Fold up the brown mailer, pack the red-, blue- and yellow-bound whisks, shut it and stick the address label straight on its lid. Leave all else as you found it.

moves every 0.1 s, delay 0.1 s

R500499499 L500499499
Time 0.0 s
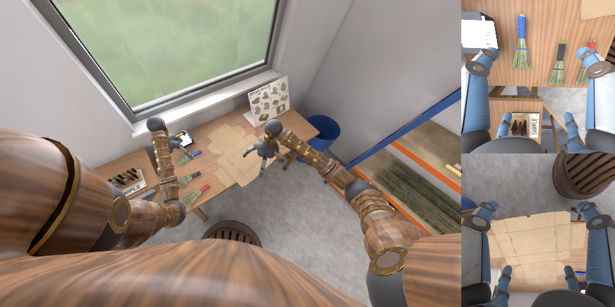C560 R548708360500600500402500520195t500390679i609500679m500609679r391500679e620642285 L411713370500600500598500480195t500610679i610500679m500390679r390500679e438675274 E511559

B500498501
B500494505
B501487511
B502480517
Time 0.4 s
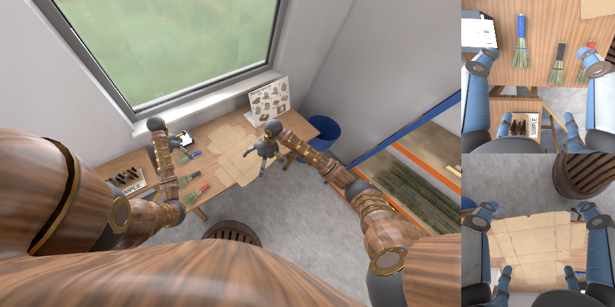C560 R548708360500600500402500520195t500390679i609500679m500609679r391500679e621642285 L412713370500600500598500480195t500610679i610500679m500390679r390500679e439675274 E511559

B502474522
B502468527
B503462531
B504457536
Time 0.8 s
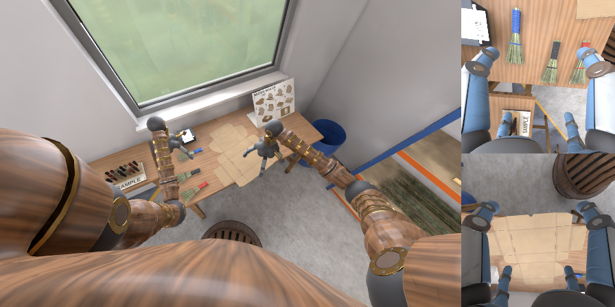C560 R548708360500600500402500520195t500390679i609500679m500609679r391500679e621642285 L411713370500600500598500480195t500610679i610500679m500390679r390500679e439675274 E511559

B505453540
B505448544
R501500499 B505444548
B506440551
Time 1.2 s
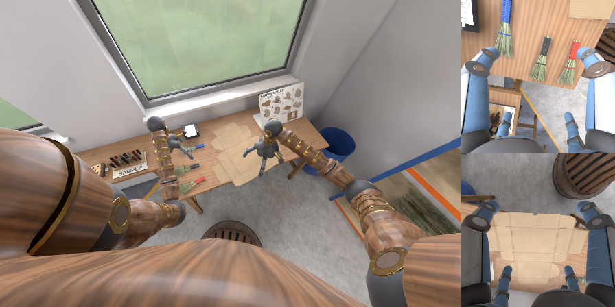C560 R548708360500600500402500520195t500390679i609500679m500609679r391500679e621642285 L411713370500600500598500480195t500610679i610500679m500390679r390500679e439675274 E511559

B507437553
B507435555
B507433556
B507432557
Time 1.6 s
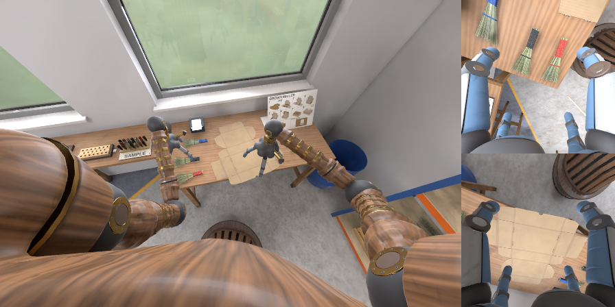C560 R548708360500600500402500520195t500390679i609500679m500609679r391500679e620642285 L411713370500600500598500480195t500610679i610500679m500390679r390500679e438675275 E511559

B508432558
B508432559
B507432558
B507433556
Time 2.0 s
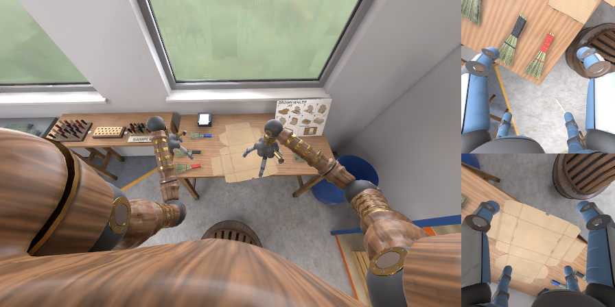C560 R548708360500600500402500520195t500390679i609500679m500609679r391500679e620642285 L411713370500600500598500480195t500610679i610500679m500390679r390500679e438675275 E511559

B507435554
B507438553
B506441550
B505445547
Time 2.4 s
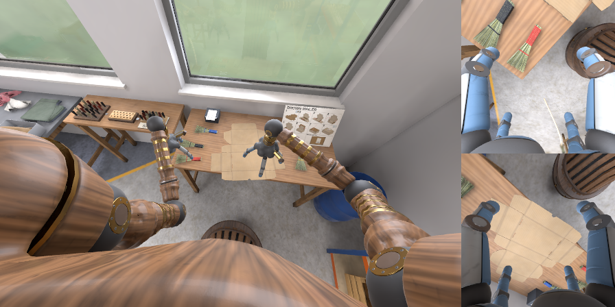C560 R548708360500600500402500520195t500390679i609500679m500609679r391500679e620642285 L411713370500600500598500480195t500610679i610500679m500390679r390500679e438675275 E511559

B505449544
B505453540
B504458535
B503464530
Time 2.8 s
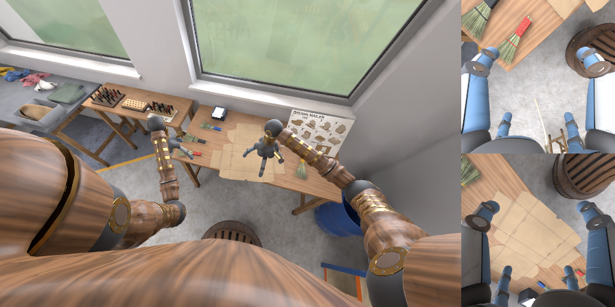C560 R548708360500600500402500520195t500390679i609500679m500609679r391500679e620642285 L411713370500600500598500480195t500610679i610500679m500390679r390500679e437675274 E511559

B502470526
B501476521
B501482515
B501488510
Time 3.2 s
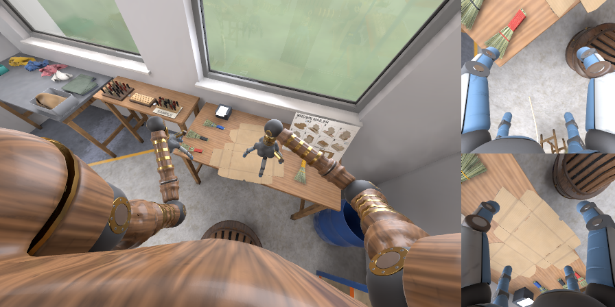C560 R548708360500600500402500520195t500390679i609500679m500609679r391500679e619642285 L411712370500600500598500480195t500610679i610500679m500390679r390500679e437675274 E511559

B501494505
hold
hold
hold
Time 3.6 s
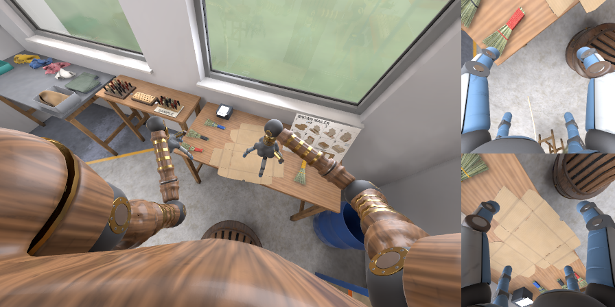C560 R548708360500600500402500520195t500390679i609500679m500609679r391500679e620642284 L411713370500600500598500480195t500610679i610500679m500390679r390500679e438675274 E511559

hold
hold
hold
E495499
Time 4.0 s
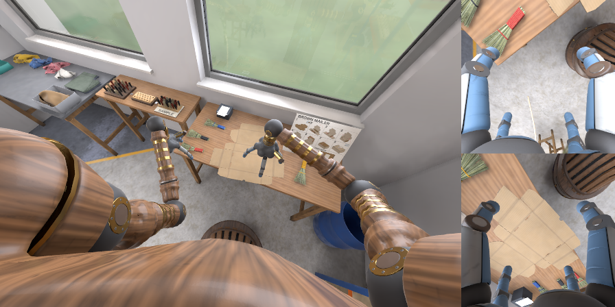C560 R548708360500600500402500520195t500390679i609500679m500609679r391500679e620642285 L411713370500600500598500480195t500610679i610500679m500390679r390500679e438675274 E511559

E479494
E459488
E452486
E464490
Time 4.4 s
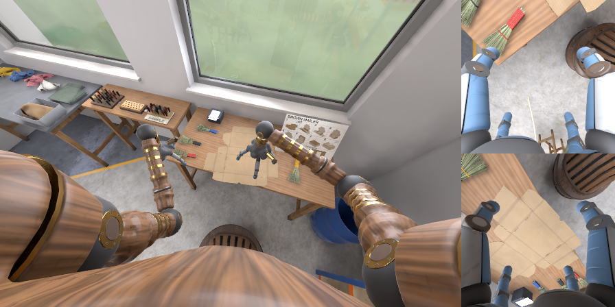C558 R531708364500600500400500507195t500390679i609500679m500609679r391500679e612643299 L394713356500600500600500493195t500610679i610500679m500390679r390500679e433676265 E504557

hold
hold
hold
hold
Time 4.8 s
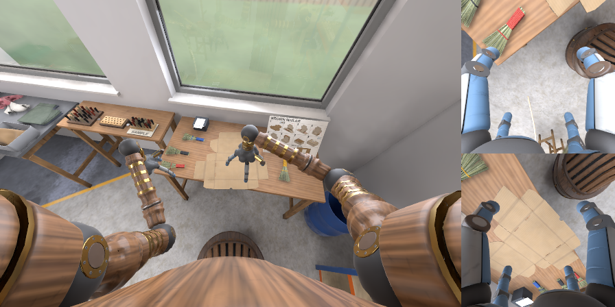C556 R522709366500600500400500500195t500390679i609500679m500609679r391500679e607643307 L385714349500600500600500500195t500610679i610500679m500390679r390500679e431676260 E500556

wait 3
L502499501
L506498507501502499500
L511496514502504499500
L517494522503505498500
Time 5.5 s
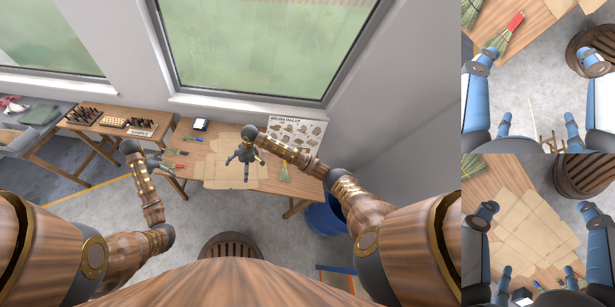C556 R522709366500600500400500500195t500390679i609500679m500609679r391500679e607643307 L388713352501600501600499497195t500610679i610500679m500390679r390500679e431676262 E500556

L524492529505506497500
L529490534505508497500e494496516
L534488537506509497500e491495518
L539486539506511496500e492494521
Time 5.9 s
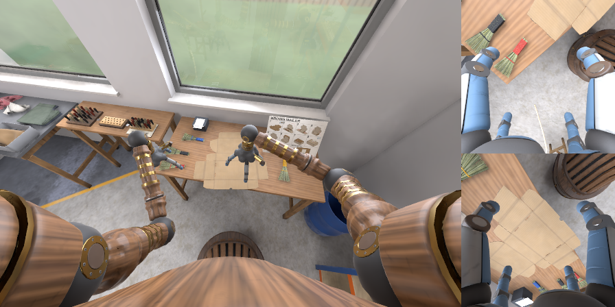C557 R521709366500600500400500500195t500390679i609500679m500609679r391500679e607643306 L400709367505600508599496485195t500610679i610500679m500390679r390500679e428674269 E500556

L545485540506512496500e492492523
L548484540506512496500e491491524
L550485537505513495500e491490525
L552485533505514495500e490490525
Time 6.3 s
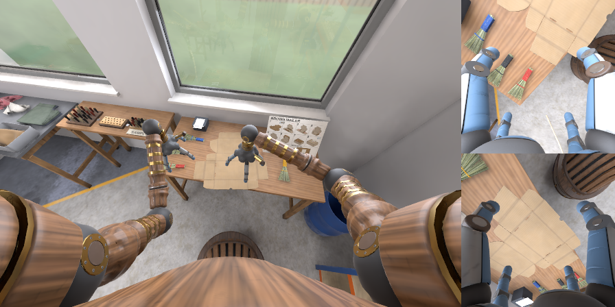C557 R521709366500600500400500500195t500390679i609500679m500609679r391500679e607643306 L421703385513598513594492467195t500610679i610500679m500390679r390500679e425670279 E500556

L553486529504514495500e489489524
L552488523503513496500e489488524
L550490518502513496500e488487523
L546493512501512496500e488487522
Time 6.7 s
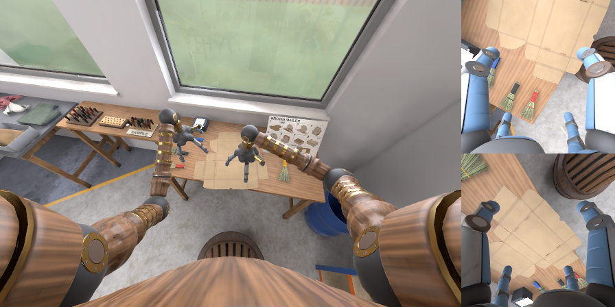C557 R521709366500600500400500500195t500390679i609500679m500609679r391500679e607643306 L444698396520597513585489448195t500610679i610500679m500390679r390500679e420665289 E500556

L541496507500511497500e488487520
L536499503499510498500e488487519
L531502500498509498500e488487518
L527503498498508498500e489488516
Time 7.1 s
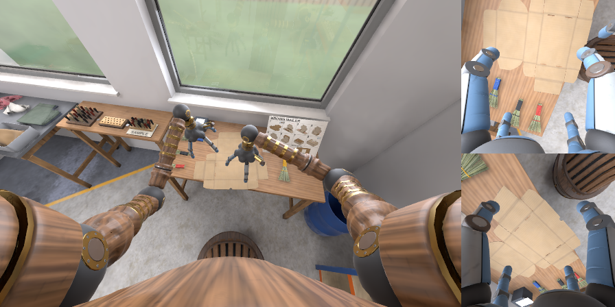C557 R521709366500600500400500500195t500390679i609500679m500609679r391500679e607643306 L460698398524597507576486436195t500610679i610500679m500390679r390500679e415660296 E500556

L521504496498507499500e491489514
L516505495498506500500e492490512
L512505495498504500500e493491510
L508503495498503499500e494492509
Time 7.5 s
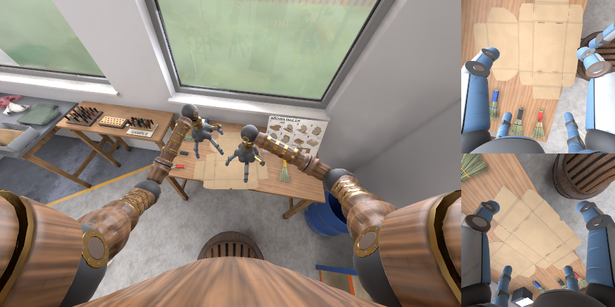C557 R521709365500600500400500500195t500390679i609500679m500609679r391500679e607643306 L468701397524597502570484430195t500610679i610500679m500390679r390500679e412656301 E500556

L505502496498502499500e496494507
L503501497499501500500e498496505
hold
hold
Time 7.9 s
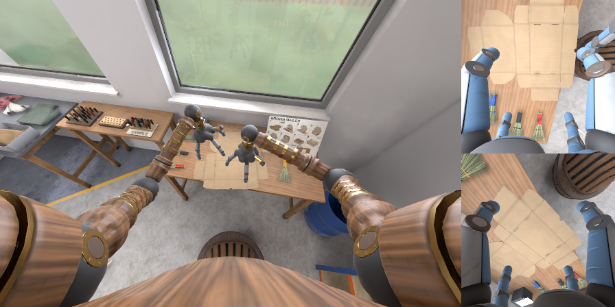C557 R521709365500600500400500500195t500390679i609500679m500609679r391500679e607643306 L469701395524597500569483429195t500610679i610500679m500390679r390500679e411655302 E500556

hold
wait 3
L499499498
hold
L500499498
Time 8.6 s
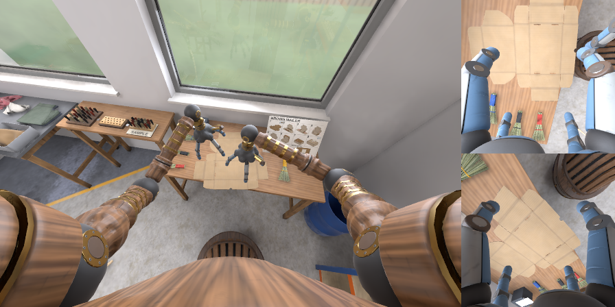C557 R521709366500600500400500500195t500390679i609500679m500609679r391500679e607643306 L469701395524597500569483429195t500610679i610500679m500390679r390500679e411655302 E500556

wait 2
L500499499
R500499499500501500500
R500500498500502500500
R500500498501503500500
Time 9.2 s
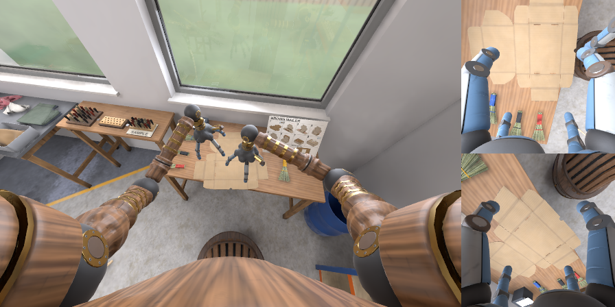C557 R521709365500600500400500502195t500390679i609500679m500609679r391500679e607644306 L469701395524597500569483429195t500610679i610500679m500390679r390500679e411655302 E500556

R500500498501504500500
R500500497501506499500e499499501
R500501497501508499500
R500501497502509500500e500500500
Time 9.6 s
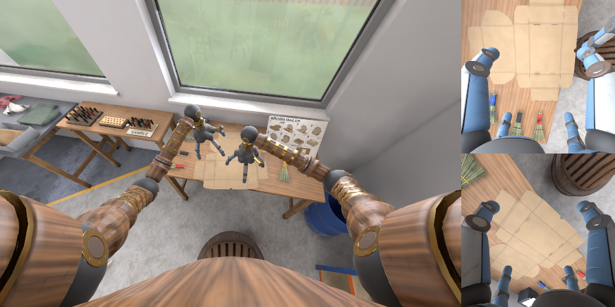C557 R522709365501600501401501511195t500390679i609500679m500609679r391500679e607644305 L469702395524597500569483429195t500610679i610500679m500390679r390500679e411655302 E500556

R500501496502510500500
R500501496502511500500e499502499
R500501496502512500500e499502499
R500501496502514500500e499502498
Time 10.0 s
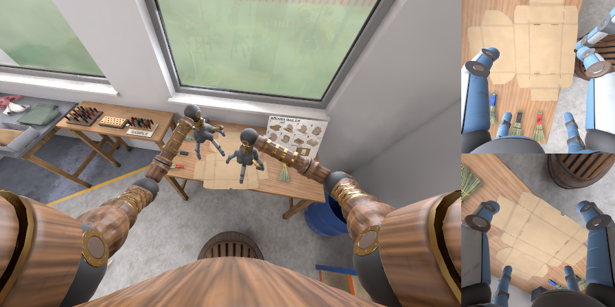C557 R521710364501600504404500527195t500390679i609500679m500609679r391500679e608645303 L469701395524597500569483429195t500610679i610500679m500390679r390500679e411655302 E500556

R499502495502515500500e498503497
R499502495503516500500e498503496
R499501495503517500500e499504496
R499501495503518501500e499504496
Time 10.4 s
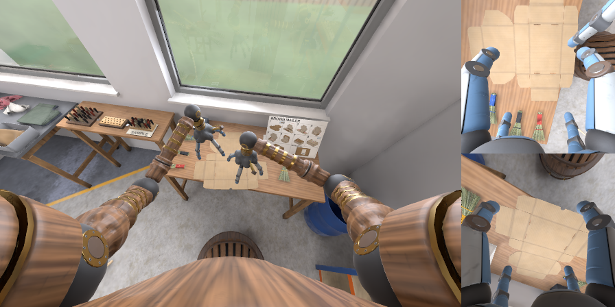C557 R521711362502600508414498550195t500390679i609500679m500609679r391500679e607647301 L469702395524597500569483429195t500610679i610500679m500390679r390500679e411655302 E500556

R499501494503518501500e499504495
R499501494504519501500e499504495
R498501494504520502500e499505495
R497500494504521503500e499505495
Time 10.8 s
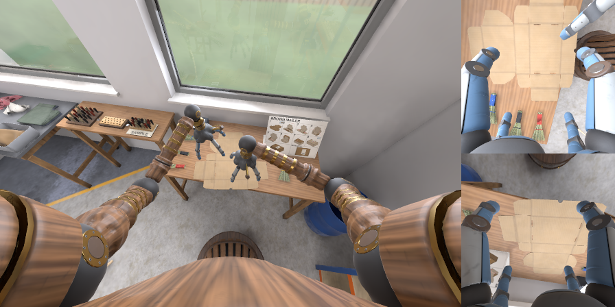C557 R521712360503599512433493573195t500390679i609500679m500609679r391500679e607650298 L469701395524597500569483429195t500610679i610500679m500390679r390500679e411655302 E500556

R497499494504522503500e498504495
R498499494504522503500e498504494
R497499494505522503500e498505494
R496499494505523504500e498505494
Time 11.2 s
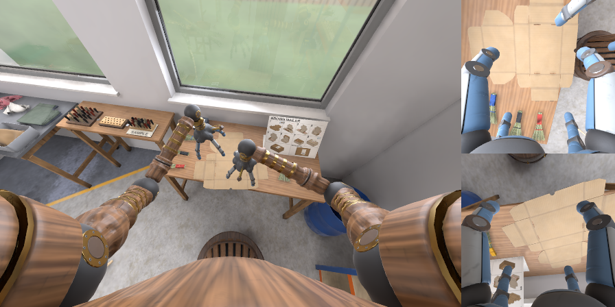C557 R519712359503598518462485591195t500390679i609500679m500609679r391500679e607652294 L469701395524597500569483429195t500610679i610500679m500390679r390500679e411655302 E500556

R497499494504523504500e498505494
R497498494504523505500e498505494
R496497494505523506500e498505494
R496497494505523506500e498504494
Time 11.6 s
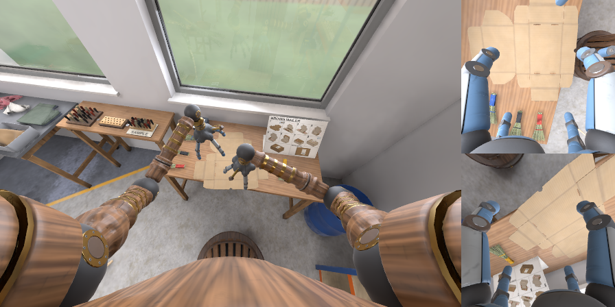C557 R518711357503597523498477597195t500390679i609500679m500609679r391500679e607654291 L469701395524597500569483429195t500610679i610500679m500390679r390500679e411655302 E500556

R496496494505523506500e497504494
R496496495505523506500e497505494
R495496495504523507500e497505494
R495496494504522508500e497504494
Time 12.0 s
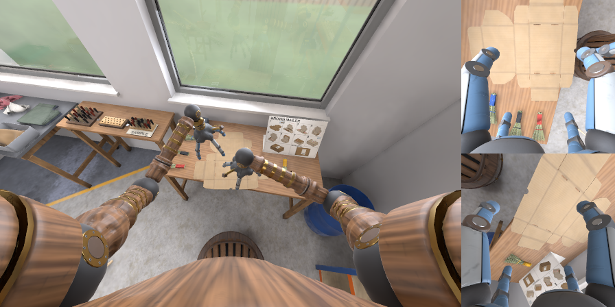C557 R516709355503596529535472590195t500390679i609500679m500609679r391500679e606657287 L469701395524597500569483429195t500610679i610500679m500390679r390500679e411655302 E500556

R495495495505522508500e498504494
R496495495505521508500e497504494
R496494495504520508500e497504495
R495494495504520508500e496504495
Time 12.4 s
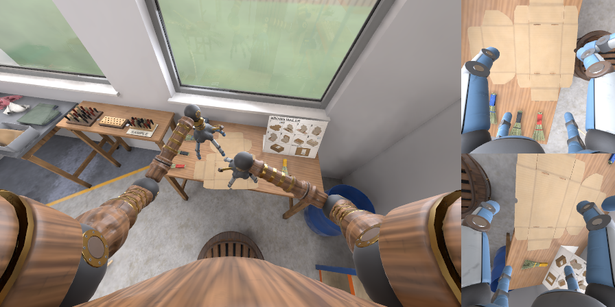C557 R514707354501594535565473571195t500390679i609500679m500609679r391500679e605659284 L469701396524597500569483429195t500610679i610500679m500390679r390500679e411655302 E500556

R495494496504519508500e496504495
R496494496503518508500e497503496
R496495496503517508500e497503496
R496495495503516507500e497503496
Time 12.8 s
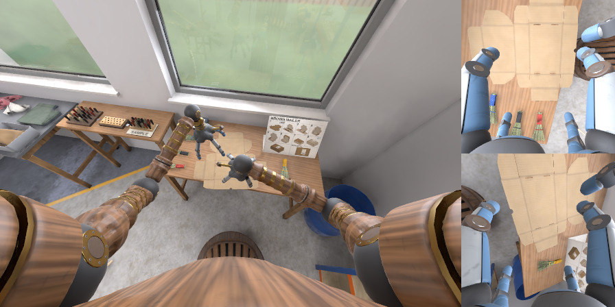C557 R512705353500592539585480548195t500390679i609500679m500609679r391500679e604661281 L469701396524597500569483429195t500610679i610500679m500390679r390500679e411655302 E500556

R497494496503515507500e497503496
R497494497503514507500e498503496
R497495497503513507500e498502497
R497495497502512506500e498502497
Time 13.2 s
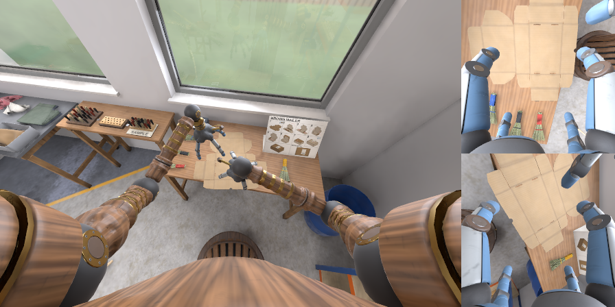C557 R510703352499590543596488527195t500390679i609500679m500609679r391500679e603662279 L469701396524597500569483429195t500610679i610500679m500390679r390500679e411655302 E500556

R497495497502511506500e497502498
R497495497502510505500e498502498
R498496497502509505500e498502498
R499497498501507504500e498501498
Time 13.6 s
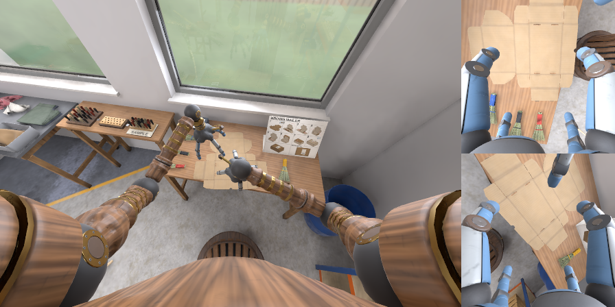C557 R509701351499589546599496511195t500390679i609500679m500609679r391500679e602663278 L469701396524597500569483429195t500610679i610500679m500390679r390500679e411655302 E500556

R499497498501505503500
R499497498501504502500e499501500
R500498498501503502500
R500498499501502501500
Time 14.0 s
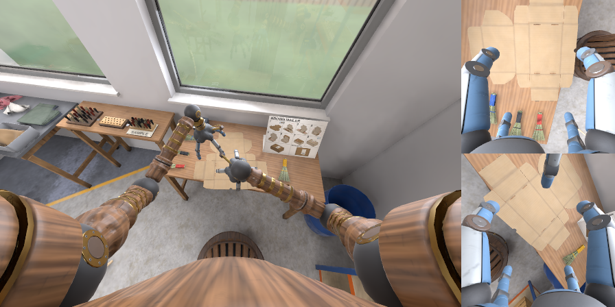C557 R509700351498588547600500504195t500390679i609500679m500609679r391500679e602663277 L469701396524597500569483429195t500610679i610500679m500390679r390500679e411655302 E500556

R500499499
R500500499500500500500
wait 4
R500499498
R500498498
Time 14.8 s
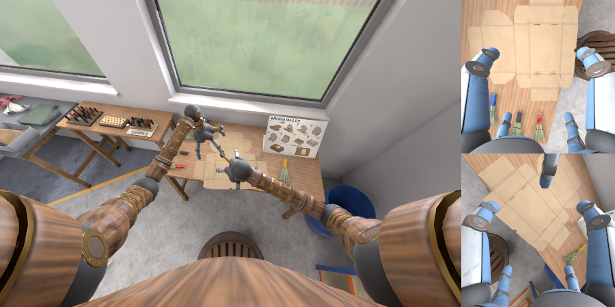C557 R508700351498588547600500503195t500390679i609500679m500609679r391500679e602663277 L469701396524597500569483429195t500610679i610500679m500390679r390500679e411655302 E500556

hold
hold
R500500498
hold
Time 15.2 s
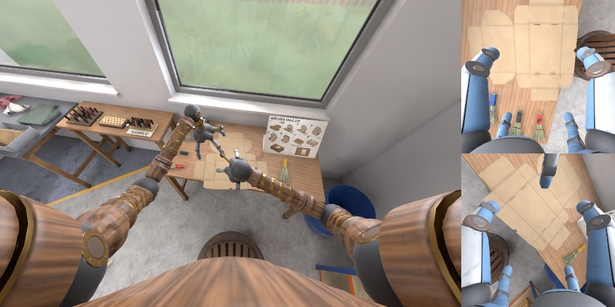C557 R508700350498588547600500503195t500390679i609500679m500609679r391500679e602663277 L469701396524597500569483429195t500610679i610500679m500390679r390500679e411655302 E500556

Rt500504500i496500500m500496500r504500500 L508499499t500496500i495500500m500505500r505500500
R501499499t500510500i490500500m500490500r510500500 L529499499t500490500i490500500m500510500r510500500
Rt500511500i489500500m500489500r511500500 L548499498t500489500i488500500m500512500r512500500
Rt500509500i489500500m500489500r511500500 L555499498t500491500i489500500m500511500r511500500e521493517
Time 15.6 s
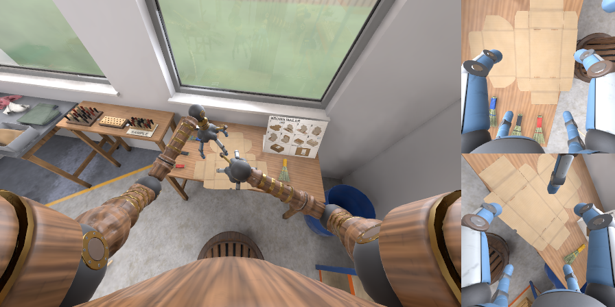C556 R509699350498588547600500503180t500400679i600500679m500600679r400500679e602663277 L481701396524597500569483429180t500600679i600500679m500400679r400500679e416654306 E500556

Rt500506500i489500500m500489500r511500500 L554499498t500494500i489500500m500511500r511500500e521491518
R500500498t500505500i489500500m500489500r511500500 L553499499501501499500t500494500i489500500m500511500r511500500e523491517
Rt500506500i489500500m500489500r511500500 L544499498t500494500i489500500m500511500r511500500e521492514
Rt500507500i489500500m500489500r511500500 L523498498t500493500i489500500m500511500r511500500
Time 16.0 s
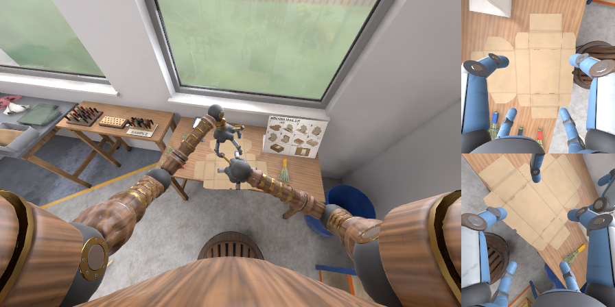C557 R508700350498588547600500503158t500408679i586500679m500586679r414500679e602663276 L503702395524597499568483429157t500591679i586500679m500414679r414500679e425651312 E500556

Rt500508500i489500500m500489500r511500500 L505498499t500492500i489500500m500511500r511500500
Rt500508500i489500500m500489500r511500500 Lt500492500i489500500m500511500r511500500
R499499499t500509500i489500500m500489500r511500500 Lt500491500i488500500m500512500r512500500
Rt500509500i489500500m500489500r511500500 Lt500491500i488500500m500512500r512500500
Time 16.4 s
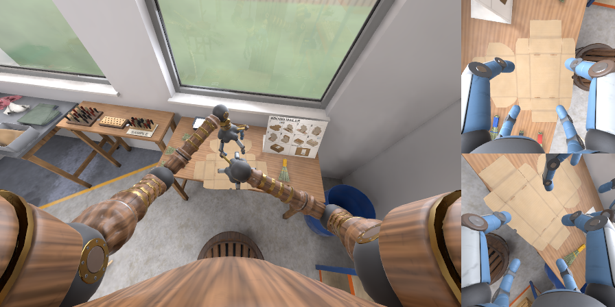C557 R508700350498588547600500503134t500419679i573500679m500573679r427500679e602663276 L504701395524597500568483429133t500581679i572500679m500428679r428500679e426651313 E500556

Rt500509500i488500500m500488500r512500500 Lt500491500i488500500m500512500r512500500
Rt500509500i488500500m500488500r512500500 Lt500491500i488500500m500512500r512500500
Rt500510500i488500500m500488500r512500500 Lt500490500i488500500m500512500r512500500
R500502499t500511500i487500500m500487500r513500500 L500502498t500488500i488500500m500512500r512500500
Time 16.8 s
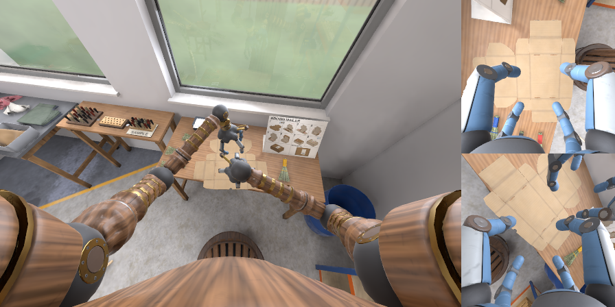C557 R508700350498588547600500503108t500431679i558500679m500558679r442500679e602663276 L504701395525597500568483429107t500569679i557500679m500443679r443500679e426651312 E500556

R500506499t500512500i487500500m500487500r513500500e500506502 L500506498t500488500i487500500m500513500r513500500e501506502
R500512499t500512500i487500500m500487500r513500500e499514503 L500512499t500488500i494500500m500506500r506500500e501512503
R499517499t500513500i494500500m500494500r506500500e498520502 L499517499t500487500i495500500m500505500r505500500e501517503
R499521499t500513499i494500499m500494499r506500499e499521500 L499521499i498500500m500501500r501500500e501519502
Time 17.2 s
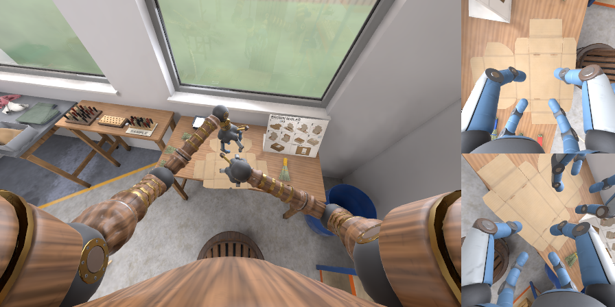C556 R508700350498588547600500503078t500447679i544500679m500544679r456500679e602663277 L504702395525597500568483429080t500553679i547500679m500453679r453500679e426651313 E500556

R500525498t500513500i496500500m500496500r504500500e500521499 L499525499t500494498i488500497m500512497r512500497e502521501
R500525498t500504498i490500497m500490497r510500497e500521500 L500524499t500485494i475500490m500525490r525500490e502520501
R500521499t500512495i477500491m500477491r523500491e499521501 L500521499t500497499i497500499m500504499r504500499e501519502
R500520499t500503500i501500500m500501500r499500500e499521501 L500519499t500501502i510500503m500490503r490500503e501519502
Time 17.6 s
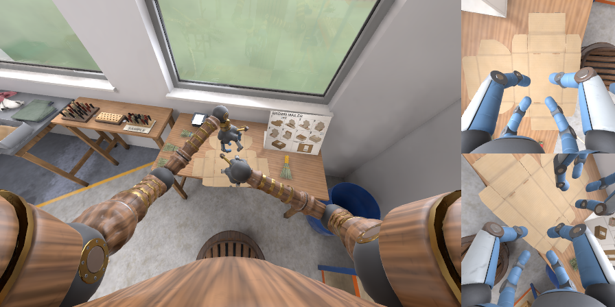C557 R508701350498588547600500503053t500459677i532500676m500532676r468500676e602663277 L504703395525597500568483429050t500540676i530500674m500470674r470500674e426651312 E500556

R500520499t500506499i495500498m500495498r505500498e499521501 L499520499e501519502
R500520499t500513496i486500494m500486494r514500494e499521501 L499520498e501519502
R499519498t500498502i507500503m500507503r493500503e498521501 L500519498e501519502
R499519498i513500505m500513505r487500505e498521501 L500519499e501519502
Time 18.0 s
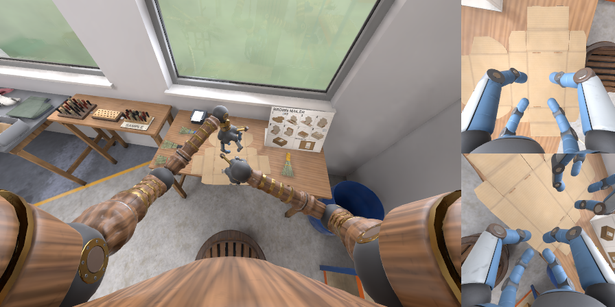C557 R509701350498588547600500503035t500470675i524500673m500524673r476500673e602663277 L504703395525597500568483429069t500545679i544500679m500456679r456500679e426651312 E500556

R500520499e499521501 L500519499e501519502
R500520499e499521501 L499520499e501519502
R500520499t500499500e499521501 L499519499e501519502
R500520499e499521500 L500520499e501519502
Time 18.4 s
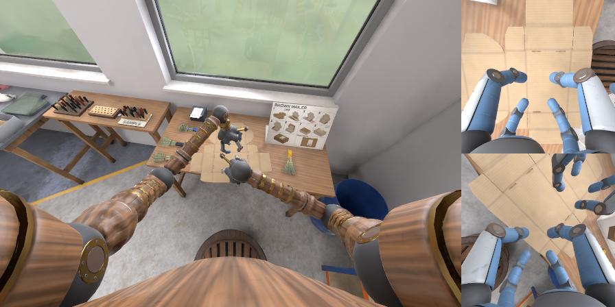C557 R508701350498588547600500503059t500461679i539500679m500539679r461500679e602663277 L504703395525597500568483429069t500545679i544500679m500455679r456500679e426651312 E500556

R500520499e499521500 L500520499e501519502
R499520499e499521501 L500520499e501519502
R499520499e498521501 L499519499e501519502
R500518499e499521501 L500518499e501518502
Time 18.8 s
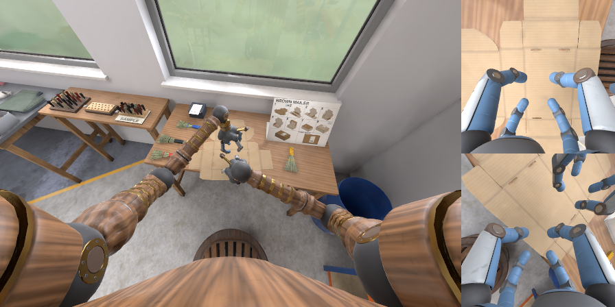C557 R508701350498588547600500503059t500460679i539500679m500539679r461500679e602663277 L504703396525597500568483429069t500545679i544500679m500455679r456500679e426651312 E500556

R500515499e499520502 L500514499e500518503
R500509499e498516502 L500509499e500513504
R500503499e498508501 L499504499
hold
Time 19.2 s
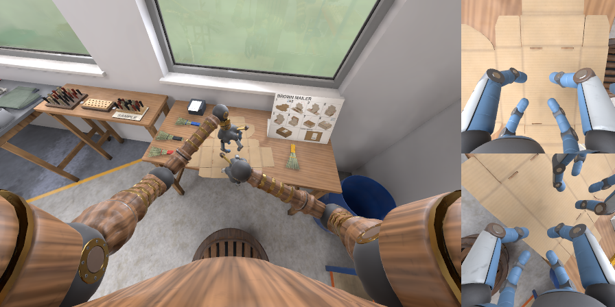C557 R508699350498588547600500503059t500460679i539500679m500539679r461500679e602663277 L504701396525597500568483429069t500545679i544500679m500455679r455500679e426651313 E500556

hold
hold
hold
R492509499 L501511499
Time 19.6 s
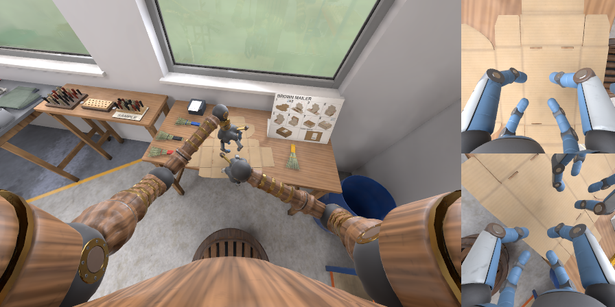C557 R509700350498588547600500503059t500460679i539500679m500539679r461500679e602663277 L504701396525597500568483429069t500545679i544500679m500455679r455500679e426651313 E500556

R483518499 L501522498
R480521499 L501526497500499501500
R481518498 L500523498
R489511498 L501519498
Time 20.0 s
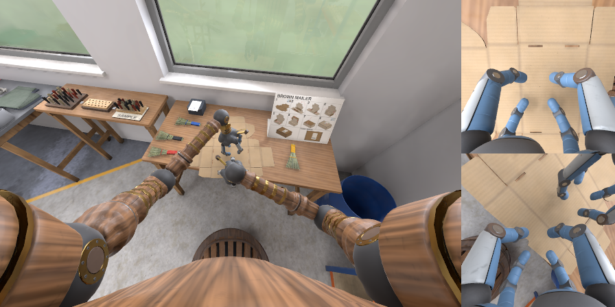C557 R501708350499588547600500503059t500460679i539500679m500539679r461500679e595666276 L505712395524597500569483429069t500545679i544500679m500455679r455500679e428653311 E500556

L500513499
R500500499 L501509498
hold
L502508499m498497502r498498502
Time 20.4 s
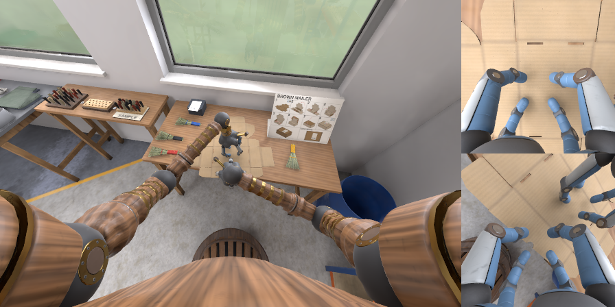C556 R500709351498588547600500503059t500460679i539500679m500539679r461500679e595666277 L505713396522597500569484429068t500545679i544500679m501457677r457502677e428653311 E500556

hold
Lm498496503r497497503
L501508498m498495503r497496503
R501499501 Lm498495503r497496503
Re500499504 Lm498494503r497495503
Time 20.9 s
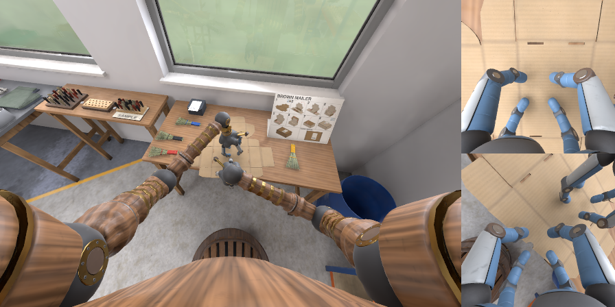C556 R500709351498588547600500503059t500460679i539500679m500539679r461500679e595666277 L504713396522598500569484429067t500545679i544500679m501458678r457502678e429653312 E500556

Lr496495503
Lm497493503r496495503
hold
Lm497493503r495495503
R500501498504500500500 L501510498m497492503r495494503
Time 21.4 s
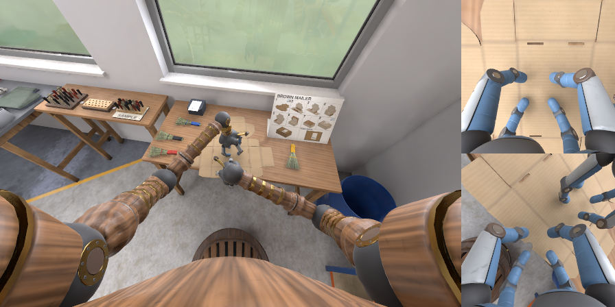C556 R500709351498588547600500503059t500460679i539500679m500539679r461500679e595666278 L505713396522598500569484429068t500545679i544500679m501457678r456501678e429653312 E500556

R500502496511499500500e513497494 L501511498
R500504494516498501500e516498486
R500506493517498501500e517498486 Lm497491504
R501508496513498501500e513497493 Lr494494504
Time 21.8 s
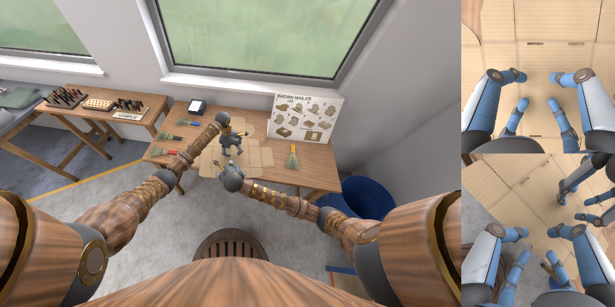C556 R500710350497579562600500505059t500460679i539500679m500539679r461500679e601665274 L505713396522598500569485429068t500545679i544500679m501457678r456501678e429653312 E500556

R500512502 Lm497491504
R500511508 Lr494494503
R500505513500500500500 Lm497490503r493494503
R500499513
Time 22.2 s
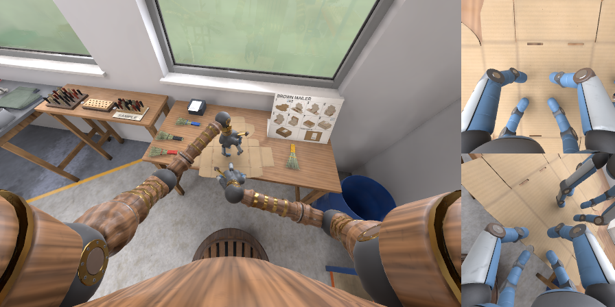C556 R500714352496573568600500506059t500460679i539500679m500539679r461500679e602665273 L505713396521598500569485430068t500545679i544500679m500457679r456501679e429653313 E500556

R500495509
R499489506 Lr493493503
R500482504 Lm497489503
R500478505 Lr492493503
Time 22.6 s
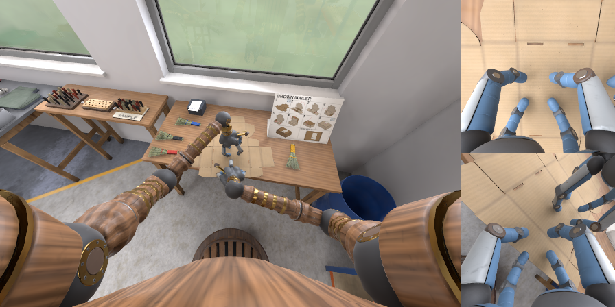C556 R500711356495574568600500506059t500460679i539500679m500539679r456500680e601665274 L505713396521598500569485430069t500545679i544500679m500456679r456500679e429653313 E500556

R500476508r506501498 L500512499
R500476512r510501497
R500477515r513501496e493500507 Lm497489503
R500483514r515501496
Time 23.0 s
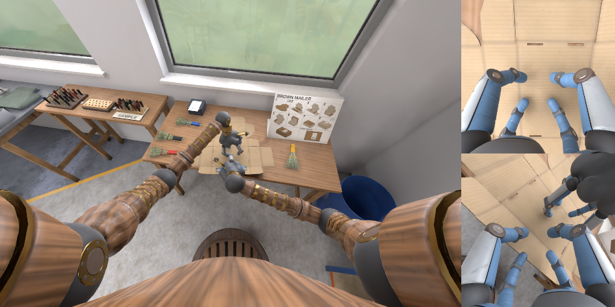C556 R500701360495574567600500507059t500460679i539500679m500539679r451500681e599666276 L505713397521598500569485430069t500545679i544500679m500456679r456500679e429652313 E500556

Rr516501496 Lm497488503r492494503
Rr516501495
Rr515501495 Lr491493503
hold
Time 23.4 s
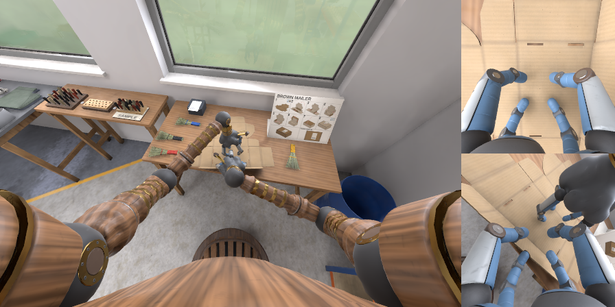C556 R500698362495574567600500507059t500460679i539500679m500539679r460500679e598666276 L505713396521598500569485430069t500545679i544500679m500456678r456500679e429652313 E500556

Rr510501497 Lm497488504
R501499502
Rr506501498
R501501501r505501499 Lm497487504
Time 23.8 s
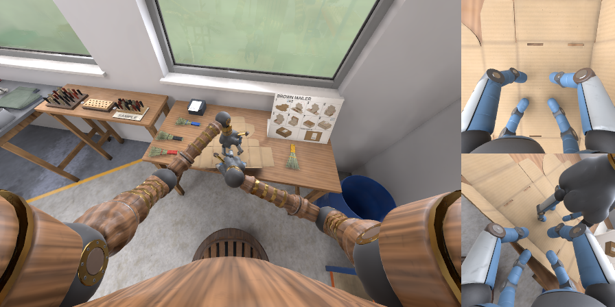C556 R500698362495574567600500507059t500460679i539500679m500539679r464499677e598666276 L505713397522598500569485430069t500545679i544500679m500456678r456500679e429652313 E500556

R500508495r504502499
R500516489
R501521487r500502501 Lr491494503
R501522487r498501502
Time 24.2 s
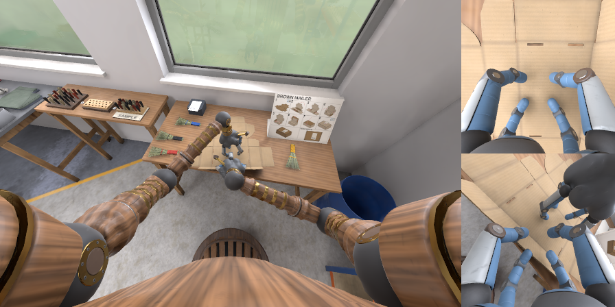C556 R500702358495574568600501507059t500460679i539500679m500539679r468500676e600665275 L505713397522598500569485430069t500545679i544500679m500456679r456500679e429652313 E500556

R501514485r495501503
R501505483r495501503
R500500487r495501502 Lm498486504r491494503
Rr496500501
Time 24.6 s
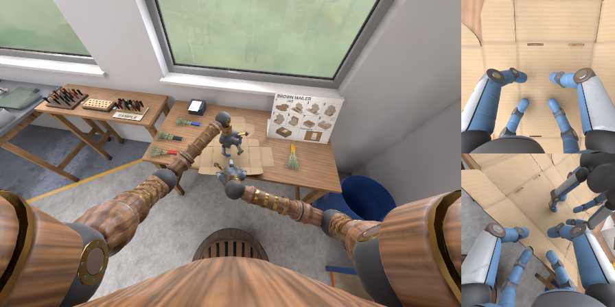C556 R500707351495573568600500507059t500460679i539500679m500539679r463501679e602665273 L505713396522598500569485430069t500545679i544500679m499456678r455500679e429652313 E500556

Rr497499500
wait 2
Lm499485504
R499500500
R498501500
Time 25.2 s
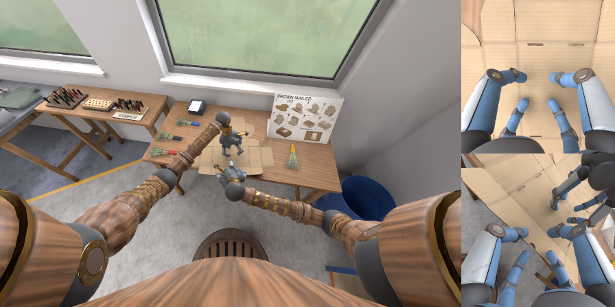C556 R500707351495573568600500506059t500460679i539500679m500539679r460500679e602665273 L505713396522598500569485430069t500545679i544500679m499456678r455500678e429653313 E500556

hold
Lr491494504
hold
Lm499484504
R505500500 L499506499
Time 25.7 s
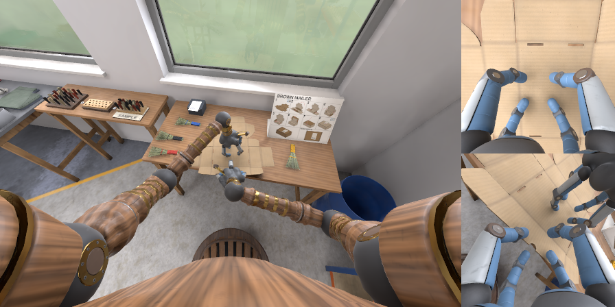C556 R500707351495573568600500506059t500460679i539500679m500539679r460500679e602665273 L505713396522598500569485430069t500545679i544500679m500456679r456500679e429653313 E500556

R514501500499500500500 L498497501
R521502501498500500500 L492492513e494493508
R522502501497500499500e521488503 L484493530500500497500m500491502e494483519
R522502500e519490497 L479495541500500496500m501499500r502502499e498476525
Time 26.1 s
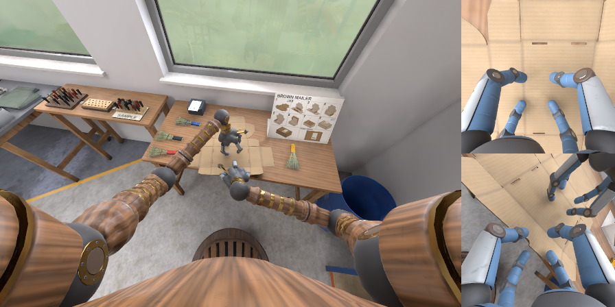C556 R508708351496575566600500506059t500460679i539500679m500539679r460500679e609661272 L502711402523597500569483430083t500545679i544500679m499442682r447494682e427649316 E500556

R522502500498500500500e515496485 L477496544m501511497r507505497e502473527
R517501500498500500500e509500483 L478496543501500498500m501513497r507505497e505472528
R508500499e502501492 L479497541501500498500r505503498
L482501534m500505499
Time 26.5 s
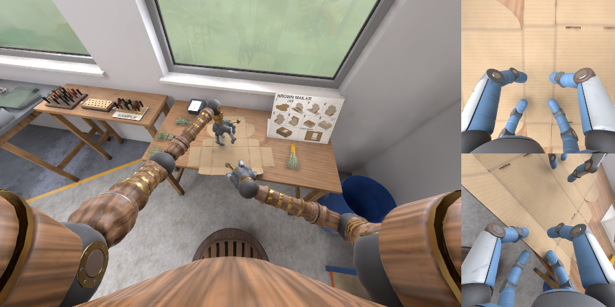C556 R515708351496577564600500507059t500460679i539500679m500539679r460500679e614660267 L493710421527596499568480429072t500545679i544500679m500453680r454500679e429637327 E500556

L487507523
L493510512
L496511504
R499500507 L499510499
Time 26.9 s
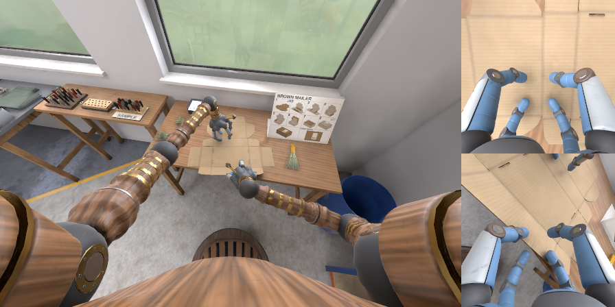C556 R515708351496577564600500507059t500460679i539500679m500539679r460500679e614660267 L489713428527596499568480429066t500545679i544500679m500459678r456503678e433631332 E500556

R499501521 Lm500496501r499497501
R500501530 Lm499494502r498496501
R500500532 Lr498495502
R500498530 L501508498m499492503
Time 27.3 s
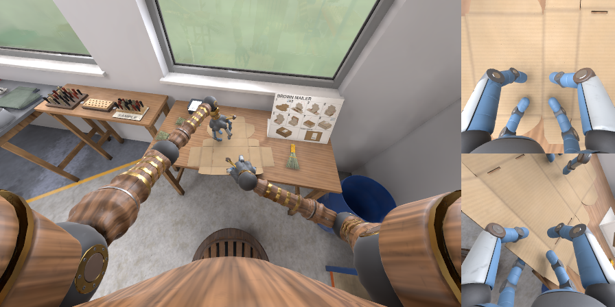C556 R515709363496577564600500506059t500460679i539500679m500539679r459500679e610662270 L489713429526597499568481430065t500545679i544500679m501460677r456503677e433631333 E500556

R500496527499500500500r501500500e490501512 Lr497493503
R500492526497500500500e489500515 Lm499491503
R500486526494500500500r503500499e488498522 Lm499490504r497493503
R500479524490500500500e488493534 Lm499490504r497492503
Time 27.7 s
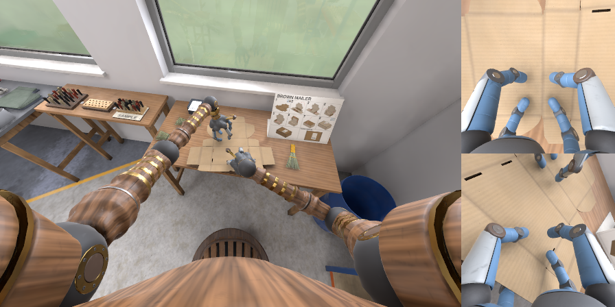C556 R515706374497580559600500506059t500460679i539500679m500539679r458500680e604662277 L489713429526597499568481430067t500545679i544500679m501458678r458502678e433631333 E500556

R499471522486500499500r504500498e486488543 L500509498m498490504r495493503
R499469521483500499500r505500499e483483549 Lm498490503r494493503
R499470523482500499500r505500499e484478552 Lm498490503r493493503
R499473525482500499500e485473554 Lr492493504
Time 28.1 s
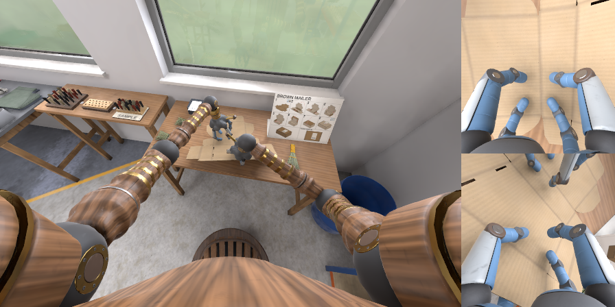C556 R515694383498592538600500506059t500460679i539500679m500539679r458501680e598655297 L489713429526597499569482430069t500545679i544500679m501456679r459501677e433631333 E500556

R499476527482500499500r506499498e485468553 Lr491493504
R499480528482500499500r507499498e483465550 Lm497490503r490493504
R499483529482500499500e480464547 Lr489493505
R499486530482500499500r507498498e477463545 Lr488493505
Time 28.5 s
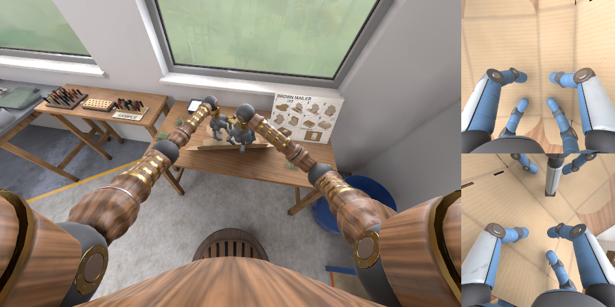C556 R515686394499599511600500507059t500460679i539500679m500539679r459501679e590641319 L489713429525597500569482430069t500545679i544500679m500456679r459501677e433631333 E500556

R500489532482500499500e473461543 Lr488493505
R500491532484500499500e470461538 Lr487493505
R499493529486500499500r506500498e469463532 Lm498490503r487492504
R500495527488500499500 Lr486492504
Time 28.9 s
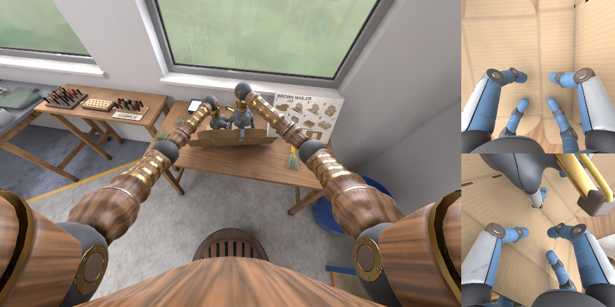C556 R515682406501599485600500507059t500460679i539500679m500539679r461499679e578625335 L489713429526597500569482430069t500545679i544500679m500456679r458501678e433631332 E500556

R500496521491500499500
R500497510r504501498 Lm498489503r485492504
Lm499489503
Rr502501498 Lr484492504
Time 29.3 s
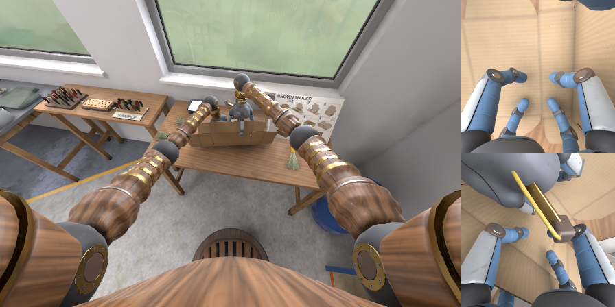C556 R515681411502597477600500507059t500460679i539500679m500539679r463499678e571617340 L489712429526597500569482430069t500545679i544500679m499456679r458500678e433631332 E500556

Rr501502499
Lr483492504
hold
Rr501501500 Lr482492504
Lm500489503
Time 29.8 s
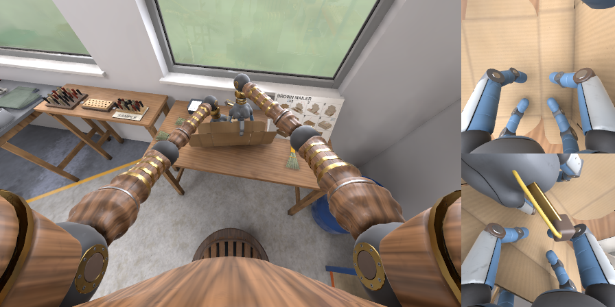C556 R515681411502597478600500507059t500460679i539500679m500539679r462500678e571618340 L489712429526597500569482430070t500545679i544500679m499455679r457500678e433631332 E500556

Lr482492504
R500501495502500500500 Lr481492504
R500502484507500501500r502502500 Lm501489503
R500503475511500501500
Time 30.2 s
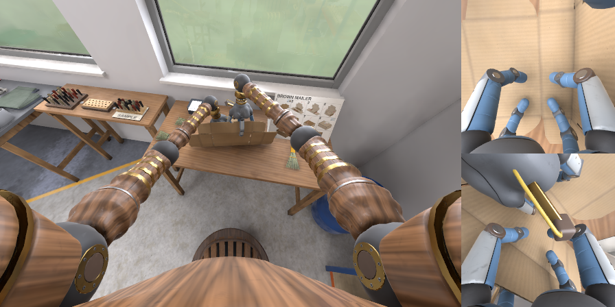C557 R515681409502598480600500507059t500460679i539500679m500539679r461500679e576622336 L490713429526597500569482430069t500545679i544500679m499456678r457500678e433631332 E500556

R500504471514500501500e530532473 Lr481492504
R500506470515500501500e529532469
R500508470516500501500r501500499e525533466 Lm502489504r481493504
R499510471516500501500e520532465
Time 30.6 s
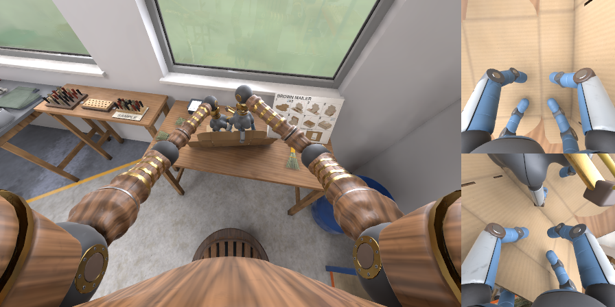C556 R515684398500600503600500507059t500460679i539500679m500539679r461501679e589637322 L489713429526597500569482430070t500545679i544500679m499455678r456499679e433631332 E500556

R499512473515500501500r501499499e517530463
R499513474515500501500e515529461 Lr480493504
R499509473516500501500e514528459 Lm503489503
R499502470517500500500r500499500e509530455 Lr481494504
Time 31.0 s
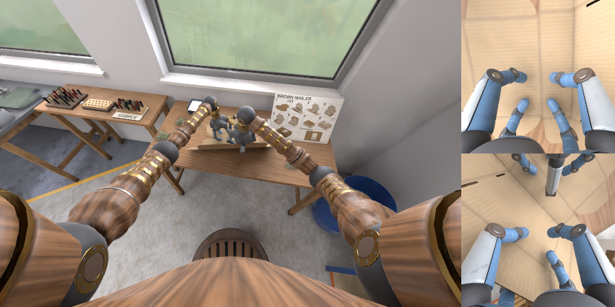C556 R515688387498596528600501507059t500460679i539500679m500539679r461501678e596651304 L489713429526597500569482430069t500545679i544500679m499456679r456499679e433631332 E500556

R499494468516500500500e505528454
R499488466514500500500e506521459 Lm503488503
R499482466512500500500r499500500e509512468 Lr480495504
R499479467510500500500e510507477
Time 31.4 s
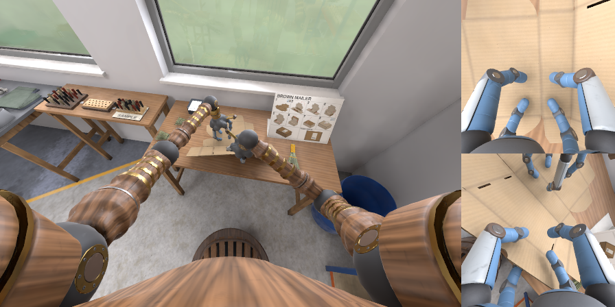C556 R515684374496587550600500507059t500460679i539500679m500539679r461500678e600661285 L489713429526597500569482430069t500545679i544500679m499455679r456499679e433631333 E500556

R500478467508500500500e510503484
R500479467506501500500e508501489 Lm504488504
R500486476
R499495490500500499500 Lr480496505
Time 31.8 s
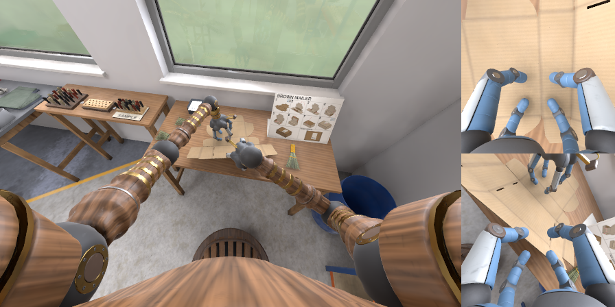C556 R514674360495580560600501507059t500460679i539500679m500539679r460500678e604662279 L489713429526597500569482430069t500545679i544500679m499455679r456499679e433631333 E500556

hold
hold
hold
hold
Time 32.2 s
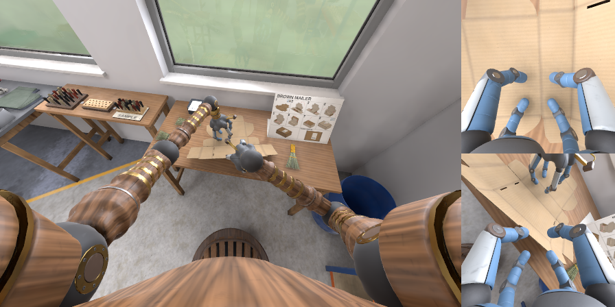C556 R515674359496580560600500507059t500460679i539500679m500539679r460500678e604662280 L489713429526597500569482430069t500545679i544500679m500456679r455499679e433631333 E500556

R507500501501493498500t500504500i497500500m500497500r503500500 L495497497500500498500r480497504
R515500503502485496500t500510500i491500500m500491500r508500500 L490482498501499497500m504487503
R520499504502482495500t500512500i488500500m500488500r511500500 L480471499502499494500m500496500
R519498502502482496500t500512500i488500500m500488500r511500500e544471499 L471465498504499491500m498507497r509502498
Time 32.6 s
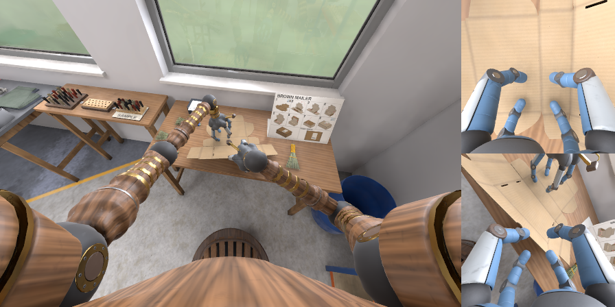C557 R519674359491579560598496521047t500467679i534500679m500534679r465500679e616655278 L486708428528596501569481430080t500545679i544500679m503444682r438496683e427633329 E500556

R518499501501483496500t500512500i488500500m500488500r511500500e543469499 L466475496506501488500m497510497r517503497
R518499502501483495500t500505500i489500500m500489500r512500500 L467489494507503485500m498508498r516503497
R518500503501482496500t500505500i494500500m500494500r505500500 L468497495508504483500r509502498e474517476
R518500504502482496500i496500500m500496500r505500500 L468499495509505483500e477515478
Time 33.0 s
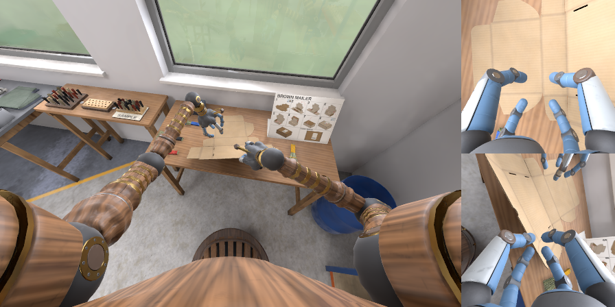C556 R526674361481579559589488545022t500479679i520500679m500520679r478500679e634642277 L473699428545589509563475427071t500545679i544500679m500454679r453499680e413642319 E500556

R519500504502482496500t500507497i491500495m500491495r508500496 L469499495509505483500
R519500503501482496500t500501500i499500500m500499500r502500500 L470499495508505484500
R519500503501483496500r500500501 L469500495508505484500
R518499504502483496500t500498501i503500502m500503502e527459502 L470502498508504484500
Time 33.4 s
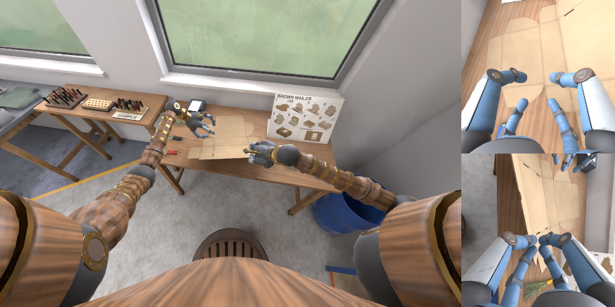C557 R534674363471579554572481566013t500483678i516500678m500516678r483500678e647626275 L460698427566573516551472419070t500545679i544500679m500454679r455500679e406648310 E500556

R515499503502485496500 L477509506506503488500
R513500503501487497500 L484517516503502493500
R513501503500487497500 L488519518502501496500
R515501505501486497500 L493511511
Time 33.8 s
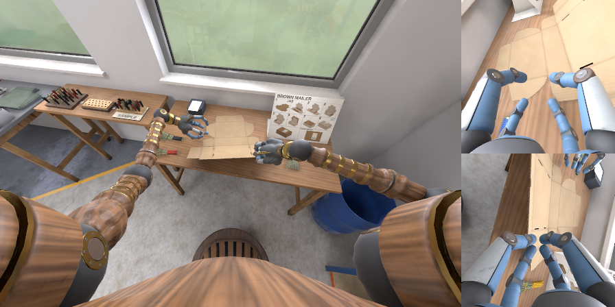C556 R541674364464579549555476580016t500482679i517500679m500517679r482500679e656611277 L452703431578560518542470414070t500545679i544500679m500454679r455500679e406641318 E500556

R516501506502484496500
R517501506502483496500e512451515
R517503508502482496500
R515505512501482496500
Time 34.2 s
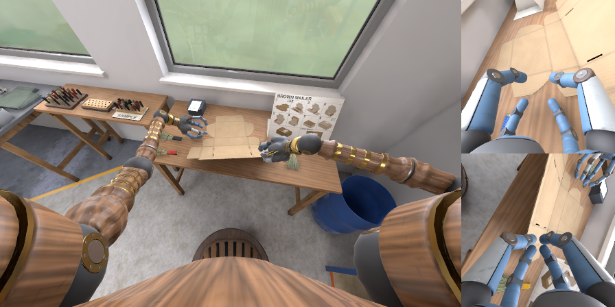C557 R547675367458581542533471590016t500482679i517500679m500517679r482500679e661592281 L450705433578560518542471414070t500545679i544500679m500454679r455500679e406640318 E500556

R515507516501483496500
R514510520502483495500
R513513523502482495500
R512515527502482495500
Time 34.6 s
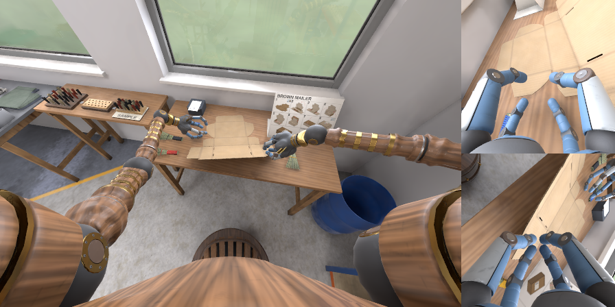C557 R554679374454583532506467594016t500482679i517500679m500517679r482500679e658574294 L450705433578560518542471414070t500545679i544500679m500454679r455500679e406640318 E500556

R512516530502483495500
R511518531502483495500
R510519529502483496500
R508524520501486497500
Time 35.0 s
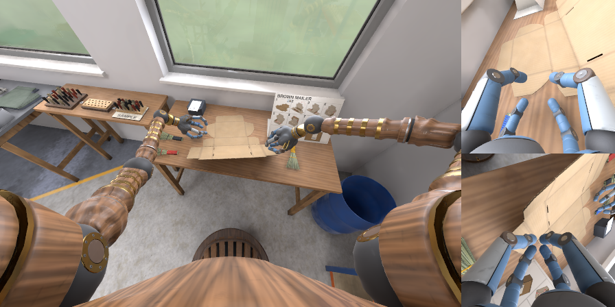C557 R559687388452585522479465591016t500482679i517500679m500517679r482500679e652578303 L451705433578560518543471414070t500545679i544500679m500454679r455500679e407640318 E500556

R506528509501490497500e487526512
R503529497502494498500e491520507
R502528488
R501528482
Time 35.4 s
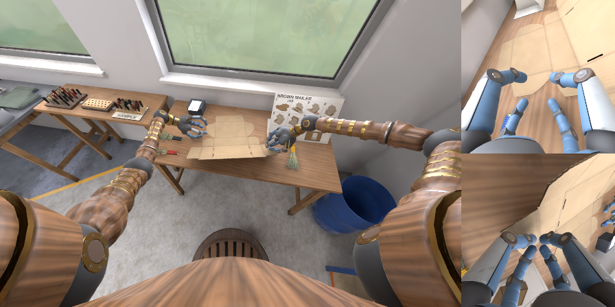C557 R562700390452586516465465587016t500482679i517500679m500517679r482500679e649588304 L450705433578560518543471414070t500545679i544500679m500454679r455500679e406640317 E500556

R500526482
R500525486
R500523492500500499500e494514502
R499520494e494511503
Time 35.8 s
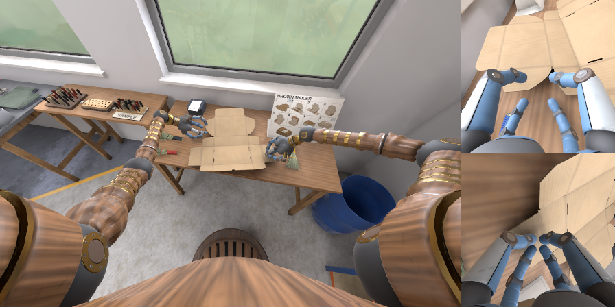C557 R562711385452586517466464587016t500482679i517500679m500517679r482500679e648595302 L450705433578560518543471414070t500545679i544500679m500454679r455500679e406640318 E500556

R499514497e495510502
R500512498e494510504
Rt500493505r496496503e495508503
Rt500490506r494495503
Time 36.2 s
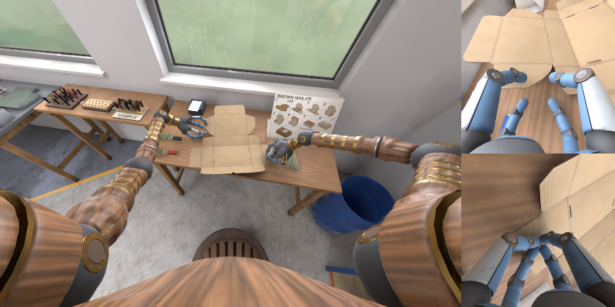C556 R562715384453587517465465587008t500490674i517500679m500517679r487504676e648596304 L451705433578560518542471414070t500545679i544500679m500454679r455500679e407640319 E500556

Rt500488507r492494504 L500500500
Rt500486508r491493505
Rt500484508r490492505
Rt500483509r489491506 L507499500500501500500
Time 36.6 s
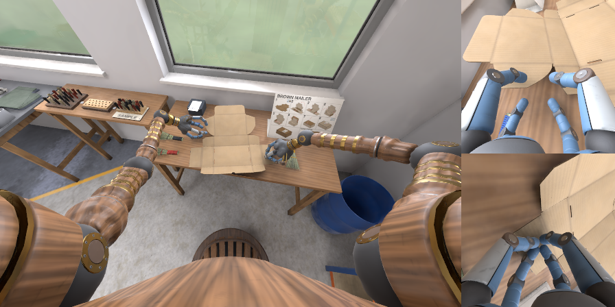C556 R563715384453587516465465587008t500490675i517500679m500517679r487504676e648596304 L451705434578560518542471414070t500545679i544500679m500454679r455500679e407640319 E500556

Rt500481509r488491506 L520500500
Rt500480510r487491506 L528498499501502501500
Rt500479510r486491506 L527494497503503501500
Rt500478510r485491506 L517487494507506501500
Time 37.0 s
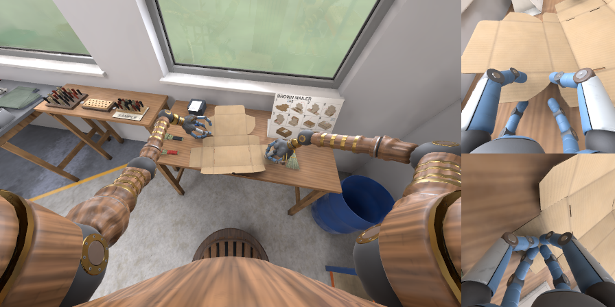C556 R562715385453587516465465587010t500488676i517500679m500517679r487501677e648596304 L460704433578560517540473412070t500545679i544500679m500454679r455500679e410642319 E500556

Rt500477510r485491507 L505483490511509502500
Rt500476510r484491507 L498479488512511503500m500501500
Rt500476510r483492507 L498478485512512503500e489504492
Rt500475511 L498477485511513505500e488502493
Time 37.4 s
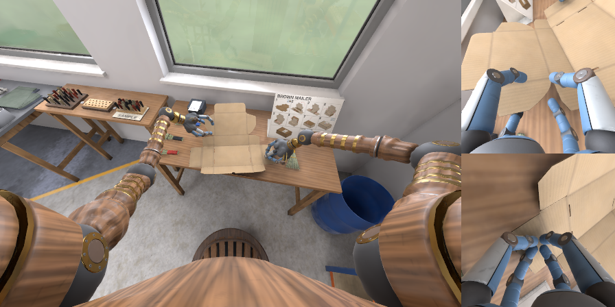C556 R563714385453587517465464587012t500486676i517500679m500517679r486499677e648596304 L461696428578561516527491404070t500545679i544500679m500454679r455500679e407646313 E500556

Rt500474511r482493508 L497477483510513507500
Rr481493508 L498479483509513508500
Rt500474511r481494508 L498481482508513508500m500502499
Rr480494508 L497484481508513508500
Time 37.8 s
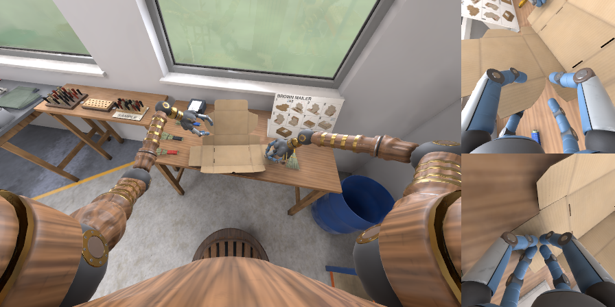C556 R562714385453586517465464587012t500486677i517500679m500517679r486498677e648595304 L460687421572568511508507401071t500545679i544500679m500454679r455500679e403648309 E500556

Rt500473510r479495508 L497485481508513508500
Rt500473510 L497487481509513508500
Rr478496508 L497487481509513508500
Rr477496509 L497488479508513509500
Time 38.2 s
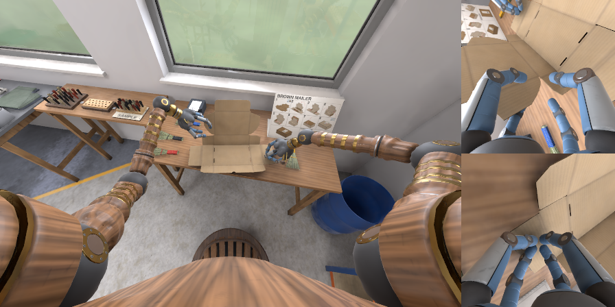C556 R563714385453586517465464587013t500485677i517500679m500517679r485498677e648595304 L458681412565576508487521403070t500545679i544500679m500454679r455500679e400649305 E500556

Rr477497509 L498489477507512509500m501503499
Rt500473510r476497509 L498492474506513509500
Rt500472511 L498495469505513510500e492502491
Rr475498510 L498498466504513511500
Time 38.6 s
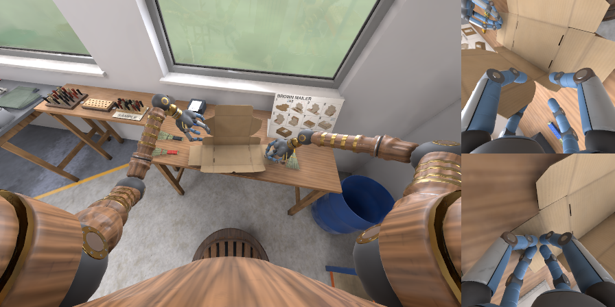C556 R562714385453586517465464587013t500485677i517500679m500517679r485498677e648595304 L457678401554584505466528410071t500545679i544500679m500454679r455500679e398652300 E500556

Rr474498510 L498499465504513511500
Rr474499510 L499502463503512512500m501504499e490503487
Rr473499510 L500506459502510514500e477497487
L501513456500507515500e469492487
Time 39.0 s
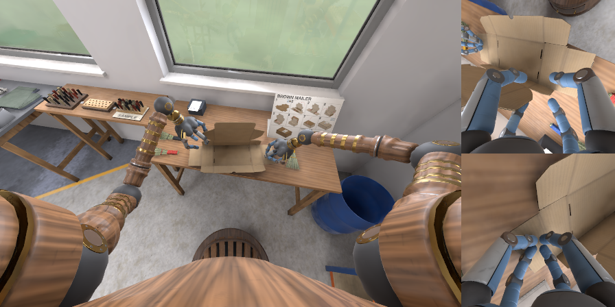C556 R562714385453586517465464587013t500485677i517500679m500517679r485498677e648595304 L456680384538593503447525419069t500545679i544500679m499455679r455500679e392654293 E500556

Rt500472510r472500510 L502520456499505514500m502503499e467487488
Rr471500510 L502527459499504512500e466483490
Rt500471510r471501510 L502532461499503510500e473488489
Rr470501511 L501526471499502507500e488497490
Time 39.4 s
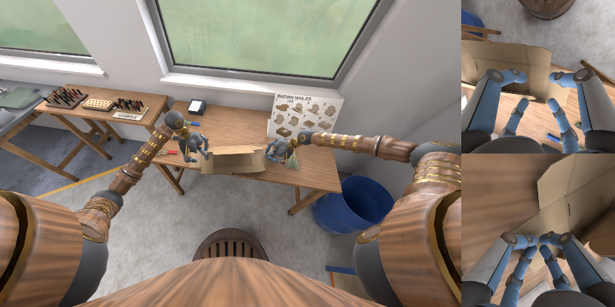C556 R563714386453586517466464587013t500485677i517500679m500517679r485498677e648595304 L456691366520598502439514422069t500545679i544500679m500456678r455500679e379649286 E500556

Rr470502511 L501512486m501502500
Rr469502511
L501501500498501500500m502502500
Rt500472511r468503511 Lm502501500
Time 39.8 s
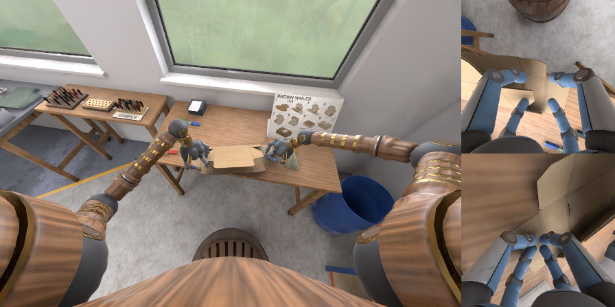C556 R563714386453587517466464587013t500484677i517500679m500517679r485498677e648595304 L456694363517598501438512423069t500545679i544500679m500456679r455500679e378649285 E500556

hold
Rr467504511
Rr467503511
Lm502500500
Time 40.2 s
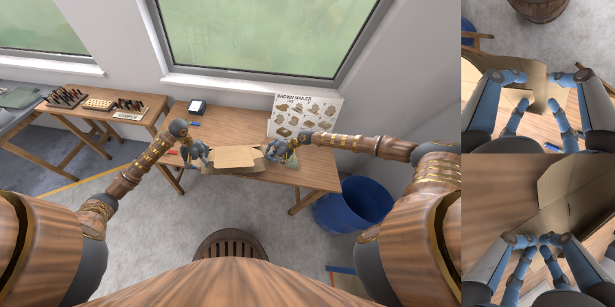C556 R563714386453587517466464587013t500484677i517500679m500517679r483500678e648595304 L456694363517598501437512423068t500545679i544500679m500457679r455500679e378649285 E500556

Rr467502511
Lm502499500
hold
hold
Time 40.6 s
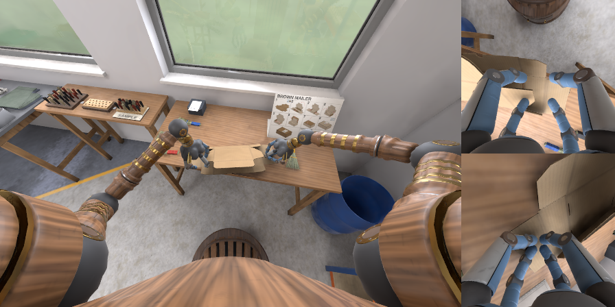C556 R563714386453587517466464587014t500484677i517500679m500517679r483500678e648595304 L456694363517598501437512423068t500545679i544500679m500456678r455500679e378649285 E500556

Rr466501511 Lm503499501
hold
Lm503498501
hold
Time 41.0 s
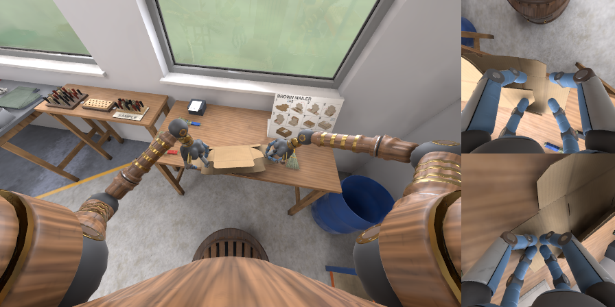C556 R563714386453587517466464587014t500484678i517500679m500517679r483500678e648595304 L456694363517598501437512423069t500545679i544500679m500456679r455500679e378649285 E500556

hold
Rt500473510
Rr465501511 Lm502498501
hold
Lm501498501
hold
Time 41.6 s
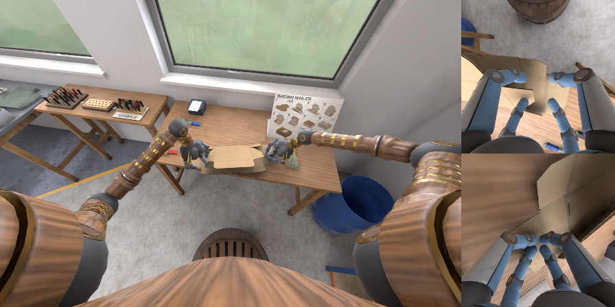C556 R563714386453587517466464587014t500484678i517500679m500517679r483501678e648595304 L456694363517598501437512423069t500545679i544500679m501456679r455500679e378649285 E500556

Rr465500511
L500492508500500498500
Rr464500511 L499478523500499495500m501498500
L499470536499497491500
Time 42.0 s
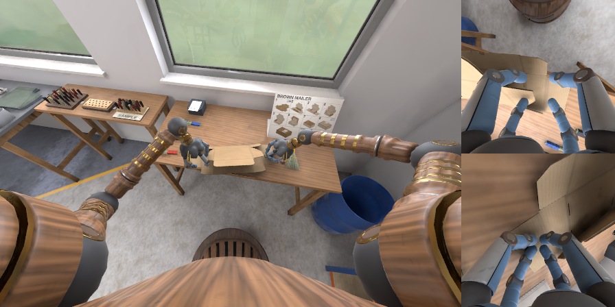C556 R563714386453586517466464587014t500484678i517500679m500517679r483501678e648595305 L456690367521598501438514422070t500545679i544500679m501455679r455500679e378648288 E500556

L499472543499495488500m500499500
L499477545499494486500e503489520
Rt500474509 L499482546499492484500m499500500e504491518
L499488545498490485500m499501500e506494516
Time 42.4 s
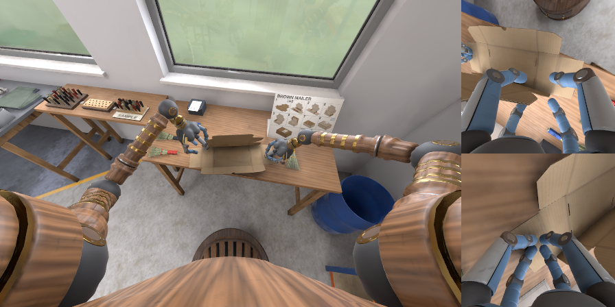C556 R563714385453587517466464587014t500484678i517500679m500517679r483501678e648595304 L456679387540592501449523417071t500545679i544500679m501453679r455500679e380643298 E500556

Rr463499511 L500496540497489486500e509497513
L501500528498490490500
L500501512m500501500
Rt500476510 L500500502501498499500
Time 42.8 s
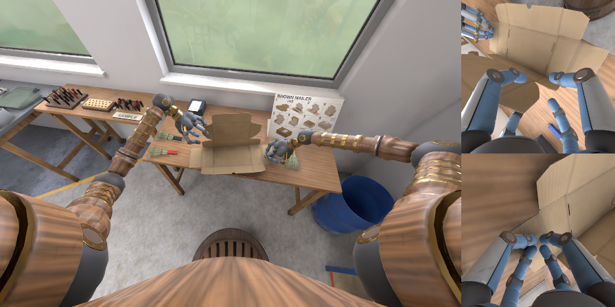C556 R563714385453587517466464587015t500483677i517500679m500517679r483500679e648595304 L456678399552585503464525410071t500545679i544500679m500454679r455500679e383642302 E500556

hold
Rr463499511
hold
Rt500476509 Lm500502499
L501501501
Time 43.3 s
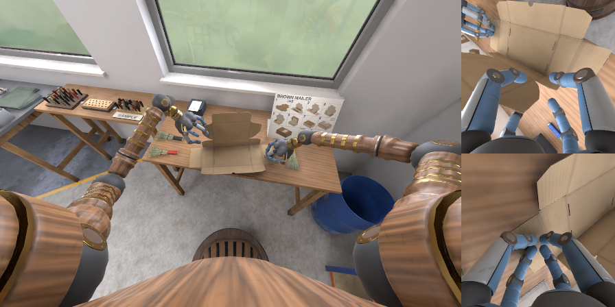C556 R563714385453587517465464587014t500484678i517500679m500517679r483501679e648595304 L456678399553585504464526410071t500545679i544500679m500454679r455500679e383642301 E500556

Rr462498511
hold
Rr462497511 Lm500500501
hold
Rt500477509 L501501502499499499500
L501503513497494495500
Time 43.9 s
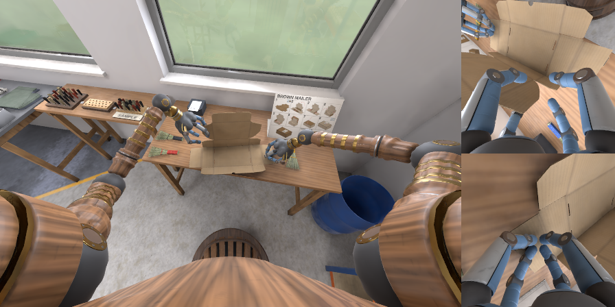C556 R563714385453587517465464587014t500484678i517500679m500517679r483501679e648595304 L456678399553585504465526410070t500545679i544500679m500455679r455500679e383642302 E500556

R499511497 L501505525495489492500m500500499
R498500497r462496511 L498506530494487490500
R495487498t500478509r462496511 L493506528494487490500
R487475502500499498500t500484506r468496508e497478513 L475504518496491493500
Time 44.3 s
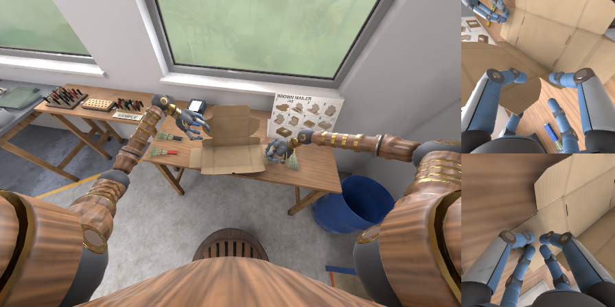C557 R561710384453587516465465587030t500468685i517500679m500517679r467500685e649592304 L455681411563577506484521403070t500545679i544500679m500455679r455500679e387641305 E500556

R476468506500498496500t500498501r480497504e488468526 L460502503499495497500e488497494
R463474508501494492500t500515495r510500498 L468503478502498501500e486509475
R454488508502490488500t500518493r529502492 L487506456504500504500e492524459
R450498509502489486500t500514494r530503491 L498507446505502505500e499530453
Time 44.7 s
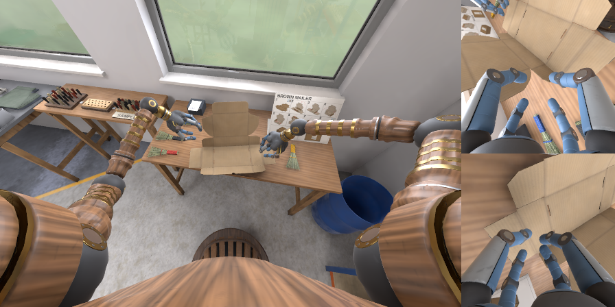C557 R547701387462591514454468583022t500476682i517500679m500517679r462498687e639579319 L444682403563577510488522403070t500545679i544500679m500455679r455500679e382646294 E500556

R451500510502489486500r520502493 L501507445505503506500e503528453
R453500510502489486500r509501496 L505508447506503507500e508527454
R454501510502489486500 L509509449507504509500
R456505510502490488500 L513509454508505512500
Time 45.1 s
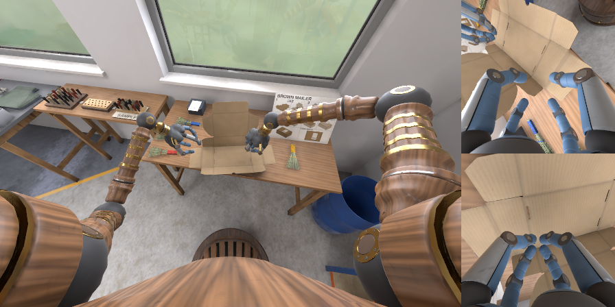C557 R527702392480597511435478573016t500482679i517500679m500517679r482500679e614574338 L445686381555582517482531407070t500545679i544500679m500455679r455500679e386660271 E500556

R461509510501492490500 L517509461510506513500
R473516508501495493500e456512517 L520509467511506514500e518515470
R484520507e471516509 L520509472510506514500
R492522506e480519505 L520508476510506514500
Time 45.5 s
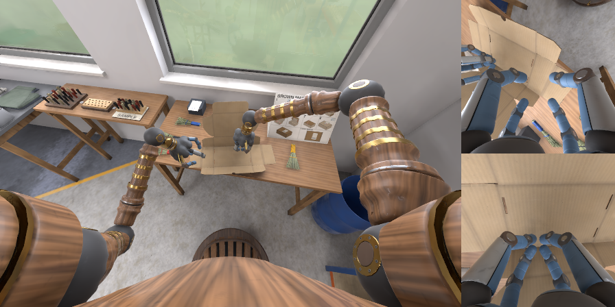C557 R515709397489599511427485567016t500482679i517500679m500517679r482500679e597578346 L452690367540588527468541415070t500545679i544500679m500455679r455500679e395668256 E500556

R495521505501500500500 L521508478511505514500
R497517502 L521508479511505514500
R499512500 L520508479511505514500e480491491
R500510499 L520508479511505513500e471485500
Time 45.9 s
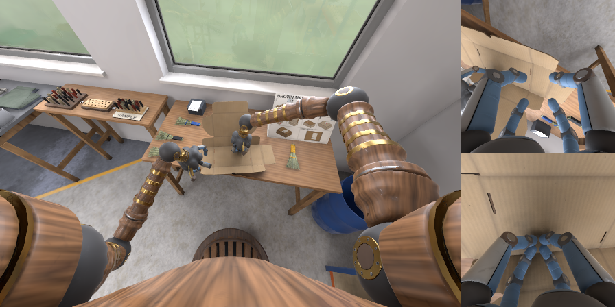C556 R513715399489599511427485567013t500485677i517501679m500517679r482500679e592583347 L460693359523588541453547425070t500545679i544500679m500455679r455500679e390667248 E500556

Rt500497502 L519509480510506513500e470484507
Rt500496503 L519509481510506513500e475485512
Rt500495503 L520509481511505512500e485491511
Rt500494504i501499501 L521510480511505512500e496497508
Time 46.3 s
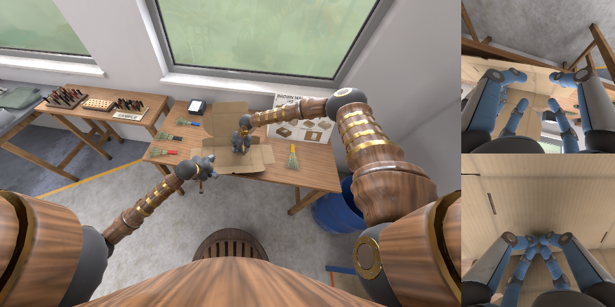C556 R513715399490599511427485567012t500485677i517501678m500517679r482500679e592583348 L468697352510584554438548438070t500545679i544500679m500455679r455500679e380660252 E500556

L522511482511505512500e504502508
Rt500493504i501498501 L524515489508504509500e513507508
Rt500492504 L525520497505502506500
Rt500492505r501499500 L524523503
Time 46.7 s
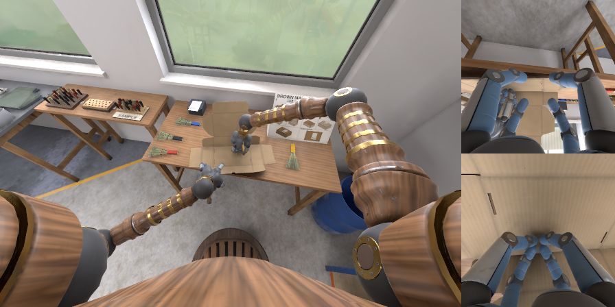C556 R513715399490599511427485567013t500485677i517501679m500517679r482500679e592583348 L478704347502577564428545448070t500545679i544500679m500455679r455500679e384663256 E500556

Rt500491505 L522521506
Ri502498501 L513513504
Rt500490505
Rt500489505
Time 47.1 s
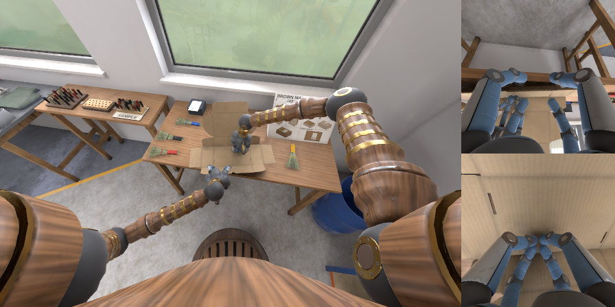C556 R513714399490599511427485567013t500485677i517501679m500517679r483500679e592583348 L483710349501577564428545448070t500545679i544500679m500455679r455500679e390666257 E500556

Rt500489506r499500500
Rt500489506i502498501
Rt500488506
hold
Rt500487506
hold
Rt500486507i502499501
hold
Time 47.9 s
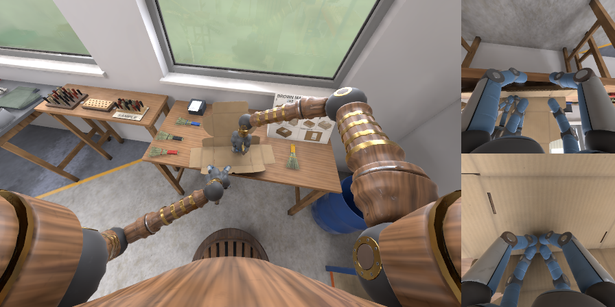C556 R513714399490599511427485567014t500484678i518499679m500517679r482500679e592583348 L483710349502577564428545448070t500545679i544500679m500455679r455500679e390666257 E500556

Rt500486507 L500499500
Rt500485507 L500500505
Ri502500501 L501500513500499500500
Rt500484507 L502496518e516507501
L502488519500499500500
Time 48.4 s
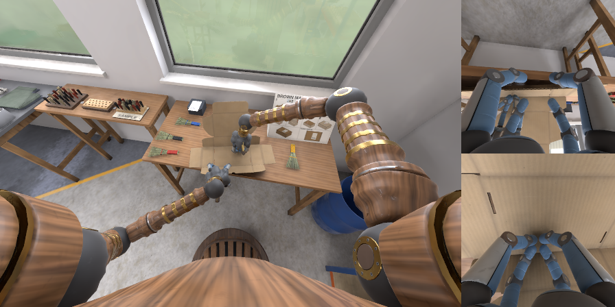C556 R513714399490599511427485567014t500484678i518499679m500517679r482500679e592583348 L484709354501577564428545447070t500545679i544500679m500455679r455500679e394667257 E500556

Ri502501500 L500482519
Rt500484507 L499478520
Rt500483507 L499478523
Rt500483508i499501500 L499482527e522508503
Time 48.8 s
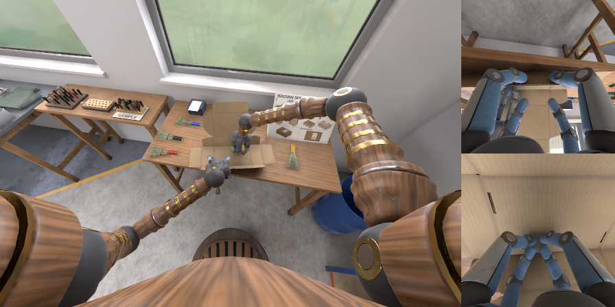C556 R513714400490599511427485567014t500484678i519500679m500517679r482500679e592583348 L483701363501577564429545446073t500548680i545501679m500455679r455500679e401670259 E500556

L499488529t500496499e525508503
L499495530t500494498e525507503
Rt500482508i499500500 L499503531t500494498
L499510530t500493498i499498500
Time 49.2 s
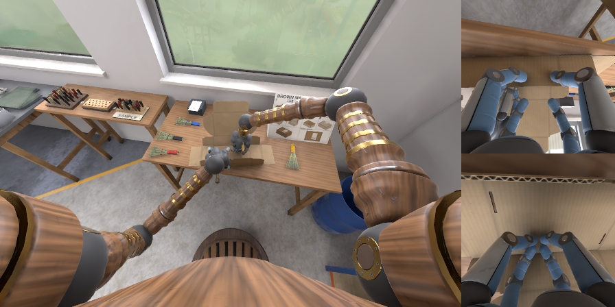C556 R513714400490599511427485567013t500485678i518501679m500517679r482500679e592583348 L483699376500577563429545446072t500547679i545501679m500455679r455500679e412673261 E500556

L499511522t500496499i498499500m500501500r502500500
Rt500481508 L499506510t500494498i492500498m500508498r509500497
Lt500500501i500501500m500500501r500500499
Ri499499500 Lm500498501r497500501
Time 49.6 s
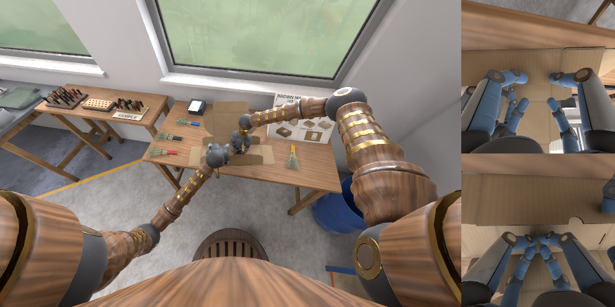C556 R512714400489599511427484567013t500485678i518500679m500517679r482500679e592583348 L482701381500577564429545446064t500543678i541500678m500459678r460500677e415674261 E500556

Rt500480508 Li504500501
Lt500502501r498500501
Ri500499500
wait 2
Rt500480508 Lt500502501
Lt500503501
hold
Ri501500500
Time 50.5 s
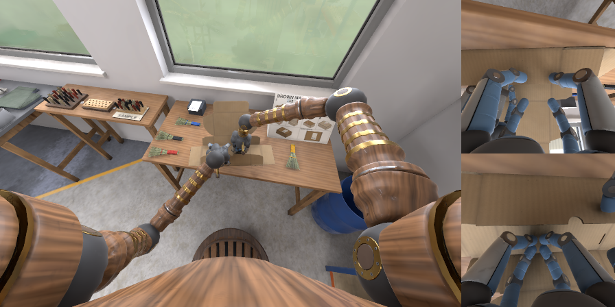C556 R512715400489599512427484567013t500484677i517500678m500517679r482500679e592583348 L483701381500577564429545446069t500544679i544500679m500455679r455500679e415674261 E500556

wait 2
Lt500503501
Rt500479509
hold
Lt500504501
hold
L500498494
L500491482
L501489471
Ri501500501 L501494466t500501500
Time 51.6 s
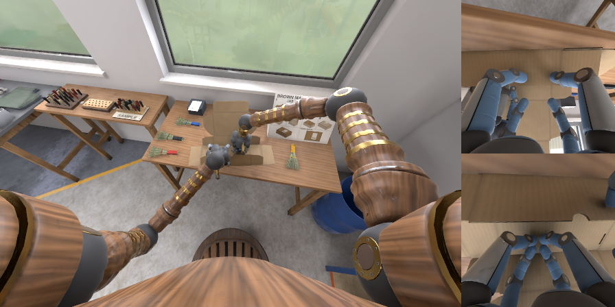C556 R512715399489599511427484567013t500484677i517500678m500517679r482500679e592583347 L483699376500577564429545447072t500547679i544500679m500455679r455500679e410672260 E500556

L498497464t500499500e474493493
L493495462t500498499e472492492
Rt500478509 L493495469t500498499
L496498484
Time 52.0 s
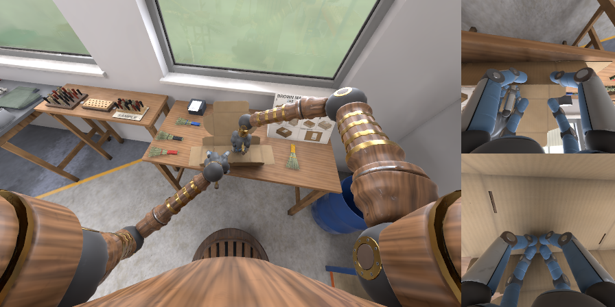C556 R512714400489599512427484567014t500484677i517500679m500517679r482500679e592583348 L481696361501576565429546447071t500546679i544500679m500455679r455500679e398669258 E500556

Lt500499500
hold
Ri502500501
hold
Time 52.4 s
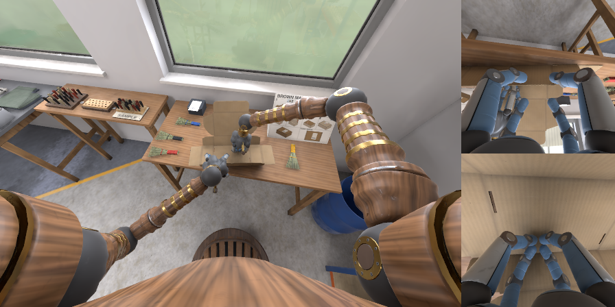C556 R512714400489599512427484567014t500484677i517500679m500517679r482500679e592583348 L481696359501577564429545447070t500545679i544500679m500455679r455500679e397668258 E500556

hold
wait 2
Rt500479510i502501501 L480494496496502494500t500495500i495500500m500506500r506500500
L460489494492504488500t500489500i489500500m500512500r512500500e452479484
L452489496491505486500t500488500i488500500m500513500r513500500e449475479
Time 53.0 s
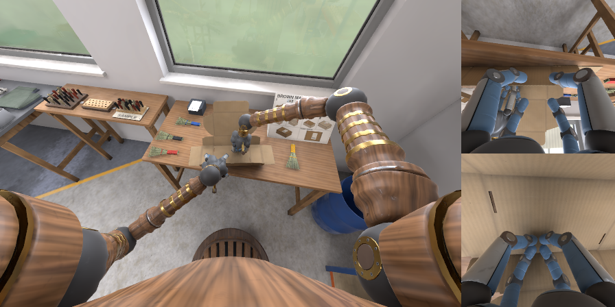C556 R512714400489599511427484567013t500485678i518500679m500517679r482500679e591583347 L475694358506579561430547446064t500542679i542500679m500458679r458500679e386664254 E500556

Rt500478509i501500500 L455491500490505486500t500488500i488500500m500513500r513500500e457476480
Ri499500499 L459494506490505486500t500488500i488500500m500513500r513500500
L463496511490505485500t500488500i487500500m500513499r514500499
Rt500478508 L465498515490505485500t500495500i489500500m500507499r507500499
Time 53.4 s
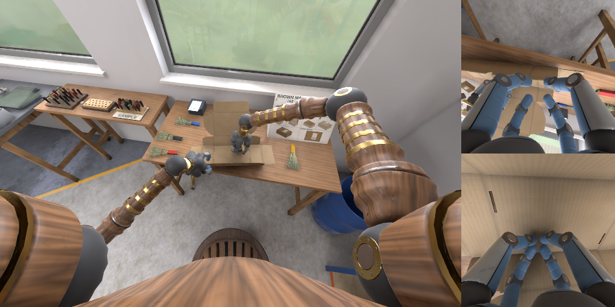C556 R513714400490599512427485567014t500484678i518500679m500517679r482500679e592583348 L458692359527583548437553444032t500525679i527500679m500474680r474500680e371654248 E500556

L465499517490505485500t500495500m500506499r506500499
L466500520491504485500t500496498i494500497m500506497r506500497e484486509
L469501524491504485500t500487493i483500489m500518490r519500490e490490516
Rt500479508 L476504531491503486500t500498499i496500498m500503499r503500499e496492527
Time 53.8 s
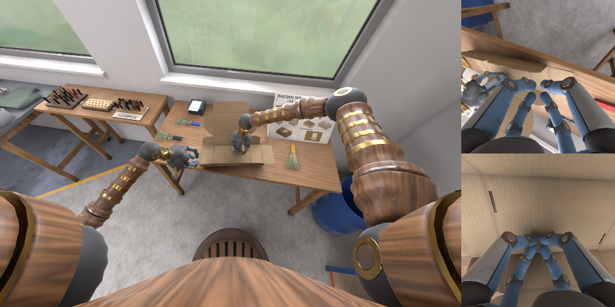C556 R513714400490599512427485567014t500484678i518500679m500517679r482500679e592583348 L444691366548581534445558439015t500518678i517500678m500484677r484500677e363647252 E500556

L482507539492502486500t500493496i488500494m500510494r510500494e502494537
L490510544493501486500t500499500i497499499m500502499r502500499e507497544
L495512547493499487500t500492496i488499493m500511493r511500493e512497548
L498513548493499488500t500497499i495499498m500504498r504499498e515495551
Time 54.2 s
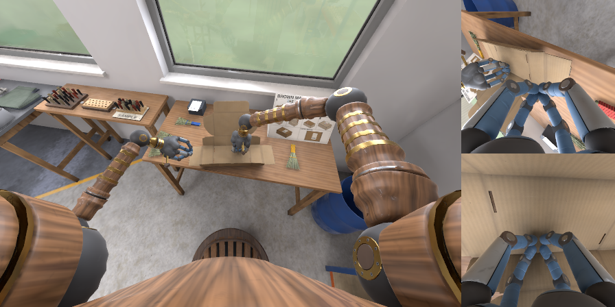C556 R513714400490599512427485567014t500484677i518500679m500517679r482500679e592583347 L438695383566572522456560433006t500514676i511501675m500488675r489501675e366645270 E500556

L498513548494499489500t500505503i506500504m500494504r494499504e518492553
L498513545495499490500t500505503i508500504r492500504e520491551
L498512540495498491500m500495503r494500503e521489549
Rt500480508 L500511538496498492500e523487548
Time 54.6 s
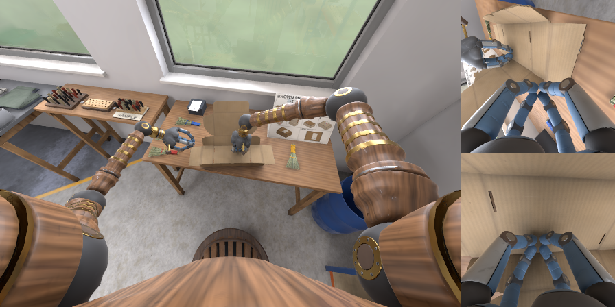C556 R513714399490599511427485567014t500484677i518500679m500517679r482500679e592583347 L437700403578561515467560427014t500517678i516500678m500484678r484500678e374641293 E500556

L502511537498498495500
L504511535498499498500
Rt500480509 L503507521499499500500
L502503507
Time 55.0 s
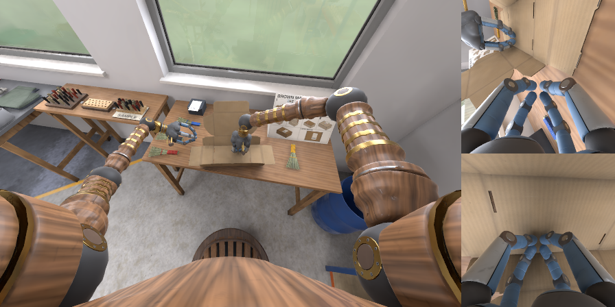C557 R513715399490599511427485567014t500484677i518500679m500517679r482500679e592583347 L438704419582555512472558424016t500518679i518500679m500482679r483500678e384634310 E500556

Ri500499500
hold
hold
Rt500481509
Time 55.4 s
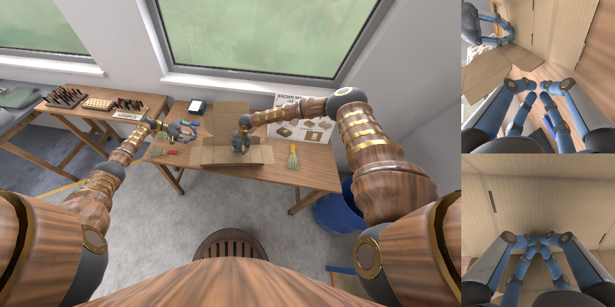C556 R513714399490599512427485567014t500484677i518500679m500517679r482500679e592583347 L438704420582556514473559424016t500518679i518500679m500482679r483500678e384635310 E500556

L502500499
hold
hold
hold
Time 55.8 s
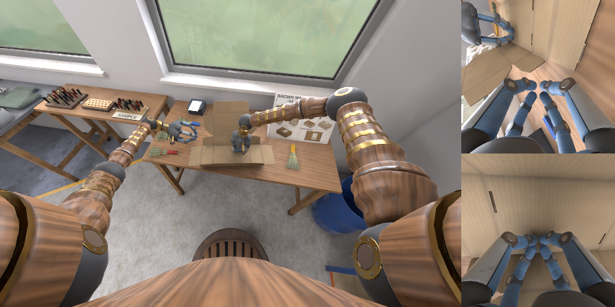C556 R513714399490599512427485567013t500484678i518500679m500517679r482500679e592583347 L438705420582556514472559424016t500518679i518500679m500482679r483500678e384635310 E500556

L512503510500502500500
Rt500480508 L524506521500504500500e534480541
L535508517500506500500e540479543
L541507503500509501500
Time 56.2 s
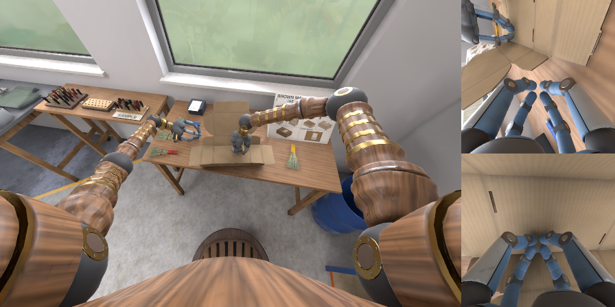C557 R513714399490599511427485567013t500484678i518500679m500517679r482500679e592583347 L446707425583555509469559425016t500518679i518500679m500482679r483500678e395629322 E500556

L534505490500508501500
L516500482500503502500
L501496478500498502500
L498495474500497501500
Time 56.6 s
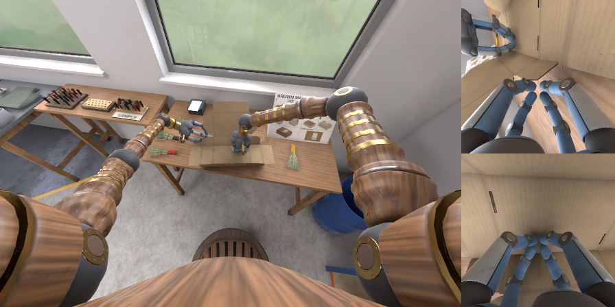C557 R513714399490599511427485567014t500484678i518500679m500517679r482500679e592583347 L455708419582558504463558427016t500518679i517498678m500482679r483500678e392633317 E500556

L499495469500497501500e472518463
L501495466500496502500e472517459
Rr500501500 L505495467500492504500i501503501e475517456
L510496471499488506500
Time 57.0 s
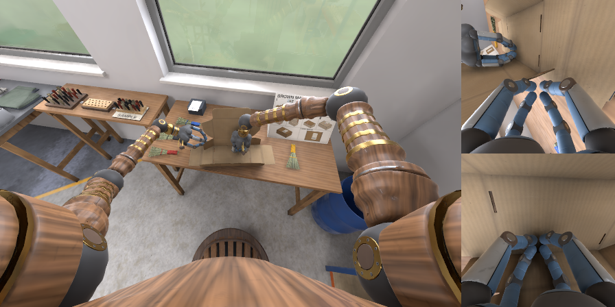C556 R513714399490599512427485567014t500484678i518500679m500517679r482499679e592583347 L455706406578561511467556424016t500518679i517499678m500482679r483500678e379641298 E500556

L513496476498486508500
L515495482498486508500
L517493490499486508500
L518492495499485508500
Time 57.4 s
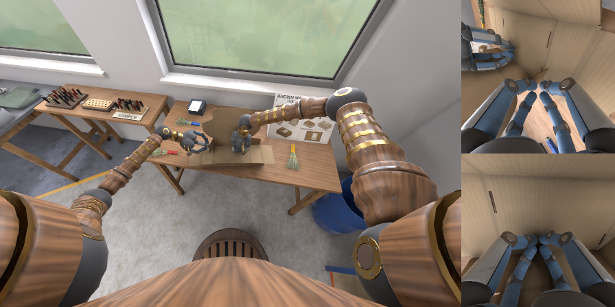C556 R513715399490599512427484567014t500484678i518500679m500517679r482500679e592583347 L461704399566570526478551417016t500518679i517501679m500482679r483500678e374645285 E500556

L518492498499485508500i502500501e498499501
L519492499498485507500i502499501e503501505
L522494499498485507500e511505508
L525496500498484507500i502499501e519509510
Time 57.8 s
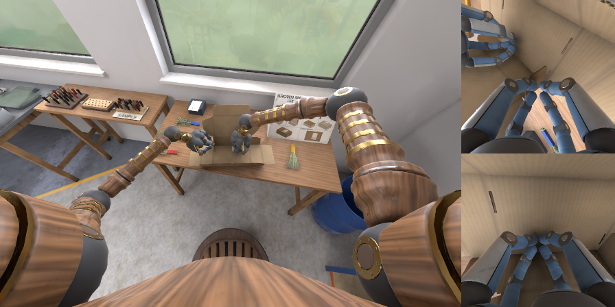C556 R513714399490599511427485567014t500484678i518500679m500517679r482500679e592583347 L468701399550578537492547412016t500518679i517501679m500482679r483500678e375646286 E500556

L527498502498484507500e525511514
L527499505498485508500e529510519
L530503509499486510500i502499501e534505529
L529505510499489510500i502499501
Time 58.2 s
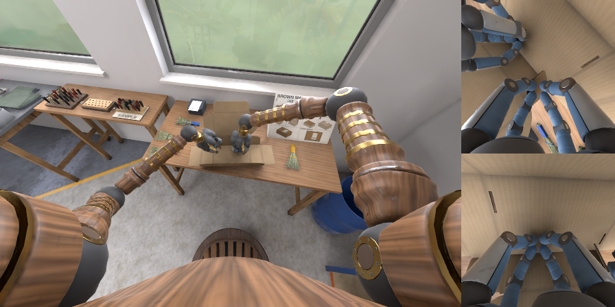C556 R513714399490599512427485567014t500484678i518500679m500517679r482500679e592583347 L479701402532584544506545411016t500518679i518500679m500482679r483500678e386649294 E500556

L518504506499494506500
L499500500499499502500
L473494493498504497500i499500499
L454491489497505494500e467494477
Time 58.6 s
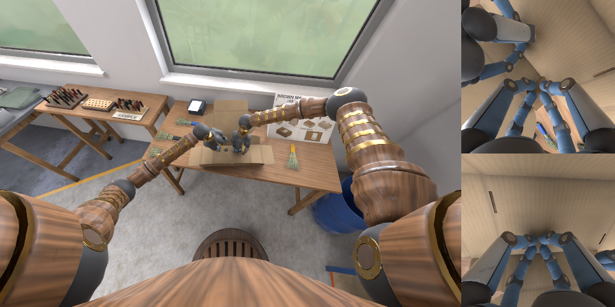C556 R512714399489599511427484567013t500484677i518500679m500517679r482500679e591583347 L478701402528586543507543410016t500518679i521500680m500482679r483500678e387649296 E500556

L448493491497503496500e467492477
R502508495 L453498489496501498500i492501496e474493479
R502500491498500501500 L469501472495500499500i491502496e480500474
R503493483496501501500 L485498454494500499500i496501499e484504468
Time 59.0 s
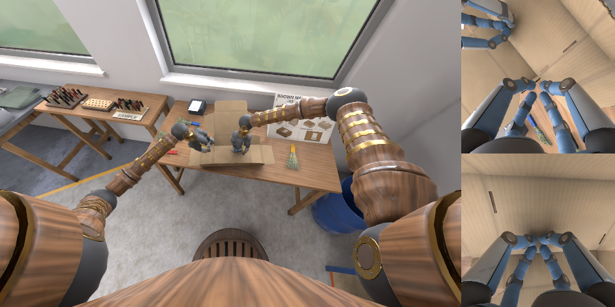C557 R513714398489599511427485567017t500481679i518500679m500517679r482500679e593582347 L461699394533586539507539408016t500518679i517500678m500482679r483500678e375647283 E500556

R504493469494501502500 L491495445494500499500i500500501e486505465
R504497461493501503500t500490503 L492494444494500499500e487503465
R504504466493501502500t500499500 L495497444495500499500e489503464
R502509477495500501500t500503499 L498501445e486497466
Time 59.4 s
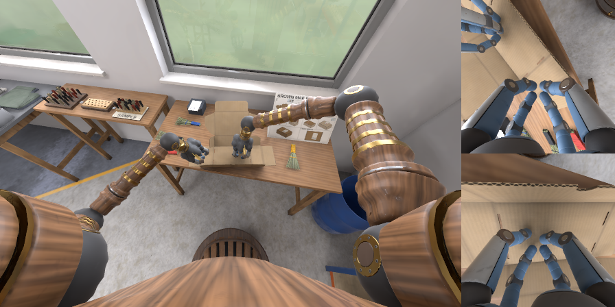C556 R514712385487599502428489569029t500469684i518500679m500517679r482500679e598581345 L457697370535588534509533406016t500518679i517500679m500482679r483500678e369650265 E500556

R501513488497500501500t500505499 L500504445497501500500e483492467
R500515494t500503499 L501511451e487494469
Rt500501500 L502526470
R498512498t500499501 L503534493
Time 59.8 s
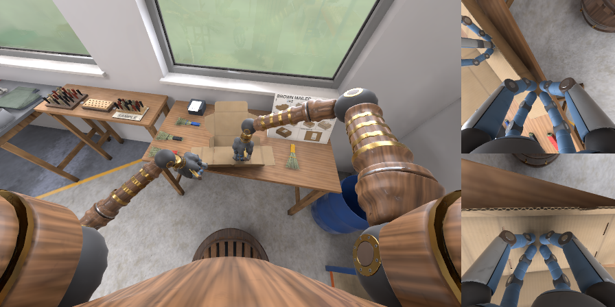C556 R515714383488599499428492569018t500480679i518500679m500517679r482500679e598583346 L457702352535588533508532406016t500518679i517500679m500482679r483500678e364648252 E500556

Rt500499502 L501521515497501500500
L499503529496501500500
Rr500499500 L498493536496501500500
L499490536495501500500
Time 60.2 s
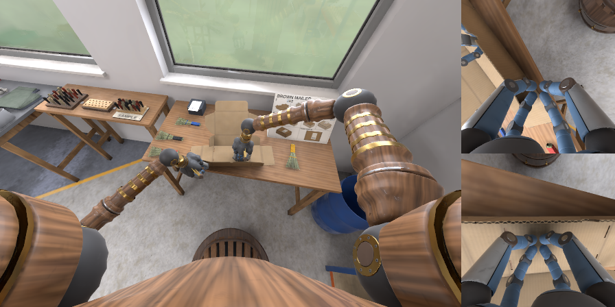C556 R515714383488599499428493569014t500483678i518500679m500517679r483501678e598583346 L457707362535589528507527404015t500518679i517500679m500483678r483500678e367649262 E500556

R498510498 L503490534492501501500
Rr499498501 L509491531490502501500m501498501
L518489523490503504500
Rt500495503 L526485513490505506500e521487556
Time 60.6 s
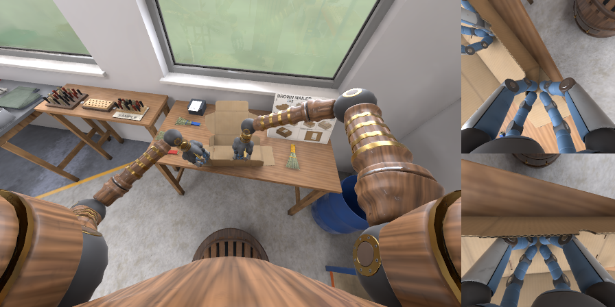C556 R515714383488599499428493569014t500483678i518500679m500517679r483500678e598583346 L460702375534593513503513401016t500518679i515502678m500482679r483500678e372645284 E500556

L532486506491509508500i504498501m499500500
L535491503493513509500i506498502m500501500
Rt500495503r498498501 L536498500492511508500i507499503
Rr498498502 L536503497491506507500i507500503
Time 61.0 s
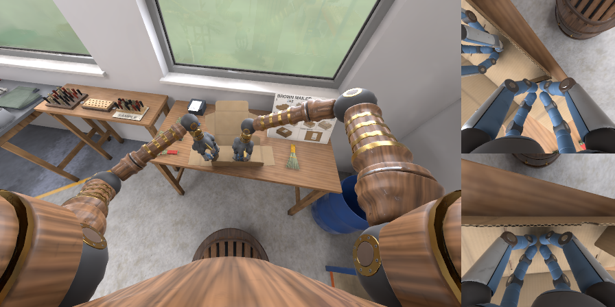C556 R514714383488599499428492569015t500483678i518500679m500517679r483500678e598583346 L474698376523597496487499401015t500518678i517499678m500482679r483500678e383638307 E500556

L533506495489500506500i504500502
L529509491487493505500i501500501e533496526
Rt500495503 L518508493491493503500i498501500
Rr497499501 L506503497497497501500
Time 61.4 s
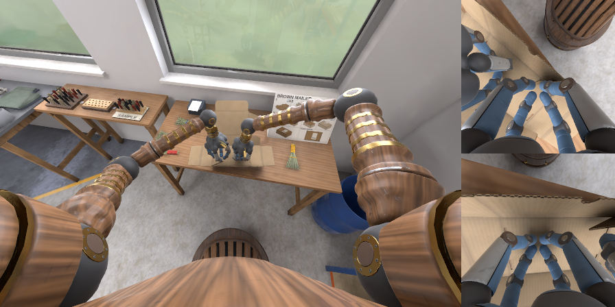C556 R514714382488599499428492569015t500483679i518500679m500517679r483500679e597583345 L486702373516597480493481402015t500518678i520500680m500483679r483500678e396636318 E500556

L487495502504501498500
L469489507511505495500t500501501i499500499
Rr496498502 L458489506512503493500
Rt500494504 L456494500510497492500e461511457
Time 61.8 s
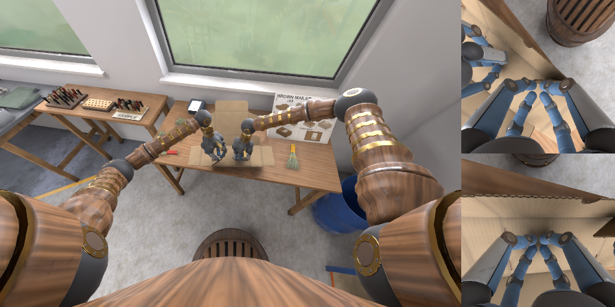C556 R514714382488599499428492569015t500483678i518500679m500517679r483500678e598583345 L475698375521597491489493401016t500518679i518500679m500483679r483500678e385637309 E500556

L456496500507492490500e466512454
L456495503504492489500t500499500e473510457
Rt500493503 L468496504501495492500
L487498502500498497500
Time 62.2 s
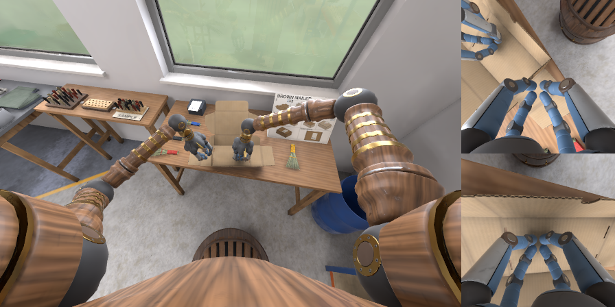C556 R515714383488599499428492569015t500483679i518500679m500517679r483500679e598583346 L459696377535594501499502400015t500518679i518500679m500483679r483500678e374642291 E500556

Rr496499502 L500500501
hold
Rr496500502
Rt500494504
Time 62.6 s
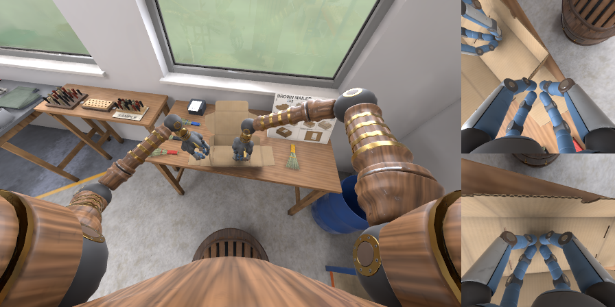C556 R514714383488599499428492569015t500482678i518500679m500517679r483499679e598583346 L458696377536593501499502400015t500518679i518500679m500483679r483500678e374642291 E500556

hold
Rr495501502 L499500500
hold
hold
L480493509500500495500
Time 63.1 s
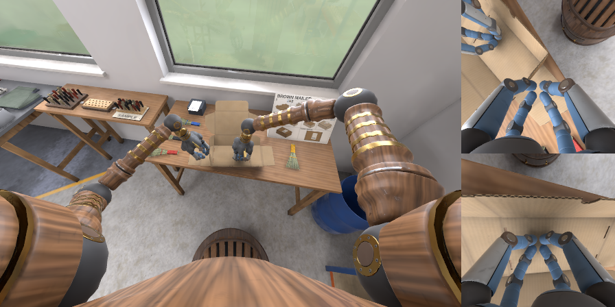C556 R514714383488599499428492569015t500483679i518500679m500517679r482500678e598583346 L458696377535593501499502400015t500518679i518500679m500483679r483500678e374642291 E500556

L464488517500500491500
Rr495500503 L471491513500500493500
hold
hold
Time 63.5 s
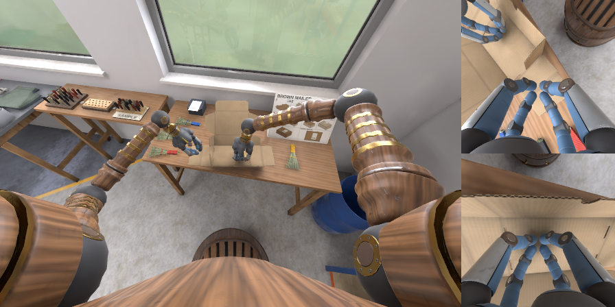C556 R515714383488599499428492569015t500483679i518500679m500517679r482499679e598583346 L448693382544590501499502400015t500517679i518500679m500483679r483500678e371641288 E500556

Rr495501503
hold
hold
Rt500493503 L495502501t500505499i505500500m500495500r495500500
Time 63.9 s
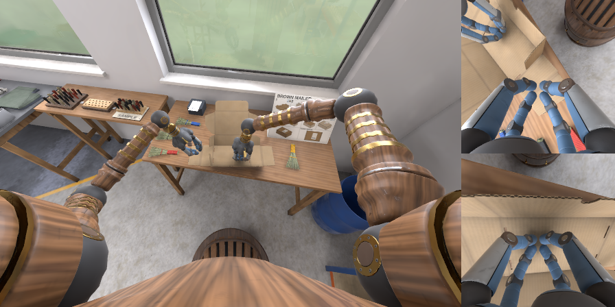C556 R514714383488599499428492569015t500483679i518500679m500517679r483499679e598583346 L448693382544590501499502400015t500518679i518500679m500483679r483500678e370641288 E500556

L490505502500500499500t500511499i511500500m500489500r489500500
R498512498 L488506503t500515500i515500501m500484500r484500501
Rr495502503 L489506502499500499500t500517500i518500500m500482500r482500500
L489506502i513500500r487500500e497497500
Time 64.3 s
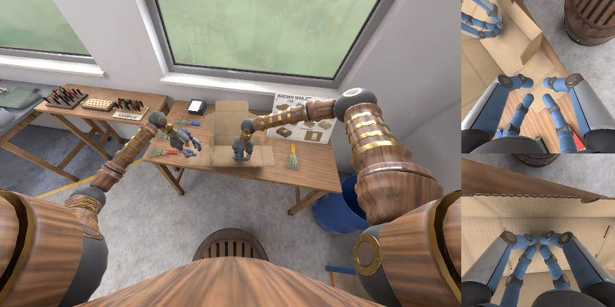C556 R514714383488599499428492569016t500482679i518500679m500517679r483499679e598583346 L444695383545589501499501400046t500534679i532500679m500468679r468500679e370641287 E500556

Rr494503503 L490506502500500499500e497497500
L489506503500500499500
Rr494504503 L489506503
R499513497t500495503 L491506502
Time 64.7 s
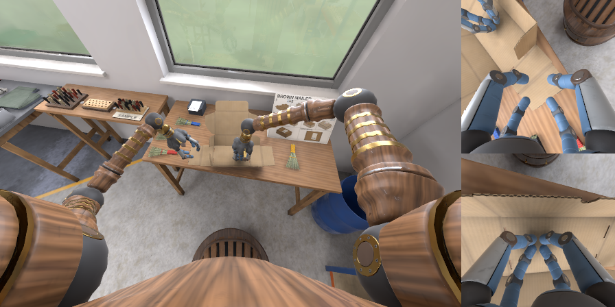C556 R514714383488599499428492569016t500482679i518500679m500517679r483499679e598583346 L439698384546589500499501400059t500539678i540500679m500461679r460500678e369641287 E500556

L492507501500499499500
Rr494504503 L493508501
L495508501
R498513498 L496509501
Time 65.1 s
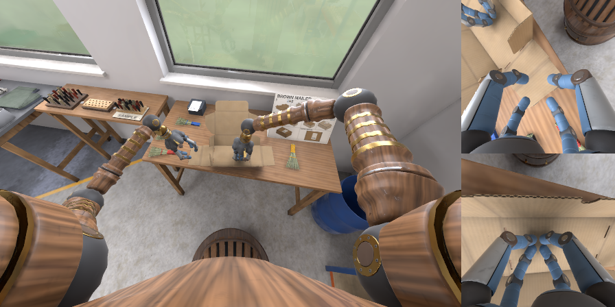C556 R514714383488599499428492569015t500483678i518500679m500517679r483499679e598583346 L435702385547588501500501400059t500540678i540500679m500461679r460500678e369642285 E500556

Rr494504503 L497509500
Rt500494504 L497509500
R498514498 L497509500
Rr493504503 L498509500
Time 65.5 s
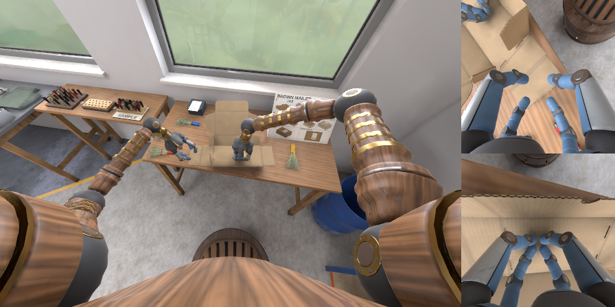C556 R514715383489599499428492569015t500483678i518500679m500517679r483500678e598583346 L434706385547588500500501400059t500540678i540500679m500461679r460500678e370643285 E500556

L498509500
L500509500
L502508500
Rr493503504 L503508500
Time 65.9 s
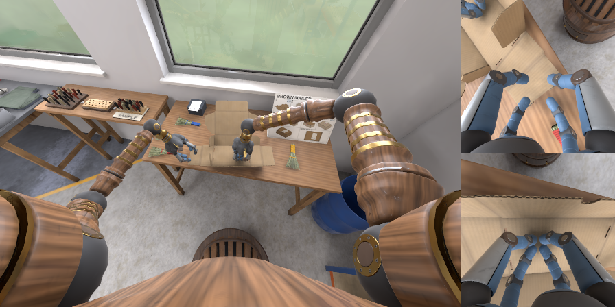C556 R515715383489599499428493569014t500484678i518500679m500517679r482500678e598583346 L434710385547588500500501400059t500540678i540500679m500461679r460500678e371644285 E500556

Rt500492504 L502507500
L502504500
hold
hold
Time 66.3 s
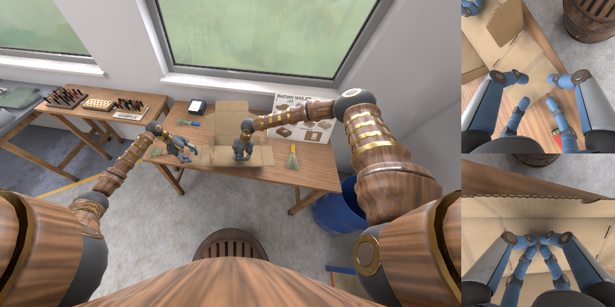C556 R514715383489599499428493569015t500483678i518500679m500517679r483500678e598583346 L434712385547588501500501400059t500540678i540500679m500461679r461500678e372645285 E500556

Lr499500501
L504500500499500500500e499497505
L509500500
Rt500492504 L511501500
L510501500
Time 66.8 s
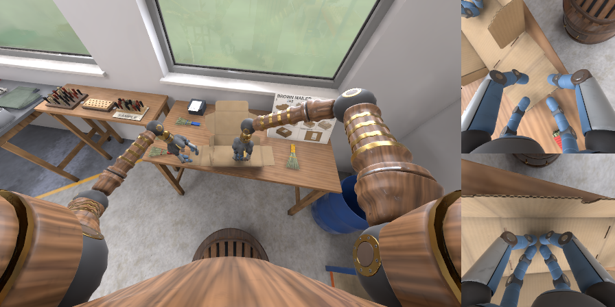C556 R515714383489599499428493569015t500483678i518500679m500517679r483500678e598583346 L437711385547588500500500400059t500540679i540500679m500461679r460500679e372644286 E500556

Rr492504505 L507501500
hold
Lr502499500
Rt500493504
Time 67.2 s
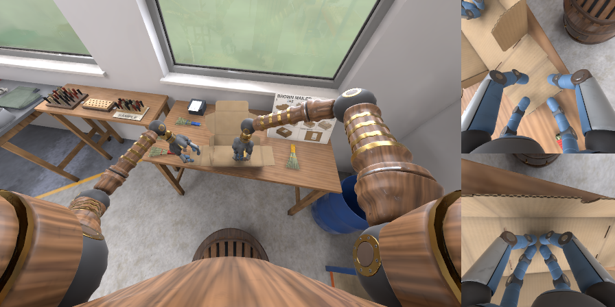C556 R515714383489599499428492569016t500482679i518500679m500517679r483499679e598583346 L438711385546589500500500400059t500540679i540500679m500461679r459501679e373644287 E500556

Rr492506504 L503500499500500498500
L503495499500500494500
L502489500500501488500r503499500
Rr491506504 L500487500500501484500r506499499
L500488499500500481500r510499498
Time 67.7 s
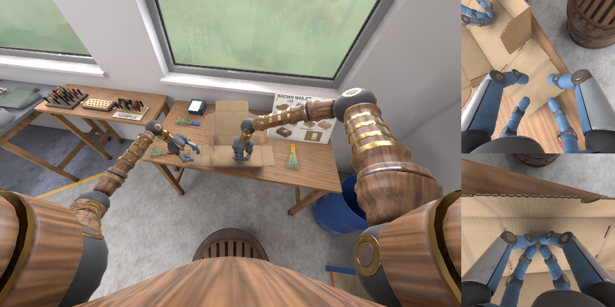C556 R515714383489599499428492569016t500482679i518500679m500517679r483499679e598583346 L438707385558582500499500400059t500540679i540500679m500461679r453500681e373646284 E500556

Rr491507504 L501489499500500480500r512499497
Rt500493504 L503489500500500481500r515499496e506507497
L509489500500500488500r518499495e504503500
L516488499500500496500r520499494e502501501
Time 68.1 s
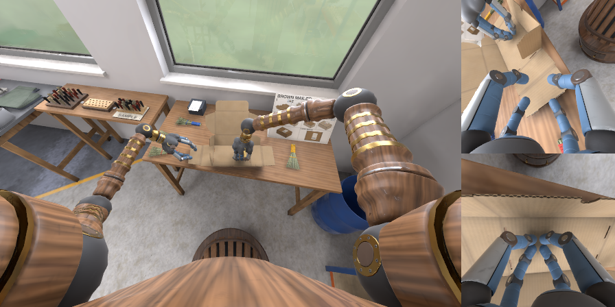C556 R515714383489599499428493569015t500482679i518500679m500517679r483499679e598583346 L437702385574568500500500400059t500540679i540500679m500461679r452501681e375648282 E500556

Rt500494504 L522487499500501501500r520498494
L525489499500501504500r516498496
Rr491507504 L524489499500500505500r506498500
L520490500500500504500r498499503
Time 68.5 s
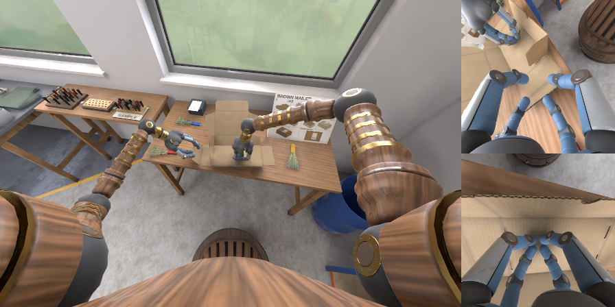C556 R514714383489599499428493569014t500484678i518500679m500517679r483501679e598583346 L444696385568573500500500400059t500540679i540500679m500461679r472499674e373646284 E500556

Rt500492504 L511493500500500502500r492500503
Rr490506505 Lr490501503
Rt500491504 Lr491501502
Rr490505505
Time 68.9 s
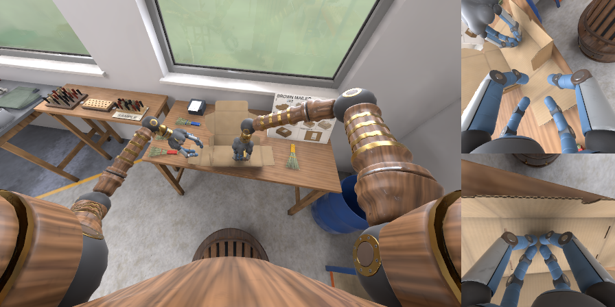C556 R514714383489599499428492569014t500484678i518500679m500517679r483500678e598583346 L447694385567575500500500400059t500539678i540500679m500461679r463499678e373646284 E500556

Lr497501501
Rr490506505
L491499500500500498500
L475498501500500494500
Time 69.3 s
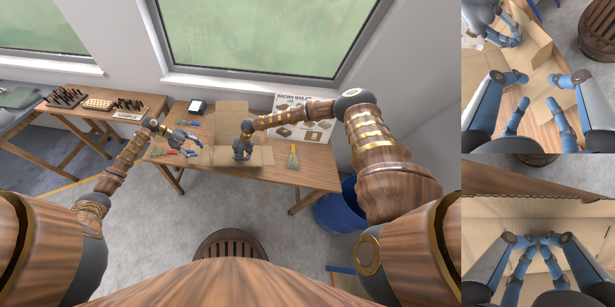C556 R514714383489599499428492569015t500483678i518500679m500517679r483500678e598583346 L445694385568574500500500400059t500539678i540500679m500461679r461500679e373646284 E500556

L466502501500500493500e494497495
Rt500491505 L469510501e494496498
L478517501500500500500
Rr489506505 L487524500500500504500
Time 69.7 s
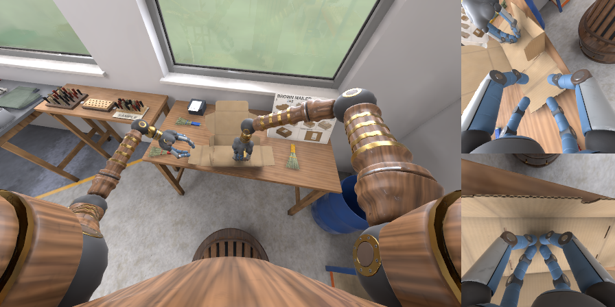C556 R515714383489599499428493569015t500483678i518500679m500517679r483500679e598583346 L433698385572569500500500400059t500539678i540500679m500461679r460500679e372645282 E500556

L497525500500500506500
L508522500500500506500
L511515500500500504500
L506506500
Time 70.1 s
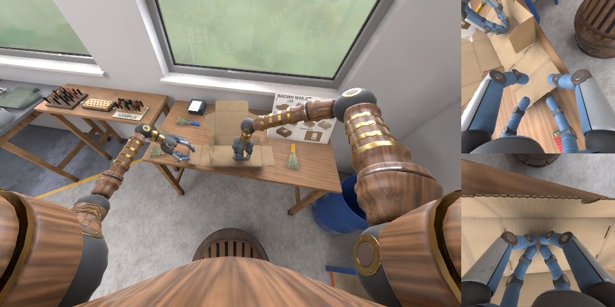C556 R514714383489599499428493569015t500483679i518500679m500517679r483500679e598583346 L434707385567574499499500400059t500539678i540500679m500461679r460500679e374647283 E500556

hold
hold
Rr489507505 L511500500
L523501500e505502504
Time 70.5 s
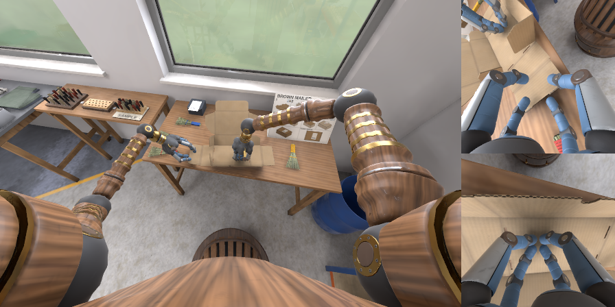C556 R515714383489599499428493569015t500483679i518500679m500517679r483500679e598583346 L436707385567574500500500400059t500539678i540500679m500461679r460500679e374648283 E500556

L528502499e506502505
Rt500491504 L526502499
Rr488507506 L525501500
L524500500r501499500
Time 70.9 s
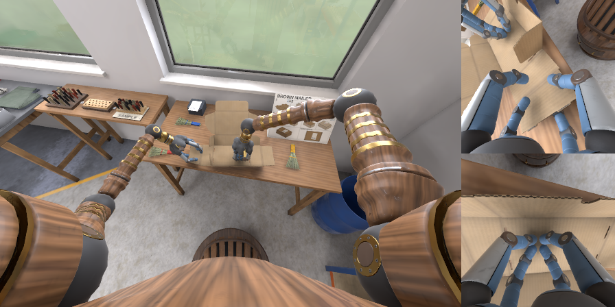C556 R514714383489599499428492569015t500483678i518500679m500517679r483500679e598583346 L447708385567574500499500400059t500539678i540500679m500461679r459500679e377649284 E500556

L523499500
L522499500
L520497500
L518494499500500500500r503500499
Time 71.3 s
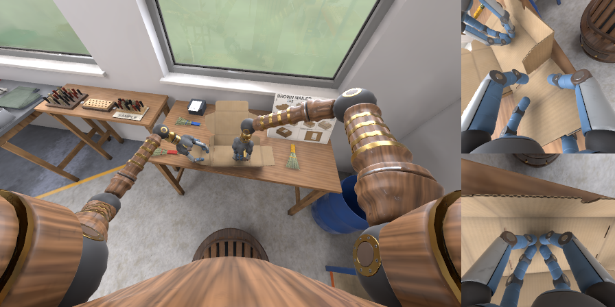C556 R514714383489599499429492569016t500482678i518500679m500517679r483499679e598583346 L456708385567574500500500400059t500539678i540500679m500461679r457500680e380651285 E500556

Rt500492504 L514487499500500501500e498496506
L512480500500500502500r505500498
L513478500500500503500r506501498
Rt500493504r487508506 L516480500500500504500r507500498
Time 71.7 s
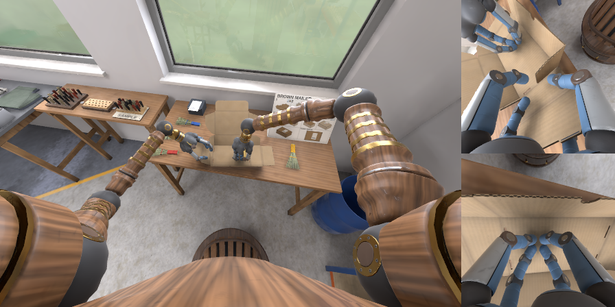C556 R514714383489599499428492569015t500482678i518500679m500517679r483499679e598583346 L462700385564577500500500400059t500540678i540500679m500461679r457500680e379649288 E500556

L519482500500500504500
L521485500500500504500r508500497
Rr487509506 L513491500
L503498500m499499500r509500497
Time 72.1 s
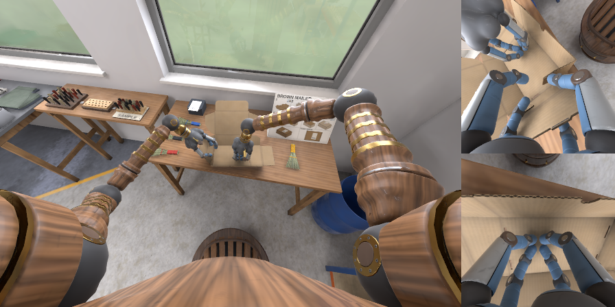C556 R514714383489599499428492569015t500483678i518500679m500517679r483500679e598583346 L469695385560580500500500400059t500539678i540500679m501461679r457500680e380646293 E500556

L488507500500500498500r510501497
L476513500500500496500e495502489
L469511500500500495500e492501487
Rr486509506 L466503500500500495500e491500488
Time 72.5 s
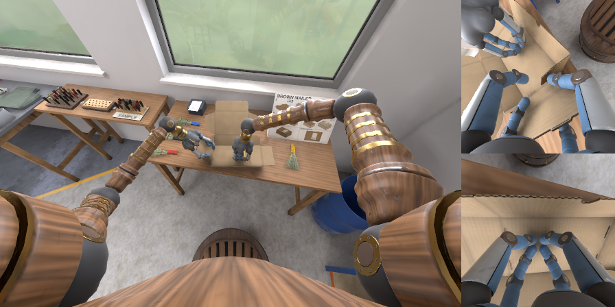C556 R514714383489599499429492569015t500483678i518500679m500517679r483500679e598583346 L461699385563577500500500400060t500539678i540500679m500460679r464501678e378648288 E500556

L465487500e487495492
L464473500500500498500r498499500e483489496
L464466500r495499501e481485498
L467468500e483485500
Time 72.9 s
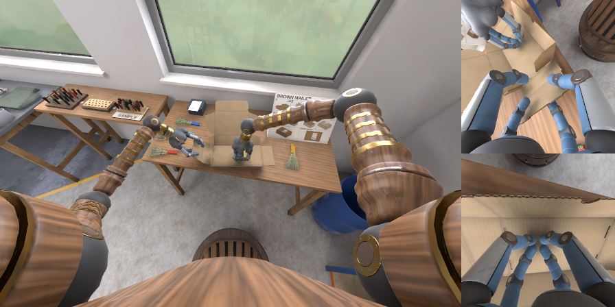C556 R514714383489599499429492569015t500483678i518500679m500517679r483500679e598583346 L445689385566575501500501400060t500539678i540500679m500460679r464500677e371644284 E500556

L480480501r496500501e490490502
Lr498500501e497496503
hold
hold
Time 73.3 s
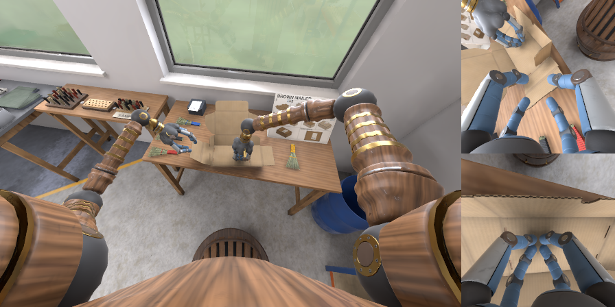C556 R514714383489599499428492569015t500483678i518500679m500517679r483500679e598583346 L440684385566575500500501400060t500539678i540500679m500460679r460500679e368641285 E500556

Rr485509506
hold
R499508498 L497503500502503499500t500495500i495500500m500505500r505500500
R499496498 L492508502507508499500t500490500i489500500m500511500r511500500
R504479499e513487497 L488511503511512499500t500489500i489500500m500512500r512500500
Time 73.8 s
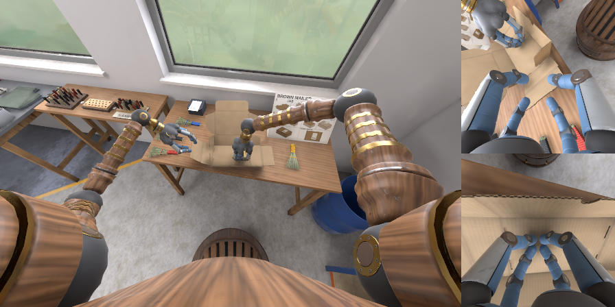C556 R514714383488599499428492569016t500481680i518500679m500517679r480504680e599582345 L439685385567574500496503400055t500537679i538500679m500462679r463500679e368642284 E500556

R513462502500501502500t500499501r491504503e520476495 L486510502513513498500t500489500i488500500m500512500r512500500
R521458503500505502500t500505498r507494497e525475492 L487509500513513498500t500489500i488500500m500512500r513500500
R528467503498512502500t500506497r512492495e527482489 L488511500513512499500t500497499i496500498m500505498r505500498
R530480503497516503500r511493495e526489488 L488512502512512499500t500488494i482500490m500519490r519500490
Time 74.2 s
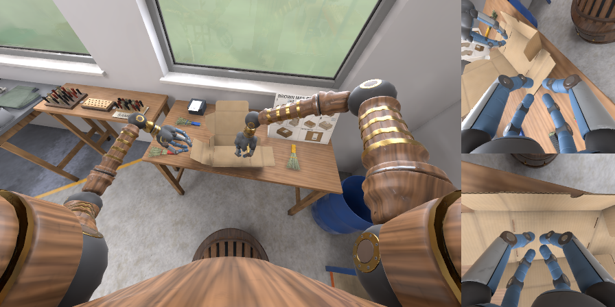C557 R520700383486599500433490573018t500479681i518500679m500517679r473505683e610572341 L433690386569572500477522405026t500522679i523500679m500477679r477500679e369642282 E500556

R529489503496517503500r506497497 L487512503512513499500t500496500i496500500m500504500r504500500
R528495503496517502500r503499499 L487513503512513499500t500499502i501500503m500499503r499500503
R527495504496517502500 L488513503512512499500t500502503i504500504m500496504r495500504
R527494502497517502500 L493516502512511498500t500494497i491500495m500510495r510500495
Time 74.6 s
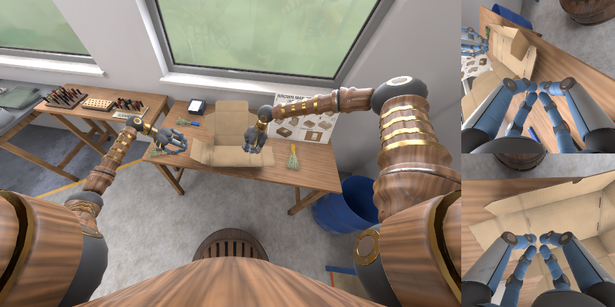C557 R532695385482598499454493589016t500482679i518500679m500517679r482500679e620570335 L427696387571570500460540417016t500518678i518500678m500482678r483500678e369642283 E500556

R527494502497517502500e518499488 L501522501511510497500t500483490i475500485m500525484r525500484
R527495502497517502500e517500488 L514529500508508496500t500499499i499500499m500502499r502500499
R527495503497517503500e518500487 L528534500504503496500t500501501i501500501m500500501r500499500
R527496503497517503500e517501487 L527528500501500497500t500503502i505499503m500496502r496499502e516511506
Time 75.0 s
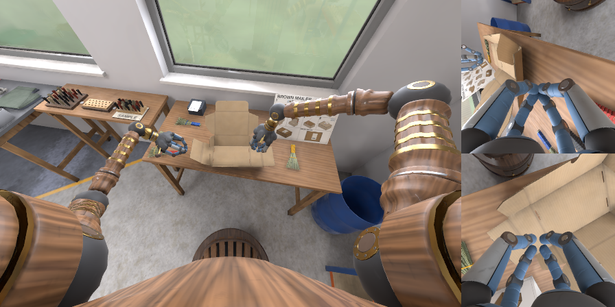C557 R544693386479598499479496598016t500482679i518500679m500517679r482500679e629568329 L430706388575566499453553430006t500514676i512500675m500488675r489501675e375647285 E500556

R527495503496517502500e516500487 L514512499t500499500i499500500m500502499r502500499
R521495501497513501500 Lt500503502i504500503m500495503r495500503
R509498499499506501500 Li504500503r495500503
R501499499
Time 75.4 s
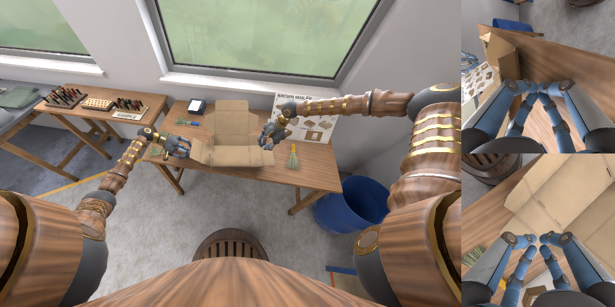C557 R553690388476597500501500600016t500482679i518500679m500517679r482500679e634567325 L435711388576565500454554430011t500516678i515500677m500485677r486500677e376647285 E500556

L500500499
hold
hold
hold
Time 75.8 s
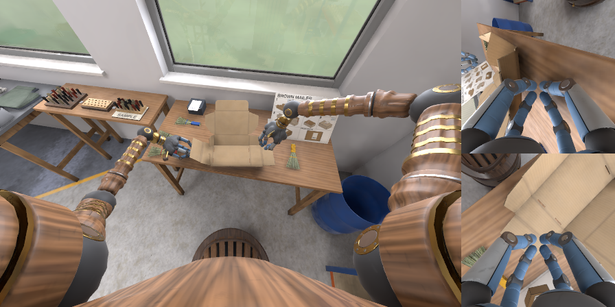C557 R553690388475597500501500600016t500482679i518500679m500517679r482500679e634567325 L435711388576565500454554429015t500517679i518500679m500483679r483500679e377647285 E500556

R501499498
hold
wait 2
Rt500494502i506500503m500507502r494500502
Rt500464508i536500508m500537508r464500508
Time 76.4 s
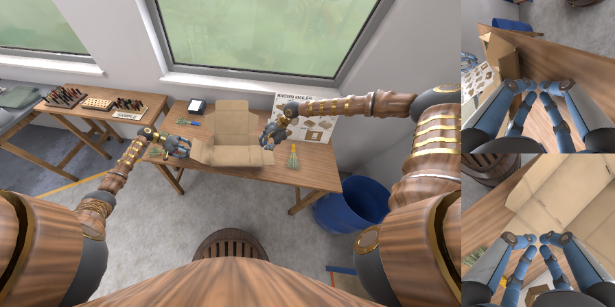C557 R554690388476597500501500600019t500481680i519500679m500519679r481500679e634567324 L435711388576565500454554429015t500517679i518500679m500483679r483500679e377647285 E500556

Rt500422502i580500503m500580503r420500503
Rt500407486i602500485m500602485r398500485
Rt500424474i577500480m500576480r423500480
Rt500457477i547500477m500547477r453500477
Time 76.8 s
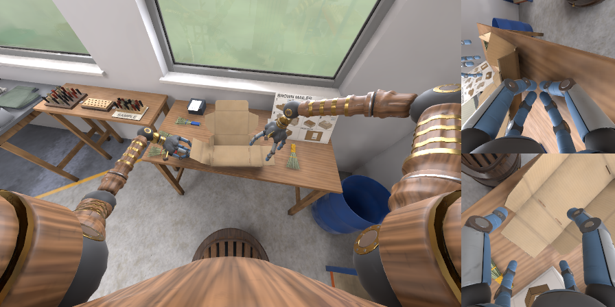C557 R554690388476597500501500600195t500381672i618500675m500618675r382500675e634567324 L435711388576565500454554429015t500517679i518500679m500483679r483500679e377647285 E500556

Rt500482487
hold
Rt500494494
Rt500500498
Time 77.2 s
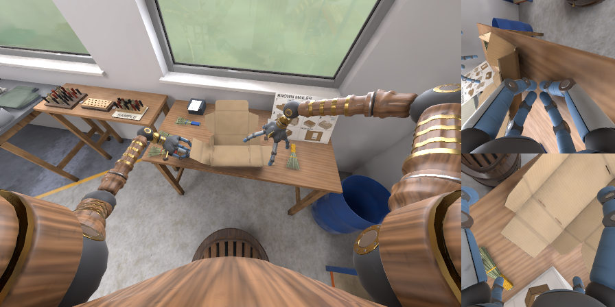C557 R554690388476597500501500600195t500363659i638500662m500638662r362500662e634567324 L435711388576565500454554429015t500517679i518500679m500483679r483500679e377647285 E500556

R500503499500500499500
R497519501500500497500
R495535503500500495500e478519517
R493539503500500494500e475521518
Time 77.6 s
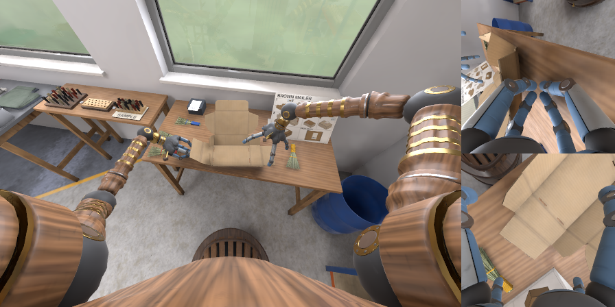C557 R553699389479598499501501600195t500364659i638500662m500638662r362500662e630571328 L435711389576565500454554429015t500517679i518500679m500483679r483500679e376647286 E500556

R492534503501500495500e476519516
R490527500501500496500
R488518499501500497500
R484510498
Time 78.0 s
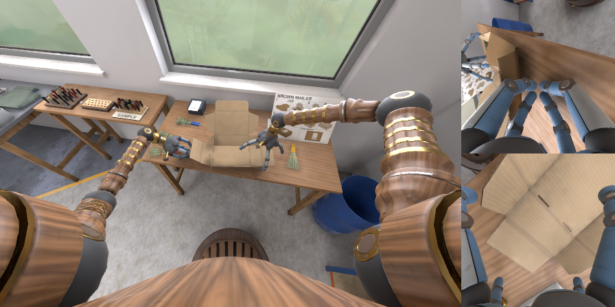C557 R549711389485599500501500600195t500364659i638500662m500638662r362500662e621578333 L435712388576565500454554429015t500517679i518500679m500483679r483500679e377647285 E500556

R479503499
R478501499e481504511
R480501499
R489500499
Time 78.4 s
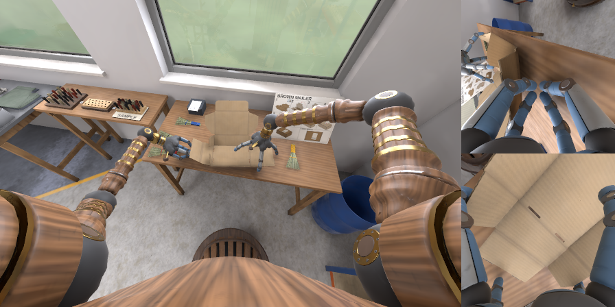C557 R540713389486599500501500600195t500364658i638500662m500638661r362500662e615580337 L435712388576565500454554429015t500517679i518500679m500483679r483500679e377647285 E500556

R497499499500500500500
R500499499t500500501
hold
Ri496500502r504500502
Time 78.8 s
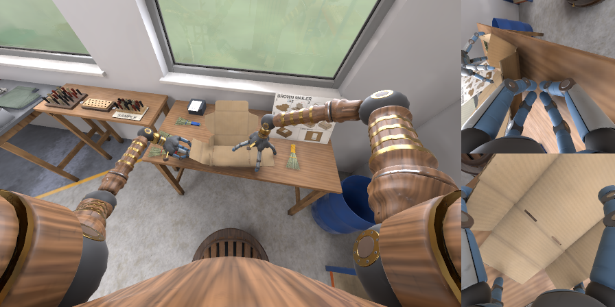C557 R539713389486599500501500600195t500363659i638500662m500639661r362500662e614580338 L435712388576565500454554429015t500517679i518500679m500483679r483500679e377647285 E500556

R501498499i490500505r510500505
R501497499500500501500i487500508r513500508
R501497498i488500508r512500508
R501497498500500502500i490500507r510500507
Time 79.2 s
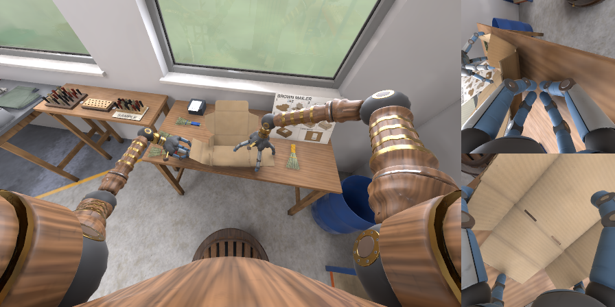C557 R539712389485599500501501600195t500363659i626500669m500638661r375500669e615580337 L435712388576565500454554429015t500517679i518500679m500483679r483500679e377647285 E500556

R501497498i488500508r512500508
R500497498i487500508r513500508
R500497498501500502500i486500506r513500506
R500497498i486500503r515500503
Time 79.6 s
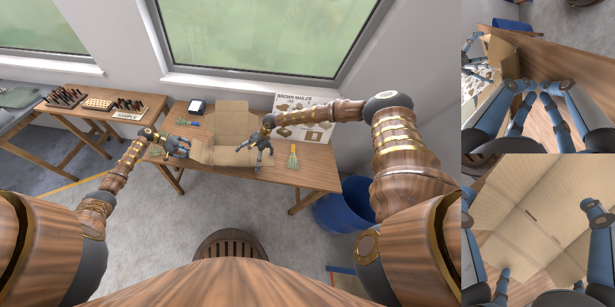C557 R539711389483599500501500600195t500363659i611500678m500638661r386501677e617579336 L435712388576565500454554429015t500517679i518500679m500483679r483500679e377647285 E500556

R500497498500500502500i488500501r514499502
R500498499i489500500r510499501
R501497499500500502500i490500499r509500500
R500497498500500503500i490500499r512500500
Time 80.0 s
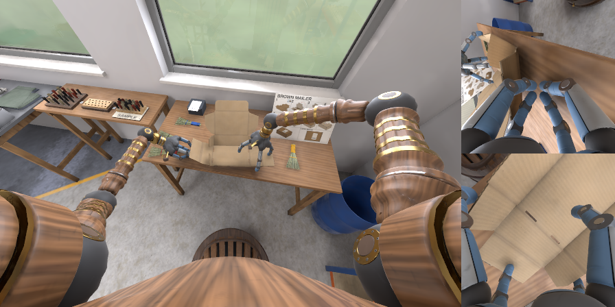C557 R539710389481598500501500600195t500363659i595500679m500638661r401500679e618580335 L435712388576565500454554429015t500517679i518500679m500483679r483500679e377647285 E500556

R500497498i489500500r512500500
R500496498500500502500i488500500r512500500
Ri488500500r512500500
R501497498500500502500i488500500r512500500
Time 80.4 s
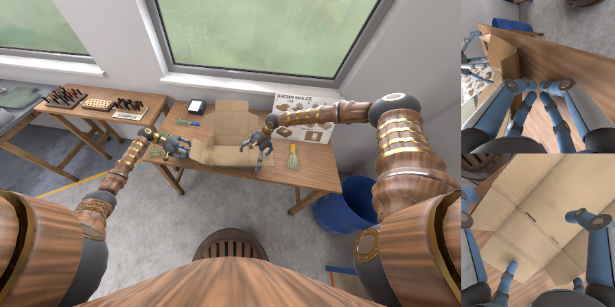C557 R538709388478598500501500600195t500363659i580500679m500638661r417500679e620580334 L435712388576565500454554429015t500517679i518500679m500483679r483500679e377647285 E500556

R501498498500500503500i489500500r512500500
R501499499500500504500i495500500r505500500
R501500499500500504500i496500500r505500500
R501500499500500504500t500505504i497500500m500497502
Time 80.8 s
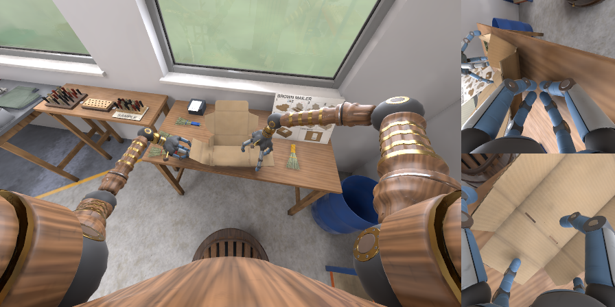C557 R538709388473596500500500600195t500363659i571500679m500638661r427500679e623582332 L435712388576565500454554429015t500517679i518500679m500483679r483500679e377647285 E500556

R501500499500501505500t500508506i492500500m500492505r508500500
R501500499501500505500t500507506i500501500m500494503r502500500
R501500499501500504500t500509508i502500500m500501499e505507495
R501500498500500504500t500509507i496500500m500499501r503500500e504508495
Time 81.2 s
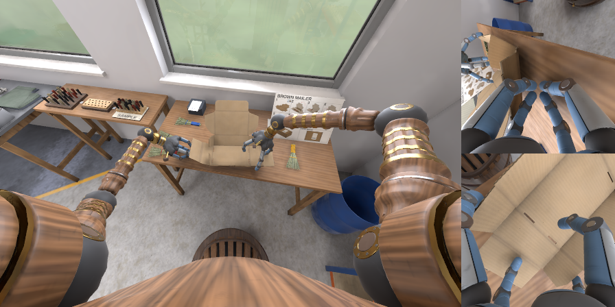C557 R538708388467594501501500600195t500372667i568500679m500634664r431500679e627585329 L435712388576565500454554429015t500517679i518500679m500483679r483500679e377647285 E500556

R501500498500500505500t500511506i490500499m500494504r509500499e505510494
R501500499500500505500e505512493
R501501500500500504500t500511506i484500499m500481510r516500499
R501501499500500504500t500515509i485500499m499479511r515500499
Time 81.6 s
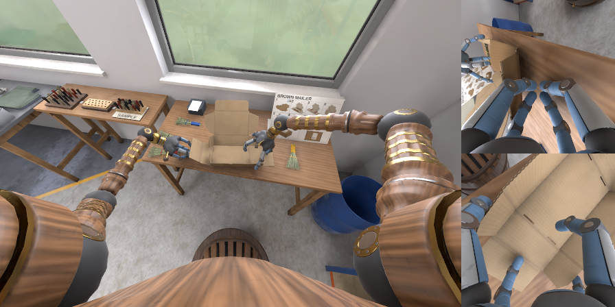C557 R538708389461592500501500600195t500382673i557500678m501631666r442500678e629588326 L435712389576565500454554429015t500517679i518500679m500483679r483500679e377647286 E500556

R500502498500500505500t500515508i486500499m499479511r514500499
R501502498500500505500t500514504i489500498m499484508r511500498
R501501498500500504500t500510502i491500499m500489506r508500499
R500500498500500504500t500509500i492500499m500489505r507500499
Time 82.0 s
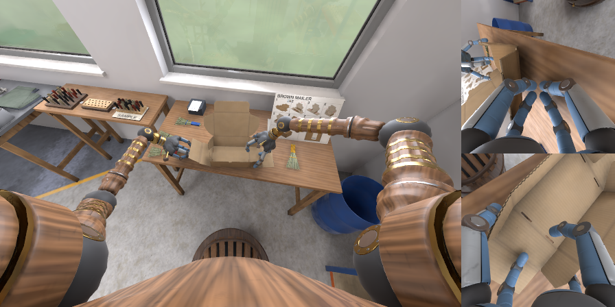C557 R538709388455589500501500600193t500399680i541500676m500612676r457500676e632593322 L435712389576565500454554429015t500517679i518500679m500483679r483500679e377647286 E500556

R500500499500500505500t500511500i490500500m500487506r510500500
R501500499500500504500t500512499i490500499m500487503r510500499
R501501499t500511499i490500499m499488502r510500499
R500500500500500501500t500510500i491500499m499490500r509500499
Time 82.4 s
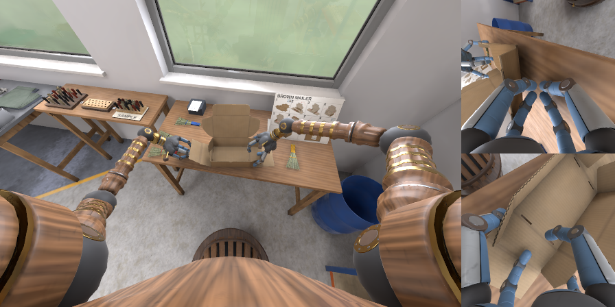C557 R538709388451587500501500600167t500411679i530500676m500598681r468500676e634597319 L435712389576565500454554429015t500517679i518500679m500483679r483500679e377647286 E500556

Rt500509500i492500499m499492500r508500500
Rt500508500i494500500m500494499r506500500
Rt500505500i498500501m500496499r502500501
Rt500503500i500500502m500498500r500500502
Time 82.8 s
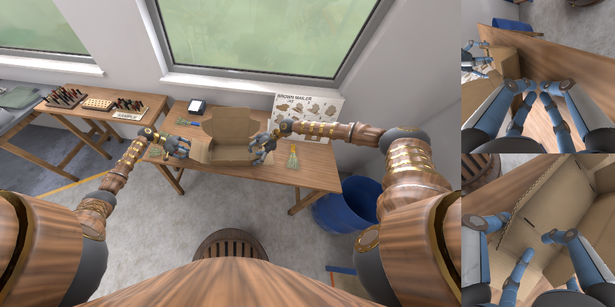C557 R538709388450587500501500600156t500418679i522500676m500593679r476500676e634597319 L435712388576565500454554429015t500517679i518500679m500483679r483500679e377647285 E500556

Rt500501500i501500502m500498500r499500502
Ri501500500m500499500r500500499
Rt500500501i499500498m500499500
Rt500499500i500500498m500499500
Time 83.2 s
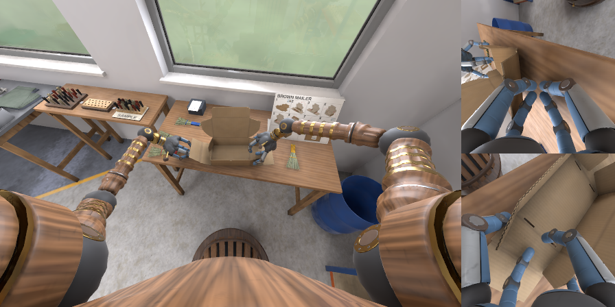C557 R538709388450587500501500600159t500417679i523500676m500595679r475500676e634597319 L435712388576565500454554429015t500517679i518500679m500483679r483500679e377647285 E500556

Rt500501500
R500498499m500499500
hold
hold
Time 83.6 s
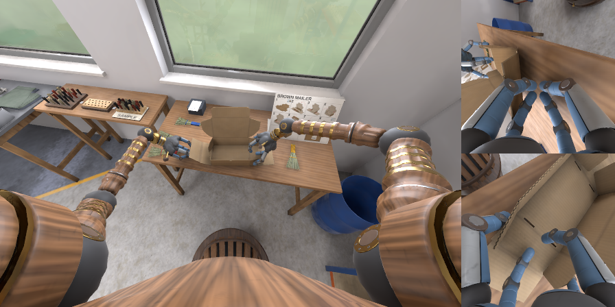C557 R538709388450587500500500600160t500416679i523500675m500595679r475500676e634597319 L435712388576565500454554429015t500517679i518500679m500483679r483500679e377647285 E500556

R500499499m500498501
Rt500502500
R499499499m500497501
hold
Rt500502500
R500498499m500496501
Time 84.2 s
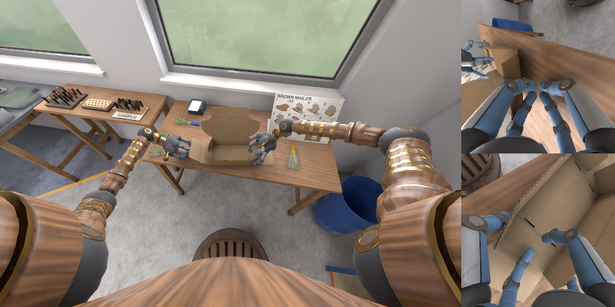C557 R538709388450587500501500600160t500416679i523500675m500595679r475500676e634597319 L435712388576565500454554429015t500517679i518500679m500483679r483500679e377647285 E500556

Rt500503500
hold
hold
hold
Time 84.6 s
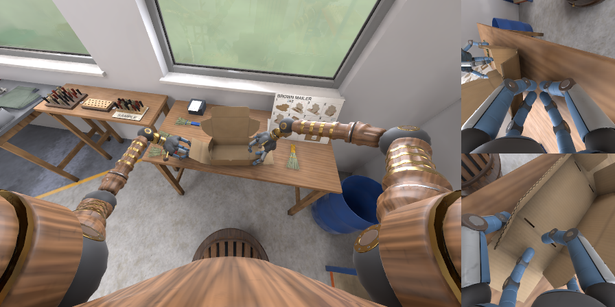C557 R538709388450587500501500600158t500417679i523500675m500595679r475500676e634597319 L435712388576565500454554429015t500517679i518500679m500483679r483500679e377647285 E500556

Rt500506500i505500503r496500503
Rt500509500i500500501m500492501r501500500
Rt500512500i494500498m500486502r506500498
Rt500511500i491500496m500484502r509500496
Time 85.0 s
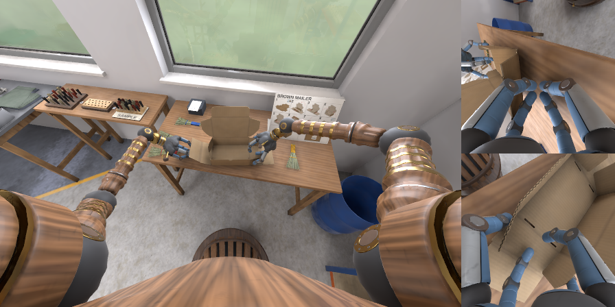C557 R538709388450587500501500600151t500422679i523500676m500593680r476500676e634597319 L435712388576565500454554429015t500517679i518500679m500483679r483500679e377647285 E500556

Rt500510500i492500497m500484501r508500497
Rt500509499i494500498m500486500r506500498
R499499499t500507500i498500501m500493500r502500501
Ri500500502m500497499r500500502
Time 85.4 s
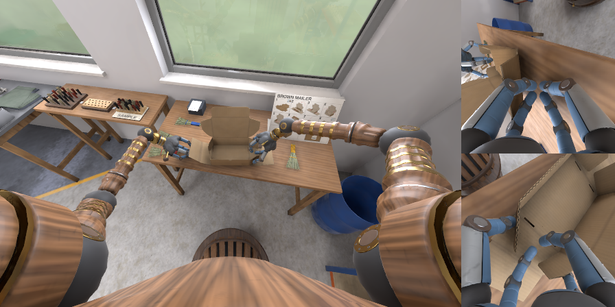C557 R538709388450587500501500600132t500430679i515500673m500582680r484500674e634597319 L435712388576565500454554429015t500517679i518500679m500483679r483500679e377647285 E500556

Rt500503500i501500503m500499499r499500503
R500498499i501500502m501499499r499500502
Rt500501500i501500502m501500500r499500502
Ri502500501r498500501
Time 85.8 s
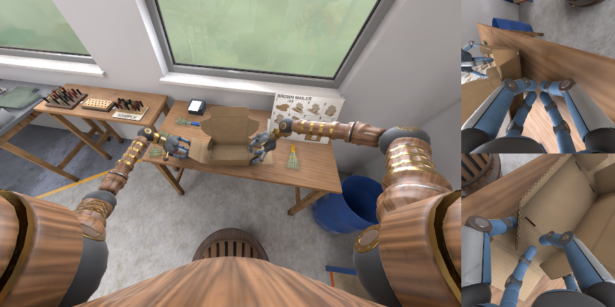C557 R537708388450587500501500600134t500431679i517500677m500585679r482500677e634597319 L435712388576565500454554429015t500517679i518500679m500483679r483500679e377647285 E500556

Ri502500501m500499500
Rt500501500m500499500r498500501
R499499499
R499498499t500500499i501500501m500499500
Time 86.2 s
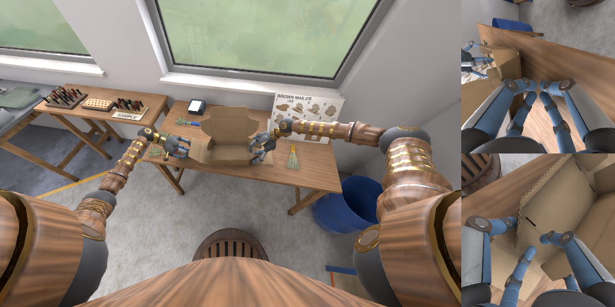C557 R537708388450587500501500600137t500430679i518500678m500586679r480500678e634597319 L435712388576565500454554429015t500517679i518500679m500483679r483500679e377647285 E500556

hold
Rt500501500m500499500
hold
Rm500499500
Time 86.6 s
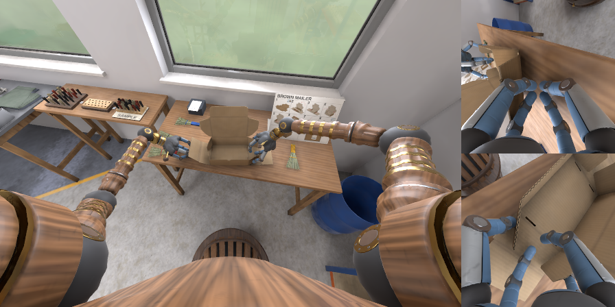C557 R537708388450587500501500600138t500429679i519500678m500587679r480500678e634597319 L435712388576565500454554429015t500517679i518500679m500483679r483500679e377647286 E500556

Rt500501500
Rm500499500
Rm500499500
Rt500499500i501500500m500501500
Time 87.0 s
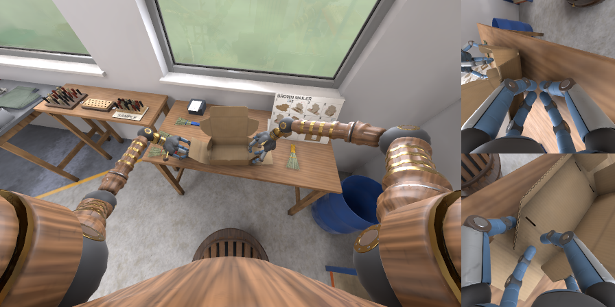C557 R537708388450587500501500600139t500429679i519500678m500588679r480500678e634597319 L435712388576565500454554429015t500517679i518500679m500483679r483500679e377647285 E500556

Rt500498500i502500500m500501500r498500500
Rm500501500
Rr498500500
Ri501500500
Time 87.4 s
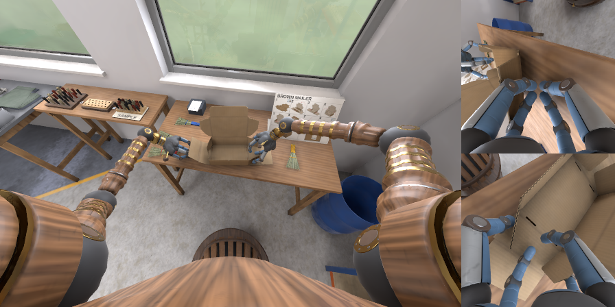C557 R537708388450587500501500600144t500426679i521500678m500590679r478500678e634597319 L435712388576565500454554429015t500517679i518500679m500483679r483500679e377647285 E500556

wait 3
R499498499
Rt500501500
hold
hold
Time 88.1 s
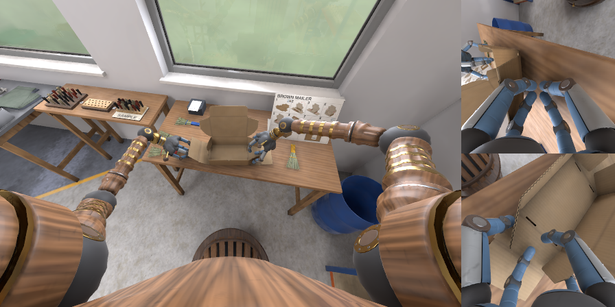C557 R537708388450587500501500600144t500426679i522500678m500590679r478500678e634597319 L435712388576565500454554429015t500517679i518500679m500483679r483500679e377647285 E500556

Rm501498501
hold
hold
R499498499t500502500
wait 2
L502498499
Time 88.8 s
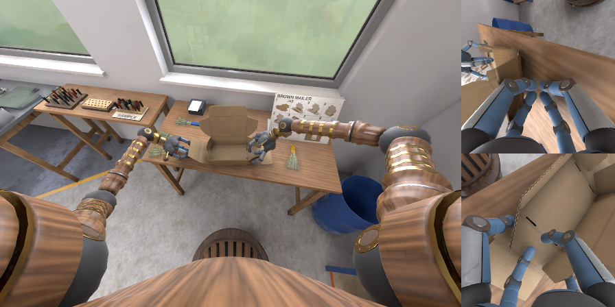C557 R537708388450587500501500600144t500426679i522500678m500590679r478500678e633596319 L435712388576565500454554429015t500517679i518500679m500483679r483500679e377647285 E500556

Rm500497500 L509490501
L517482503
L522477502500500501500
L523477500500500502500
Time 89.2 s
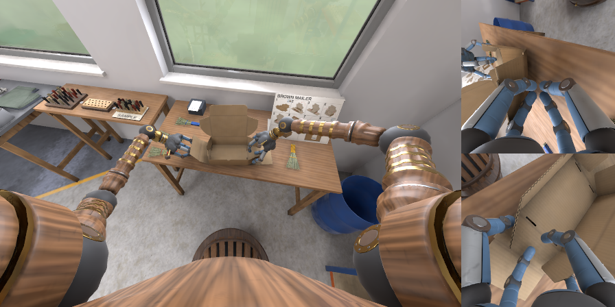C557 R537708388450587500501500600144t500426679i522500678m500590679r478500678e634596319 L441706390576565500454553429015t500517679i518500679m500483679r483500679e377647286 E500556

L523478499500500502500
L524480499500500502500e500496506
L526483499500500502500e501496508
Rm501497500 L528488499501500502500i501499500e504498509
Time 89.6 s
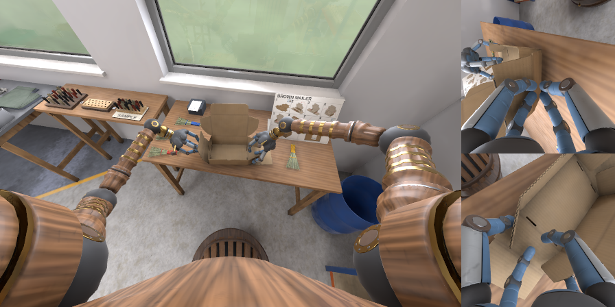C557 R537708388450587500501500600144t500426679i522500678m499590679r478500678e633596319 L452697390573568500452551429015t500517679i517501679m500483679r483500679e377646288 E500556

L527492499501500503500
L524494499500500504500
L520497498500500505500
L516500498500500505500i501499501
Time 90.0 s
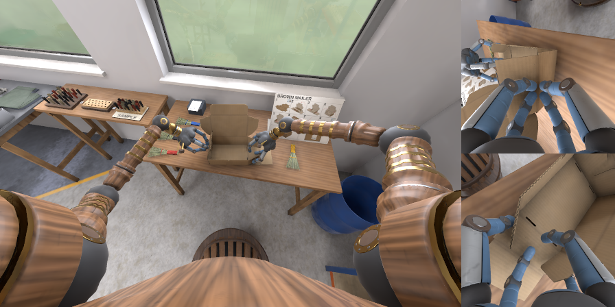C557 R537708388450587500501500600143t500426679i522500678m499589679r478500678e633596319 L462695390568573500448548429014t500518679i517500678m500483679r483500679e378646291 E500556

Rt500502500m502498500 L509500499
Li502498501m501498501
Rm503498500 L501500499
Rm504498500 Lm501497501
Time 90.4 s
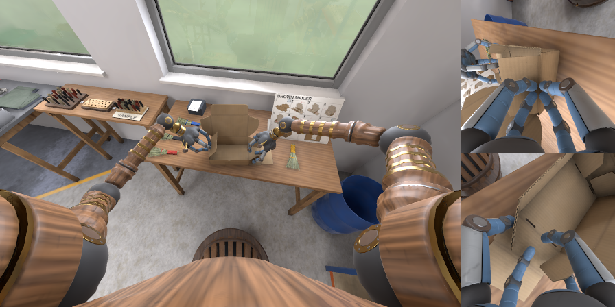C557 R537708388450587500501500600142t500427679i522500678m498589679r478500678e633596319 L464695390567574500447547429014t500518679i516500678m499484678r483500679e379645292 E500556

Li503498502m502497501
Rm504499500
L504501500i504498502
L508503501500500501500m501497501
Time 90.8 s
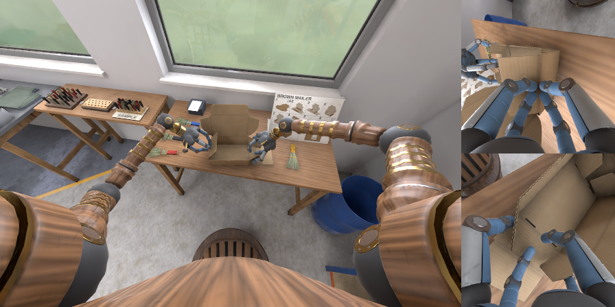C557 R537708388450587500501500600143t500427679i522500678m499589678r478500678e633596319 L464695390567574500447547429015t500518679i517500678m500483678r483500679e379645292 E500556

Rm504498501 L510504501
Rt500501499 L509505501m500497502
L504508500500501498500i504499502
L499511499500500496500
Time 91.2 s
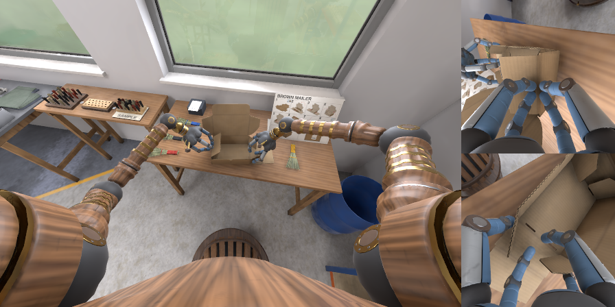C557 R537708388450587500501500600144t500427678i522500678m499590679r478500678e633596320 L467696391567574499447548430016t500518679i519498679m502482679r483500679e381645294 E500556

R499499499t500501500m504497500 L498514499500500495500
L499515498500500496500i500502501m496500501
L501513498500500498500
Rt500501501m503496500 Li496505499m494503499
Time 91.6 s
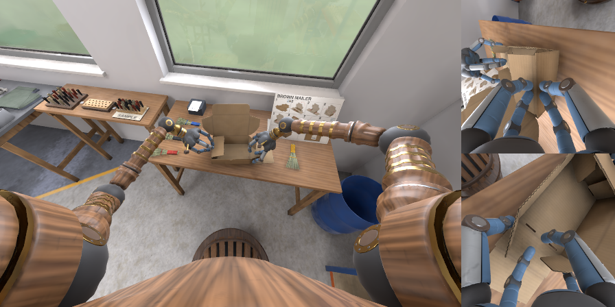C556 R537708388450587500501500600144t500427678i522500678m500590679r478500678e633597320 L466699391573569500451552430020t500518679i523494681m506478681r483500679e382648292 E500556

Li495506499m493504499
L500507499i494507498m492505498
Li493507498m492506498
Rt500498500i503500500m503500501r497500500 Li492508497m491507497
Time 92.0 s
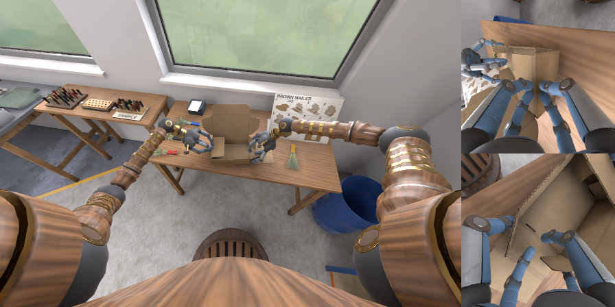C556 R537708389450587500501500600143t500427679i522500678m500590679r478500678e633597320 L466699391573568500451552430020t500518679i522494681m506478681r483500679e382648292 E500556

R499498499t500491500i514500500m503506501r486500500 Li492509497m490508497
R499497499t500484500i525500501m503514501r475500501 Li491510496m489509496
R499497500t500481499i533500501m502521499r467500501 Li491511496m488509496
R499497500t500484499i536500500m502524494r464500500 Li490511496m488509496
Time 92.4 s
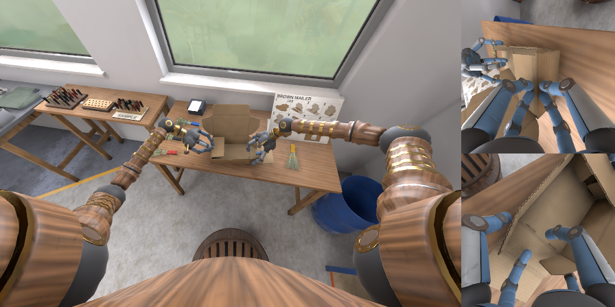C556 R537707389450587500501500600175t500411679i545500679m502606679r455500679e633596320 L466699391573568500451552430018t500518679i521496680m505479680r483500679e382648292 E500556

R500497500t500485500i536500500m501525489r463500500 Li490512495m487509495
R500497500t500490500i533500499m498512492r467500499 Li490513495m486509495
R500497499t500496500i525500499m497501497r476500499 L499509499i490513495m486510495
R501498499t500501500m498494502r478500499 Li490513495
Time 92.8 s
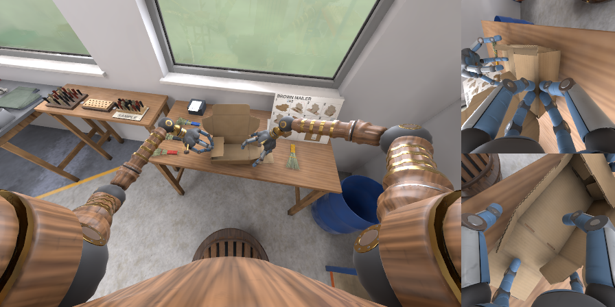C556 R536705389450587501501500600195t500396679i586500679m501624671r423500679e634595320 L466698392573568500451552430017t500518679i519498679m502481679r482501679e383648293 E500556

R502499499t500503500m499494503r477500499 Lm486509495
R501500499t500504500i502500500m500495503r480500498e499499502 Li490513495r500499500
R502500500t500504500m500495503r479500497 Le499498503
R505500500t500504500m500495503r478500496 Li490513495m486509496r500498500
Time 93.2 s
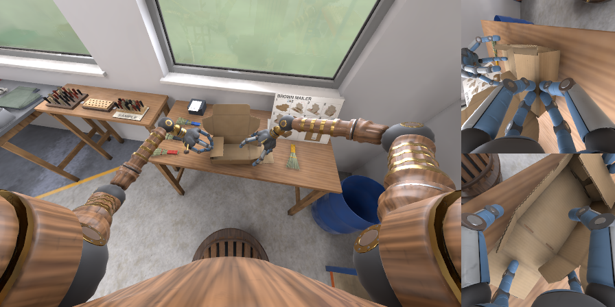C556 R536704389450587501501500600195t500401679i592500679m500617674r417500680e634594321 L466698392573568500451552430016t500518679i519498679m502482679r482501679e382648293 E500556

R519499499t500504500m500495503r476500496 Li489514495m485509496
R533499497t500504500m500495503r480500496 Lr501497500
R541498497t500504500m500496503r483500497e519502480 Lr501496500
R540495496m500495502e518498481
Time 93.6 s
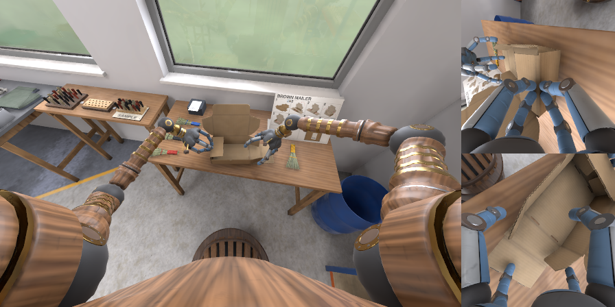C556 R548703389451587501501500600186t500406679i592500679m500612678r400500678e640593316 L466698392573568500452552430015t500517679i518499679m501483679r481502679e382648293 E500556

R531481491m500495501r492500498e520488481 Lr501495500
R519467485m500495500r508500501e521479482 Li490514494m485507495
R509475488m500496500r514500503 Lr501494500
Rm500496500 Li489514494
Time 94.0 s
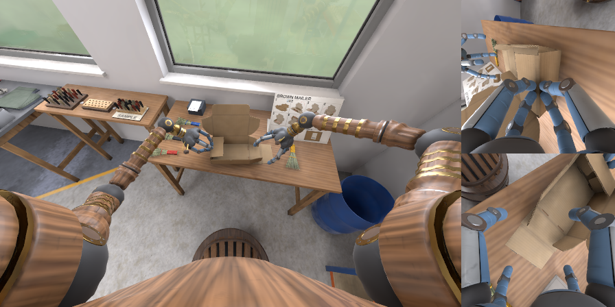C556 R558693384450587501501499600178t500407679i592500679m500605679r401500677e648586308 L466697392573568500451552430015t500517679i518499679m500483679r481502679e381647293 E500556

R498499500m500496500r507500501 Lr502494500
Rm500496500 Lm486507496
Rm500496500 Lr502493500
Rm500496500 Li489514493r502493499
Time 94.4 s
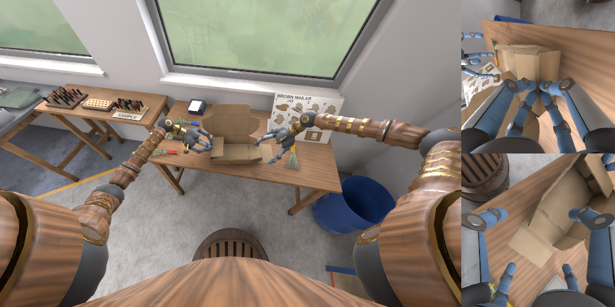C556 R558693384450587500501500600172t500408679i592500679m500599679r408500679e648586308 L466698392573568500451552430015t500517679i518499680m500482678r482502679e381647293 E500556

R499499500m500496500 Li489515493
Rm500496500
Rm500496500 Lr502492499
R499499500
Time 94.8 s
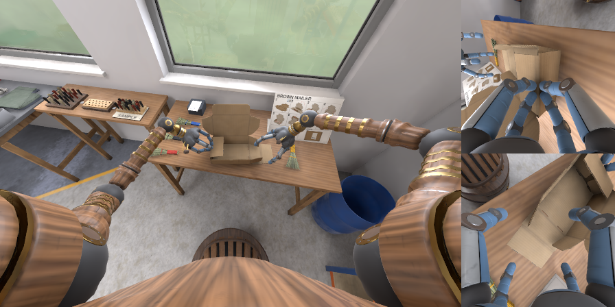C556 R558693384450587500501500600167t500408679i592500679m500594679r408500679e648586308 L466698392573568500451552430015t500517679i518500679m500482679r482501679e381647293 E500556

hold
hold
R499500500 Lr502491498
hold
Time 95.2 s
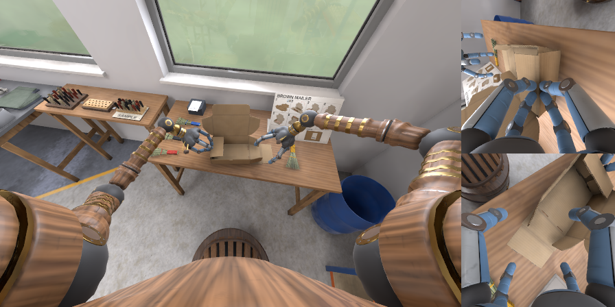C556 R558693384450587500501500600166t500408679i592500679m500593679r408500679e648586308 L466698392573568500451552430015t500517679i518500679m500482679r482501679e381647293 E500556

R498498498t500502500i496500500m500498500r504500500
R493492493504497502500t500508500i491500500m500492500r510500500 Lm486507497r503491499
R488486489507494504500t500511500i488500500m500489500r513500500
R486483487509493505500t500509500i487500500m500489500r513500500
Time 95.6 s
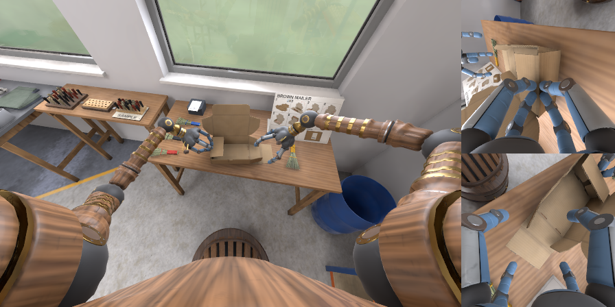C556 R555689382447585503496494600152t500415679i584500679m500586679r416500679e650586305 L466698392573568500451552430015t500517679i518500679m500482679r482500679e381647293 E500556

R486484487509493505500t500506500i487500500m500489500r513500500
R484487490508493505500t500504500i488500500m500489500r513500500e506505489
R482489494508493505500t500505500i488500500m500489500r512500500e502507494 Lm486507496
R480492498508493505500t500507500i488500500m500488500r512500500e500511496
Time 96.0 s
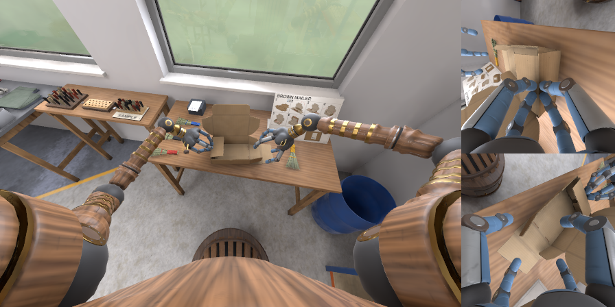C556 R548683378441580508487481597131t500422679i569500679m500573679r432500679e653587300 L466698392573568500451552430016t500517679i517502678m500482680r482498679e381648293 E500556

R478495500508493505500t500509500i488500500m500488500r512500500 Li492510495
R476498502509493505500t500510500i488500500m500488500r512500500 Lm485507495r503494498
R475500504509493505500t500512500i488500500m500488500r512500500 Li492509495
R474500505508493505500t500512500i488500500m500487500r512500500e490520505 Li492509496r503495499
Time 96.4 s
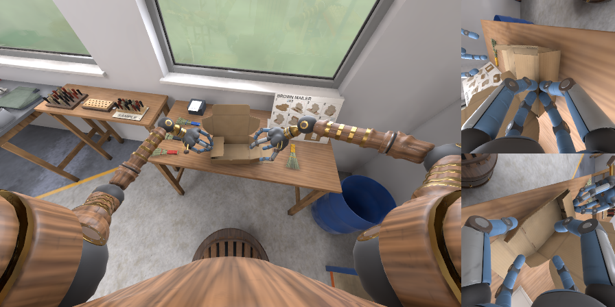C556 R538682379434575511478467592104t500435679i554500679m500558679r447500679e651595299 L466698392573568500451552430016t500517679i517502678m500482679r482498679e381648293 E500556

R474499506508493505500t500512500i488500500m500487500r511500500 Li492508496m486508495
R474500506509493504500t500512500i488500500m500487500r511500500
R474501505509493504500t500513500i488500500m500487500r512500500 Lr503496499
R474500506509493505500t500513500i488500500m500487500r512500500e488521504 Li492508496
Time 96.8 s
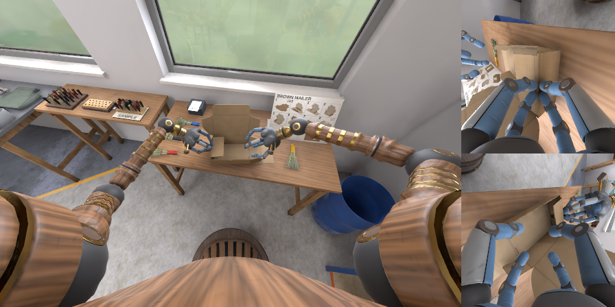C556 R526682381428569512470454584072t500451679i540500679m500542679r460500679e646604302 L466698392573568500451552430016t500517679i518502678m500481679r483498679e382648293 E500556

R474500507509493505500t500513500i488500500m500487500r512500500 Li492507496r503497499
R472501507508494505500t500513500i488500500m500486499r512500500 Lm486509495
R469502507508494504500t500513500i487500500m500486499r512500500
R468503509507495503500t500513500i494500500m500494500r506500500e479518513 Li491507496r502498499
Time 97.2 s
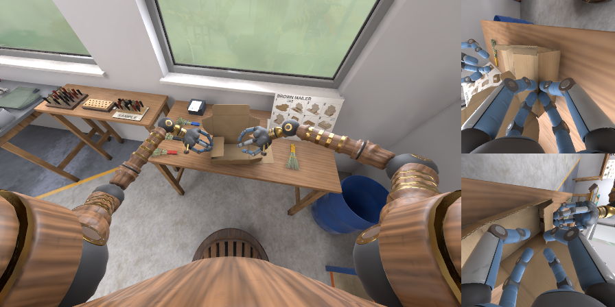C556 R514682385422562513466442574038t500468679i525500680m500526679r475500679e640613304 L466698392573568500451552430016t500517679i518501679m498482679r483498679e382648293 E500556

R466505509505497503500t500512500i494500500m500494500r506500500e478514516 Li491506496r502499499
R467506510503499502500t500504498i492500497m500493497r508500497e477510518 Lm489509496
R467507510t500512492i478500488m500477488r522500488e476507520
R468508510501500500500t500502500i501500500m500499500r499500500e475505521 Lr502500499
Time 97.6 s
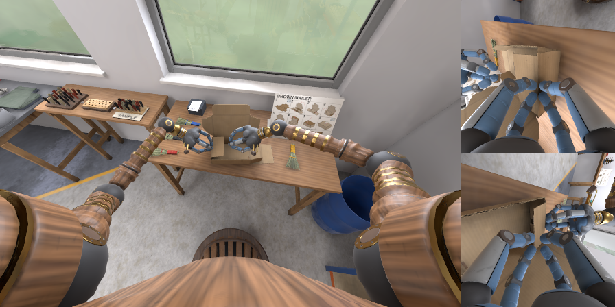C556 R499685389420559513465437570014t500480676i513500676m500514675r487500675e630618312 L466698392573568500451552430015t500517679i518501679m498482679r483498679e382647293 E500556

R471507509i507500503r493500503 Li491505496m490508496
R483503505r491501505 Lr501501499
R495501501
Li491504496m491508496r499501500
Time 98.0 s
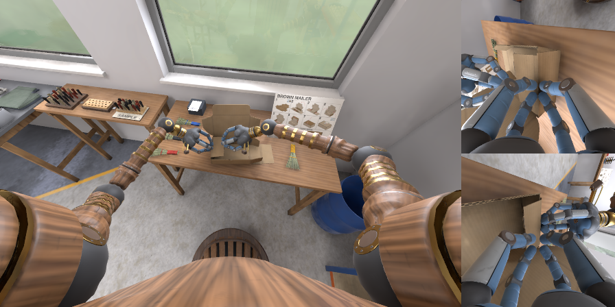C556 R491687392420559513465437569019t500480679i519500678m500519678r480500679e624619317 L466698392573568500451552430015t500517679i518501679m498482679r484499678e382648293 E500556

Lr498501501
Lm492508496
hold
R500500500 Li491503496
Lm493508496
hold
Li491503496
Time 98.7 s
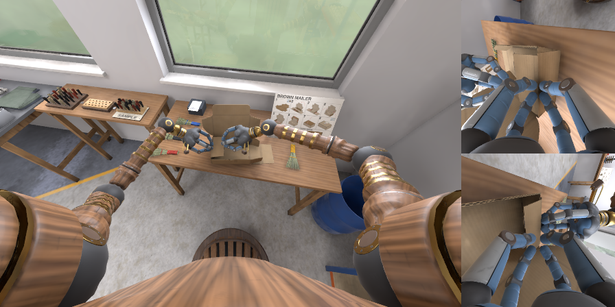C556 R492687392420559513465437569020t500480679i520500678m500519678r480500679e624619317 L466698392573568500451552430016t500517679i518501679m498482679r483500679e382648293 E500556

Lm494509496
hold
R495508500 L501508499i491502495
R487522501 L504505500499500500500m494509495
R483530500e478517505 L506503501499500499500
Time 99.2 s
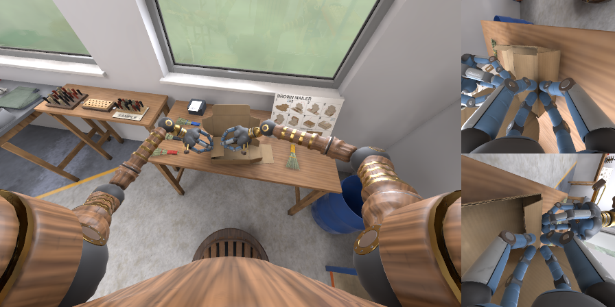C556 R489691392420559513465437569020t500480679i520500678m500519678r480500679e621622317 L467698392574567499452553430014t500517679i517503679m498483678r483500679e382648293 E500556

R485531500500500499500 L506500501500500498500i491500496m496507496
R488529500500500498500 L506500501
R488530499t500494503 L506501500500500499500i495499497m497504498
R486527499502498499500t500493504 Li497499499m498502499r501496500
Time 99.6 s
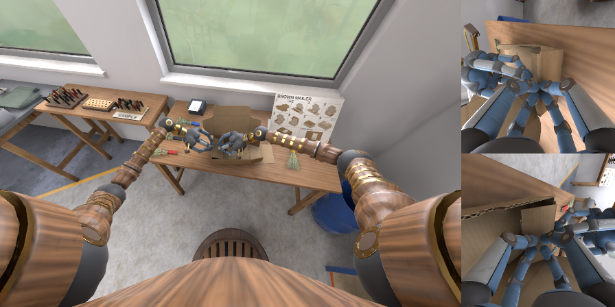C556 R483704392421560512463438569016t500484677i520500678m500519679r481500679e613628318 L469697392575566499453553430012t500518679i511502676m497486677r482503679e384648293 E500556

R487519499506496499500e482511503 Li503499501m498502499r501495500
R485517498507496498500t500492504i502499502 Li507498503m499501499
R482517498t500491505i503498503 Li507499503m499500500r501494500
R480517497501500499500t500490505i505498504 Lm500499501r501493500
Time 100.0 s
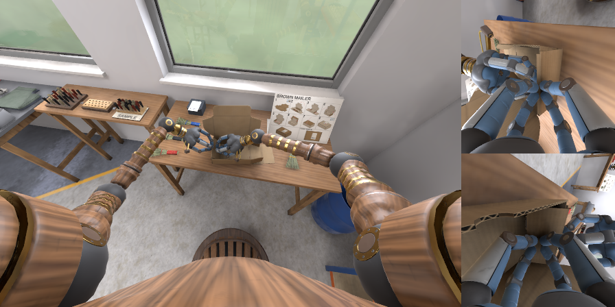C556 R480707394421559512460433563014t500485676i515501676m501519677r480500679e609631319 L467697393575567500452553430012t500518679i515500677m497486677r482503679e382648294 E500556

R478517496500500500500t500488506i506497505m498501502 Lm501498501
R479515496500500500500t500487507i508497506m498502503 L509503498m503497502r501492500
R479511495t500485507i510497506 L512504497t500498500r501491500
R479508495t500484508i512497507m499505504 L514504497m502498501r502490500
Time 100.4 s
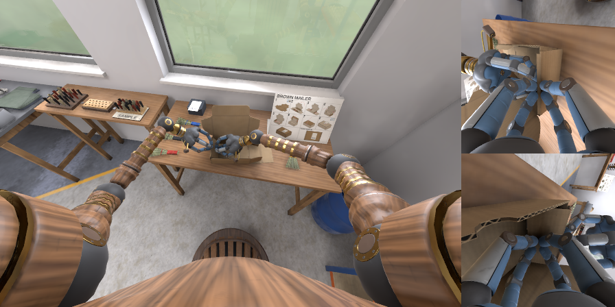C556 R479708394420558513461433563011t500485676i513500676m500516677r480500679e608632318 L466697393574567500452553430015t500518679i517500678m499484679r481503679e382647294 E500556

R478507495t500483508i513498507
R477505494t500483508i515498508m499508505 Lr502489499
R476503494t500483508i516499508m499509505 Lm500499500
R477503493t500483509i518500509m499511506 Lt500498499r502488499
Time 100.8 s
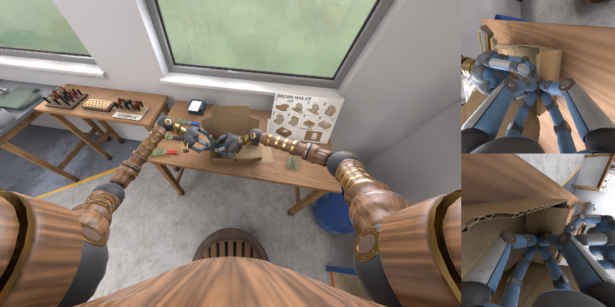C556 R478707394421560513460434563013t500482677i513497676m499515677r480500679e607630320 L465697393573568500452552430016t500518679i517500678m500483679r482503679e382647294 E500556

R479504492t500483508i519501509m500512506 Lr502488500
R480506492i520503509m500512506 L516505496
R481508492i521503508m501513505 L516509496500501498500r502487500
R482509492i522504509 L516512496500501499500r502487500
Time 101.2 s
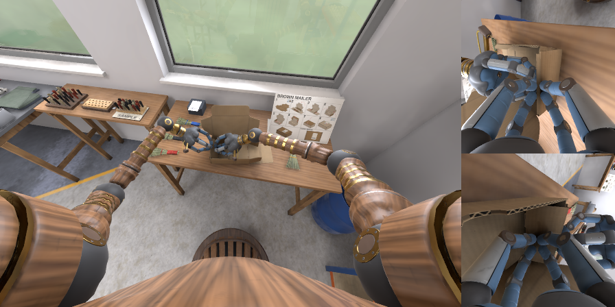C556 R478706394421560513460434563015t500481678i514497677m499516678r480500679e607630320 L465698393573568500452552429016t500518679i517500678m500482679r483502678e382647294 E500556

R483511492t500483508i524505509m502514506 L516514496r501487501
R483512492i525505510m502514506 L516515495499502499500t500499500r499487503
R484513492t500482508i526505510m502514506 L517517495t500501500i499501500r497488504
R484513493i527504510m502514506 L517520495499502500500i498503500r495489505
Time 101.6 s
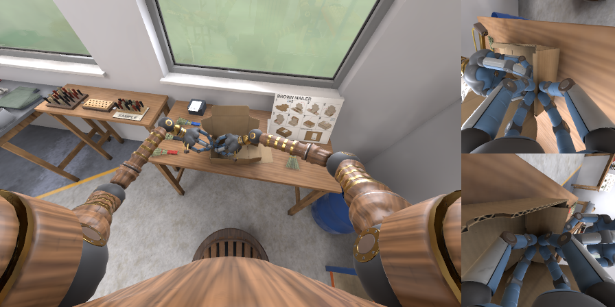C556 R478707395420559513461433563016t500483678i515499677m499518678r480500679e607632319 L465700394572569501452552429017t500516678i520497679m504480679r488499675e383648294 E500556

Ri527504510m502514506 L518522494m495503499r493489505
Rt500481508i528503510m502514506 L518522494t500501501i495506499r490490507
Ri529503510 L518521495498503501500i493507498m493506498r488492507
Rt500480507i529503510 L519520495m492507498r487493509
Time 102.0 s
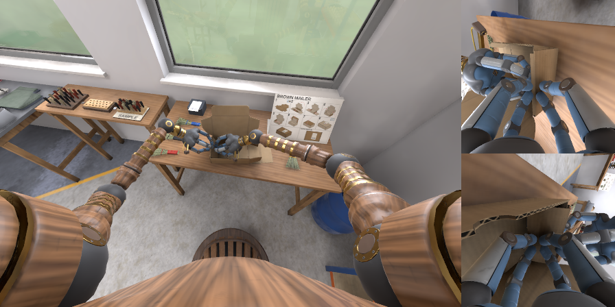C556 R479707395420559514461433563017t500482678i516501677m500520678r480500679e607633319 L465701395572569502452552430021t500518679i523493680m506478680r490497674e383648295 E500556

Ri530503510 Li491508498m491508498r485493510
R482511493i530502510 Li490509497m491509498r483494511
R484510493i531502510 L518518494i489510496m490510497r481494511
R487509492t500483507 L516515494i488511495m489510496r480494510
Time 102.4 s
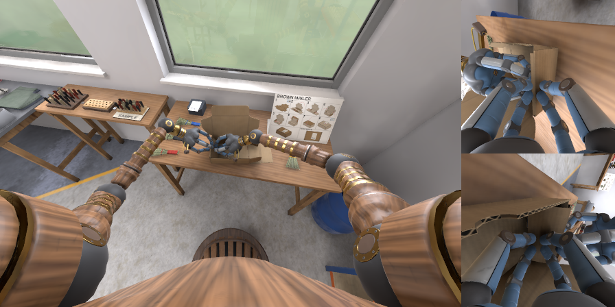C556 R479708395420559513461433563022t500479679i518501677m501520679r480500679e607633319 L465700395572569502452552430020t500518679i521494680m506479680r486501678e383648295 E500556

R491507492500499499500t500485506i531501510e495498505 L513512495i489511495m488511496r482492508
R493505493t500487505i530500510 L510509496i490512495m488511495r486489506
R496503494499499499500t500490504i529498510m498509504 L508506496i490513496m487511495r494491502
R498502494t500494502i527497509m498507503 L505503495i489514495m486511494r500493499
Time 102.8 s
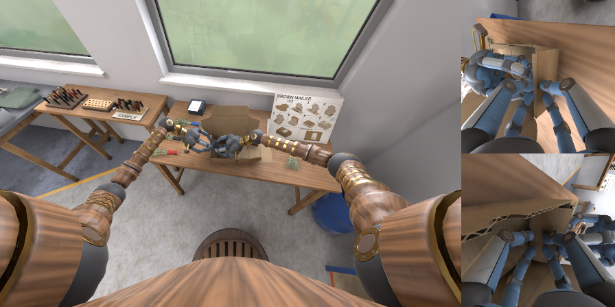C556 R480708393421559513460433563040t500467684i523505680m502526682r480500679e609631318 L465700393571570500450551430020t500519680i519496679m504480680r469498685e383647294 E500556

R501497494499501499500t500510497i526496509m497504502 L504502495t500498499i489514495m486511495r504494498e500499502
R504490494497503499500t500513495i523495507m498499499 Li490515494m486511494r508495496
R508485496495503500500t500511496i517495505m500492496 Lt500495498r511495495
R513485498496503501500i508497502m500491496 Li489514494m485511494r514495494
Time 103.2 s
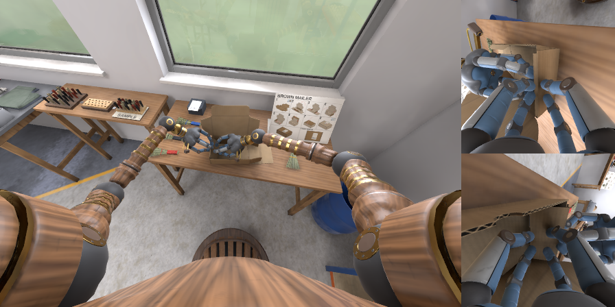C557 R483704392421560512462437567029t500478680i542500687m499527682r480500679e613628317 L466699392571570499449551430020t500522680i518498679m502482679r468498685e382646294 E500556

R519487499498502500500t500502499i497498499m501493497e513492496 Lt500493497i490514494r516496493
R522490499499501500500i481501494e514493495 Li490514494m485510494r518496492
R524492499i478502493m500498499e513497493 Lt500492496i489515494r520496491
R523493499i483502494e512500491 Lt500491496m485510494r521496490
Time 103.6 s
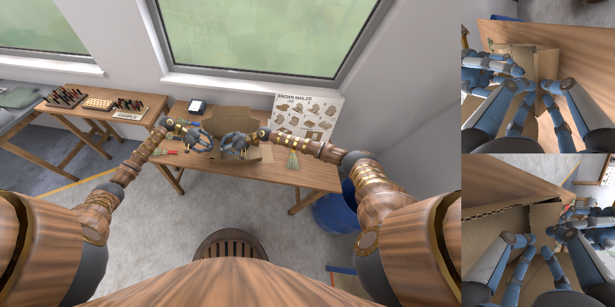C557 R492700392421560513464438570021t500480679i529499683m500521679r480500679e620625315 L466699392571570500450551430020t500521680i518499679m501482679r471499684e382647294 E500556

R517494499 Lr523496489
R508497499i496500498 Lt500490495r524496488
Lt500490495r524496488
Lt500489494i489515493m484510493r524495487
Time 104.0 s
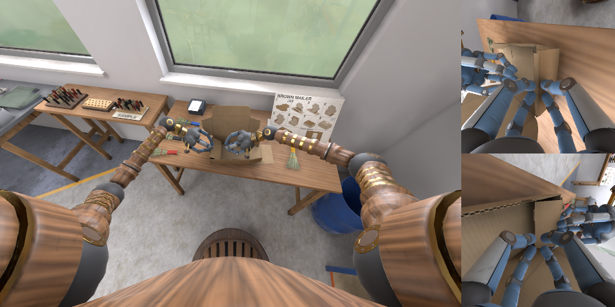C556 R496698392421560513464438570020t500481679i520500679m500520679r480500679e623624313 L466699392571570500450551430018t500520680i519499679m501482679r476501681e382647294 E500556

Lr523495487
R500500499 L503507497t500490495i488516493m483511493r523494487
L504509498t500490495r523494488
L504511498r523493488
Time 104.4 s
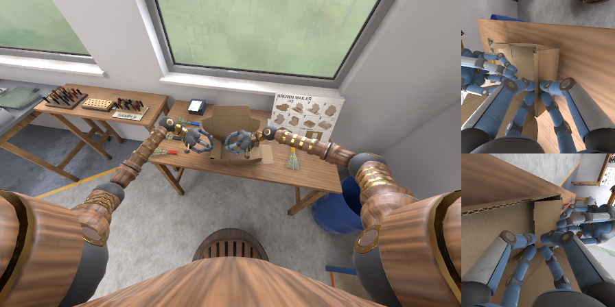C556 R496698392421560513464438570020t500481679i520500679m500520679r480500679e623625313 L466699392571570500450551430017t500518679i519498680m502481679r480502679e382647294 E500556

L504513498i487517492
L505515498m481512492
L505517497t500493497i485518491m480513492r522493488
L505517497499500500500t500495498
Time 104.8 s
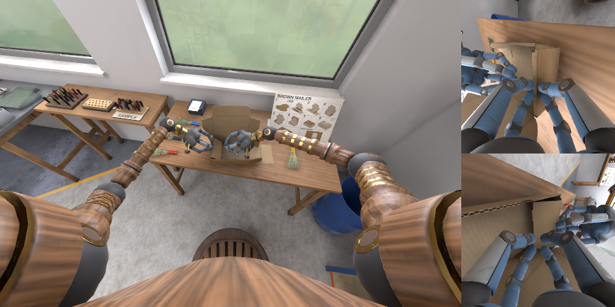C556 R496698392421560513464438570020t500481679i520500679m500520679r480500679e623625313 L466700393572569500451551430014t500513676i522497680m504480680r483500678e383647294 E500556

Lt500497499i482519490m478514491
Lt500499500i481520490m477515491
Li481521489m476516490r520494489
Lt500501501i480521488
Lt500502501i479522488m475517489
Li478522487m474517489
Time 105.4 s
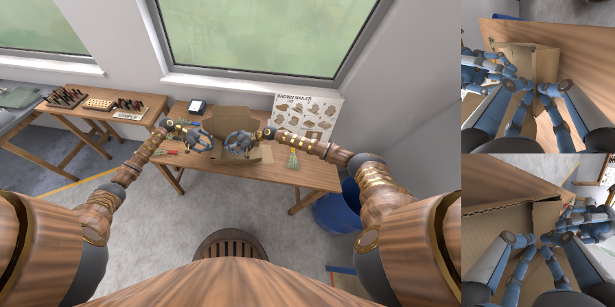C556 R496698392421560513464438570020t500481679i520500679m500520679r480500679e623625314 L466700394573569500451551429014t500513676i522497680m504480680r483500678e383647294 E500556

Lt500504502i477522487m474518489r520494490
Li477523486m473518488
R501494497499503499500 Lt500505503i476523486m472519488r520493490
R503485493498509498500 Lt500505503i475523485
R505481490497513497500 Lt500505503i474523484m471519487r519492490
R504483487497512498500e516470505 Lt500505503m470519487
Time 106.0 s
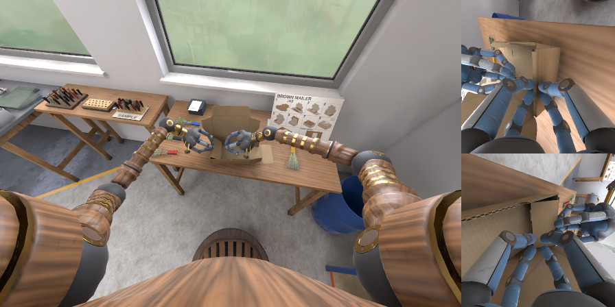C556 R497694391424562518469440574020t500480679i520500679m500520679r480500679e628615316 L466700394573569501452552429015t500516678i522498681m504481680r483502679e383647294 E500556

R501486485497511498500e512489496 Li473523483m470519486
R498489483497511498500e508512485 Lt500505503i472523483m469519486r518491490
R496493481497512498500e503532474 Lt500505502i471523482m468520485
R494497478497513498500 Lt500505502i471523481r518490490
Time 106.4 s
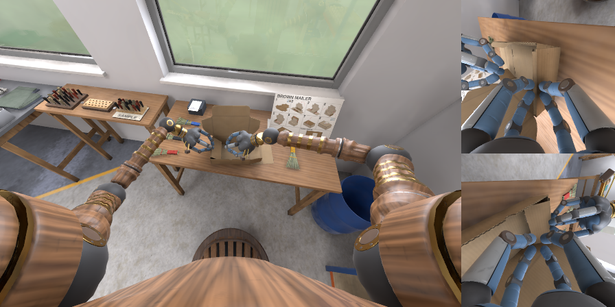C556 R497689384430566528480444581020t500480679i520500679m500520679r480500679e632619309 L466700394573569501452552429016t500517679i522499681m504481680r483502679e383647294 E500556

R492500474497515497500 Li470523481m467520485
R491502470496516497500 Lt500499499i470523480m467520484
R490503468496517497500 Lt500497498i469523479r518489490
R489503468496517496500e475544470 Lm468521484
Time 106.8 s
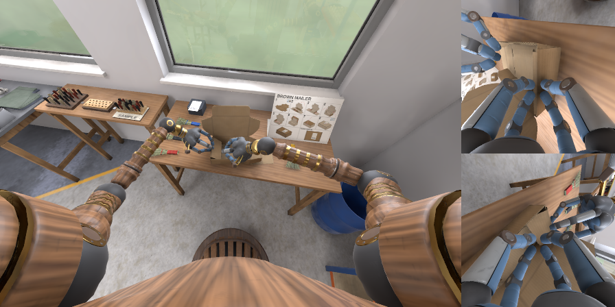C556 R495689373440570539497449586020t500480679i520500679m500520679r480500679e627640294 L466700394572569501452552429019t500520680i521499680m503481680r482502679e383648294 E500556

R488504468496517496500e471539475 L505516496r518488490
R488507470496517496500e468536477 L504514496t500498499i468523478
R488516477496516496500e466532480 L504512496m468521483
R489526485496515496500e465528483 L504510496t500497499i468523477r519487490
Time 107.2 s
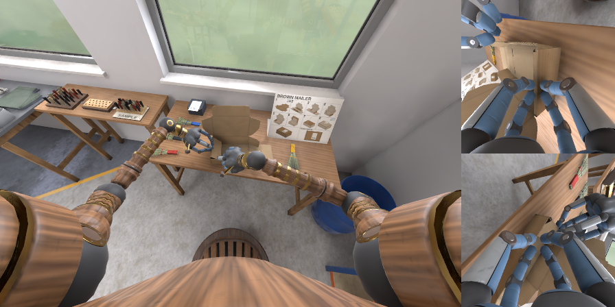C556 R490691360455575549517454587020t500480679i520500679m500520679r480500679e614655283 L466699394572569501452551429018t500520679i520499680m502481679r481502679e383647294 E500556

R490533494497513496500e468524486 L505509496
R492535501498510497500e472519490 L505507496500502500500t500496499m470521483
R495525507498506498500e480511496 L505507496i469522477r521485489
R499511510499503499500e488504501 Lt500495498
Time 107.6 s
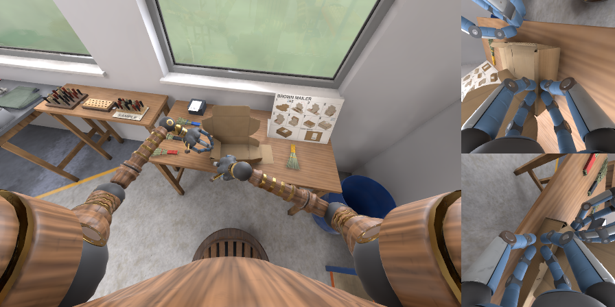C556 R487705359467579552530456585020t500480679i520500679m500520679r480500679e603663278 L467699393572570501451552430019t500520680i519501680m500482679r480503680e383647294 E500556

R501501509 Lt500494498i469521477r522484488
R501499507
R501498507 Lt500493497r523483487
R501498507 Lm474521483r524483486
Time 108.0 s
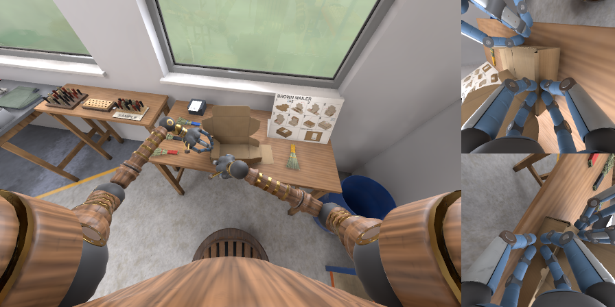C556 R487705363468579553532457584019t500480679i520500679m500519678r480500679e601663280 L467699393571570501450552430019t500520680i517501679m498482679r480503680e383647294 E500556

Rm500501501 Lt500492496i470520477r524482486
Lm475521483r524482485
R501500501m501505503 Lt500491496i471520477r525481485
Lr525481484
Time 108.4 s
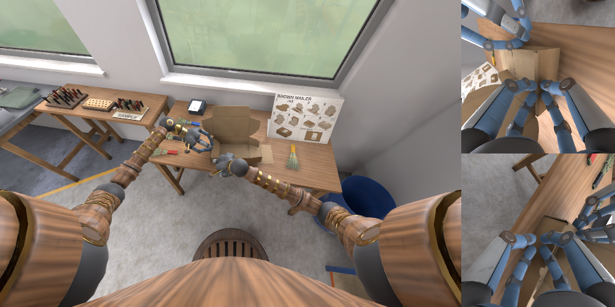C556 R487705364468579553532457584016t500481679i520500679m499516678r480500679e601663280 L467699393571570501450552430019t500520680i517501679m498481679r480503680e383647294 E500556

Rm501506503 Lt500491495m476522484r526481484
Rm501507503 Lt500490495r526480483
R501500500t500498500i501500500m501509503r499500500
R505496494t500493500i507500500m502516503r493500500 Lm477522483r527480482
R512490486499498501500t500488500i512500500m502523502r488500500 Lt500489495m477523484
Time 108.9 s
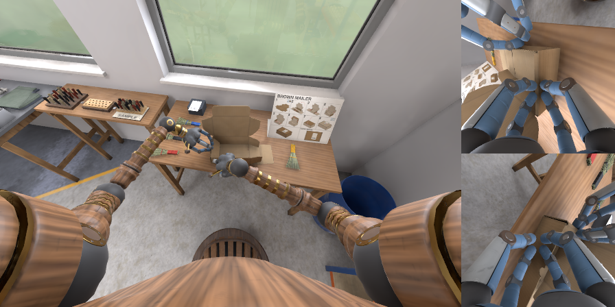C556 R487704363468579553532456584025t500478679i521500679m500522679r479500679e602663279 L467699393572570501450551430019t500520680i517500679m498481679r480502680e383647294 E500556

R523480486499495501500t500484500i517500500m501527500r483500500 Lt500489494r528479481
R533470491498493501500t500483500i518500500m500528498r482500500 Lm478523484
R541469499496492502500t500487500i514500500m499514499r486500500 Li472520477r528479480
R544472504496490502500m499501500e550464506 Lt500488494r529478480
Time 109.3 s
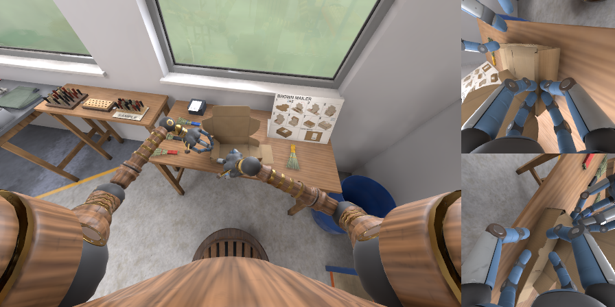C556 R500693360462579548525459588075t500458679i541500678m501552678r459500679e618655279 L467699393572570501451551430018t500519679i517500679m498481679r480502680e383647294 E500556

R547478511496490502500m499493500e550460506 Lm479524484
R548485518496490502500e546458505 Lt500488494m479524483r529478479
R547489522497490502500r499500500e541457505 L503508497499501500500i472520478r529479479
R547491524497490503500 Lt500488493m479524483
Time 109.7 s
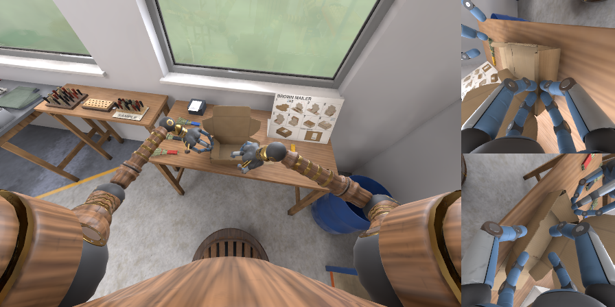C556 R519686366454581538513464592071t500455679i544500679m500546679r456500679e637637281 L467699393571570501450551430018t500519679i518500678m499481679r481501679e382647294 E500556

R548491524496490503500 Lm480525483r529479479
R548490524497490502500 Lt500488493r530479479
R546491525497490502500 Lt500488494
R545492527497491502500
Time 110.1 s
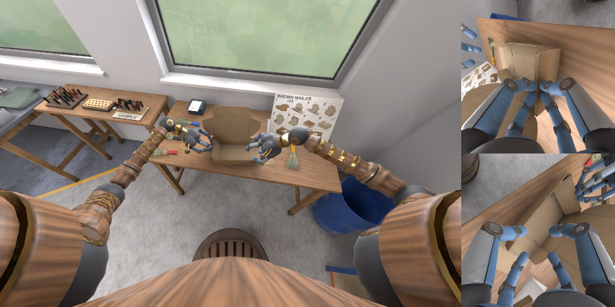C556 R540683376447581527500469595071t500455679i544500679m500545679r455500679e649620282 L466699393571570501451551430017t500518678i518500678m499481679r481501679e382647293 E500556

R539492534497491502500 Lm481526482
R531494540497490502500 Li472519479r530479478
R520496546497490502500 Lr530479479
R510497550497491502500e476491547
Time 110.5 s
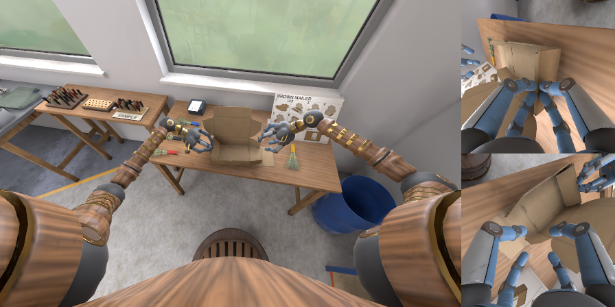C556 R553680393441580514487473595071t500455679i544500679m500545679r455500679e647614293 L466699393571570500450551430017t500517678i518500679m499480680r482499679e382647294 E500556

R500498548498492502500e471491549 Lm481527481r529480479
R494498543498494501500e469492545 Lt500489495
R486499528499497500500e475495533 Lm481528481
R479499513
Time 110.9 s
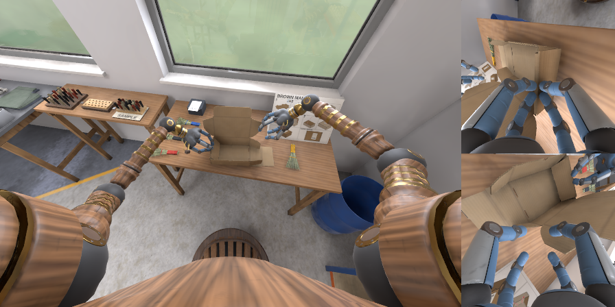C557 R551679411438578505478476595071t500455679i544500679m500545679r455500679e635610311 L467699392572570500450551430017t500517679i518500679m499480680r482499679e382647293 E500556

R479499502502499498500 Lm482528480r529481479
R484497496503497497500 Lm482529480
R492497491503496496500 Lt500490495
R498497488503495496500 Li472520479m482529479r529482480
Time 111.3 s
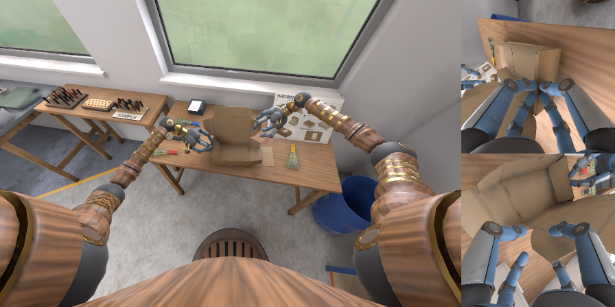C556 R545678410441580505473474593071t500455679i544500679m500545679r455500679e633609314 L467699392572570500450551430017t500517679i518500679m499480680r483499678e382647293 E500556

R501497488503495496500 Lm482530479
R501498488502496496500 Lt500491495m483530479
R501498488501496497500 Lm483530478
R501498489501496497500e503493501
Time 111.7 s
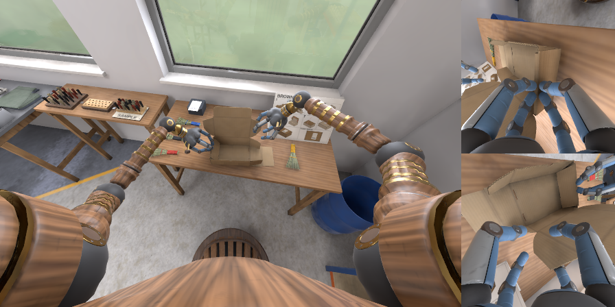C556 R545677405445583504465473590071t500455679i544500679m500545679r455500679e636607312 L467699392572570500450551430017t500517679i518500679m499480680r483499678e382647293 E500556

R500498489501496497500e503492501 Lm483531478
R500498489501496497500 Lr528483480
R500499492501497498500 Lm483531477r528483481
Lt500492496i472519480m483532477r527484481
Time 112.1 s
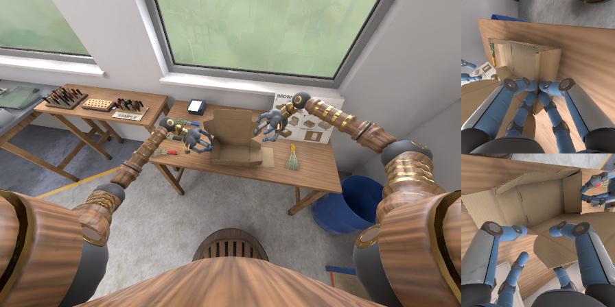C556 R546677401448585503460473587071t500455679i544500679m499546679r455500679e638605311 L467699392572570500450551430017t500517678i518500679m500480680r484498678e382647293 E500556

Rm502498500
Lm483532476r527485482
Rm502498501 Lm483533476
hold
Rm502498500 Lm483533476r526485483
R502501504499505502500 Lm483533475
R504503510497511506500m503498499 Lt500493496m483534475r525486483
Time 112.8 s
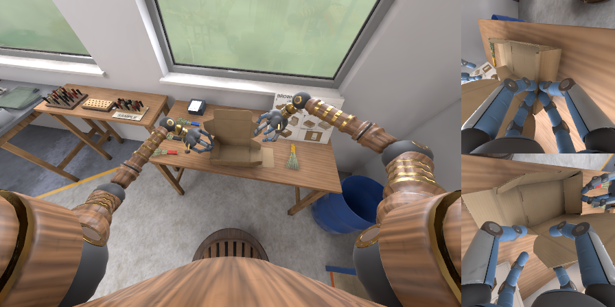C556 R546677401448585503461473588070t500455679i544500679m500545680r455500679e638606311 L467699392572570500450551430017t500517679i518500679m500480680r484498678e382647293 E500556

R509504512496512508500 Lm483534474
R514504510497511507500m500500499
R522502502499509505500m498501500e508509485 Lr525486484
R529501493501507504500e515507477 Lm483534473
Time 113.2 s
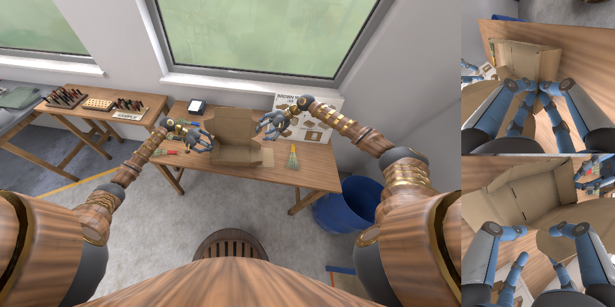C556 R550679406440580508479474594069t500455679i544500679m502544679r455500679e640611305 L467699392572570500450551430017t500517678i518501679m500480680r484498678e382647293 E500556

R521503486503508505500 Lm483535473r524487484
R505505482504512506500
R495506480504514507500 Li472518480
R492505480505514508500 Lt500493497r523488485
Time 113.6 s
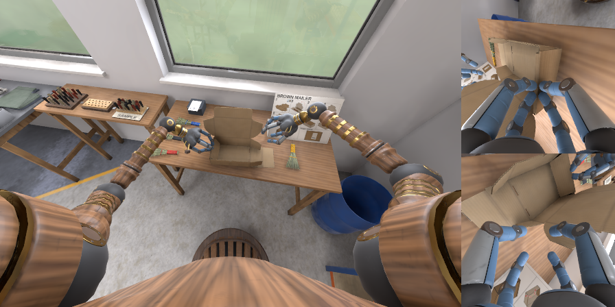C556 R556680400437574521496469595070t500455679i544500679m500544679r455500679e646619289 L467699392572570500450551430017t500517678i518501679m500481680r484498678e382647293 E500556

R491506480505514508500 Lm484536472
R491506480504514508500e500525458 Lt500494497
R492506480504514508500e497525458
R492505481505514508500e493528457
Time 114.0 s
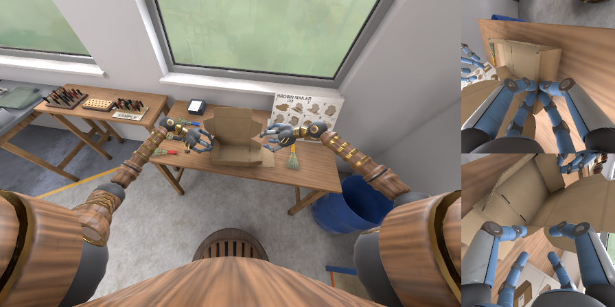C556 R553683393435565540520464591070t500455679i544500679m500544679r455500679e646631269 L467699392572570500450551430017t500517679i518501679m500481680r484499678e382647294 E500556

R494503487504510505500 Lr522489485
R497500495 Li472517481r522489486
Lm484536471
Lt500494498
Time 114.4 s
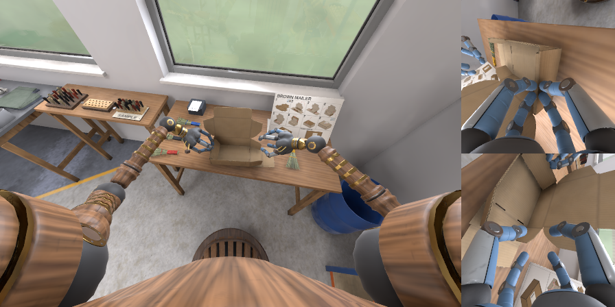C556 R552683389437559550533461586070t500455679i544500679m500544679r455500679e645636262 L467699393572570500450551430017t500517679i518501679m500481680r484499678e382647294 E500556

Rt500498500i502500500m500502500r498500500 Lm484537471r521489486
Rt500493500i508500500m500508500r493500500 Lr521490487
Rt500488500i513500500m500513500r488500500 Lt500495498
Rt500484500i516500500m500516500r484500500
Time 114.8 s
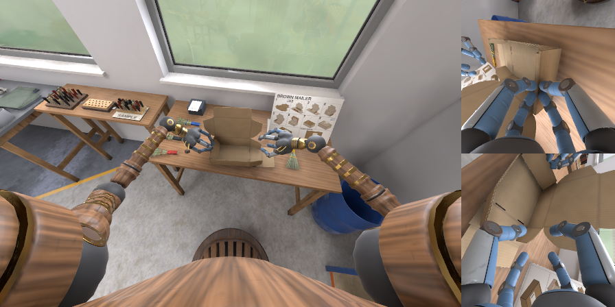C556 R552684389437559550533462586079t500450679i549500679m500549679r451500679e645636262 L467699393572570499450551430017t500517679i517501679m500481680r484499678e382647294 E500556

Rt500483500i518500500m500517500r482500500 Lr520490487
Rt500483500i518500500m500518500r482500500 Li473516481
Rt500483500i518500500m500518500r482500500 Lr520491488
Rt500483500i518500500m500518500r482500500
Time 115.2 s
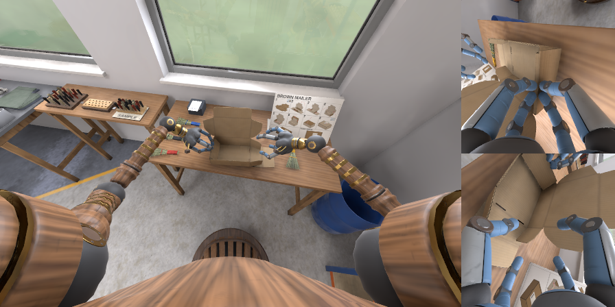C556 R552683389437559550533462586122t500428679i571500679m500570679r430500679e645636262 L467699393572570499450551430017t500517679i518501679m500481680r484499678e382647294 E500556

Rt500483500i518500500m500518500r482500500 Lm484538470r519491488
Rt500482500i518500500m500518500r482500500 Lt500496497
Rt500484500i518500500m500518500r482500500
Rt500484499i518500499m500518499r482500499 Li473515481m485538470
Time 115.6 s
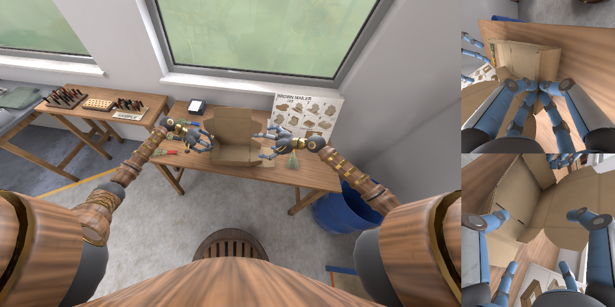C556 R552684389437559550533462586168t500405679i593500679m500593680r407500679e645636262 L467699393572570499450551430017t500518679i517501679m500481679r483499678e382647294 E500556

Rt500486498i517500497m500517497r483500497 Lt500495498r518491489
Rt500484494i517500494m500517494r483500494
Rt500487493i517500491m500517491r483500491 Li473514481
Rt500483489i518500489m500518489r482500489
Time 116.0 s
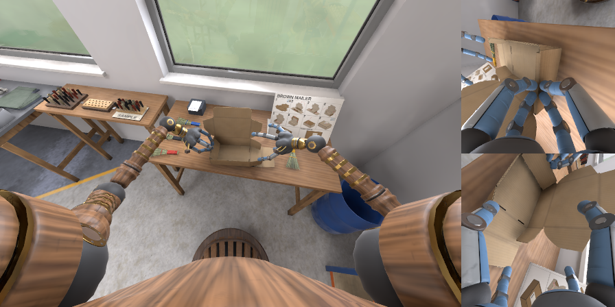C556 R552684389437559550533462586195t500385675i615500675m500615675r385500675e645636262 L467699393572570499450551430017t500518679i517502679m500482679r483500678e382647294 E500556

Rt500482486i519500488m500519488r481500488 Li473513482r518491490
Rt500485488i514500491m500515491r485500491 Lt500494498r517491490
hold
Rr497500498 Li474512482
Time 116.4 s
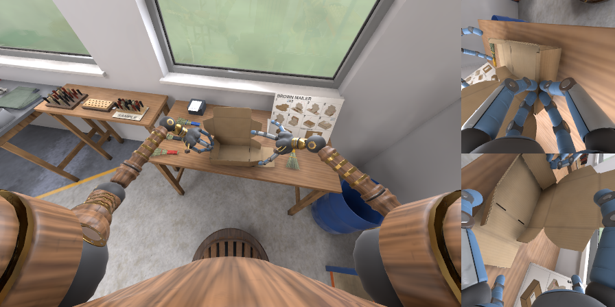C556 R552683389437559550533462586195t500365660i636500663m500636663r363500663e645636262 L467699393572570499450551430017t500518679i517502679m500482679r483500678e382647294 E500556

R499500499
R491508499 Lr516491491
R480518499
R473519499
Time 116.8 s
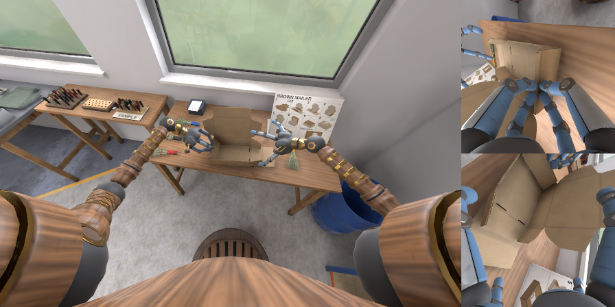C556 R549686389436559550532462586195t500363659i636500663m500638662r362500662e642639263 L467699393572570499450551430017t500518679i517501679m500482679r483500678e382647295 E500556

R474513500 Li474511482
R476509500500500500500 Lr516492491
R478507501
R484504500 Lr515492492
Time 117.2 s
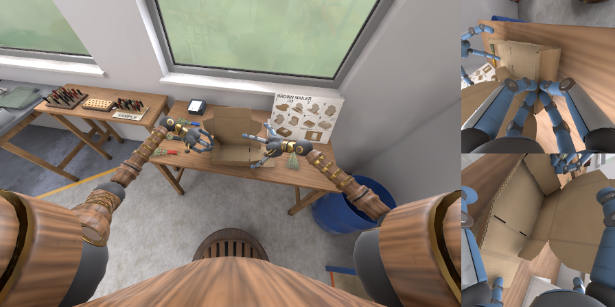C556 R538692389436559550532462587195t500363659i636500663m500638662r362500662e636644266 L467699393572570499450551430017t500518679i517501679m500482679r483500678e382647294 E500556

R493501500
Li474510482
hold
Rt500503503i499500501m500499501r501500501 Lr514492492
Rt500508508i492500504m500492504r508500504 Li475510483
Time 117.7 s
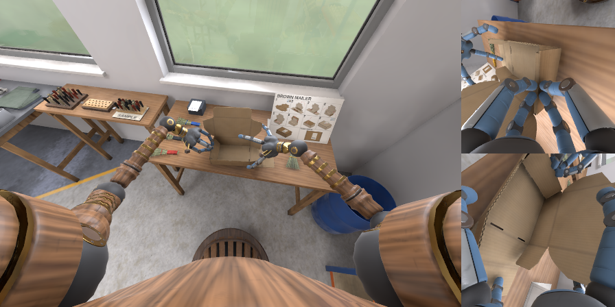C556 R535693390436559550532462587195t500363659i636500663m500638662r362500662e635645266 L467699393572570499450551430017t500518679i517501679m500482679r483500678e382647294 E500556

R498499499t500513511i487500508m500487508r513500508 Lr514492493
Rt500511509i488500508m500488507r512500508 L501508498i475509483
R498499499t500511508i490500507m500490506r510500506 L501507498
R498499500t500509506i488500508m500496502r511500507 L501506497r513492493
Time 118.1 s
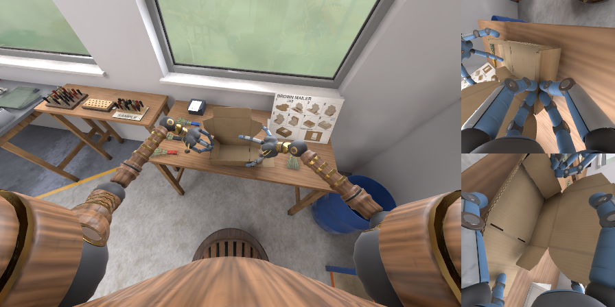C556 R535693389436559550532462586195t500377671i624500670m500627669r375500670e635645266 L467699393572570499450551430017t500518679i517501679m500482679r483500678e382647295 E500556

R497499499t500503502i486500508m500498501r514500508 Lm486537471
Rt500496497i487500506r512500507 L501505497i475508483
Ri487500503r512500504 L501504497
Ri489500501r511500502
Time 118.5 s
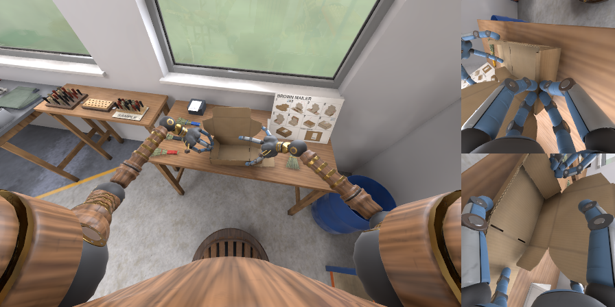C556 R534692389436559550532462586195t500378672i608500679m500626669r389500678e635645266 L467698392571570499449551430017t500518679i517502679m500482679r483500678e382647294 E500556

Ri489500500r511500501 Lr512492494
R499500498i490500499r511500500 Li476507484
Ri490500499r510500499
R500500498i490500499r510500499 Lt500493497
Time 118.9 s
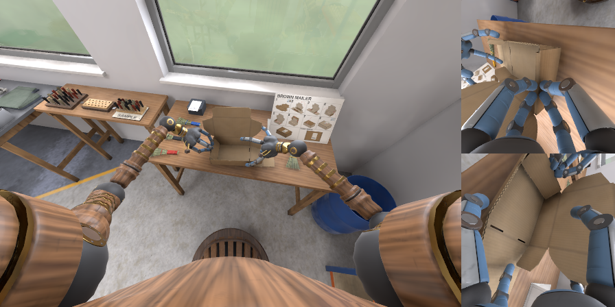C556 R534692389436559550533462586195t500375670i593500679m500626669r404500679e635646265 L467698392571570499449551431016t500519680i517502679m499482679r483500678e382647294 E500556

Ri495500500r509500500 Li476506484m487536471
Ri496500500r505500500 Lr511491494
R499499498t500512507i496500501m500495503r503500501
Rt500516509i491500501m500489505r507500501
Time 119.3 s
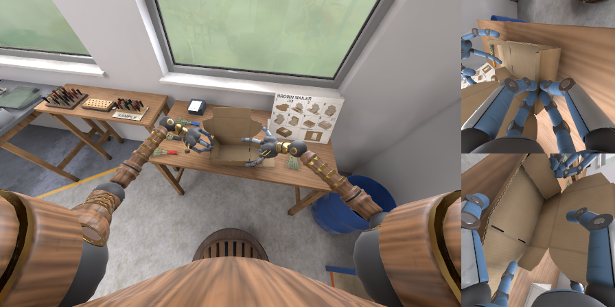C556 R534692389436559550533462586195t500376670i586500679m500626669r414500679e635645265 L467698392571570499449551431016t500519680i517501678m499482679r483500678e382647294 E500556

R500500498500500500500t500517508i486500501m500484507r513500501 Li477505485m487535472
Ri488500500m501485506 L501504498
Rt500513504i486500499m501483508r513500499 Lt500493496
Rt500513503i489500499m501485508r511500499 Lr510491494
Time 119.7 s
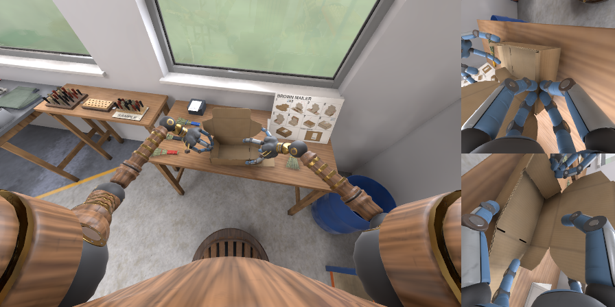C556 R535692388436559550533462586195t500393679i572500679m499614674r426500680e635646265 L467698392571570500449551430016t500519680i517501678m499483679r483501678e382647294 E500556

Rt500516501i487500498m500482508r513500498 Lt500492496r510490495
Rt500516500i488500498m500484505r512500498 Li478504486
Rt500515499i489500498m500485502r511500498 Li479504486m489534473
Rt500514500i491500499m500487500r509500499 Lr511489495
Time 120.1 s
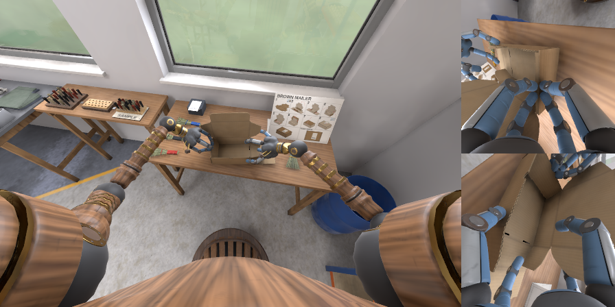C556 R534692388436559550532462587171t500407680i556500677m499597682r441500678e635645265 L467698392571570500450551430014t500517679i516501678m498483678r482502678e382647294 E500556

Rt500511500i495500500m501492499r505500500 Li480504487m490533474
Rt500507500i501500501m501498499r499500501 Lt500495497r511488495
Rt500505500i504500501m500500499r496500501 Li481504487
Rt500503500i505500501m500501499r495500501 Lm490533475r511487495
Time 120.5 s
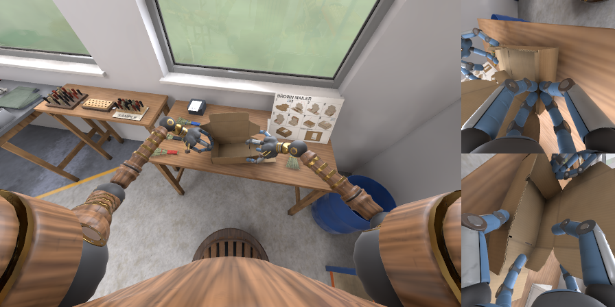C556 R534692388436559549532463587162t500412679i552500677m500593680r446500678e635645266 L467698392572570500450551430013t500516678i516501678m498483678r482502678e382647294 E500556

Ri505500501m500501500r495500501 Lt500496498i481504488m491533475
Rt500502501 Lt500497498i482504488m491532475
Rr497500500
Ri502500500m500499500 Lt500498499i482504489r511486495
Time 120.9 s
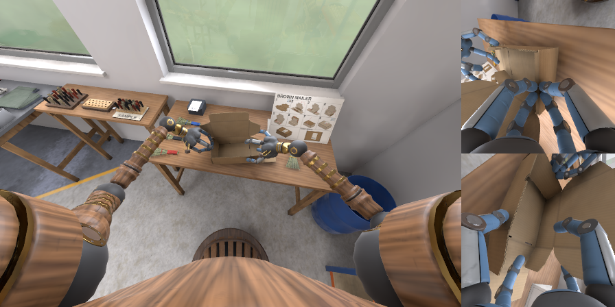C556 R534692388436559549532463587167t500410679i557500678m500597679r441500679e635645266 L467698392572570500450551430012t500516678i516500678m498483678r482502679e382647294 E500556

Rt500503500 Li483504489m492532476
Rm501500500r499500500 Lt500499500
R500501499t500501500m500499500e501499501 Li483504490r511485495
R501503499501501502500t500500501i499500500m500499500r501500500 L501505498t500500501i484504490m492531476
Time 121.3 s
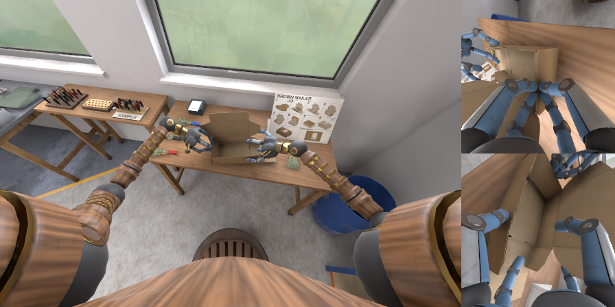C556 R534692388436559549532463587168t500410679i558500678m499597679r439500678e636645266 L467698392572570500450551430012t500515678i516500678m498483678r482502679e382647294 E500556

R502505500t500499500i501500500m500501500r499500500 L502505497m492531477
R502506499501500502500t500498500m500502500r498500500 L503505497t500501500m492531477r510484495
R501505499501500502500t500498500i503500500m500502501r497500500 Lt500502500m493531477
R501505499500500502500t500496500i504500500m501503501r495500500 L503506497i485504490
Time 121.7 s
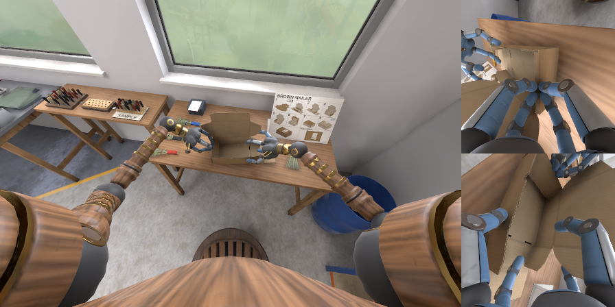C556 R535695388434557550534463587173t500407679i559500678m499600679r438500678e636645264 L468698392572570500450551430013t500516678i516500678m499483678r483501679e382647293 E500556

R501505499500500502500t500494499i515500500m501509500r485500500 L503506497499500500500i485504491
R502504499501500503500t500494500i523500501m502513498r477500501 L503506497
R501502499t500496500i525500500m502512497r475500500 Lt500501501m493531478r509483495
Ri519500500m501508497 Li486503492
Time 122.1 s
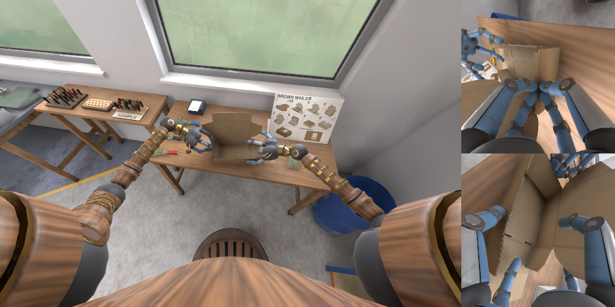C556 R536697388432554550535464586193t500400678i577500679m500613678r420500679e635646263 L468698392571570501451551429014t500517678i516500678m499483678r483501679e383648293 E500556

R500500500t500503501m500502499 Lm493530478
R500500500t500505501i505500500m500499500 Lr509483495
Rt500508500m500490503 L502506497
Rt500506500i498500500m500491503r503500500 Lr508483495
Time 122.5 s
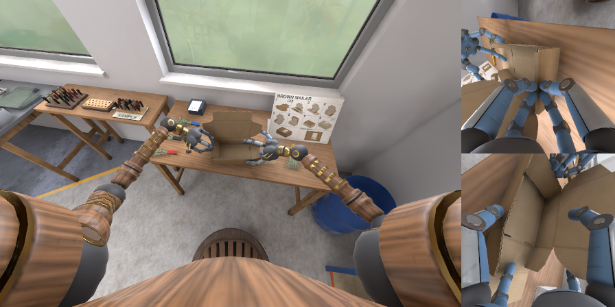C556 R536697388432554550535464586195t500401679i592500679m500616676r408500679e635646263 L468698392572570501451551429015t500518679i516500678m500483678r483501679e383648293 E500556

Rt500508501i492500501m500488505r509500501 Li487504493r508482495
Rt500511502i486500501m501486505r514500502 Lm493530479
Rt500513502i486500501m501486505r514500502
Rt500511501r510500501 Li488504493m493529479
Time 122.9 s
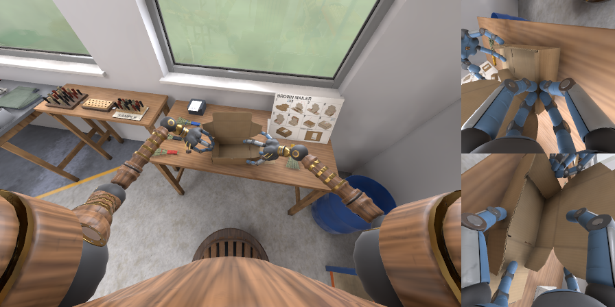C556 R536697388432554550536464586176t500408680i582500680m499604681r418500680e635646263 L468698392572570501451551429015t500518679i516500678m500483678r483501678e383648293 E500556

Rt500511500i494500500m501492501r507500500
Ri496500499m501493500r505500499 Lr507482495
Rt500506500i499500499m500496499r500500499 Li488504494
Rt500503500i504500499m500500499r496500499 Li489505494m493529480
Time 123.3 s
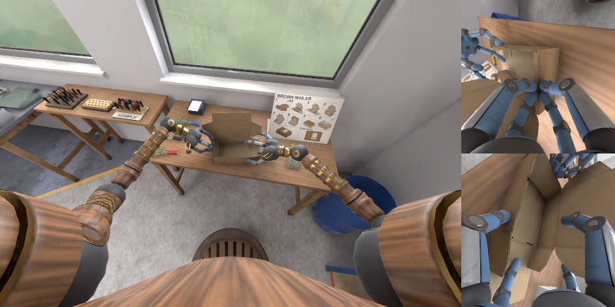C556 R536697388432554550535464587165t500414680i573500680m500598681r428500680e635645264 L468698392572570501451551429015t500518679i516500678m500483678r483501678e383648293 E500556

Rt500502500i507500500m500501499r493500500 Lm493528480r507481496
Rt500501500i507500500m501502499r493500500 L501505497500501500500
Rt500501500i506500500m501502500r494500500 L502507497
Rt500501500m501501500 L503510497i490505495
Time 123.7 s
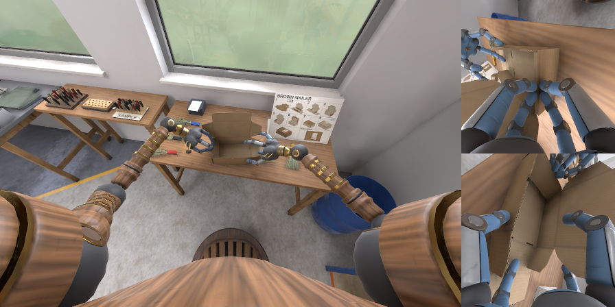C556 R536697388432554549535465587169t500412679i580500679m499601680r421500680e636645264 L468698392572570501451551429015t500518679i516499678m500483678r483501678e383648293 E500556

Rt500501500i503500500m501501500r497500500 L504513497m493528481
Rt500500499 L505515497499500500500i490506495m493528481
Rt500499500 L505516497i490507495
Rr499500499 L506518497r504483498
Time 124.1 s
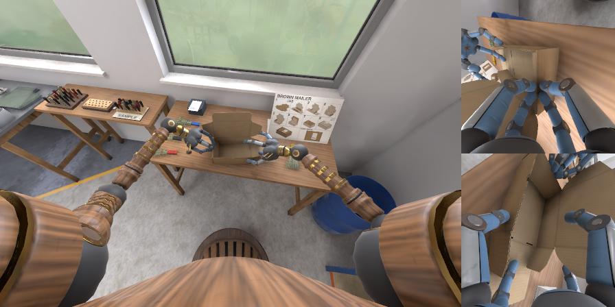C556 R536697389432554550535465587172t500412679i583500679m498603680r417500680e635646264 L469699393572569502453552429016t500518679i518498679m502482679r485499677e384649293 E500556

Rt500501501i501500500 Li489509495m490529481r503483499
Rt500501500 L506517496i488509494m489529480r501484499
Rr499500500 Li488510494m488529480r500484500
Li487511494m487529480
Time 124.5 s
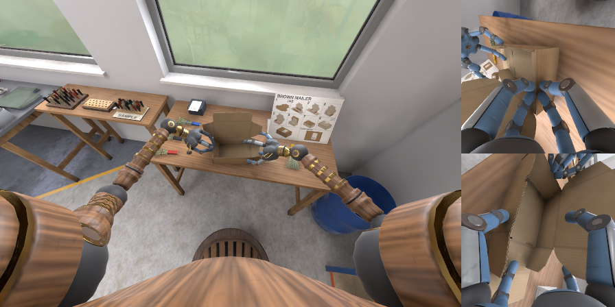C556 R536697389432554550536465586173t500411679i584500679m497604679r416500679e635646264 L469700393573568502453552429017t500518679i519497679m503482679r486498677e384649293 E500556

Lr499485501
R500498500m501500500 Li487512494m486529480r498485502
R500497500t500499500m500501500 Lr497485502
R500497500i501500500r499500500 L507517496i486513494m485530480r496486503
R500497500t500498500i502500500m501502500r498500500 Lr495486503
R501497501t500497500i503500500m502502500r497500500 Li486514493m484530479r494486503
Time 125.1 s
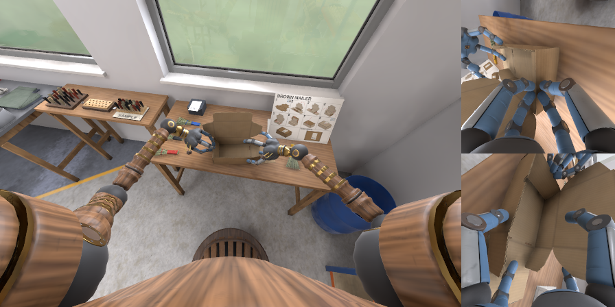C556 R536696389432554550536465586176t500410679i584500679m495605679r416500679e636646265 L469700393573568502453552429017t500518679i519497679m503482679r486498677e384649293 E500556

R501497501t500496500i505500500m502504500r496500500 Lm483530479r494487504
R500497501t500490500i515500500m504510496r485500500 Li486515493r493487504
R500497500t500486500i520500500m505517491r480500500 Lm483530479r492487505
R500498500t500486500i518500499m506519487r481500499 Li486516493m482530479r491488505
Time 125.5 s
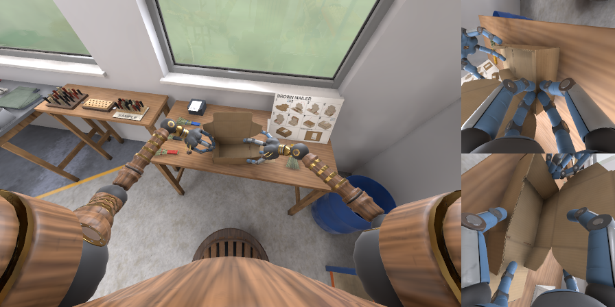C556 R536695390432554550536464586193t500401679i596500680m497614677r405500679e636645265 L469700393573568502453552429017t500518679i519497679m503482679r486498677e384649293 E500556

R501498501m504516489 Li485516492m482530478
R508495501m501504497 Li485517492m481530478r490488505
R517493500m499497502r499500500 Lr489489506
R523491499m498494504 Li485518492m480530478r488489506
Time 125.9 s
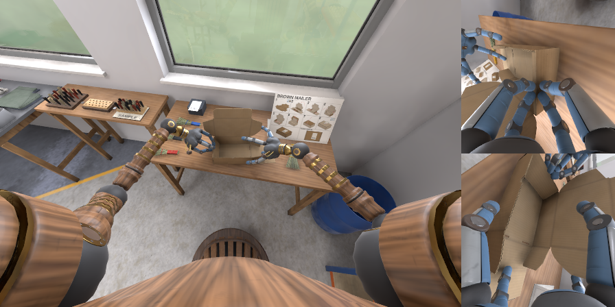C556 R539693390432554550535464586195t500390679i609500679m501629667r390500678e638644264 L469700393573568502453552429017t500518679i518497679m503482679r486498677e384649293 E500556

R525489498m499494504
R526485495m500495503e516485491 Li485519492r487490507
R526480491m500495503 Lm480531478r487490507
R519484492m500495503 Li485519491m479531477r486490507
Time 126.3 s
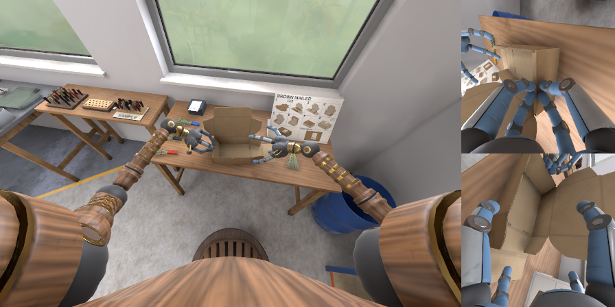C556 R550687388433554550535464586195t500390679i609500679m500622671r390500678e644638259 L469699393573568502453552429016t500518679i518498679m502482679r485498677e384649293 E500556

R507493496m500495503 Li486520491
Rm500495503 Li486520491m479530477r485490508
Rm500496503 Lr485491508
Rm500496503 Li486520491r484491508
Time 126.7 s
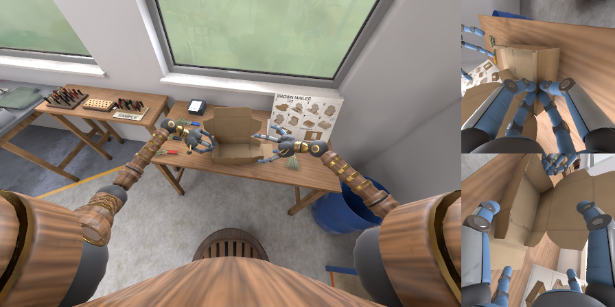C556 R553684387432554550535464586195t500390679i609500679m500616675r390500678e645637258 L469699393573568503453552429016t500518679i518498679m502482679r485499677e384649294 E500556

Rm500495503 Lm478530477
R500500499500499500500t500503500i496500500m500498501r505500500 Li486521491r483491509
R500499496501496499500t500508500i490500500m500494502r511500500 Lr483491509
R500498494503493498500t500510500i488500500m500489502r513500500 Lm478529477
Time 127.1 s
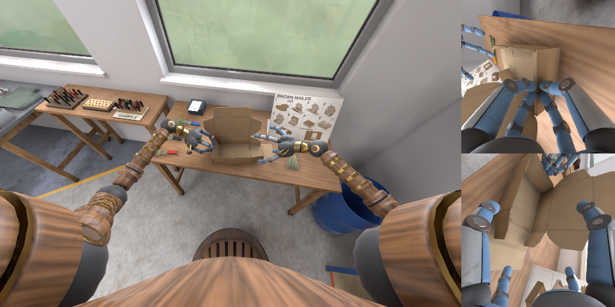C556 R553684386432554549534464587195t500393679i606500679m500612677r393500679e645636258 L469699393573568503453553429015t500518679i517499679m501483679r483501678e384649294 E500556

R500497493504491498500t500510500i489500500m500490501r512500500
R500497492504491498500t500507500i489500500m500489500r512500500 Lr492489503
R498497493503491498500t500505500i489500500m500489500r512500500 Lt500499500i488521492r499491500
R496497494503491498500t500505500i489500500m500488500r512500500 Lm478527478r501491498
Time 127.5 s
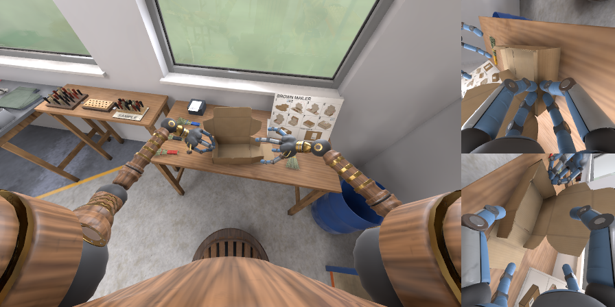C556 R553683382428553544522458588173t500405679i591500679m500598679r410500679e646635258 L469699393573569501452552429015t500519679i517500678m500484678r470499685e384649294 E500556

R494497496504492498500t500506500i489500500m500488500r512500500 Lr504491497
R491498497504492498500t500507500i489500500m500488500r512500500 Lm478527479r506492496
R485499500503491498500t500508500i488500500m500488500r512500500 Lr509493495
R481500503503491497500t500509500i488500500m500488500r512500500 Li489521493r512493495
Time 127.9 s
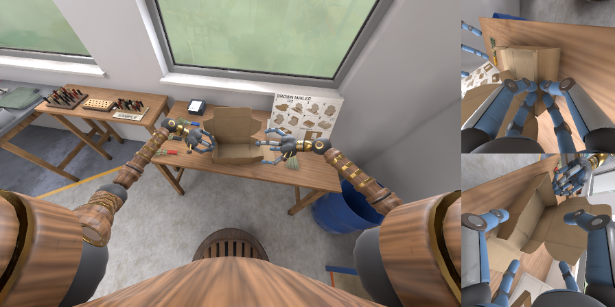C556 R550682381424554537509452587150t500413679i577500679m500583679r425500679e646635262 L469699393573569501452552429015t500518679i517500678m500484678r470498684e384648295 E500556

R479500505503492498500t500509500i488500500m500488500r512500500e496497522 Lt500498499m478527480r514494494
R479500505504492498500t500509500i488500500m500488500r512500500 Lm478526480r516495493
R479500504504491498500t500509500i488500500m500488500r512500500 Lr519495491
R478500504503492498500t500509500i488500500m500488500r512500500 Li490521494m477526481r521495491
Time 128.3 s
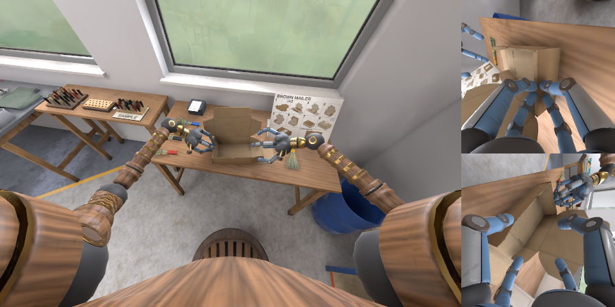C556 R541682382421554530495447585124t500425679i563500679m500568679r439500679e643635271 L469700393573569501452552429015t500519679i517500678m500484678r470498683e384649294 E500556

R479499505504492498500t500511500i488500500m500488500r512500500 Lr522496490
R479499505504492498500t500512500i487500500m500488500r512500500 Lr524496489
R479499505504492498500t500512500i487500500m500488500r512500500 Lm477525482r525496488
R478499505504492497500t500513500i487500500m500488500r512500500e493495525 Lr527497487
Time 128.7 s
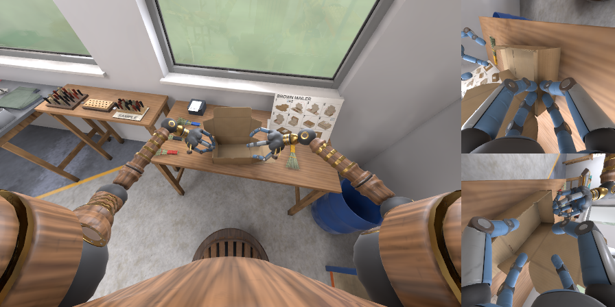C556 R531682384420555523483443581095t500439679i548500679m500554679r454500679e640635280 L469699393573568501452552429015t500519679i517500678m501484678r472499683e384649294 E500556

R478500504503492497500t500513500i487500500m500488500r512500500e493494525 Lt500497499i491521494r528497485
R479500505503492498500t500513500i487500500m500488500r512500500e490496524 Lm476524482r528496485
R477501505504492498500t500513500i487500500m500487500r513500500e487498523 Lr526495485
R474501506504492498500t500514500i486500500m500487500r513500500e486498524 Li491522495r523493487
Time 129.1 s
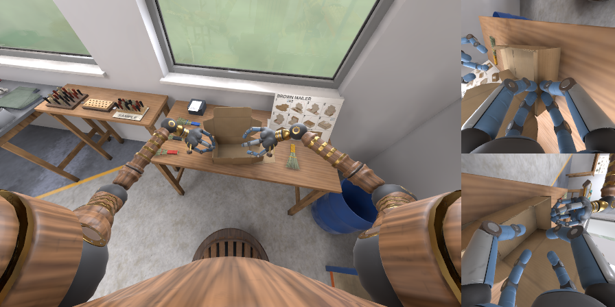C556 R522682386419557515471440574064t500456679i532500680m500539679r468500679e636632290 L469699393573568502453552429015t500518679i517500678m501484678r481502679e384649294 E500556

R473502506503493499500t500514499i493500499m500487499r506500499e485499524 Lt500497499m476524483r523493487
R474503507502495499500t500514499i494500499m500487499r506500499 Li491522495m475524483r522492487
R474504507502497499500t500513500m500494500 Lm475523483
R474505507501498499500t500505500m500495500 Lr521491488
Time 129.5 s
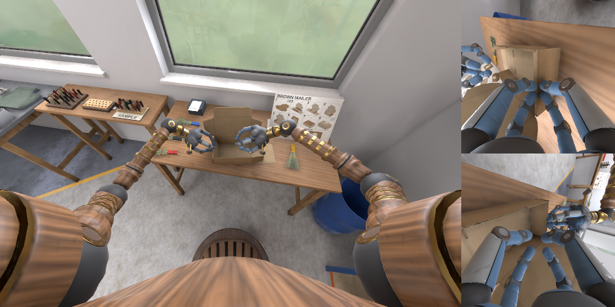C556 R511683388419559510463438569030t500474679i522500679m500524679r478500679e629632300 L469699393573568501453552429015t500518679i517500678m501484678r483503678e384649294 E500556

R474506507t500503500m500499500r501500500 Lt500496499i492522495m475523483
R474506507t500507496i489500494m500488494r511500495e484501515 Lr521490488
R475507507t500501500i499500500m500499500r501500500e484501515 Lm474522484
R478506506t500505497i492500496m500492496r508500496e486501512 Lt500497498r520489489
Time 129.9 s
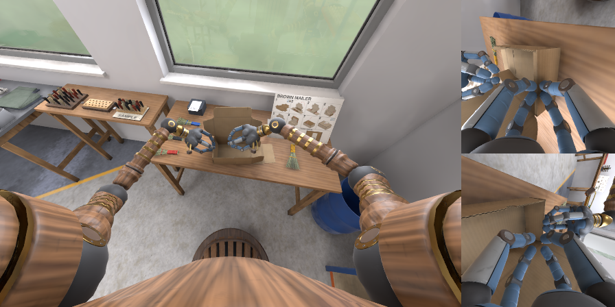C556 R499686391420559508461438568015t500482677i515500676m500517676r485500677e622633307 L469699393573568501453552429015t500518680i517500679m501483678r484502678e384649294 E500556

R488503503t500509495i487500492m500487492r513500492
R497500501t500499501i504500502m500503502r495500502 Li492523495r519489489
Lr519488490
Lm473522484r518488490
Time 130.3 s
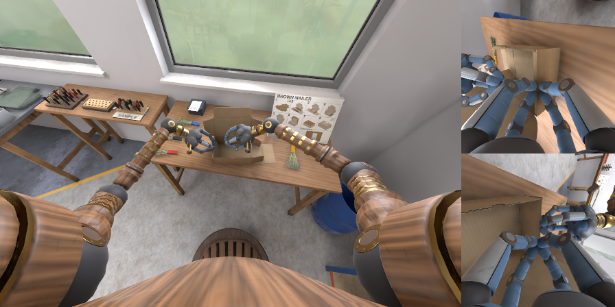C556 R494687393420559509461438568012t500484677i514500676m500515676r486500676e620633309 L469699393573568502453552429013t500516678i517500679m501483678r484502678e384649293 E500556

Ri504500502 Lt500499499m473521484r518487490
hold
Lr517486490
R501501500 Lt500501500i493523495
Lt500501501m472521484
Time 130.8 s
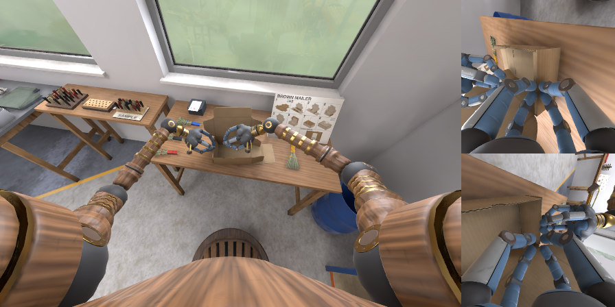C556 R495687393420559509462437568019t500480678i519500679m500519679r480500678e620633309 L469699393573568502453552429013t500516678i517500679m501483679r484502678e384649293 E500556

Lt500502501m472520484r516485490
Li493524495r516485491
Lr515484491
R496510501
R489524501500501499500 Lm471520484r515483491
R485532501500502499500
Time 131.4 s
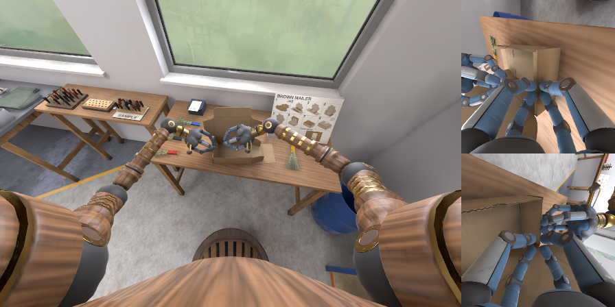C556 R493690393420559509462438568019t500480678i519500679m500519679r480500678e617635309 L469699393573568502453552429015t500518679i517500679m501483678r484502678e384649293 E500556

R484533501500502499500e482511503 Lm471519484r514483491
R485531501e483509504 Lr514482491
R484528500e482510503 Lm471519485r514482492
R485523500503499499500e483509502 L505515497r513481492e503499504
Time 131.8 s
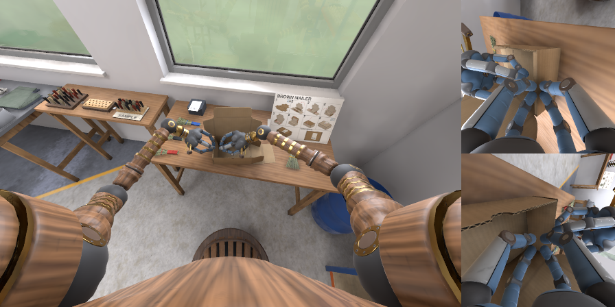C556 R487704393421560510462438569019t500480678i519500679m500519679r480500678e609640310 L469699393573568502453552429015t500518679i517499678m501483678r484502678e384649293 E500556

R486517500507496499500e485506503 L506511498500501501500i494525495m470519485e503499504
R490510499506496499500e490504502 L506507499500501500500
L507503499500501499500r513480492
R498501500 L507500500500501498500r513479493
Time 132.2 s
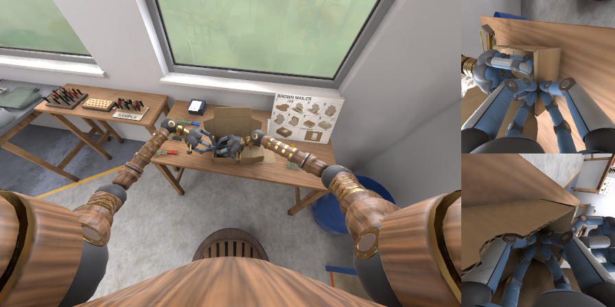C556 R481710393421560510458434563019t500480678i519500679m500519679r480500678e605642310 L470699392574568501453552429015t500519679i517502678m499484678r483503678e384648293 E500556

R496501499 L506496500500501498500t500499500i495522496m472517486r513478493
R492502498 L504495499
R490502498501500501500i503501501m501502501 L503496499501500498500i495519495m475517485r515477491
R490500497i505502502 L504499498t500497499i495518495
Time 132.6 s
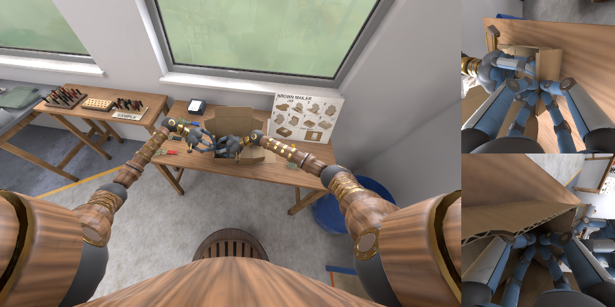C557 R480711393421560511459434563017t500480678i516499677m498517677r480500678e603643309 L470698392574567500453552429017t500520680i518506680m495483679r480503680e384648293 E500556

R491498496500500501500i507502503m503504502 L507500498t500496499m477517485r517476490
R492496496i509503504m504506503 L508501498i494516495m478517485r518475489
R491495497i511505506m506508504 Lt500496498i494515495m479517485r518475488
R490493497i513506507m507510505 Lt500495498i494515495r518474488
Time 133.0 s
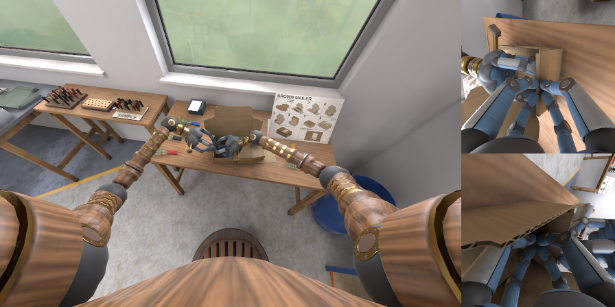C557 R479710393420559512460433562014t500480678i513496674m495514676r480500678e603643310 L471697392574567500453552429017t500519680i518506680m495483679r480503680e384648293 E500556

R490492496i515507508m508512506 Li494514494m480517485r519474487
R491493496i517508509m508513507 Lt500495498i494513495m481517486
Ri519509509m509515507 Li494512495m482517486r520473487
R492498496i521510509m510516507 L509506497i494511495r520473486
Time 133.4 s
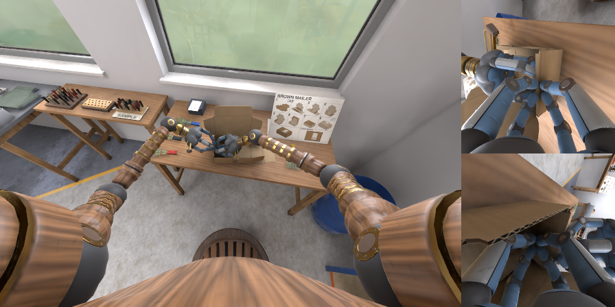C557 R478708393420559512459433563013t500480678i512495675m495513676r480500678e604642310 L470697393574567500453552429017t500519680i518505679m495482679r479502680e384648293 E500556

R493500496i523511510m511517508 L509509497501500499500t500495497m483518486r521473486
R493501496i524512510m512518508 L510511497501501500500i493510495m484518486
R494501496i525512510m513518508 L510512498500501500500i493509496m485519486r522473485
R493502496i525512509m513518507 L510515497500501500500t500496498i493508496
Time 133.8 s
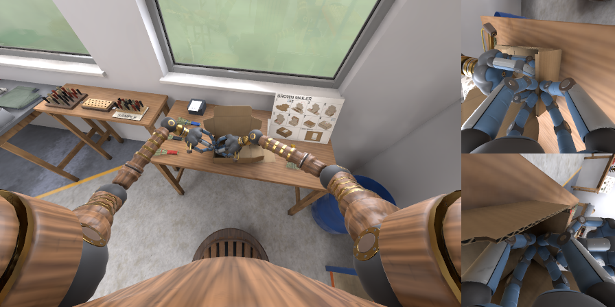C556 R479709393420559512459433562016t500481678i514498677m497516678r480500678e603643310 L470698393573568501453552429017t500517678i519504678m495481679r480501680e384648293 E500556

R492502497i526511509m513518506 L510518497500501500500t500498499i495502497m495511493r513486492
R491501496m512518506 L510521497500501501500t500498499i492498496m502510495r511496495
R491500496i526509509 L510522497t500496498i486498494m502514494r513499494
R490499496m511517506 L511522497499502502500t500495497i484498493m501515493r512501494
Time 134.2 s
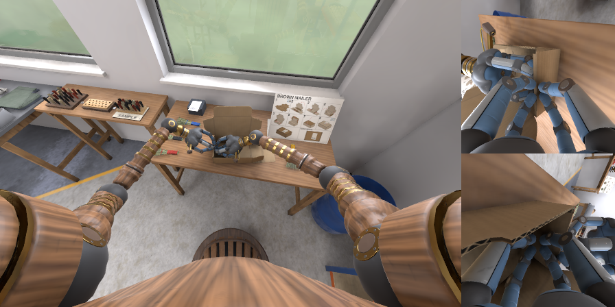C556 R479710394420559512459433562019t500480678i517501678m500519679r480500678e603643310 L469700394573568502453552429015t500514677i522500678m500479678r484499677e385649294 E500556

Ri526508508
Ri526507508
Ri526507508 Li486504494m497513495
hold
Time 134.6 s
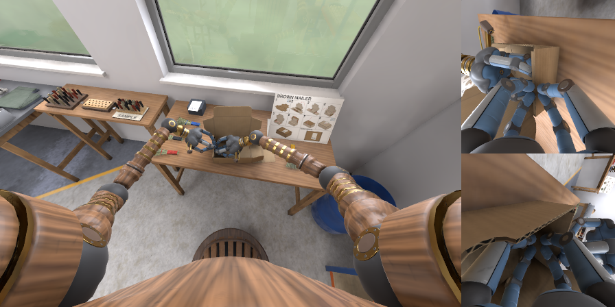C556 R480711394420559512459433562020t500480678i518502678m501520679r480500678e603643310 L469700395573568502453553429011t500511675i520496677m504481677r487501675e385649294 E500556

R490498496i526506508e495498505 L510516493
R492499497500499501500i527506509m509517506 L509511494499501502500
R494499498 L507507494499501501500e501499504
R495499497i526505508m506516505 L506503495
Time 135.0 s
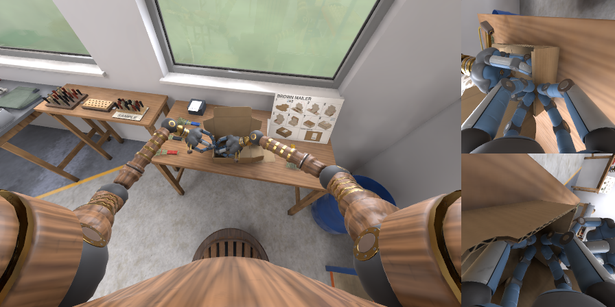C556 R480711394420559512459433562021t500480678i521502679m504521679r480500678e603643310 L469700394573568503453553429010t500511675i519496677m503481677r487501676e384648293 E500556

R495499498500499500500i523504507m504515505 L505499497
R496500498i521504506m503513504 L504495498499500500500
R492499496500499501500i518503506m503511504 L499495496
R485500493i515501504m497508503 L494497493
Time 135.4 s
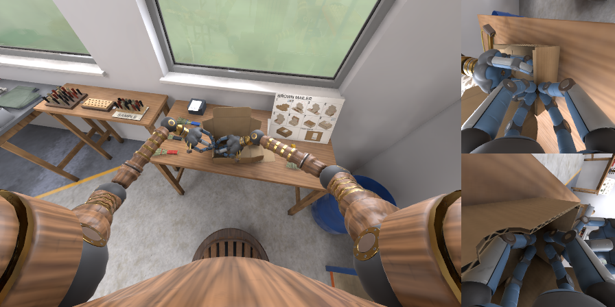C557 R481711394420559511459433562027t500480678i528504682m509527681r480500678e603643309 L469698393572569502453551428010t500514676i516498677m503485677r487504676e383647293 E500556

R480500491i511500504m496504502 L490499492
R479500491i509499503m495502501 L489499492
R479501491i507499503m498500500e489498508 L488499493t500499499i495502497m497503498r503496499
R480502491i506499503m497498500 L488500492t500498499i494502497m497505498r504496499
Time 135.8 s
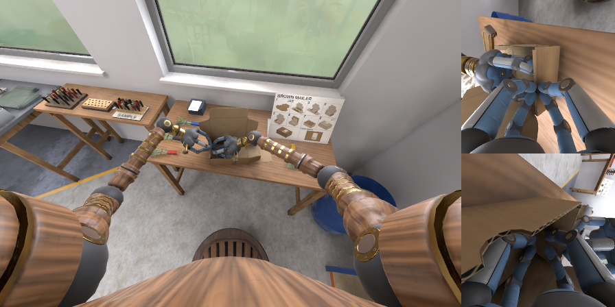C557 R474710392419558510459433562029t500480678i528503682m504529682r480500678e601643311 L463698391572569502453551428010t500514676i516498677m503485676r487504676e381648289 E500556

R481501492i505499503m497496500 L489500492t500496498i493502496m497506497r505495497
R481501491i504499502m497495499 L488500492i492502496m498507496r507495496
R486500493i504500502m498495498 L492499494t500495498
R493500496i504501502m499496498 Lt500495498i492502496m498507496r508496496
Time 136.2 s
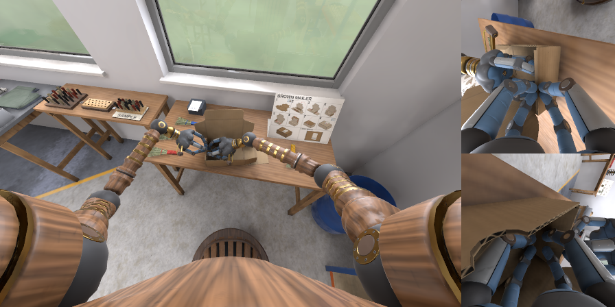C557 R467711389420559510459433561024t500480678i524499681m500524681r480500678e598643312 L456698388572569502453551428009t500515676i514498676m502486676r487504676e379649285 E500556

Ri504502502m500497498
Ri504502502
Ri503502501 Li492502495m498508495
R501500498i503503501 L502501497t500497498i494502496m498506496r506497497e499499502
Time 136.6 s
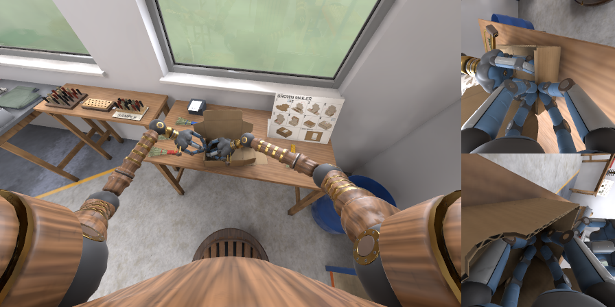C557 R467711388420559510459433561020t500480678i523499680m500520679r480500678e598643312 L456698388572569502453551428009t500514677i514498677m502486676r487503676e379649285 E500556

R504500499i502503501 L503503496500499500500t500501500i499502499m498501499r500497500e500500499
R506499500 L502505495500498500500t500505502i504502502m498496502r495497503e502502497
R508499499i501502501 L502506495500498501500i505503502m498495502r493497503
R515499499499500498500i498500499 L501506496t500504502i505503503m498496503r493497504
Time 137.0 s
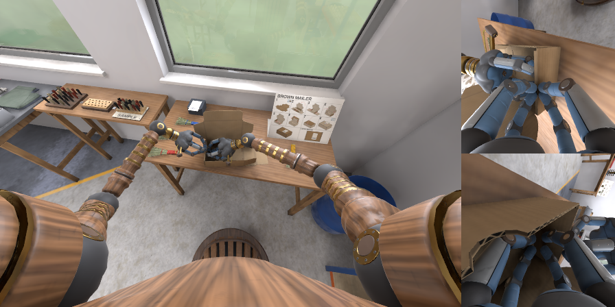C557 R468711389420559510459433561020t500480678i524501681m500520679r480500678e599644311 L456700387572569503454551428014t500517678i516497677m502483678r485501677e379650283 E500556

R524498500499500496500i496499498 L501504498i504504502m497497502r495499502
R525497501498500491500e515481512 Li504505502r499500500
R520497500497500486500e510471524 Li504506502
R515496499497499484500i499499499e504467529 Lm495498501
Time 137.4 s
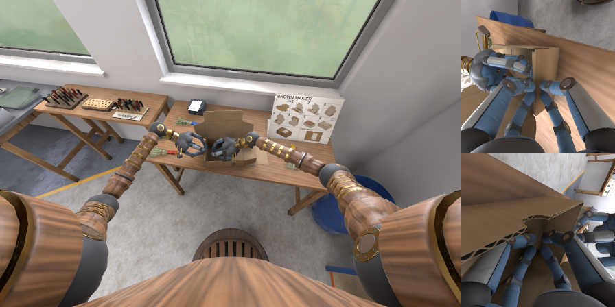C556 R478711389426566509453438563020t500480678i521501679m500520679r480500678e605636316 L456700387572569504454551427018t500519679i518497678m503481679r480500679e378650283 E500556

R513497499497499484500e498468528 Li504507502
R514497500496500483500 Lm494497502
R514498499496500483500 Li504508502m493497502
R514498499497500483500
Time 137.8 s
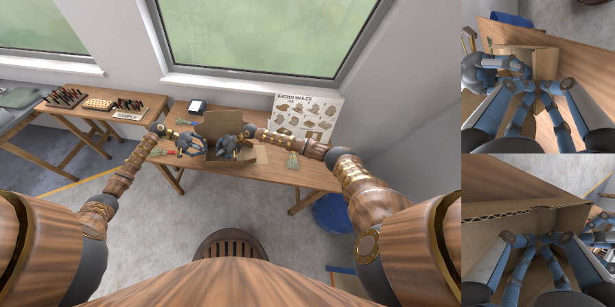C556 R484711389444583505440455566020t500480678i520500679m500520679r480500678e604623326 L456700387572569504454551427018t500519679i519497678m503481678r480500679e379650283 E500556

R514497500497500483500 Li504508502m493497502
R514498500496500483500 Li504508502m492497502
R514499500496500483500e479476522 Li504509502m492496502
R513504503497499487500e481483516 Li504508502
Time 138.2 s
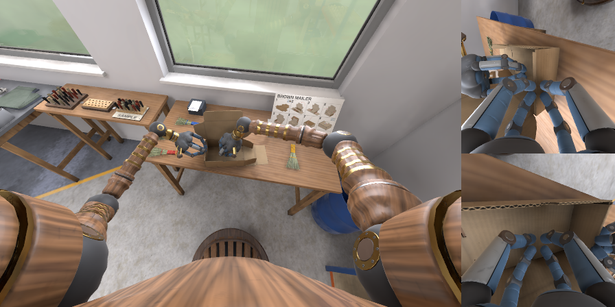C556 R491711389466594501431475568020t500480678i520500679m500520679r480500678e598613335 L456700387572569504454551427018t500519679i519499679m502481679r480500679e379650283 E500556

R512510506499499493500e486495508 Li504508502
R508514504499500497500 Li504508502m492496501
R504513501
R501509499t500498501 L500496498i503509502m492497501
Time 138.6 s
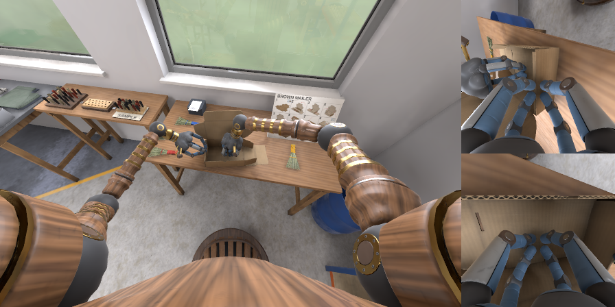C556 R495714391476597499429483568018t500482677i520500679m500520679r481501678e595612337 L456700387572569503454551427019t500519679i520500679m500480679r480500679e379650283 E500556

R500508499t500496503r498499502 L498485499
Rt500497502i497500499m500497499r499498501 L488481507496497499500i502504501
Rt500501500i491500496m500491496r505498498 L477485517491492497500i498495499m504502500
Rt500505497i486500492m500485492r511498494 L471489522488490496500i497493498m506503499
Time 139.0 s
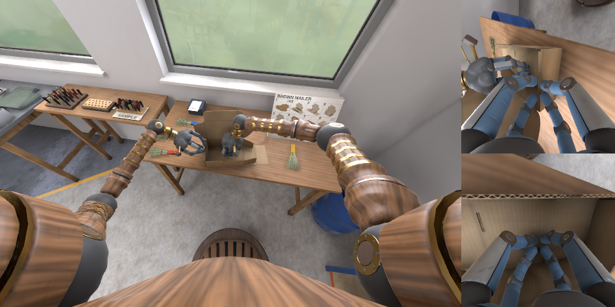C556 R496715391476597499429484568015t500484676i519500678m500519678r483501677e594612338 L453694389573569503457548424022t500519679i523508681m493478680r480500679e376647286 E500556

Rt500504498i490500494m500489494r509499495 L471490523487489496500i497494498e494482522
Rt500500501i496500498m500495497r504500498 L471490523487489496500m503501499e494481523
L471490522487489496500e497482523
L476492523487489496500e501482525
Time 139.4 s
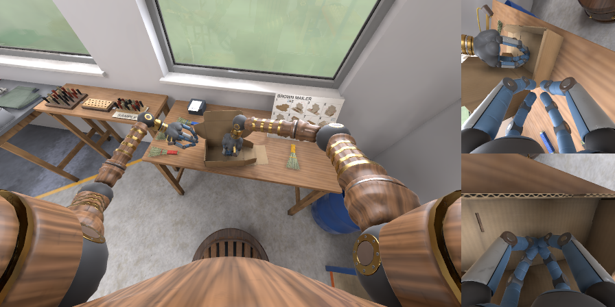C557 R496715391477597498429484568003t500489674i512500675m500511675r488500674e595612337 L440690399577564502474534409019t500519679i520501679m500481679r480500679e374639295 E500556

Rt500498502i497500499m500498499r502500500 L482494526487489496500e505481528
Rt500497502i499500500m500501500r500500501 L488496528487489496500e509481532
Rt500495503i502500501m500502501r498500501 L494498530488489496500
Ri503500501m500503501r496500502 L498499532488489497500
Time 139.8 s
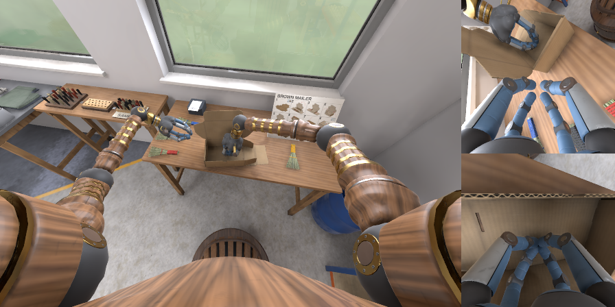C557 R496715391477597499429484568005t500488674i512500675m500513675r488500675e595612337 L432687411581559502491515402019t500519679i520500679m500480679r480500679e378631308 E500556

Rt500494504i503500502m500503502 L500499533488489497500
Ri503500502r495500503 L512499522492492498500
Rm500502501 L527500507497496500500
Ri502500501r495500503 L533499496e504509496
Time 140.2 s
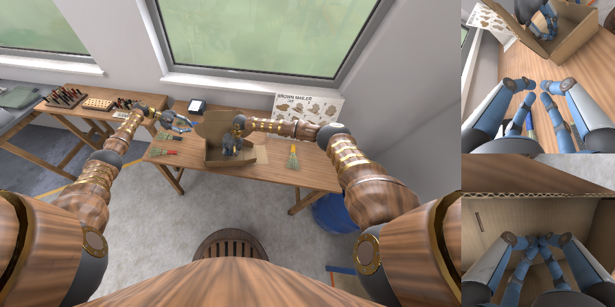C557 R496715391477597498429484568009t500488674i516500677m500516677r487500675e595612337 L435687422583556503504500400019t500519679i520500679m500480679r480500679e385627317 E500556

Rt500494504m500502501 L530499490e500510491
Rr494500503 L521499482
Rt500493504i501500500 L510498473
L505498469
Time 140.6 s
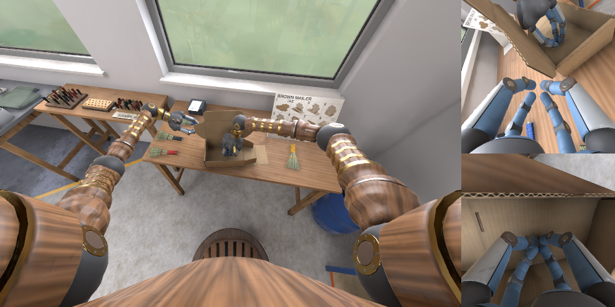C557 R496715391476597499429484568010t500488675i517500678m500518678r487500675e594612337 L446687417582557504505500400019t500519679i520500679m500480679r480500679e382634308 E500556

Ri501500500 L508499469500500500500
Rm500501500 L514500471499499502500e493515476
L519499473499497503500t500502501e494514476
L522499477499493505500t500503501
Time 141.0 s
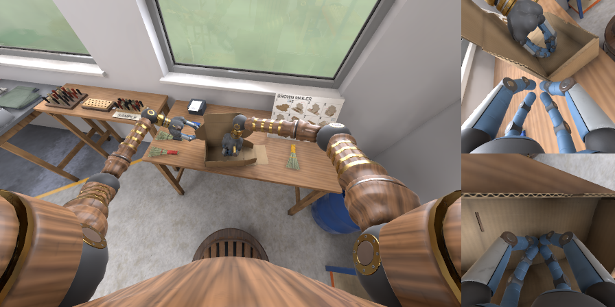C557 R496715391476597499429483568011t500488675i518500678m500518678r487500675e595612337 L450687405581559506507500400017t500517678i520500679m500480679r480500679e378642295 E500556

L522499482499488506500
L521500487498485505500t500504502
Rt500494504m500499500r495500503 L519500491498484504500t500501500i505504503
Ri499500500 L517500494499484504500t500499500i507504504e504513482
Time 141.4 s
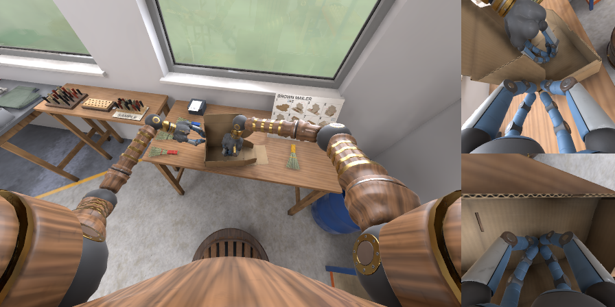C556 R496715391476597499429483568011t500488675i518500678m500519678r487500675e595612337 L458687399574565520526500403021t500521679i514498676m500480679r480500679e378650283 E500556

L515500496499483504500i508503504e505511484
L511499497499488503500i507502503
Ri501500500 Li507501503
Rt500493504m500501500
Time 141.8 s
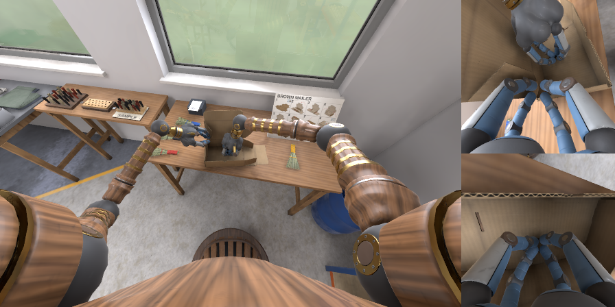C556 R496715391476597499429483568010t500488675i517500678m500518678r487501675e594612337 L462687398565568533545500411019t500519679i518501678m500480679r480500679e380653278 E500556

L501501500500500500500i506500502
L501500500i506499502
Rr494500503
L495500502500505500500
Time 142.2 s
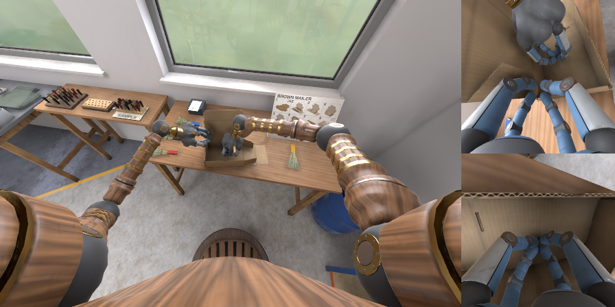C556 R496715391476597499429484568011t500488675i519500678m500519678r487500675e594612337 L462687398565568533545500411019t500519679i520501679m500480679r480500679e380653278 E500556

L485500504501513499500i504499502
L478500508500517500500
L476499512500518501500i501498501
L484498510500513501500i500498500
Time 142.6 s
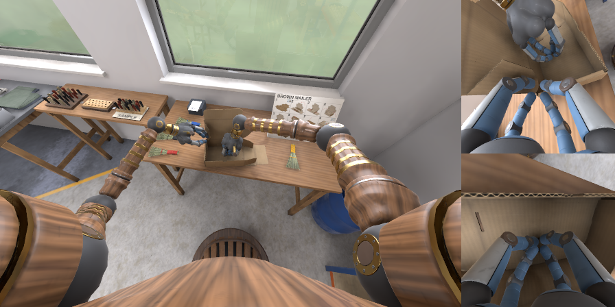C556 R496715391476597499429484568011t500488675i519500678m500519678r487500675e594612337 L456687400571568520527500404019t500519679i523501680m500480679r480500679e375645288 E500556

L494498504
Li499499499
Li499500499
Li499500499
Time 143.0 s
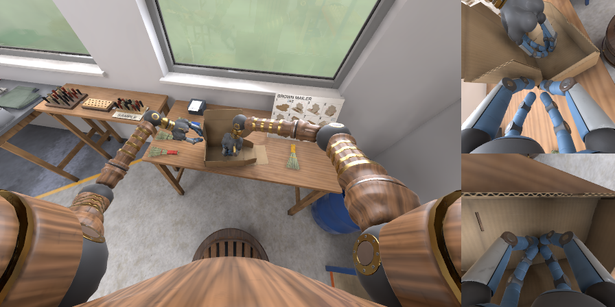C557 R496715391476597499429484568011t500488675i519500678m500519678r486500675e594612337 L452687401572568514519500402019t500519679i522499680m500480679r480500679e375643290 E500556

Li499501500
Li499501500
L502500499
hold
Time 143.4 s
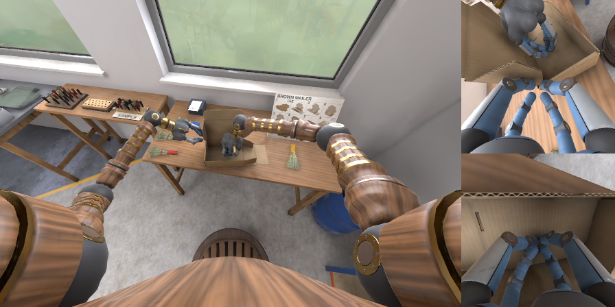C556 R496715391476597499429484568011t500488675i519500678m500519678r486500675e595612337 L452687401572568514519500402019t500519679i520500679m500480679r480500679e375643290 E500556

hold
L483499501500501501500e493492503
L468499502500501502500
L474498501
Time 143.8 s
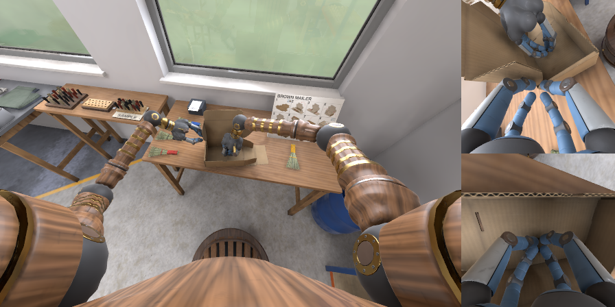C557 R496715391476597499429483568011t500488675i519500678m500519678r486500675e594612337 L447687402571569514519501402019t500519679i519500679m500480679r480500679e372641290 E500556

L491499500
hold
hold
R500498498t500495503i497500499m500496499r497500502 L489499486501503502500t500498500i498500500m500502500r502500500
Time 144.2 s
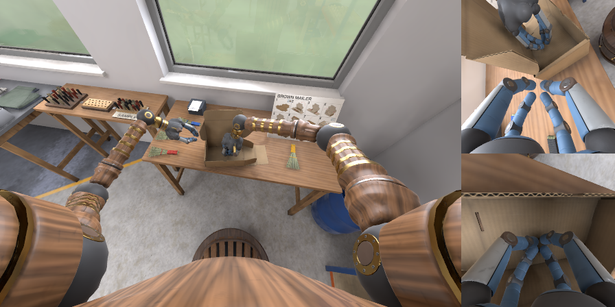C556 R496715391476597499429484568011t500488675i519500678m500519678r486500675e595612337 L443687402571569514518500402019t500519679i519500679m500480679r480500679e372640290 E500556

R501490496t500501500i488500494m500487494r506500497 L478498472502506504500t500496498i495500498m500504498r504500498
R509481490t500510494i478500487m500477487r518500489 L484497463504509507500t500499500i498500500m500502500r502500500e485499478
R518475485t500515490i476500484m500476484r522500485e525488495 L497496458505512509500e486497481
R523474485500500503500t500494503i508500504m500507504r492500504e530489492 L504497458505514510500r499500501e489496485
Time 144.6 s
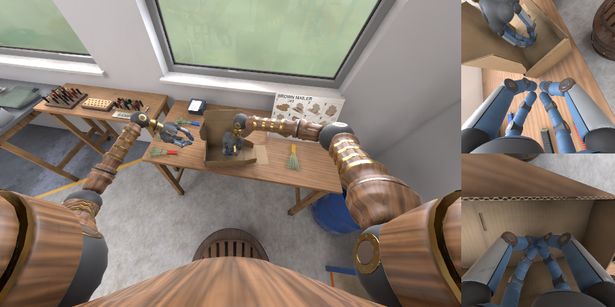C557 R499709388476597499429483568002t500488675i510499674m500510674r490500674e602609335 L437687390566574510508506401015t500517679i517500678m500483678r483500678e366641279 E500556

R516484491t500496502i503501502m500502501r497501502 L504498474
Rt500503499i494501497m500493496r506501497 L502499491500504502500
Rt500511494i483501490m500483489r517500490 L500501499
Ri486500491m500485491r514500491
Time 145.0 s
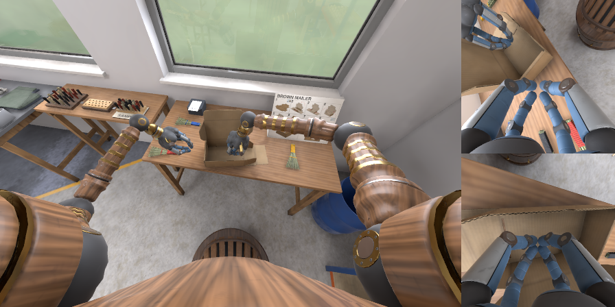C556 R503704386474596499429481568004t500487676i511500675m500511675r489500675e607607334 L437686381562578506497510401016t500518679i517500679m500482679r482500679e364641277 E500556

Rt500494503i507501504m500508504r493501504
hold
Rt500495503i507500504r493500504
R505495497500500501500i503500502r497500502 L502499493501502502500
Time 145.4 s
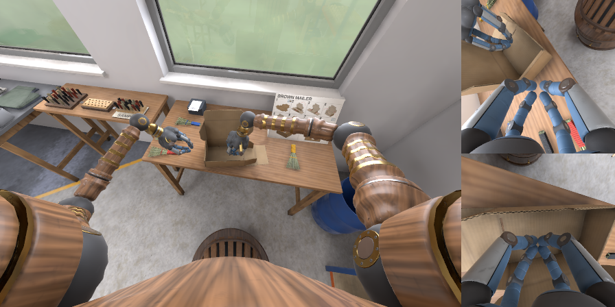C557 R503704385474596499429482568013t500483678i516500678m500516678r484500678e607607334 L438686381562578506497510401016t500518679i517500679m500482679r482500679e364640277 E500556

R511489494500500503500 L502498485502504503500
R518482493500500505500 L507498479503508506500
R524477494500500508500 L514498476505512508500
R528476496500499510500e535500477 L523499483506514510500
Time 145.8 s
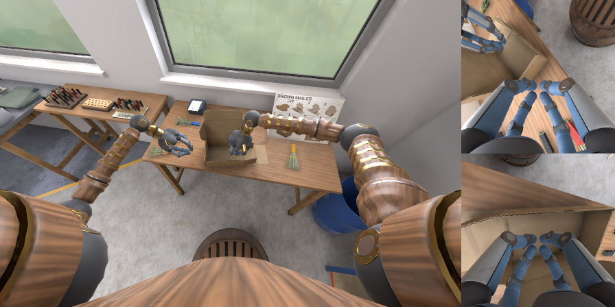C557 R508698384469595499430478568016t500482679i518500679m500518679r482500679e618607327 L440686374557582504487513402016t500518679i517500679m500482679r482500679e363640274 E500556

R530478497499499511500e533502475 L531500493505514510500
R533485499499500511500e530507472 L538501501505514510500
R536495501499500510500e526512470 L540502504505513510500
R538500501499500510500e522516469 L540502504505513509500
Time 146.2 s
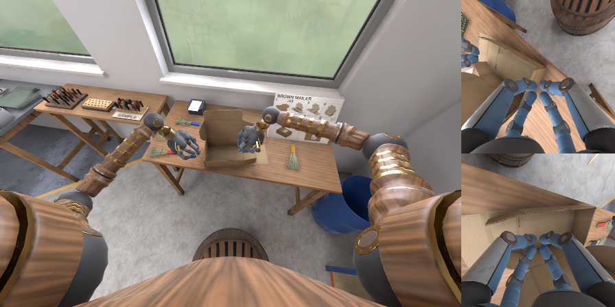C557 R521690383454589499434467568016t500482679i518500679m500518679r482500679e632609315 L452687372544590500465518408016t500518679i517500679m500482679r482500679e365636287 E500556

R537501502499500510500e518517470 L539501504506514509500
R537501502499500510500e515516472 L540501504506514509500
R537501502499500510500e511516474 L540503504506513509500
R537502504500500510500e507517477 L537511510505510508500
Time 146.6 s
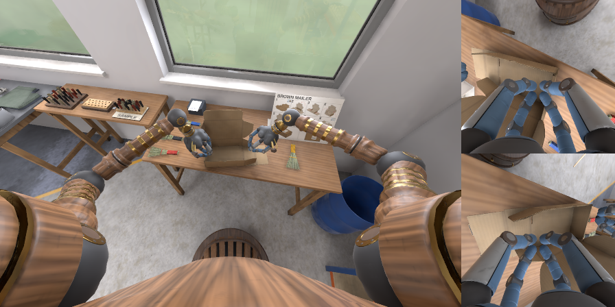C557 R537691384441581497440458568016t500482679i518500679m500518679r482500679e640615301 L469688374531595500444518419016t500518679i517500679m500482679r482500679e373630305 E500556

R535503507500501511500e502517482 L533521517504507506500
R528507515500502511500 L526529520502504503500
R520510524500504510500 L518533519
R512512529500505509500 L509532512501500499500e517508506
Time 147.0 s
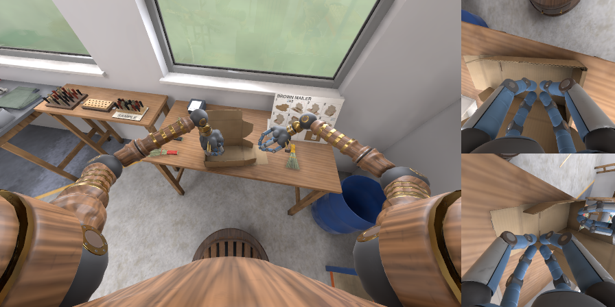C557 R550693390429570499449449569016t500482679i518500679m500518679r482500679e638624296 L482699382523597500435516426016t500518679i517500679m500482679r482500679e386631316 E500556

R507512531500506509500 L502528505
R505513531500506508500 L499525500
R505513532501506508500e473509522 L500522498
R501512533501505506500e471502528 L499518499
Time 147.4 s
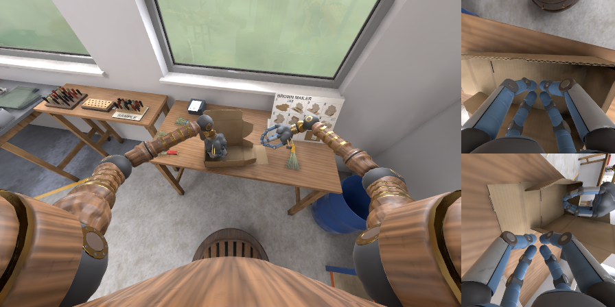C557 R554698404420559504462443573016t500482679i518500679m500518679r482500679e628629302 L485711384524597501435516426016t500518679i517500679m500482679r482500679e390634315 E500556

R497510533 L499515499
R495506523 L499510499
R496502510
Lt500504503
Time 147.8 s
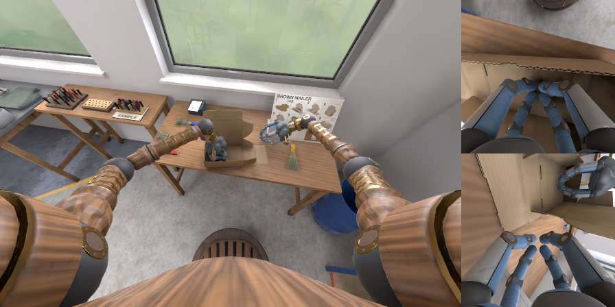C556 R553702416417556507467441574016t500482679i518500679m500518679r482500679e619629313 L484715385524597501435517426012t500514677i517500679m500482679r484499677e390635315 E500556

R499499500500501500500 Lt500506503r497502502
hold
Lt500507504r496503503
R489502507501498500500 Lt500508504
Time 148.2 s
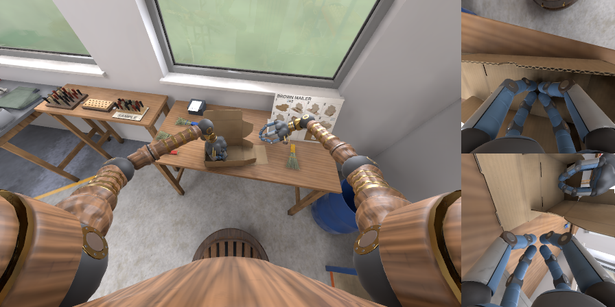C556 R553702416417555507467441574016t500482679i518500679m500518679r482500679e619629312 L484715385524597501435517426012t500514677i517500679m500482679r484499677e390635315 E500556

R474506517501496500500 Lr495503503
R461508512500493499500 Lt500509505
R457508498500491499500 L499508498r494502503
R471505483500495498500e498503500 Lt500509505r494502504
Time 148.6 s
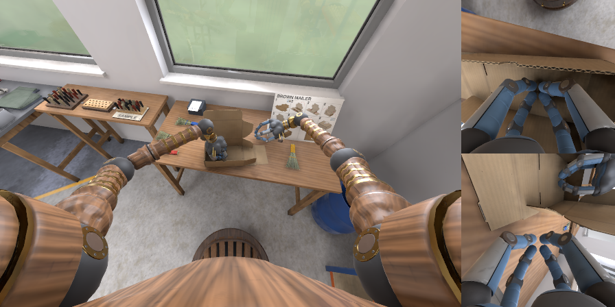C556 R542705420417555501461441571016t500482679i518500679m500518679r482500679e605628323 L485714385524597501435517426013t500515677i517500679m500482679r484500678e390635315 E500556

R491501475500501497500 Lt500510505r493502504
R504497472500505497500 Lt500511506
R501497472500508496500
R495497473499511494500 Lt500512506r492502504
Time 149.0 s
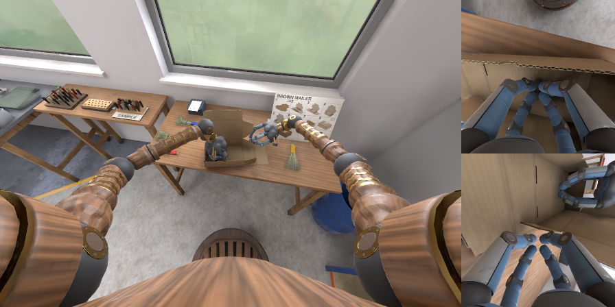C556 R537706410420559503461443572016t500482679i518500679m500518679r482500679e619632310 L484714385524597501435517426013t500515678i517500679m500482679r484500678e390635315 E500556

R490498475499513493500e531499471
R488498477499514492500e528492478 Lt500513506r491502504
R486498479499514492500i501499500
R485497483499515492500e515490492 Lt500514506r490502504
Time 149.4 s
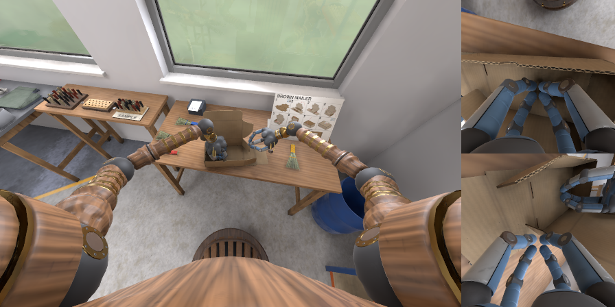C556 R533706401429568518470448580016t500482679i517501679m500518679r482500679e632629299 L484714385524597501435517426013t500515678i517500679m500482679r484500678e390635315 E500556

R483497486499515492500e506498494
R480498488499515492500e497511493 Lt500515507r490502505
R478499491498516492500e486522493 Lr489502505
R476498495498517493500i502500500e479525497 Lt500515507
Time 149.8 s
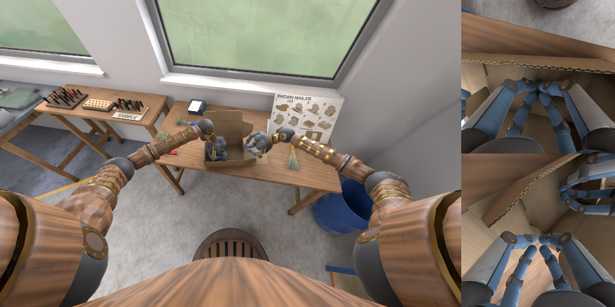C556 R526705396443576531483452586016t500482679i517500678m500518679r482500679e632633295 L484714385524597501435517426014t500516678i517500679m500482679r484500678e390635315 E500556

R474499498499516493500i502500501 Lt500516507
R473500500499516492500i503500501 Lr489501505
R470500505499514490500
R467501510499512489500 Lt500517507r488501505
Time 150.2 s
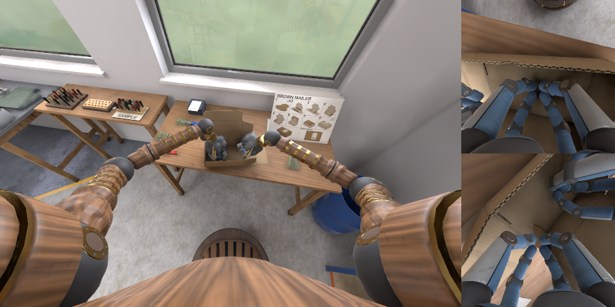C556 R516705395460582541499455589016t500482679i518500678m500518679r482500679e619641299 L484714386524597501435517426014t500516678i517500679m500482679r484501678e390635315 E500556

R475502509499508492500i500500501e468502526
Ri499500500
R515499496499499501500
R538496489496495504500m501501501 Lr487500505
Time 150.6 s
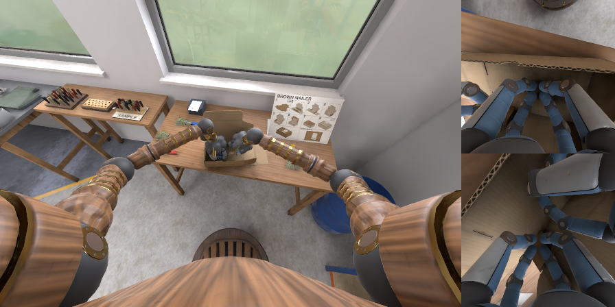C556 R509705398471586543503456590016t500482679i519500679m500517678r482500679e614642303 L485714385524597501435517426014t500516678i517500679m500482679r484501678e391635315 E500556

R550493491496495505500e539487479
R552492497497498503500e535484482
R542488488496499502500e530485483
R528481471493500502500m499499500
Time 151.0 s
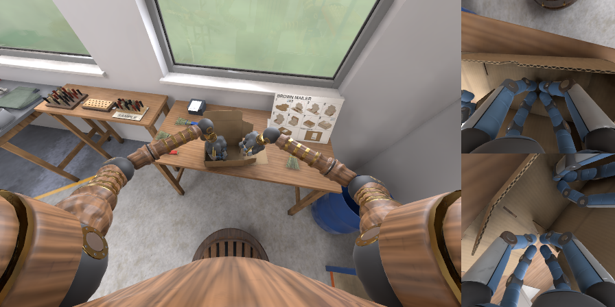C556 R529702395465586538501459591017t500482679i518500679m501518679r482500679e629636294 L484714385524597502435517426014t500516678i517500679m500482679r483501678e390635315 E500556

R519479458492500501500
R515481453493500501500 Lr487499506
R511489450495500501500e520496471
R505498448
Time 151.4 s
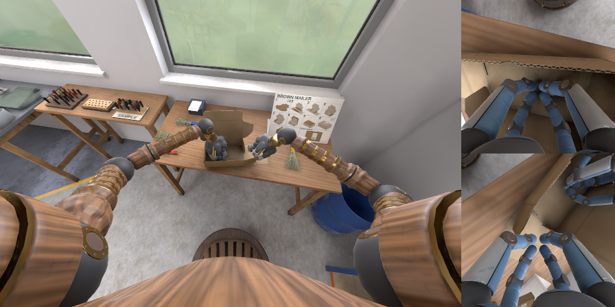C556 R537694377463588531503467595016t500482679i518500679m500518679r482500679e639634280 L485714386524597502435517426014t500516678i517500679m500482679r483501678e390635315 E500556

R501509454498499500500
R499519464
R498525483498499500500 Lt500517506r487498506
R497526504497499500500
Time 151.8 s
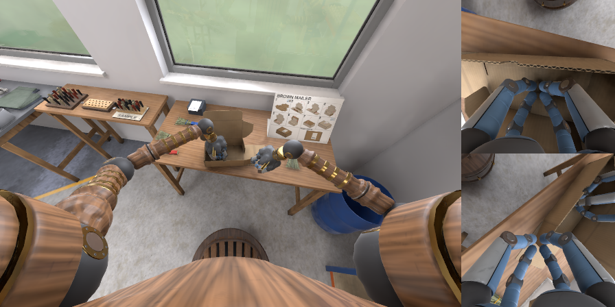C556 R538699359462588530502469595016t500482679i518500679m500517679r482500679e641637269 L484714386524597502435517426014t500516678i517500679m500482679r483501679e390635316 E500556

R497518521496499499500
R498505532495499499500 Lr486498506
R495495536491499498500e481496545 Lt500515507
R488491536487498498500e468504549 Lt500514507
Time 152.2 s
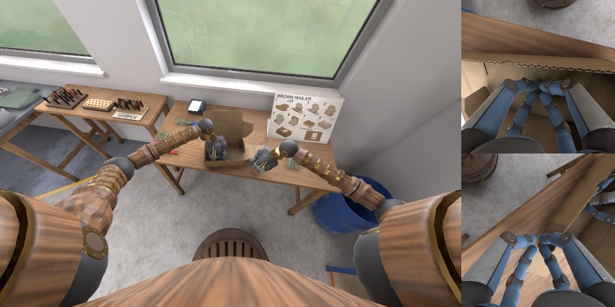C556 R538705369463590523501476597015t500482679i518500679m500517679r482500679e635637282 L484714386524597502435517426016t500518678i517500679m500482679r483501679e390635316 E500556

R479491529487496496500m501501500e459509549 Lr486497506
R472492521490494493500i500501500e455507547
R467493513493491491500e458498547
R465496508495488490500i502502501 Lt500514506
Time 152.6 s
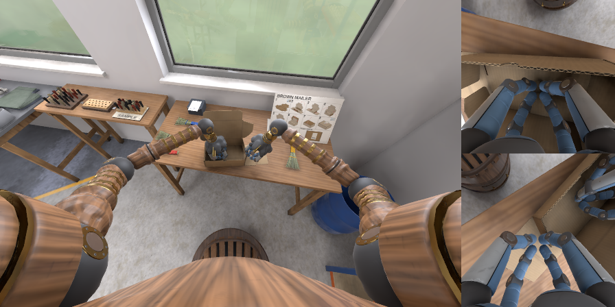C556 R529701380469595503492494599016t500482679i516499678m500517679r482500679e618639303 L484714385524597501435517426015t500517678i517500679m500482679r482500679e390635315 E500556

R465500503494489491500
R465503498492494492500i503502502
R466505492490501493500
R468506486488507494500i503500501e465495523 Lt500513506
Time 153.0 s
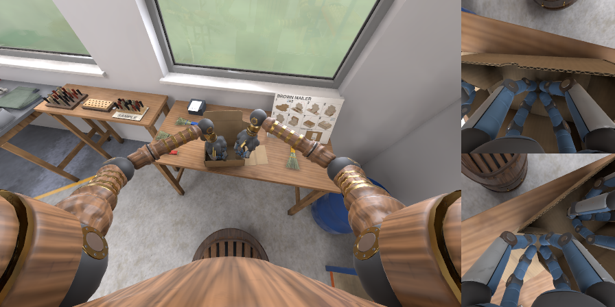C556 R514702380481598488480508598015t500483678i518501679m500518679r482500679e602634319 L485714385524597501435517426015t500517678i517500679m500482679r482500679e390635315 E500556

R477505488491507496500i500499500
R491502494i499499499
R511498502503499502500t500497502
R530494511509495505500t500496502 Lr485498506
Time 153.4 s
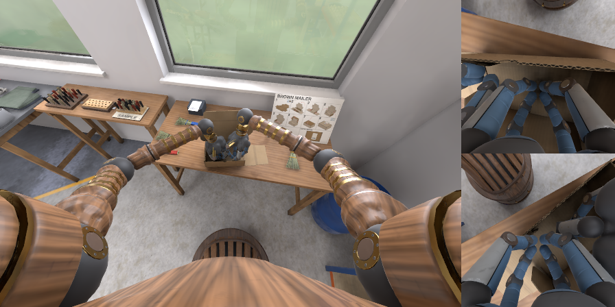C556 R507703376485597480487518597013t500485677i517500679m500518679r482500679e599633322 L485714385524597502435517426015t500517678i517500679m500482679r483500679e391635315 E500556

R543492513512497507500t500497502
R546494506510503509500t500498501e543511463
R545494501507507510500t500499500e540513458
R545491500504508511500t500501499e533512458
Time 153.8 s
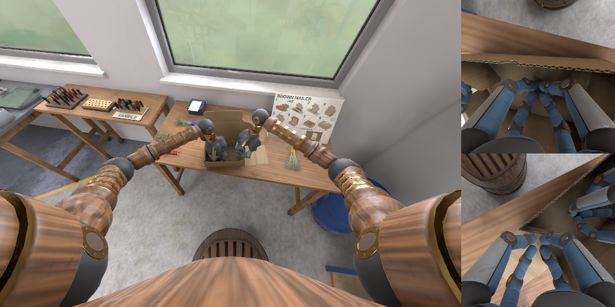C556 R524700381474596494486502599017t500481680i517500679m500518679r482500679e616638306 L485714385524597502435517426015t500517678i517500679m500482679r482500679e390635315 E500556

R545486503501506512500e527507465 Lt500513506
R546482507499503512500e522500475 Lr485498507
R534485507499500508500
R514493504
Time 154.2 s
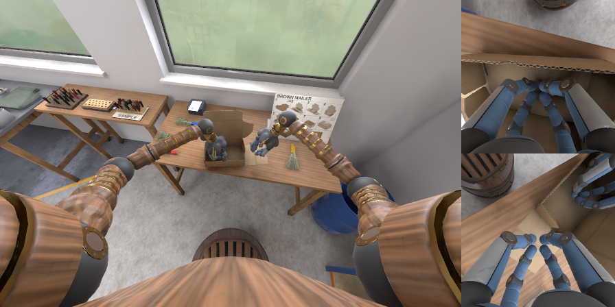C556 R544694383457590499493498600016t500482679i517500679m500518679r482500679e626639294 L484714385524597502435517426015t500517678i517500679m500482679r482500679e390635315 E500556

R501499500
R498500499500500500500 Lt500512506
hold
hold
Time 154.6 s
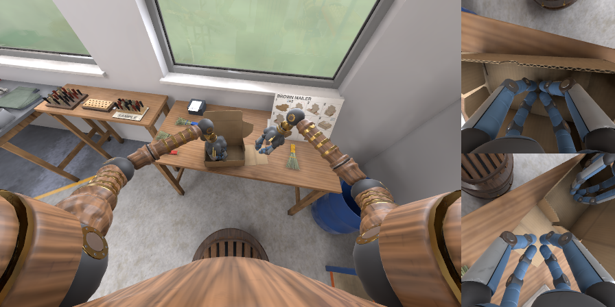C556 R545693384456590498493498600016t500482679i517500679m500518679r482500679e626639294 L485714385524597502435517426015t500517678i517500679m500482679r483500679e390635315 E500556

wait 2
R499499500
hold
Lr484498506
hold
R499500499
R500500500t500497500i504500500m500504500r497500500
R504503501500501500500t500491500i509500500m500509500r491500500
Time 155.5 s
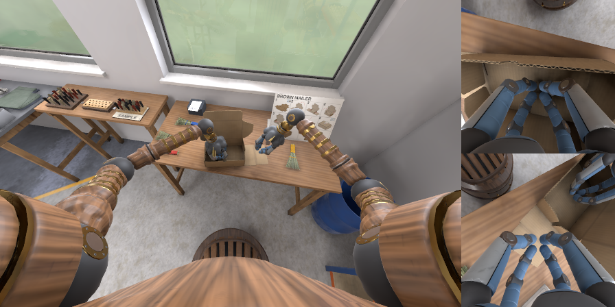C556 R545693384456590498493498600016t500482679i518500679m500518679r482500679e626639294 L484714385524597501435517426014t500517678i517500679m500482679r482500679e390635315 E500556

R509506501499501501500t500486500i514500500m500514500r486500500 Lr484499506
R511507501499501501500t500484500i517500501m500517500r483500500
R511507502500501501500t500487500i515500501m500514500r486500500 L499511498
R510507502500501501500r491500500 Lt500512505
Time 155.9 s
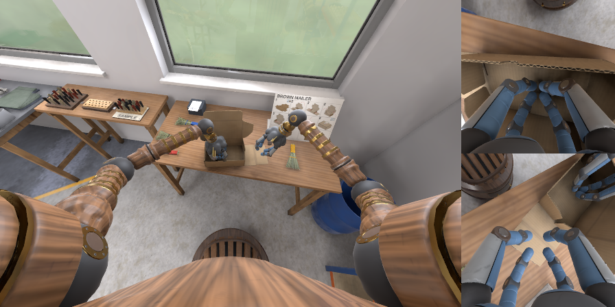C556 R549696384455589498494499600048t500465679i533500679m500533679r467500679e627640292 L484714385524597501435517426014t500517678i517500679m500482679r482499679e390635315 E500556

R510507502499501501500t500497500
R510507502 Lt500513505
R509507501500501500500
R507508501500501500500 L499511498r485500507
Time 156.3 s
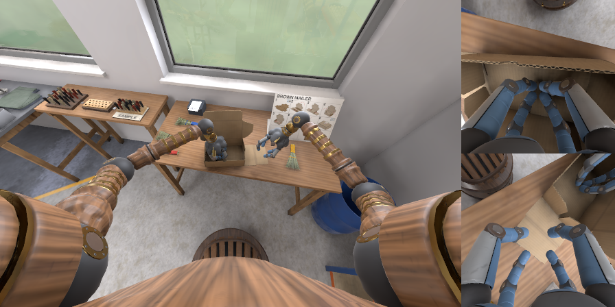C556 R554699385453588498495500600059t500460679i540500679m500539679r461500679e627641290 L484714385524597502435517426015t500517678i517500679m500482679r482499678e390635315 E500556

R506509500 L499512498
R504509500 Lt500512506
R503510500500500500500
R502510500e500500501
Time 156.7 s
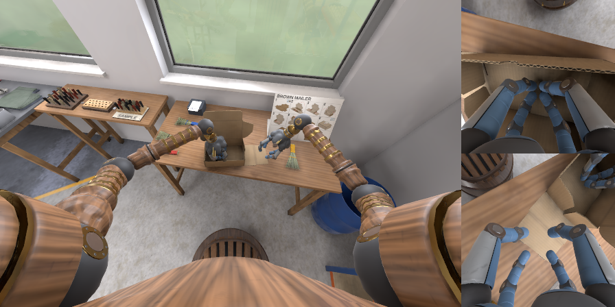C556 R556703386453588498496500600059t500460679i540500679m500539679r461500679e626642290 L484714386524597502435517426015t500517678i517500679m500482679r482500679e390635315 E500556

R502509500 L499513498
R503509500
R502510500
R499509500
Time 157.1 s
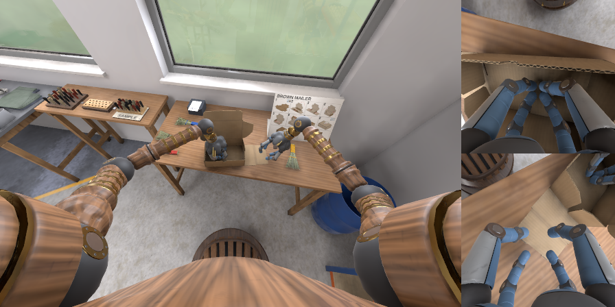C556 R558707386453588498496500600059t500460679i540500679m500539679r461500679e626643289 L484714386524597502435517426015t500517678i517500679m500482679r482500679e390635316 E500556

R497507500 Lr484500507
R497507499
R497507499 Lr484501507
R498504500
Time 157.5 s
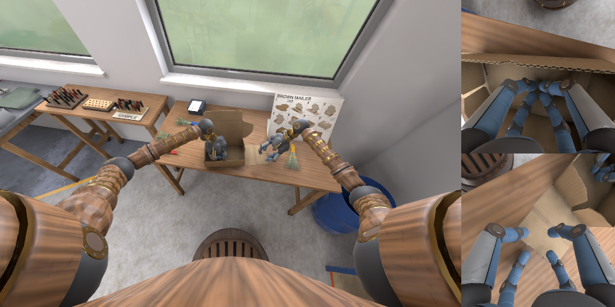C556 R557711386453588498496500600059t500460679i540500679m500539679r461500679e625644289 L484714386523597502435517426015t500517678i517500679m500482679r482500679e390635316 E500556

hold
hold
R498500500
R494500500r499500501
R491500499 Lr484501508
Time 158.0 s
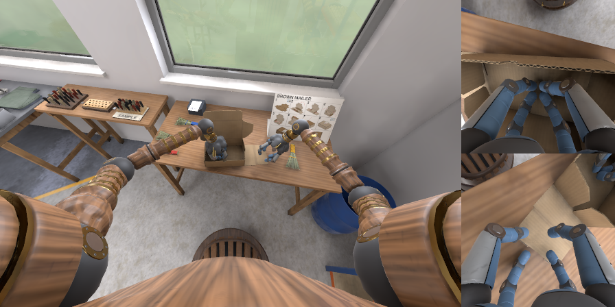C556 R557712386453588498496500600059t500460679i540500679m500539679r461500678e624644289 L484714386523597502435517426015t500517678i517500679m500482679r482500679e390635316 E500556

R489500499
R490500499
R493500500r499500500 L499514498r484501507
R495501499
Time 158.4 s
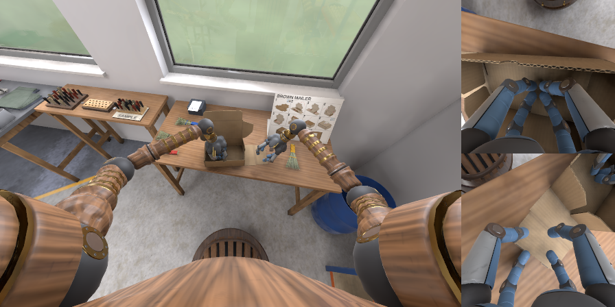C556 R553711386454589498496500600059t500460679i540500679m500539679r459500679e623644290 L484714386523597502435517426015t500517679i517500679m500482679r483500679e390635316 E500556

Lt500511505
Rr502500500
R497500500500500502500
R497494500500500507500r503500500 Lt500510505
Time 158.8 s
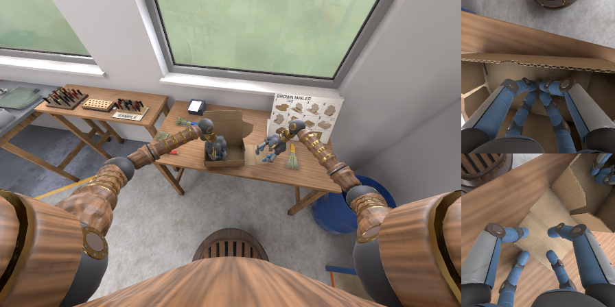C556 R553711386453588498496500600059t500460679i540500679m500539679r458500679e623644290 L484714386523597502435517426015t500517679i517500679m500482679r483500679e390635316 E500556

R498489499499500512500e501503494
R499487499499500516500r507500498e500505493
R500487500499500519500r510500497e496507492
R499488500499500520500r512500497e493509493
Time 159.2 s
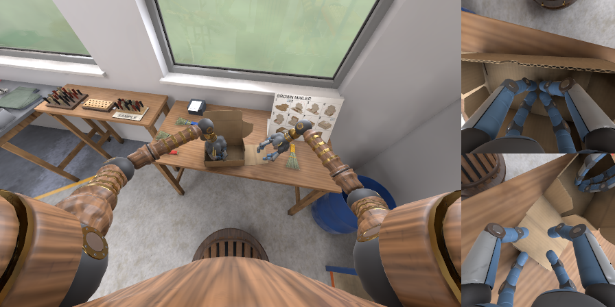C556 R553706386436577498496500600059t500460679i540500679m500539679r451500681e623646287 L484714386523597502435517426015t500517679i517500679m500482679r483500679e390635316 E500556

R496489499499500519500r515500496e492509496
R490489498r518500495
R484488498500499503500r519500495 Lr483500506
R478487498500499498500r518500496
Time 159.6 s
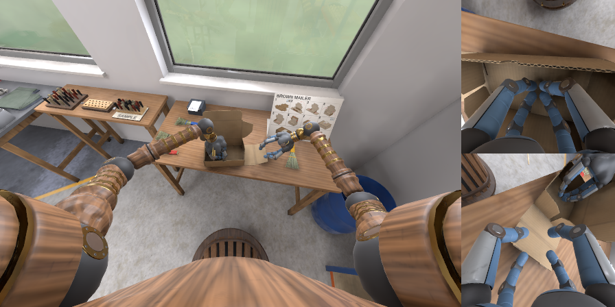C556 R553700386427568498497500600059t500460679i540500679m500539679r460500677e622647286 L483714386523597502435517426015t500517679i517500679m500482679r482500679e389635316 E500556

R475488498500499496500r512500498 Lt500510505
R476489498500500495500r503500501
R481490499500500496500r497500503 Lt500511505
R490493499500500498500r491500503
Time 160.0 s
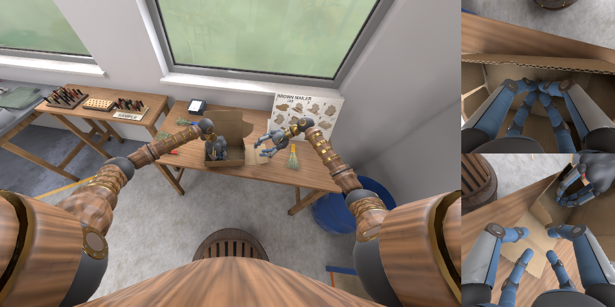C556 R545695386433574497496500600059t500460679i540500679m500539679r471500676e623646288 L485714386524597501435517426013t500516678i517500679m500482679r482499678e391635316 E500556

Rr490500503 Lr483502507
Lt500512505r483503507
R500500500
Rr498500500
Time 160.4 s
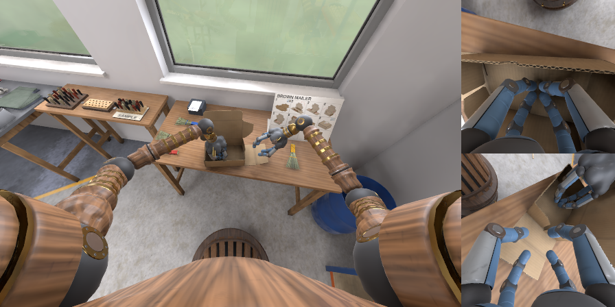C556 R544694385433574497496500600059t500460679i540500679m500539679r461500679e622646288 L484714386523597501435517426014t500517678i517500679m500482679r482499678e390635316 E500556

Lt500512506
R510499500500500502500 Lr483502508
R527498500500500506500e507498493
R534502501500501507500e508498492 Lr483503508
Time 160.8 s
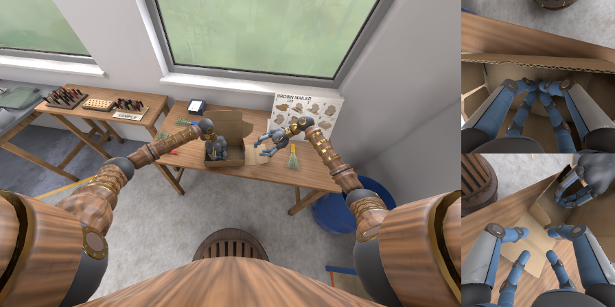C556 R550694385430571497496500600059t500460679i540500679m500539679r460500679e624646286 L485714386524597502435517426015t500517678i517500679m500482679r482500679e391635316 E500556

R530510501
R519519500500500499500
R512524500500500496500 Lr483502507
R501524500500500494500 Lt500511505
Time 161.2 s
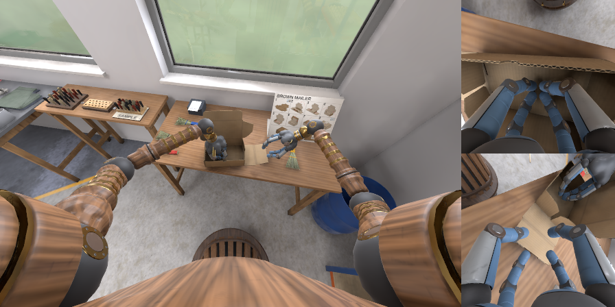C556 R559701386429570498497500600059t500460679i540500679m500539679r460500679e624647284 L484714386523597502435517426015t500517678i517500679m500482679r482500679e390635316 E500556

R491521500500500494500
R489514500500500496500
hold
hold
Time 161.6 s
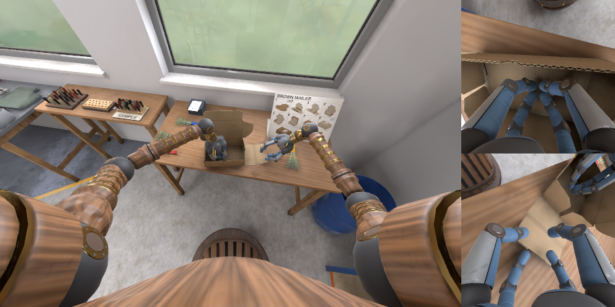C556 R557707386433574498497500600059t500460679i540500679m500539679r460500679e623648285 L484714386523597502435517426015t500517678i517500679m500482679r482500679e390635316 E500556

hold
R499500499
R496500499
R487501500e498499503 Lt500510505
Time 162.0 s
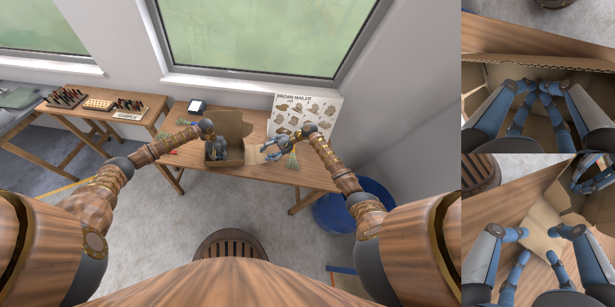C556 R556707386433574498497500600059t500460679i540500679m500539679r460500679e622648285 L484714386523597502435517426015t500517678i517500679m500482679r482500679e390635316 E500556

R478501500
R473501499
R473501498
R474501499 Lr482502507
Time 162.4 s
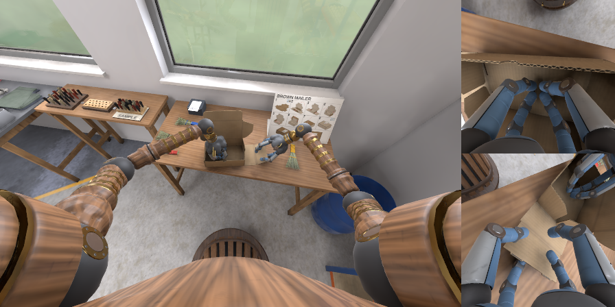C556 R546708385433574498497500600059t500460679i540500679m500539679r460500679e620649286 L484714386523597502435517426015t500517678i517500679m500482679r482500679e390635316 E500556

R476500499
R477499499r501500500e495501505
R478498499
R480497499r503500500
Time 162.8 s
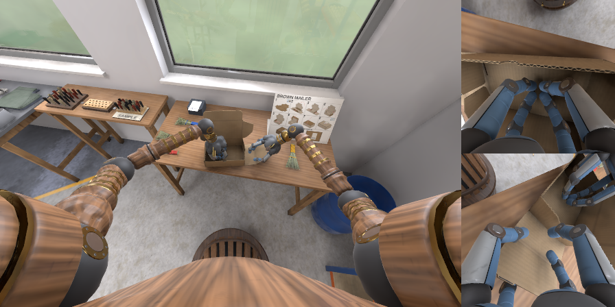C556 R536708385433574498497500600059t500460679i540500679m500539679r458500679e617650288 L484714386523597502435517426015t500517678i517500679m500482679r482500679e390635316 E500556

R482493500
R486486500500500499500r505500499
R488479499500500497500r506500498
R487478499500500496500r507500498
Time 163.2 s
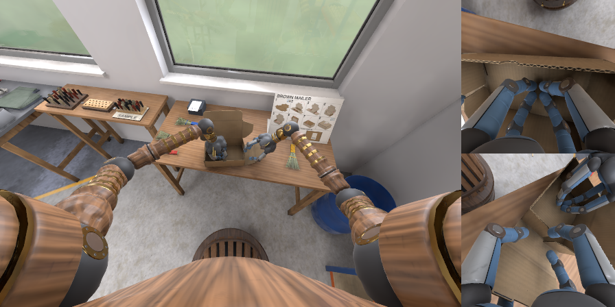C556 R530703385435576498497500600059t500460679i540500679m500539679r457500680e616650290 L484714386523597502435517426015t500517678i517500679m500482679r482500679e390635316 E500556

R484480499501500496500r508499497
R480482499501500496500e500492514
R479486499500500497500r508500497e499491515
R487492500500500498500m499501500r508500497e498495510 Lr482503507
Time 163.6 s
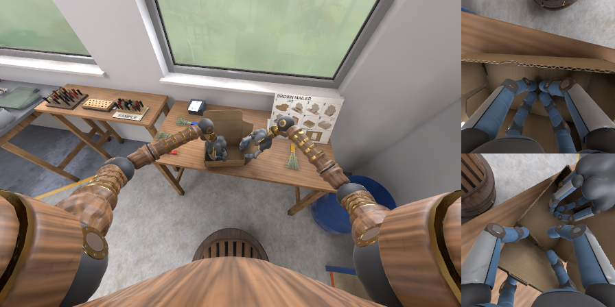C556 R523695384439579498497500600059t500460679i540500679m501539679r457500680e616646295 L484714386523597502435517426015t500517678i517500679m500482679r482500679e390635316 E500556

R498499500500500500500r509500497
R513507500500500502500r510500496
R525512500500500504500
R531510501499500505500r508500497
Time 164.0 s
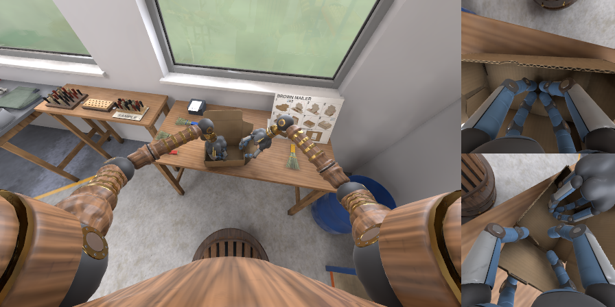C556 R527697385438578498497500600060t500460679i540500679m500540679r463500678e617648292 L484714386524597502435517426014t500517678i517500679m500482679r482500679e391635316 E500556

R534502501499500505500 Lt500511505
R535486501500500503500r502500500e515493493
R535472501500500501500r498500501e520487497
R535466501500500501500r494500502e520484499
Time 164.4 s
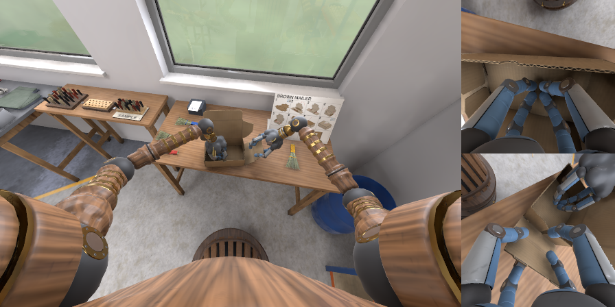C556 R543692385434575498497499600060t500460679i540500679m500540679r466500677e623646288 L484714386523597502435517426015t500517678i517500679m500482679r482500679e390635316 E500556

R531469501
R518482501
R504495500r498500501
hold
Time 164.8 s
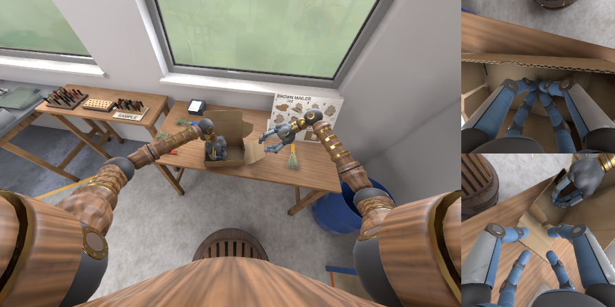C556 R551684385433574498497499600060t500460679i540500679m500540679r461500678e628642287 L484714386523597502435517426015t500517678i517500679m500482679r482500679e390635316 E500556

hold
R505505502505495501500t500503500i496500500m500497500r503500500 Lr482504507
R512510503510489502500t500509500i490500500m500491500r509500500
R514513504512487502500t500512500i487500500m500488500r512500500
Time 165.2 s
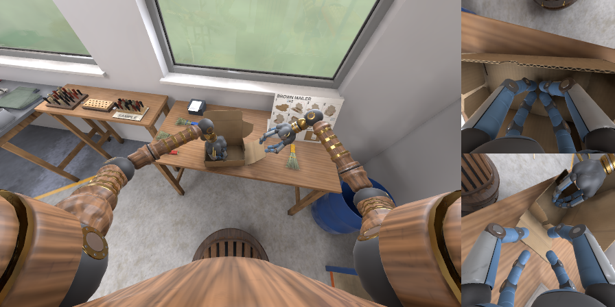C556 R554686386432573498489492599053t500464679i536500679m500537679r464500679e628643287 L484714386523597502435517426015t500517678i517500679m500482679r482500679e390635316 E500556

R513513504512487501500t500512500i487500499m500488500r512500500
R512512504512488501500t500512500i486500499m500487500r513500500
R512512503512488502500t500504500i497500499m500496499r503500499
R513512503513487502500t500508496i487500494m500487494r513500494
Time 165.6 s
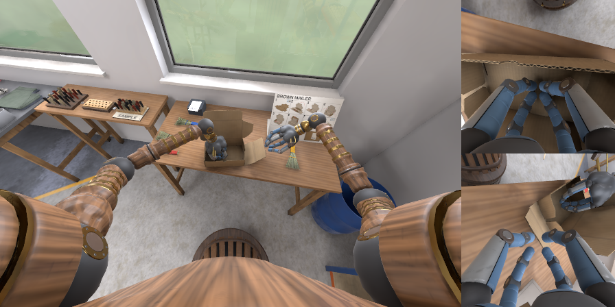C556 R560691388430571498471473592026t500478679i522500679m500523679r477500679e627643287 L484714386523597502435517426015t500517678i517500679m500482679r482500679e390635316 E500556

R513512504513487501500t500503500i498500500m500497500r503500500
R513513504512488501500t500503501i498500502m500498502r502500502e502496505
R511514504512488502500i501500503m500500503r500500503
R503519503511489503500t500509495i486500493m500486493r514500493
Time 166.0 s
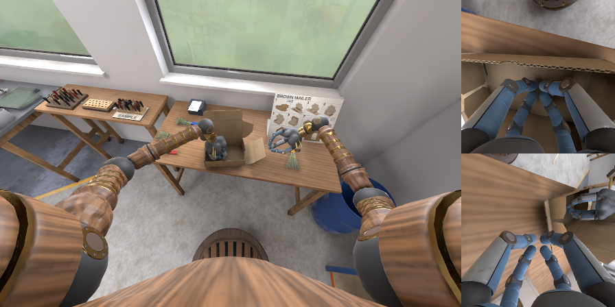C556 R566697390428569498455456578018t500482679i519500679m500519679r481500679e627642288 L484714386523597502435517426015t500517678i517500679m500482679r482500679e390635316 E500556

R492526502509491503500t500501500i499500500m500498500r502500500 Lr481504507
R479532501506495504500t500498501r498500501
R468532499502498505500
R466520498e484510504
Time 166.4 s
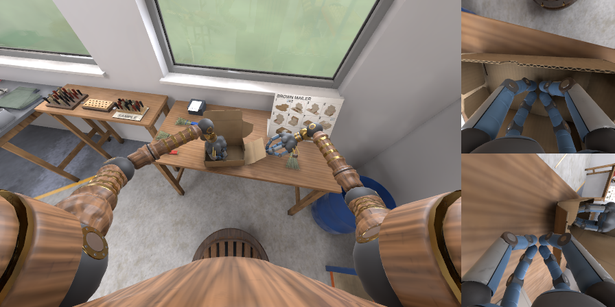C556 R558710390423564497452446569014t500483678i517500679m500517679r483500679e619647290 L484714386523597501435517426014t500517678i517500679m500482679r482500679e390635316 E500556

R469505499e492505502
R472496499e494504500
R473492498e494503501 Lt500512505
R477485499500501499500
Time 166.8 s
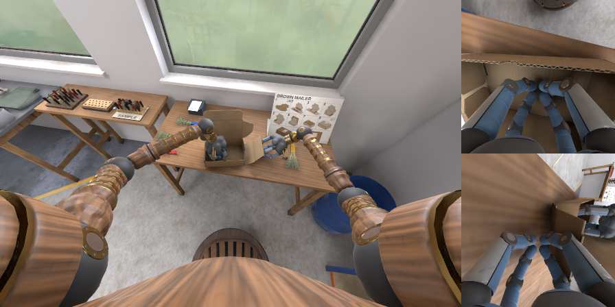C556 R545710390423564497452446569015t500482679i517500679m500517679r483500679e617649290 L484714386523597501435517426015t500517678i517500679m500482679r482500678e390635316 E500556

R482479499500500498500 Lr482505508
R484476499500500497500i501500500
R482477499500500497500
R478481499500500498500 Lr481504508
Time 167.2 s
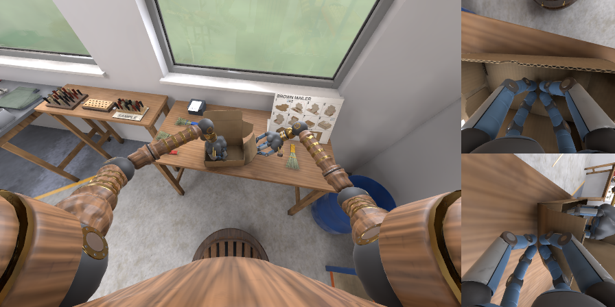C556 R538701389426567498450448569015t500482679i517500679m500517679r483500679e617649291 L484714386523597502435517426016t500518678i517500679m500482679r482501679e390635316 E500556

R475485499500500498500e499496509 Lt500510505
R475490499500500497500m501501500
R477493499500500496500i502500501
R479496499500500495500
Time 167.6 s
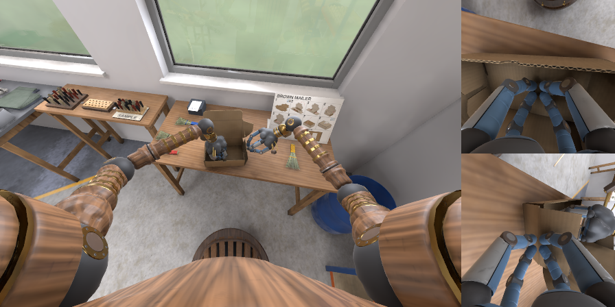C556 R528696389429571497448450569015t500482679i517500678m499517679r483500679e616647294 L484714386523597502435517426015t500518678i517500679m500482679r482500679e390635316 E500556

R483499499501500495500 Lr481503508
R485502499501500496500i502501501m501502500 Lt500510506
R487505499i503502501
R494508500500500501500i504503502
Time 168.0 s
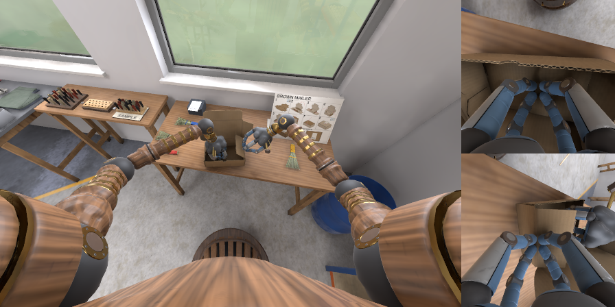C556 R523696389434575498445453569014t500482679i515497677m499515677r483500679e615646297 L484714386523597502435517426015t500517679i517500679m500482679r482500679e390635316 E500556

R500511500500500504500i505504503m502504502 Lt500510505
R501514500499500506500i505504503m501504502
R500516500500500505500m500503502
R499513500500500503500i503500502m498501501
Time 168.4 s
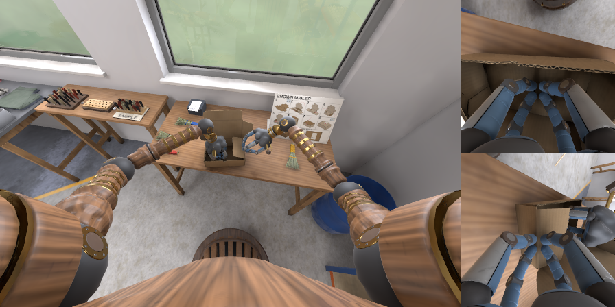C556 R524698389428570497448449569019t500482679i520503679m504521679r483500679e613649295 L484714386523597502435517426014t500516679i517500679m500482679r482500679e390635316 E500556

Ri500498501m497499500 Lt500511505
Ri499497501m495498500
Ri498496500
Ri497495499m494497499r499501500
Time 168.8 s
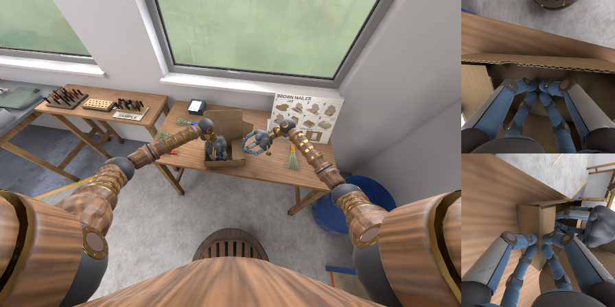C556 R524699389427568497449448569019t500482679i521504681m504521680r483499679e613649294 L484714386523597502435517426014t500516679i517500679m500482679r482500679e390635316 E500556

Ri497495499m493497499 Lr481505507
Ri496494499m492496499 Li501500500m500499500
Ri496494498 L499506498t500514504i503500500m500498500r478505507
Ri496493498m492496499 L499494498500500498500
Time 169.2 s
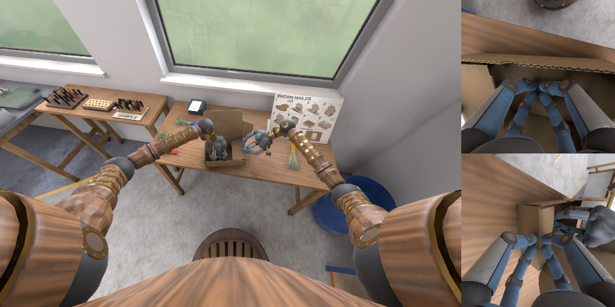C556 R523699389427569498449448569018t500482679i520503681m503520680r482499678e613649294 L485714386524597501435517426017t500518679i518500679m500482679r481500679e390635316 E500556

Ri495493497m491496498r500502501 L499477498501500495500t500513504e488496495
Rm490496498 L499462498502500491500t500501500e482495492
Ri493493497m490495498r498503502e501497503 L500454498502499488500t500492497r509497497e482498488
Ri493494496m489495497 L502455499502499486500t500491497r517496494e484501486
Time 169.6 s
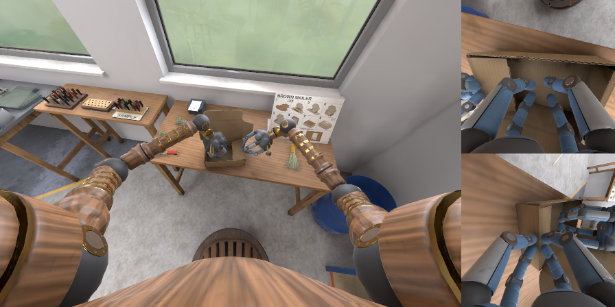C557 R524699388427569498449448569018t500482679i521501680m502519680r483498678e614649293 L485699385534594504438526426026t500526681i520500679m500481679r464504685e384633311 E500556

R500504499500500499500i493494496r498504501 L506466500502500485500t500494498r516497494
Ri493494496 L509479501503500484500t500497499r509498496
Ri492494496m491494496r499505501 L511489502503500483500
L512494502503499483500
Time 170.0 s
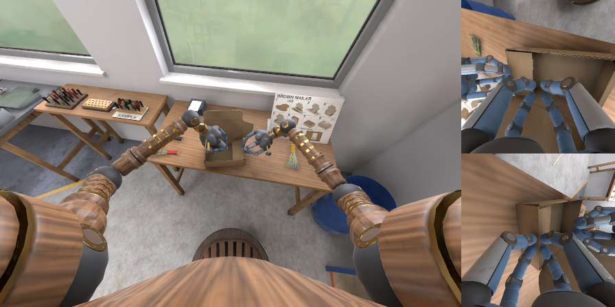C556 R524699388428569498449449569018t500482679i520500680m501520680r482498679e614649293 L489688386555583508446543427020t500520679i520500679m500481679r480500679e381639303 E500556

Rm491493496 L513497502503499484500
Rr499506501 L514499502503499484500
R499505499i491494495m491492496 L513500503504499483500e511521479
Rr499507501 L513500502504499483500
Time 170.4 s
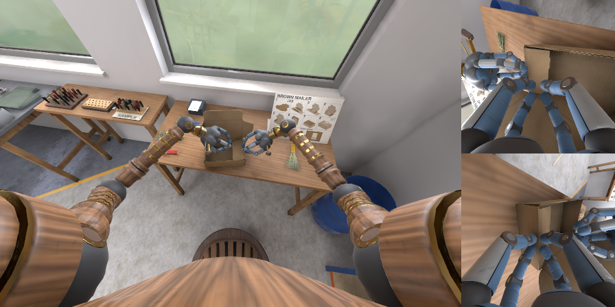C556 R524699388428569498449449569018t500482679i520500680m500520680r482498679e614649293 L496687387573567512459558429020t500520679i520500679m500480679r480500679e384648294 E500556

Ri490494495 L509499501503499489500
Rm491491495 L504500500501500495500
Ri490494495r498507501 L500500500500500499500
Rm491490495r498508501
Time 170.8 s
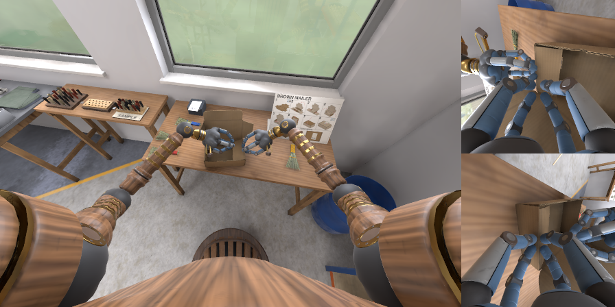C556 R524699389428569498449449569018t500482679i519500679m500520680r482498679e614649293 L499687388580559514466563430020t500520679i520500679m500480679r480500679e387652290 E500556

Ri489494495
hold
Ri489494494m492490494r498509502
Rm492489494
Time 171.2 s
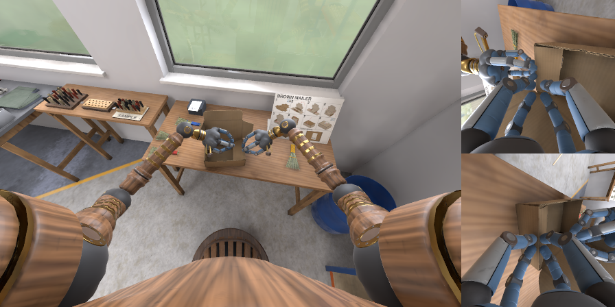C556 R524699389428569498449449569018t500482679i519500680m499519680r482499678e614649293 L499687388579559514466563430020t500520679i520500679m500480679r480500679e387652290 E500556

hold
R499502499500500501500i489494494 L506510500
R498500499500500502500m492488494r498510502 L515523500
R497498499500499503500r499510501 L518530499
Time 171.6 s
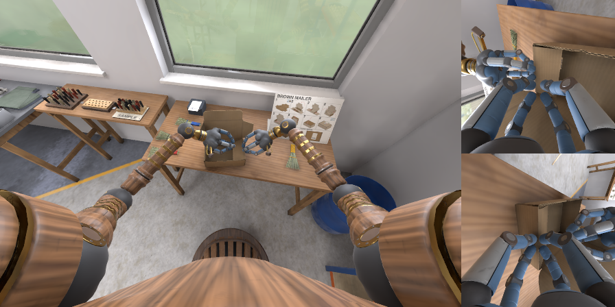C556 R523699389427568498450448569015t500482679i515498678m497517679r480500681e614649293 L502692388580559514466563430020t500520679i520500679m500480679r480500679e390654290 E500556

R497496498500499503500i493497496m495490494 L515531499500500501500e514506504
R498496498500500502500i495498497m497491495r503507498 L512529499e511503505
L512528498t500504502
Ri497499498m498492495r506505496 L514526498503502501500t500505503r499501501
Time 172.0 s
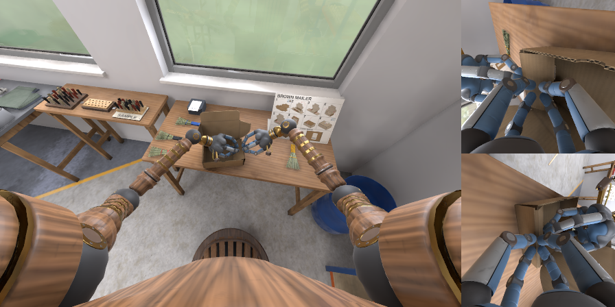C556 R523697388425566498452447569012t500482679i512497676m495513677r478505681e614650292 L507704388579560513465562430017t500517677i520500679m500480679r481499678e395656291 E500556

Ri501501501m501498499r506502497 L515520499507505502500t500505503
Ri506503503m503506503r505499497 L513513500506504502500t500501500
Ri506503503m504508504r505498498 L513508499m500498501
Ri505502502m503506503r505497497 L513506498501500500500t500499499
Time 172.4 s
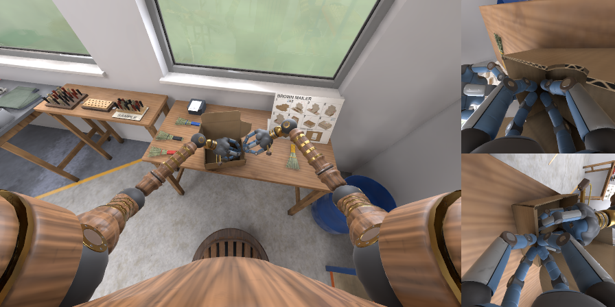C557 R524697388425566498452447569014t500481679i515499678m498514677r480505680e614650292 L512710388579560514461566436016t500521679i516501676m499485676r480500679e399657292 E500556

Rr505496497 L514505498500500499500i506499504m501493504
R493501497t500502500r506496498 L513503498500500499500i508498505m501491505
R491502497r505497498 L512500497i510497506m502489506
R490503497t500503499 L512498497i513496507m503487507
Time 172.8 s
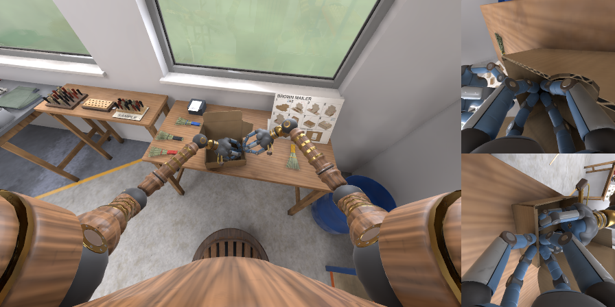C556 R524697389426567498451447569016t500481679i518500679m499517678r483500678e614649292 L514710389580559514462567437013t500520679i512503674m498488674r480500679e400658292 E500556

L512496497i515495508m504485508
R491502498500500502500 L510494497i516495508m504484509
Rr500501500 L510493498i516494508m505483508
Rr500501501 L510493497i518493509m506481509
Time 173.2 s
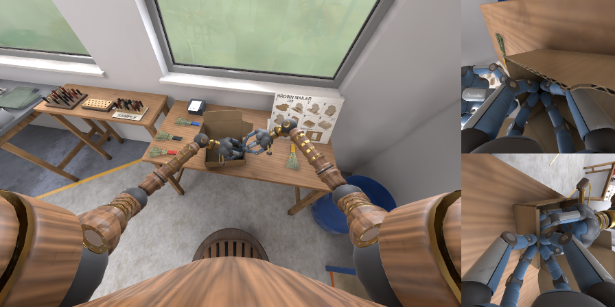C557 R524697388425566498451447569015t500483678i518500679m499517678r485498677e614649292 L515709388579559514461567436013t500520679i513503676m497487676r480500679e400657293 E500556

Rr499502501 L509495497i520492509m507480509
R490505497500500501500r498502502 L508498497i522492509m508478509
R490508497500500500500 L507500497i523492509m509477509
R489511497500500500500t500500501r497503502 L507500497i524491509m509476509
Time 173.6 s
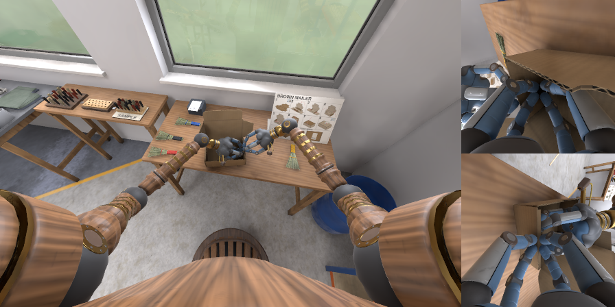C557 R524698389426567498451447569014t500483678i518500679m500517678r486498676e614649292 L515709389579560514461567437015t500520679i514502677m498486677r480500679e400657293 E500556

R489512496500500500500r495504503 L506500497i524491509m509476509
R489513496500500499500r494504503 L506500497i524491509m509476509
R489515496t500498501m499500500r494504504 L506501497i525491508m509476508
R489518497499499499500r495504503 Lm508476508
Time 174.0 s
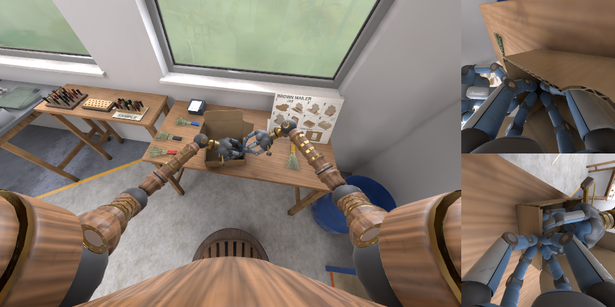C556 R525700389427568499450448569014t500485678i519502679m502519678r483500679e613650293 L514710389579559514461567437019t500520679i517499678m500482679r480500679e400658293 E500556

R489519496499499498500t500497502i498497500m498499501 L508499497i524493508
R489519496t500497502m496499501r496503502 Li524494508e501498506
Rt500499500i496495500m494498501
Ri495494499 Li524495508m507478507
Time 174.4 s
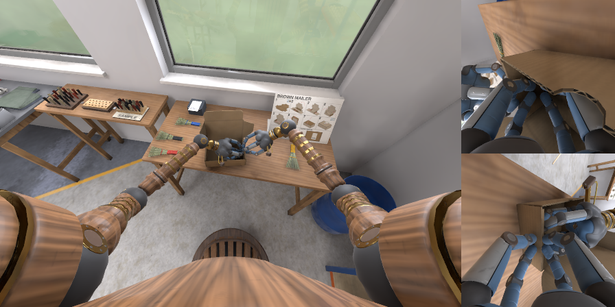C556 R525701390427568499450448569019t500481680i522505680m505520678r483499678e613650293 L514711389579560514461567437020t500520679i519498679m501480679r480500679e400657294 E500556

Rt500501499i493493498m493497501r496504503
Ri492492497 Li524496508
R490514495t500501500i490491497m491494499r496505503
Ri488490496m490492498
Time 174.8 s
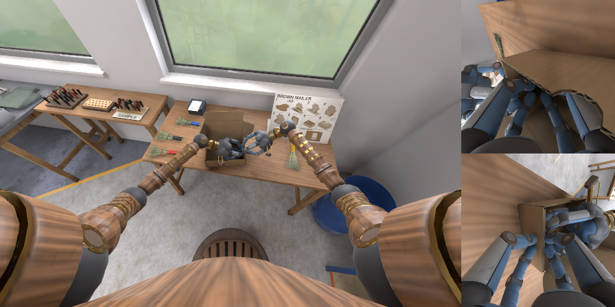C556 R525702390428569499450448569021t500483678i524506682m508523681r482499679e613650293 L514711389579559514461567436021t500520679i520498679m501480679r480500679e400657293 E500556

R490511495t500498501i489490495m489493497r494505503 L508497497i523497508m506479507
R492508497i488489493m488492496r494506502 L505497497
R494506498t500497501i488488493m487492496 L502496497
R496503498500498500500t500497501i487487493m486491496 L501497497i521498507m505482506
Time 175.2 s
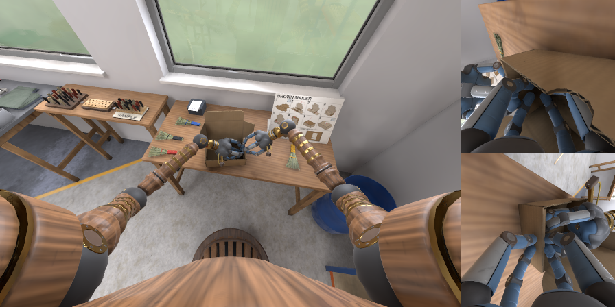C556 R525702389428570498449449569021t500482678i523504681m507522681r479499680e613649293 L513710389579559514461567436026t500520679i525498681m502474681r480500679e399657293 E500556

R497500499i487487492m485492495 L496497496i517498505
R498498499499499501500i487487492m485492495e500495506 L486497496499500502500i512499503m502490503
R499497500i487488492m484493495r500507499 L477496497498500506500i505500501m500497501
R500498500m484494496r502508499 L477497499497500511500i489502496m496512496
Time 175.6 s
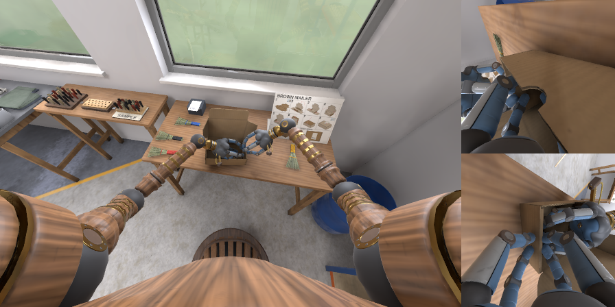C557 R525701389429570496447450568022t500477680i521500679m501519679r474497681e614648295 L508710387577563513459564435038t500519679i539497685m505462685r480500679e396656291 E500556

Rt500503499i488490493m486494496r504509498 L481498500496499515500i483503494m495516494
Ri488490493r507510497 L484498500496499516500i484502495m496514495
Rt500505498r508511497 L484499500495499516500i491501497m498508497e492477527
Rm488495496r510511496 L485500500495499516500t500504502e495476529
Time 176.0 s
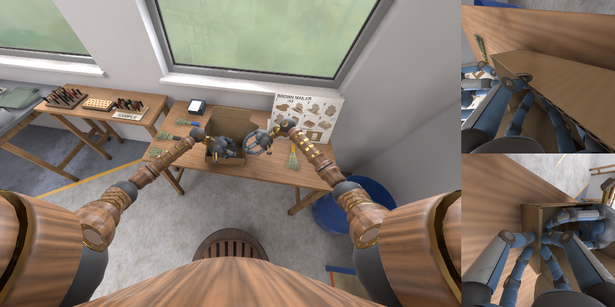C556 R525701389429570496447450568023t500477680i520499679m499519679r473497682e614648295 L500710388560579510447549431019t500517677i522500680m500478680r481499679e391648300 E500556

Rt500506497r511511495 L484500501496499517500m500502499
Rr512512495 L485500500496500517500t500505503
Rt500507497i488490494r514512494 L485500499495500516500t500506503r499501500
Rt500507497m489493496r515512493 L485501500495499516500t500506503
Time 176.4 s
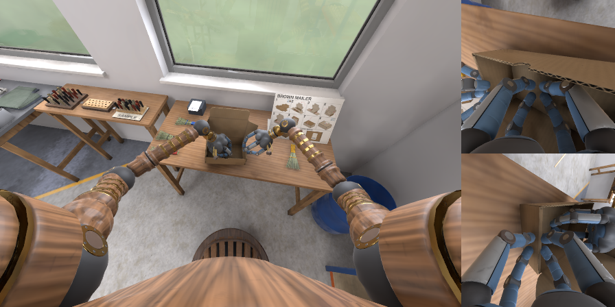C556 R525701389429570496447450569023t500478680i520500679m499521679r473498682e614648295 L492710388539592505438531428018t500517678i521500679m500480679r481500679e391639311 E500556

Rt500507497i487490493r516512492 L485503502496499515500t500506503
R502499500t500507497r518512492 L486509504497499510500t500506503
Rt500507497m489491495r519512491 L489514505499500505500t500506503
Ri486489492r519512490 L494515503
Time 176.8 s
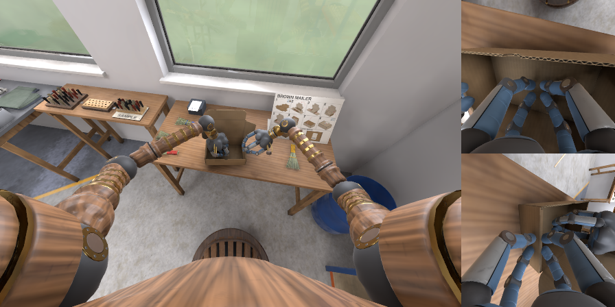C557 R525701389428570496447450569023t500481679i521501680m499524681r476500681e614648295 L486713390525597502435518426021t500521679i520500679m500480679r480500679e393635317 E500556

R502497499m489488493r518511490 L499512499500500501500
R503488499t500501500i487490493m491487494r517510491 L500511499
R506480503499500501500t500496502m494488494
R516481513494504502500t500495502m494489494 Lt500507504
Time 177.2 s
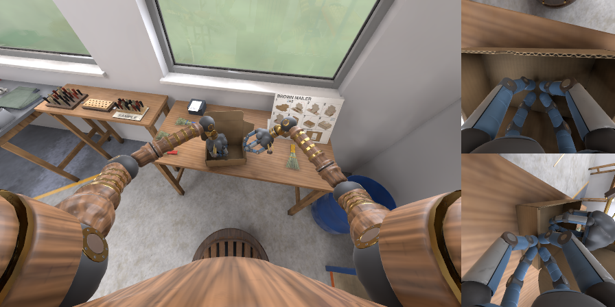C556 R526696391428569497448450569015t500484678i513492676m493519678r488505675e615647296 L485714390523597501435516425018t500517677i520500679m500480679r481499678e394635318 E500556

R524488522488509503500i502501501m501498499r498500501 Lt500508504
R527491526486510503500i505505503m504501501r492497504e502482522
R527492526486510503500i506505503r490496504e502481523 Lt500509505r498502502
R526492526487511503500i504507502m505501500r493496503e499482522 Lt500509505e501501500
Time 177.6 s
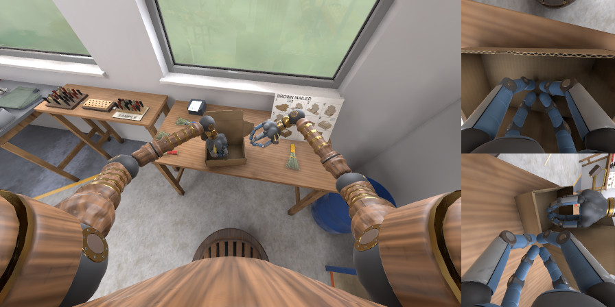C556 R538691401424565494461463584019t500481679i517495678m496520679r484502677e616639304 L485714390523597501435516425018t500518678i520500679m500480679r481499678e394635318 E500556

R524492526487511503500m504500500r497498501e496482523 Lt500510505
R520493528487511503500e492480526 Lr497502502
R513496529487511502500 Lt500510505
R505497531487511502500
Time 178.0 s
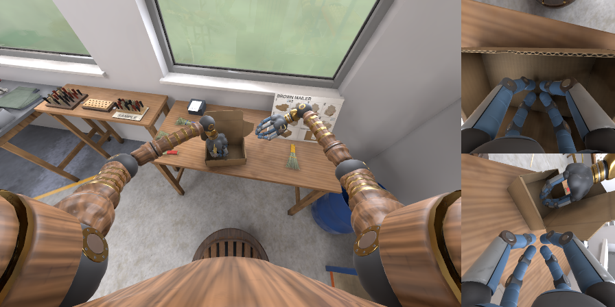C556 R546688413420560494477480595020t500481679i519500679m500520679r481500678e613631315 L485714390523597501435516425019t500519678i520500679m500480679r482500678e394634319 E500556

R500499532487511502500 Lt500510505r496502502
R498500530488510502500
R496500527490509502500
R485500516494507501500 Lt500511506
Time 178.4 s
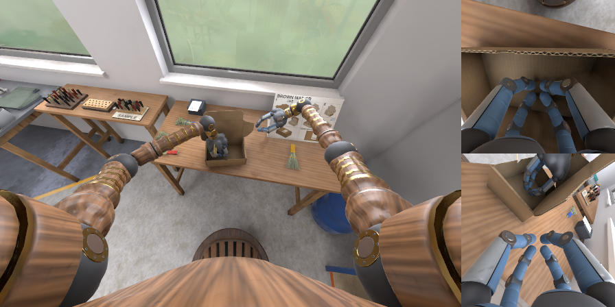C556 R546688427417555495492498600020t500481679i519500679m500520679r481500678e600622329 L485714390523597501435516425019t500519678i520500679m500480679r482500678e394634318 E500556

R471500503498503499500 Lr495502502
R467500492e502512492 L500510499
R471498486 Lt500512506r495501502
R484498479
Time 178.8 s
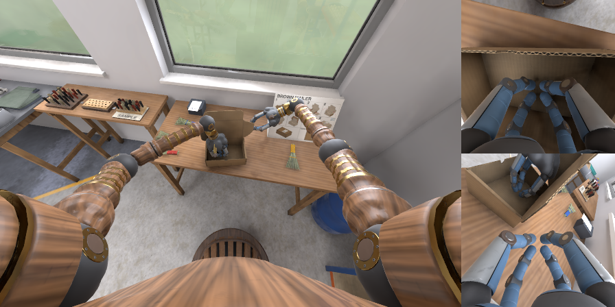C556 R534688425417556495495500600020t500481679i519500679m500520679r481500678e601626326 L485714390523597501435516426018t500518679i520500679m500480679r481500679e394634318 E500556

R495498472 Lt500513505
R499498468
R496498468500500500500e518518473
R489498470499501498500 Lt500513506
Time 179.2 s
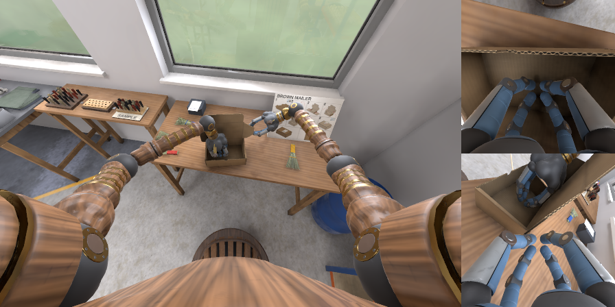C556 R532687413418557497495499600018t500482678i519500679m500520679r481500678e610636313 L485714390523597501435516425019t500519678i520500679m500480679r481501678e393634318 E500556

R484499472499503497500t500498501
R480500476499508495500 Lr495499503
R480500481499513494500t500495502
R481500485499515494500t500496502i503497501 Lt500513506
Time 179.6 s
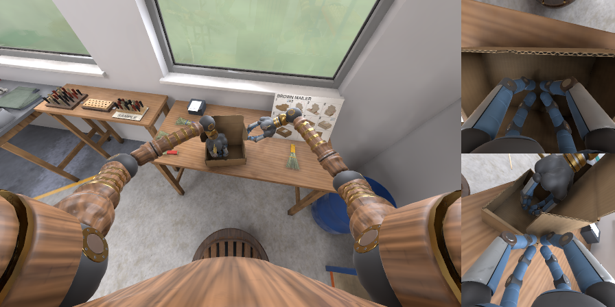C556 R525687403422563506508500600020t500480679i515503677m500520679r481500678e614644300 L485714390523597501435516425019t500519678i520500679m500480679r481501679e393634318 E500556

R482500489499516495500t500499501i506496503e503513479
R483500493499516496500t500501500i508495504e501511482 Lr494498503
R485500495499516496500e498512484
R490500497500511498500i507498503e497508490
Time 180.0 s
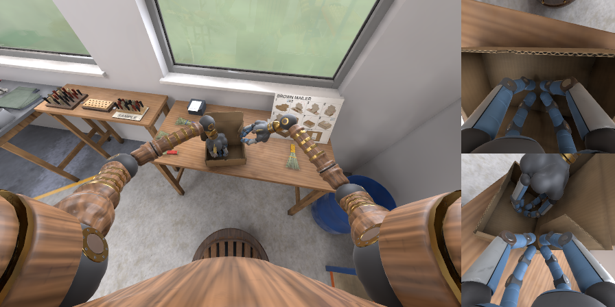C556 R519687400430568523532501595020t500480679i518499679m500520679r481500678e615649291 L485714391523597501435516426019t500519678i520500679m500480679r481501679e394634319 E500556

R495500499i506499502
R499500500500501499500
Lr494497503
Ri505500502 Lt500512506r493497503
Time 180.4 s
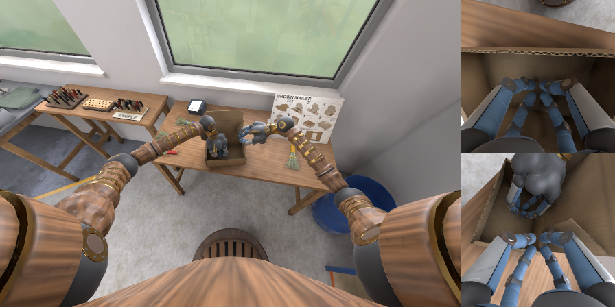C556 R518687400432568526536500593020t500480679i520498679m500520679r481500678e615650290 L485714391523597501435516425019t500519678i520500679m500480679r481501679e394634319 E500556

R499500500500499500500
R507501503500493501500i504501502
R516501507500487501500
R522500512500483500500i502502501
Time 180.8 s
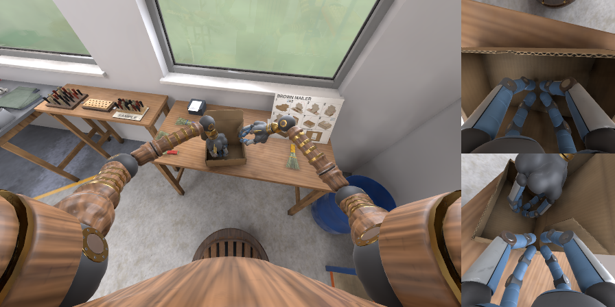C556 R522687401429567520527500596020t500480679i522498680m500520679r481500678e616647294 L485714391523597501435516425018t500518678i520500679m500480679r481500679e394634319 E500556

R521499514500482499500i501502500
R513499511500488499500 Lr493497503
R504499504i500501500 Lt500513505
Ri500501500
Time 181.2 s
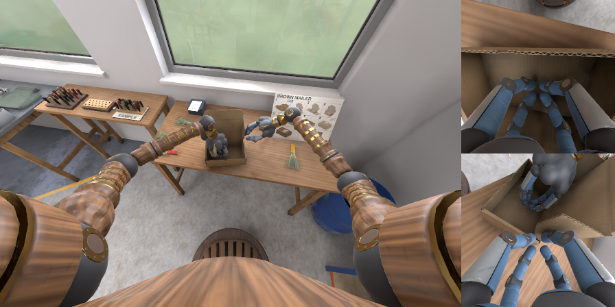C556 R528687405427568507509500600020t500480679i522500680m500520679r481500678e617640302 L485714390523597501435516425019t500519678i520500679m500480679r481500679e394634318 E500556

Ri500501500 Lt500513505
Ri499500500 Lr492497503
hold
R505500501i499500500
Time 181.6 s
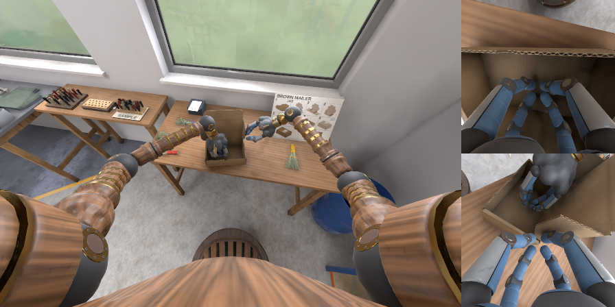C556 R528687405427568507510500600020t500480679i520501680m500520679r481500678e617640302 L485714390523597501435516425019t500519678i520500679m500480679r480500678e394634319 E500556

R521500503500499499500i499500499e507492503
R531499505500499498500i499499499 Lt500513506
R521499504
Lr493498504
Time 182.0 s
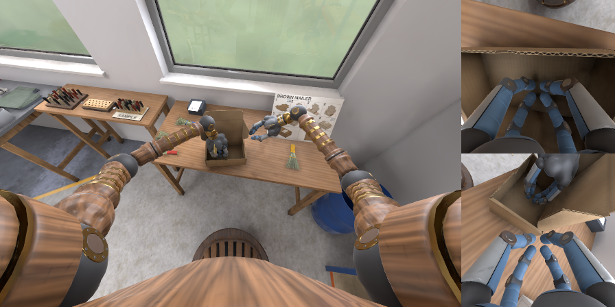C556 R537687406428569507509500600020t500480679i519500679m500520679r481500678e620638302 L485714390523597501435516425019t500519678i520500679m500480679r480499678e393634319 E500556

hold
Lr493499504
R506499498t500497500i504500501m500504500r496500501 L500506499t500518506i504500500m500496500r488499504
R526497494500499499500t500491500i510500501m500509500r490500501 L500495498t500525505i509500500m500490500r481499503
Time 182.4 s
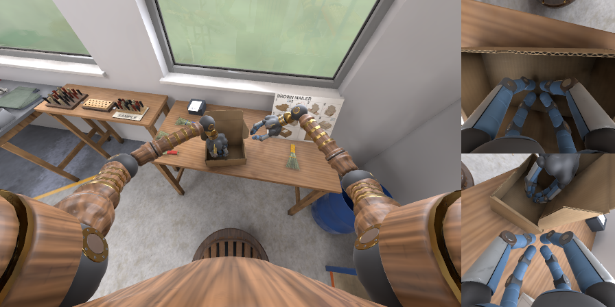C556 R538687406428569506509500600021t500479679i520500679m500520679r480500679e621638302 L486714390523597501435516426021t500520678i521500679m500480679r480499679e394634318 E500556

R540495490502496498500t500486500i515500500m500514500r485500500e517494490 L500480495t500532504i514500500m500485500r473499502
R534493484505491496500t500484500i517500500m500517500r483500500e517490493 L500463490t500531500i517500500m500482500r479500499
R519492479507487493500t500483500i518500500m500518500r482500500 L499453484t500511497i519500500m500482500r487501498
R508491479507485492500t500483499i518500500m500519500r482500500 L495456475500501500500t500503497i519500500m500482500r490501498
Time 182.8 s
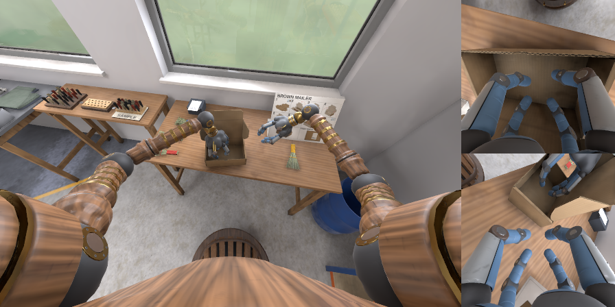C557 R552685399432573503497493600058t500460679i538500679m500538679r462500679e628635296 L485700386523597502435517426075t500556681i539500679m500461679r453499680e388630317 E500556

R503493480507484491500t500487500i514500500m500514500r486500500 L489464468499501501500t500497498m500487500r494501499e481491494
R501494482508484491500t500493500 L480471468499501502500e476491490
R502494482508485492500 L470479471499502502500e474493485
R502494481507485492500 L460489479499502502500e472495480
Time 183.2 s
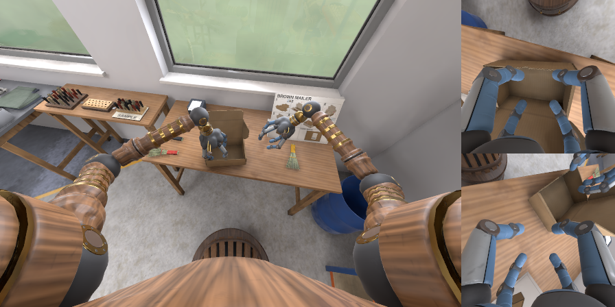C557 R554682391442581498473483595084t500448679i552500679m500552679r448500679e632632295 L477687374521598502434516427085t500553679i552500679m500448679r448500679e377627311 E500556

R502494480507485491500 L452496487499501503500e472494479
R501494481507485492500 L449500491498501503500e473493479
R502494481507485492500 L449501492498502503500e474492478
R502494481508485492500 L450500493499502503500e475491478
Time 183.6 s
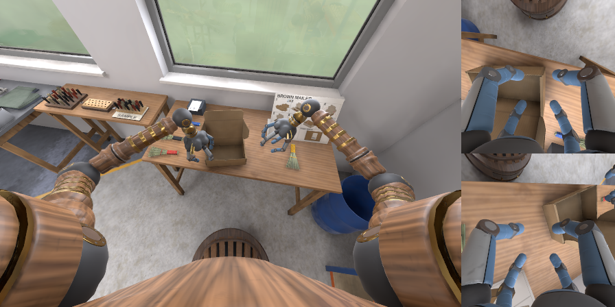C557 R556680383453588496450477584085t500448679i552500679m500552679r448500679e637628293 L456686369517599501432513428085t500553679i552500679m500448679r447500679e365625301 E500556

R501494480508485492500 L450499494499501503500e477489479
R502494480507485492500 L450499497499501504500e480488482
R502495483506487493500 L451499504500502504500e483487487
R501497491503493496500 L453499512500502504500e487485495
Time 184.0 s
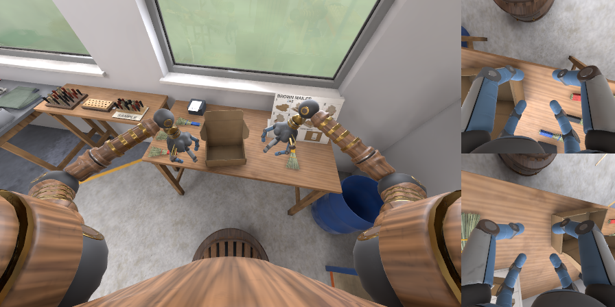C556 R557678376464593498431475568085t500448679i552500679m500552679r448500679e641624292 L434686369513599501430509430085t500553679i552500679m500448679r447500679e355620291 E500556

R501499497 L455498520500501504500
L458497526500501505500
L461497529500502505500
L462497531500502505500
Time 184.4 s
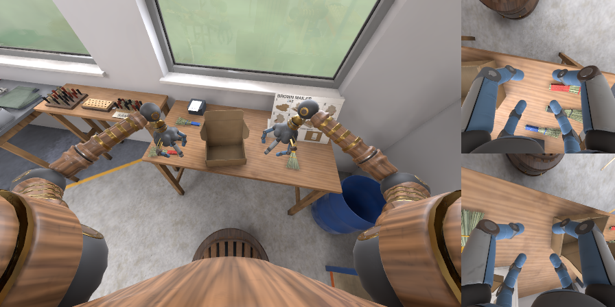C557 R557678375466594498429476567085t500448679i552500679m500552679r448500679e642623292 L415685380507600500427505431085t500553679i552500679m500448679r447500679e352613293 E500556

L464500530500502505500e503484518
L466509527501501504500e505489517
L473521522501501504500
L485536512
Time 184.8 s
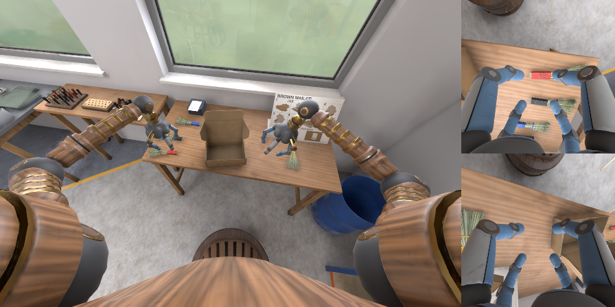C557 R557678375466594498430476567085t500448679i552500679m500552679r448500679e642623292 L400690392501600499426500433085t500553679i552500679m500448679r447500679e354609299 E500556

L496540503
L501524499
L501506498
L501500498
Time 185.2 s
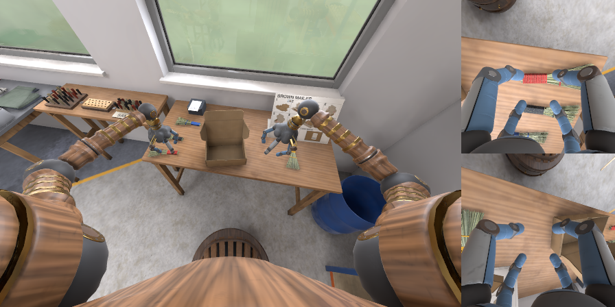C557 R557678375466594498430476567085t500448679i552500679m500552679r448500679e642623291 L399700393500600500426500433085t500553679i552500679m500448679r447500679e356614299 E500556

hold
hold
hold
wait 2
L501518497t500496500i496500500m500503500r504500500
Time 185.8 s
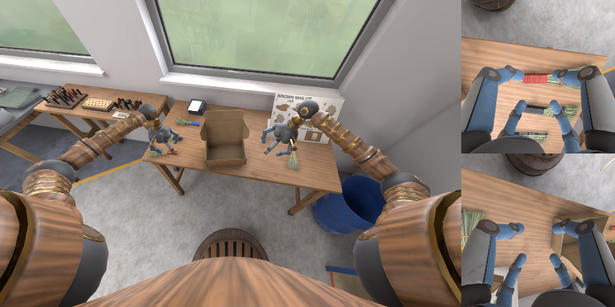C557 R557678375466594498430476567085t500448679i552500679m500552679r448500679e642623292 L399701393500600500426500433085t500553679i552500679m500448679r447500679e356614299 E500556

L502535495t500491500i490500500m500509500r509500500e510515501
L502536496t500488500i488500500m500511500r512500500e510514502
L501525498t500488500i488500500m500512500r512500500e508509503
L501513499t500488500i487500500m500512500r512500500e506506502
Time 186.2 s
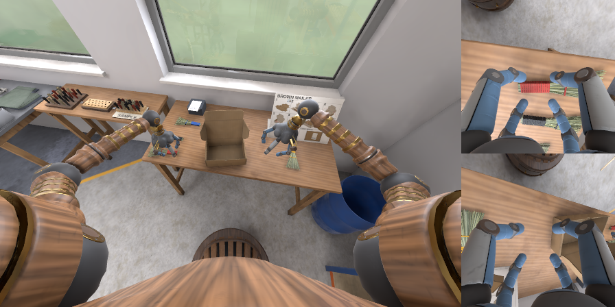C557 R557678375466594498430476567085t500448679i552500679m500552679r448500679e642623292 L399713392500600499426500433066t500542679i542500679m500457679r457500679e360620299 E500556

Lt500488500i487500500m500512500r512500500
Lt500488500i487500500m500512500r512500500
Lt500488500i487500500m500512500r513500500
Lt500498498i495500497m501504497r505501497
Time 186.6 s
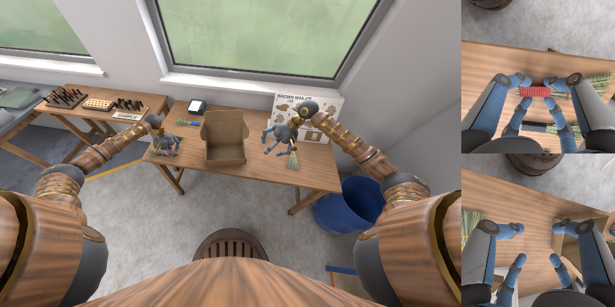C556 R557678375466594498430476567085t500448679i552500679m500552679r448500679e641623292 L399715393500600500426500433041t500529680i530500680m499468680r468499680e360620299 E500556

Lt500493494i488500492m502512492r513501492
Lt500487491i481499488m502520488r521502487
Lt500486492i481497489m503520490r521503489
Lt500487494i484494492m504517492r518506491
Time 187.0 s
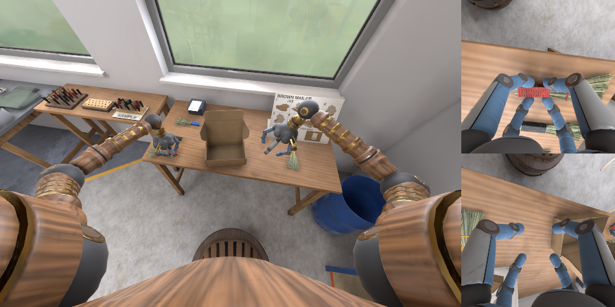C557 R557678375466594498430476567085t500448679i552500679m500552679r448500679e642623292 L399716392500600500426500433034t500527677i525504676m497473676r472495677e360620298 E500556

Li486491493m507515493r517510492
Li487489493m508514493r516512492
hold
Li486488493m509514493r516514492
L500498499i486487493r516515492
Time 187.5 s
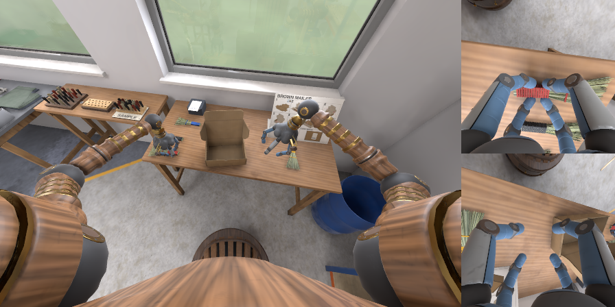C557 R557678375466594498430476567085t500448679i552500679m500552679r448500679e642623292 L399716392500600500426500433032t500526677i524505676m495474676r473494676e360620298 E500556

L500489499i487486493m510514493r516516492
L500478499m511514493r517517491
L500464499i487485493
L500453499e490480504
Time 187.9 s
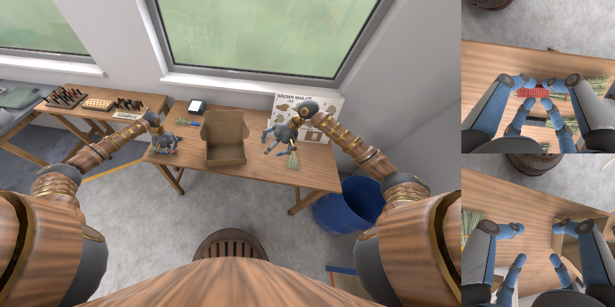C557 R557678375466594498430476567085t500448679i552500679m500552679r448500679e642623291 L400707392500600500426500433032t500526677i524505676m495474676r473495677e358617298 E500556

L500449499e490476505
L500451500t499488494i486484493m513514493e492478506
L501470499e496486505
L500490499
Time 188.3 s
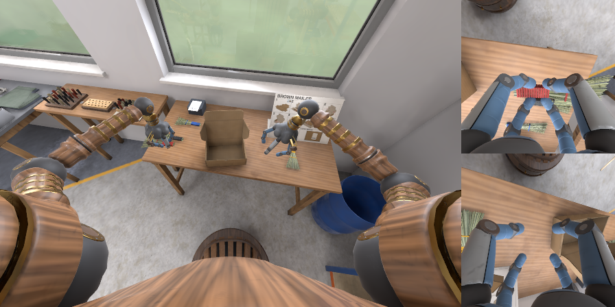C557 R557678375466594498430476567085t500448679i552500679m500552679r448500679e642623292 L400688392500600501426500433032t500526677i524504676m495474676r473495677e353608299 E500556

Lt499488493m514514492
hold
Lt499488493m515514492
hold
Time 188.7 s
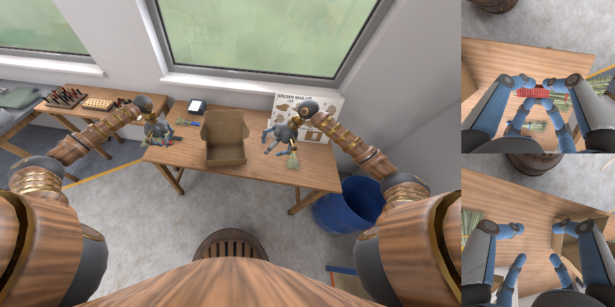C557 R557678375466594498430476567085t500448679i552500679m500552679r448500679e642623292 L399688392500600500426500433032t500526677i524504676m496474676r473495677e353608299 E500556

hold
L500498498
Lt499488494i485484492m516515492r516517491
Lt499488494
Lt499488494
Lt499488493
L507497490500499500500t499488493i486484492
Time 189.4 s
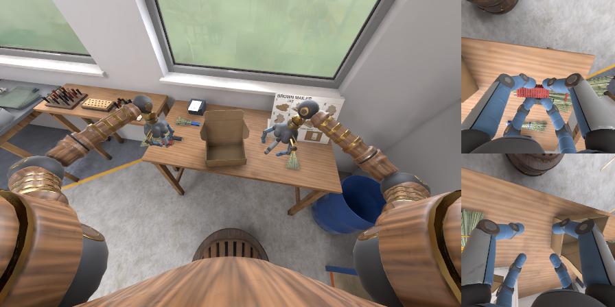C557 R557678375466594498430476567085t500448679i552500679m500552679r448500679e642623292 L399688392500600500426500433032t500526677i524504676m496474676r473495677e353608298 E500556

L519494474500497500500t499488493
L528492462500495500500t498488494r517517491
L531491459500494500500t498488494
L534492462500495500500t498488494e499507492
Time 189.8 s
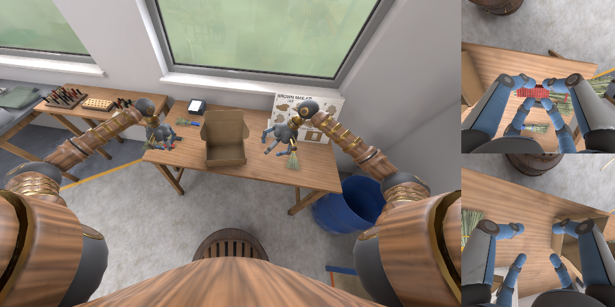C557 R557678375466594498430476567085t500448679i552500679m500552679r448500679e642623291 L408685380500600500429500429032t500526677i524504676m496474676r473495677e351612291 E500556

L539494468499496500500t498488493
L544495478499497500500t498487493
L549497488499498500500t498487493
L551499496t498488494e524508529
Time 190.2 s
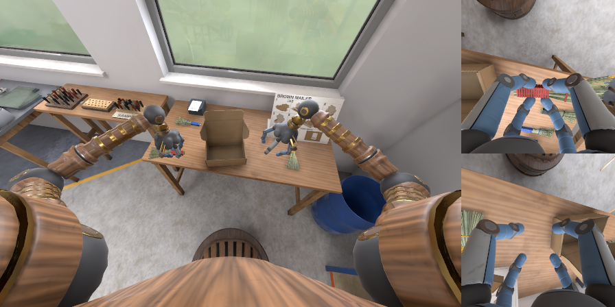C556 R557678375466594498430476567085t500448679i552500679m500552679r448500679e642623292 L425683369500600501434500425032t500526677i524504676m496474676r473495677e355616295 E500556

L551499502t498488493e527505533
L551499505t498487493e530505534
L551500505500500499500t498487493e532506533
L550501505t498487493e533505531
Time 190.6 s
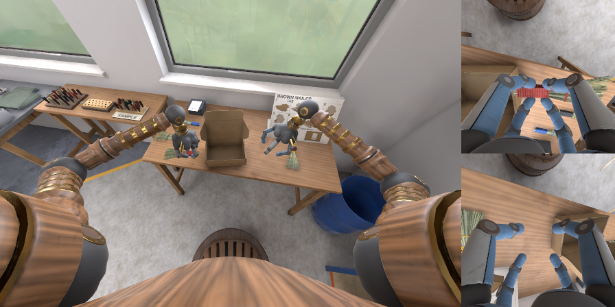C557 R557678375466594498430476567085t500448679i552500679m500552679r448500679e641623292 L448683370499600500434499425032t500526677i524504676m496474676r473495677e367618309 E500556

L550500505t498487493e535504530
L550499506t498487493e537503529
L550500505t498487493e538503528
L549500505t498487493e539502526
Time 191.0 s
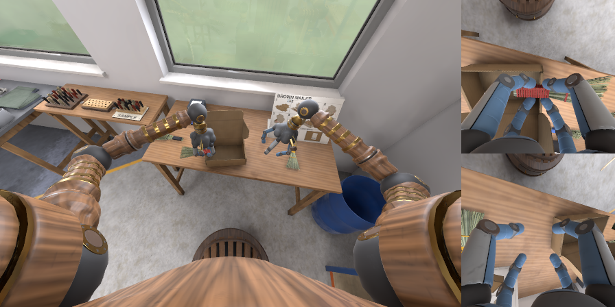C557 R557678375466594498430476567085t500448679i552500679m500552679r448500679e641623292 L470684373500600499434499425032t500526677i524504676m496474676r473495677e383620322 E500556

L549500505t498487493e540501524
L549501507t498487493e542500523
L547504510t498487493e543499521
L540511517t498487493e540499517
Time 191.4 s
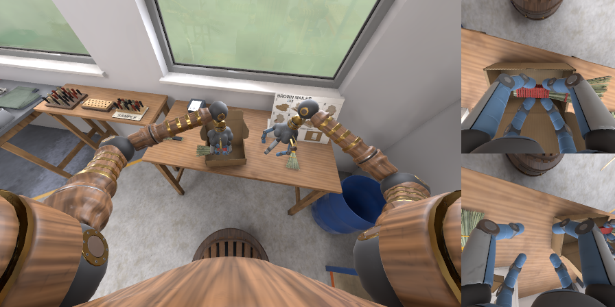C557 R557678375466594498430476567085t500448679i552500679m500552679r448500679e641623292 L492684376500600499434499425032t500526677i524504676m496474676r473495677e401619332 E500556

L528519528t498488493e536499513
L516528528t498488493e528503508
L507535519t498487493e519509501
L501539508t498488494e512514495
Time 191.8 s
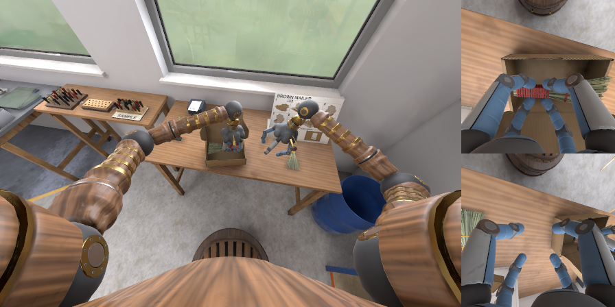C557 R557678375465594498430476567085t500448679i552500679m500552679r448500679e641623291 L503694387499600499434499425032t500526677i524504676m496474676r473495677e413620335 E500556

L498540502t498488494e508515492
L497535499t498488494e507514493
L498526499t498487493e505510495
L498516500t498487493
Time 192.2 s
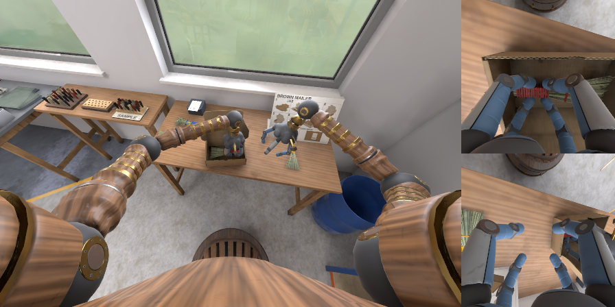C557 R557678375465594498430476567085t500448679i552500679m500552679r448500679e641623291 L504711388500600499434499425032t500526677i524504676m496474676r473495677e417626333 E500556

Lt498487493
L498500499t498487494
Lt498487494
Lt498488493
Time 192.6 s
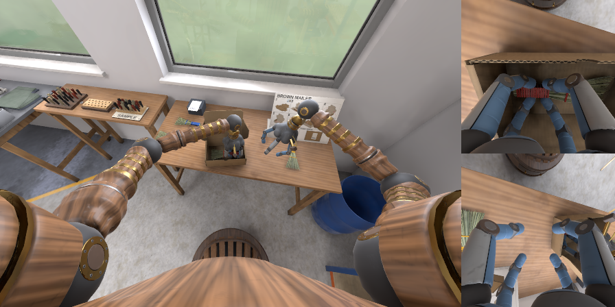C557 R557678375465594498430476567085t500448679i552500679m500552679r448500679e641623291 L503714388500600500434500425032t500526677i524504676m496474676r473495677e416627332 E500556

Lt498487493
Lt498487493
L498499500t498488493
Lt498488493
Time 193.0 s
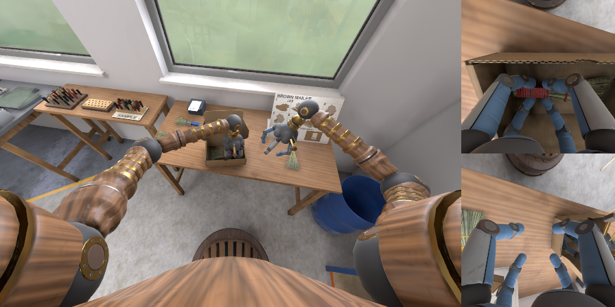C557 R557678375465594498430476567085t500448679i552500679m500552679r448500679e641623291 L503714388500600500434500425032t500526677i524504676m496474676r473495677e416627332 E500556

Lt498488493
Lt498488494
Lt498488494
Lt498491495i488493494m507512494r513508493
Lt499497498i496496498m504504498r504504498
Lt500501500i501500500m500499500r499500500
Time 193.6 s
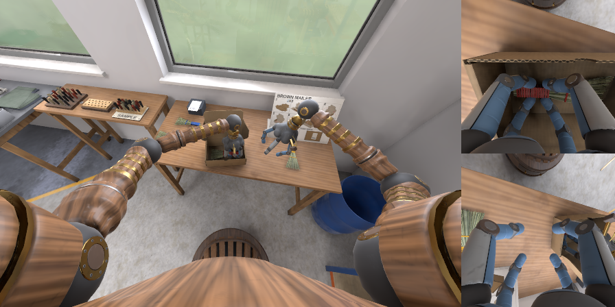C557 R557678375465594498430476567085t500448679i552500679m500552679r448500679e641623291 L503714389500600500434500425033t500526677i524505676m496474676r473494677e416627332 E500556

Lt500501500r499501500
Lt500502500i502499500m501498500r498501500
Lt500502500i503498500m501498500r498502500
Lt500506500i509498500m502493500r494503500
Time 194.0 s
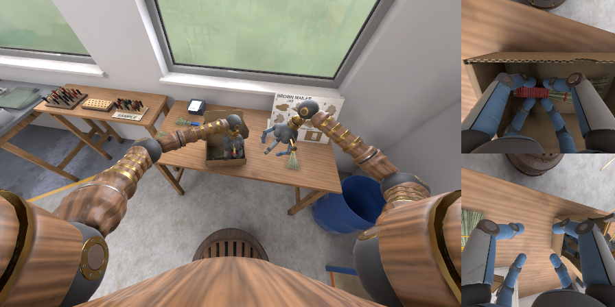C557 R557678375465594498430476567085t500448679i552500679m500552679r448500679e641623291 L503714389500600500434500425038t500529677i527505677m495471677r470494677e416627332 E500556

Lt500514501i518496501m504485501r486505501
Lt500518501i521496502m503481502r481505501
Lt500516501i518497502m502483502r483503502
Lm501490501
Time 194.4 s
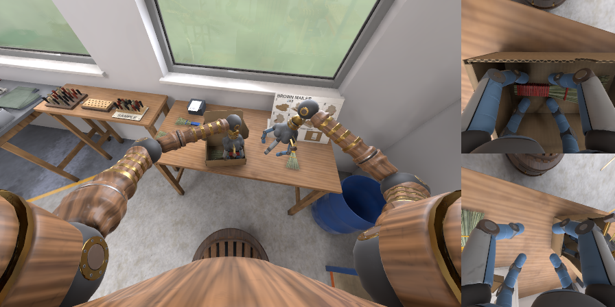C557 R557678375465594498430476567085t500448679i552500679m500552679r448500679e641623291 L503714389500600500434500425075t500548678i547501678m499453678r452499678e416627332 E500556

Lt500504501m501495501
Lt500502500
Lt500501500
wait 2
L499496498
L499477497
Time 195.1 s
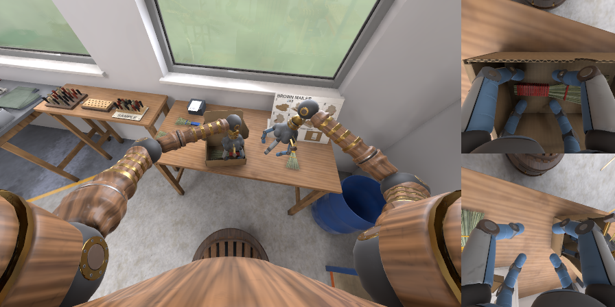C557 R557678375465594498430476567085t500448679i552500679m500552679r448500679e641623291 L503713388500600500434500425084t500552679i552500679m500448679r448499679e416627332 E500556

L499458495
L496451487e486485506
L492455478500500499500e480488502
L485462472500500497500e472495493
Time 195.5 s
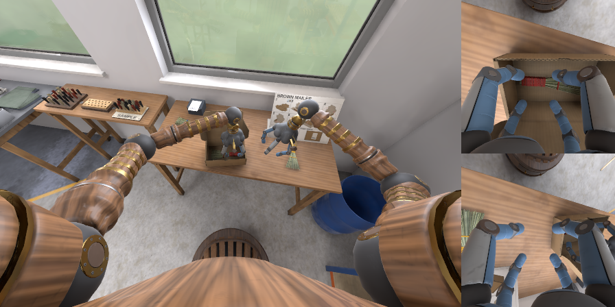C557 R557678375465594498430476567085t500448679i552500679m500552679r448500679e641623291 L502694383501600501434501425084t500552679i552500679m500448679r448499679e409621333 E500556

L477470468499500496500e465502485
L464479474499500495500e458505478
L453487484499500494500e453506472
L448492491499500493500e452506467
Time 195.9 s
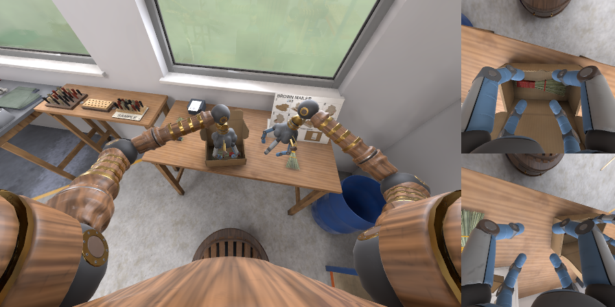C557 R557678375465594498430476567085t500448679i552500679m500552679r448500679e641623292 L488685374509600502434507425084t500552679i552500679m500448679r448499679e390623324 E500556

L446494493499500494500e455505465
L447494493499500494500e458504463
L448494493500500493500e461503461
L447494493500500494500
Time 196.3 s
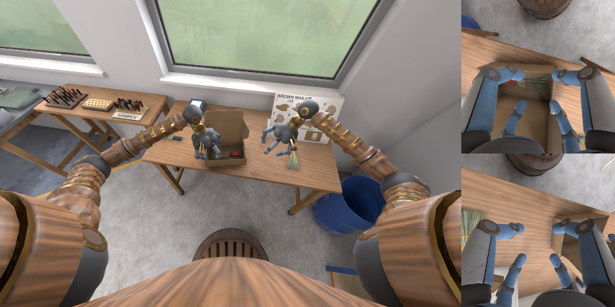C557 R557678375465594498430476567085t500448679i552500679m500552679r448500679e641623291 L466682371519598502435514425084t500552679i552500679m500448679r448499679e370625306 E500556

L447494494500500494500
R500499499 L448494494499500493500
L448494494499500494500e475498462
L447494494500500494500e477496464
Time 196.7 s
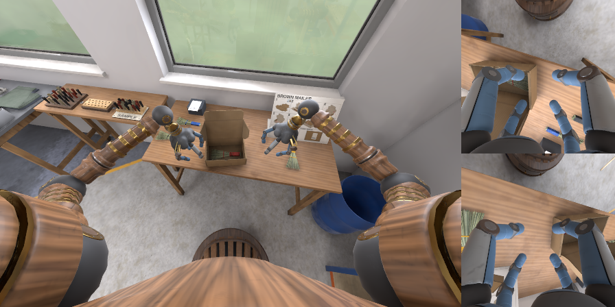C557 R557678375465594498430476567085t500448679i552500679m500552679r448500679e642623292 L443680369529596502437521425084t500552679i552500679m500448679r448499679e357626287 E500556

L451494494500500494500e481497467
L470496496
hold
hold
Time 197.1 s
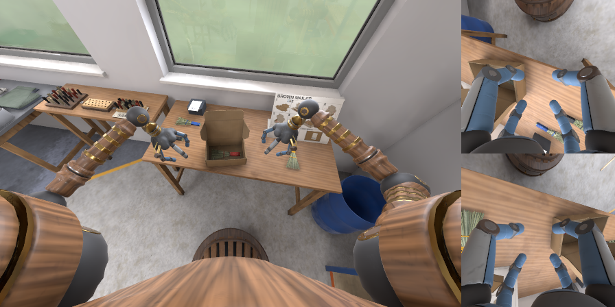C556 R557678375466594498430476567085t500448679i552500679m500552679r448500679e642623292 L430678368535594502438525425084t500552679i552500679m500448679r448499679e352626277 E500556

hold
hold
hold
L500499498
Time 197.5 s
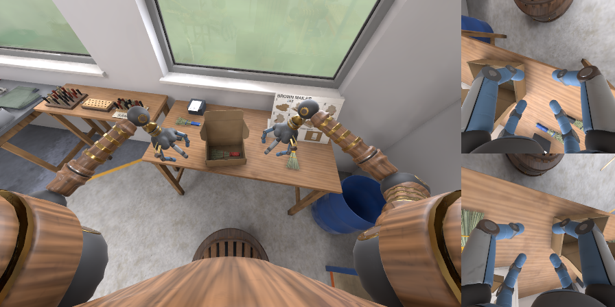C557 R557678375466594498430476567085t500448679i552500679m500552679r448500679e642623292 L430678367534594502438524425084t500552679i552500679m500448679r448499679e352625278 E500556

hold
L501499499
hold
hold
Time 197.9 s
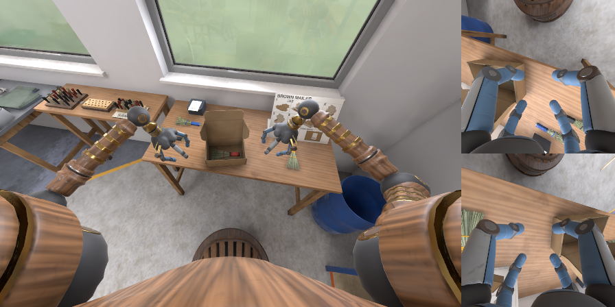C557 R557678375466594498430476567085t500448679i552500679m500552679r448500679e642623292 L430678367534594502438524425084t500552679i552500679m500448679r448499679e352625278 E500556

hold
R500499498 L500499498
R501499497 L501499497 B502501500
R502499496 L502500495 B503501500
R502500495 L502500495 B505502500
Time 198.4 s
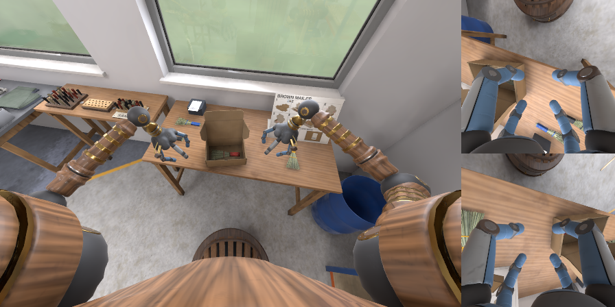C556 R558678374466594498430476567085t500448679i552500679m500552679r448500679e642623291 L430678367534594502438524425084t500552679i552500679m500448679r448499679e352626277 E500556

R502500493500499500500 L503500493 B506503500
R503499491 L504499491 B508503500
R504499490 L504499490 B509504500
R505499489 L504499489 B510505500
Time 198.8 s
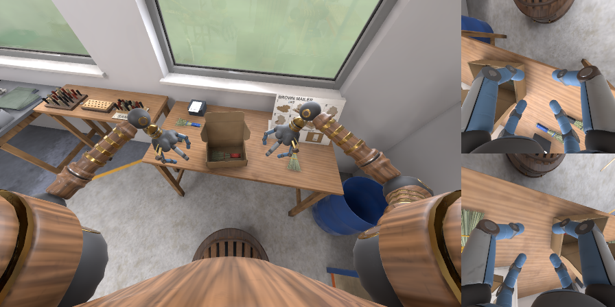C556 R559678371466594498429476566085t500448679i552500679m500552679r448500679e643624288 L432678363534594502438524425084t500552679i552500679m500448679r448499679e352627275 E500556

R505500487 L504500488 B511505500
R505500486e506499490 L504500487 B512505500
R506499486 L506499486 B513505500
R506499486500500500500 L507499485 B514506500
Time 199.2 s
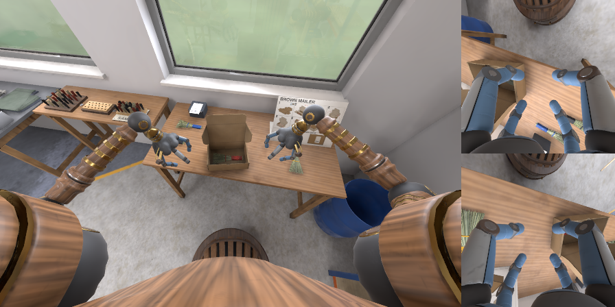C556 R561678366466594498429476566085t500448679i552500679m500552679r448500679e646624283 L434678358534594502438524425084t500552679i552500679m500448679r448499679e351628272 E500556

R506500485 L507499485 B515506500
R506499484 L506500485 B515507500
R506499484 L506500484 B515507500
R506499484 L506499484 B515506500
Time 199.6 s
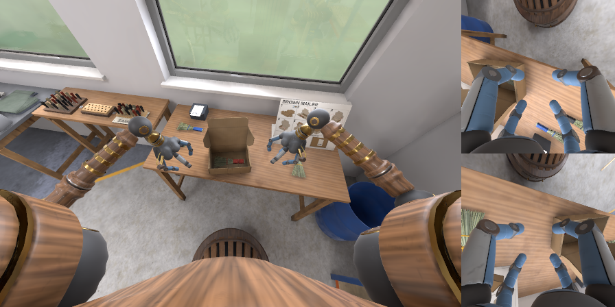C556 R564678359466594498429475566085t500448679i552500679m500552679r448500679e648626276 L437678352534594502438524425084t500552679i552500679m500448679r448499679e351630268 E500556

R506499484 L506499484 B515506500
R507500485 L507499484e498500494 B514506500
R506500486 L506499485 B514506500
R505499486 L505499486 B513506500
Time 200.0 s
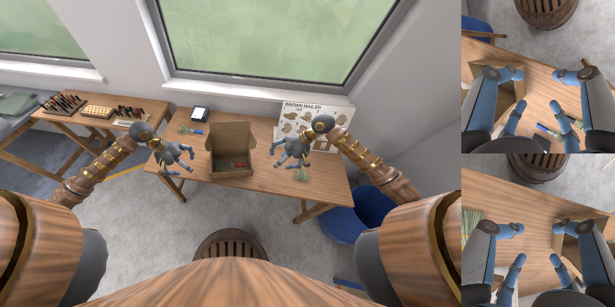C556 R567678353465594498429475566085t500448679i552500679m500552679r448500679e650626269 L440678345534594502438524425084t500552679i552500679m500448679r448499679e351631264 E500556

R505499487 L505500487 B512505500
R504499488 L504500488 B511505500
R505500489 L504499489 B511505500
R504500490 L504499490 B509504500
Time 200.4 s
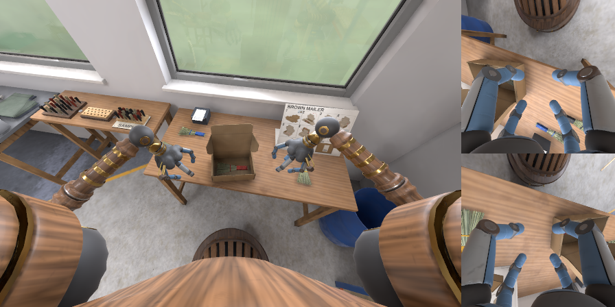C556 R569678348466594498429475566085t500448679i552500679m500552679r448500679e651627264 L442678341534594502438524425084t500552679i552500679m500448679r448499679e351632262 E500556

R503499491 L504500492 B508503500
R503499492 L503500493 B506502500
R503500494 L502499494 B505502500
L501499496
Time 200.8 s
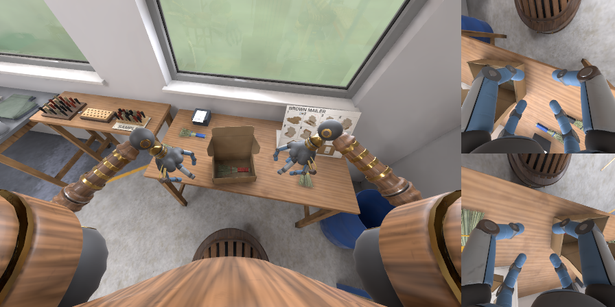C556 R570678345466594498429476566085t500448679i552500679m500552679r448500679e652627261 L443678338534594502438524425084t500552679i552500679m500448679r448499679e351632260 E500556

R500499498 L501499497 B502501500
hold
hold
hold
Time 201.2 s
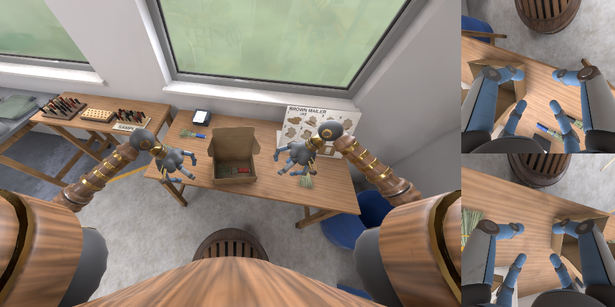C556 R570678345466594498429476566085t500448679i552500679m500552679r448500679e652627261 L443678337534594502438524425084t500552679i552500679m500448679r448499679e351633260 E500556

hold
L484495512500503504500
L469491526501506508500
L469491537501507508500
L477493541501505507500
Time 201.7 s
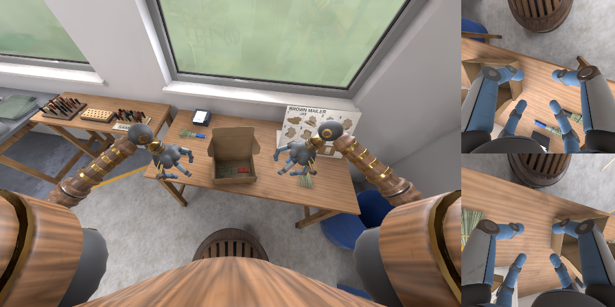C556 R570678345466594498429476566085t500448679i552500679m500552679r448500679e652627261 L435676345527596501432520429084t500552679i552500679m500448679r448499679e348625269 E500556

L486493545501504505500
L493493547501503504500e507482543
L495494548501502503500e509482543
L495495548501502503500e512483541
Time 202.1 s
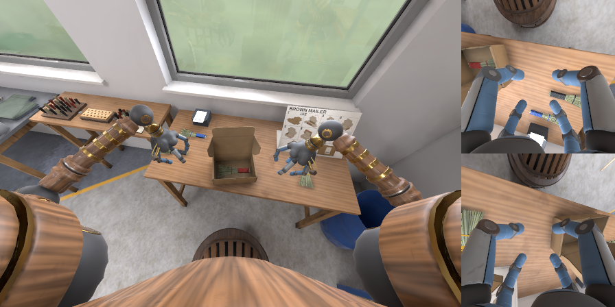C556 R570678345466594498429476566085t500448679i552500679m500552679r448500679e652627261 L429673365520598499427515433084t500552679i552500679m500448679r448499679e351617287 E500556

L495495548501502504500e514483540
L496495548502502504500e516483539
L497497549502502503500e518484538
L500499548502502503500e522485539
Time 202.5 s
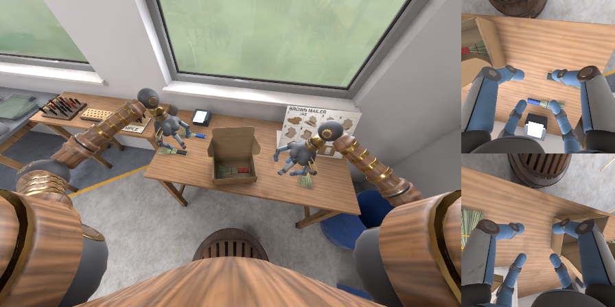C556 R570678345466594498429476566085t500448679i552500679m500552679r448500679e652627261 L427672387516599499424511436084t500552679i552500679m500448679r448499679e357610304 E500556

L505502548502503504500e527486540
L510507546502503505500e532488540
L516511544502503505500e537490540
L521515541502503505500e541493538
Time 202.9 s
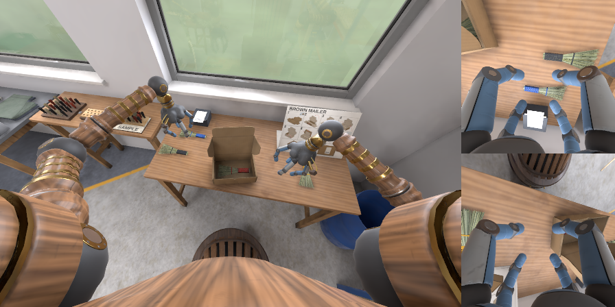C557 R570678345466594498429476566085t500448679i552500679m500552679r448500679e652627260 L429674408510599498421507440084t500552679i552500679m500448679r448499679e371604321 E500556

L525517538502504506500e545495535
L526520535502504506500e547497531
L523527530503503505500e546502526
L518535523502502504500e543507519
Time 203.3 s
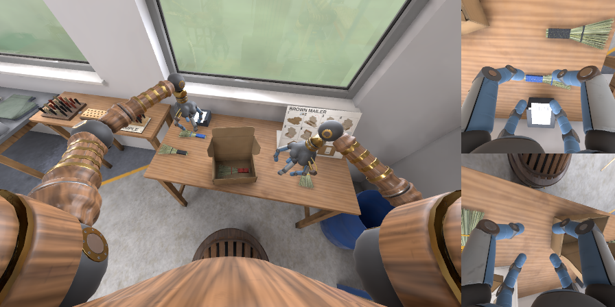C557 R570678345466594498429476566085t500448679i552500679m500552679r448500679e652627260 L440682425503600498417501445084t500552679i552500679m500448679r448499679e390602335 E500556

L510543513e534514510
L503545504e523518502
L498529499
L498510497
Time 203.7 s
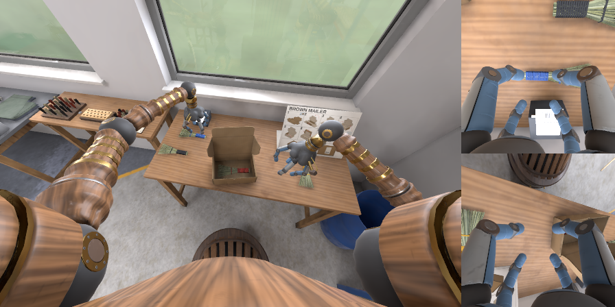C557 R570678344466594498429476566085t500448679i552500679m500552679r448500679e651627260 L444699430500600498416499446084t500552679i552500679m500448679r448499679e400608337 E500556

hold
L499500498
hold
hold
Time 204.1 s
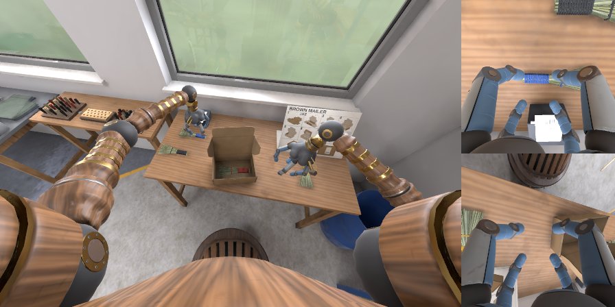C557 R570678345465594498429476566085t500448679i552500679m500552679r448500679e652627260 L444700430500600500416500446084t500552679i552500679m500448679r448499679e400608337 E500556

hold
L498500499
hold
hold
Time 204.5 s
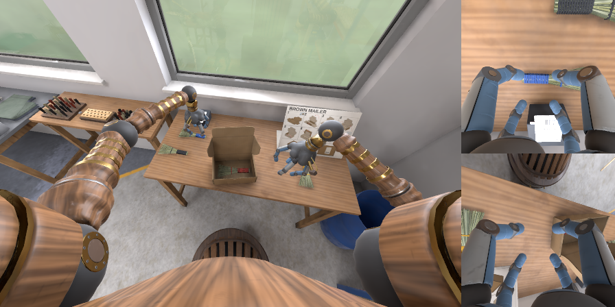C557 R570678345465594498429476566085t500448679i552500679m500552679r448500679e652627260 L443701430500600500416500446084t500552679i552500679m500448679r448499679e400608337 E500556

hold
L499518499t500495500i495500500m500506500r506501500
L499535499t500489500i489500500m500512500r512501500
L500537498t500488500i489500500m500513500r512500500
L499526499t500488500i488500500m500513500r513500500
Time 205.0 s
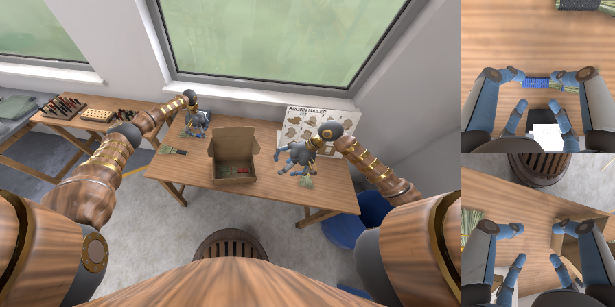C557 R570678345466594498429476566085t500448679i552500679m500552679r448500679e652627260 L443710430500600499416500446068t500544679i545500679m500456679r456500679e405613337 E500556

L499513498t500488500i488500500m500513499r513500499
Lt500488500i488500500m500513499r513500499
Lt500488500i488500500m500513500r512500500
L499501498t500499500i497500500m500502500r501500500
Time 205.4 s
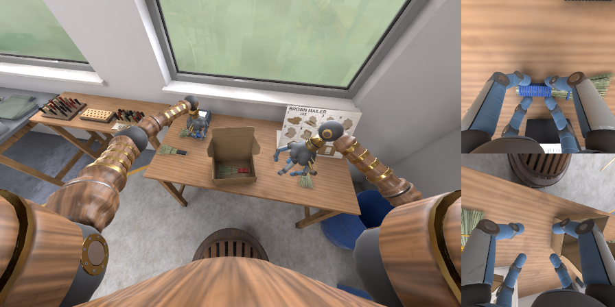C557 R570678345465594498429476566085t500448679i552500679m500552679r448500679e651627260 L443715430500600500416500445040t500530679i532501679m499470679r469499679e406615337 E500556

Lt500495496i492499495m501508495r509501495
Lt500489493i485498491m501516490r517501490
Lt500485492i480498489m502521488r522502488
Li483496491m504518490r519505490
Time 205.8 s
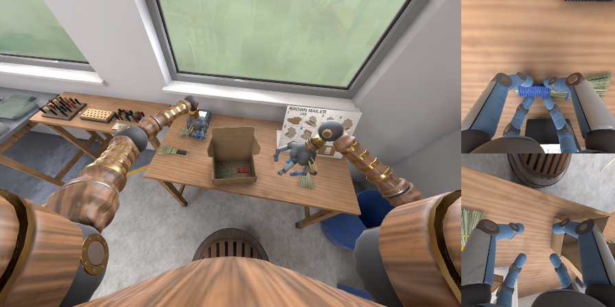C557 R570678345465594498429476566085t500448679i552500679m500552679r448500679e651627260 L443716430500600500416500445034t500528678i528503677m496474677r473496677e407615336 E500556

Li485493493m507515493r515509493
Li487491494r515510493
Lr515511493
Li487490493m508515492r515512492
Lr516513492
L499498499i487489493m509515492r516514492
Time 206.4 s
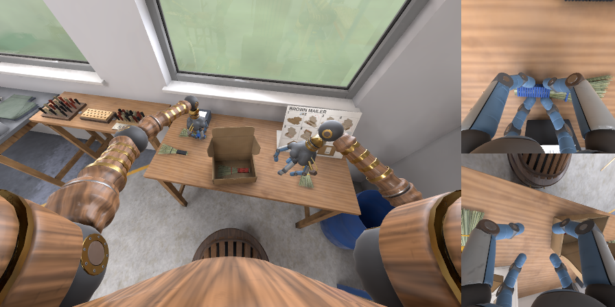C557 R570678345465594498429476566085t500448679i552500679m500552679r448500679e652627260 L443716430500600500416500446032t500527677i526504676m496475676r474495676e407615336 E500556

L499490499
L499478499i487488494r516515492e493489503
L499463499i487487493m510515492r516516491e487482503
L499453499
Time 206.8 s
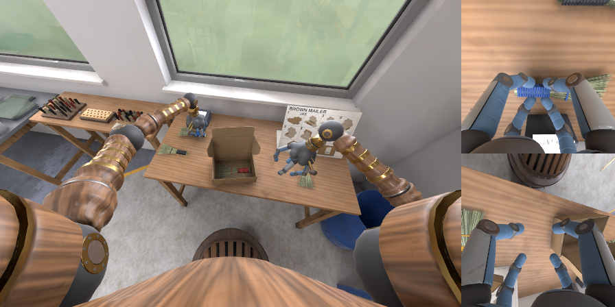C557 R570678344465594498429476566085t500448679i552500679m500552679r448500679e652627260 L443707430500600500416500446032t500528678i526504676m496475676r474496677e402610336 E500556

L499448499i487486493m511514492
L500451498
L500469499t499487493m512514492
L500490499
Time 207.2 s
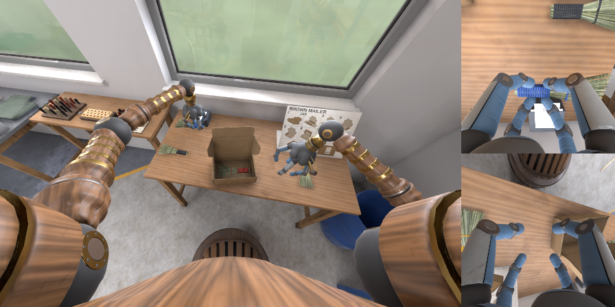C557 R570678345465594498429476566085t500448679i552500679m500552679r448500679e652627260 L443688430500600500416500446033t500528678i526504676m496475676r474496677e396604337 E500556

Lt499487493i487485493m513515492
hold
L497497496
L488487483500499500500t499487493m514515492e480496492
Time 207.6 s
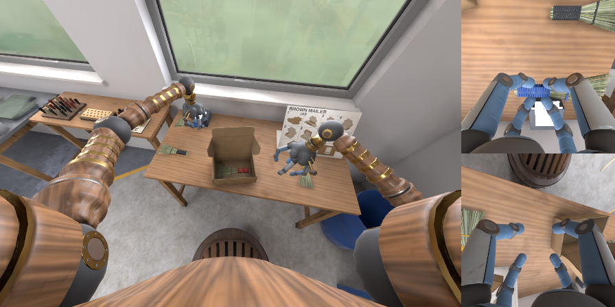C557 R570678344465594498429476566085t500448679i552500679m500552679r448500679e651627260 L443688429500600500416500446033t500528677i526504676m496475676r474496677e395604337 E500556

L477478469500497500500e461495481
L472473462500496500500t499487493m515515492e457497476
L473474460500495500500e460499474
L476478458499495500500e463499473
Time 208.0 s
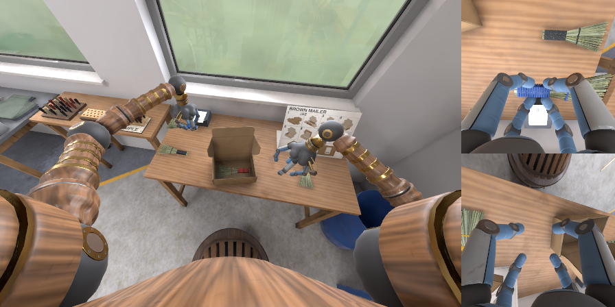C557 R570678345465594498429476566085t500448679i552500679m500552679r448500679e652627260 L433678415499600501419500441033t500528677i526504676m496475676r474496677e376602326 E500556

L480483455498495499500e466502471
L486489451498496499500e470506470
L492496448498496500500t499487493m515515492e474510469
L498502446499496500500t499487493e479513470
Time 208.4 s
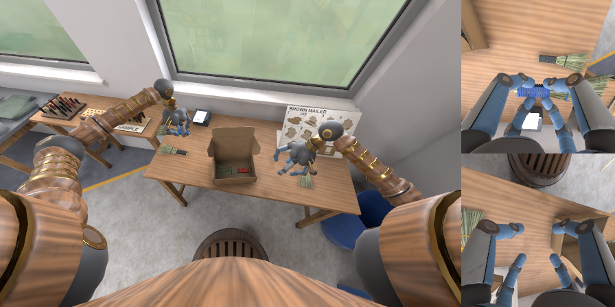C557 R570678345465594498429476566085t500448679i552500679m500552679r448500679e652627260 L426673395500600501424501435033t500528677i526504676m496475676r474496677e361605312 E500556

L501507447499496500500t499487493e483514471
L504509447498497500500t499487493
L505510447498497500500t499487493
L505510447499496500500t499487493
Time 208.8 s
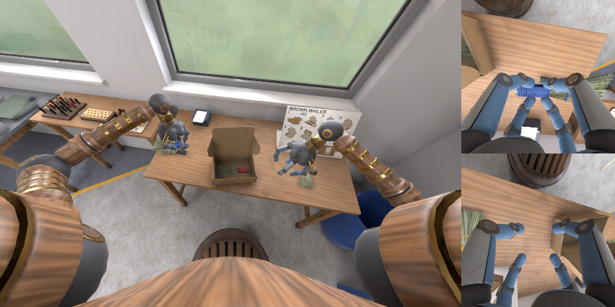C556 R570678345465594498429476566085t500448679i552500679m500552679r448500679e652627260 L428676372500600501427501432033t500528677i526504676m496475676r474496677e354612298 E500556

L505510447499496500500t498487493e490515470
L506510447499497500500t498487493e491512472
L508510448498497500500t498487493e494513474
L519509454498497500500t498487493e501515485
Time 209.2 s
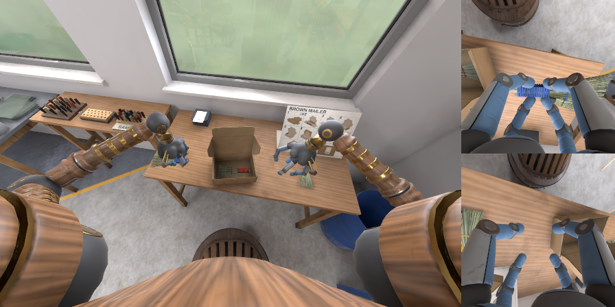C556 R570678345465594498429476566085t500448679i552500679m500552679r448500679e652627261 L430681350500600501431501428033t500528677i526504676m496475676r474496677e350618284 E500556

L531507463499497500500t498487493
L543505479t498487493e519514520
L550503493t498486493e523499543
L552502501t498486493e528496550
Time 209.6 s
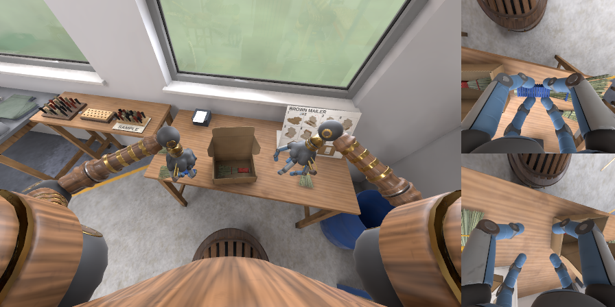C556 R570678345466594498429476566085t500448679i552500679m500552679r448500679e652627261 L448683340500600501433500426033t500527677i526504676m496475676r474496677e356622292 E500556

L552500505t498486493e535505545
L552499505t498486493e540511539
L551500504t498486492e541511535
L551500504t498486492e540498539
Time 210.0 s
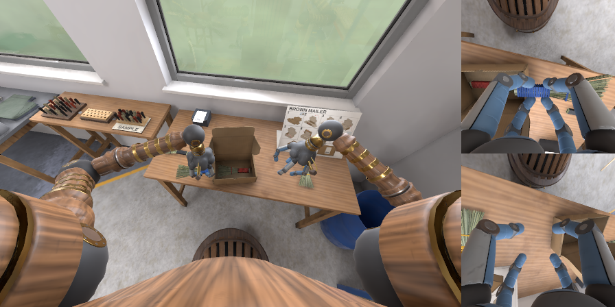C556 R570678345466594498429476566085t500448679i552500679m500552679r448500679e652627261 L470684342499600500433499426033t500527677i526504676m496475676r474496677e373625309 E500556

L551500505t498486493e539487543
L551500505t498487493e542492537
L552500505t498487493e546502528
L551500505t498486493e547504523
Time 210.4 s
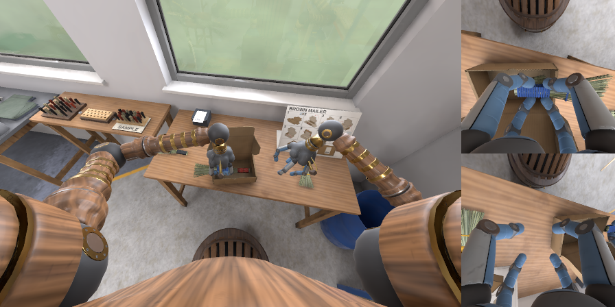C557 R570678345466594498429476566085t500448679i552500679m500552679r448500679e651627261 L493684345499600499433499426033t500527677i526504676m496475676r474496677e392623326 E500556

L549502507t498486493e546502520
L543509515t498486493e541501516
L535516524t498486493e535501512
L523526528t498486493e525504506
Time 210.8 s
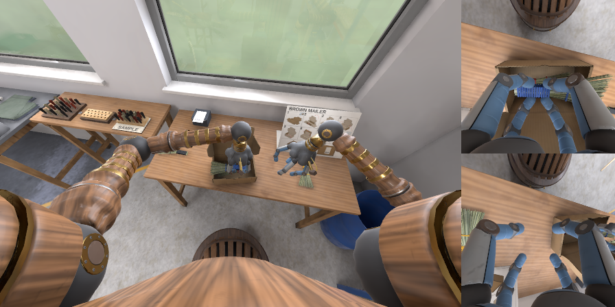C556 R570678345466594498429476566085t500448679i552500679m500552679r448500679e651627261 L512688351499600499433499426033t500527677i526504676m496475676r474496677e411623333 E500556

L512533526t498486492e516507500
L504538515t498486492e508511495
L499539505t498486493
L497532500t498487493e502520487
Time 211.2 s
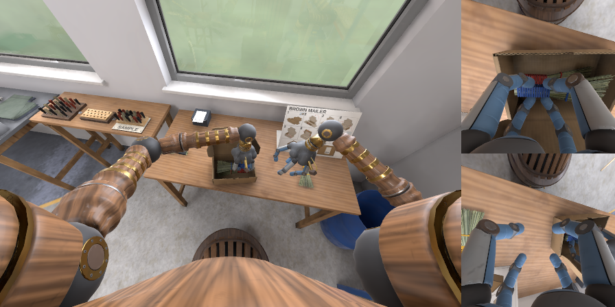C557 R570678345466594498429476566085t500448679i552500679m500552679r448500679e651627260 L517704358499600499433499426033t500527677i526503676m496475677r474496677e416628332 E500556

L497522500t498487493
L498511499t498487493
Lt498487493
L499500499t498487493
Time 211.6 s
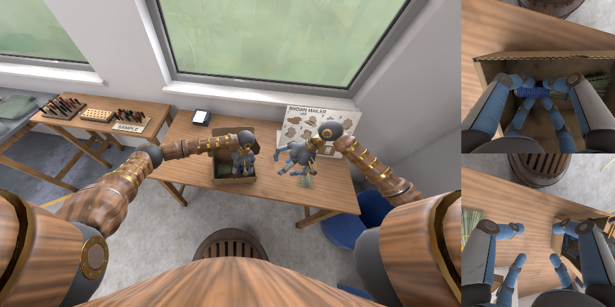C557 R570678345465594498429476566085t500448679i552500679m500552679r448500679e651627261 L516711359500600500433500426033t500527677i526504676m496475677r474496677e416632329 E500556

Lt498487493
R502499500500501499500 Lt499490495i489494495m506512494r513507494
R518501508500503496500 Lt500497498i496496498m504504498r504504498
R536504516500506492500 Lt500501500i501500500m500499500r499500500
R544505520499508491500 Lt500501500r499501500
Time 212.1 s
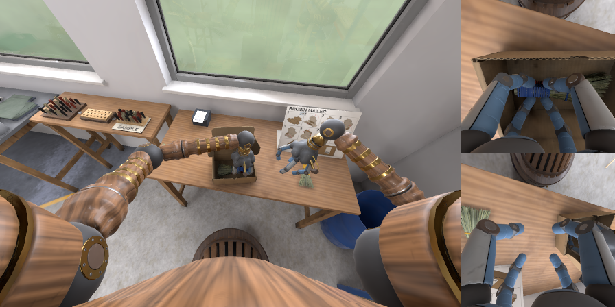C556 R578679349471596499431480570085t500448679i552500679m500552679r448500679e653624261 L516711359500600500433500426035t500529677i527505676m495474677r473494677e417632329 E500556

R545505520499508490500 Lt500502500i502499500m501498500r498501500
R545505520500508490500e507483511 Lt500502500i503499500m501498500r498502500
R544504520500508490500 L499495499t500506500i507498500m502492500r494502500
R544504520500508489500 L499478497t500514501i516496502m503484501r485504501
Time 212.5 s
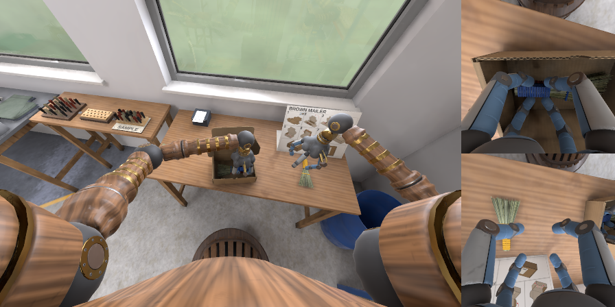C557 R599682358484599500438490578085t500448679i552500679m500552679r448500679e656618264 L516710359500600500433500426042t500532678i531504676m496471677r469495677e416632329 E500556

R544506520500508489500 L498460493t500517501i519497502m503480502r480504501
R540514518500507490500 L495456483500500499500t500515501i517498502m503483502r483503502e490489505
R533523515500506492500 L490460474500500498500i510499501m502489501e483493500
R519536509500504495500 L481467469500500497500e474499492
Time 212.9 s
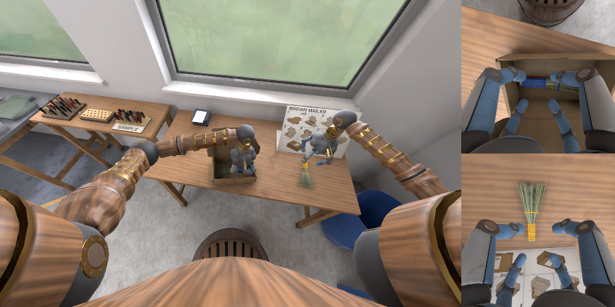C557 R617688366497600500446499584085t500448679i552500679m500552679r448500679e656615269 L514693352502600501433502426081t500551679i550501679m500450679r450499679e411628330 E500556

R506542502 L471474470499500496500e465502485
R500528499501500498500 L460483479499500495500e455503478
R498509499 L452490488499500494500e448502471
L448494493499500494500e445501466
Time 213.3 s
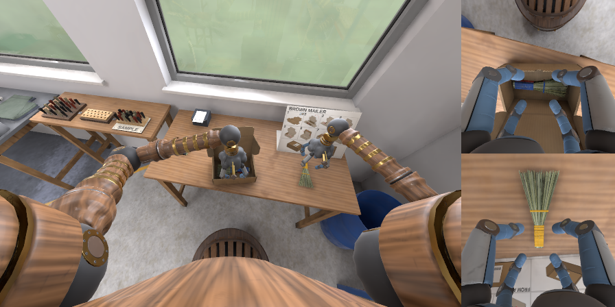C557 R619701367500600500447500585085t500448679i552500679m500552679r448500679e653619269 L499685343510600501433508426084t500552679i552500679m500448679r449500679e391629320 E500556

L448495494499500494500e447499462
L449494494499500494500e449498459
L449494494500500494500e452495456
L449494495500500494500
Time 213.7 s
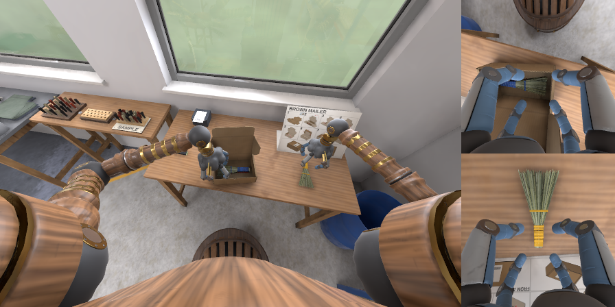C557 R619701367500600500447500585085t500448679i552500679m500552679r448500679e654619269 L477682341520598502434514426084t500552679i552500679m500448679r449500679e368628301 E500556

R499499499 L448494495500500494500
L449494494499500494500
L449494495499500494500
L449494495500500494500
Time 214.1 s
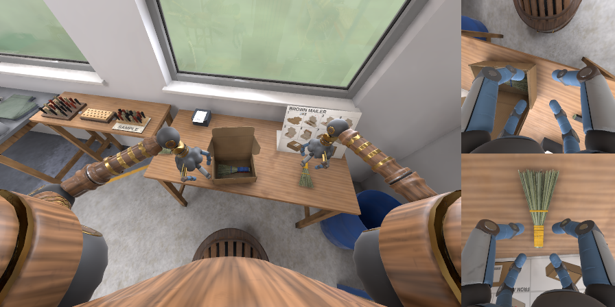C556 R620701368500600500447500585085t500448679i552500679m500552679r448500679e654620269 L456680340529596502436521426084t500552679i552500679m500448679r449500679e351625278 E500556

L452495495500500495500
L471497496500500497500
L490499499
L500500500
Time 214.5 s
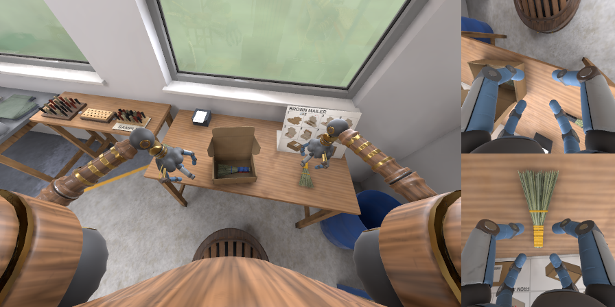C556 R620700368500600500447500585085t500448679i552500679m500552679r448500679e654620270 L443678339534594502437525426084t500552679i552500679m500448679r448500679e345623264 E500556

hold
hold
hold
R499498498 L500499498
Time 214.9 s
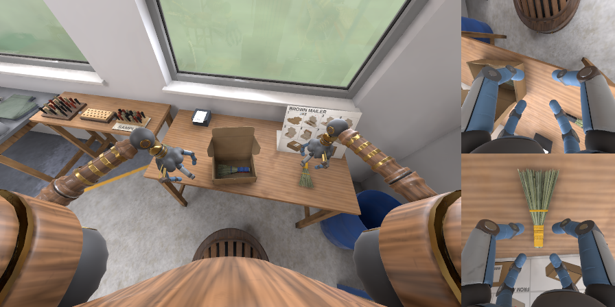C556 R619701368500600500447500585085t500448679i552500679m500552679r448500679e654620269 L443678339534594502437524426084t500552679i552500679m500448679r448500679e345622264 E500556

R499498498
L500499499
hold
hold
R500517500t500503500i497500500m500498500r503500500
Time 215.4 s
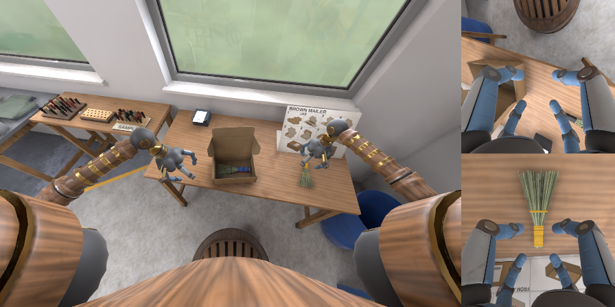C556 R619700367500600500447500585085t500448679i552500679m500552679r448500679e654620269 L443678338534594502437524426084t500552679i552500679m500448679r448500679e345622264 E500556

R500535501t500509500i491500500m500492500r508500500
R499536501t500512500i488500500m500488500r512500500e491513504
R500526500t500513500i488500500m500488500r512500500
R500513499t500513500i487500500m500488500r512500500
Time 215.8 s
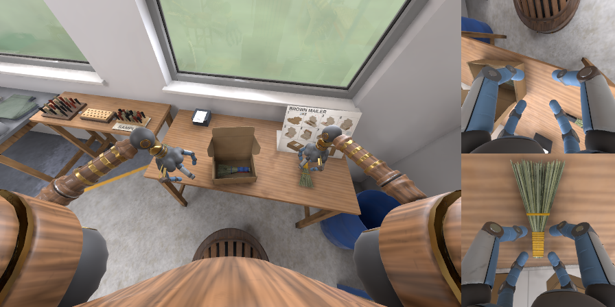C556 R620714368500600499447500585062t500460679i541500679m500542679r458500679e651624270 L443678338534594502437524426084t500552679i552500679m500448679r448500679e345622264 E500556

Rt500513500i487500500m500488500r512500500
Rt500513500i487500500m500488500r512500500
Rt500507500i494500500m500487500r513500500
R500500499t500504498i494499497m500496498r504500498
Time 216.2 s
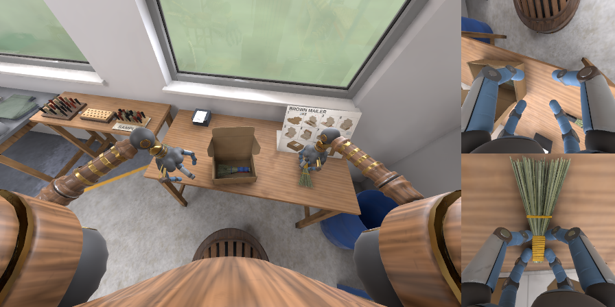C556 R620715368500600500447500585040t500472681i531501681m501531681r470499680e650625270 L443678339534594502437524426084t500552679i552500679m500448679r448500679e345622264 E500556

Rt500510494i486498492m499489493r510502493
Rt500515491i477498488m498481489r517503489
Rt500516492i476496488m498479489r519503490
Ri477493489m496482491
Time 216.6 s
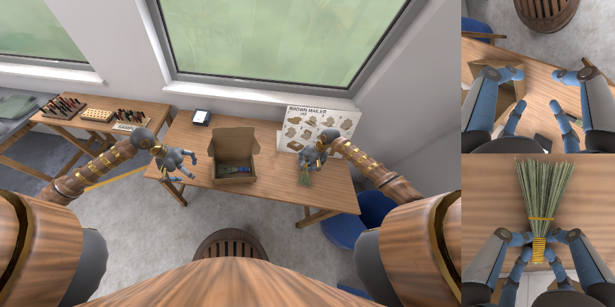C556 R619715368500600500447500585031t500475678i527507677m504526677r475496676e650625270 L443678338534594502437524426084t500552679i552500679m500448679r448500679e345622264 E500556

Ri481488490m493484492r514508493
Rt500513493i481486490m492485492
Ri481485490m491485492r513510493
hold
R500497499i481483490m490485492r513512494
R500489499
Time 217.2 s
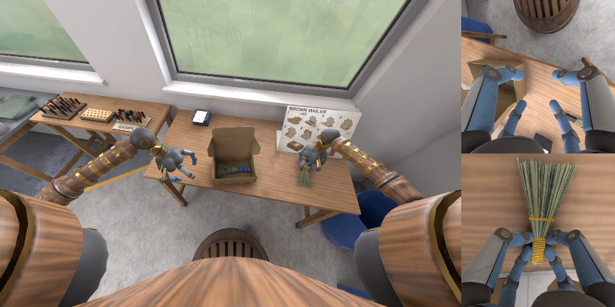C556 R620715368500600500447500585031t500475678i526507677m505525677r476495676e650625270 L443678338534594502437524426084t500552679i552500679m500448679r448500679e345622264 E500556

R500478499t501513493i481482489m489485492r513513493
R499464499
R500454499t501514493m488485492r513514493e511480503
R500449500e512477504
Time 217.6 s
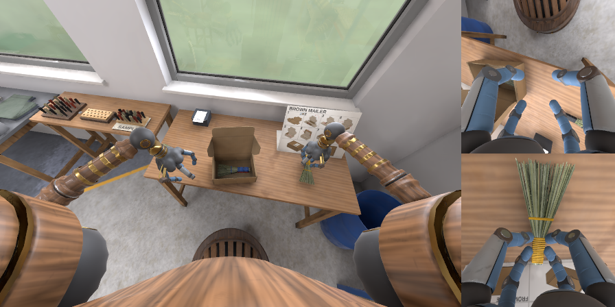C556 R620701368500600501447500585031t500475678i526506677m505525677r476496676e654619269 L443678338534594502437524426084t500552679i552500679m500448679r448500679e345622264 E500556

R500452499t501514493m487485492r513515493e509479505
R499470499e505487505
R499489499
R499499500t501514493m485485492
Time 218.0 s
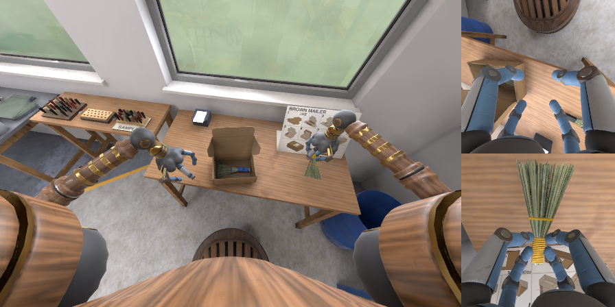C556 R619688368500600500447500585031t500475678i526506677m505525677r476496676e657614270 L443678339534594502437524426084t500552679i552500679m500448679r448500679e345622264 E500556

Rt501514493
Rt501514493m484485492
Rt501514493i481482490
Rt501514493
R500500499t502514493
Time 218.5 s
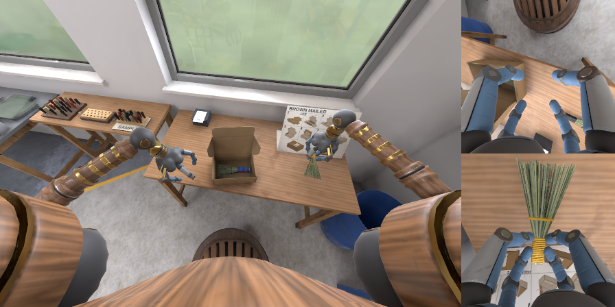C556 R619688368500600500447500585031t500475678i526506677m504526677r475496676e657614270 L443678338534594502437524426084t500552679i552500679m500448679r448500679e345622264 E500556

Rt502514492r514515492
Rt502514492
Rt502514492
Rt502514493r514515493
R496498496500504500500t502514493
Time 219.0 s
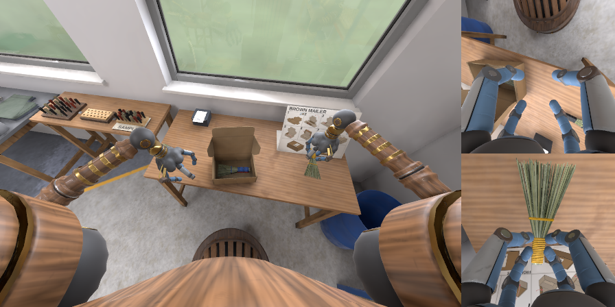C556 R620688368500600500447500585031t500475678i526506677m504526677r475496676e657614270 L443678338534594502437524426084t500552679i552500679m500448679r448500679e345622264 E500556

R491497492500512500500t502514493
R487497489500517500500t502514492
R486497488500519500500t502514492
R486496488500519500500t502514492
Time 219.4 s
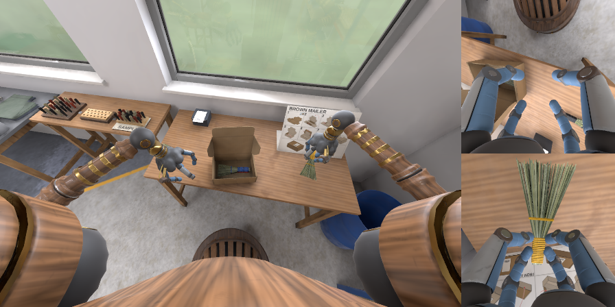C556 R616687365500600500464500593031t500475678i526506677m504526677r475496676e655618268 L443678338534594502437524426084t500552679i552500679m500448679r448500679e345622264 E500556

R486496488500519500500t502514492
R486496488500518500500t502514492e495510496
R486497488500518500500t502514492e495510497
R487497488499518500500t502514492e493512497
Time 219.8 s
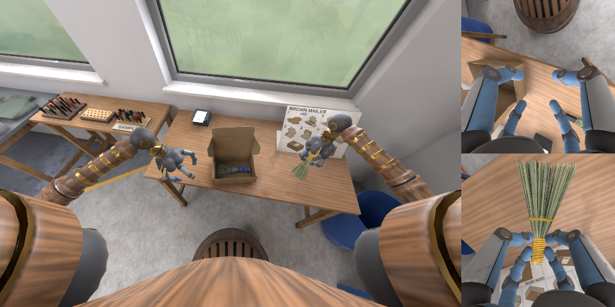C556 R610686360500600501492499600031t500475678i526506677m504526677r475496676e653623265 L443678339534594502437524426084t500552679i552500679m500448679r448500679e345623264 E500556

R486497488499519501500t502514492e492514497
R486496488500519500500t502514492e497506498
R485497488500518500500t502514492e502497500
R484497488500518500500t502514492e501498501
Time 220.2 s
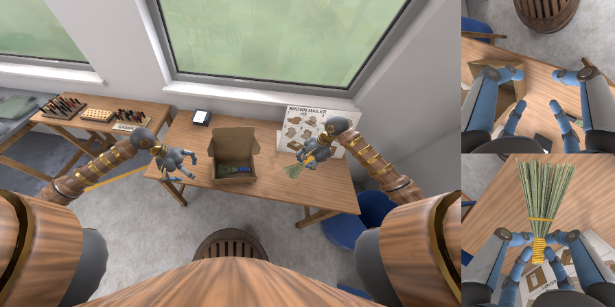C556 R604685355500600501521499598031t500475678i526506677m504526677r475496676e652626263 L443678339534594502437524426084t500552679i552500679m500448679r448500679e345622264 E500556

R483497488500518500500t502514492e502496503
R480497488499518501500t502514492e502495505
R477496489499519501500t502514492e503492508
R471497489500518500500t502514492e499496512
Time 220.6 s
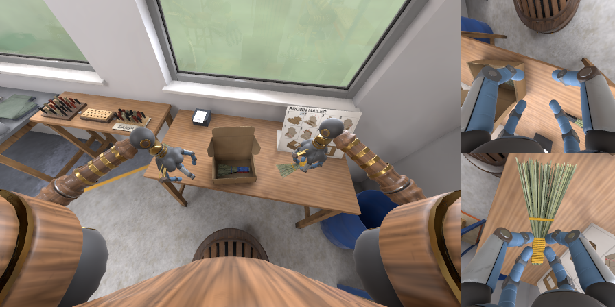C556 R595684350500600500548500588031t500475677i526506677m504526677r475496676e653624264 L443678339534594502437524426084t500552679i552500679m500448679r448500679e345622264 E500556

R462497489500517500500t502514492e497497518
R453499491500512501500t502514492e493497528
R448499496500506501500t502514492e486503534
R446500499t502514492e484500541
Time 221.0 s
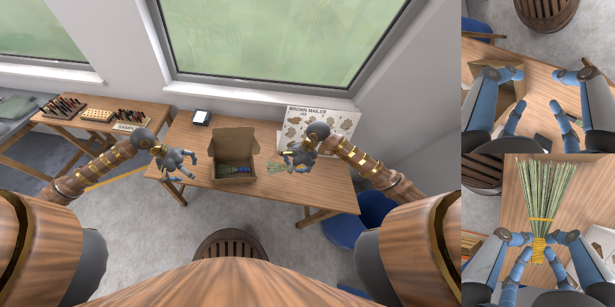C556 R578683347500600500565499576031t500475677i526506677m504526677r475496676e649624275 L443678339534594502437524426084t500552679i552500679m500448679r448500679e345622265 E500556

R446500500t502514493e482495546
R446500499500500501500t502514493e477501543
R446500499t502514493e470509539
R446500499t502514492e469501543
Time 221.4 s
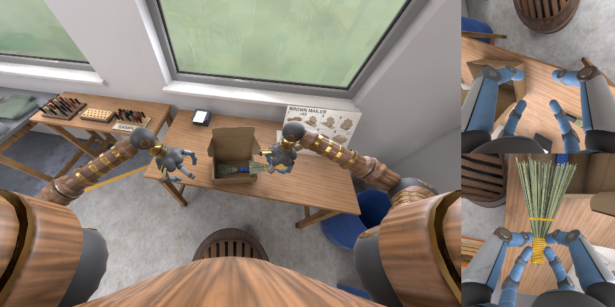C556 R554683347500600500566500575031t500475678i526506677m504526677r475496676e640625294 L443678338534594502437524426084t500552679i552500679m500448679r448500679e345622264 E500556

R446500500t502514492e470493546
R447502502t502514492e465497542
R449505506t502514492e459507534
R456512514t502514493e461509527
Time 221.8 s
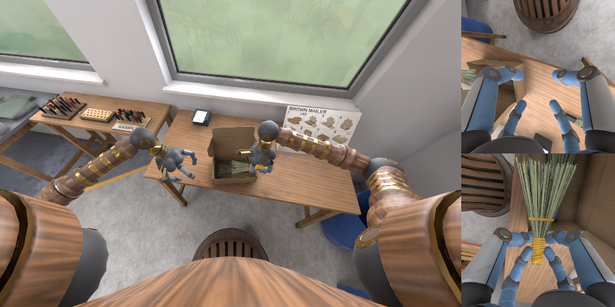C556 R530684348500600500566500575031t500475677i526506677m504526677r475496676e624624312 L443678338534594502437524426084t500552679i552500679m500448679r448500679e345622264 E500556

R467522526t502514493e466508521
R481532526t502514493e476509511
R492539516t502514492e486512500
R499538506t502514492e494513493
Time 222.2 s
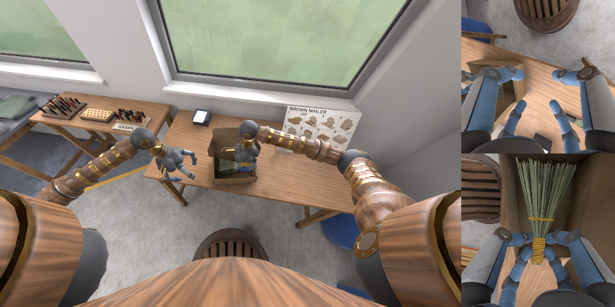C557 R517696357501600499566500575031t500475678i526506677m504526677r475496676e613628318 L443678338534594502437524426084t500552679i552500679m500448679r448500679e346622264 E500556

R503529501t502514492
R503517500t502514493
R502507499t502514493
Rt502514493
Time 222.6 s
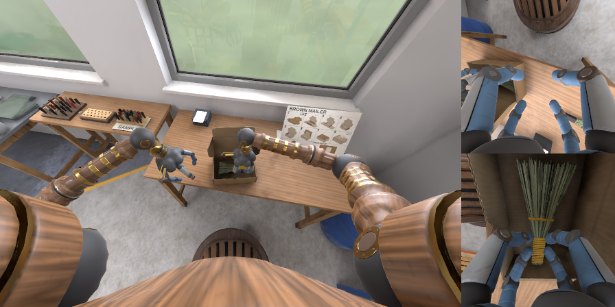C556 R517707358500600500566500575031t500475678i526506677m504526677r475496676e612632315 L443678338534594502437524426084t500552679i552500679m500448679r448500679e345622264 E500556

Rt502514492
Rt502514492
Rt502514492
Rt502514493
R502499500t502514493
Rt502514493
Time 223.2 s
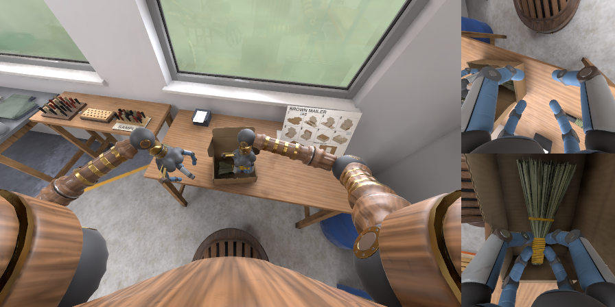C556 R517707358500600500566500575031t500475678i526506677m504526677r475496676e613632315 L443678338534594502437524426084t500552679i552500679m500448679r448500679e346622264 E500556

Rt502514492
Rt502514492
Rt502514492
R501500499t502511495i485491493m493488494r511507495 Lt500503500i503500500m500498500r497500500
Rt501504498i495496498m496496498r504504498
Rt500499500i501500500m500501500r499500500 Lm500498500
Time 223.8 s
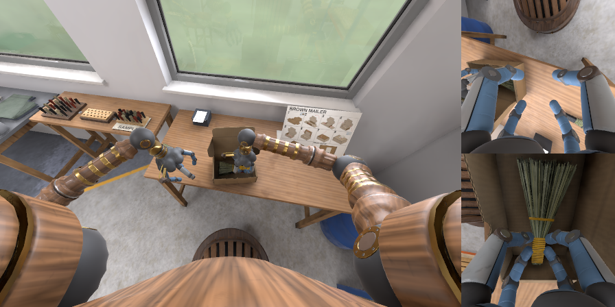C556 R518707359500600500566500575032t500475678i527507678m504526677r475495676e613632315 L443678338534594502437524426088t500554679i554500679m500446679r446500679e346622264 E500556

Rt500499500i501499500m500501500
Rt500498500i502498500m499502500r498501500
Rt500498500i502498500m499502500r497501500
Rt500493500i506497500m498506500r493502501
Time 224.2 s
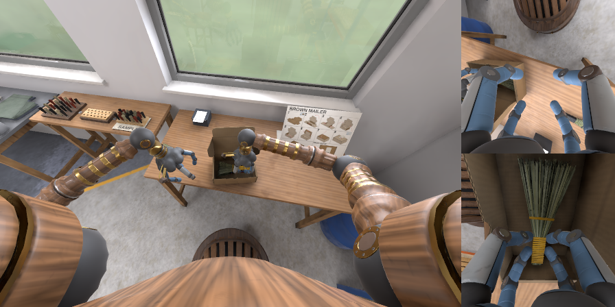C556 R518707359500600500566500575037t500472678i529507678m505528677r473495677e613632315 L443678338534594502437524426089t500555679i555500679m500446679r446500679e346622264 E500556

Rt500486500i513495500m497514501r484504501
Rt500482500i518495500m497518501r481504501
Rt500482501i519496501m497520502r480503502
Rt500483500i518498501m498519501r482501501
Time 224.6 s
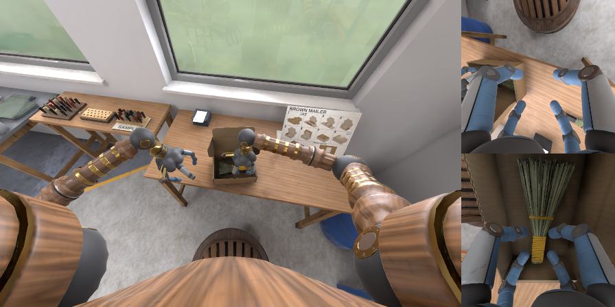C556 R518707359500600500566500575074t500452679i547501678m501546678r454499678e613632315 L443678338534594502437524426089t500555679i555500679m500446679r446500679e346622264 E500556

Rt500488501i513499501r487501501
Rt500493500
Rm500503500
hold
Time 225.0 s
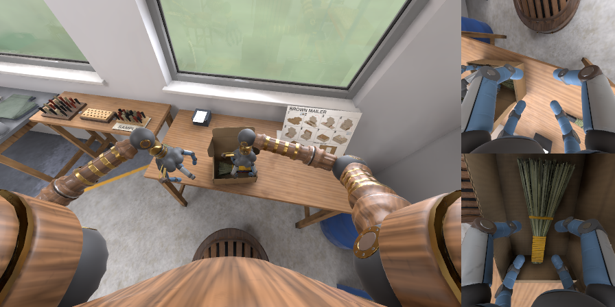C556 R518707359500600500566500575100t500440679i559501679m500559679r441500679e613632315 L443678338534594502437524426089t500555679i555500679m500446679r446500679e346622264 E500556

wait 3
R501496498
R502478494
R504460488500498500500e509486505
R510458478501493501500e519483500
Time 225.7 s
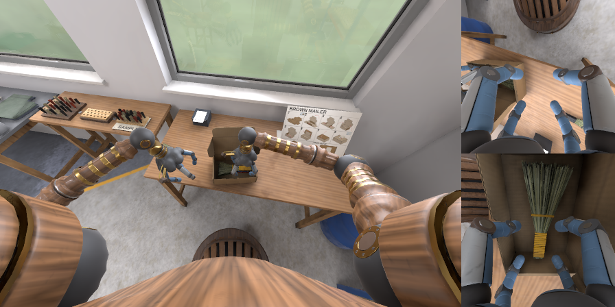C557 R518698356499600501565500576100t500440679i559501679m500559679r441500679e615629315 L443678338534594502437524426089t500555679i555500679m500446679r446500679e346622264 E500556

R516465470502489502500e526485492
R520475473502486502500
R522483481502483503500
R522489488502483503500
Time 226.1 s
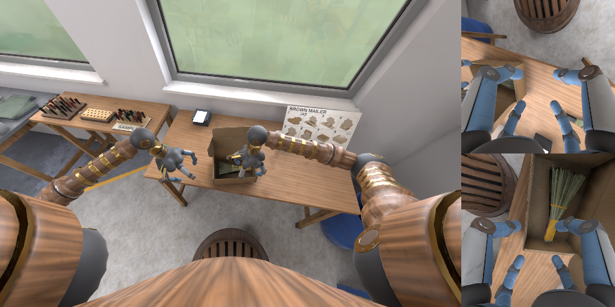C556 R525687346495600504548498588100t500440679i559501679m500559679r441500679e628623310 L443678338534594502437524426089t500555679i555500679m500446679r446500679e345622264 E500556

R522493494502483503500
R521495497502483503500
R521496499502483503500
R521496499502483503500e523482485
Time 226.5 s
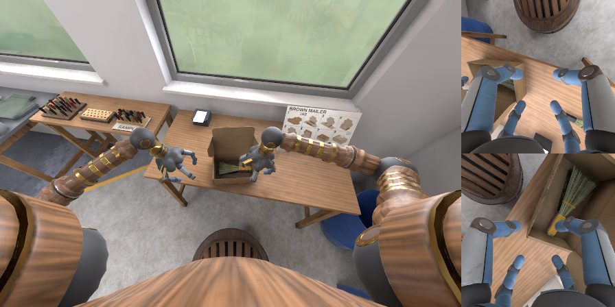C556 R534684345489599506524496597100t500440679i559500679m500559679r441500679e639617302 L443678338534594502437524426089t500555679i555500679m500446679r446500679e345622264 E500556

R522496499502483503500e523481484
R521496499502483503500e521483483
R521496499503484503500e520484482
R521496499503484503500
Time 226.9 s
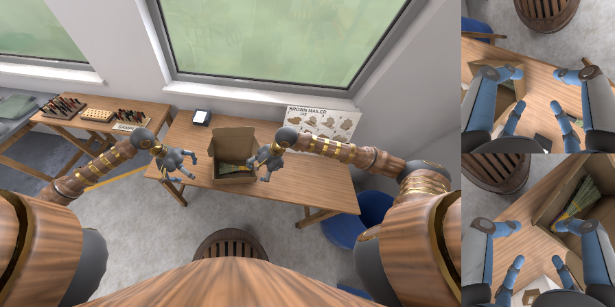C556 R543683345483598507498493600100t500440679i559500679m500559679r441500679e649609295 L443678338534594502437524426089t500555679i555500679m500446679r446500679e345623264 E500556

R520497499502483503500
R520496500502483503500
R521496500503483503500
R521496499503483504500
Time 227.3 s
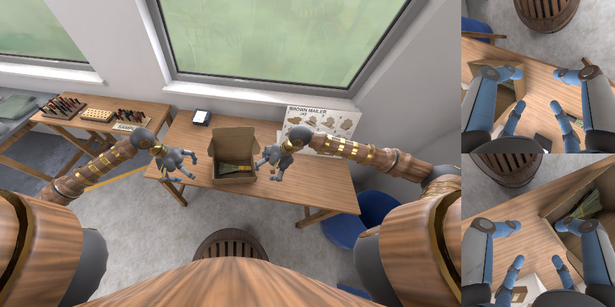C556 R552681345477597506473488595100t500440679i559500679m500559679r441500679e656602286 L443678338534594502437524426089t500555679i555500679m500446679r446500679e345622264 E500556

R520496499503483504500
R520496499503484503500
R520496500502484503500e510484488
R521496500502483503500
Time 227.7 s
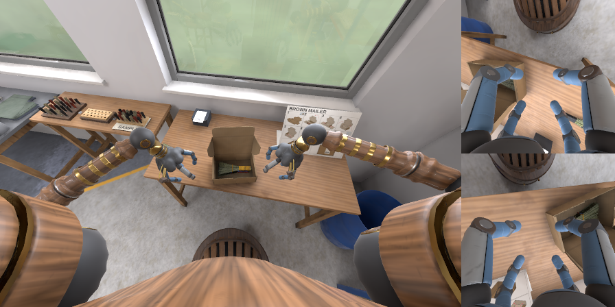C556 R560679345471596503450482585100t500440679i559500679m500559679r441500679e661596279 L443678339534594502437524426089t500555679i555500679m500446679r446500679e345622264 E500556

R520496500503483503500
R520497499503483503500
R518497499502484503500
R511497499502490502500
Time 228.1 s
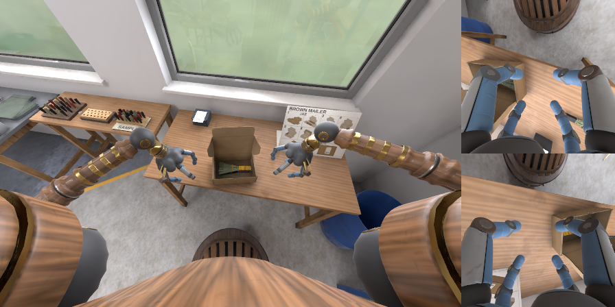C556 R569678345466594499431476569100t500440679i559500679m500559679r441500679e664592273 L443678339534594502437524426089t500555679i555500679m500446679r446500679e345622264 E500556

hold
R500499499
hold
hold
hold
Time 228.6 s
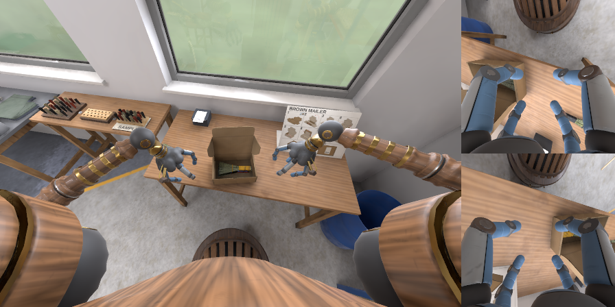C556 R570678345466594498429475566100t500440679i559500679m500559679r441500679e664592272 L443678339534594502437524426089t500555679i555500679m500446679r446500679e345622264 E500556

R499500499
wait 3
R499499499
R499499500 L499499501 B499499500
R499499502 L499499503 B497498501
R499499503 L499499504 B495497502
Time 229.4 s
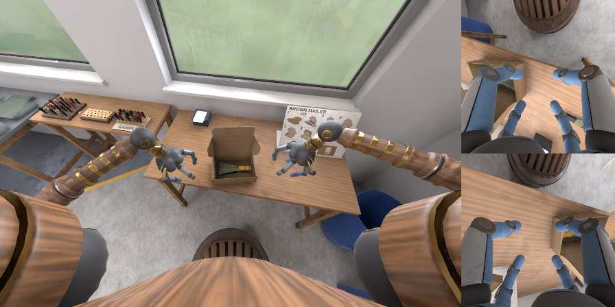C556 R569678345466594498429475566100t500440679i559500679m500559679r441500679e665592272 L443678339534594502437524426089t500555679i555500679m500446679r446500679e345622264 E500556

R498499504500501500500 L498499506 B493497502
R498499505 L498500508 B492496502
R497500506 L497500509500501500500 B491495503
R497500508 L497499511e500495511 B490494504
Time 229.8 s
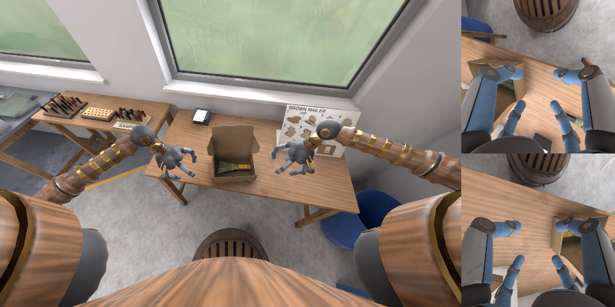C556 R569678348466594499430475567100t500440679i559500679m500559679r441500679e664592275 L442678342534594502437524426089t500555679i555500679m500446679r446500679e346622267 E500556

R497500509500501500500 L497499512 B489494504
R497499509 L497499512500501500500 B488493503
R496499510500501500500e496498513 L496500513 B487493504
R496499510 L496499514 B487492504
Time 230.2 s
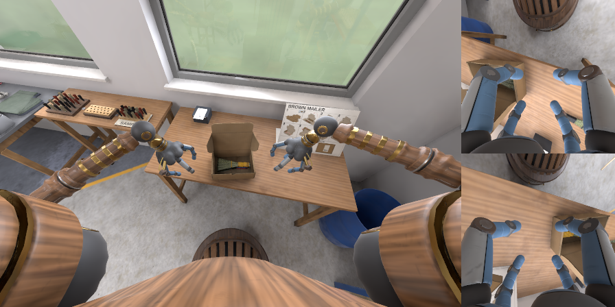C556 R567678352466594499431476568100t500440679i559500679m500559679r441500679e662592279 L441678348534594501436524427089t500555679i555500679m500446679r446500679e346620271 E500556

R496499510500501500500 L496499515501501500500 B486492504
R497499511 L496499515 B486492504
R496499511501501500500 L496499515 B486492505
R496499511 L496500514500501500500 B486492505
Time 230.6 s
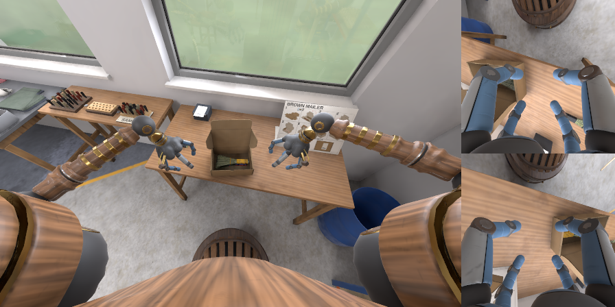C556 R565678357466594499431476569100t500440679i559500679m500559679r441500679e660593284 L439678355534594501435524428089t500555679i555500679m500446679r446500679e347619275 E500556

R496500511500501500500 L496500514 B486493504
R497500510500501500500 L497499514 B487493504
R497499509 L497499513 B488493504
R497499508501501500500 L497500511501501500500 B489494504
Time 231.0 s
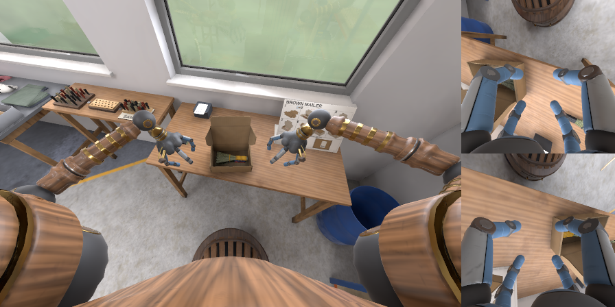C556 R564678363466594499432476570100t500440679i559500679m500559679r441500679e658593288 L437678362534594500434524429089t500555679i555500679m500446679r446500679e349618280 E500556

R497499507 L497500510 B490494503
R497499507 L498499509e502495510 B491495502
R498499506500501500500 L498499508500500500500 B493496502
R499500504 L498499506 B494497502
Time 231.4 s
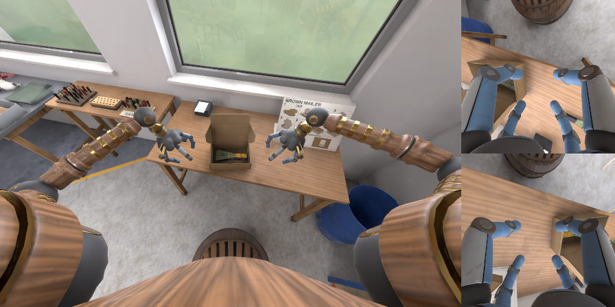C556 R563678366466594500433475570100t500440679i559500679m500559679r441500679e656594290 L436678366534594500433524429089t500555679i555500679m500446679r446500679e349617284 E500556

R499500503 L499500504 B495497502
R499499501 L499500502
B499499500
hold
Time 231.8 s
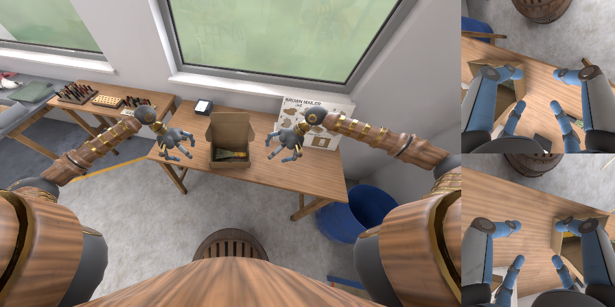C556 R562678368466594500433475571100t500440679i559500679m500559679r441500679e656594291 L436678368534594500433524429089t500555679i555500679m500446679r446500679e349617285 E500556

hold
R500499499
hold
hold
L507491502503493497500
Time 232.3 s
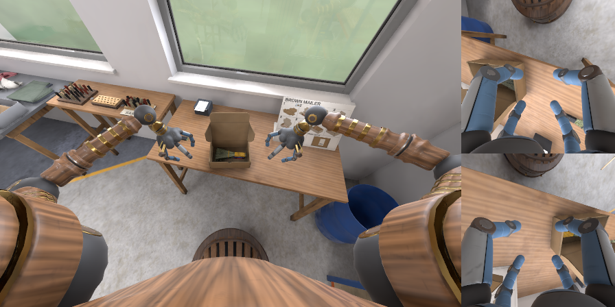C557 R563678367466594500434476571100t500440679i559500679m500559679r441500679e656594291 L436678368534594500433524429089t500555679i555500679m500446679r446500679e349617285 E500556

L515483505505486495500
L518480505506484494500
L517481505507484494500
L518481505507484494500
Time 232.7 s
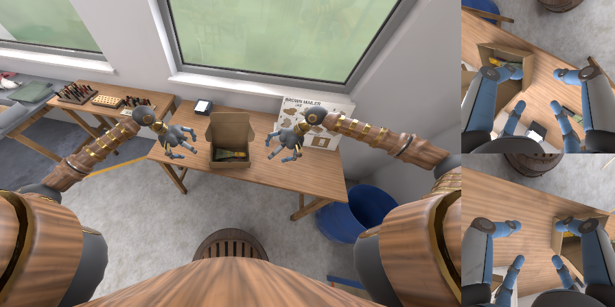C556 R563678367466594500434476571100t500440679i559500679m500559679r441500679e656594291 L443670371540590516453535419090t500555679i555500679m500445679r446500679e350622279 E500556

L518481506506484493500
L518481506507484493500
L517481505507484494500e509516494
L518481505507485494500
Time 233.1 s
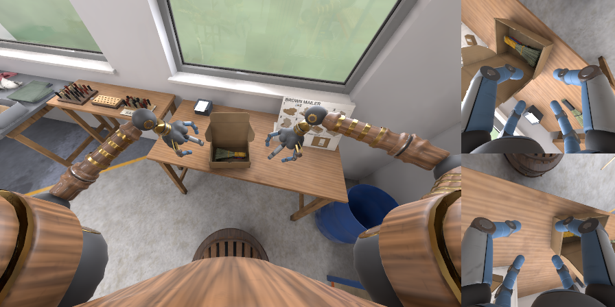C556 R562678368466594500434476571100t500440679i559500679m500559679r441500679e656594291 L451662375542584535478546414090t500555679i555500679m500445679r446500679e354629276 E500556

L518481505507485493500
L518481506507484493500
L518481506506484494500
L519481505506484494500
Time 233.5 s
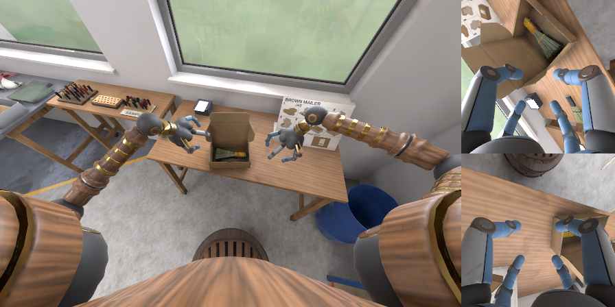C556 R562678368466594500433476571100t500440679i559500679m500559679r441500679e656594291 L459654379539576552503555417090t500555679i555500679m500445679r446500679e361639276 E500556

L519481505507484494500
L519481506507484494500e526520508
L518481506507484494500e528519511
L519481505507484494500e531520513
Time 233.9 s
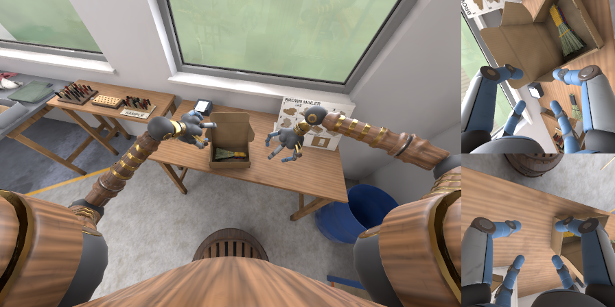C556 R562678368466594500434476571100t500440679i559500679m500559679r441500679e656594291 L467645382531567567528561426090t500555679i555500679m500445679r446500679e372648279 E500556

L519482505507484494500e534519515
L518481506507484494500e536516516
L518481506507483495500e536513519
L519481506507483495500e537510522
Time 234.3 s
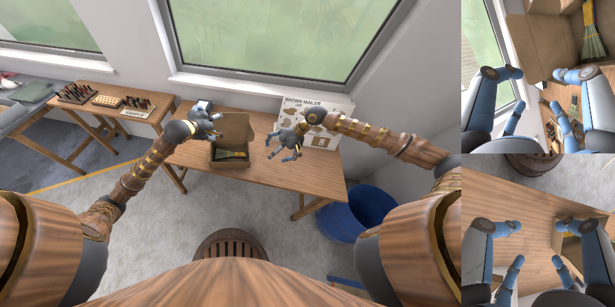C556 R562678368466594500434476571100t500440679i559500679m500559679r441500679e656594291 L474636386519558579550563441090t500555679i555500679m500445679r446500679e387654286 E500556

L520482508507484494500e535505525
L522482513507484494500e526491538
L524482520507485495500e519477550
L525486531506489497500e520474548
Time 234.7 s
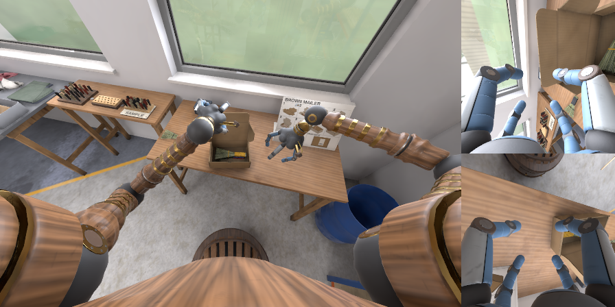C556 R562678368466594500434476571100t500440679i559500679m500559679r441500679e656594291 L483628392504550587568563461090t500555679i555500679m500445679r446500679e399651302 E500556

L524492540504494498500e522479538
L521498541e518484528
L516504536e513488519
L508510522e506496506
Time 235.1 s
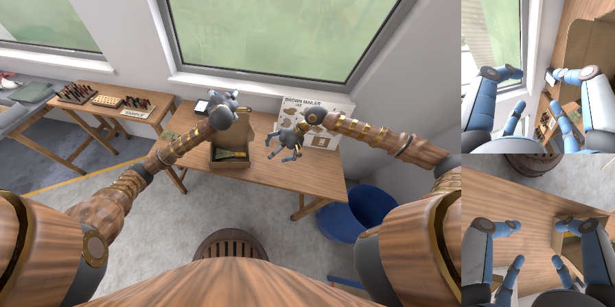C557 R562678367466594500434476571100t500440679i559500679m500559679r441500679e655594291 L493627410499547588571562467090t500555679i555500679m500445679r446500679e407643315 E500556

L501514506e499503496
L498512491e493502494
L498507481e492503493
L499506476e496506491
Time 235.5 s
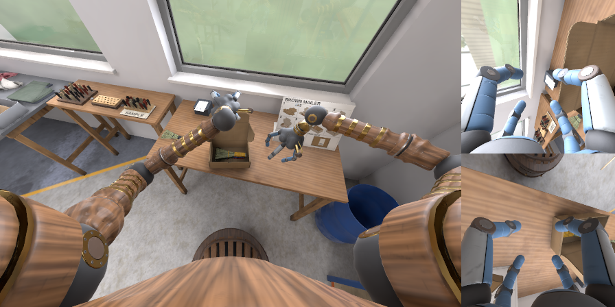C557 R562678367466594500434475571100t500440679i559500679m500559679r441500679e656594291 L494632408500546589571563467088t500553679i555500679m500445679r446500679e405645313 E500556

L499509476499500500500e499509490
L499512478496500501500r499502500e501508492
L499517480493500501500t500505501r498503500e503507493
L498520482492500501500t500508502e503507493
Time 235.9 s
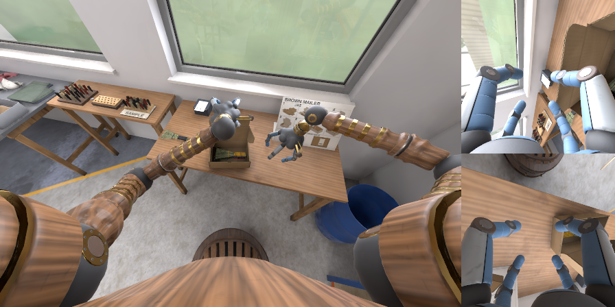C556 R562678368465594500434475571100t500440679i559500679m500559679r441500679e655594292 L494635398501550587571560465082t500547676i555500679m500445679r449495678e405648310 E500556

L497523484492500501500t500511503r494506501e503507493
L497526487491500502500t500513504r493507502
L498523488491500502500t500513503r493507502
L500521487492500501500t500505501r493505502
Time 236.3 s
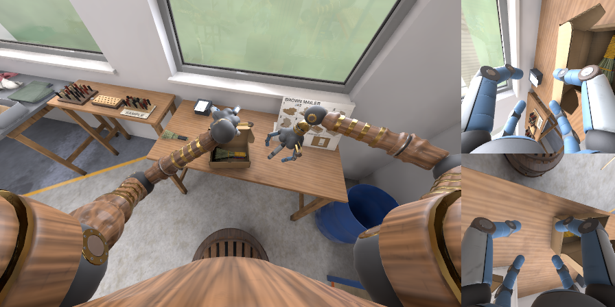C557 R562678368466594500434476571100t500440679i559500679m500559679r441500679e655594291 L494643391500561579571556457093t500558680i555500679m500445679r447501679e407651307 E500556

L500521487491500500500
L499521490490500500500t500499500i498500500m500502500r500501500e504503497
L499523493488500500500t500494498i491500498m500508498r510498498e504500501
L498525499485500500500t500489497i486500496m500514496r516498496
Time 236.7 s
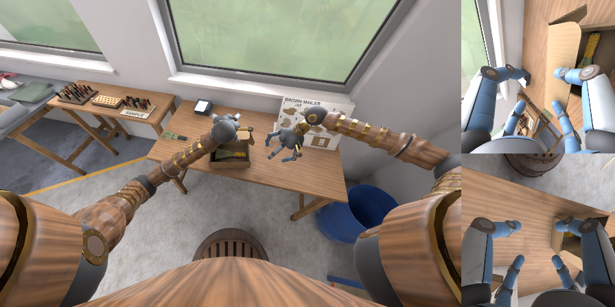C556 R562678368465594500434475571100t500440679i559500679m500559679r441500679e655594291 L494653387500572570571549450087t500554679i552500679m500448679r446502679e409653305 E500556

L498524505484500501500i489500497m500511497r512498497
L498520512485500501500t500505502i508500502m500492502r493499501
L498516515487500501500t500511503
L498510510492501500500t500512503
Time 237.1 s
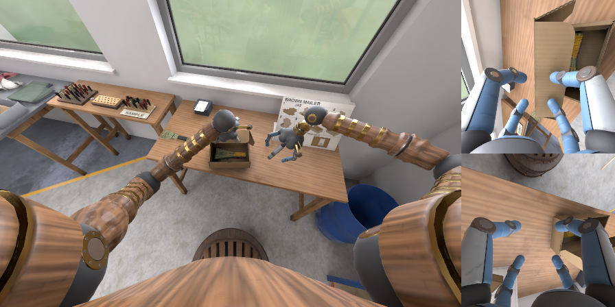C556 R562678368466594500434475571100t500440679i559500679m500559679r441500679e655594291 L494661390500585552571537440082t500551678i551500678m500449678r451500677e413650310 E500556

L499502503t500508502r492500502
L498487494503500500500t500503501m500499500r493501502e497497503
L497474489507500500500t500498500e495496503
L493467494507500500500t500497500r498501501e495492507
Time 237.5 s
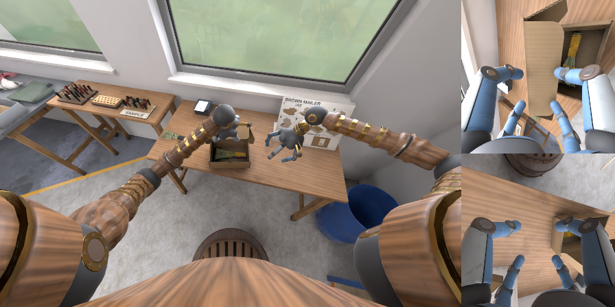C557 R562678367465594500434475571100t500440679i559500679m500559679r441500679e655594291 L493656389500584554571538441093t500558680i554500679m500445679r444500679e412649311 E500556

L490466502504500500500t500496499e495487512
L488466507502500500500t500498499e495484515
L489469508502500500500r501500500e496485515
L493480504
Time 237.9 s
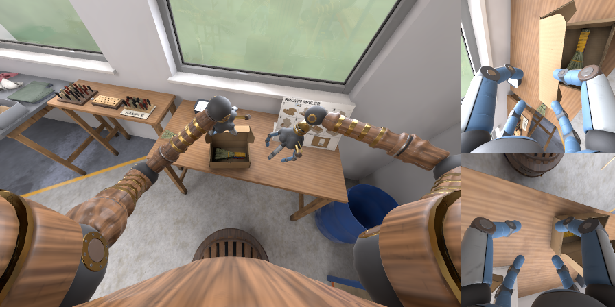C557 R562678367465594500434475571100t500440679i559500679m500559679r441500679e655594291 L489642392500581558571541443089t500554679i555500679m500445679r443500680e410643317 E500556

Lr502500499
hold
hold
R493490506496503504500 L487499497499508498500t500503500i503500500m500497500r497500500
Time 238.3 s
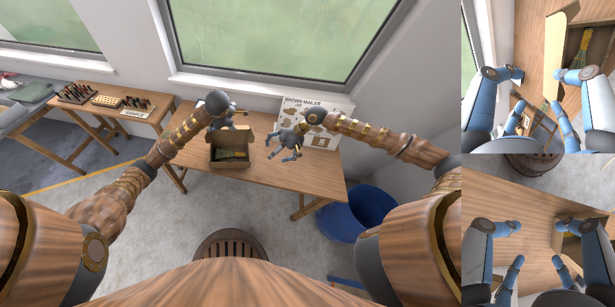C557 R562678367465594500434475571100t500440679i559500679m500559679r441500679e656594291 L489640392500581559571541443089t500554679i555500679m500445679r445500679e410642317 E500556

R487482513491506509500 L476499495498515495500t500505500i505500500m500495500r495500500
R484478515490507511500 L470499494498517494500
R484478515490507511500 L471499493497518494500e470508473
R485479515490507511500 L472498494497518494500e472505476
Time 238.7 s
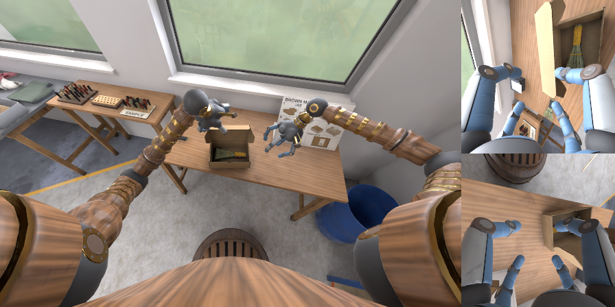C557 R556669373452587491445477580100t500440679i559500679m500559679r441500679e652597296 L479640389520582553557535426099t500559679i559500679m500441679r441500679e397647306 E500556

R485479515490507511500 L473498494497517494500e476504477
R486480515490507511500 L473499494497518494500
R485479515490507511500 L473499495497518494500
R480481515490507510500e486508516 L473500495496517494500
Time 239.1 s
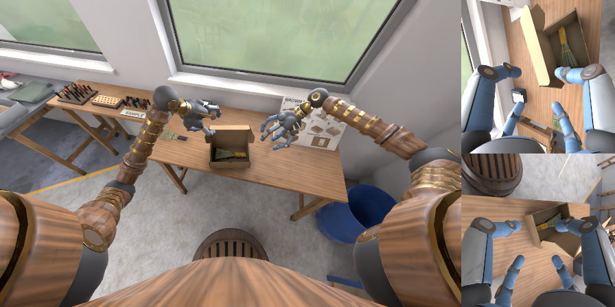C557 R550660380437576484457483589100t500440679i559500679m500559679r441500679e647600301 L468640387540582542538527412099t500559679i559500679m500441679r440500679e388649296 E500556

R474483515492506509500e484506519 L474500495496517494500
R468489512495504506500e482506520 L478503496497518494500
R466495508498502503500e482504520 L484505498497518495500
R477498504 L490508499496517495500
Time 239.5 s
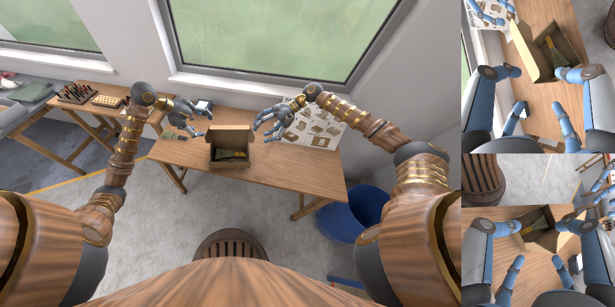C557 R537655386429568482464487592100t500440679i559500679m500559679r441500679e641602309 L460641385556579526515521403099t500559679i559500679m500441679r440500679e382648292 E500556

L494510501497517495500
L499512502497518494500
L503514502497518494500
R500499499 L505516502497517495500
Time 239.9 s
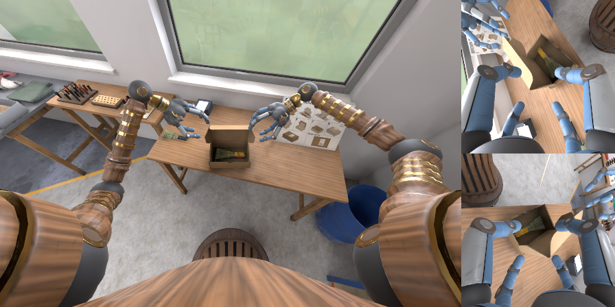C557 R535655386429568482464487592100t500440679i559500679m500559679r441500679e640602310 L460646385567574505490516402099t500559679i559500679m500441679r440500679e382645296 E500556

L506517503497517495500
L506517504497517495500
R499499499 L507516504498516495500
R492500499 L512510502499509497500e506491516
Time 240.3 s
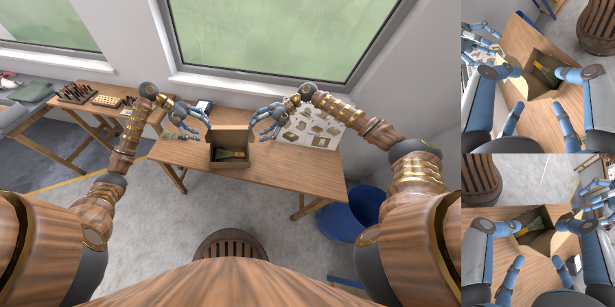C557 R535655386429568482464487593100t500440679i559500679m500559679r441500679e640602310 L463654386571568484466514407099t500559679i559500679m500441679r440500679e385642303 E500556

R484500499 L517503499
R480500498 L518500498500500501500
R480500498 L519500498
R481500499 L519500499
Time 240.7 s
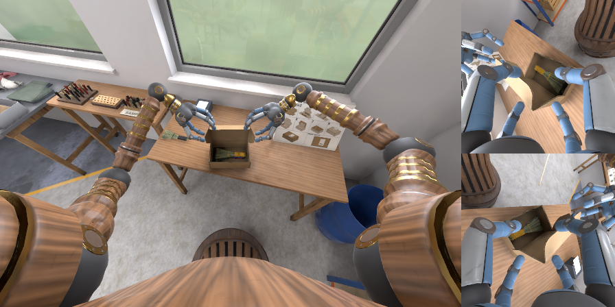C557 R527655386429568482464487592100t500440679i559500679m500559679r441500679e637603313 L471655387571568481463513408099t500559679i559500679m500441679r440501679e388641306 E500556

R482500499e489501511 L518501499
R488500499e493499508 L512500498r500499500
hold
hold
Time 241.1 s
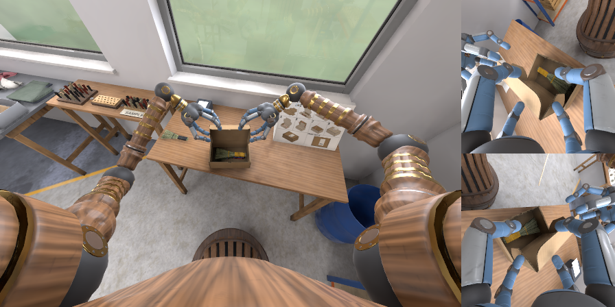C557 R522655386429568482464487593100t500440679i559500679m500559679r440500679e635602315 L476655386570569482463513408099t500559679i559500679m500441679r440501679e390641307 E500556

Rr500501500 Lr501499500
hold
R499500499 L499500499
R499504498 L500505499
R498509497501500500500 L500509497501500500500
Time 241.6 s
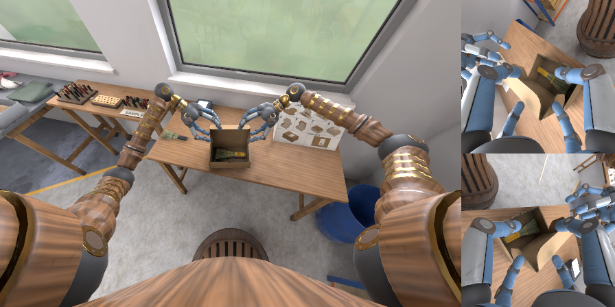C557 R522656386429568483464487593100t500440679i559500679m500559679r440500679e635603315 L475656386571568482463513408099t500559679i559500679m500441679r440500679e390642307 E500556

R498510494504500500500 L500510493504500500500r501499500
R499509489507500500500 L500509489507500500500
R500510483510500500500 L500510484510500500500
R500511481512500500500m498500500r501501499e513509479 L500511480512500500500m497500500r501499500
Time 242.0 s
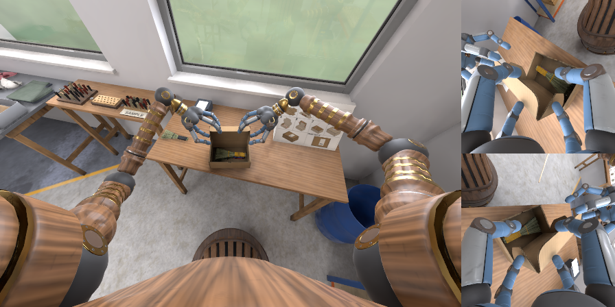C557 R522660383429570488465480591100t500440679i559500679m502560679r440500679e638607309 L475660383571570487464520409100t500559679i559500679m502440679r440500679e390648299 E500556

R500512480513500500500m497500500e514509477 L500512479513500500500
R499513480514499500500e513511476 L500513480514500500500m496501500
R499514482515500500500m496499500 L501515482515501500500r502500500
R499514484514500500500 L501515484514501500500e513521465
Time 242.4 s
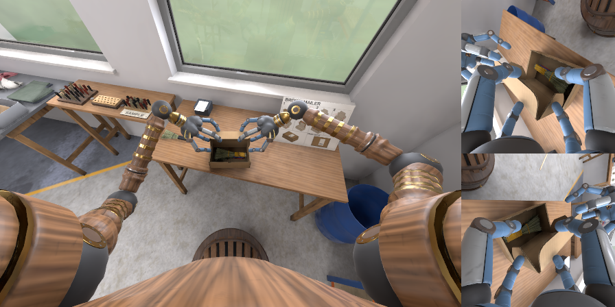C556 R522665376429570503464461585101t500440679i559500679m501561679r440500678e645611298 L475665376571570503464540416101t500559679i559500679m501439679r440500679e394660282 E500556

R499509490508500500500 L501510490508500500500m496502500
Rm496498500r501500501 L500504497r501499500
Lm498503500
hold
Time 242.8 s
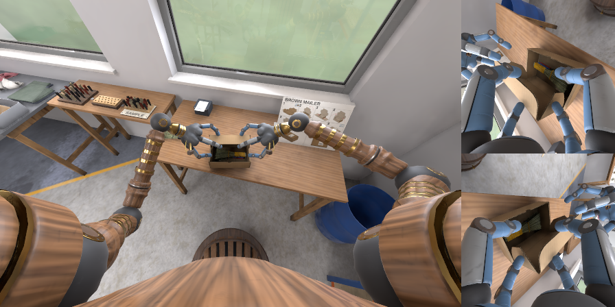C556 R522669374429569511465451580102t500440679i559500679m499561679r440500679e646614294 L475669374571569511464549420101t500559679i559500679m499439679r441500679e397664276 E500556

R499501498500500499500m498497500 L500501498m498503500
R499507491502500499500r500501500 L500507491501501500500r500499500
R499513483503501500500 L499514485503502500500m498503500
R498516480 L499517482
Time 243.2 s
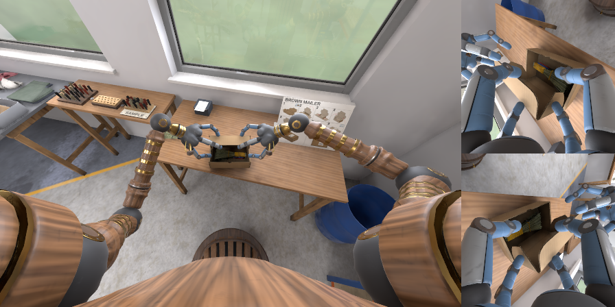C556 R522670371429569513465450579100t500440679i559500679m500559679r440500679e648616289 L475671371571569512464551422099t500559679i559500679m501440679r440500679e400667270 E500556

R498516481r501501500 L500517482m496502500
R499517483 L500517483
R499518483m497500500r502501500e501506491 L499518483m495500500
R499519484e501505492 L499519484r501500500
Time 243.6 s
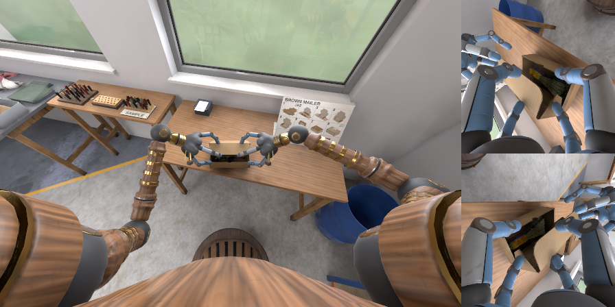C556 R521678364429569514466448578099t500440679i559500679m500559679r439501679e648620284 L475678364572569512463552423097t500559679i559500679m500442679r440499679e410673261 E500556

R499518485m497500500 L499517486m496499500
R499511491m497501500r503500499 L499506491
Rr502499499 L498495497499500502500m497498501r502501500
Rr500499500 L496495507499500505500m501498500
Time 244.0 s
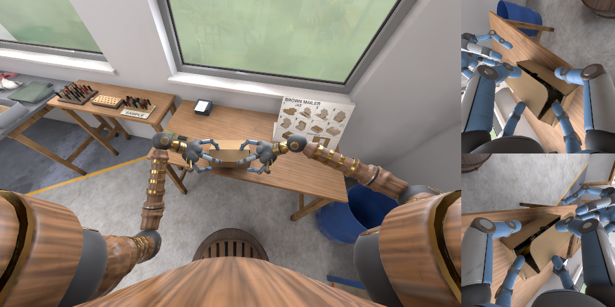C556 R521683359429569514466449579101t500440679i559500679m499560679r441501679e648622281 L475682360571569512463551423098t500559679i559500679m497442679r440500679e416675257 E500556

L495500516499501507500m503499500r500500499
L496505518498501509500r499499500e464483531
Rm499498500r499500500 L497508514498500510500r497499500e474485527
Rm499498500 L498509505499499509500r499500500e488492515
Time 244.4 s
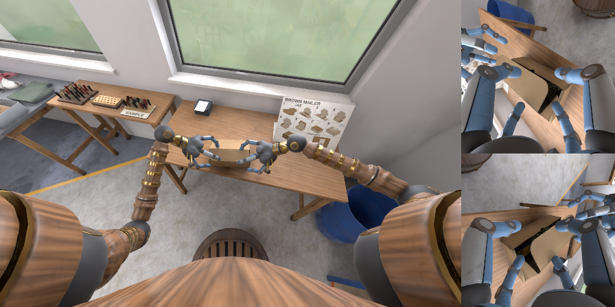C556 R521684359429569514465449579101t500440679i559500679m499561679r441500679e649622280 L474683366563577509456544422099t500559679i559500679m499441679r441500679e402668268 E500556

L499507497500499507500
Rm499498500 L499503495
Rm501500500 L499502497500500502500
hold
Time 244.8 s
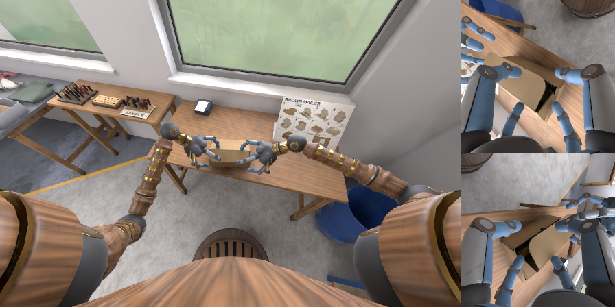C556 R521684359429569513465449579099t500440679i559500679m498559679r440500679e648622281 L473686366556582509454540421101t500559679i559500679m499439679r441500679e401668269 E500556

Rm502501500 Lm501502500
R503498499 L500499499500500501500
R518488500 L500497500499501508500
R534477503 L500494501497502515500m500502500
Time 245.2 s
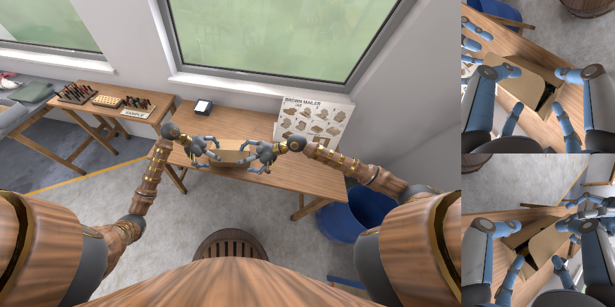C556 R523683359429569513465449579100t500440679i559500679m500559679r440500679e650620279 L473686366554584509452539421101t500559679i559500679m501439679r441500679e400666272 E500556

R537476511497502499500 L499492503497502518500m499502500
R530482518492504499500 L500493503498501517500m499502500
R515490521488506499500e499484523 L499496502499501510500
R502495520485507499500e494484532 L499499500499500503500m499502500
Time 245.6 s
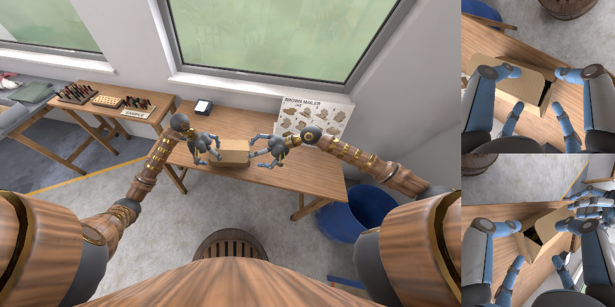C556 R537674365431571511469456584100t500440679i559500679m500560679r440500679e654612281 L472683368532595505443523421099t500559679i559500679m500440679r441500679e394658287 E500556

R495498517484507498500e489489534 L498500499
R494499515485508498500e488491531 L498500498500500500500
R494500515485508498500 Lm499501500
R494499515484508498500
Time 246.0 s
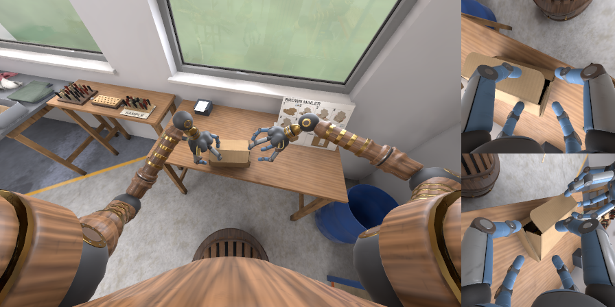C557 R536674372433574501478479595100t500440679i559500679m500560679r440500679e649607294 L472683368531595504443522421099t500559679i559500679m500440679r441500679e395658286 E500556

R494499516484508498500
R494500516485508497500
R494500515485508497500
R493500515485508498500
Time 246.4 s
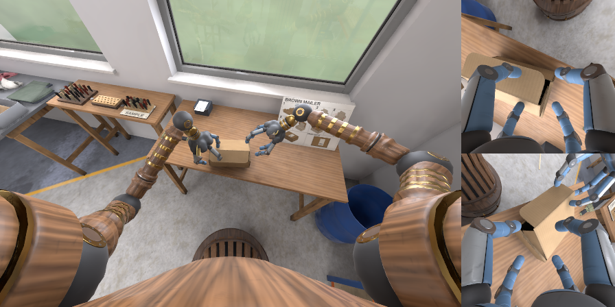C557 R534675379435575491490504599100t500440679i559500679m500560679r440500679e642605306 L472683367531595504443522421100t500559679i559500679m500440679r441500679e395658286 E500556

R494500516485508498500e480494527
R494500516484508498500e479494526
R494500515484508498500e478495525
R494500513486508498500
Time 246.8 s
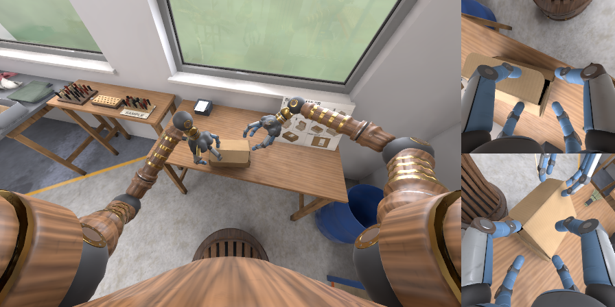C557 R531675386435573480503528596100t500440679i559500679m500560679r440500679e634602316 L472683367531595504443522421100t500559679i559500679m500440679r441500679e395658286 E500556

R496499508492505499500 Lm500502500
R498499502
L500499499
hold
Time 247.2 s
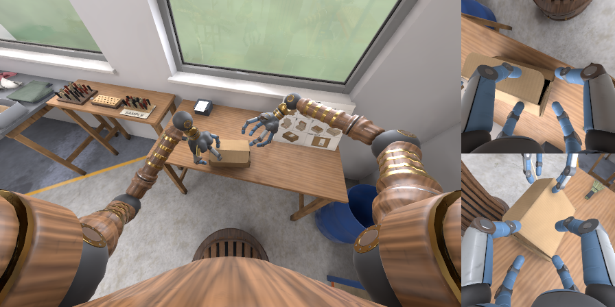C557 R530675389435572476509538592100t500440679i559500679m500560679r440500679e631602319 L472683367531595504443522421100t500559679i559500679m500440679r441500679e395658286 E500556

hold
Rt500493502i508500502m500507502r493500502
Rt500481504i524500504m500524504r477500504
Rt500464503i538500502m500539502r461500502
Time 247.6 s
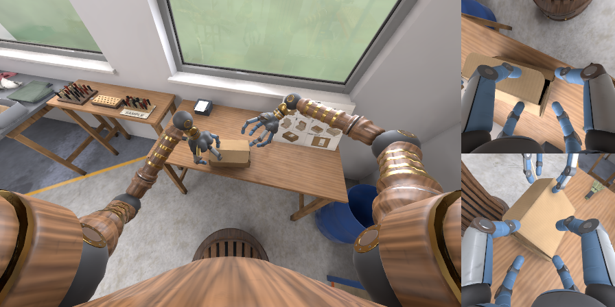C557 R530675389435572476509538592118t500431681i569500682m500569681r431500681e631602319 L472683367531595504443522421099t500559679i559500679m500440679r441500679e395658286 E500556

Rt500463499i540500497m500539498r461500498
Rt500473496m500527496r473500496
Rt500486497
Rt500494498
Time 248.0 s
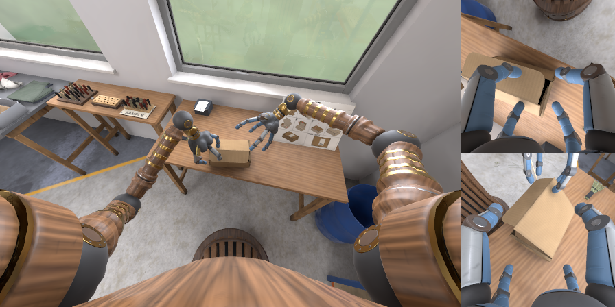C557 R530675389435572476509538592195t500392680i608500679m500608679r392500680e631602319 L472683367531595504443522421099t500559679i559500679m500440679r441500679e395658286 E500556

Rt500497499 Lm500502499
Rt500499500
R498502498
R489514495t500501500 Lm500501500
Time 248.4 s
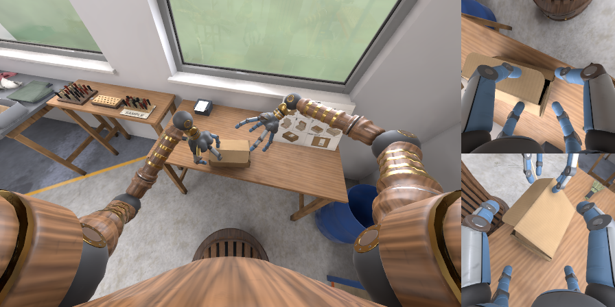C557 R530675389435572476509538592195t500390679i609500679m500610679r391500679e631602319 L472683367531595504443522421099t500559679i559500679m500441678r441500679e395658286 E500556

R480527492
R477531491
R479527491e486513505
R483520493
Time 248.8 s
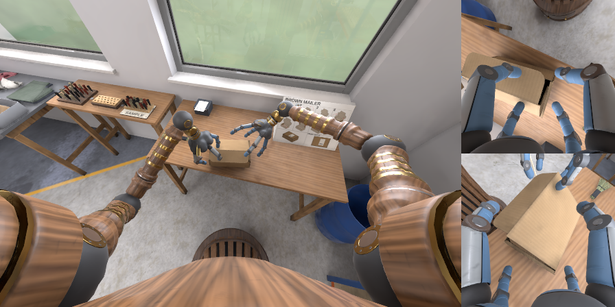C557 R521687385435572476508538592195t500391679i609500679m500610679r391500679e626609320 L472683367531595504443522421099t500559679i559500679m500441678r441500679e395658286 E500556

R486515494
R492509496
R498502498
Lm500500501
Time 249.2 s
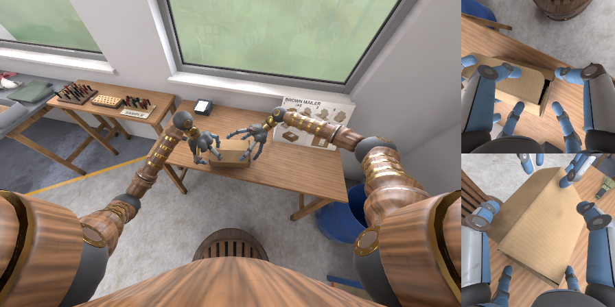C557 R518692384435572476509538592195t500391679i609500679m500610679r391500679e624612320 L472683367531595504443522421099t500559679i559500679m500441679r441500679e395658286 E500556

hold
Rt500503500i497500500m500497500r502500500
R500500497502500499500t500508500i492500500m500492500r508500500 Le494495505
R501501495503500499500t500512500i488500500m500489500r511500500 Le490492506
R501500497t500510500i489500500m500502500r510500500 Le490491506
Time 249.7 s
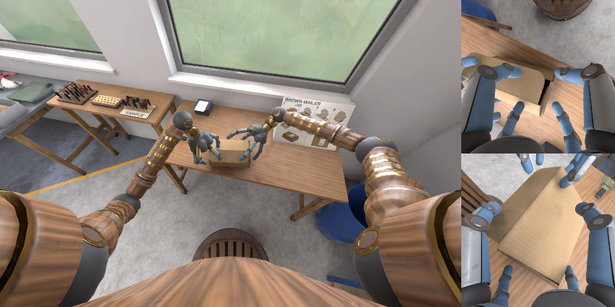C557 R518692384435573478509536593189t500397679i603500679m500605679r397500680e625611319 L472683367531595504443522421099t500559679i559500679m500440679r441500679e393657287 E500556

R501500500501500500500t500497500i489500499r510500499 Lm500500499e492492505
R500502501502500499500t500493500i489500500r510500499 L500500498
R500503501503500499500i488500500r510500500
R499503500504500499500i488500500r512500500
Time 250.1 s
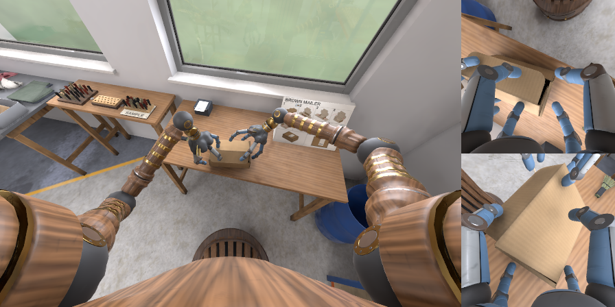C557 R518693384436574480509534594194t500395679i588500679m500609679r410500679e625611319 L472684367531595504443522421100t500559679i559500679m500440679r441500679e391655288 E500556

R500504500505500499500t500510502i493500501m500491503r508500501
R500504500504500499500t500511502
R500503501504500499500t500512501i496500500m500489502r506500500
R499503502504500499500i495500500m500493500r507501500
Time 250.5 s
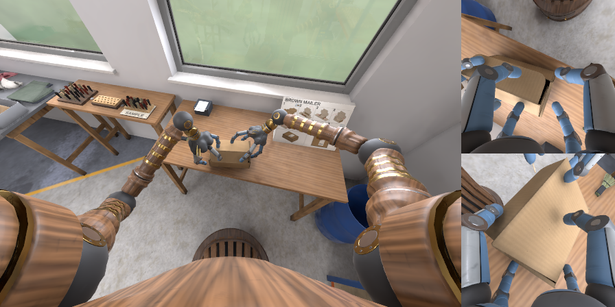C557 R518695385437576484510529595181t500401680i579500680m500601681r418500679e626611319 L472684367531595504443522421100t500559679i559500679m500440678r441500679e391655288 E500556

R499503502504500500500i495500500m500494500r509500500
R500502502503500500500t500507500i494500500m499493500r510501500 L499500499
R500502501503500500500r509502500
R499502501503500500500m498494500r507504500
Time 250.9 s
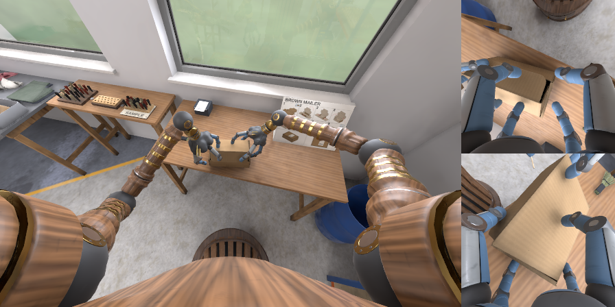C557 R518696386438577487510525596170t500406679i572500679m501596681r423498679e626612318 L472684367531595504443522421100t500559679i559500679m500440678r441500679e391655288 E500556

R499502502m497494500
R500501502502500500500
R500501502t500504501i498500500m497495501r507503500
R500501502t500505500i497500499m497494501r509503500
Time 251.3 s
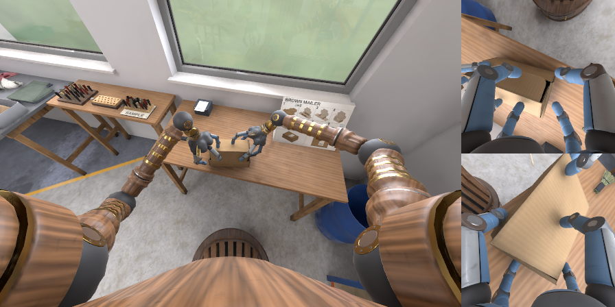C557 R518697387438578488510522597166t500407679i571500679m500593680r425500679e626612318 L472684367531595504443522421100t500559679i559500679m500440678r441500679e391655288 E500556

R500500502t500514500i489500498m497485500r516503499
R499500501t500514500i488500499m497484500r517503499
R499500500t500513500i490500499m496483500r517503498
Ri492500499m496482501r517503498
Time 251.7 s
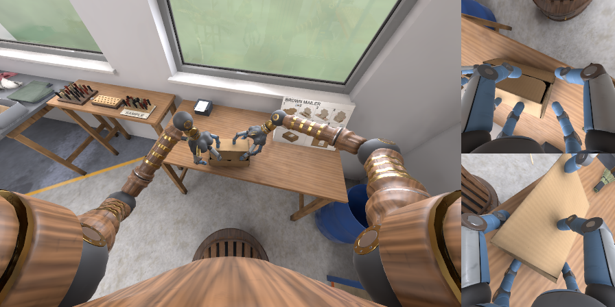C557 R518698388438578489510522597155t500415679i562500678m500590680r430500679e626612319 L472684367531595504443522421100t500559679i559500679m500440678r441500679e391655288 E500556

Rr518504498
Ri491501499m496484501r514505499
Rt500508500m495482500r516505498 L500500498
Ri490501498m495481500 L500503497500500501500
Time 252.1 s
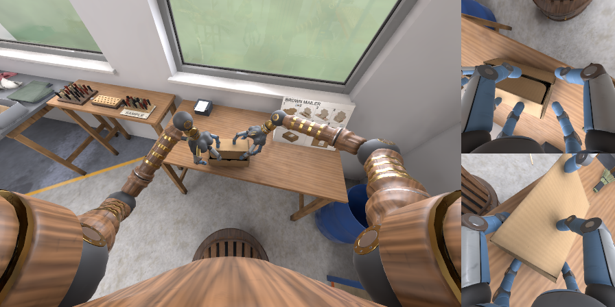C557 R518698388438578489510522597152t500418679i562500678m500589680r430500679e626612318 L472684367531595504443522421100t500559679i559500679m500440678r441500679e391655287 E500556

Rt500503500i495501499m495487501r512505499 L500506496500500502500
Rt500499500i499502500m496491501r508504500 L499508496500500502500
Rt500498500i503501501m497494500r505503500 L500509495499500502500
Rt500499500i507498501m498496500r502502500 L500510495499500503500m499501501
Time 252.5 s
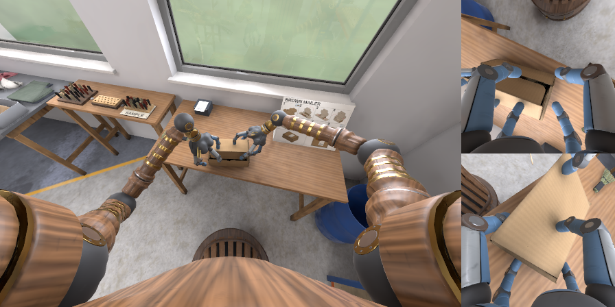C557 R518698388438578489509521597155t500415679i560502678m500590680r430500679e626612319 L472686366529596505442521421100t500559679i559500679m501439678r441500679e391656286 E500556

Rt500501500i507498501m498497500r501502500 L500509495499501503500
Rt500503500i502498500m498492501r505502500 L500506496
Rt500507500i496500499m497487501r510502499 Lm499502501
Rt500511500i489500498m497480501r516502498 L500502499499500501500
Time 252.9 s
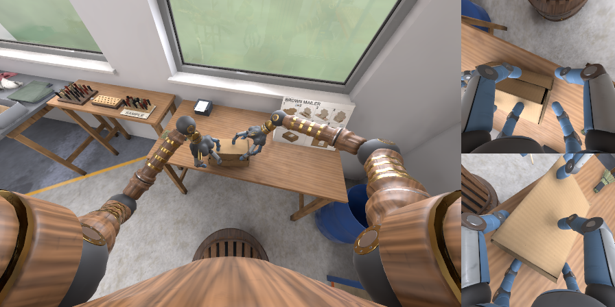C557 R518698388438578489509521597159t500413678i566500679m500591679r430501679e626612319 L471689365527596504442520421101t500559679i559500679m500439679r441500679e391657285 E500556

Rt500512501i489500499m496478501r517502498 Lm500503501
Rt500507501i495500500m497486501r511501499
Rt500502500i504500500m498496500r503500500 L500502498m499503500
Rt500499500i508500501m499501500r498500500
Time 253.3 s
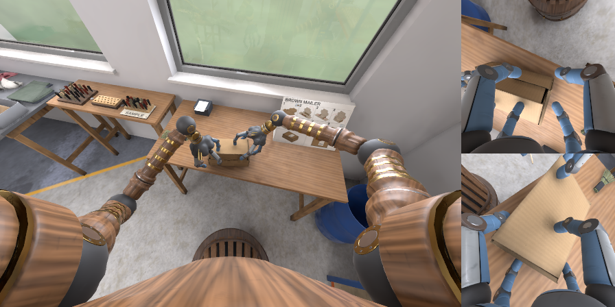C557 R518698388438578490509521597158t500414679i556500677m501592679r432502678e626612318 L471689365527596504442520421100t500559679i559500679m500440679r441500679e391657285 E500556

Rt500498499i508500500m499501500r498500500
Rt500498499i506500500m499501500r498500500
Rt500498500i504500500m500502500r497500500
Rt500495500i508500500m500506500r492499500 Lm500504500
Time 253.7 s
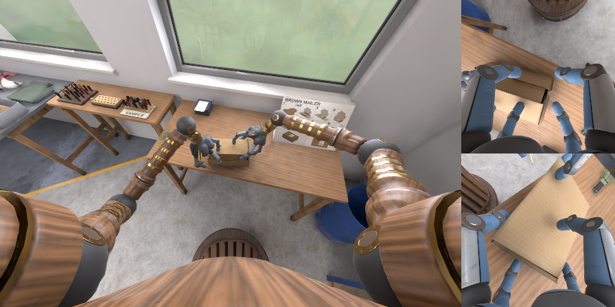C557 R518697388438578489510521597162t500412678i565500678m501594679r429502678e626612319 L472689365527596504442519421100t500559679i559500679m500439679r441500679e391657286 E500556

Rt500493501i518500501m500511500r479499500
Rt500490501i528500501m499514500r476499501
Rt500488501i529500501r478499500
Rt500491501i522500500r485499500 Lm500504499
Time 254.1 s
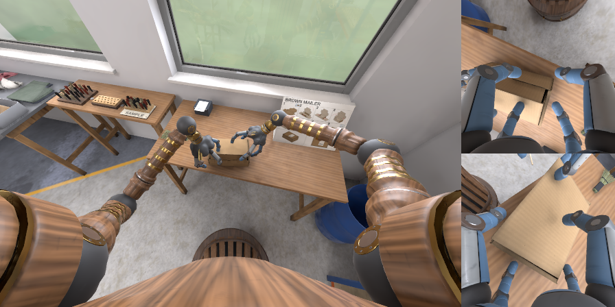C557 R518698388438578489510522597187t500401679i588500679m500608679r406501679e626612318 L472689365526596504442519421100t500559679i559500679m500440679r441500679e391657286 E500556

Rt500494500
Rt500498500r497500500
Rt500501500
Rt500502500
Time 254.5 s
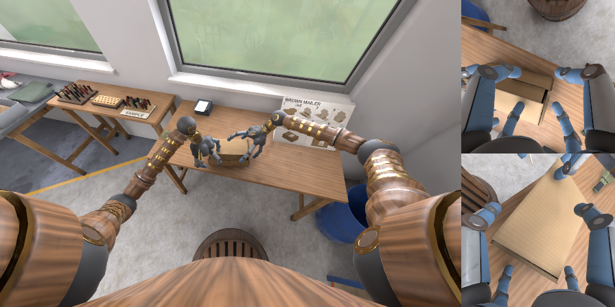C557 R518698388438578489510522597195t500393679i604500679m500610679r395500679e626612318 L472689365526596504442519421099t500559679i559500679m500440679r441500679e391657286 E500556

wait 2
Rm500499500
Rm500498500 L499500498500500501500
Rm500497500 L499503497499499503500e495494508
R501497499m500496500 L498506495499498505500e492491511
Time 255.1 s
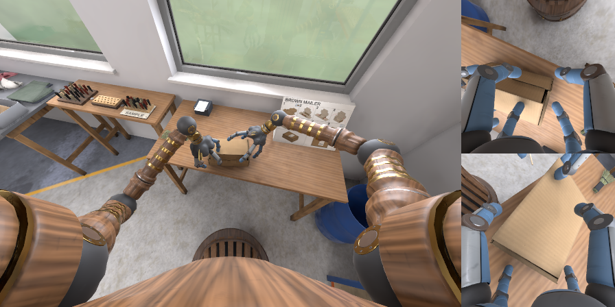C557 R518697388438578489510522597192t500395679i605500679m500608679r395500679e626612318 L471690365525597504442518421099t500559679i559500679m500440679r441500679e391656287 E500556

R507487500e504492501 L498507495499499506500e492490512
R513477502e509486500 L499508496499500505500e494490512
R516472502e511485498 L500508496499500505500e498492511
R516472501e510487498 L500508496499500505500
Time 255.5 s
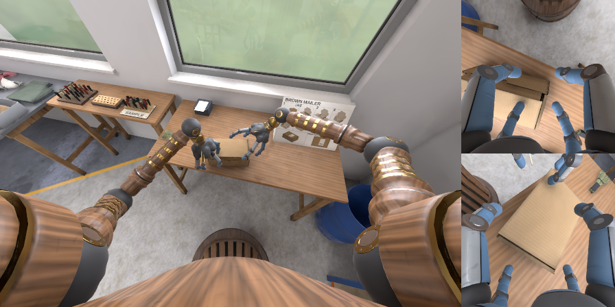C557 R523689389438578489510521597189t500395679i605500679m500604679r395500679e630607317 L471693363517599503441512420099t500559679i559500679m500441679r441500679e388652290 E500556

R520472502e511486497 L500509497499500505500
R523472502e512486495 L500509498499500504500m500502500
R530473502e514487492 L500509498499500504500
R537476501e516489488 L500508498499500503500
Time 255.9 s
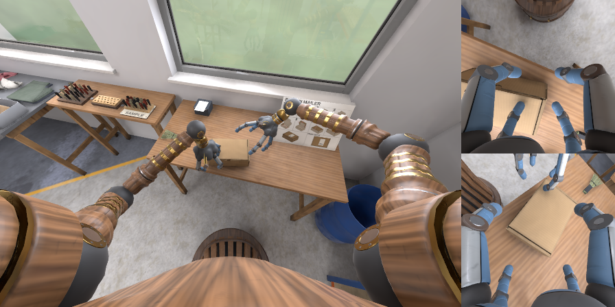C557 R534678390438578489510521597189t500395679i605500679m500605679r395500679e637600314 L471697362510599502441508420098t500559679i559500679m500441679r441500679e389652292 E500556

R543480501e516491486 L500505498500500502500m500501500
R543484500e514493487
R527492499e507496494
Lm501500500
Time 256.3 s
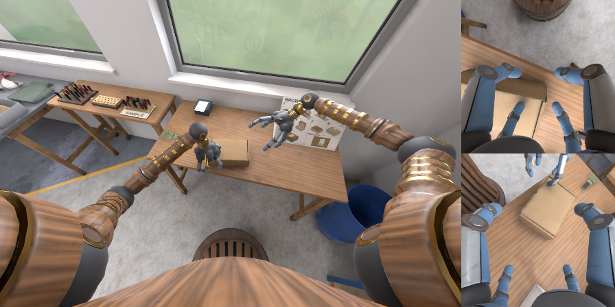C556 R550671391438577489510521597190t500395679i605500679m500605679r395500679e644597308 L470698363509600503441507420098t500559679i559500679m499441678r441500679e389652293 E500556

hold
R498499500 Lm501500501
hold
hold
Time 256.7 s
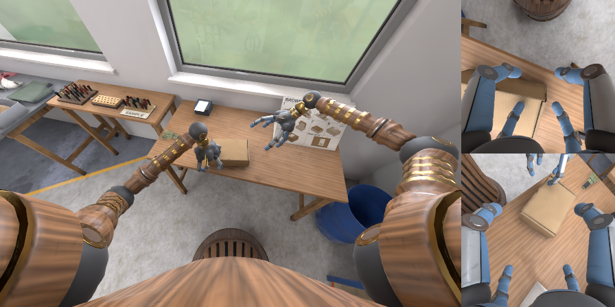C557 R550671391438578489510522597189t500395679i605500679m500605679r395500679e644597308 L471698362509600503441508420098t500559679i559500679m500441678r441500679e389652292 E500556

Rt500505500i495500500m500495500r506500500 L495480501499499500500t500495500i494500500m500505501r505500500e485479518
Rt500510500i489500500m500490500r511500500 L489461506500498499500t500489500i489500500m500510500r511500500e470461529
Rt500510500i489500500m500489500r512500500 L486462518503494495500t500489500i488500500m500512500r511500500e474469518
Rt500508500i489500500m500490500r511500500 L486475528506490492500t500489500i488500500m500512500r511500500e487490500
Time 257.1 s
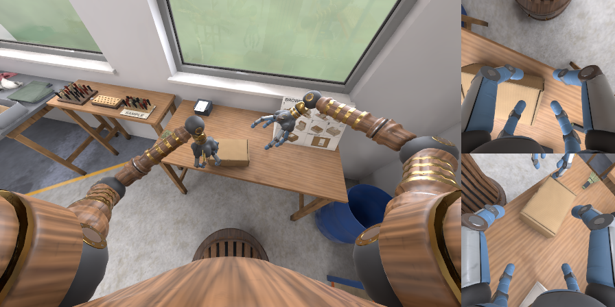C557 R550671391438578489510522597170t500405679i594500679m500595679r405500679e644597308 L467687366511599505445511417080t500550679i550500679m500450679r449500679e380642299 E500556

Rt500505500i489500500m500490500r512500500 L486483534508487491500t500489500i488500500m500512500r511500500e494502491
Rt500505500i489500500m500490500r512500500 L486488535509487490500t500489500i488500500m500512500r511500500e497505489
Rt500506500i489500500m500490500r512500500 L486490535509487490500t500489500i487500500m500513500r512500500
Rt500507500i489500500m500489500r512500500 L486489536509487491500t500489500i487500500m500513500r512500500
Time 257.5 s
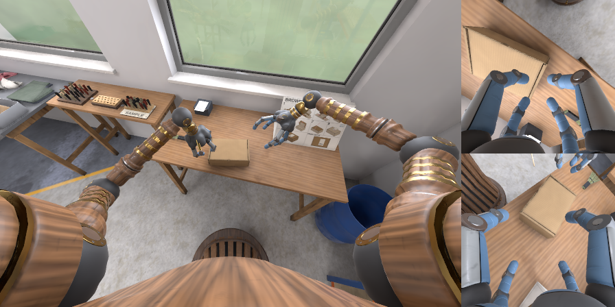C557 R550671391438578489510522597151t500412679i581500679m500583679r420500679e644597308 L462681382523595520464527411052t500536679i536500679m500464679r462500679e378643294 E500556

Rt500508500i489500500m500489500r512500500 L487490536510487491500t500490500i494500499m500506499r512500500e509515489
Rt500509500i489500500m500489500r512500500 L487491535510487491500t500495500i494500499m500506499r505500500
Rt500509500i488500500m500489500r512500500 L487493536510487490500t500499500i499500500m500501500
Rt500509500i488500500m500488500r512500500 L487494537510487491500t500494497i488500495m500512495r510500495
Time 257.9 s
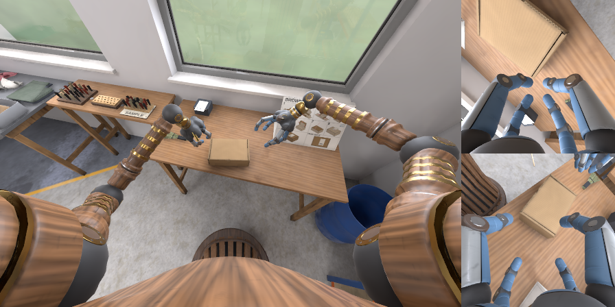C557 R550671391438578489510522597126t500423679i568500679m500569679r434500679e644596308 L457677399530588537487542410035t500527679i528500679m500472679r472500679e382648290 E500556

Rt500508500i488500500m500488500r512500500 L487497538510486491500t500498500i498500500m500502500r503500500
Rt500511500i488500500m500487500r512500500 L486498539510486491500t500495498i492500497m500508497r508500497e510508496
Rt500512500i487500500m500487500r512500500 L486501540510487491500t500488494i484500491m500516491r517500491e511507498
Rt500512500i487500500m500487500r512500500 L486503541510487491500t500502502i503500502m500497502r497500502e513508500
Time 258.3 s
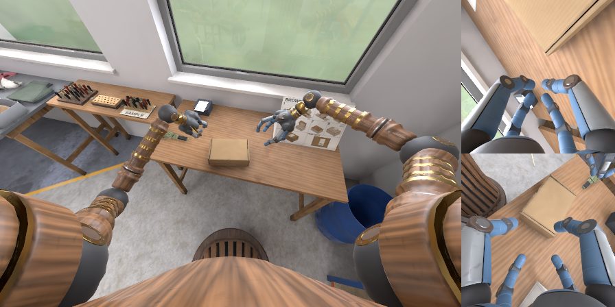C557 R550671391438578489510522597098t500437679i553500679m500554679r449500679e644597308 L451676417532578553510553416016t500519675i517500674m500483674r483500674e386652289 E500556

Rt500513500i487500500m500487500r512500500 L487505542510486491500t500506504e515508502
Rt500513500i487500500m500486500r513500500 L486507543511486491500t500508504e515507504
Rt500513499i487500499m500486499r513500499 L486508543511486491500m500495502e516505506
Rt500514499i486500499m500486499r513500499 L486508542510486491500e517504509
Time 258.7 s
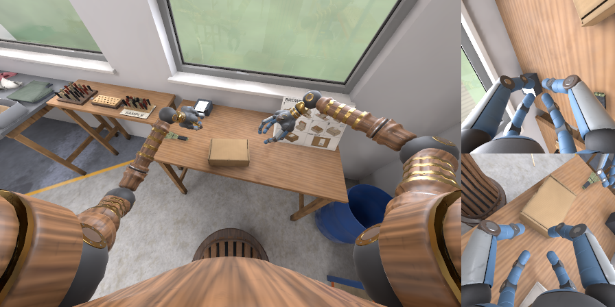C557 R550671391438578489510522597065t500453679i537500679m500538679r464500679e644596308 L445679437530566569534560428030t500525679i525500679m500475679r475500679e392654291 E500556

Rt500513500i487500500m500487500r513500500 L487508543510486491500e517502512
Rt500512500i489500500m500488500r510500500 L487508543511486491500e518500515
Rt500512500i494500500m500494500r505500500 L486508543511486491500
Rt500512500i496500500m500496500r503500500 L487508539510487491500
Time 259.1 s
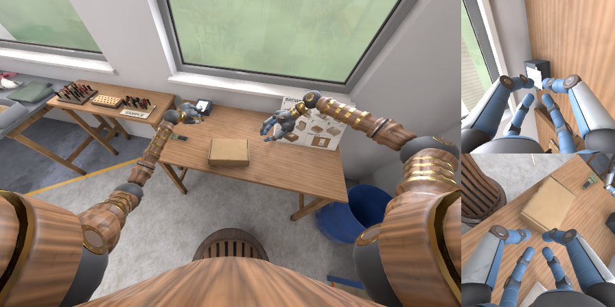C557 R550671391438578489510522597034t500470679i523500679m500524679r477500679e644596308 L439683457523552582555562445031t500525679i525500679m500474679r474500679e399653298 E500556

Rt500507497i488500495m500488495r512500495 L493504523
Rt500501500i499500500m500498500r501500500 L498500507503497499500
Rt500503499i496500498m500495498r504500498
Rt500512495i486500492m500486492r514500492
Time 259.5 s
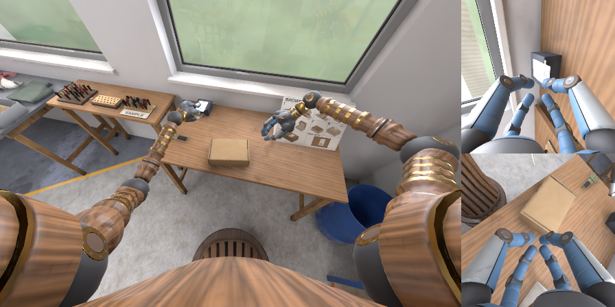C557 R550671390438578489510522597022t500476678i518500678m500518678r482500677e644596308 L438684463519547586562562452031t500525679i525500679m500474679r474500679e402653300 E500556

Rt500502500i504500501m500504501r497500501
Rt500497502m500508503
L499499500
Ri504500502
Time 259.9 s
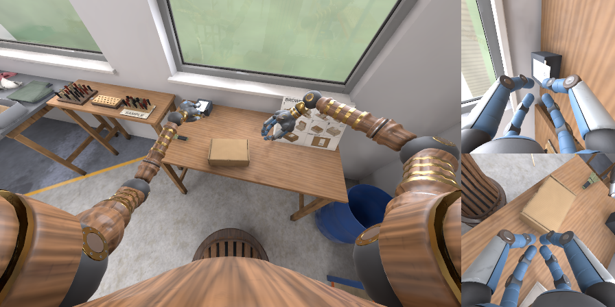C557 R550671390438578489510522597022t500479678i521500678m500520678r480500678e644597308 L438684464519547586562563452031t500525679i525500679m500474679r474500679e402653300 E500556

Rr498500501
L499499499
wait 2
L500516506
L501532513500501500500
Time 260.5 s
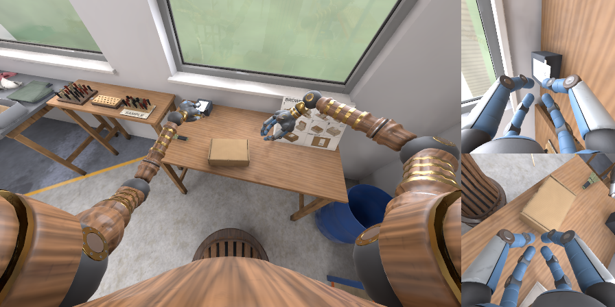C557 R550671391438578489510522597024t500478678i522500679m500522678r479500679e644597308 L437686465519547586562563453031t500525679i525500679m500474679r474500679e403653302 E500556

L503534517
L503527519500501500500
L503516519
L503505519
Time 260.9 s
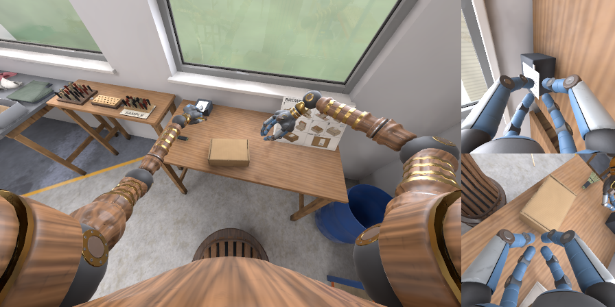C557 R550671390438578489510522597024t500478678i522500679m500522678r479500679e644596307 L439699474520547586561563451031t500525679i525500679m500474679r474500679e406646311 E500556

L503499516
L503498513
L502498506
L500498501
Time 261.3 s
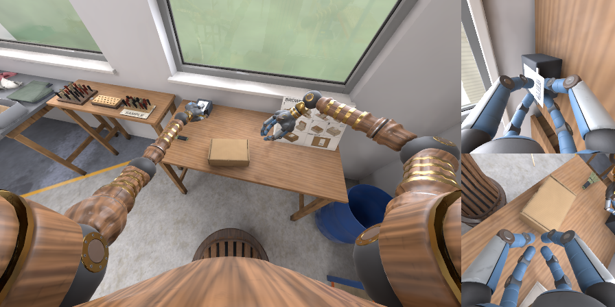C557 R550671390438578489510522597024t500478678i522500679m500522678r479500679e644596307 L440699480520547586561563451031t500525679i525500679m500474679r474500679e409640319 E500556

hold
hold
hold
hold
L501499497
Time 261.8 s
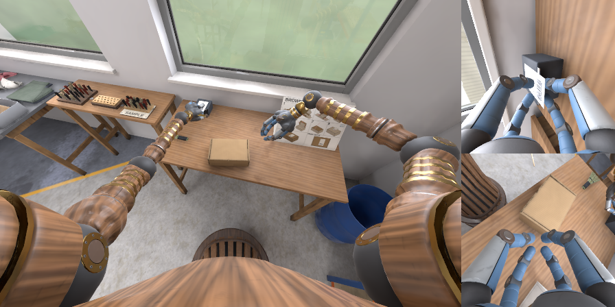C557 R550671390438578489510522597024t500478678i522500679m500522678r479500679e644596308 L440699480520547586561563451031t500525679i525500679m500474679r474500679e409640319 E500556

L501499496
hold
L500499498
hold
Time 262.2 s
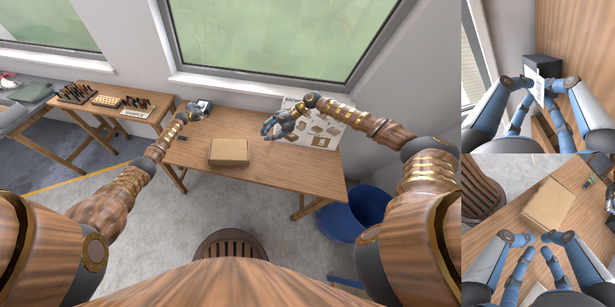C557 R550671390438578489510522597024t500478678i522500679m500522678r479500679e644596308 L440699480520547586561563451031t500525679i525500679m500474679r474500679e409641318 E500556

hold
Lt500495500i495500500m500505500r506500500
hold
Lt500495500i494500500m500506500r506500500
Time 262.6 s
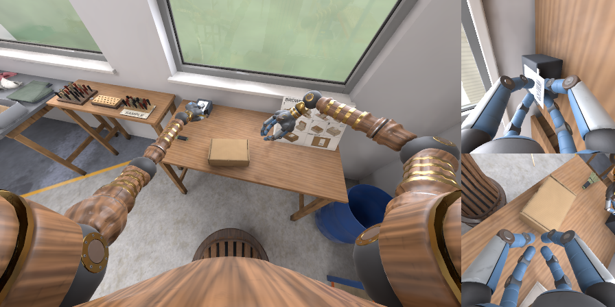C557 R550671390438578489510522597024t500478678i522500679m500522678r479500679e644596307 L441699480520547586561563451025t500522679i522500679m500477679r478500679e409641318 E500556

Lt500495500i494500500m500506500r506500500
Lt500495500i494500500m500506500r506500500
Lt500495500i494500499m500506499r507500499
Lt500495500i494500499m500506499r507500499
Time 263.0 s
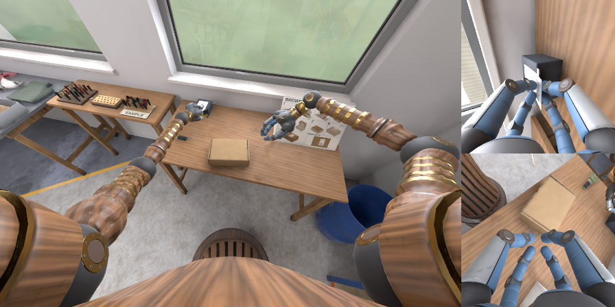C557 R550671390438578489510522597024t500478678i522500679m500522678r479500679e644596307 L441699480520547586561563451012t500516679i515500679m500484679r485500680e409641318 E500556

Lt500495500i494500500m500506500r506500500
Lt500495500i500499500m500505500r506500500
Lt500499499i500500499m500500499r505500499
Lt500496497i493500496m500506496r507500495
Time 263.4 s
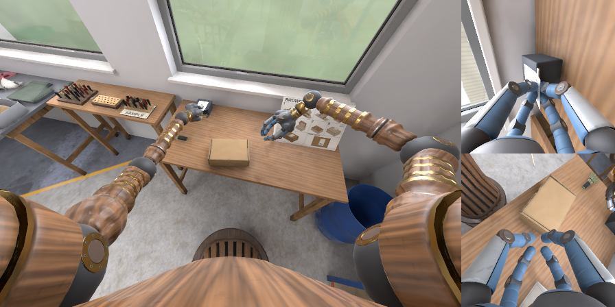C557 R550671390438578489510522597024t500478678i522500679m500522678r479500679e644596308 L440699480520547586561563452006t500513680i514500680m501487680r488500681e409641318 E500556

Lm499506496
Lr506500496
hold
Lm500505498
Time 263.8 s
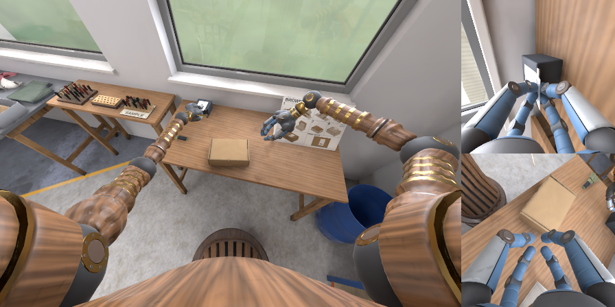C557 R550671390438578489510522597024t500478678i522500679m500522678r479500679e644596308 L441699480520547586561563452005t500512679i512500679m500487679r488500680e409641318 E500556

hold
hold
Li495500498
Lm501505497
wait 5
Le509501502
Le513503501
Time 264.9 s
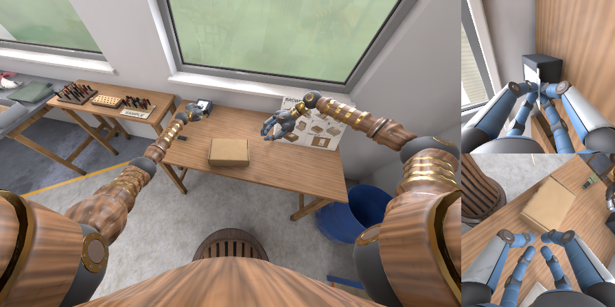C557 R550671390438578489510522597024t500478678i522500679m500522678r479500679e644596307 L441699480520547586561563451005t500512679i512499679m500487679r488500680e410642318 E500556

Le512503502
Li495501497e512502502
L500496498
L500488499
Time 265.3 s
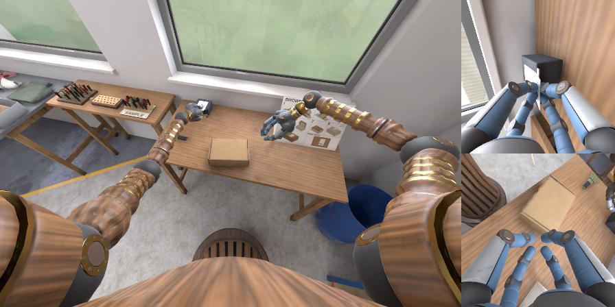C557 R550671390438578489510522597024t500478678i522500679m500522678r479500679e644596307 L440699480520547586561562451005t500512679i512500679m500488679r488500680e414644317 E500556

L501476500
L501460501m500505498
L502453498m500504498
L505455490
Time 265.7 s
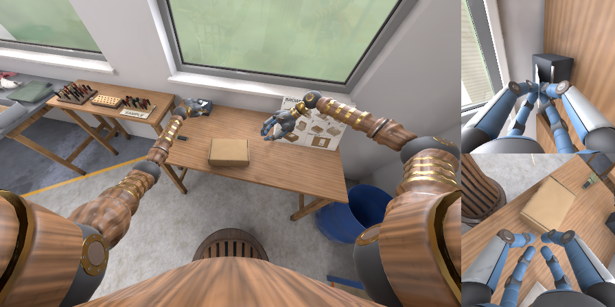C557 R550671390438578489510522597024t500478678i522500679m500522678r479500679e644596307 L441685480520547586561563451004t500512679i511500678m500489678r488501680e412645315 E500556

L509460482500499499500
L515476468500498499500
L520492456501497500500
L522499451501497500500
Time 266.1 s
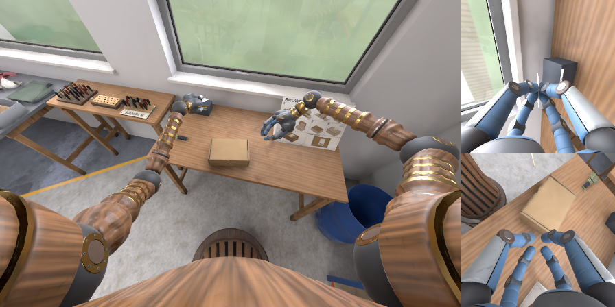C557 R550671390438578489510522597024t500478678i522500679m500522678r479500679e644596307 L447674467518547586562562453004t500512679i511500678m500489678r488501680e415655304 E500556

L522500451501497500500
L522500451500497500500
R497500500501499499500 L522501451500497500500
R492501502504494496500 L522501452501497500500
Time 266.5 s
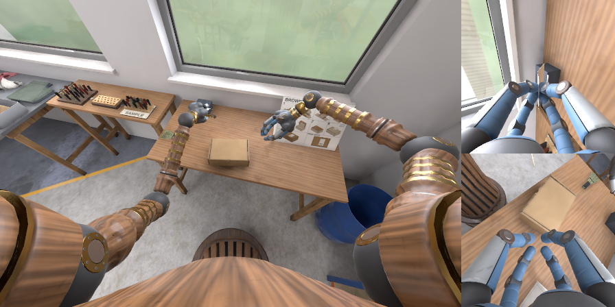C557 R550671391438578489509521597024t500478678i522500679m500522678r479500679e643596308 L457674446514547587564562456004t500512679i511500678m500489678r488501680e423667286 E500556

R487503503506489492500 L522502452501497500500
R484503504506487491500 L522502451500497500500
R484504504506487491500 L522501451500497500500
R486503504507487491500 L523501451500497500500
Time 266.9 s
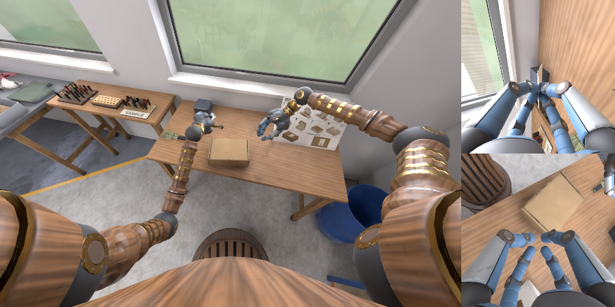C557 R545673393450586486493512599024t500478678i522500679m500522678r478500679e637592317 L466675425511547588566563459004t500512679i511500678m500489678r488501680e434675267 E500556

R486503503507487491500e482486521 L523501450500497500500
R485503503507487491500e481485521 L523501450500497500500
R485503504507488491500e480488520 L523501451500497500500
R485504504507488491500e479488520 L523501451500497500500
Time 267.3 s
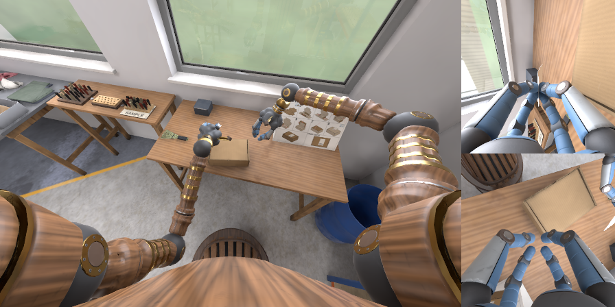C557 R539676395465593487475504597024t500478678i522500679m500522678r478500679e629586326 L476675404507547588568562461004t500512679i511500678m500489678r488501680e443678247 E500556

R485503504507487491500 L523501451500497500500
R485503503507487491500 L524501451500497500500e521496455
R485503503507487491500 L527502456501497500500e517495461
R485504503507487492500 L537506470e506498482
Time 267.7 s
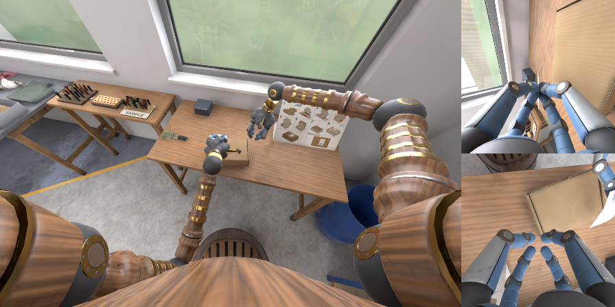C556 R534678397479597491456499590024t500478678i522500679m500522678r478500679e621581334 L486675384503547588570562464004t500512679i511500678m500489678r488501680e452676228 E500556

R485504503507488492500 L540509483500499500500
R486504504507488491500 L524506493
R485504504507487491500
R485504503507487491500
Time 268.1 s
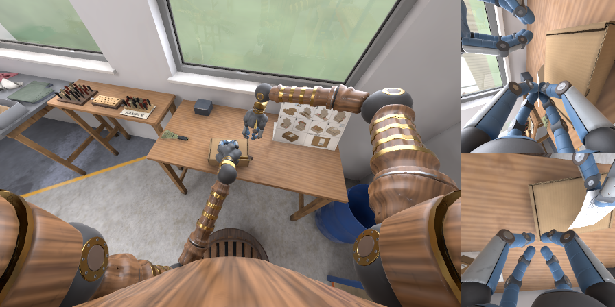C557 R528680399493600498439497580024t500478678i522500679m500522678r478500679e611577339 L497678379502547588570563465004t500512679i511500678m500489678r488501680e452676227 E500556

R487502502506489492500
R493501500504494496500
hold
R500499499
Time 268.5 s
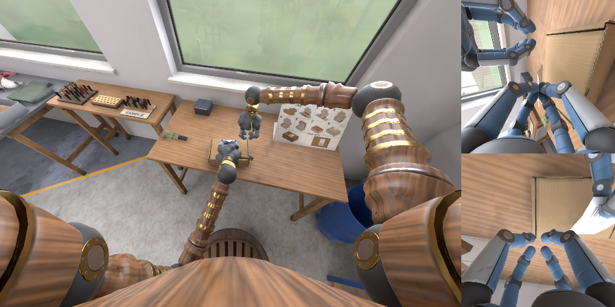C556 R526681400500600504431497573024t500478678i522500679m500522678r478500679e607576342 L497678379502547588570562465004t500512679i511500678m500489678r488501680e452676227 E500556

hold
hold
R499499499500500499500 Lt500497499m501505497
L498499500
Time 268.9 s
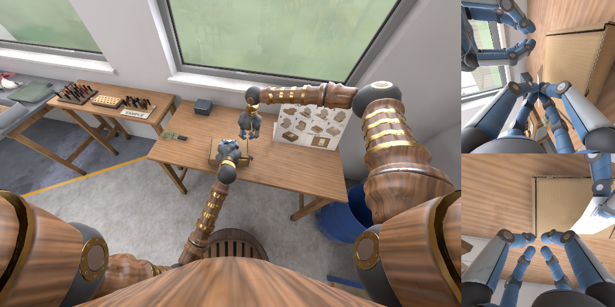C557 R525681400500600504431497573024t500478678i522500679m500522678r478500679e607576342 L497678379502547588570562465004t500512679i511500679m500489678r488501680e452676227 E500556

R498499499 Lm500504498
L498500500
Lt500497498
L499499499
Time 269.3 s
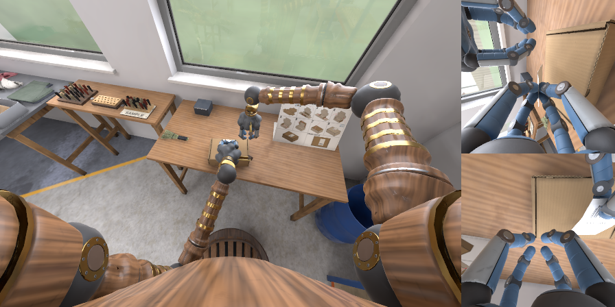C557 R525681401500600504431498573024t500478678i522500679m500522678r478500679e606576342 L497678380502547588570562465004t500512679i511500679m500489678r488501680e452676228 E500556

hold
L500505499
L500514500
L500518497
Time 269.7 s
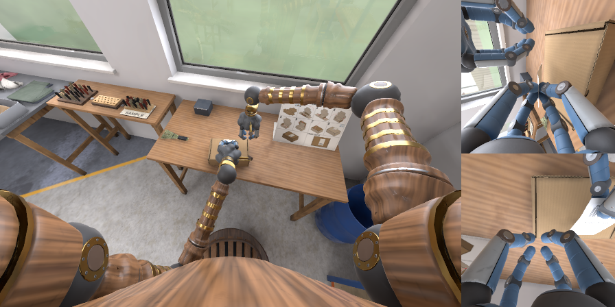C556 R525681401500600504431497573024t500478678i522500679m500522678r478500679e606576342 L497681380502547588570562465004t500512679i511500679m500489678r488501680e452676227 E500556

L499517493
R485503496e488501505 L499516492
R465508493e474506510 L499515494
R452511491500500500500e463511513 L499516495e497500496
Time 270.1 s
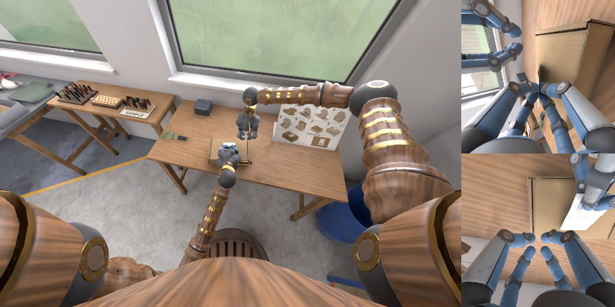C556 R518683400500600504431497573024t500478678i522500679m500522678r478500679e601577345 L497688378503547588570562465004t500512679i511500679m500489678r488501680e453675222 E500556

R450512491e461513512 L498516496
R458513490e467511509 L499511497
R470516488
R482518489
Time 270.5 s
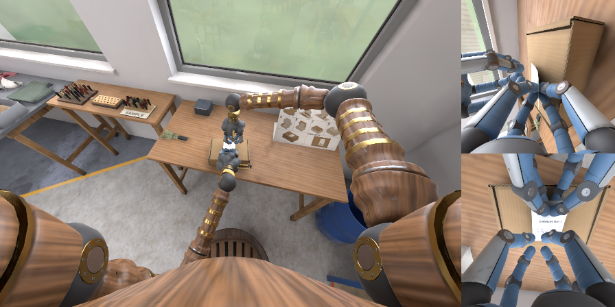C557 R501689395500600503431498573024t500478678i522500679m500522678r478500679e588581348 L498693377503547588570562465004t500512679i511500679m500489678r488501680e454675220 E500556

R490518491
R496516494
R498514496
R499508498 Lt500496498
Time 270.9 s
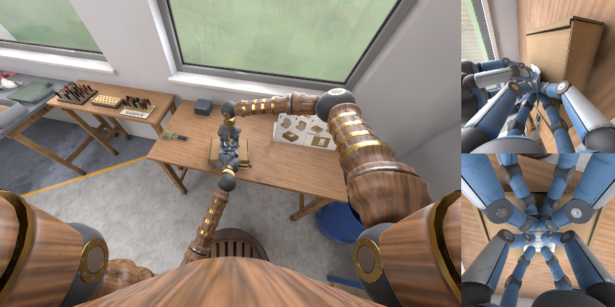C556 R498696393500600503431498573022t500480677i521500678m500522678r478500679e585586348 L497694377502547588570562465005t500513679i512500679m500488679r488502680e453675220 E500556

R500506499t500498502
Rt500498501i499500500m500499499r502500499 Lm499505497
Rt500499500i497500499m500496498r504500498
L499500499500500500500
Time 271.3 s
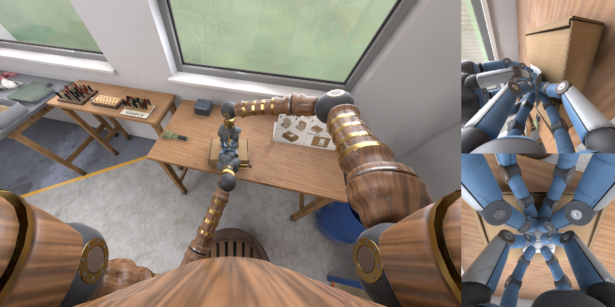C556 R498696393500600503431498573020t500481676i518500677m500520678r480500678e584586349 L497693377502547588570562465005t500513679i512500679m500488679r488501680e453675221 E500556

Rt500499501r503500499
hold
hold
L500498499
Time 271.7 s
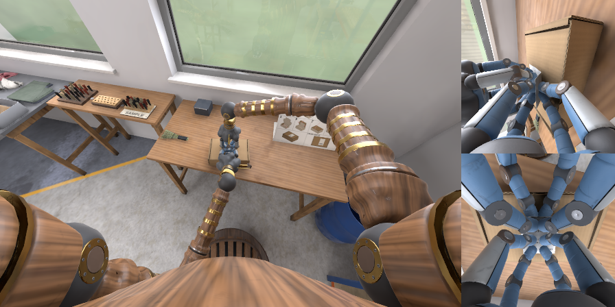C556 R498696393500600503431498573016t500482676i517501676m500518677r483500677e584586349 L497694377502547588570562465005t500513679i512500679m500488679r488501680e453675221 E500556

L499499499
L499500499
hold
hold
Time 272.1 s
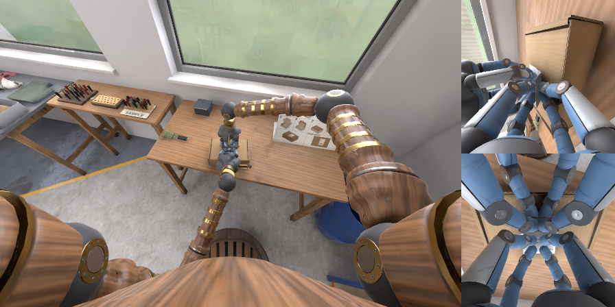C556 R498696393500600503431498573016t500482676i517501676m500518677r483500677e584586349 L497694377502547588570562465005t500513679i512500679m500488679r488501680e453675221 E500556

hold
Lt500497499i496500498m499504498r505499498
Lt500499499i499500499m500501499r501500499
Lt500501500i501500500m500499500r499500500
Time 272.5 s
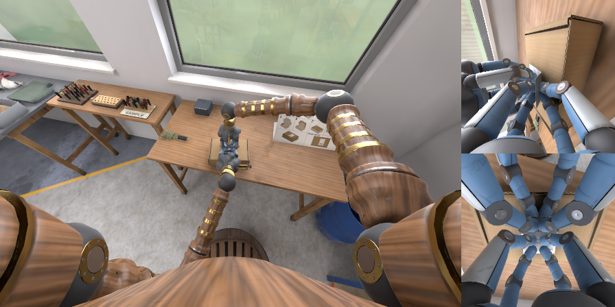C556 R498696393500600503431498573016t500482676i517501676m500518677r483500677e584586349 L497694377502547588570562465005t500513679i512500679m500488679r488501680e453675221 E500556

Lt500502500i501500500m500499500r498500500
Lt500502500i502500500m500498500r498499500
Lt500502500i503500500m500497500r497499500
Lt500503500i503500500r496498500
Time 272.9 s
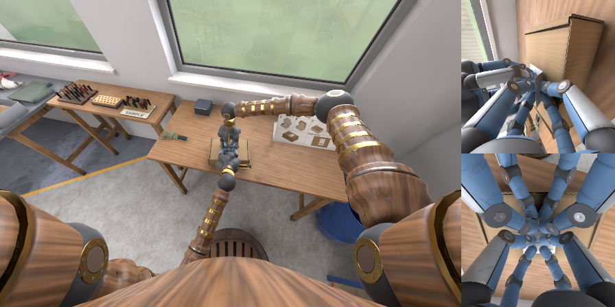C556 R498697393500600503431498573016t500482676i517500676m500518677r483500677e584586348 L497694377502547588570562465010t500515679i514500679m500486679r486503680e453675221 E500556

Lt500503500r495498500
Lt500503500
Lt500503500r495497501
hold
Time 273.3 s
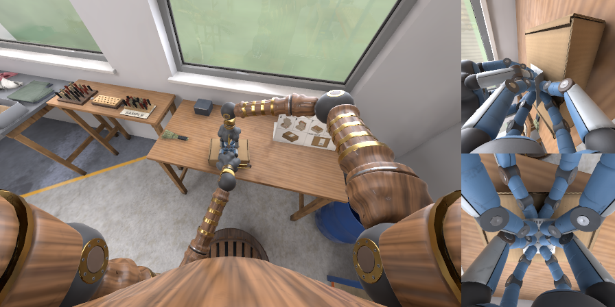C556 R498697393500600503431498573016t500482676i517500676m500518677r483500677e584586348 L497694377502547588570562465013t500517679i516500679m500484679r485503678e453675221 E500556

Lr494496502
Lt500502501
Lt500501501r494496502
L499499496t500499500
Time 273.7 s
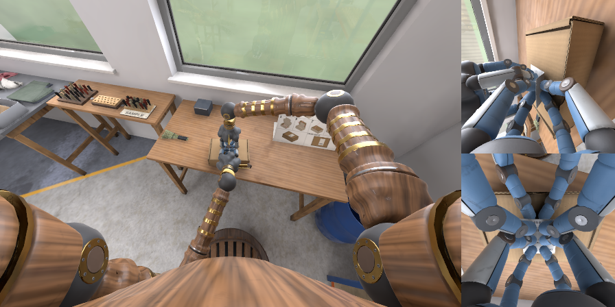C556 R498697393500600503431498573016t500482676i517500676m500518677r483500677e584587349 L497694377503547588570562465016t500519679i517500679m500484679r483501679e453675221 E500556

L498497490t500498500e496499494
L497495483e492499489
L497493478t500499500r501501500e491498484
L491491477501500500500r503502499e489497481
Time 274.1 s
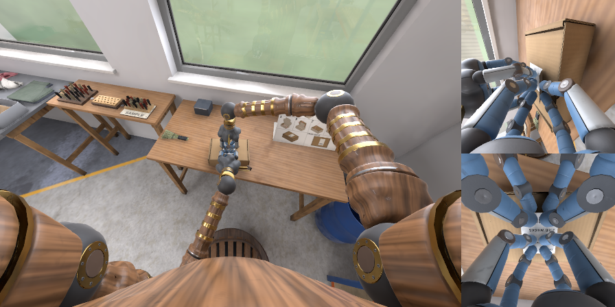C556 R498697393500600503431498573016t500482676i517500676m500518677r483500677e585586349 L497692371503547588570562465014t500517679i517500679m500484679r479499681e451674216 E500556

L478490477r504501499e487495476
L464488482500500500500r503500499
L454490495r502500499
L450493506
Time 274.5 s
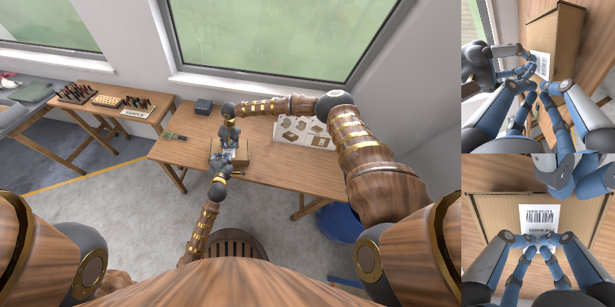C556 R498696394500600504431497573016t500482676i517500676m500518677r483500677e584587349 L483687364503547588570562464014t500517679i517500679m500484679r483500679e446672205 E500556

L448495511
L448494512
L449494512
L449494511
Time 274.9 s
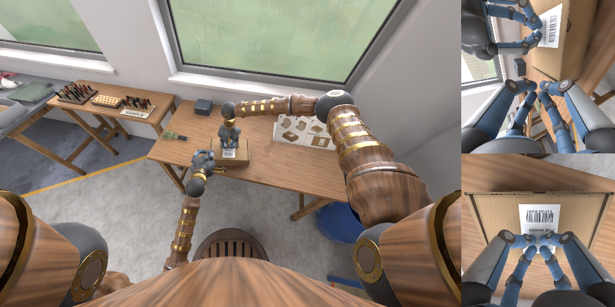C556 R498696393500600503431498573016t500482676i517500676m500518677r483500677e585586349 L460685370503547588570562464014t500517679i517500679m500484679r483500679e442672206 E500556

L449494511
L454495510
L473497505
L492499501
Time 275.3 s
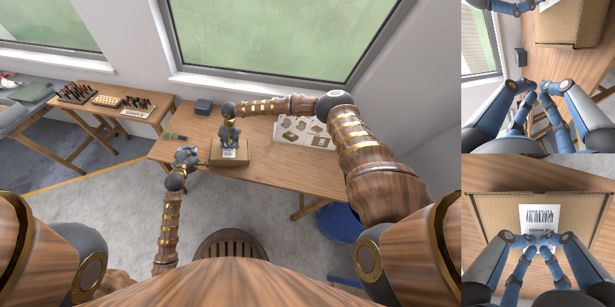C556 R498696393500600503431498573016t500482676i517500676m500518676r483500677e585586349 L442683374504547588570562464014t500517679i517500679m500484679r483500679e440673210 E500556

hold
hold
hold
hold
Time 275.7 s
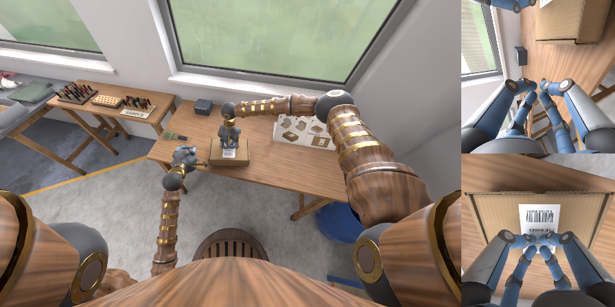C556 R498696393500600503431498573016t500482676i517500676m500518676r483500677e585586349 L442683374503547588570562465014t500517679i517500679m500484679r483500679e440673210 E500556

hold
L501500499
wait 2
R500501499
R500495499
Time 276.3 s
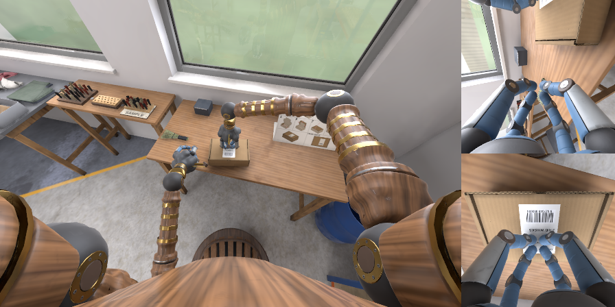C556 R498696393500600503431498573016t500482676i517500676m500518676r483500677e585586349 L443683374503547588570562465014t500517679i517500679m500484679r483500679e440673209 E500556

R500488498
R500486491t500497502i505500502m500504502r495500502
R500489483
R501495483 L501499499
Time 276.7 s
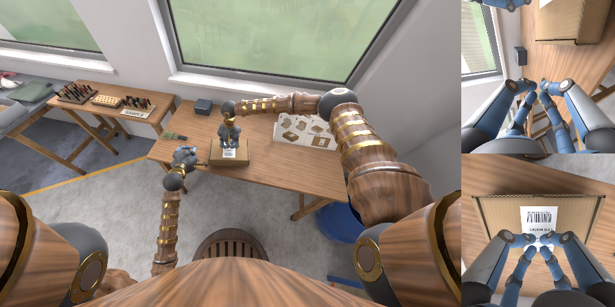C556 R498692389500600504431497573022t500479679i520500678m500520678r480500678e587584348 L443683373503547588570562465014t500517679i517500679m500484679r483500679e440673209 E500556

R501498491
R500500497e497498501
hold
hold
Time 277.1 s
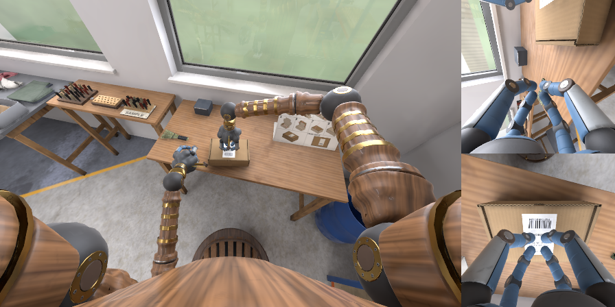C556 R498692387500600504431497573024t500478679i522500679m500521678r478500679e588583348 L443683374503547588570562465014t500517679i517500679m500484679r483500679e440673209 E500556

hold
R501499491
R501501485
R500505487
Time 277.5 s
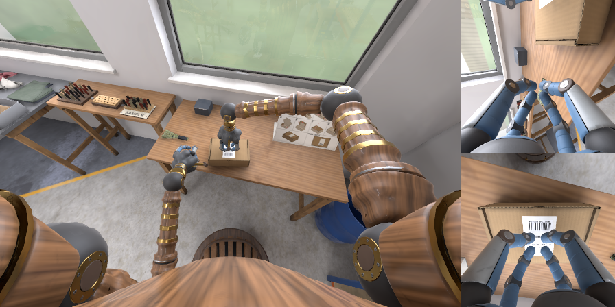C556 R498692384500600504431497573024t500478679i522500679m500521678r478500679e589584348 L443683374503547588570562465014t500517679i517500679m500484679r483500679e440673209 E500556

R500510492
R500512496
R500511498
R500507499
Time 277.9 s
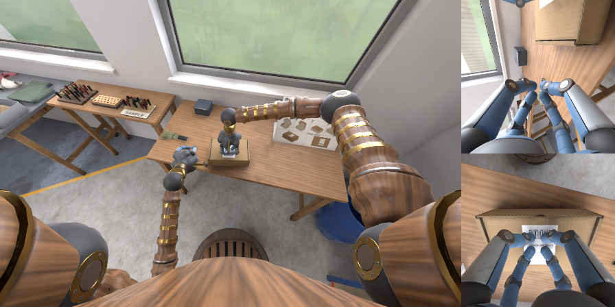C556 R498697383500600503431497573023t500479678i522500678m500521678r478500679e589587347 L443683374503547588570562465014t500517679i517500679m500484679r483500679e440673209 E500556

hold
hold
hold
hold
R500502499t500499501e498499501 L500499499
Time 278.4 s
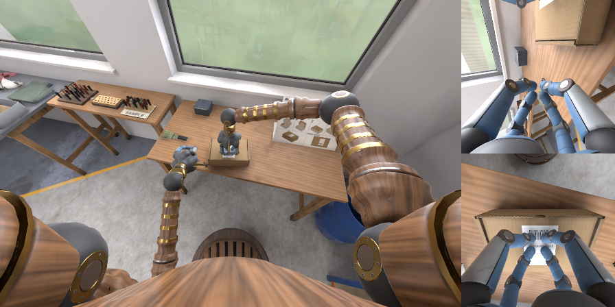C556 R498697383500600503431498573023t500479678i522500678m500521678r478500678e588587348 L443684374503547588570562465014t500517679i517500679m500484679r483500679e440673210 E500556

R500492499i501500501m500501501r500500501e501493501
R500479499e504487501
R502468499e507482501
R506466498i499500500e512482499
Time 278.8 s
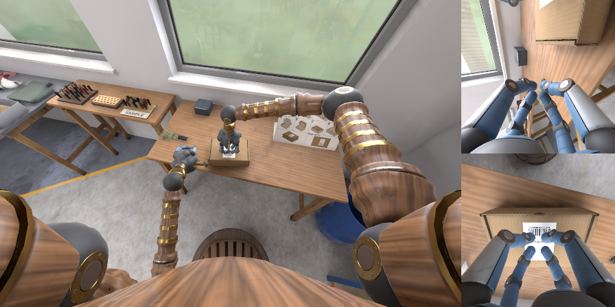C557 R498689382500600504431497573025t500478679i523500679m500522679r478500679e590581348 L443683373503547588570562465014t500517679i517500679m500484679r483500679e440673209 E500556

R519470499500500502500t500501500m500499500e523483495
R533476499500500503500
R542482499500500504500
R546486498499500505500e548492479
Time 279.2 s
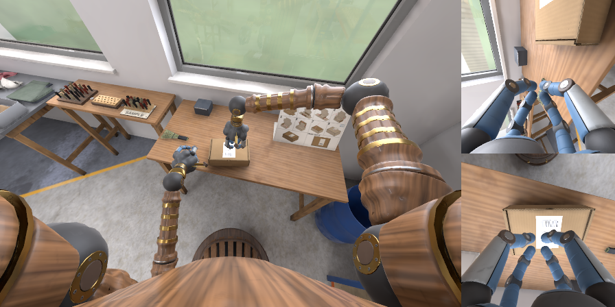C556 R510678382496600504432494573024t500479679i522500679m500522679r478500679e606575343 L443683373503547588570562465014t500517679i517500679m500484679r483500679e440673209 E500556

R548488498499500505500
R548488498500500504500
R547488498500500504500e544496471
R547488498500500505500e542494469
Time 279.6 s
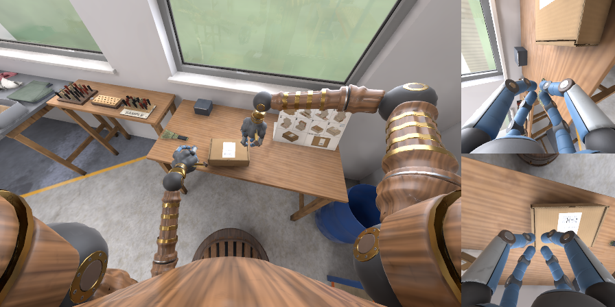C556 R531673382489599504432489573023t500479679i522500679m500522679r478500679e626572331 L443683374503547588570563465014t500517679i517500679m500484679r483500679e439673209 E500556

R547488498500500505500e539494468
R543489498500500504500
R526493499
R508497499
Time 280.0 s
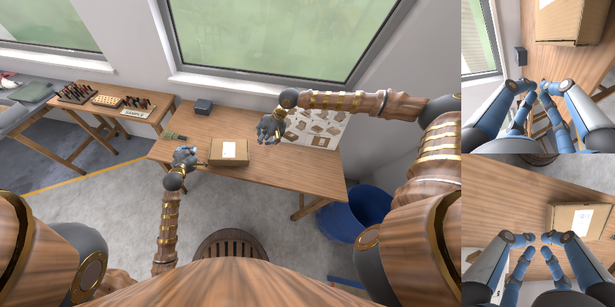C556 R548668382482598505433484572023t500479679i522500679m500522679r478500679e640569319 L442683374503547588569563465014t500517679i517500679m500484679r483500679e439673210 E500556

hold
hold
hold
hold
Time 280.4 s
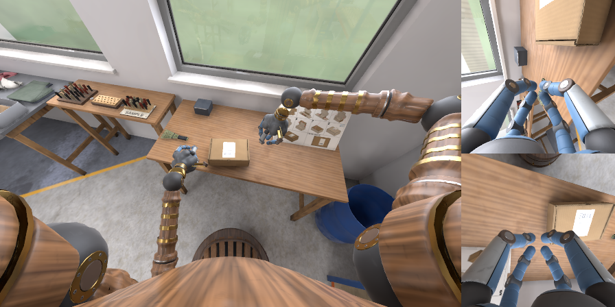C556 R548668382483598504433485573023t500479679i522500679m500522679r478500679e641569319 L443683374503547588570562465014t500517679i517500679m500484679r483500679e440673209 E500556

hold
L499499498
hold
hold
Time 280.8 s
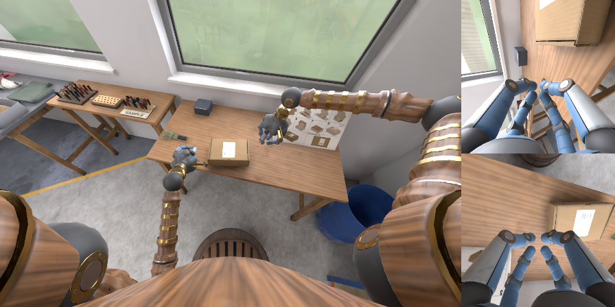C556 R548668382483598504433485573023t500479679i522500679m500522679r478500679e640569319 L442683373503547588570563465014t500517679i517500679m500484679r483500679e439673209 E500556

hold
hold
hold
hold
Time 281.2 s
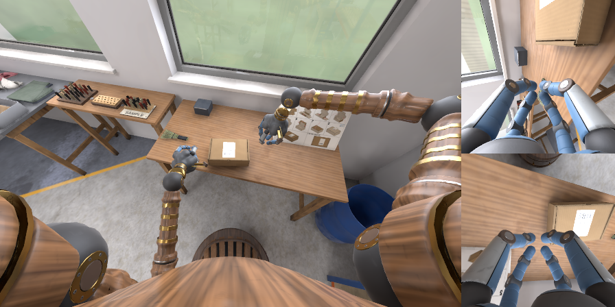C556 R548668382483598504433485573023t500479679i522500679m500522679r478500679e640569319 L442683373503547588570563465014t500517679i517500679m500484679r483500679e439673209 E500556

hold
hold
hold
hold
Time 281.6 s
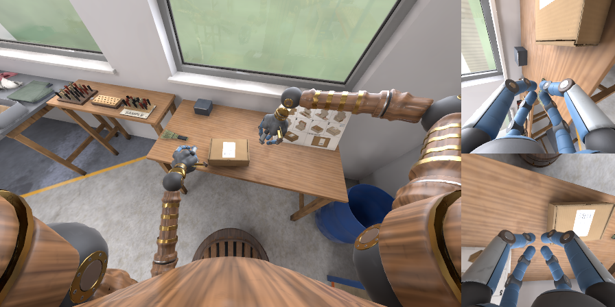C556 R548668382483598504433485573023t500479679i522500679m500522679r478500679e640569319 L442683373503547588570563465014t500517679i517500679m500484679r483500679e439673209 E500556

done
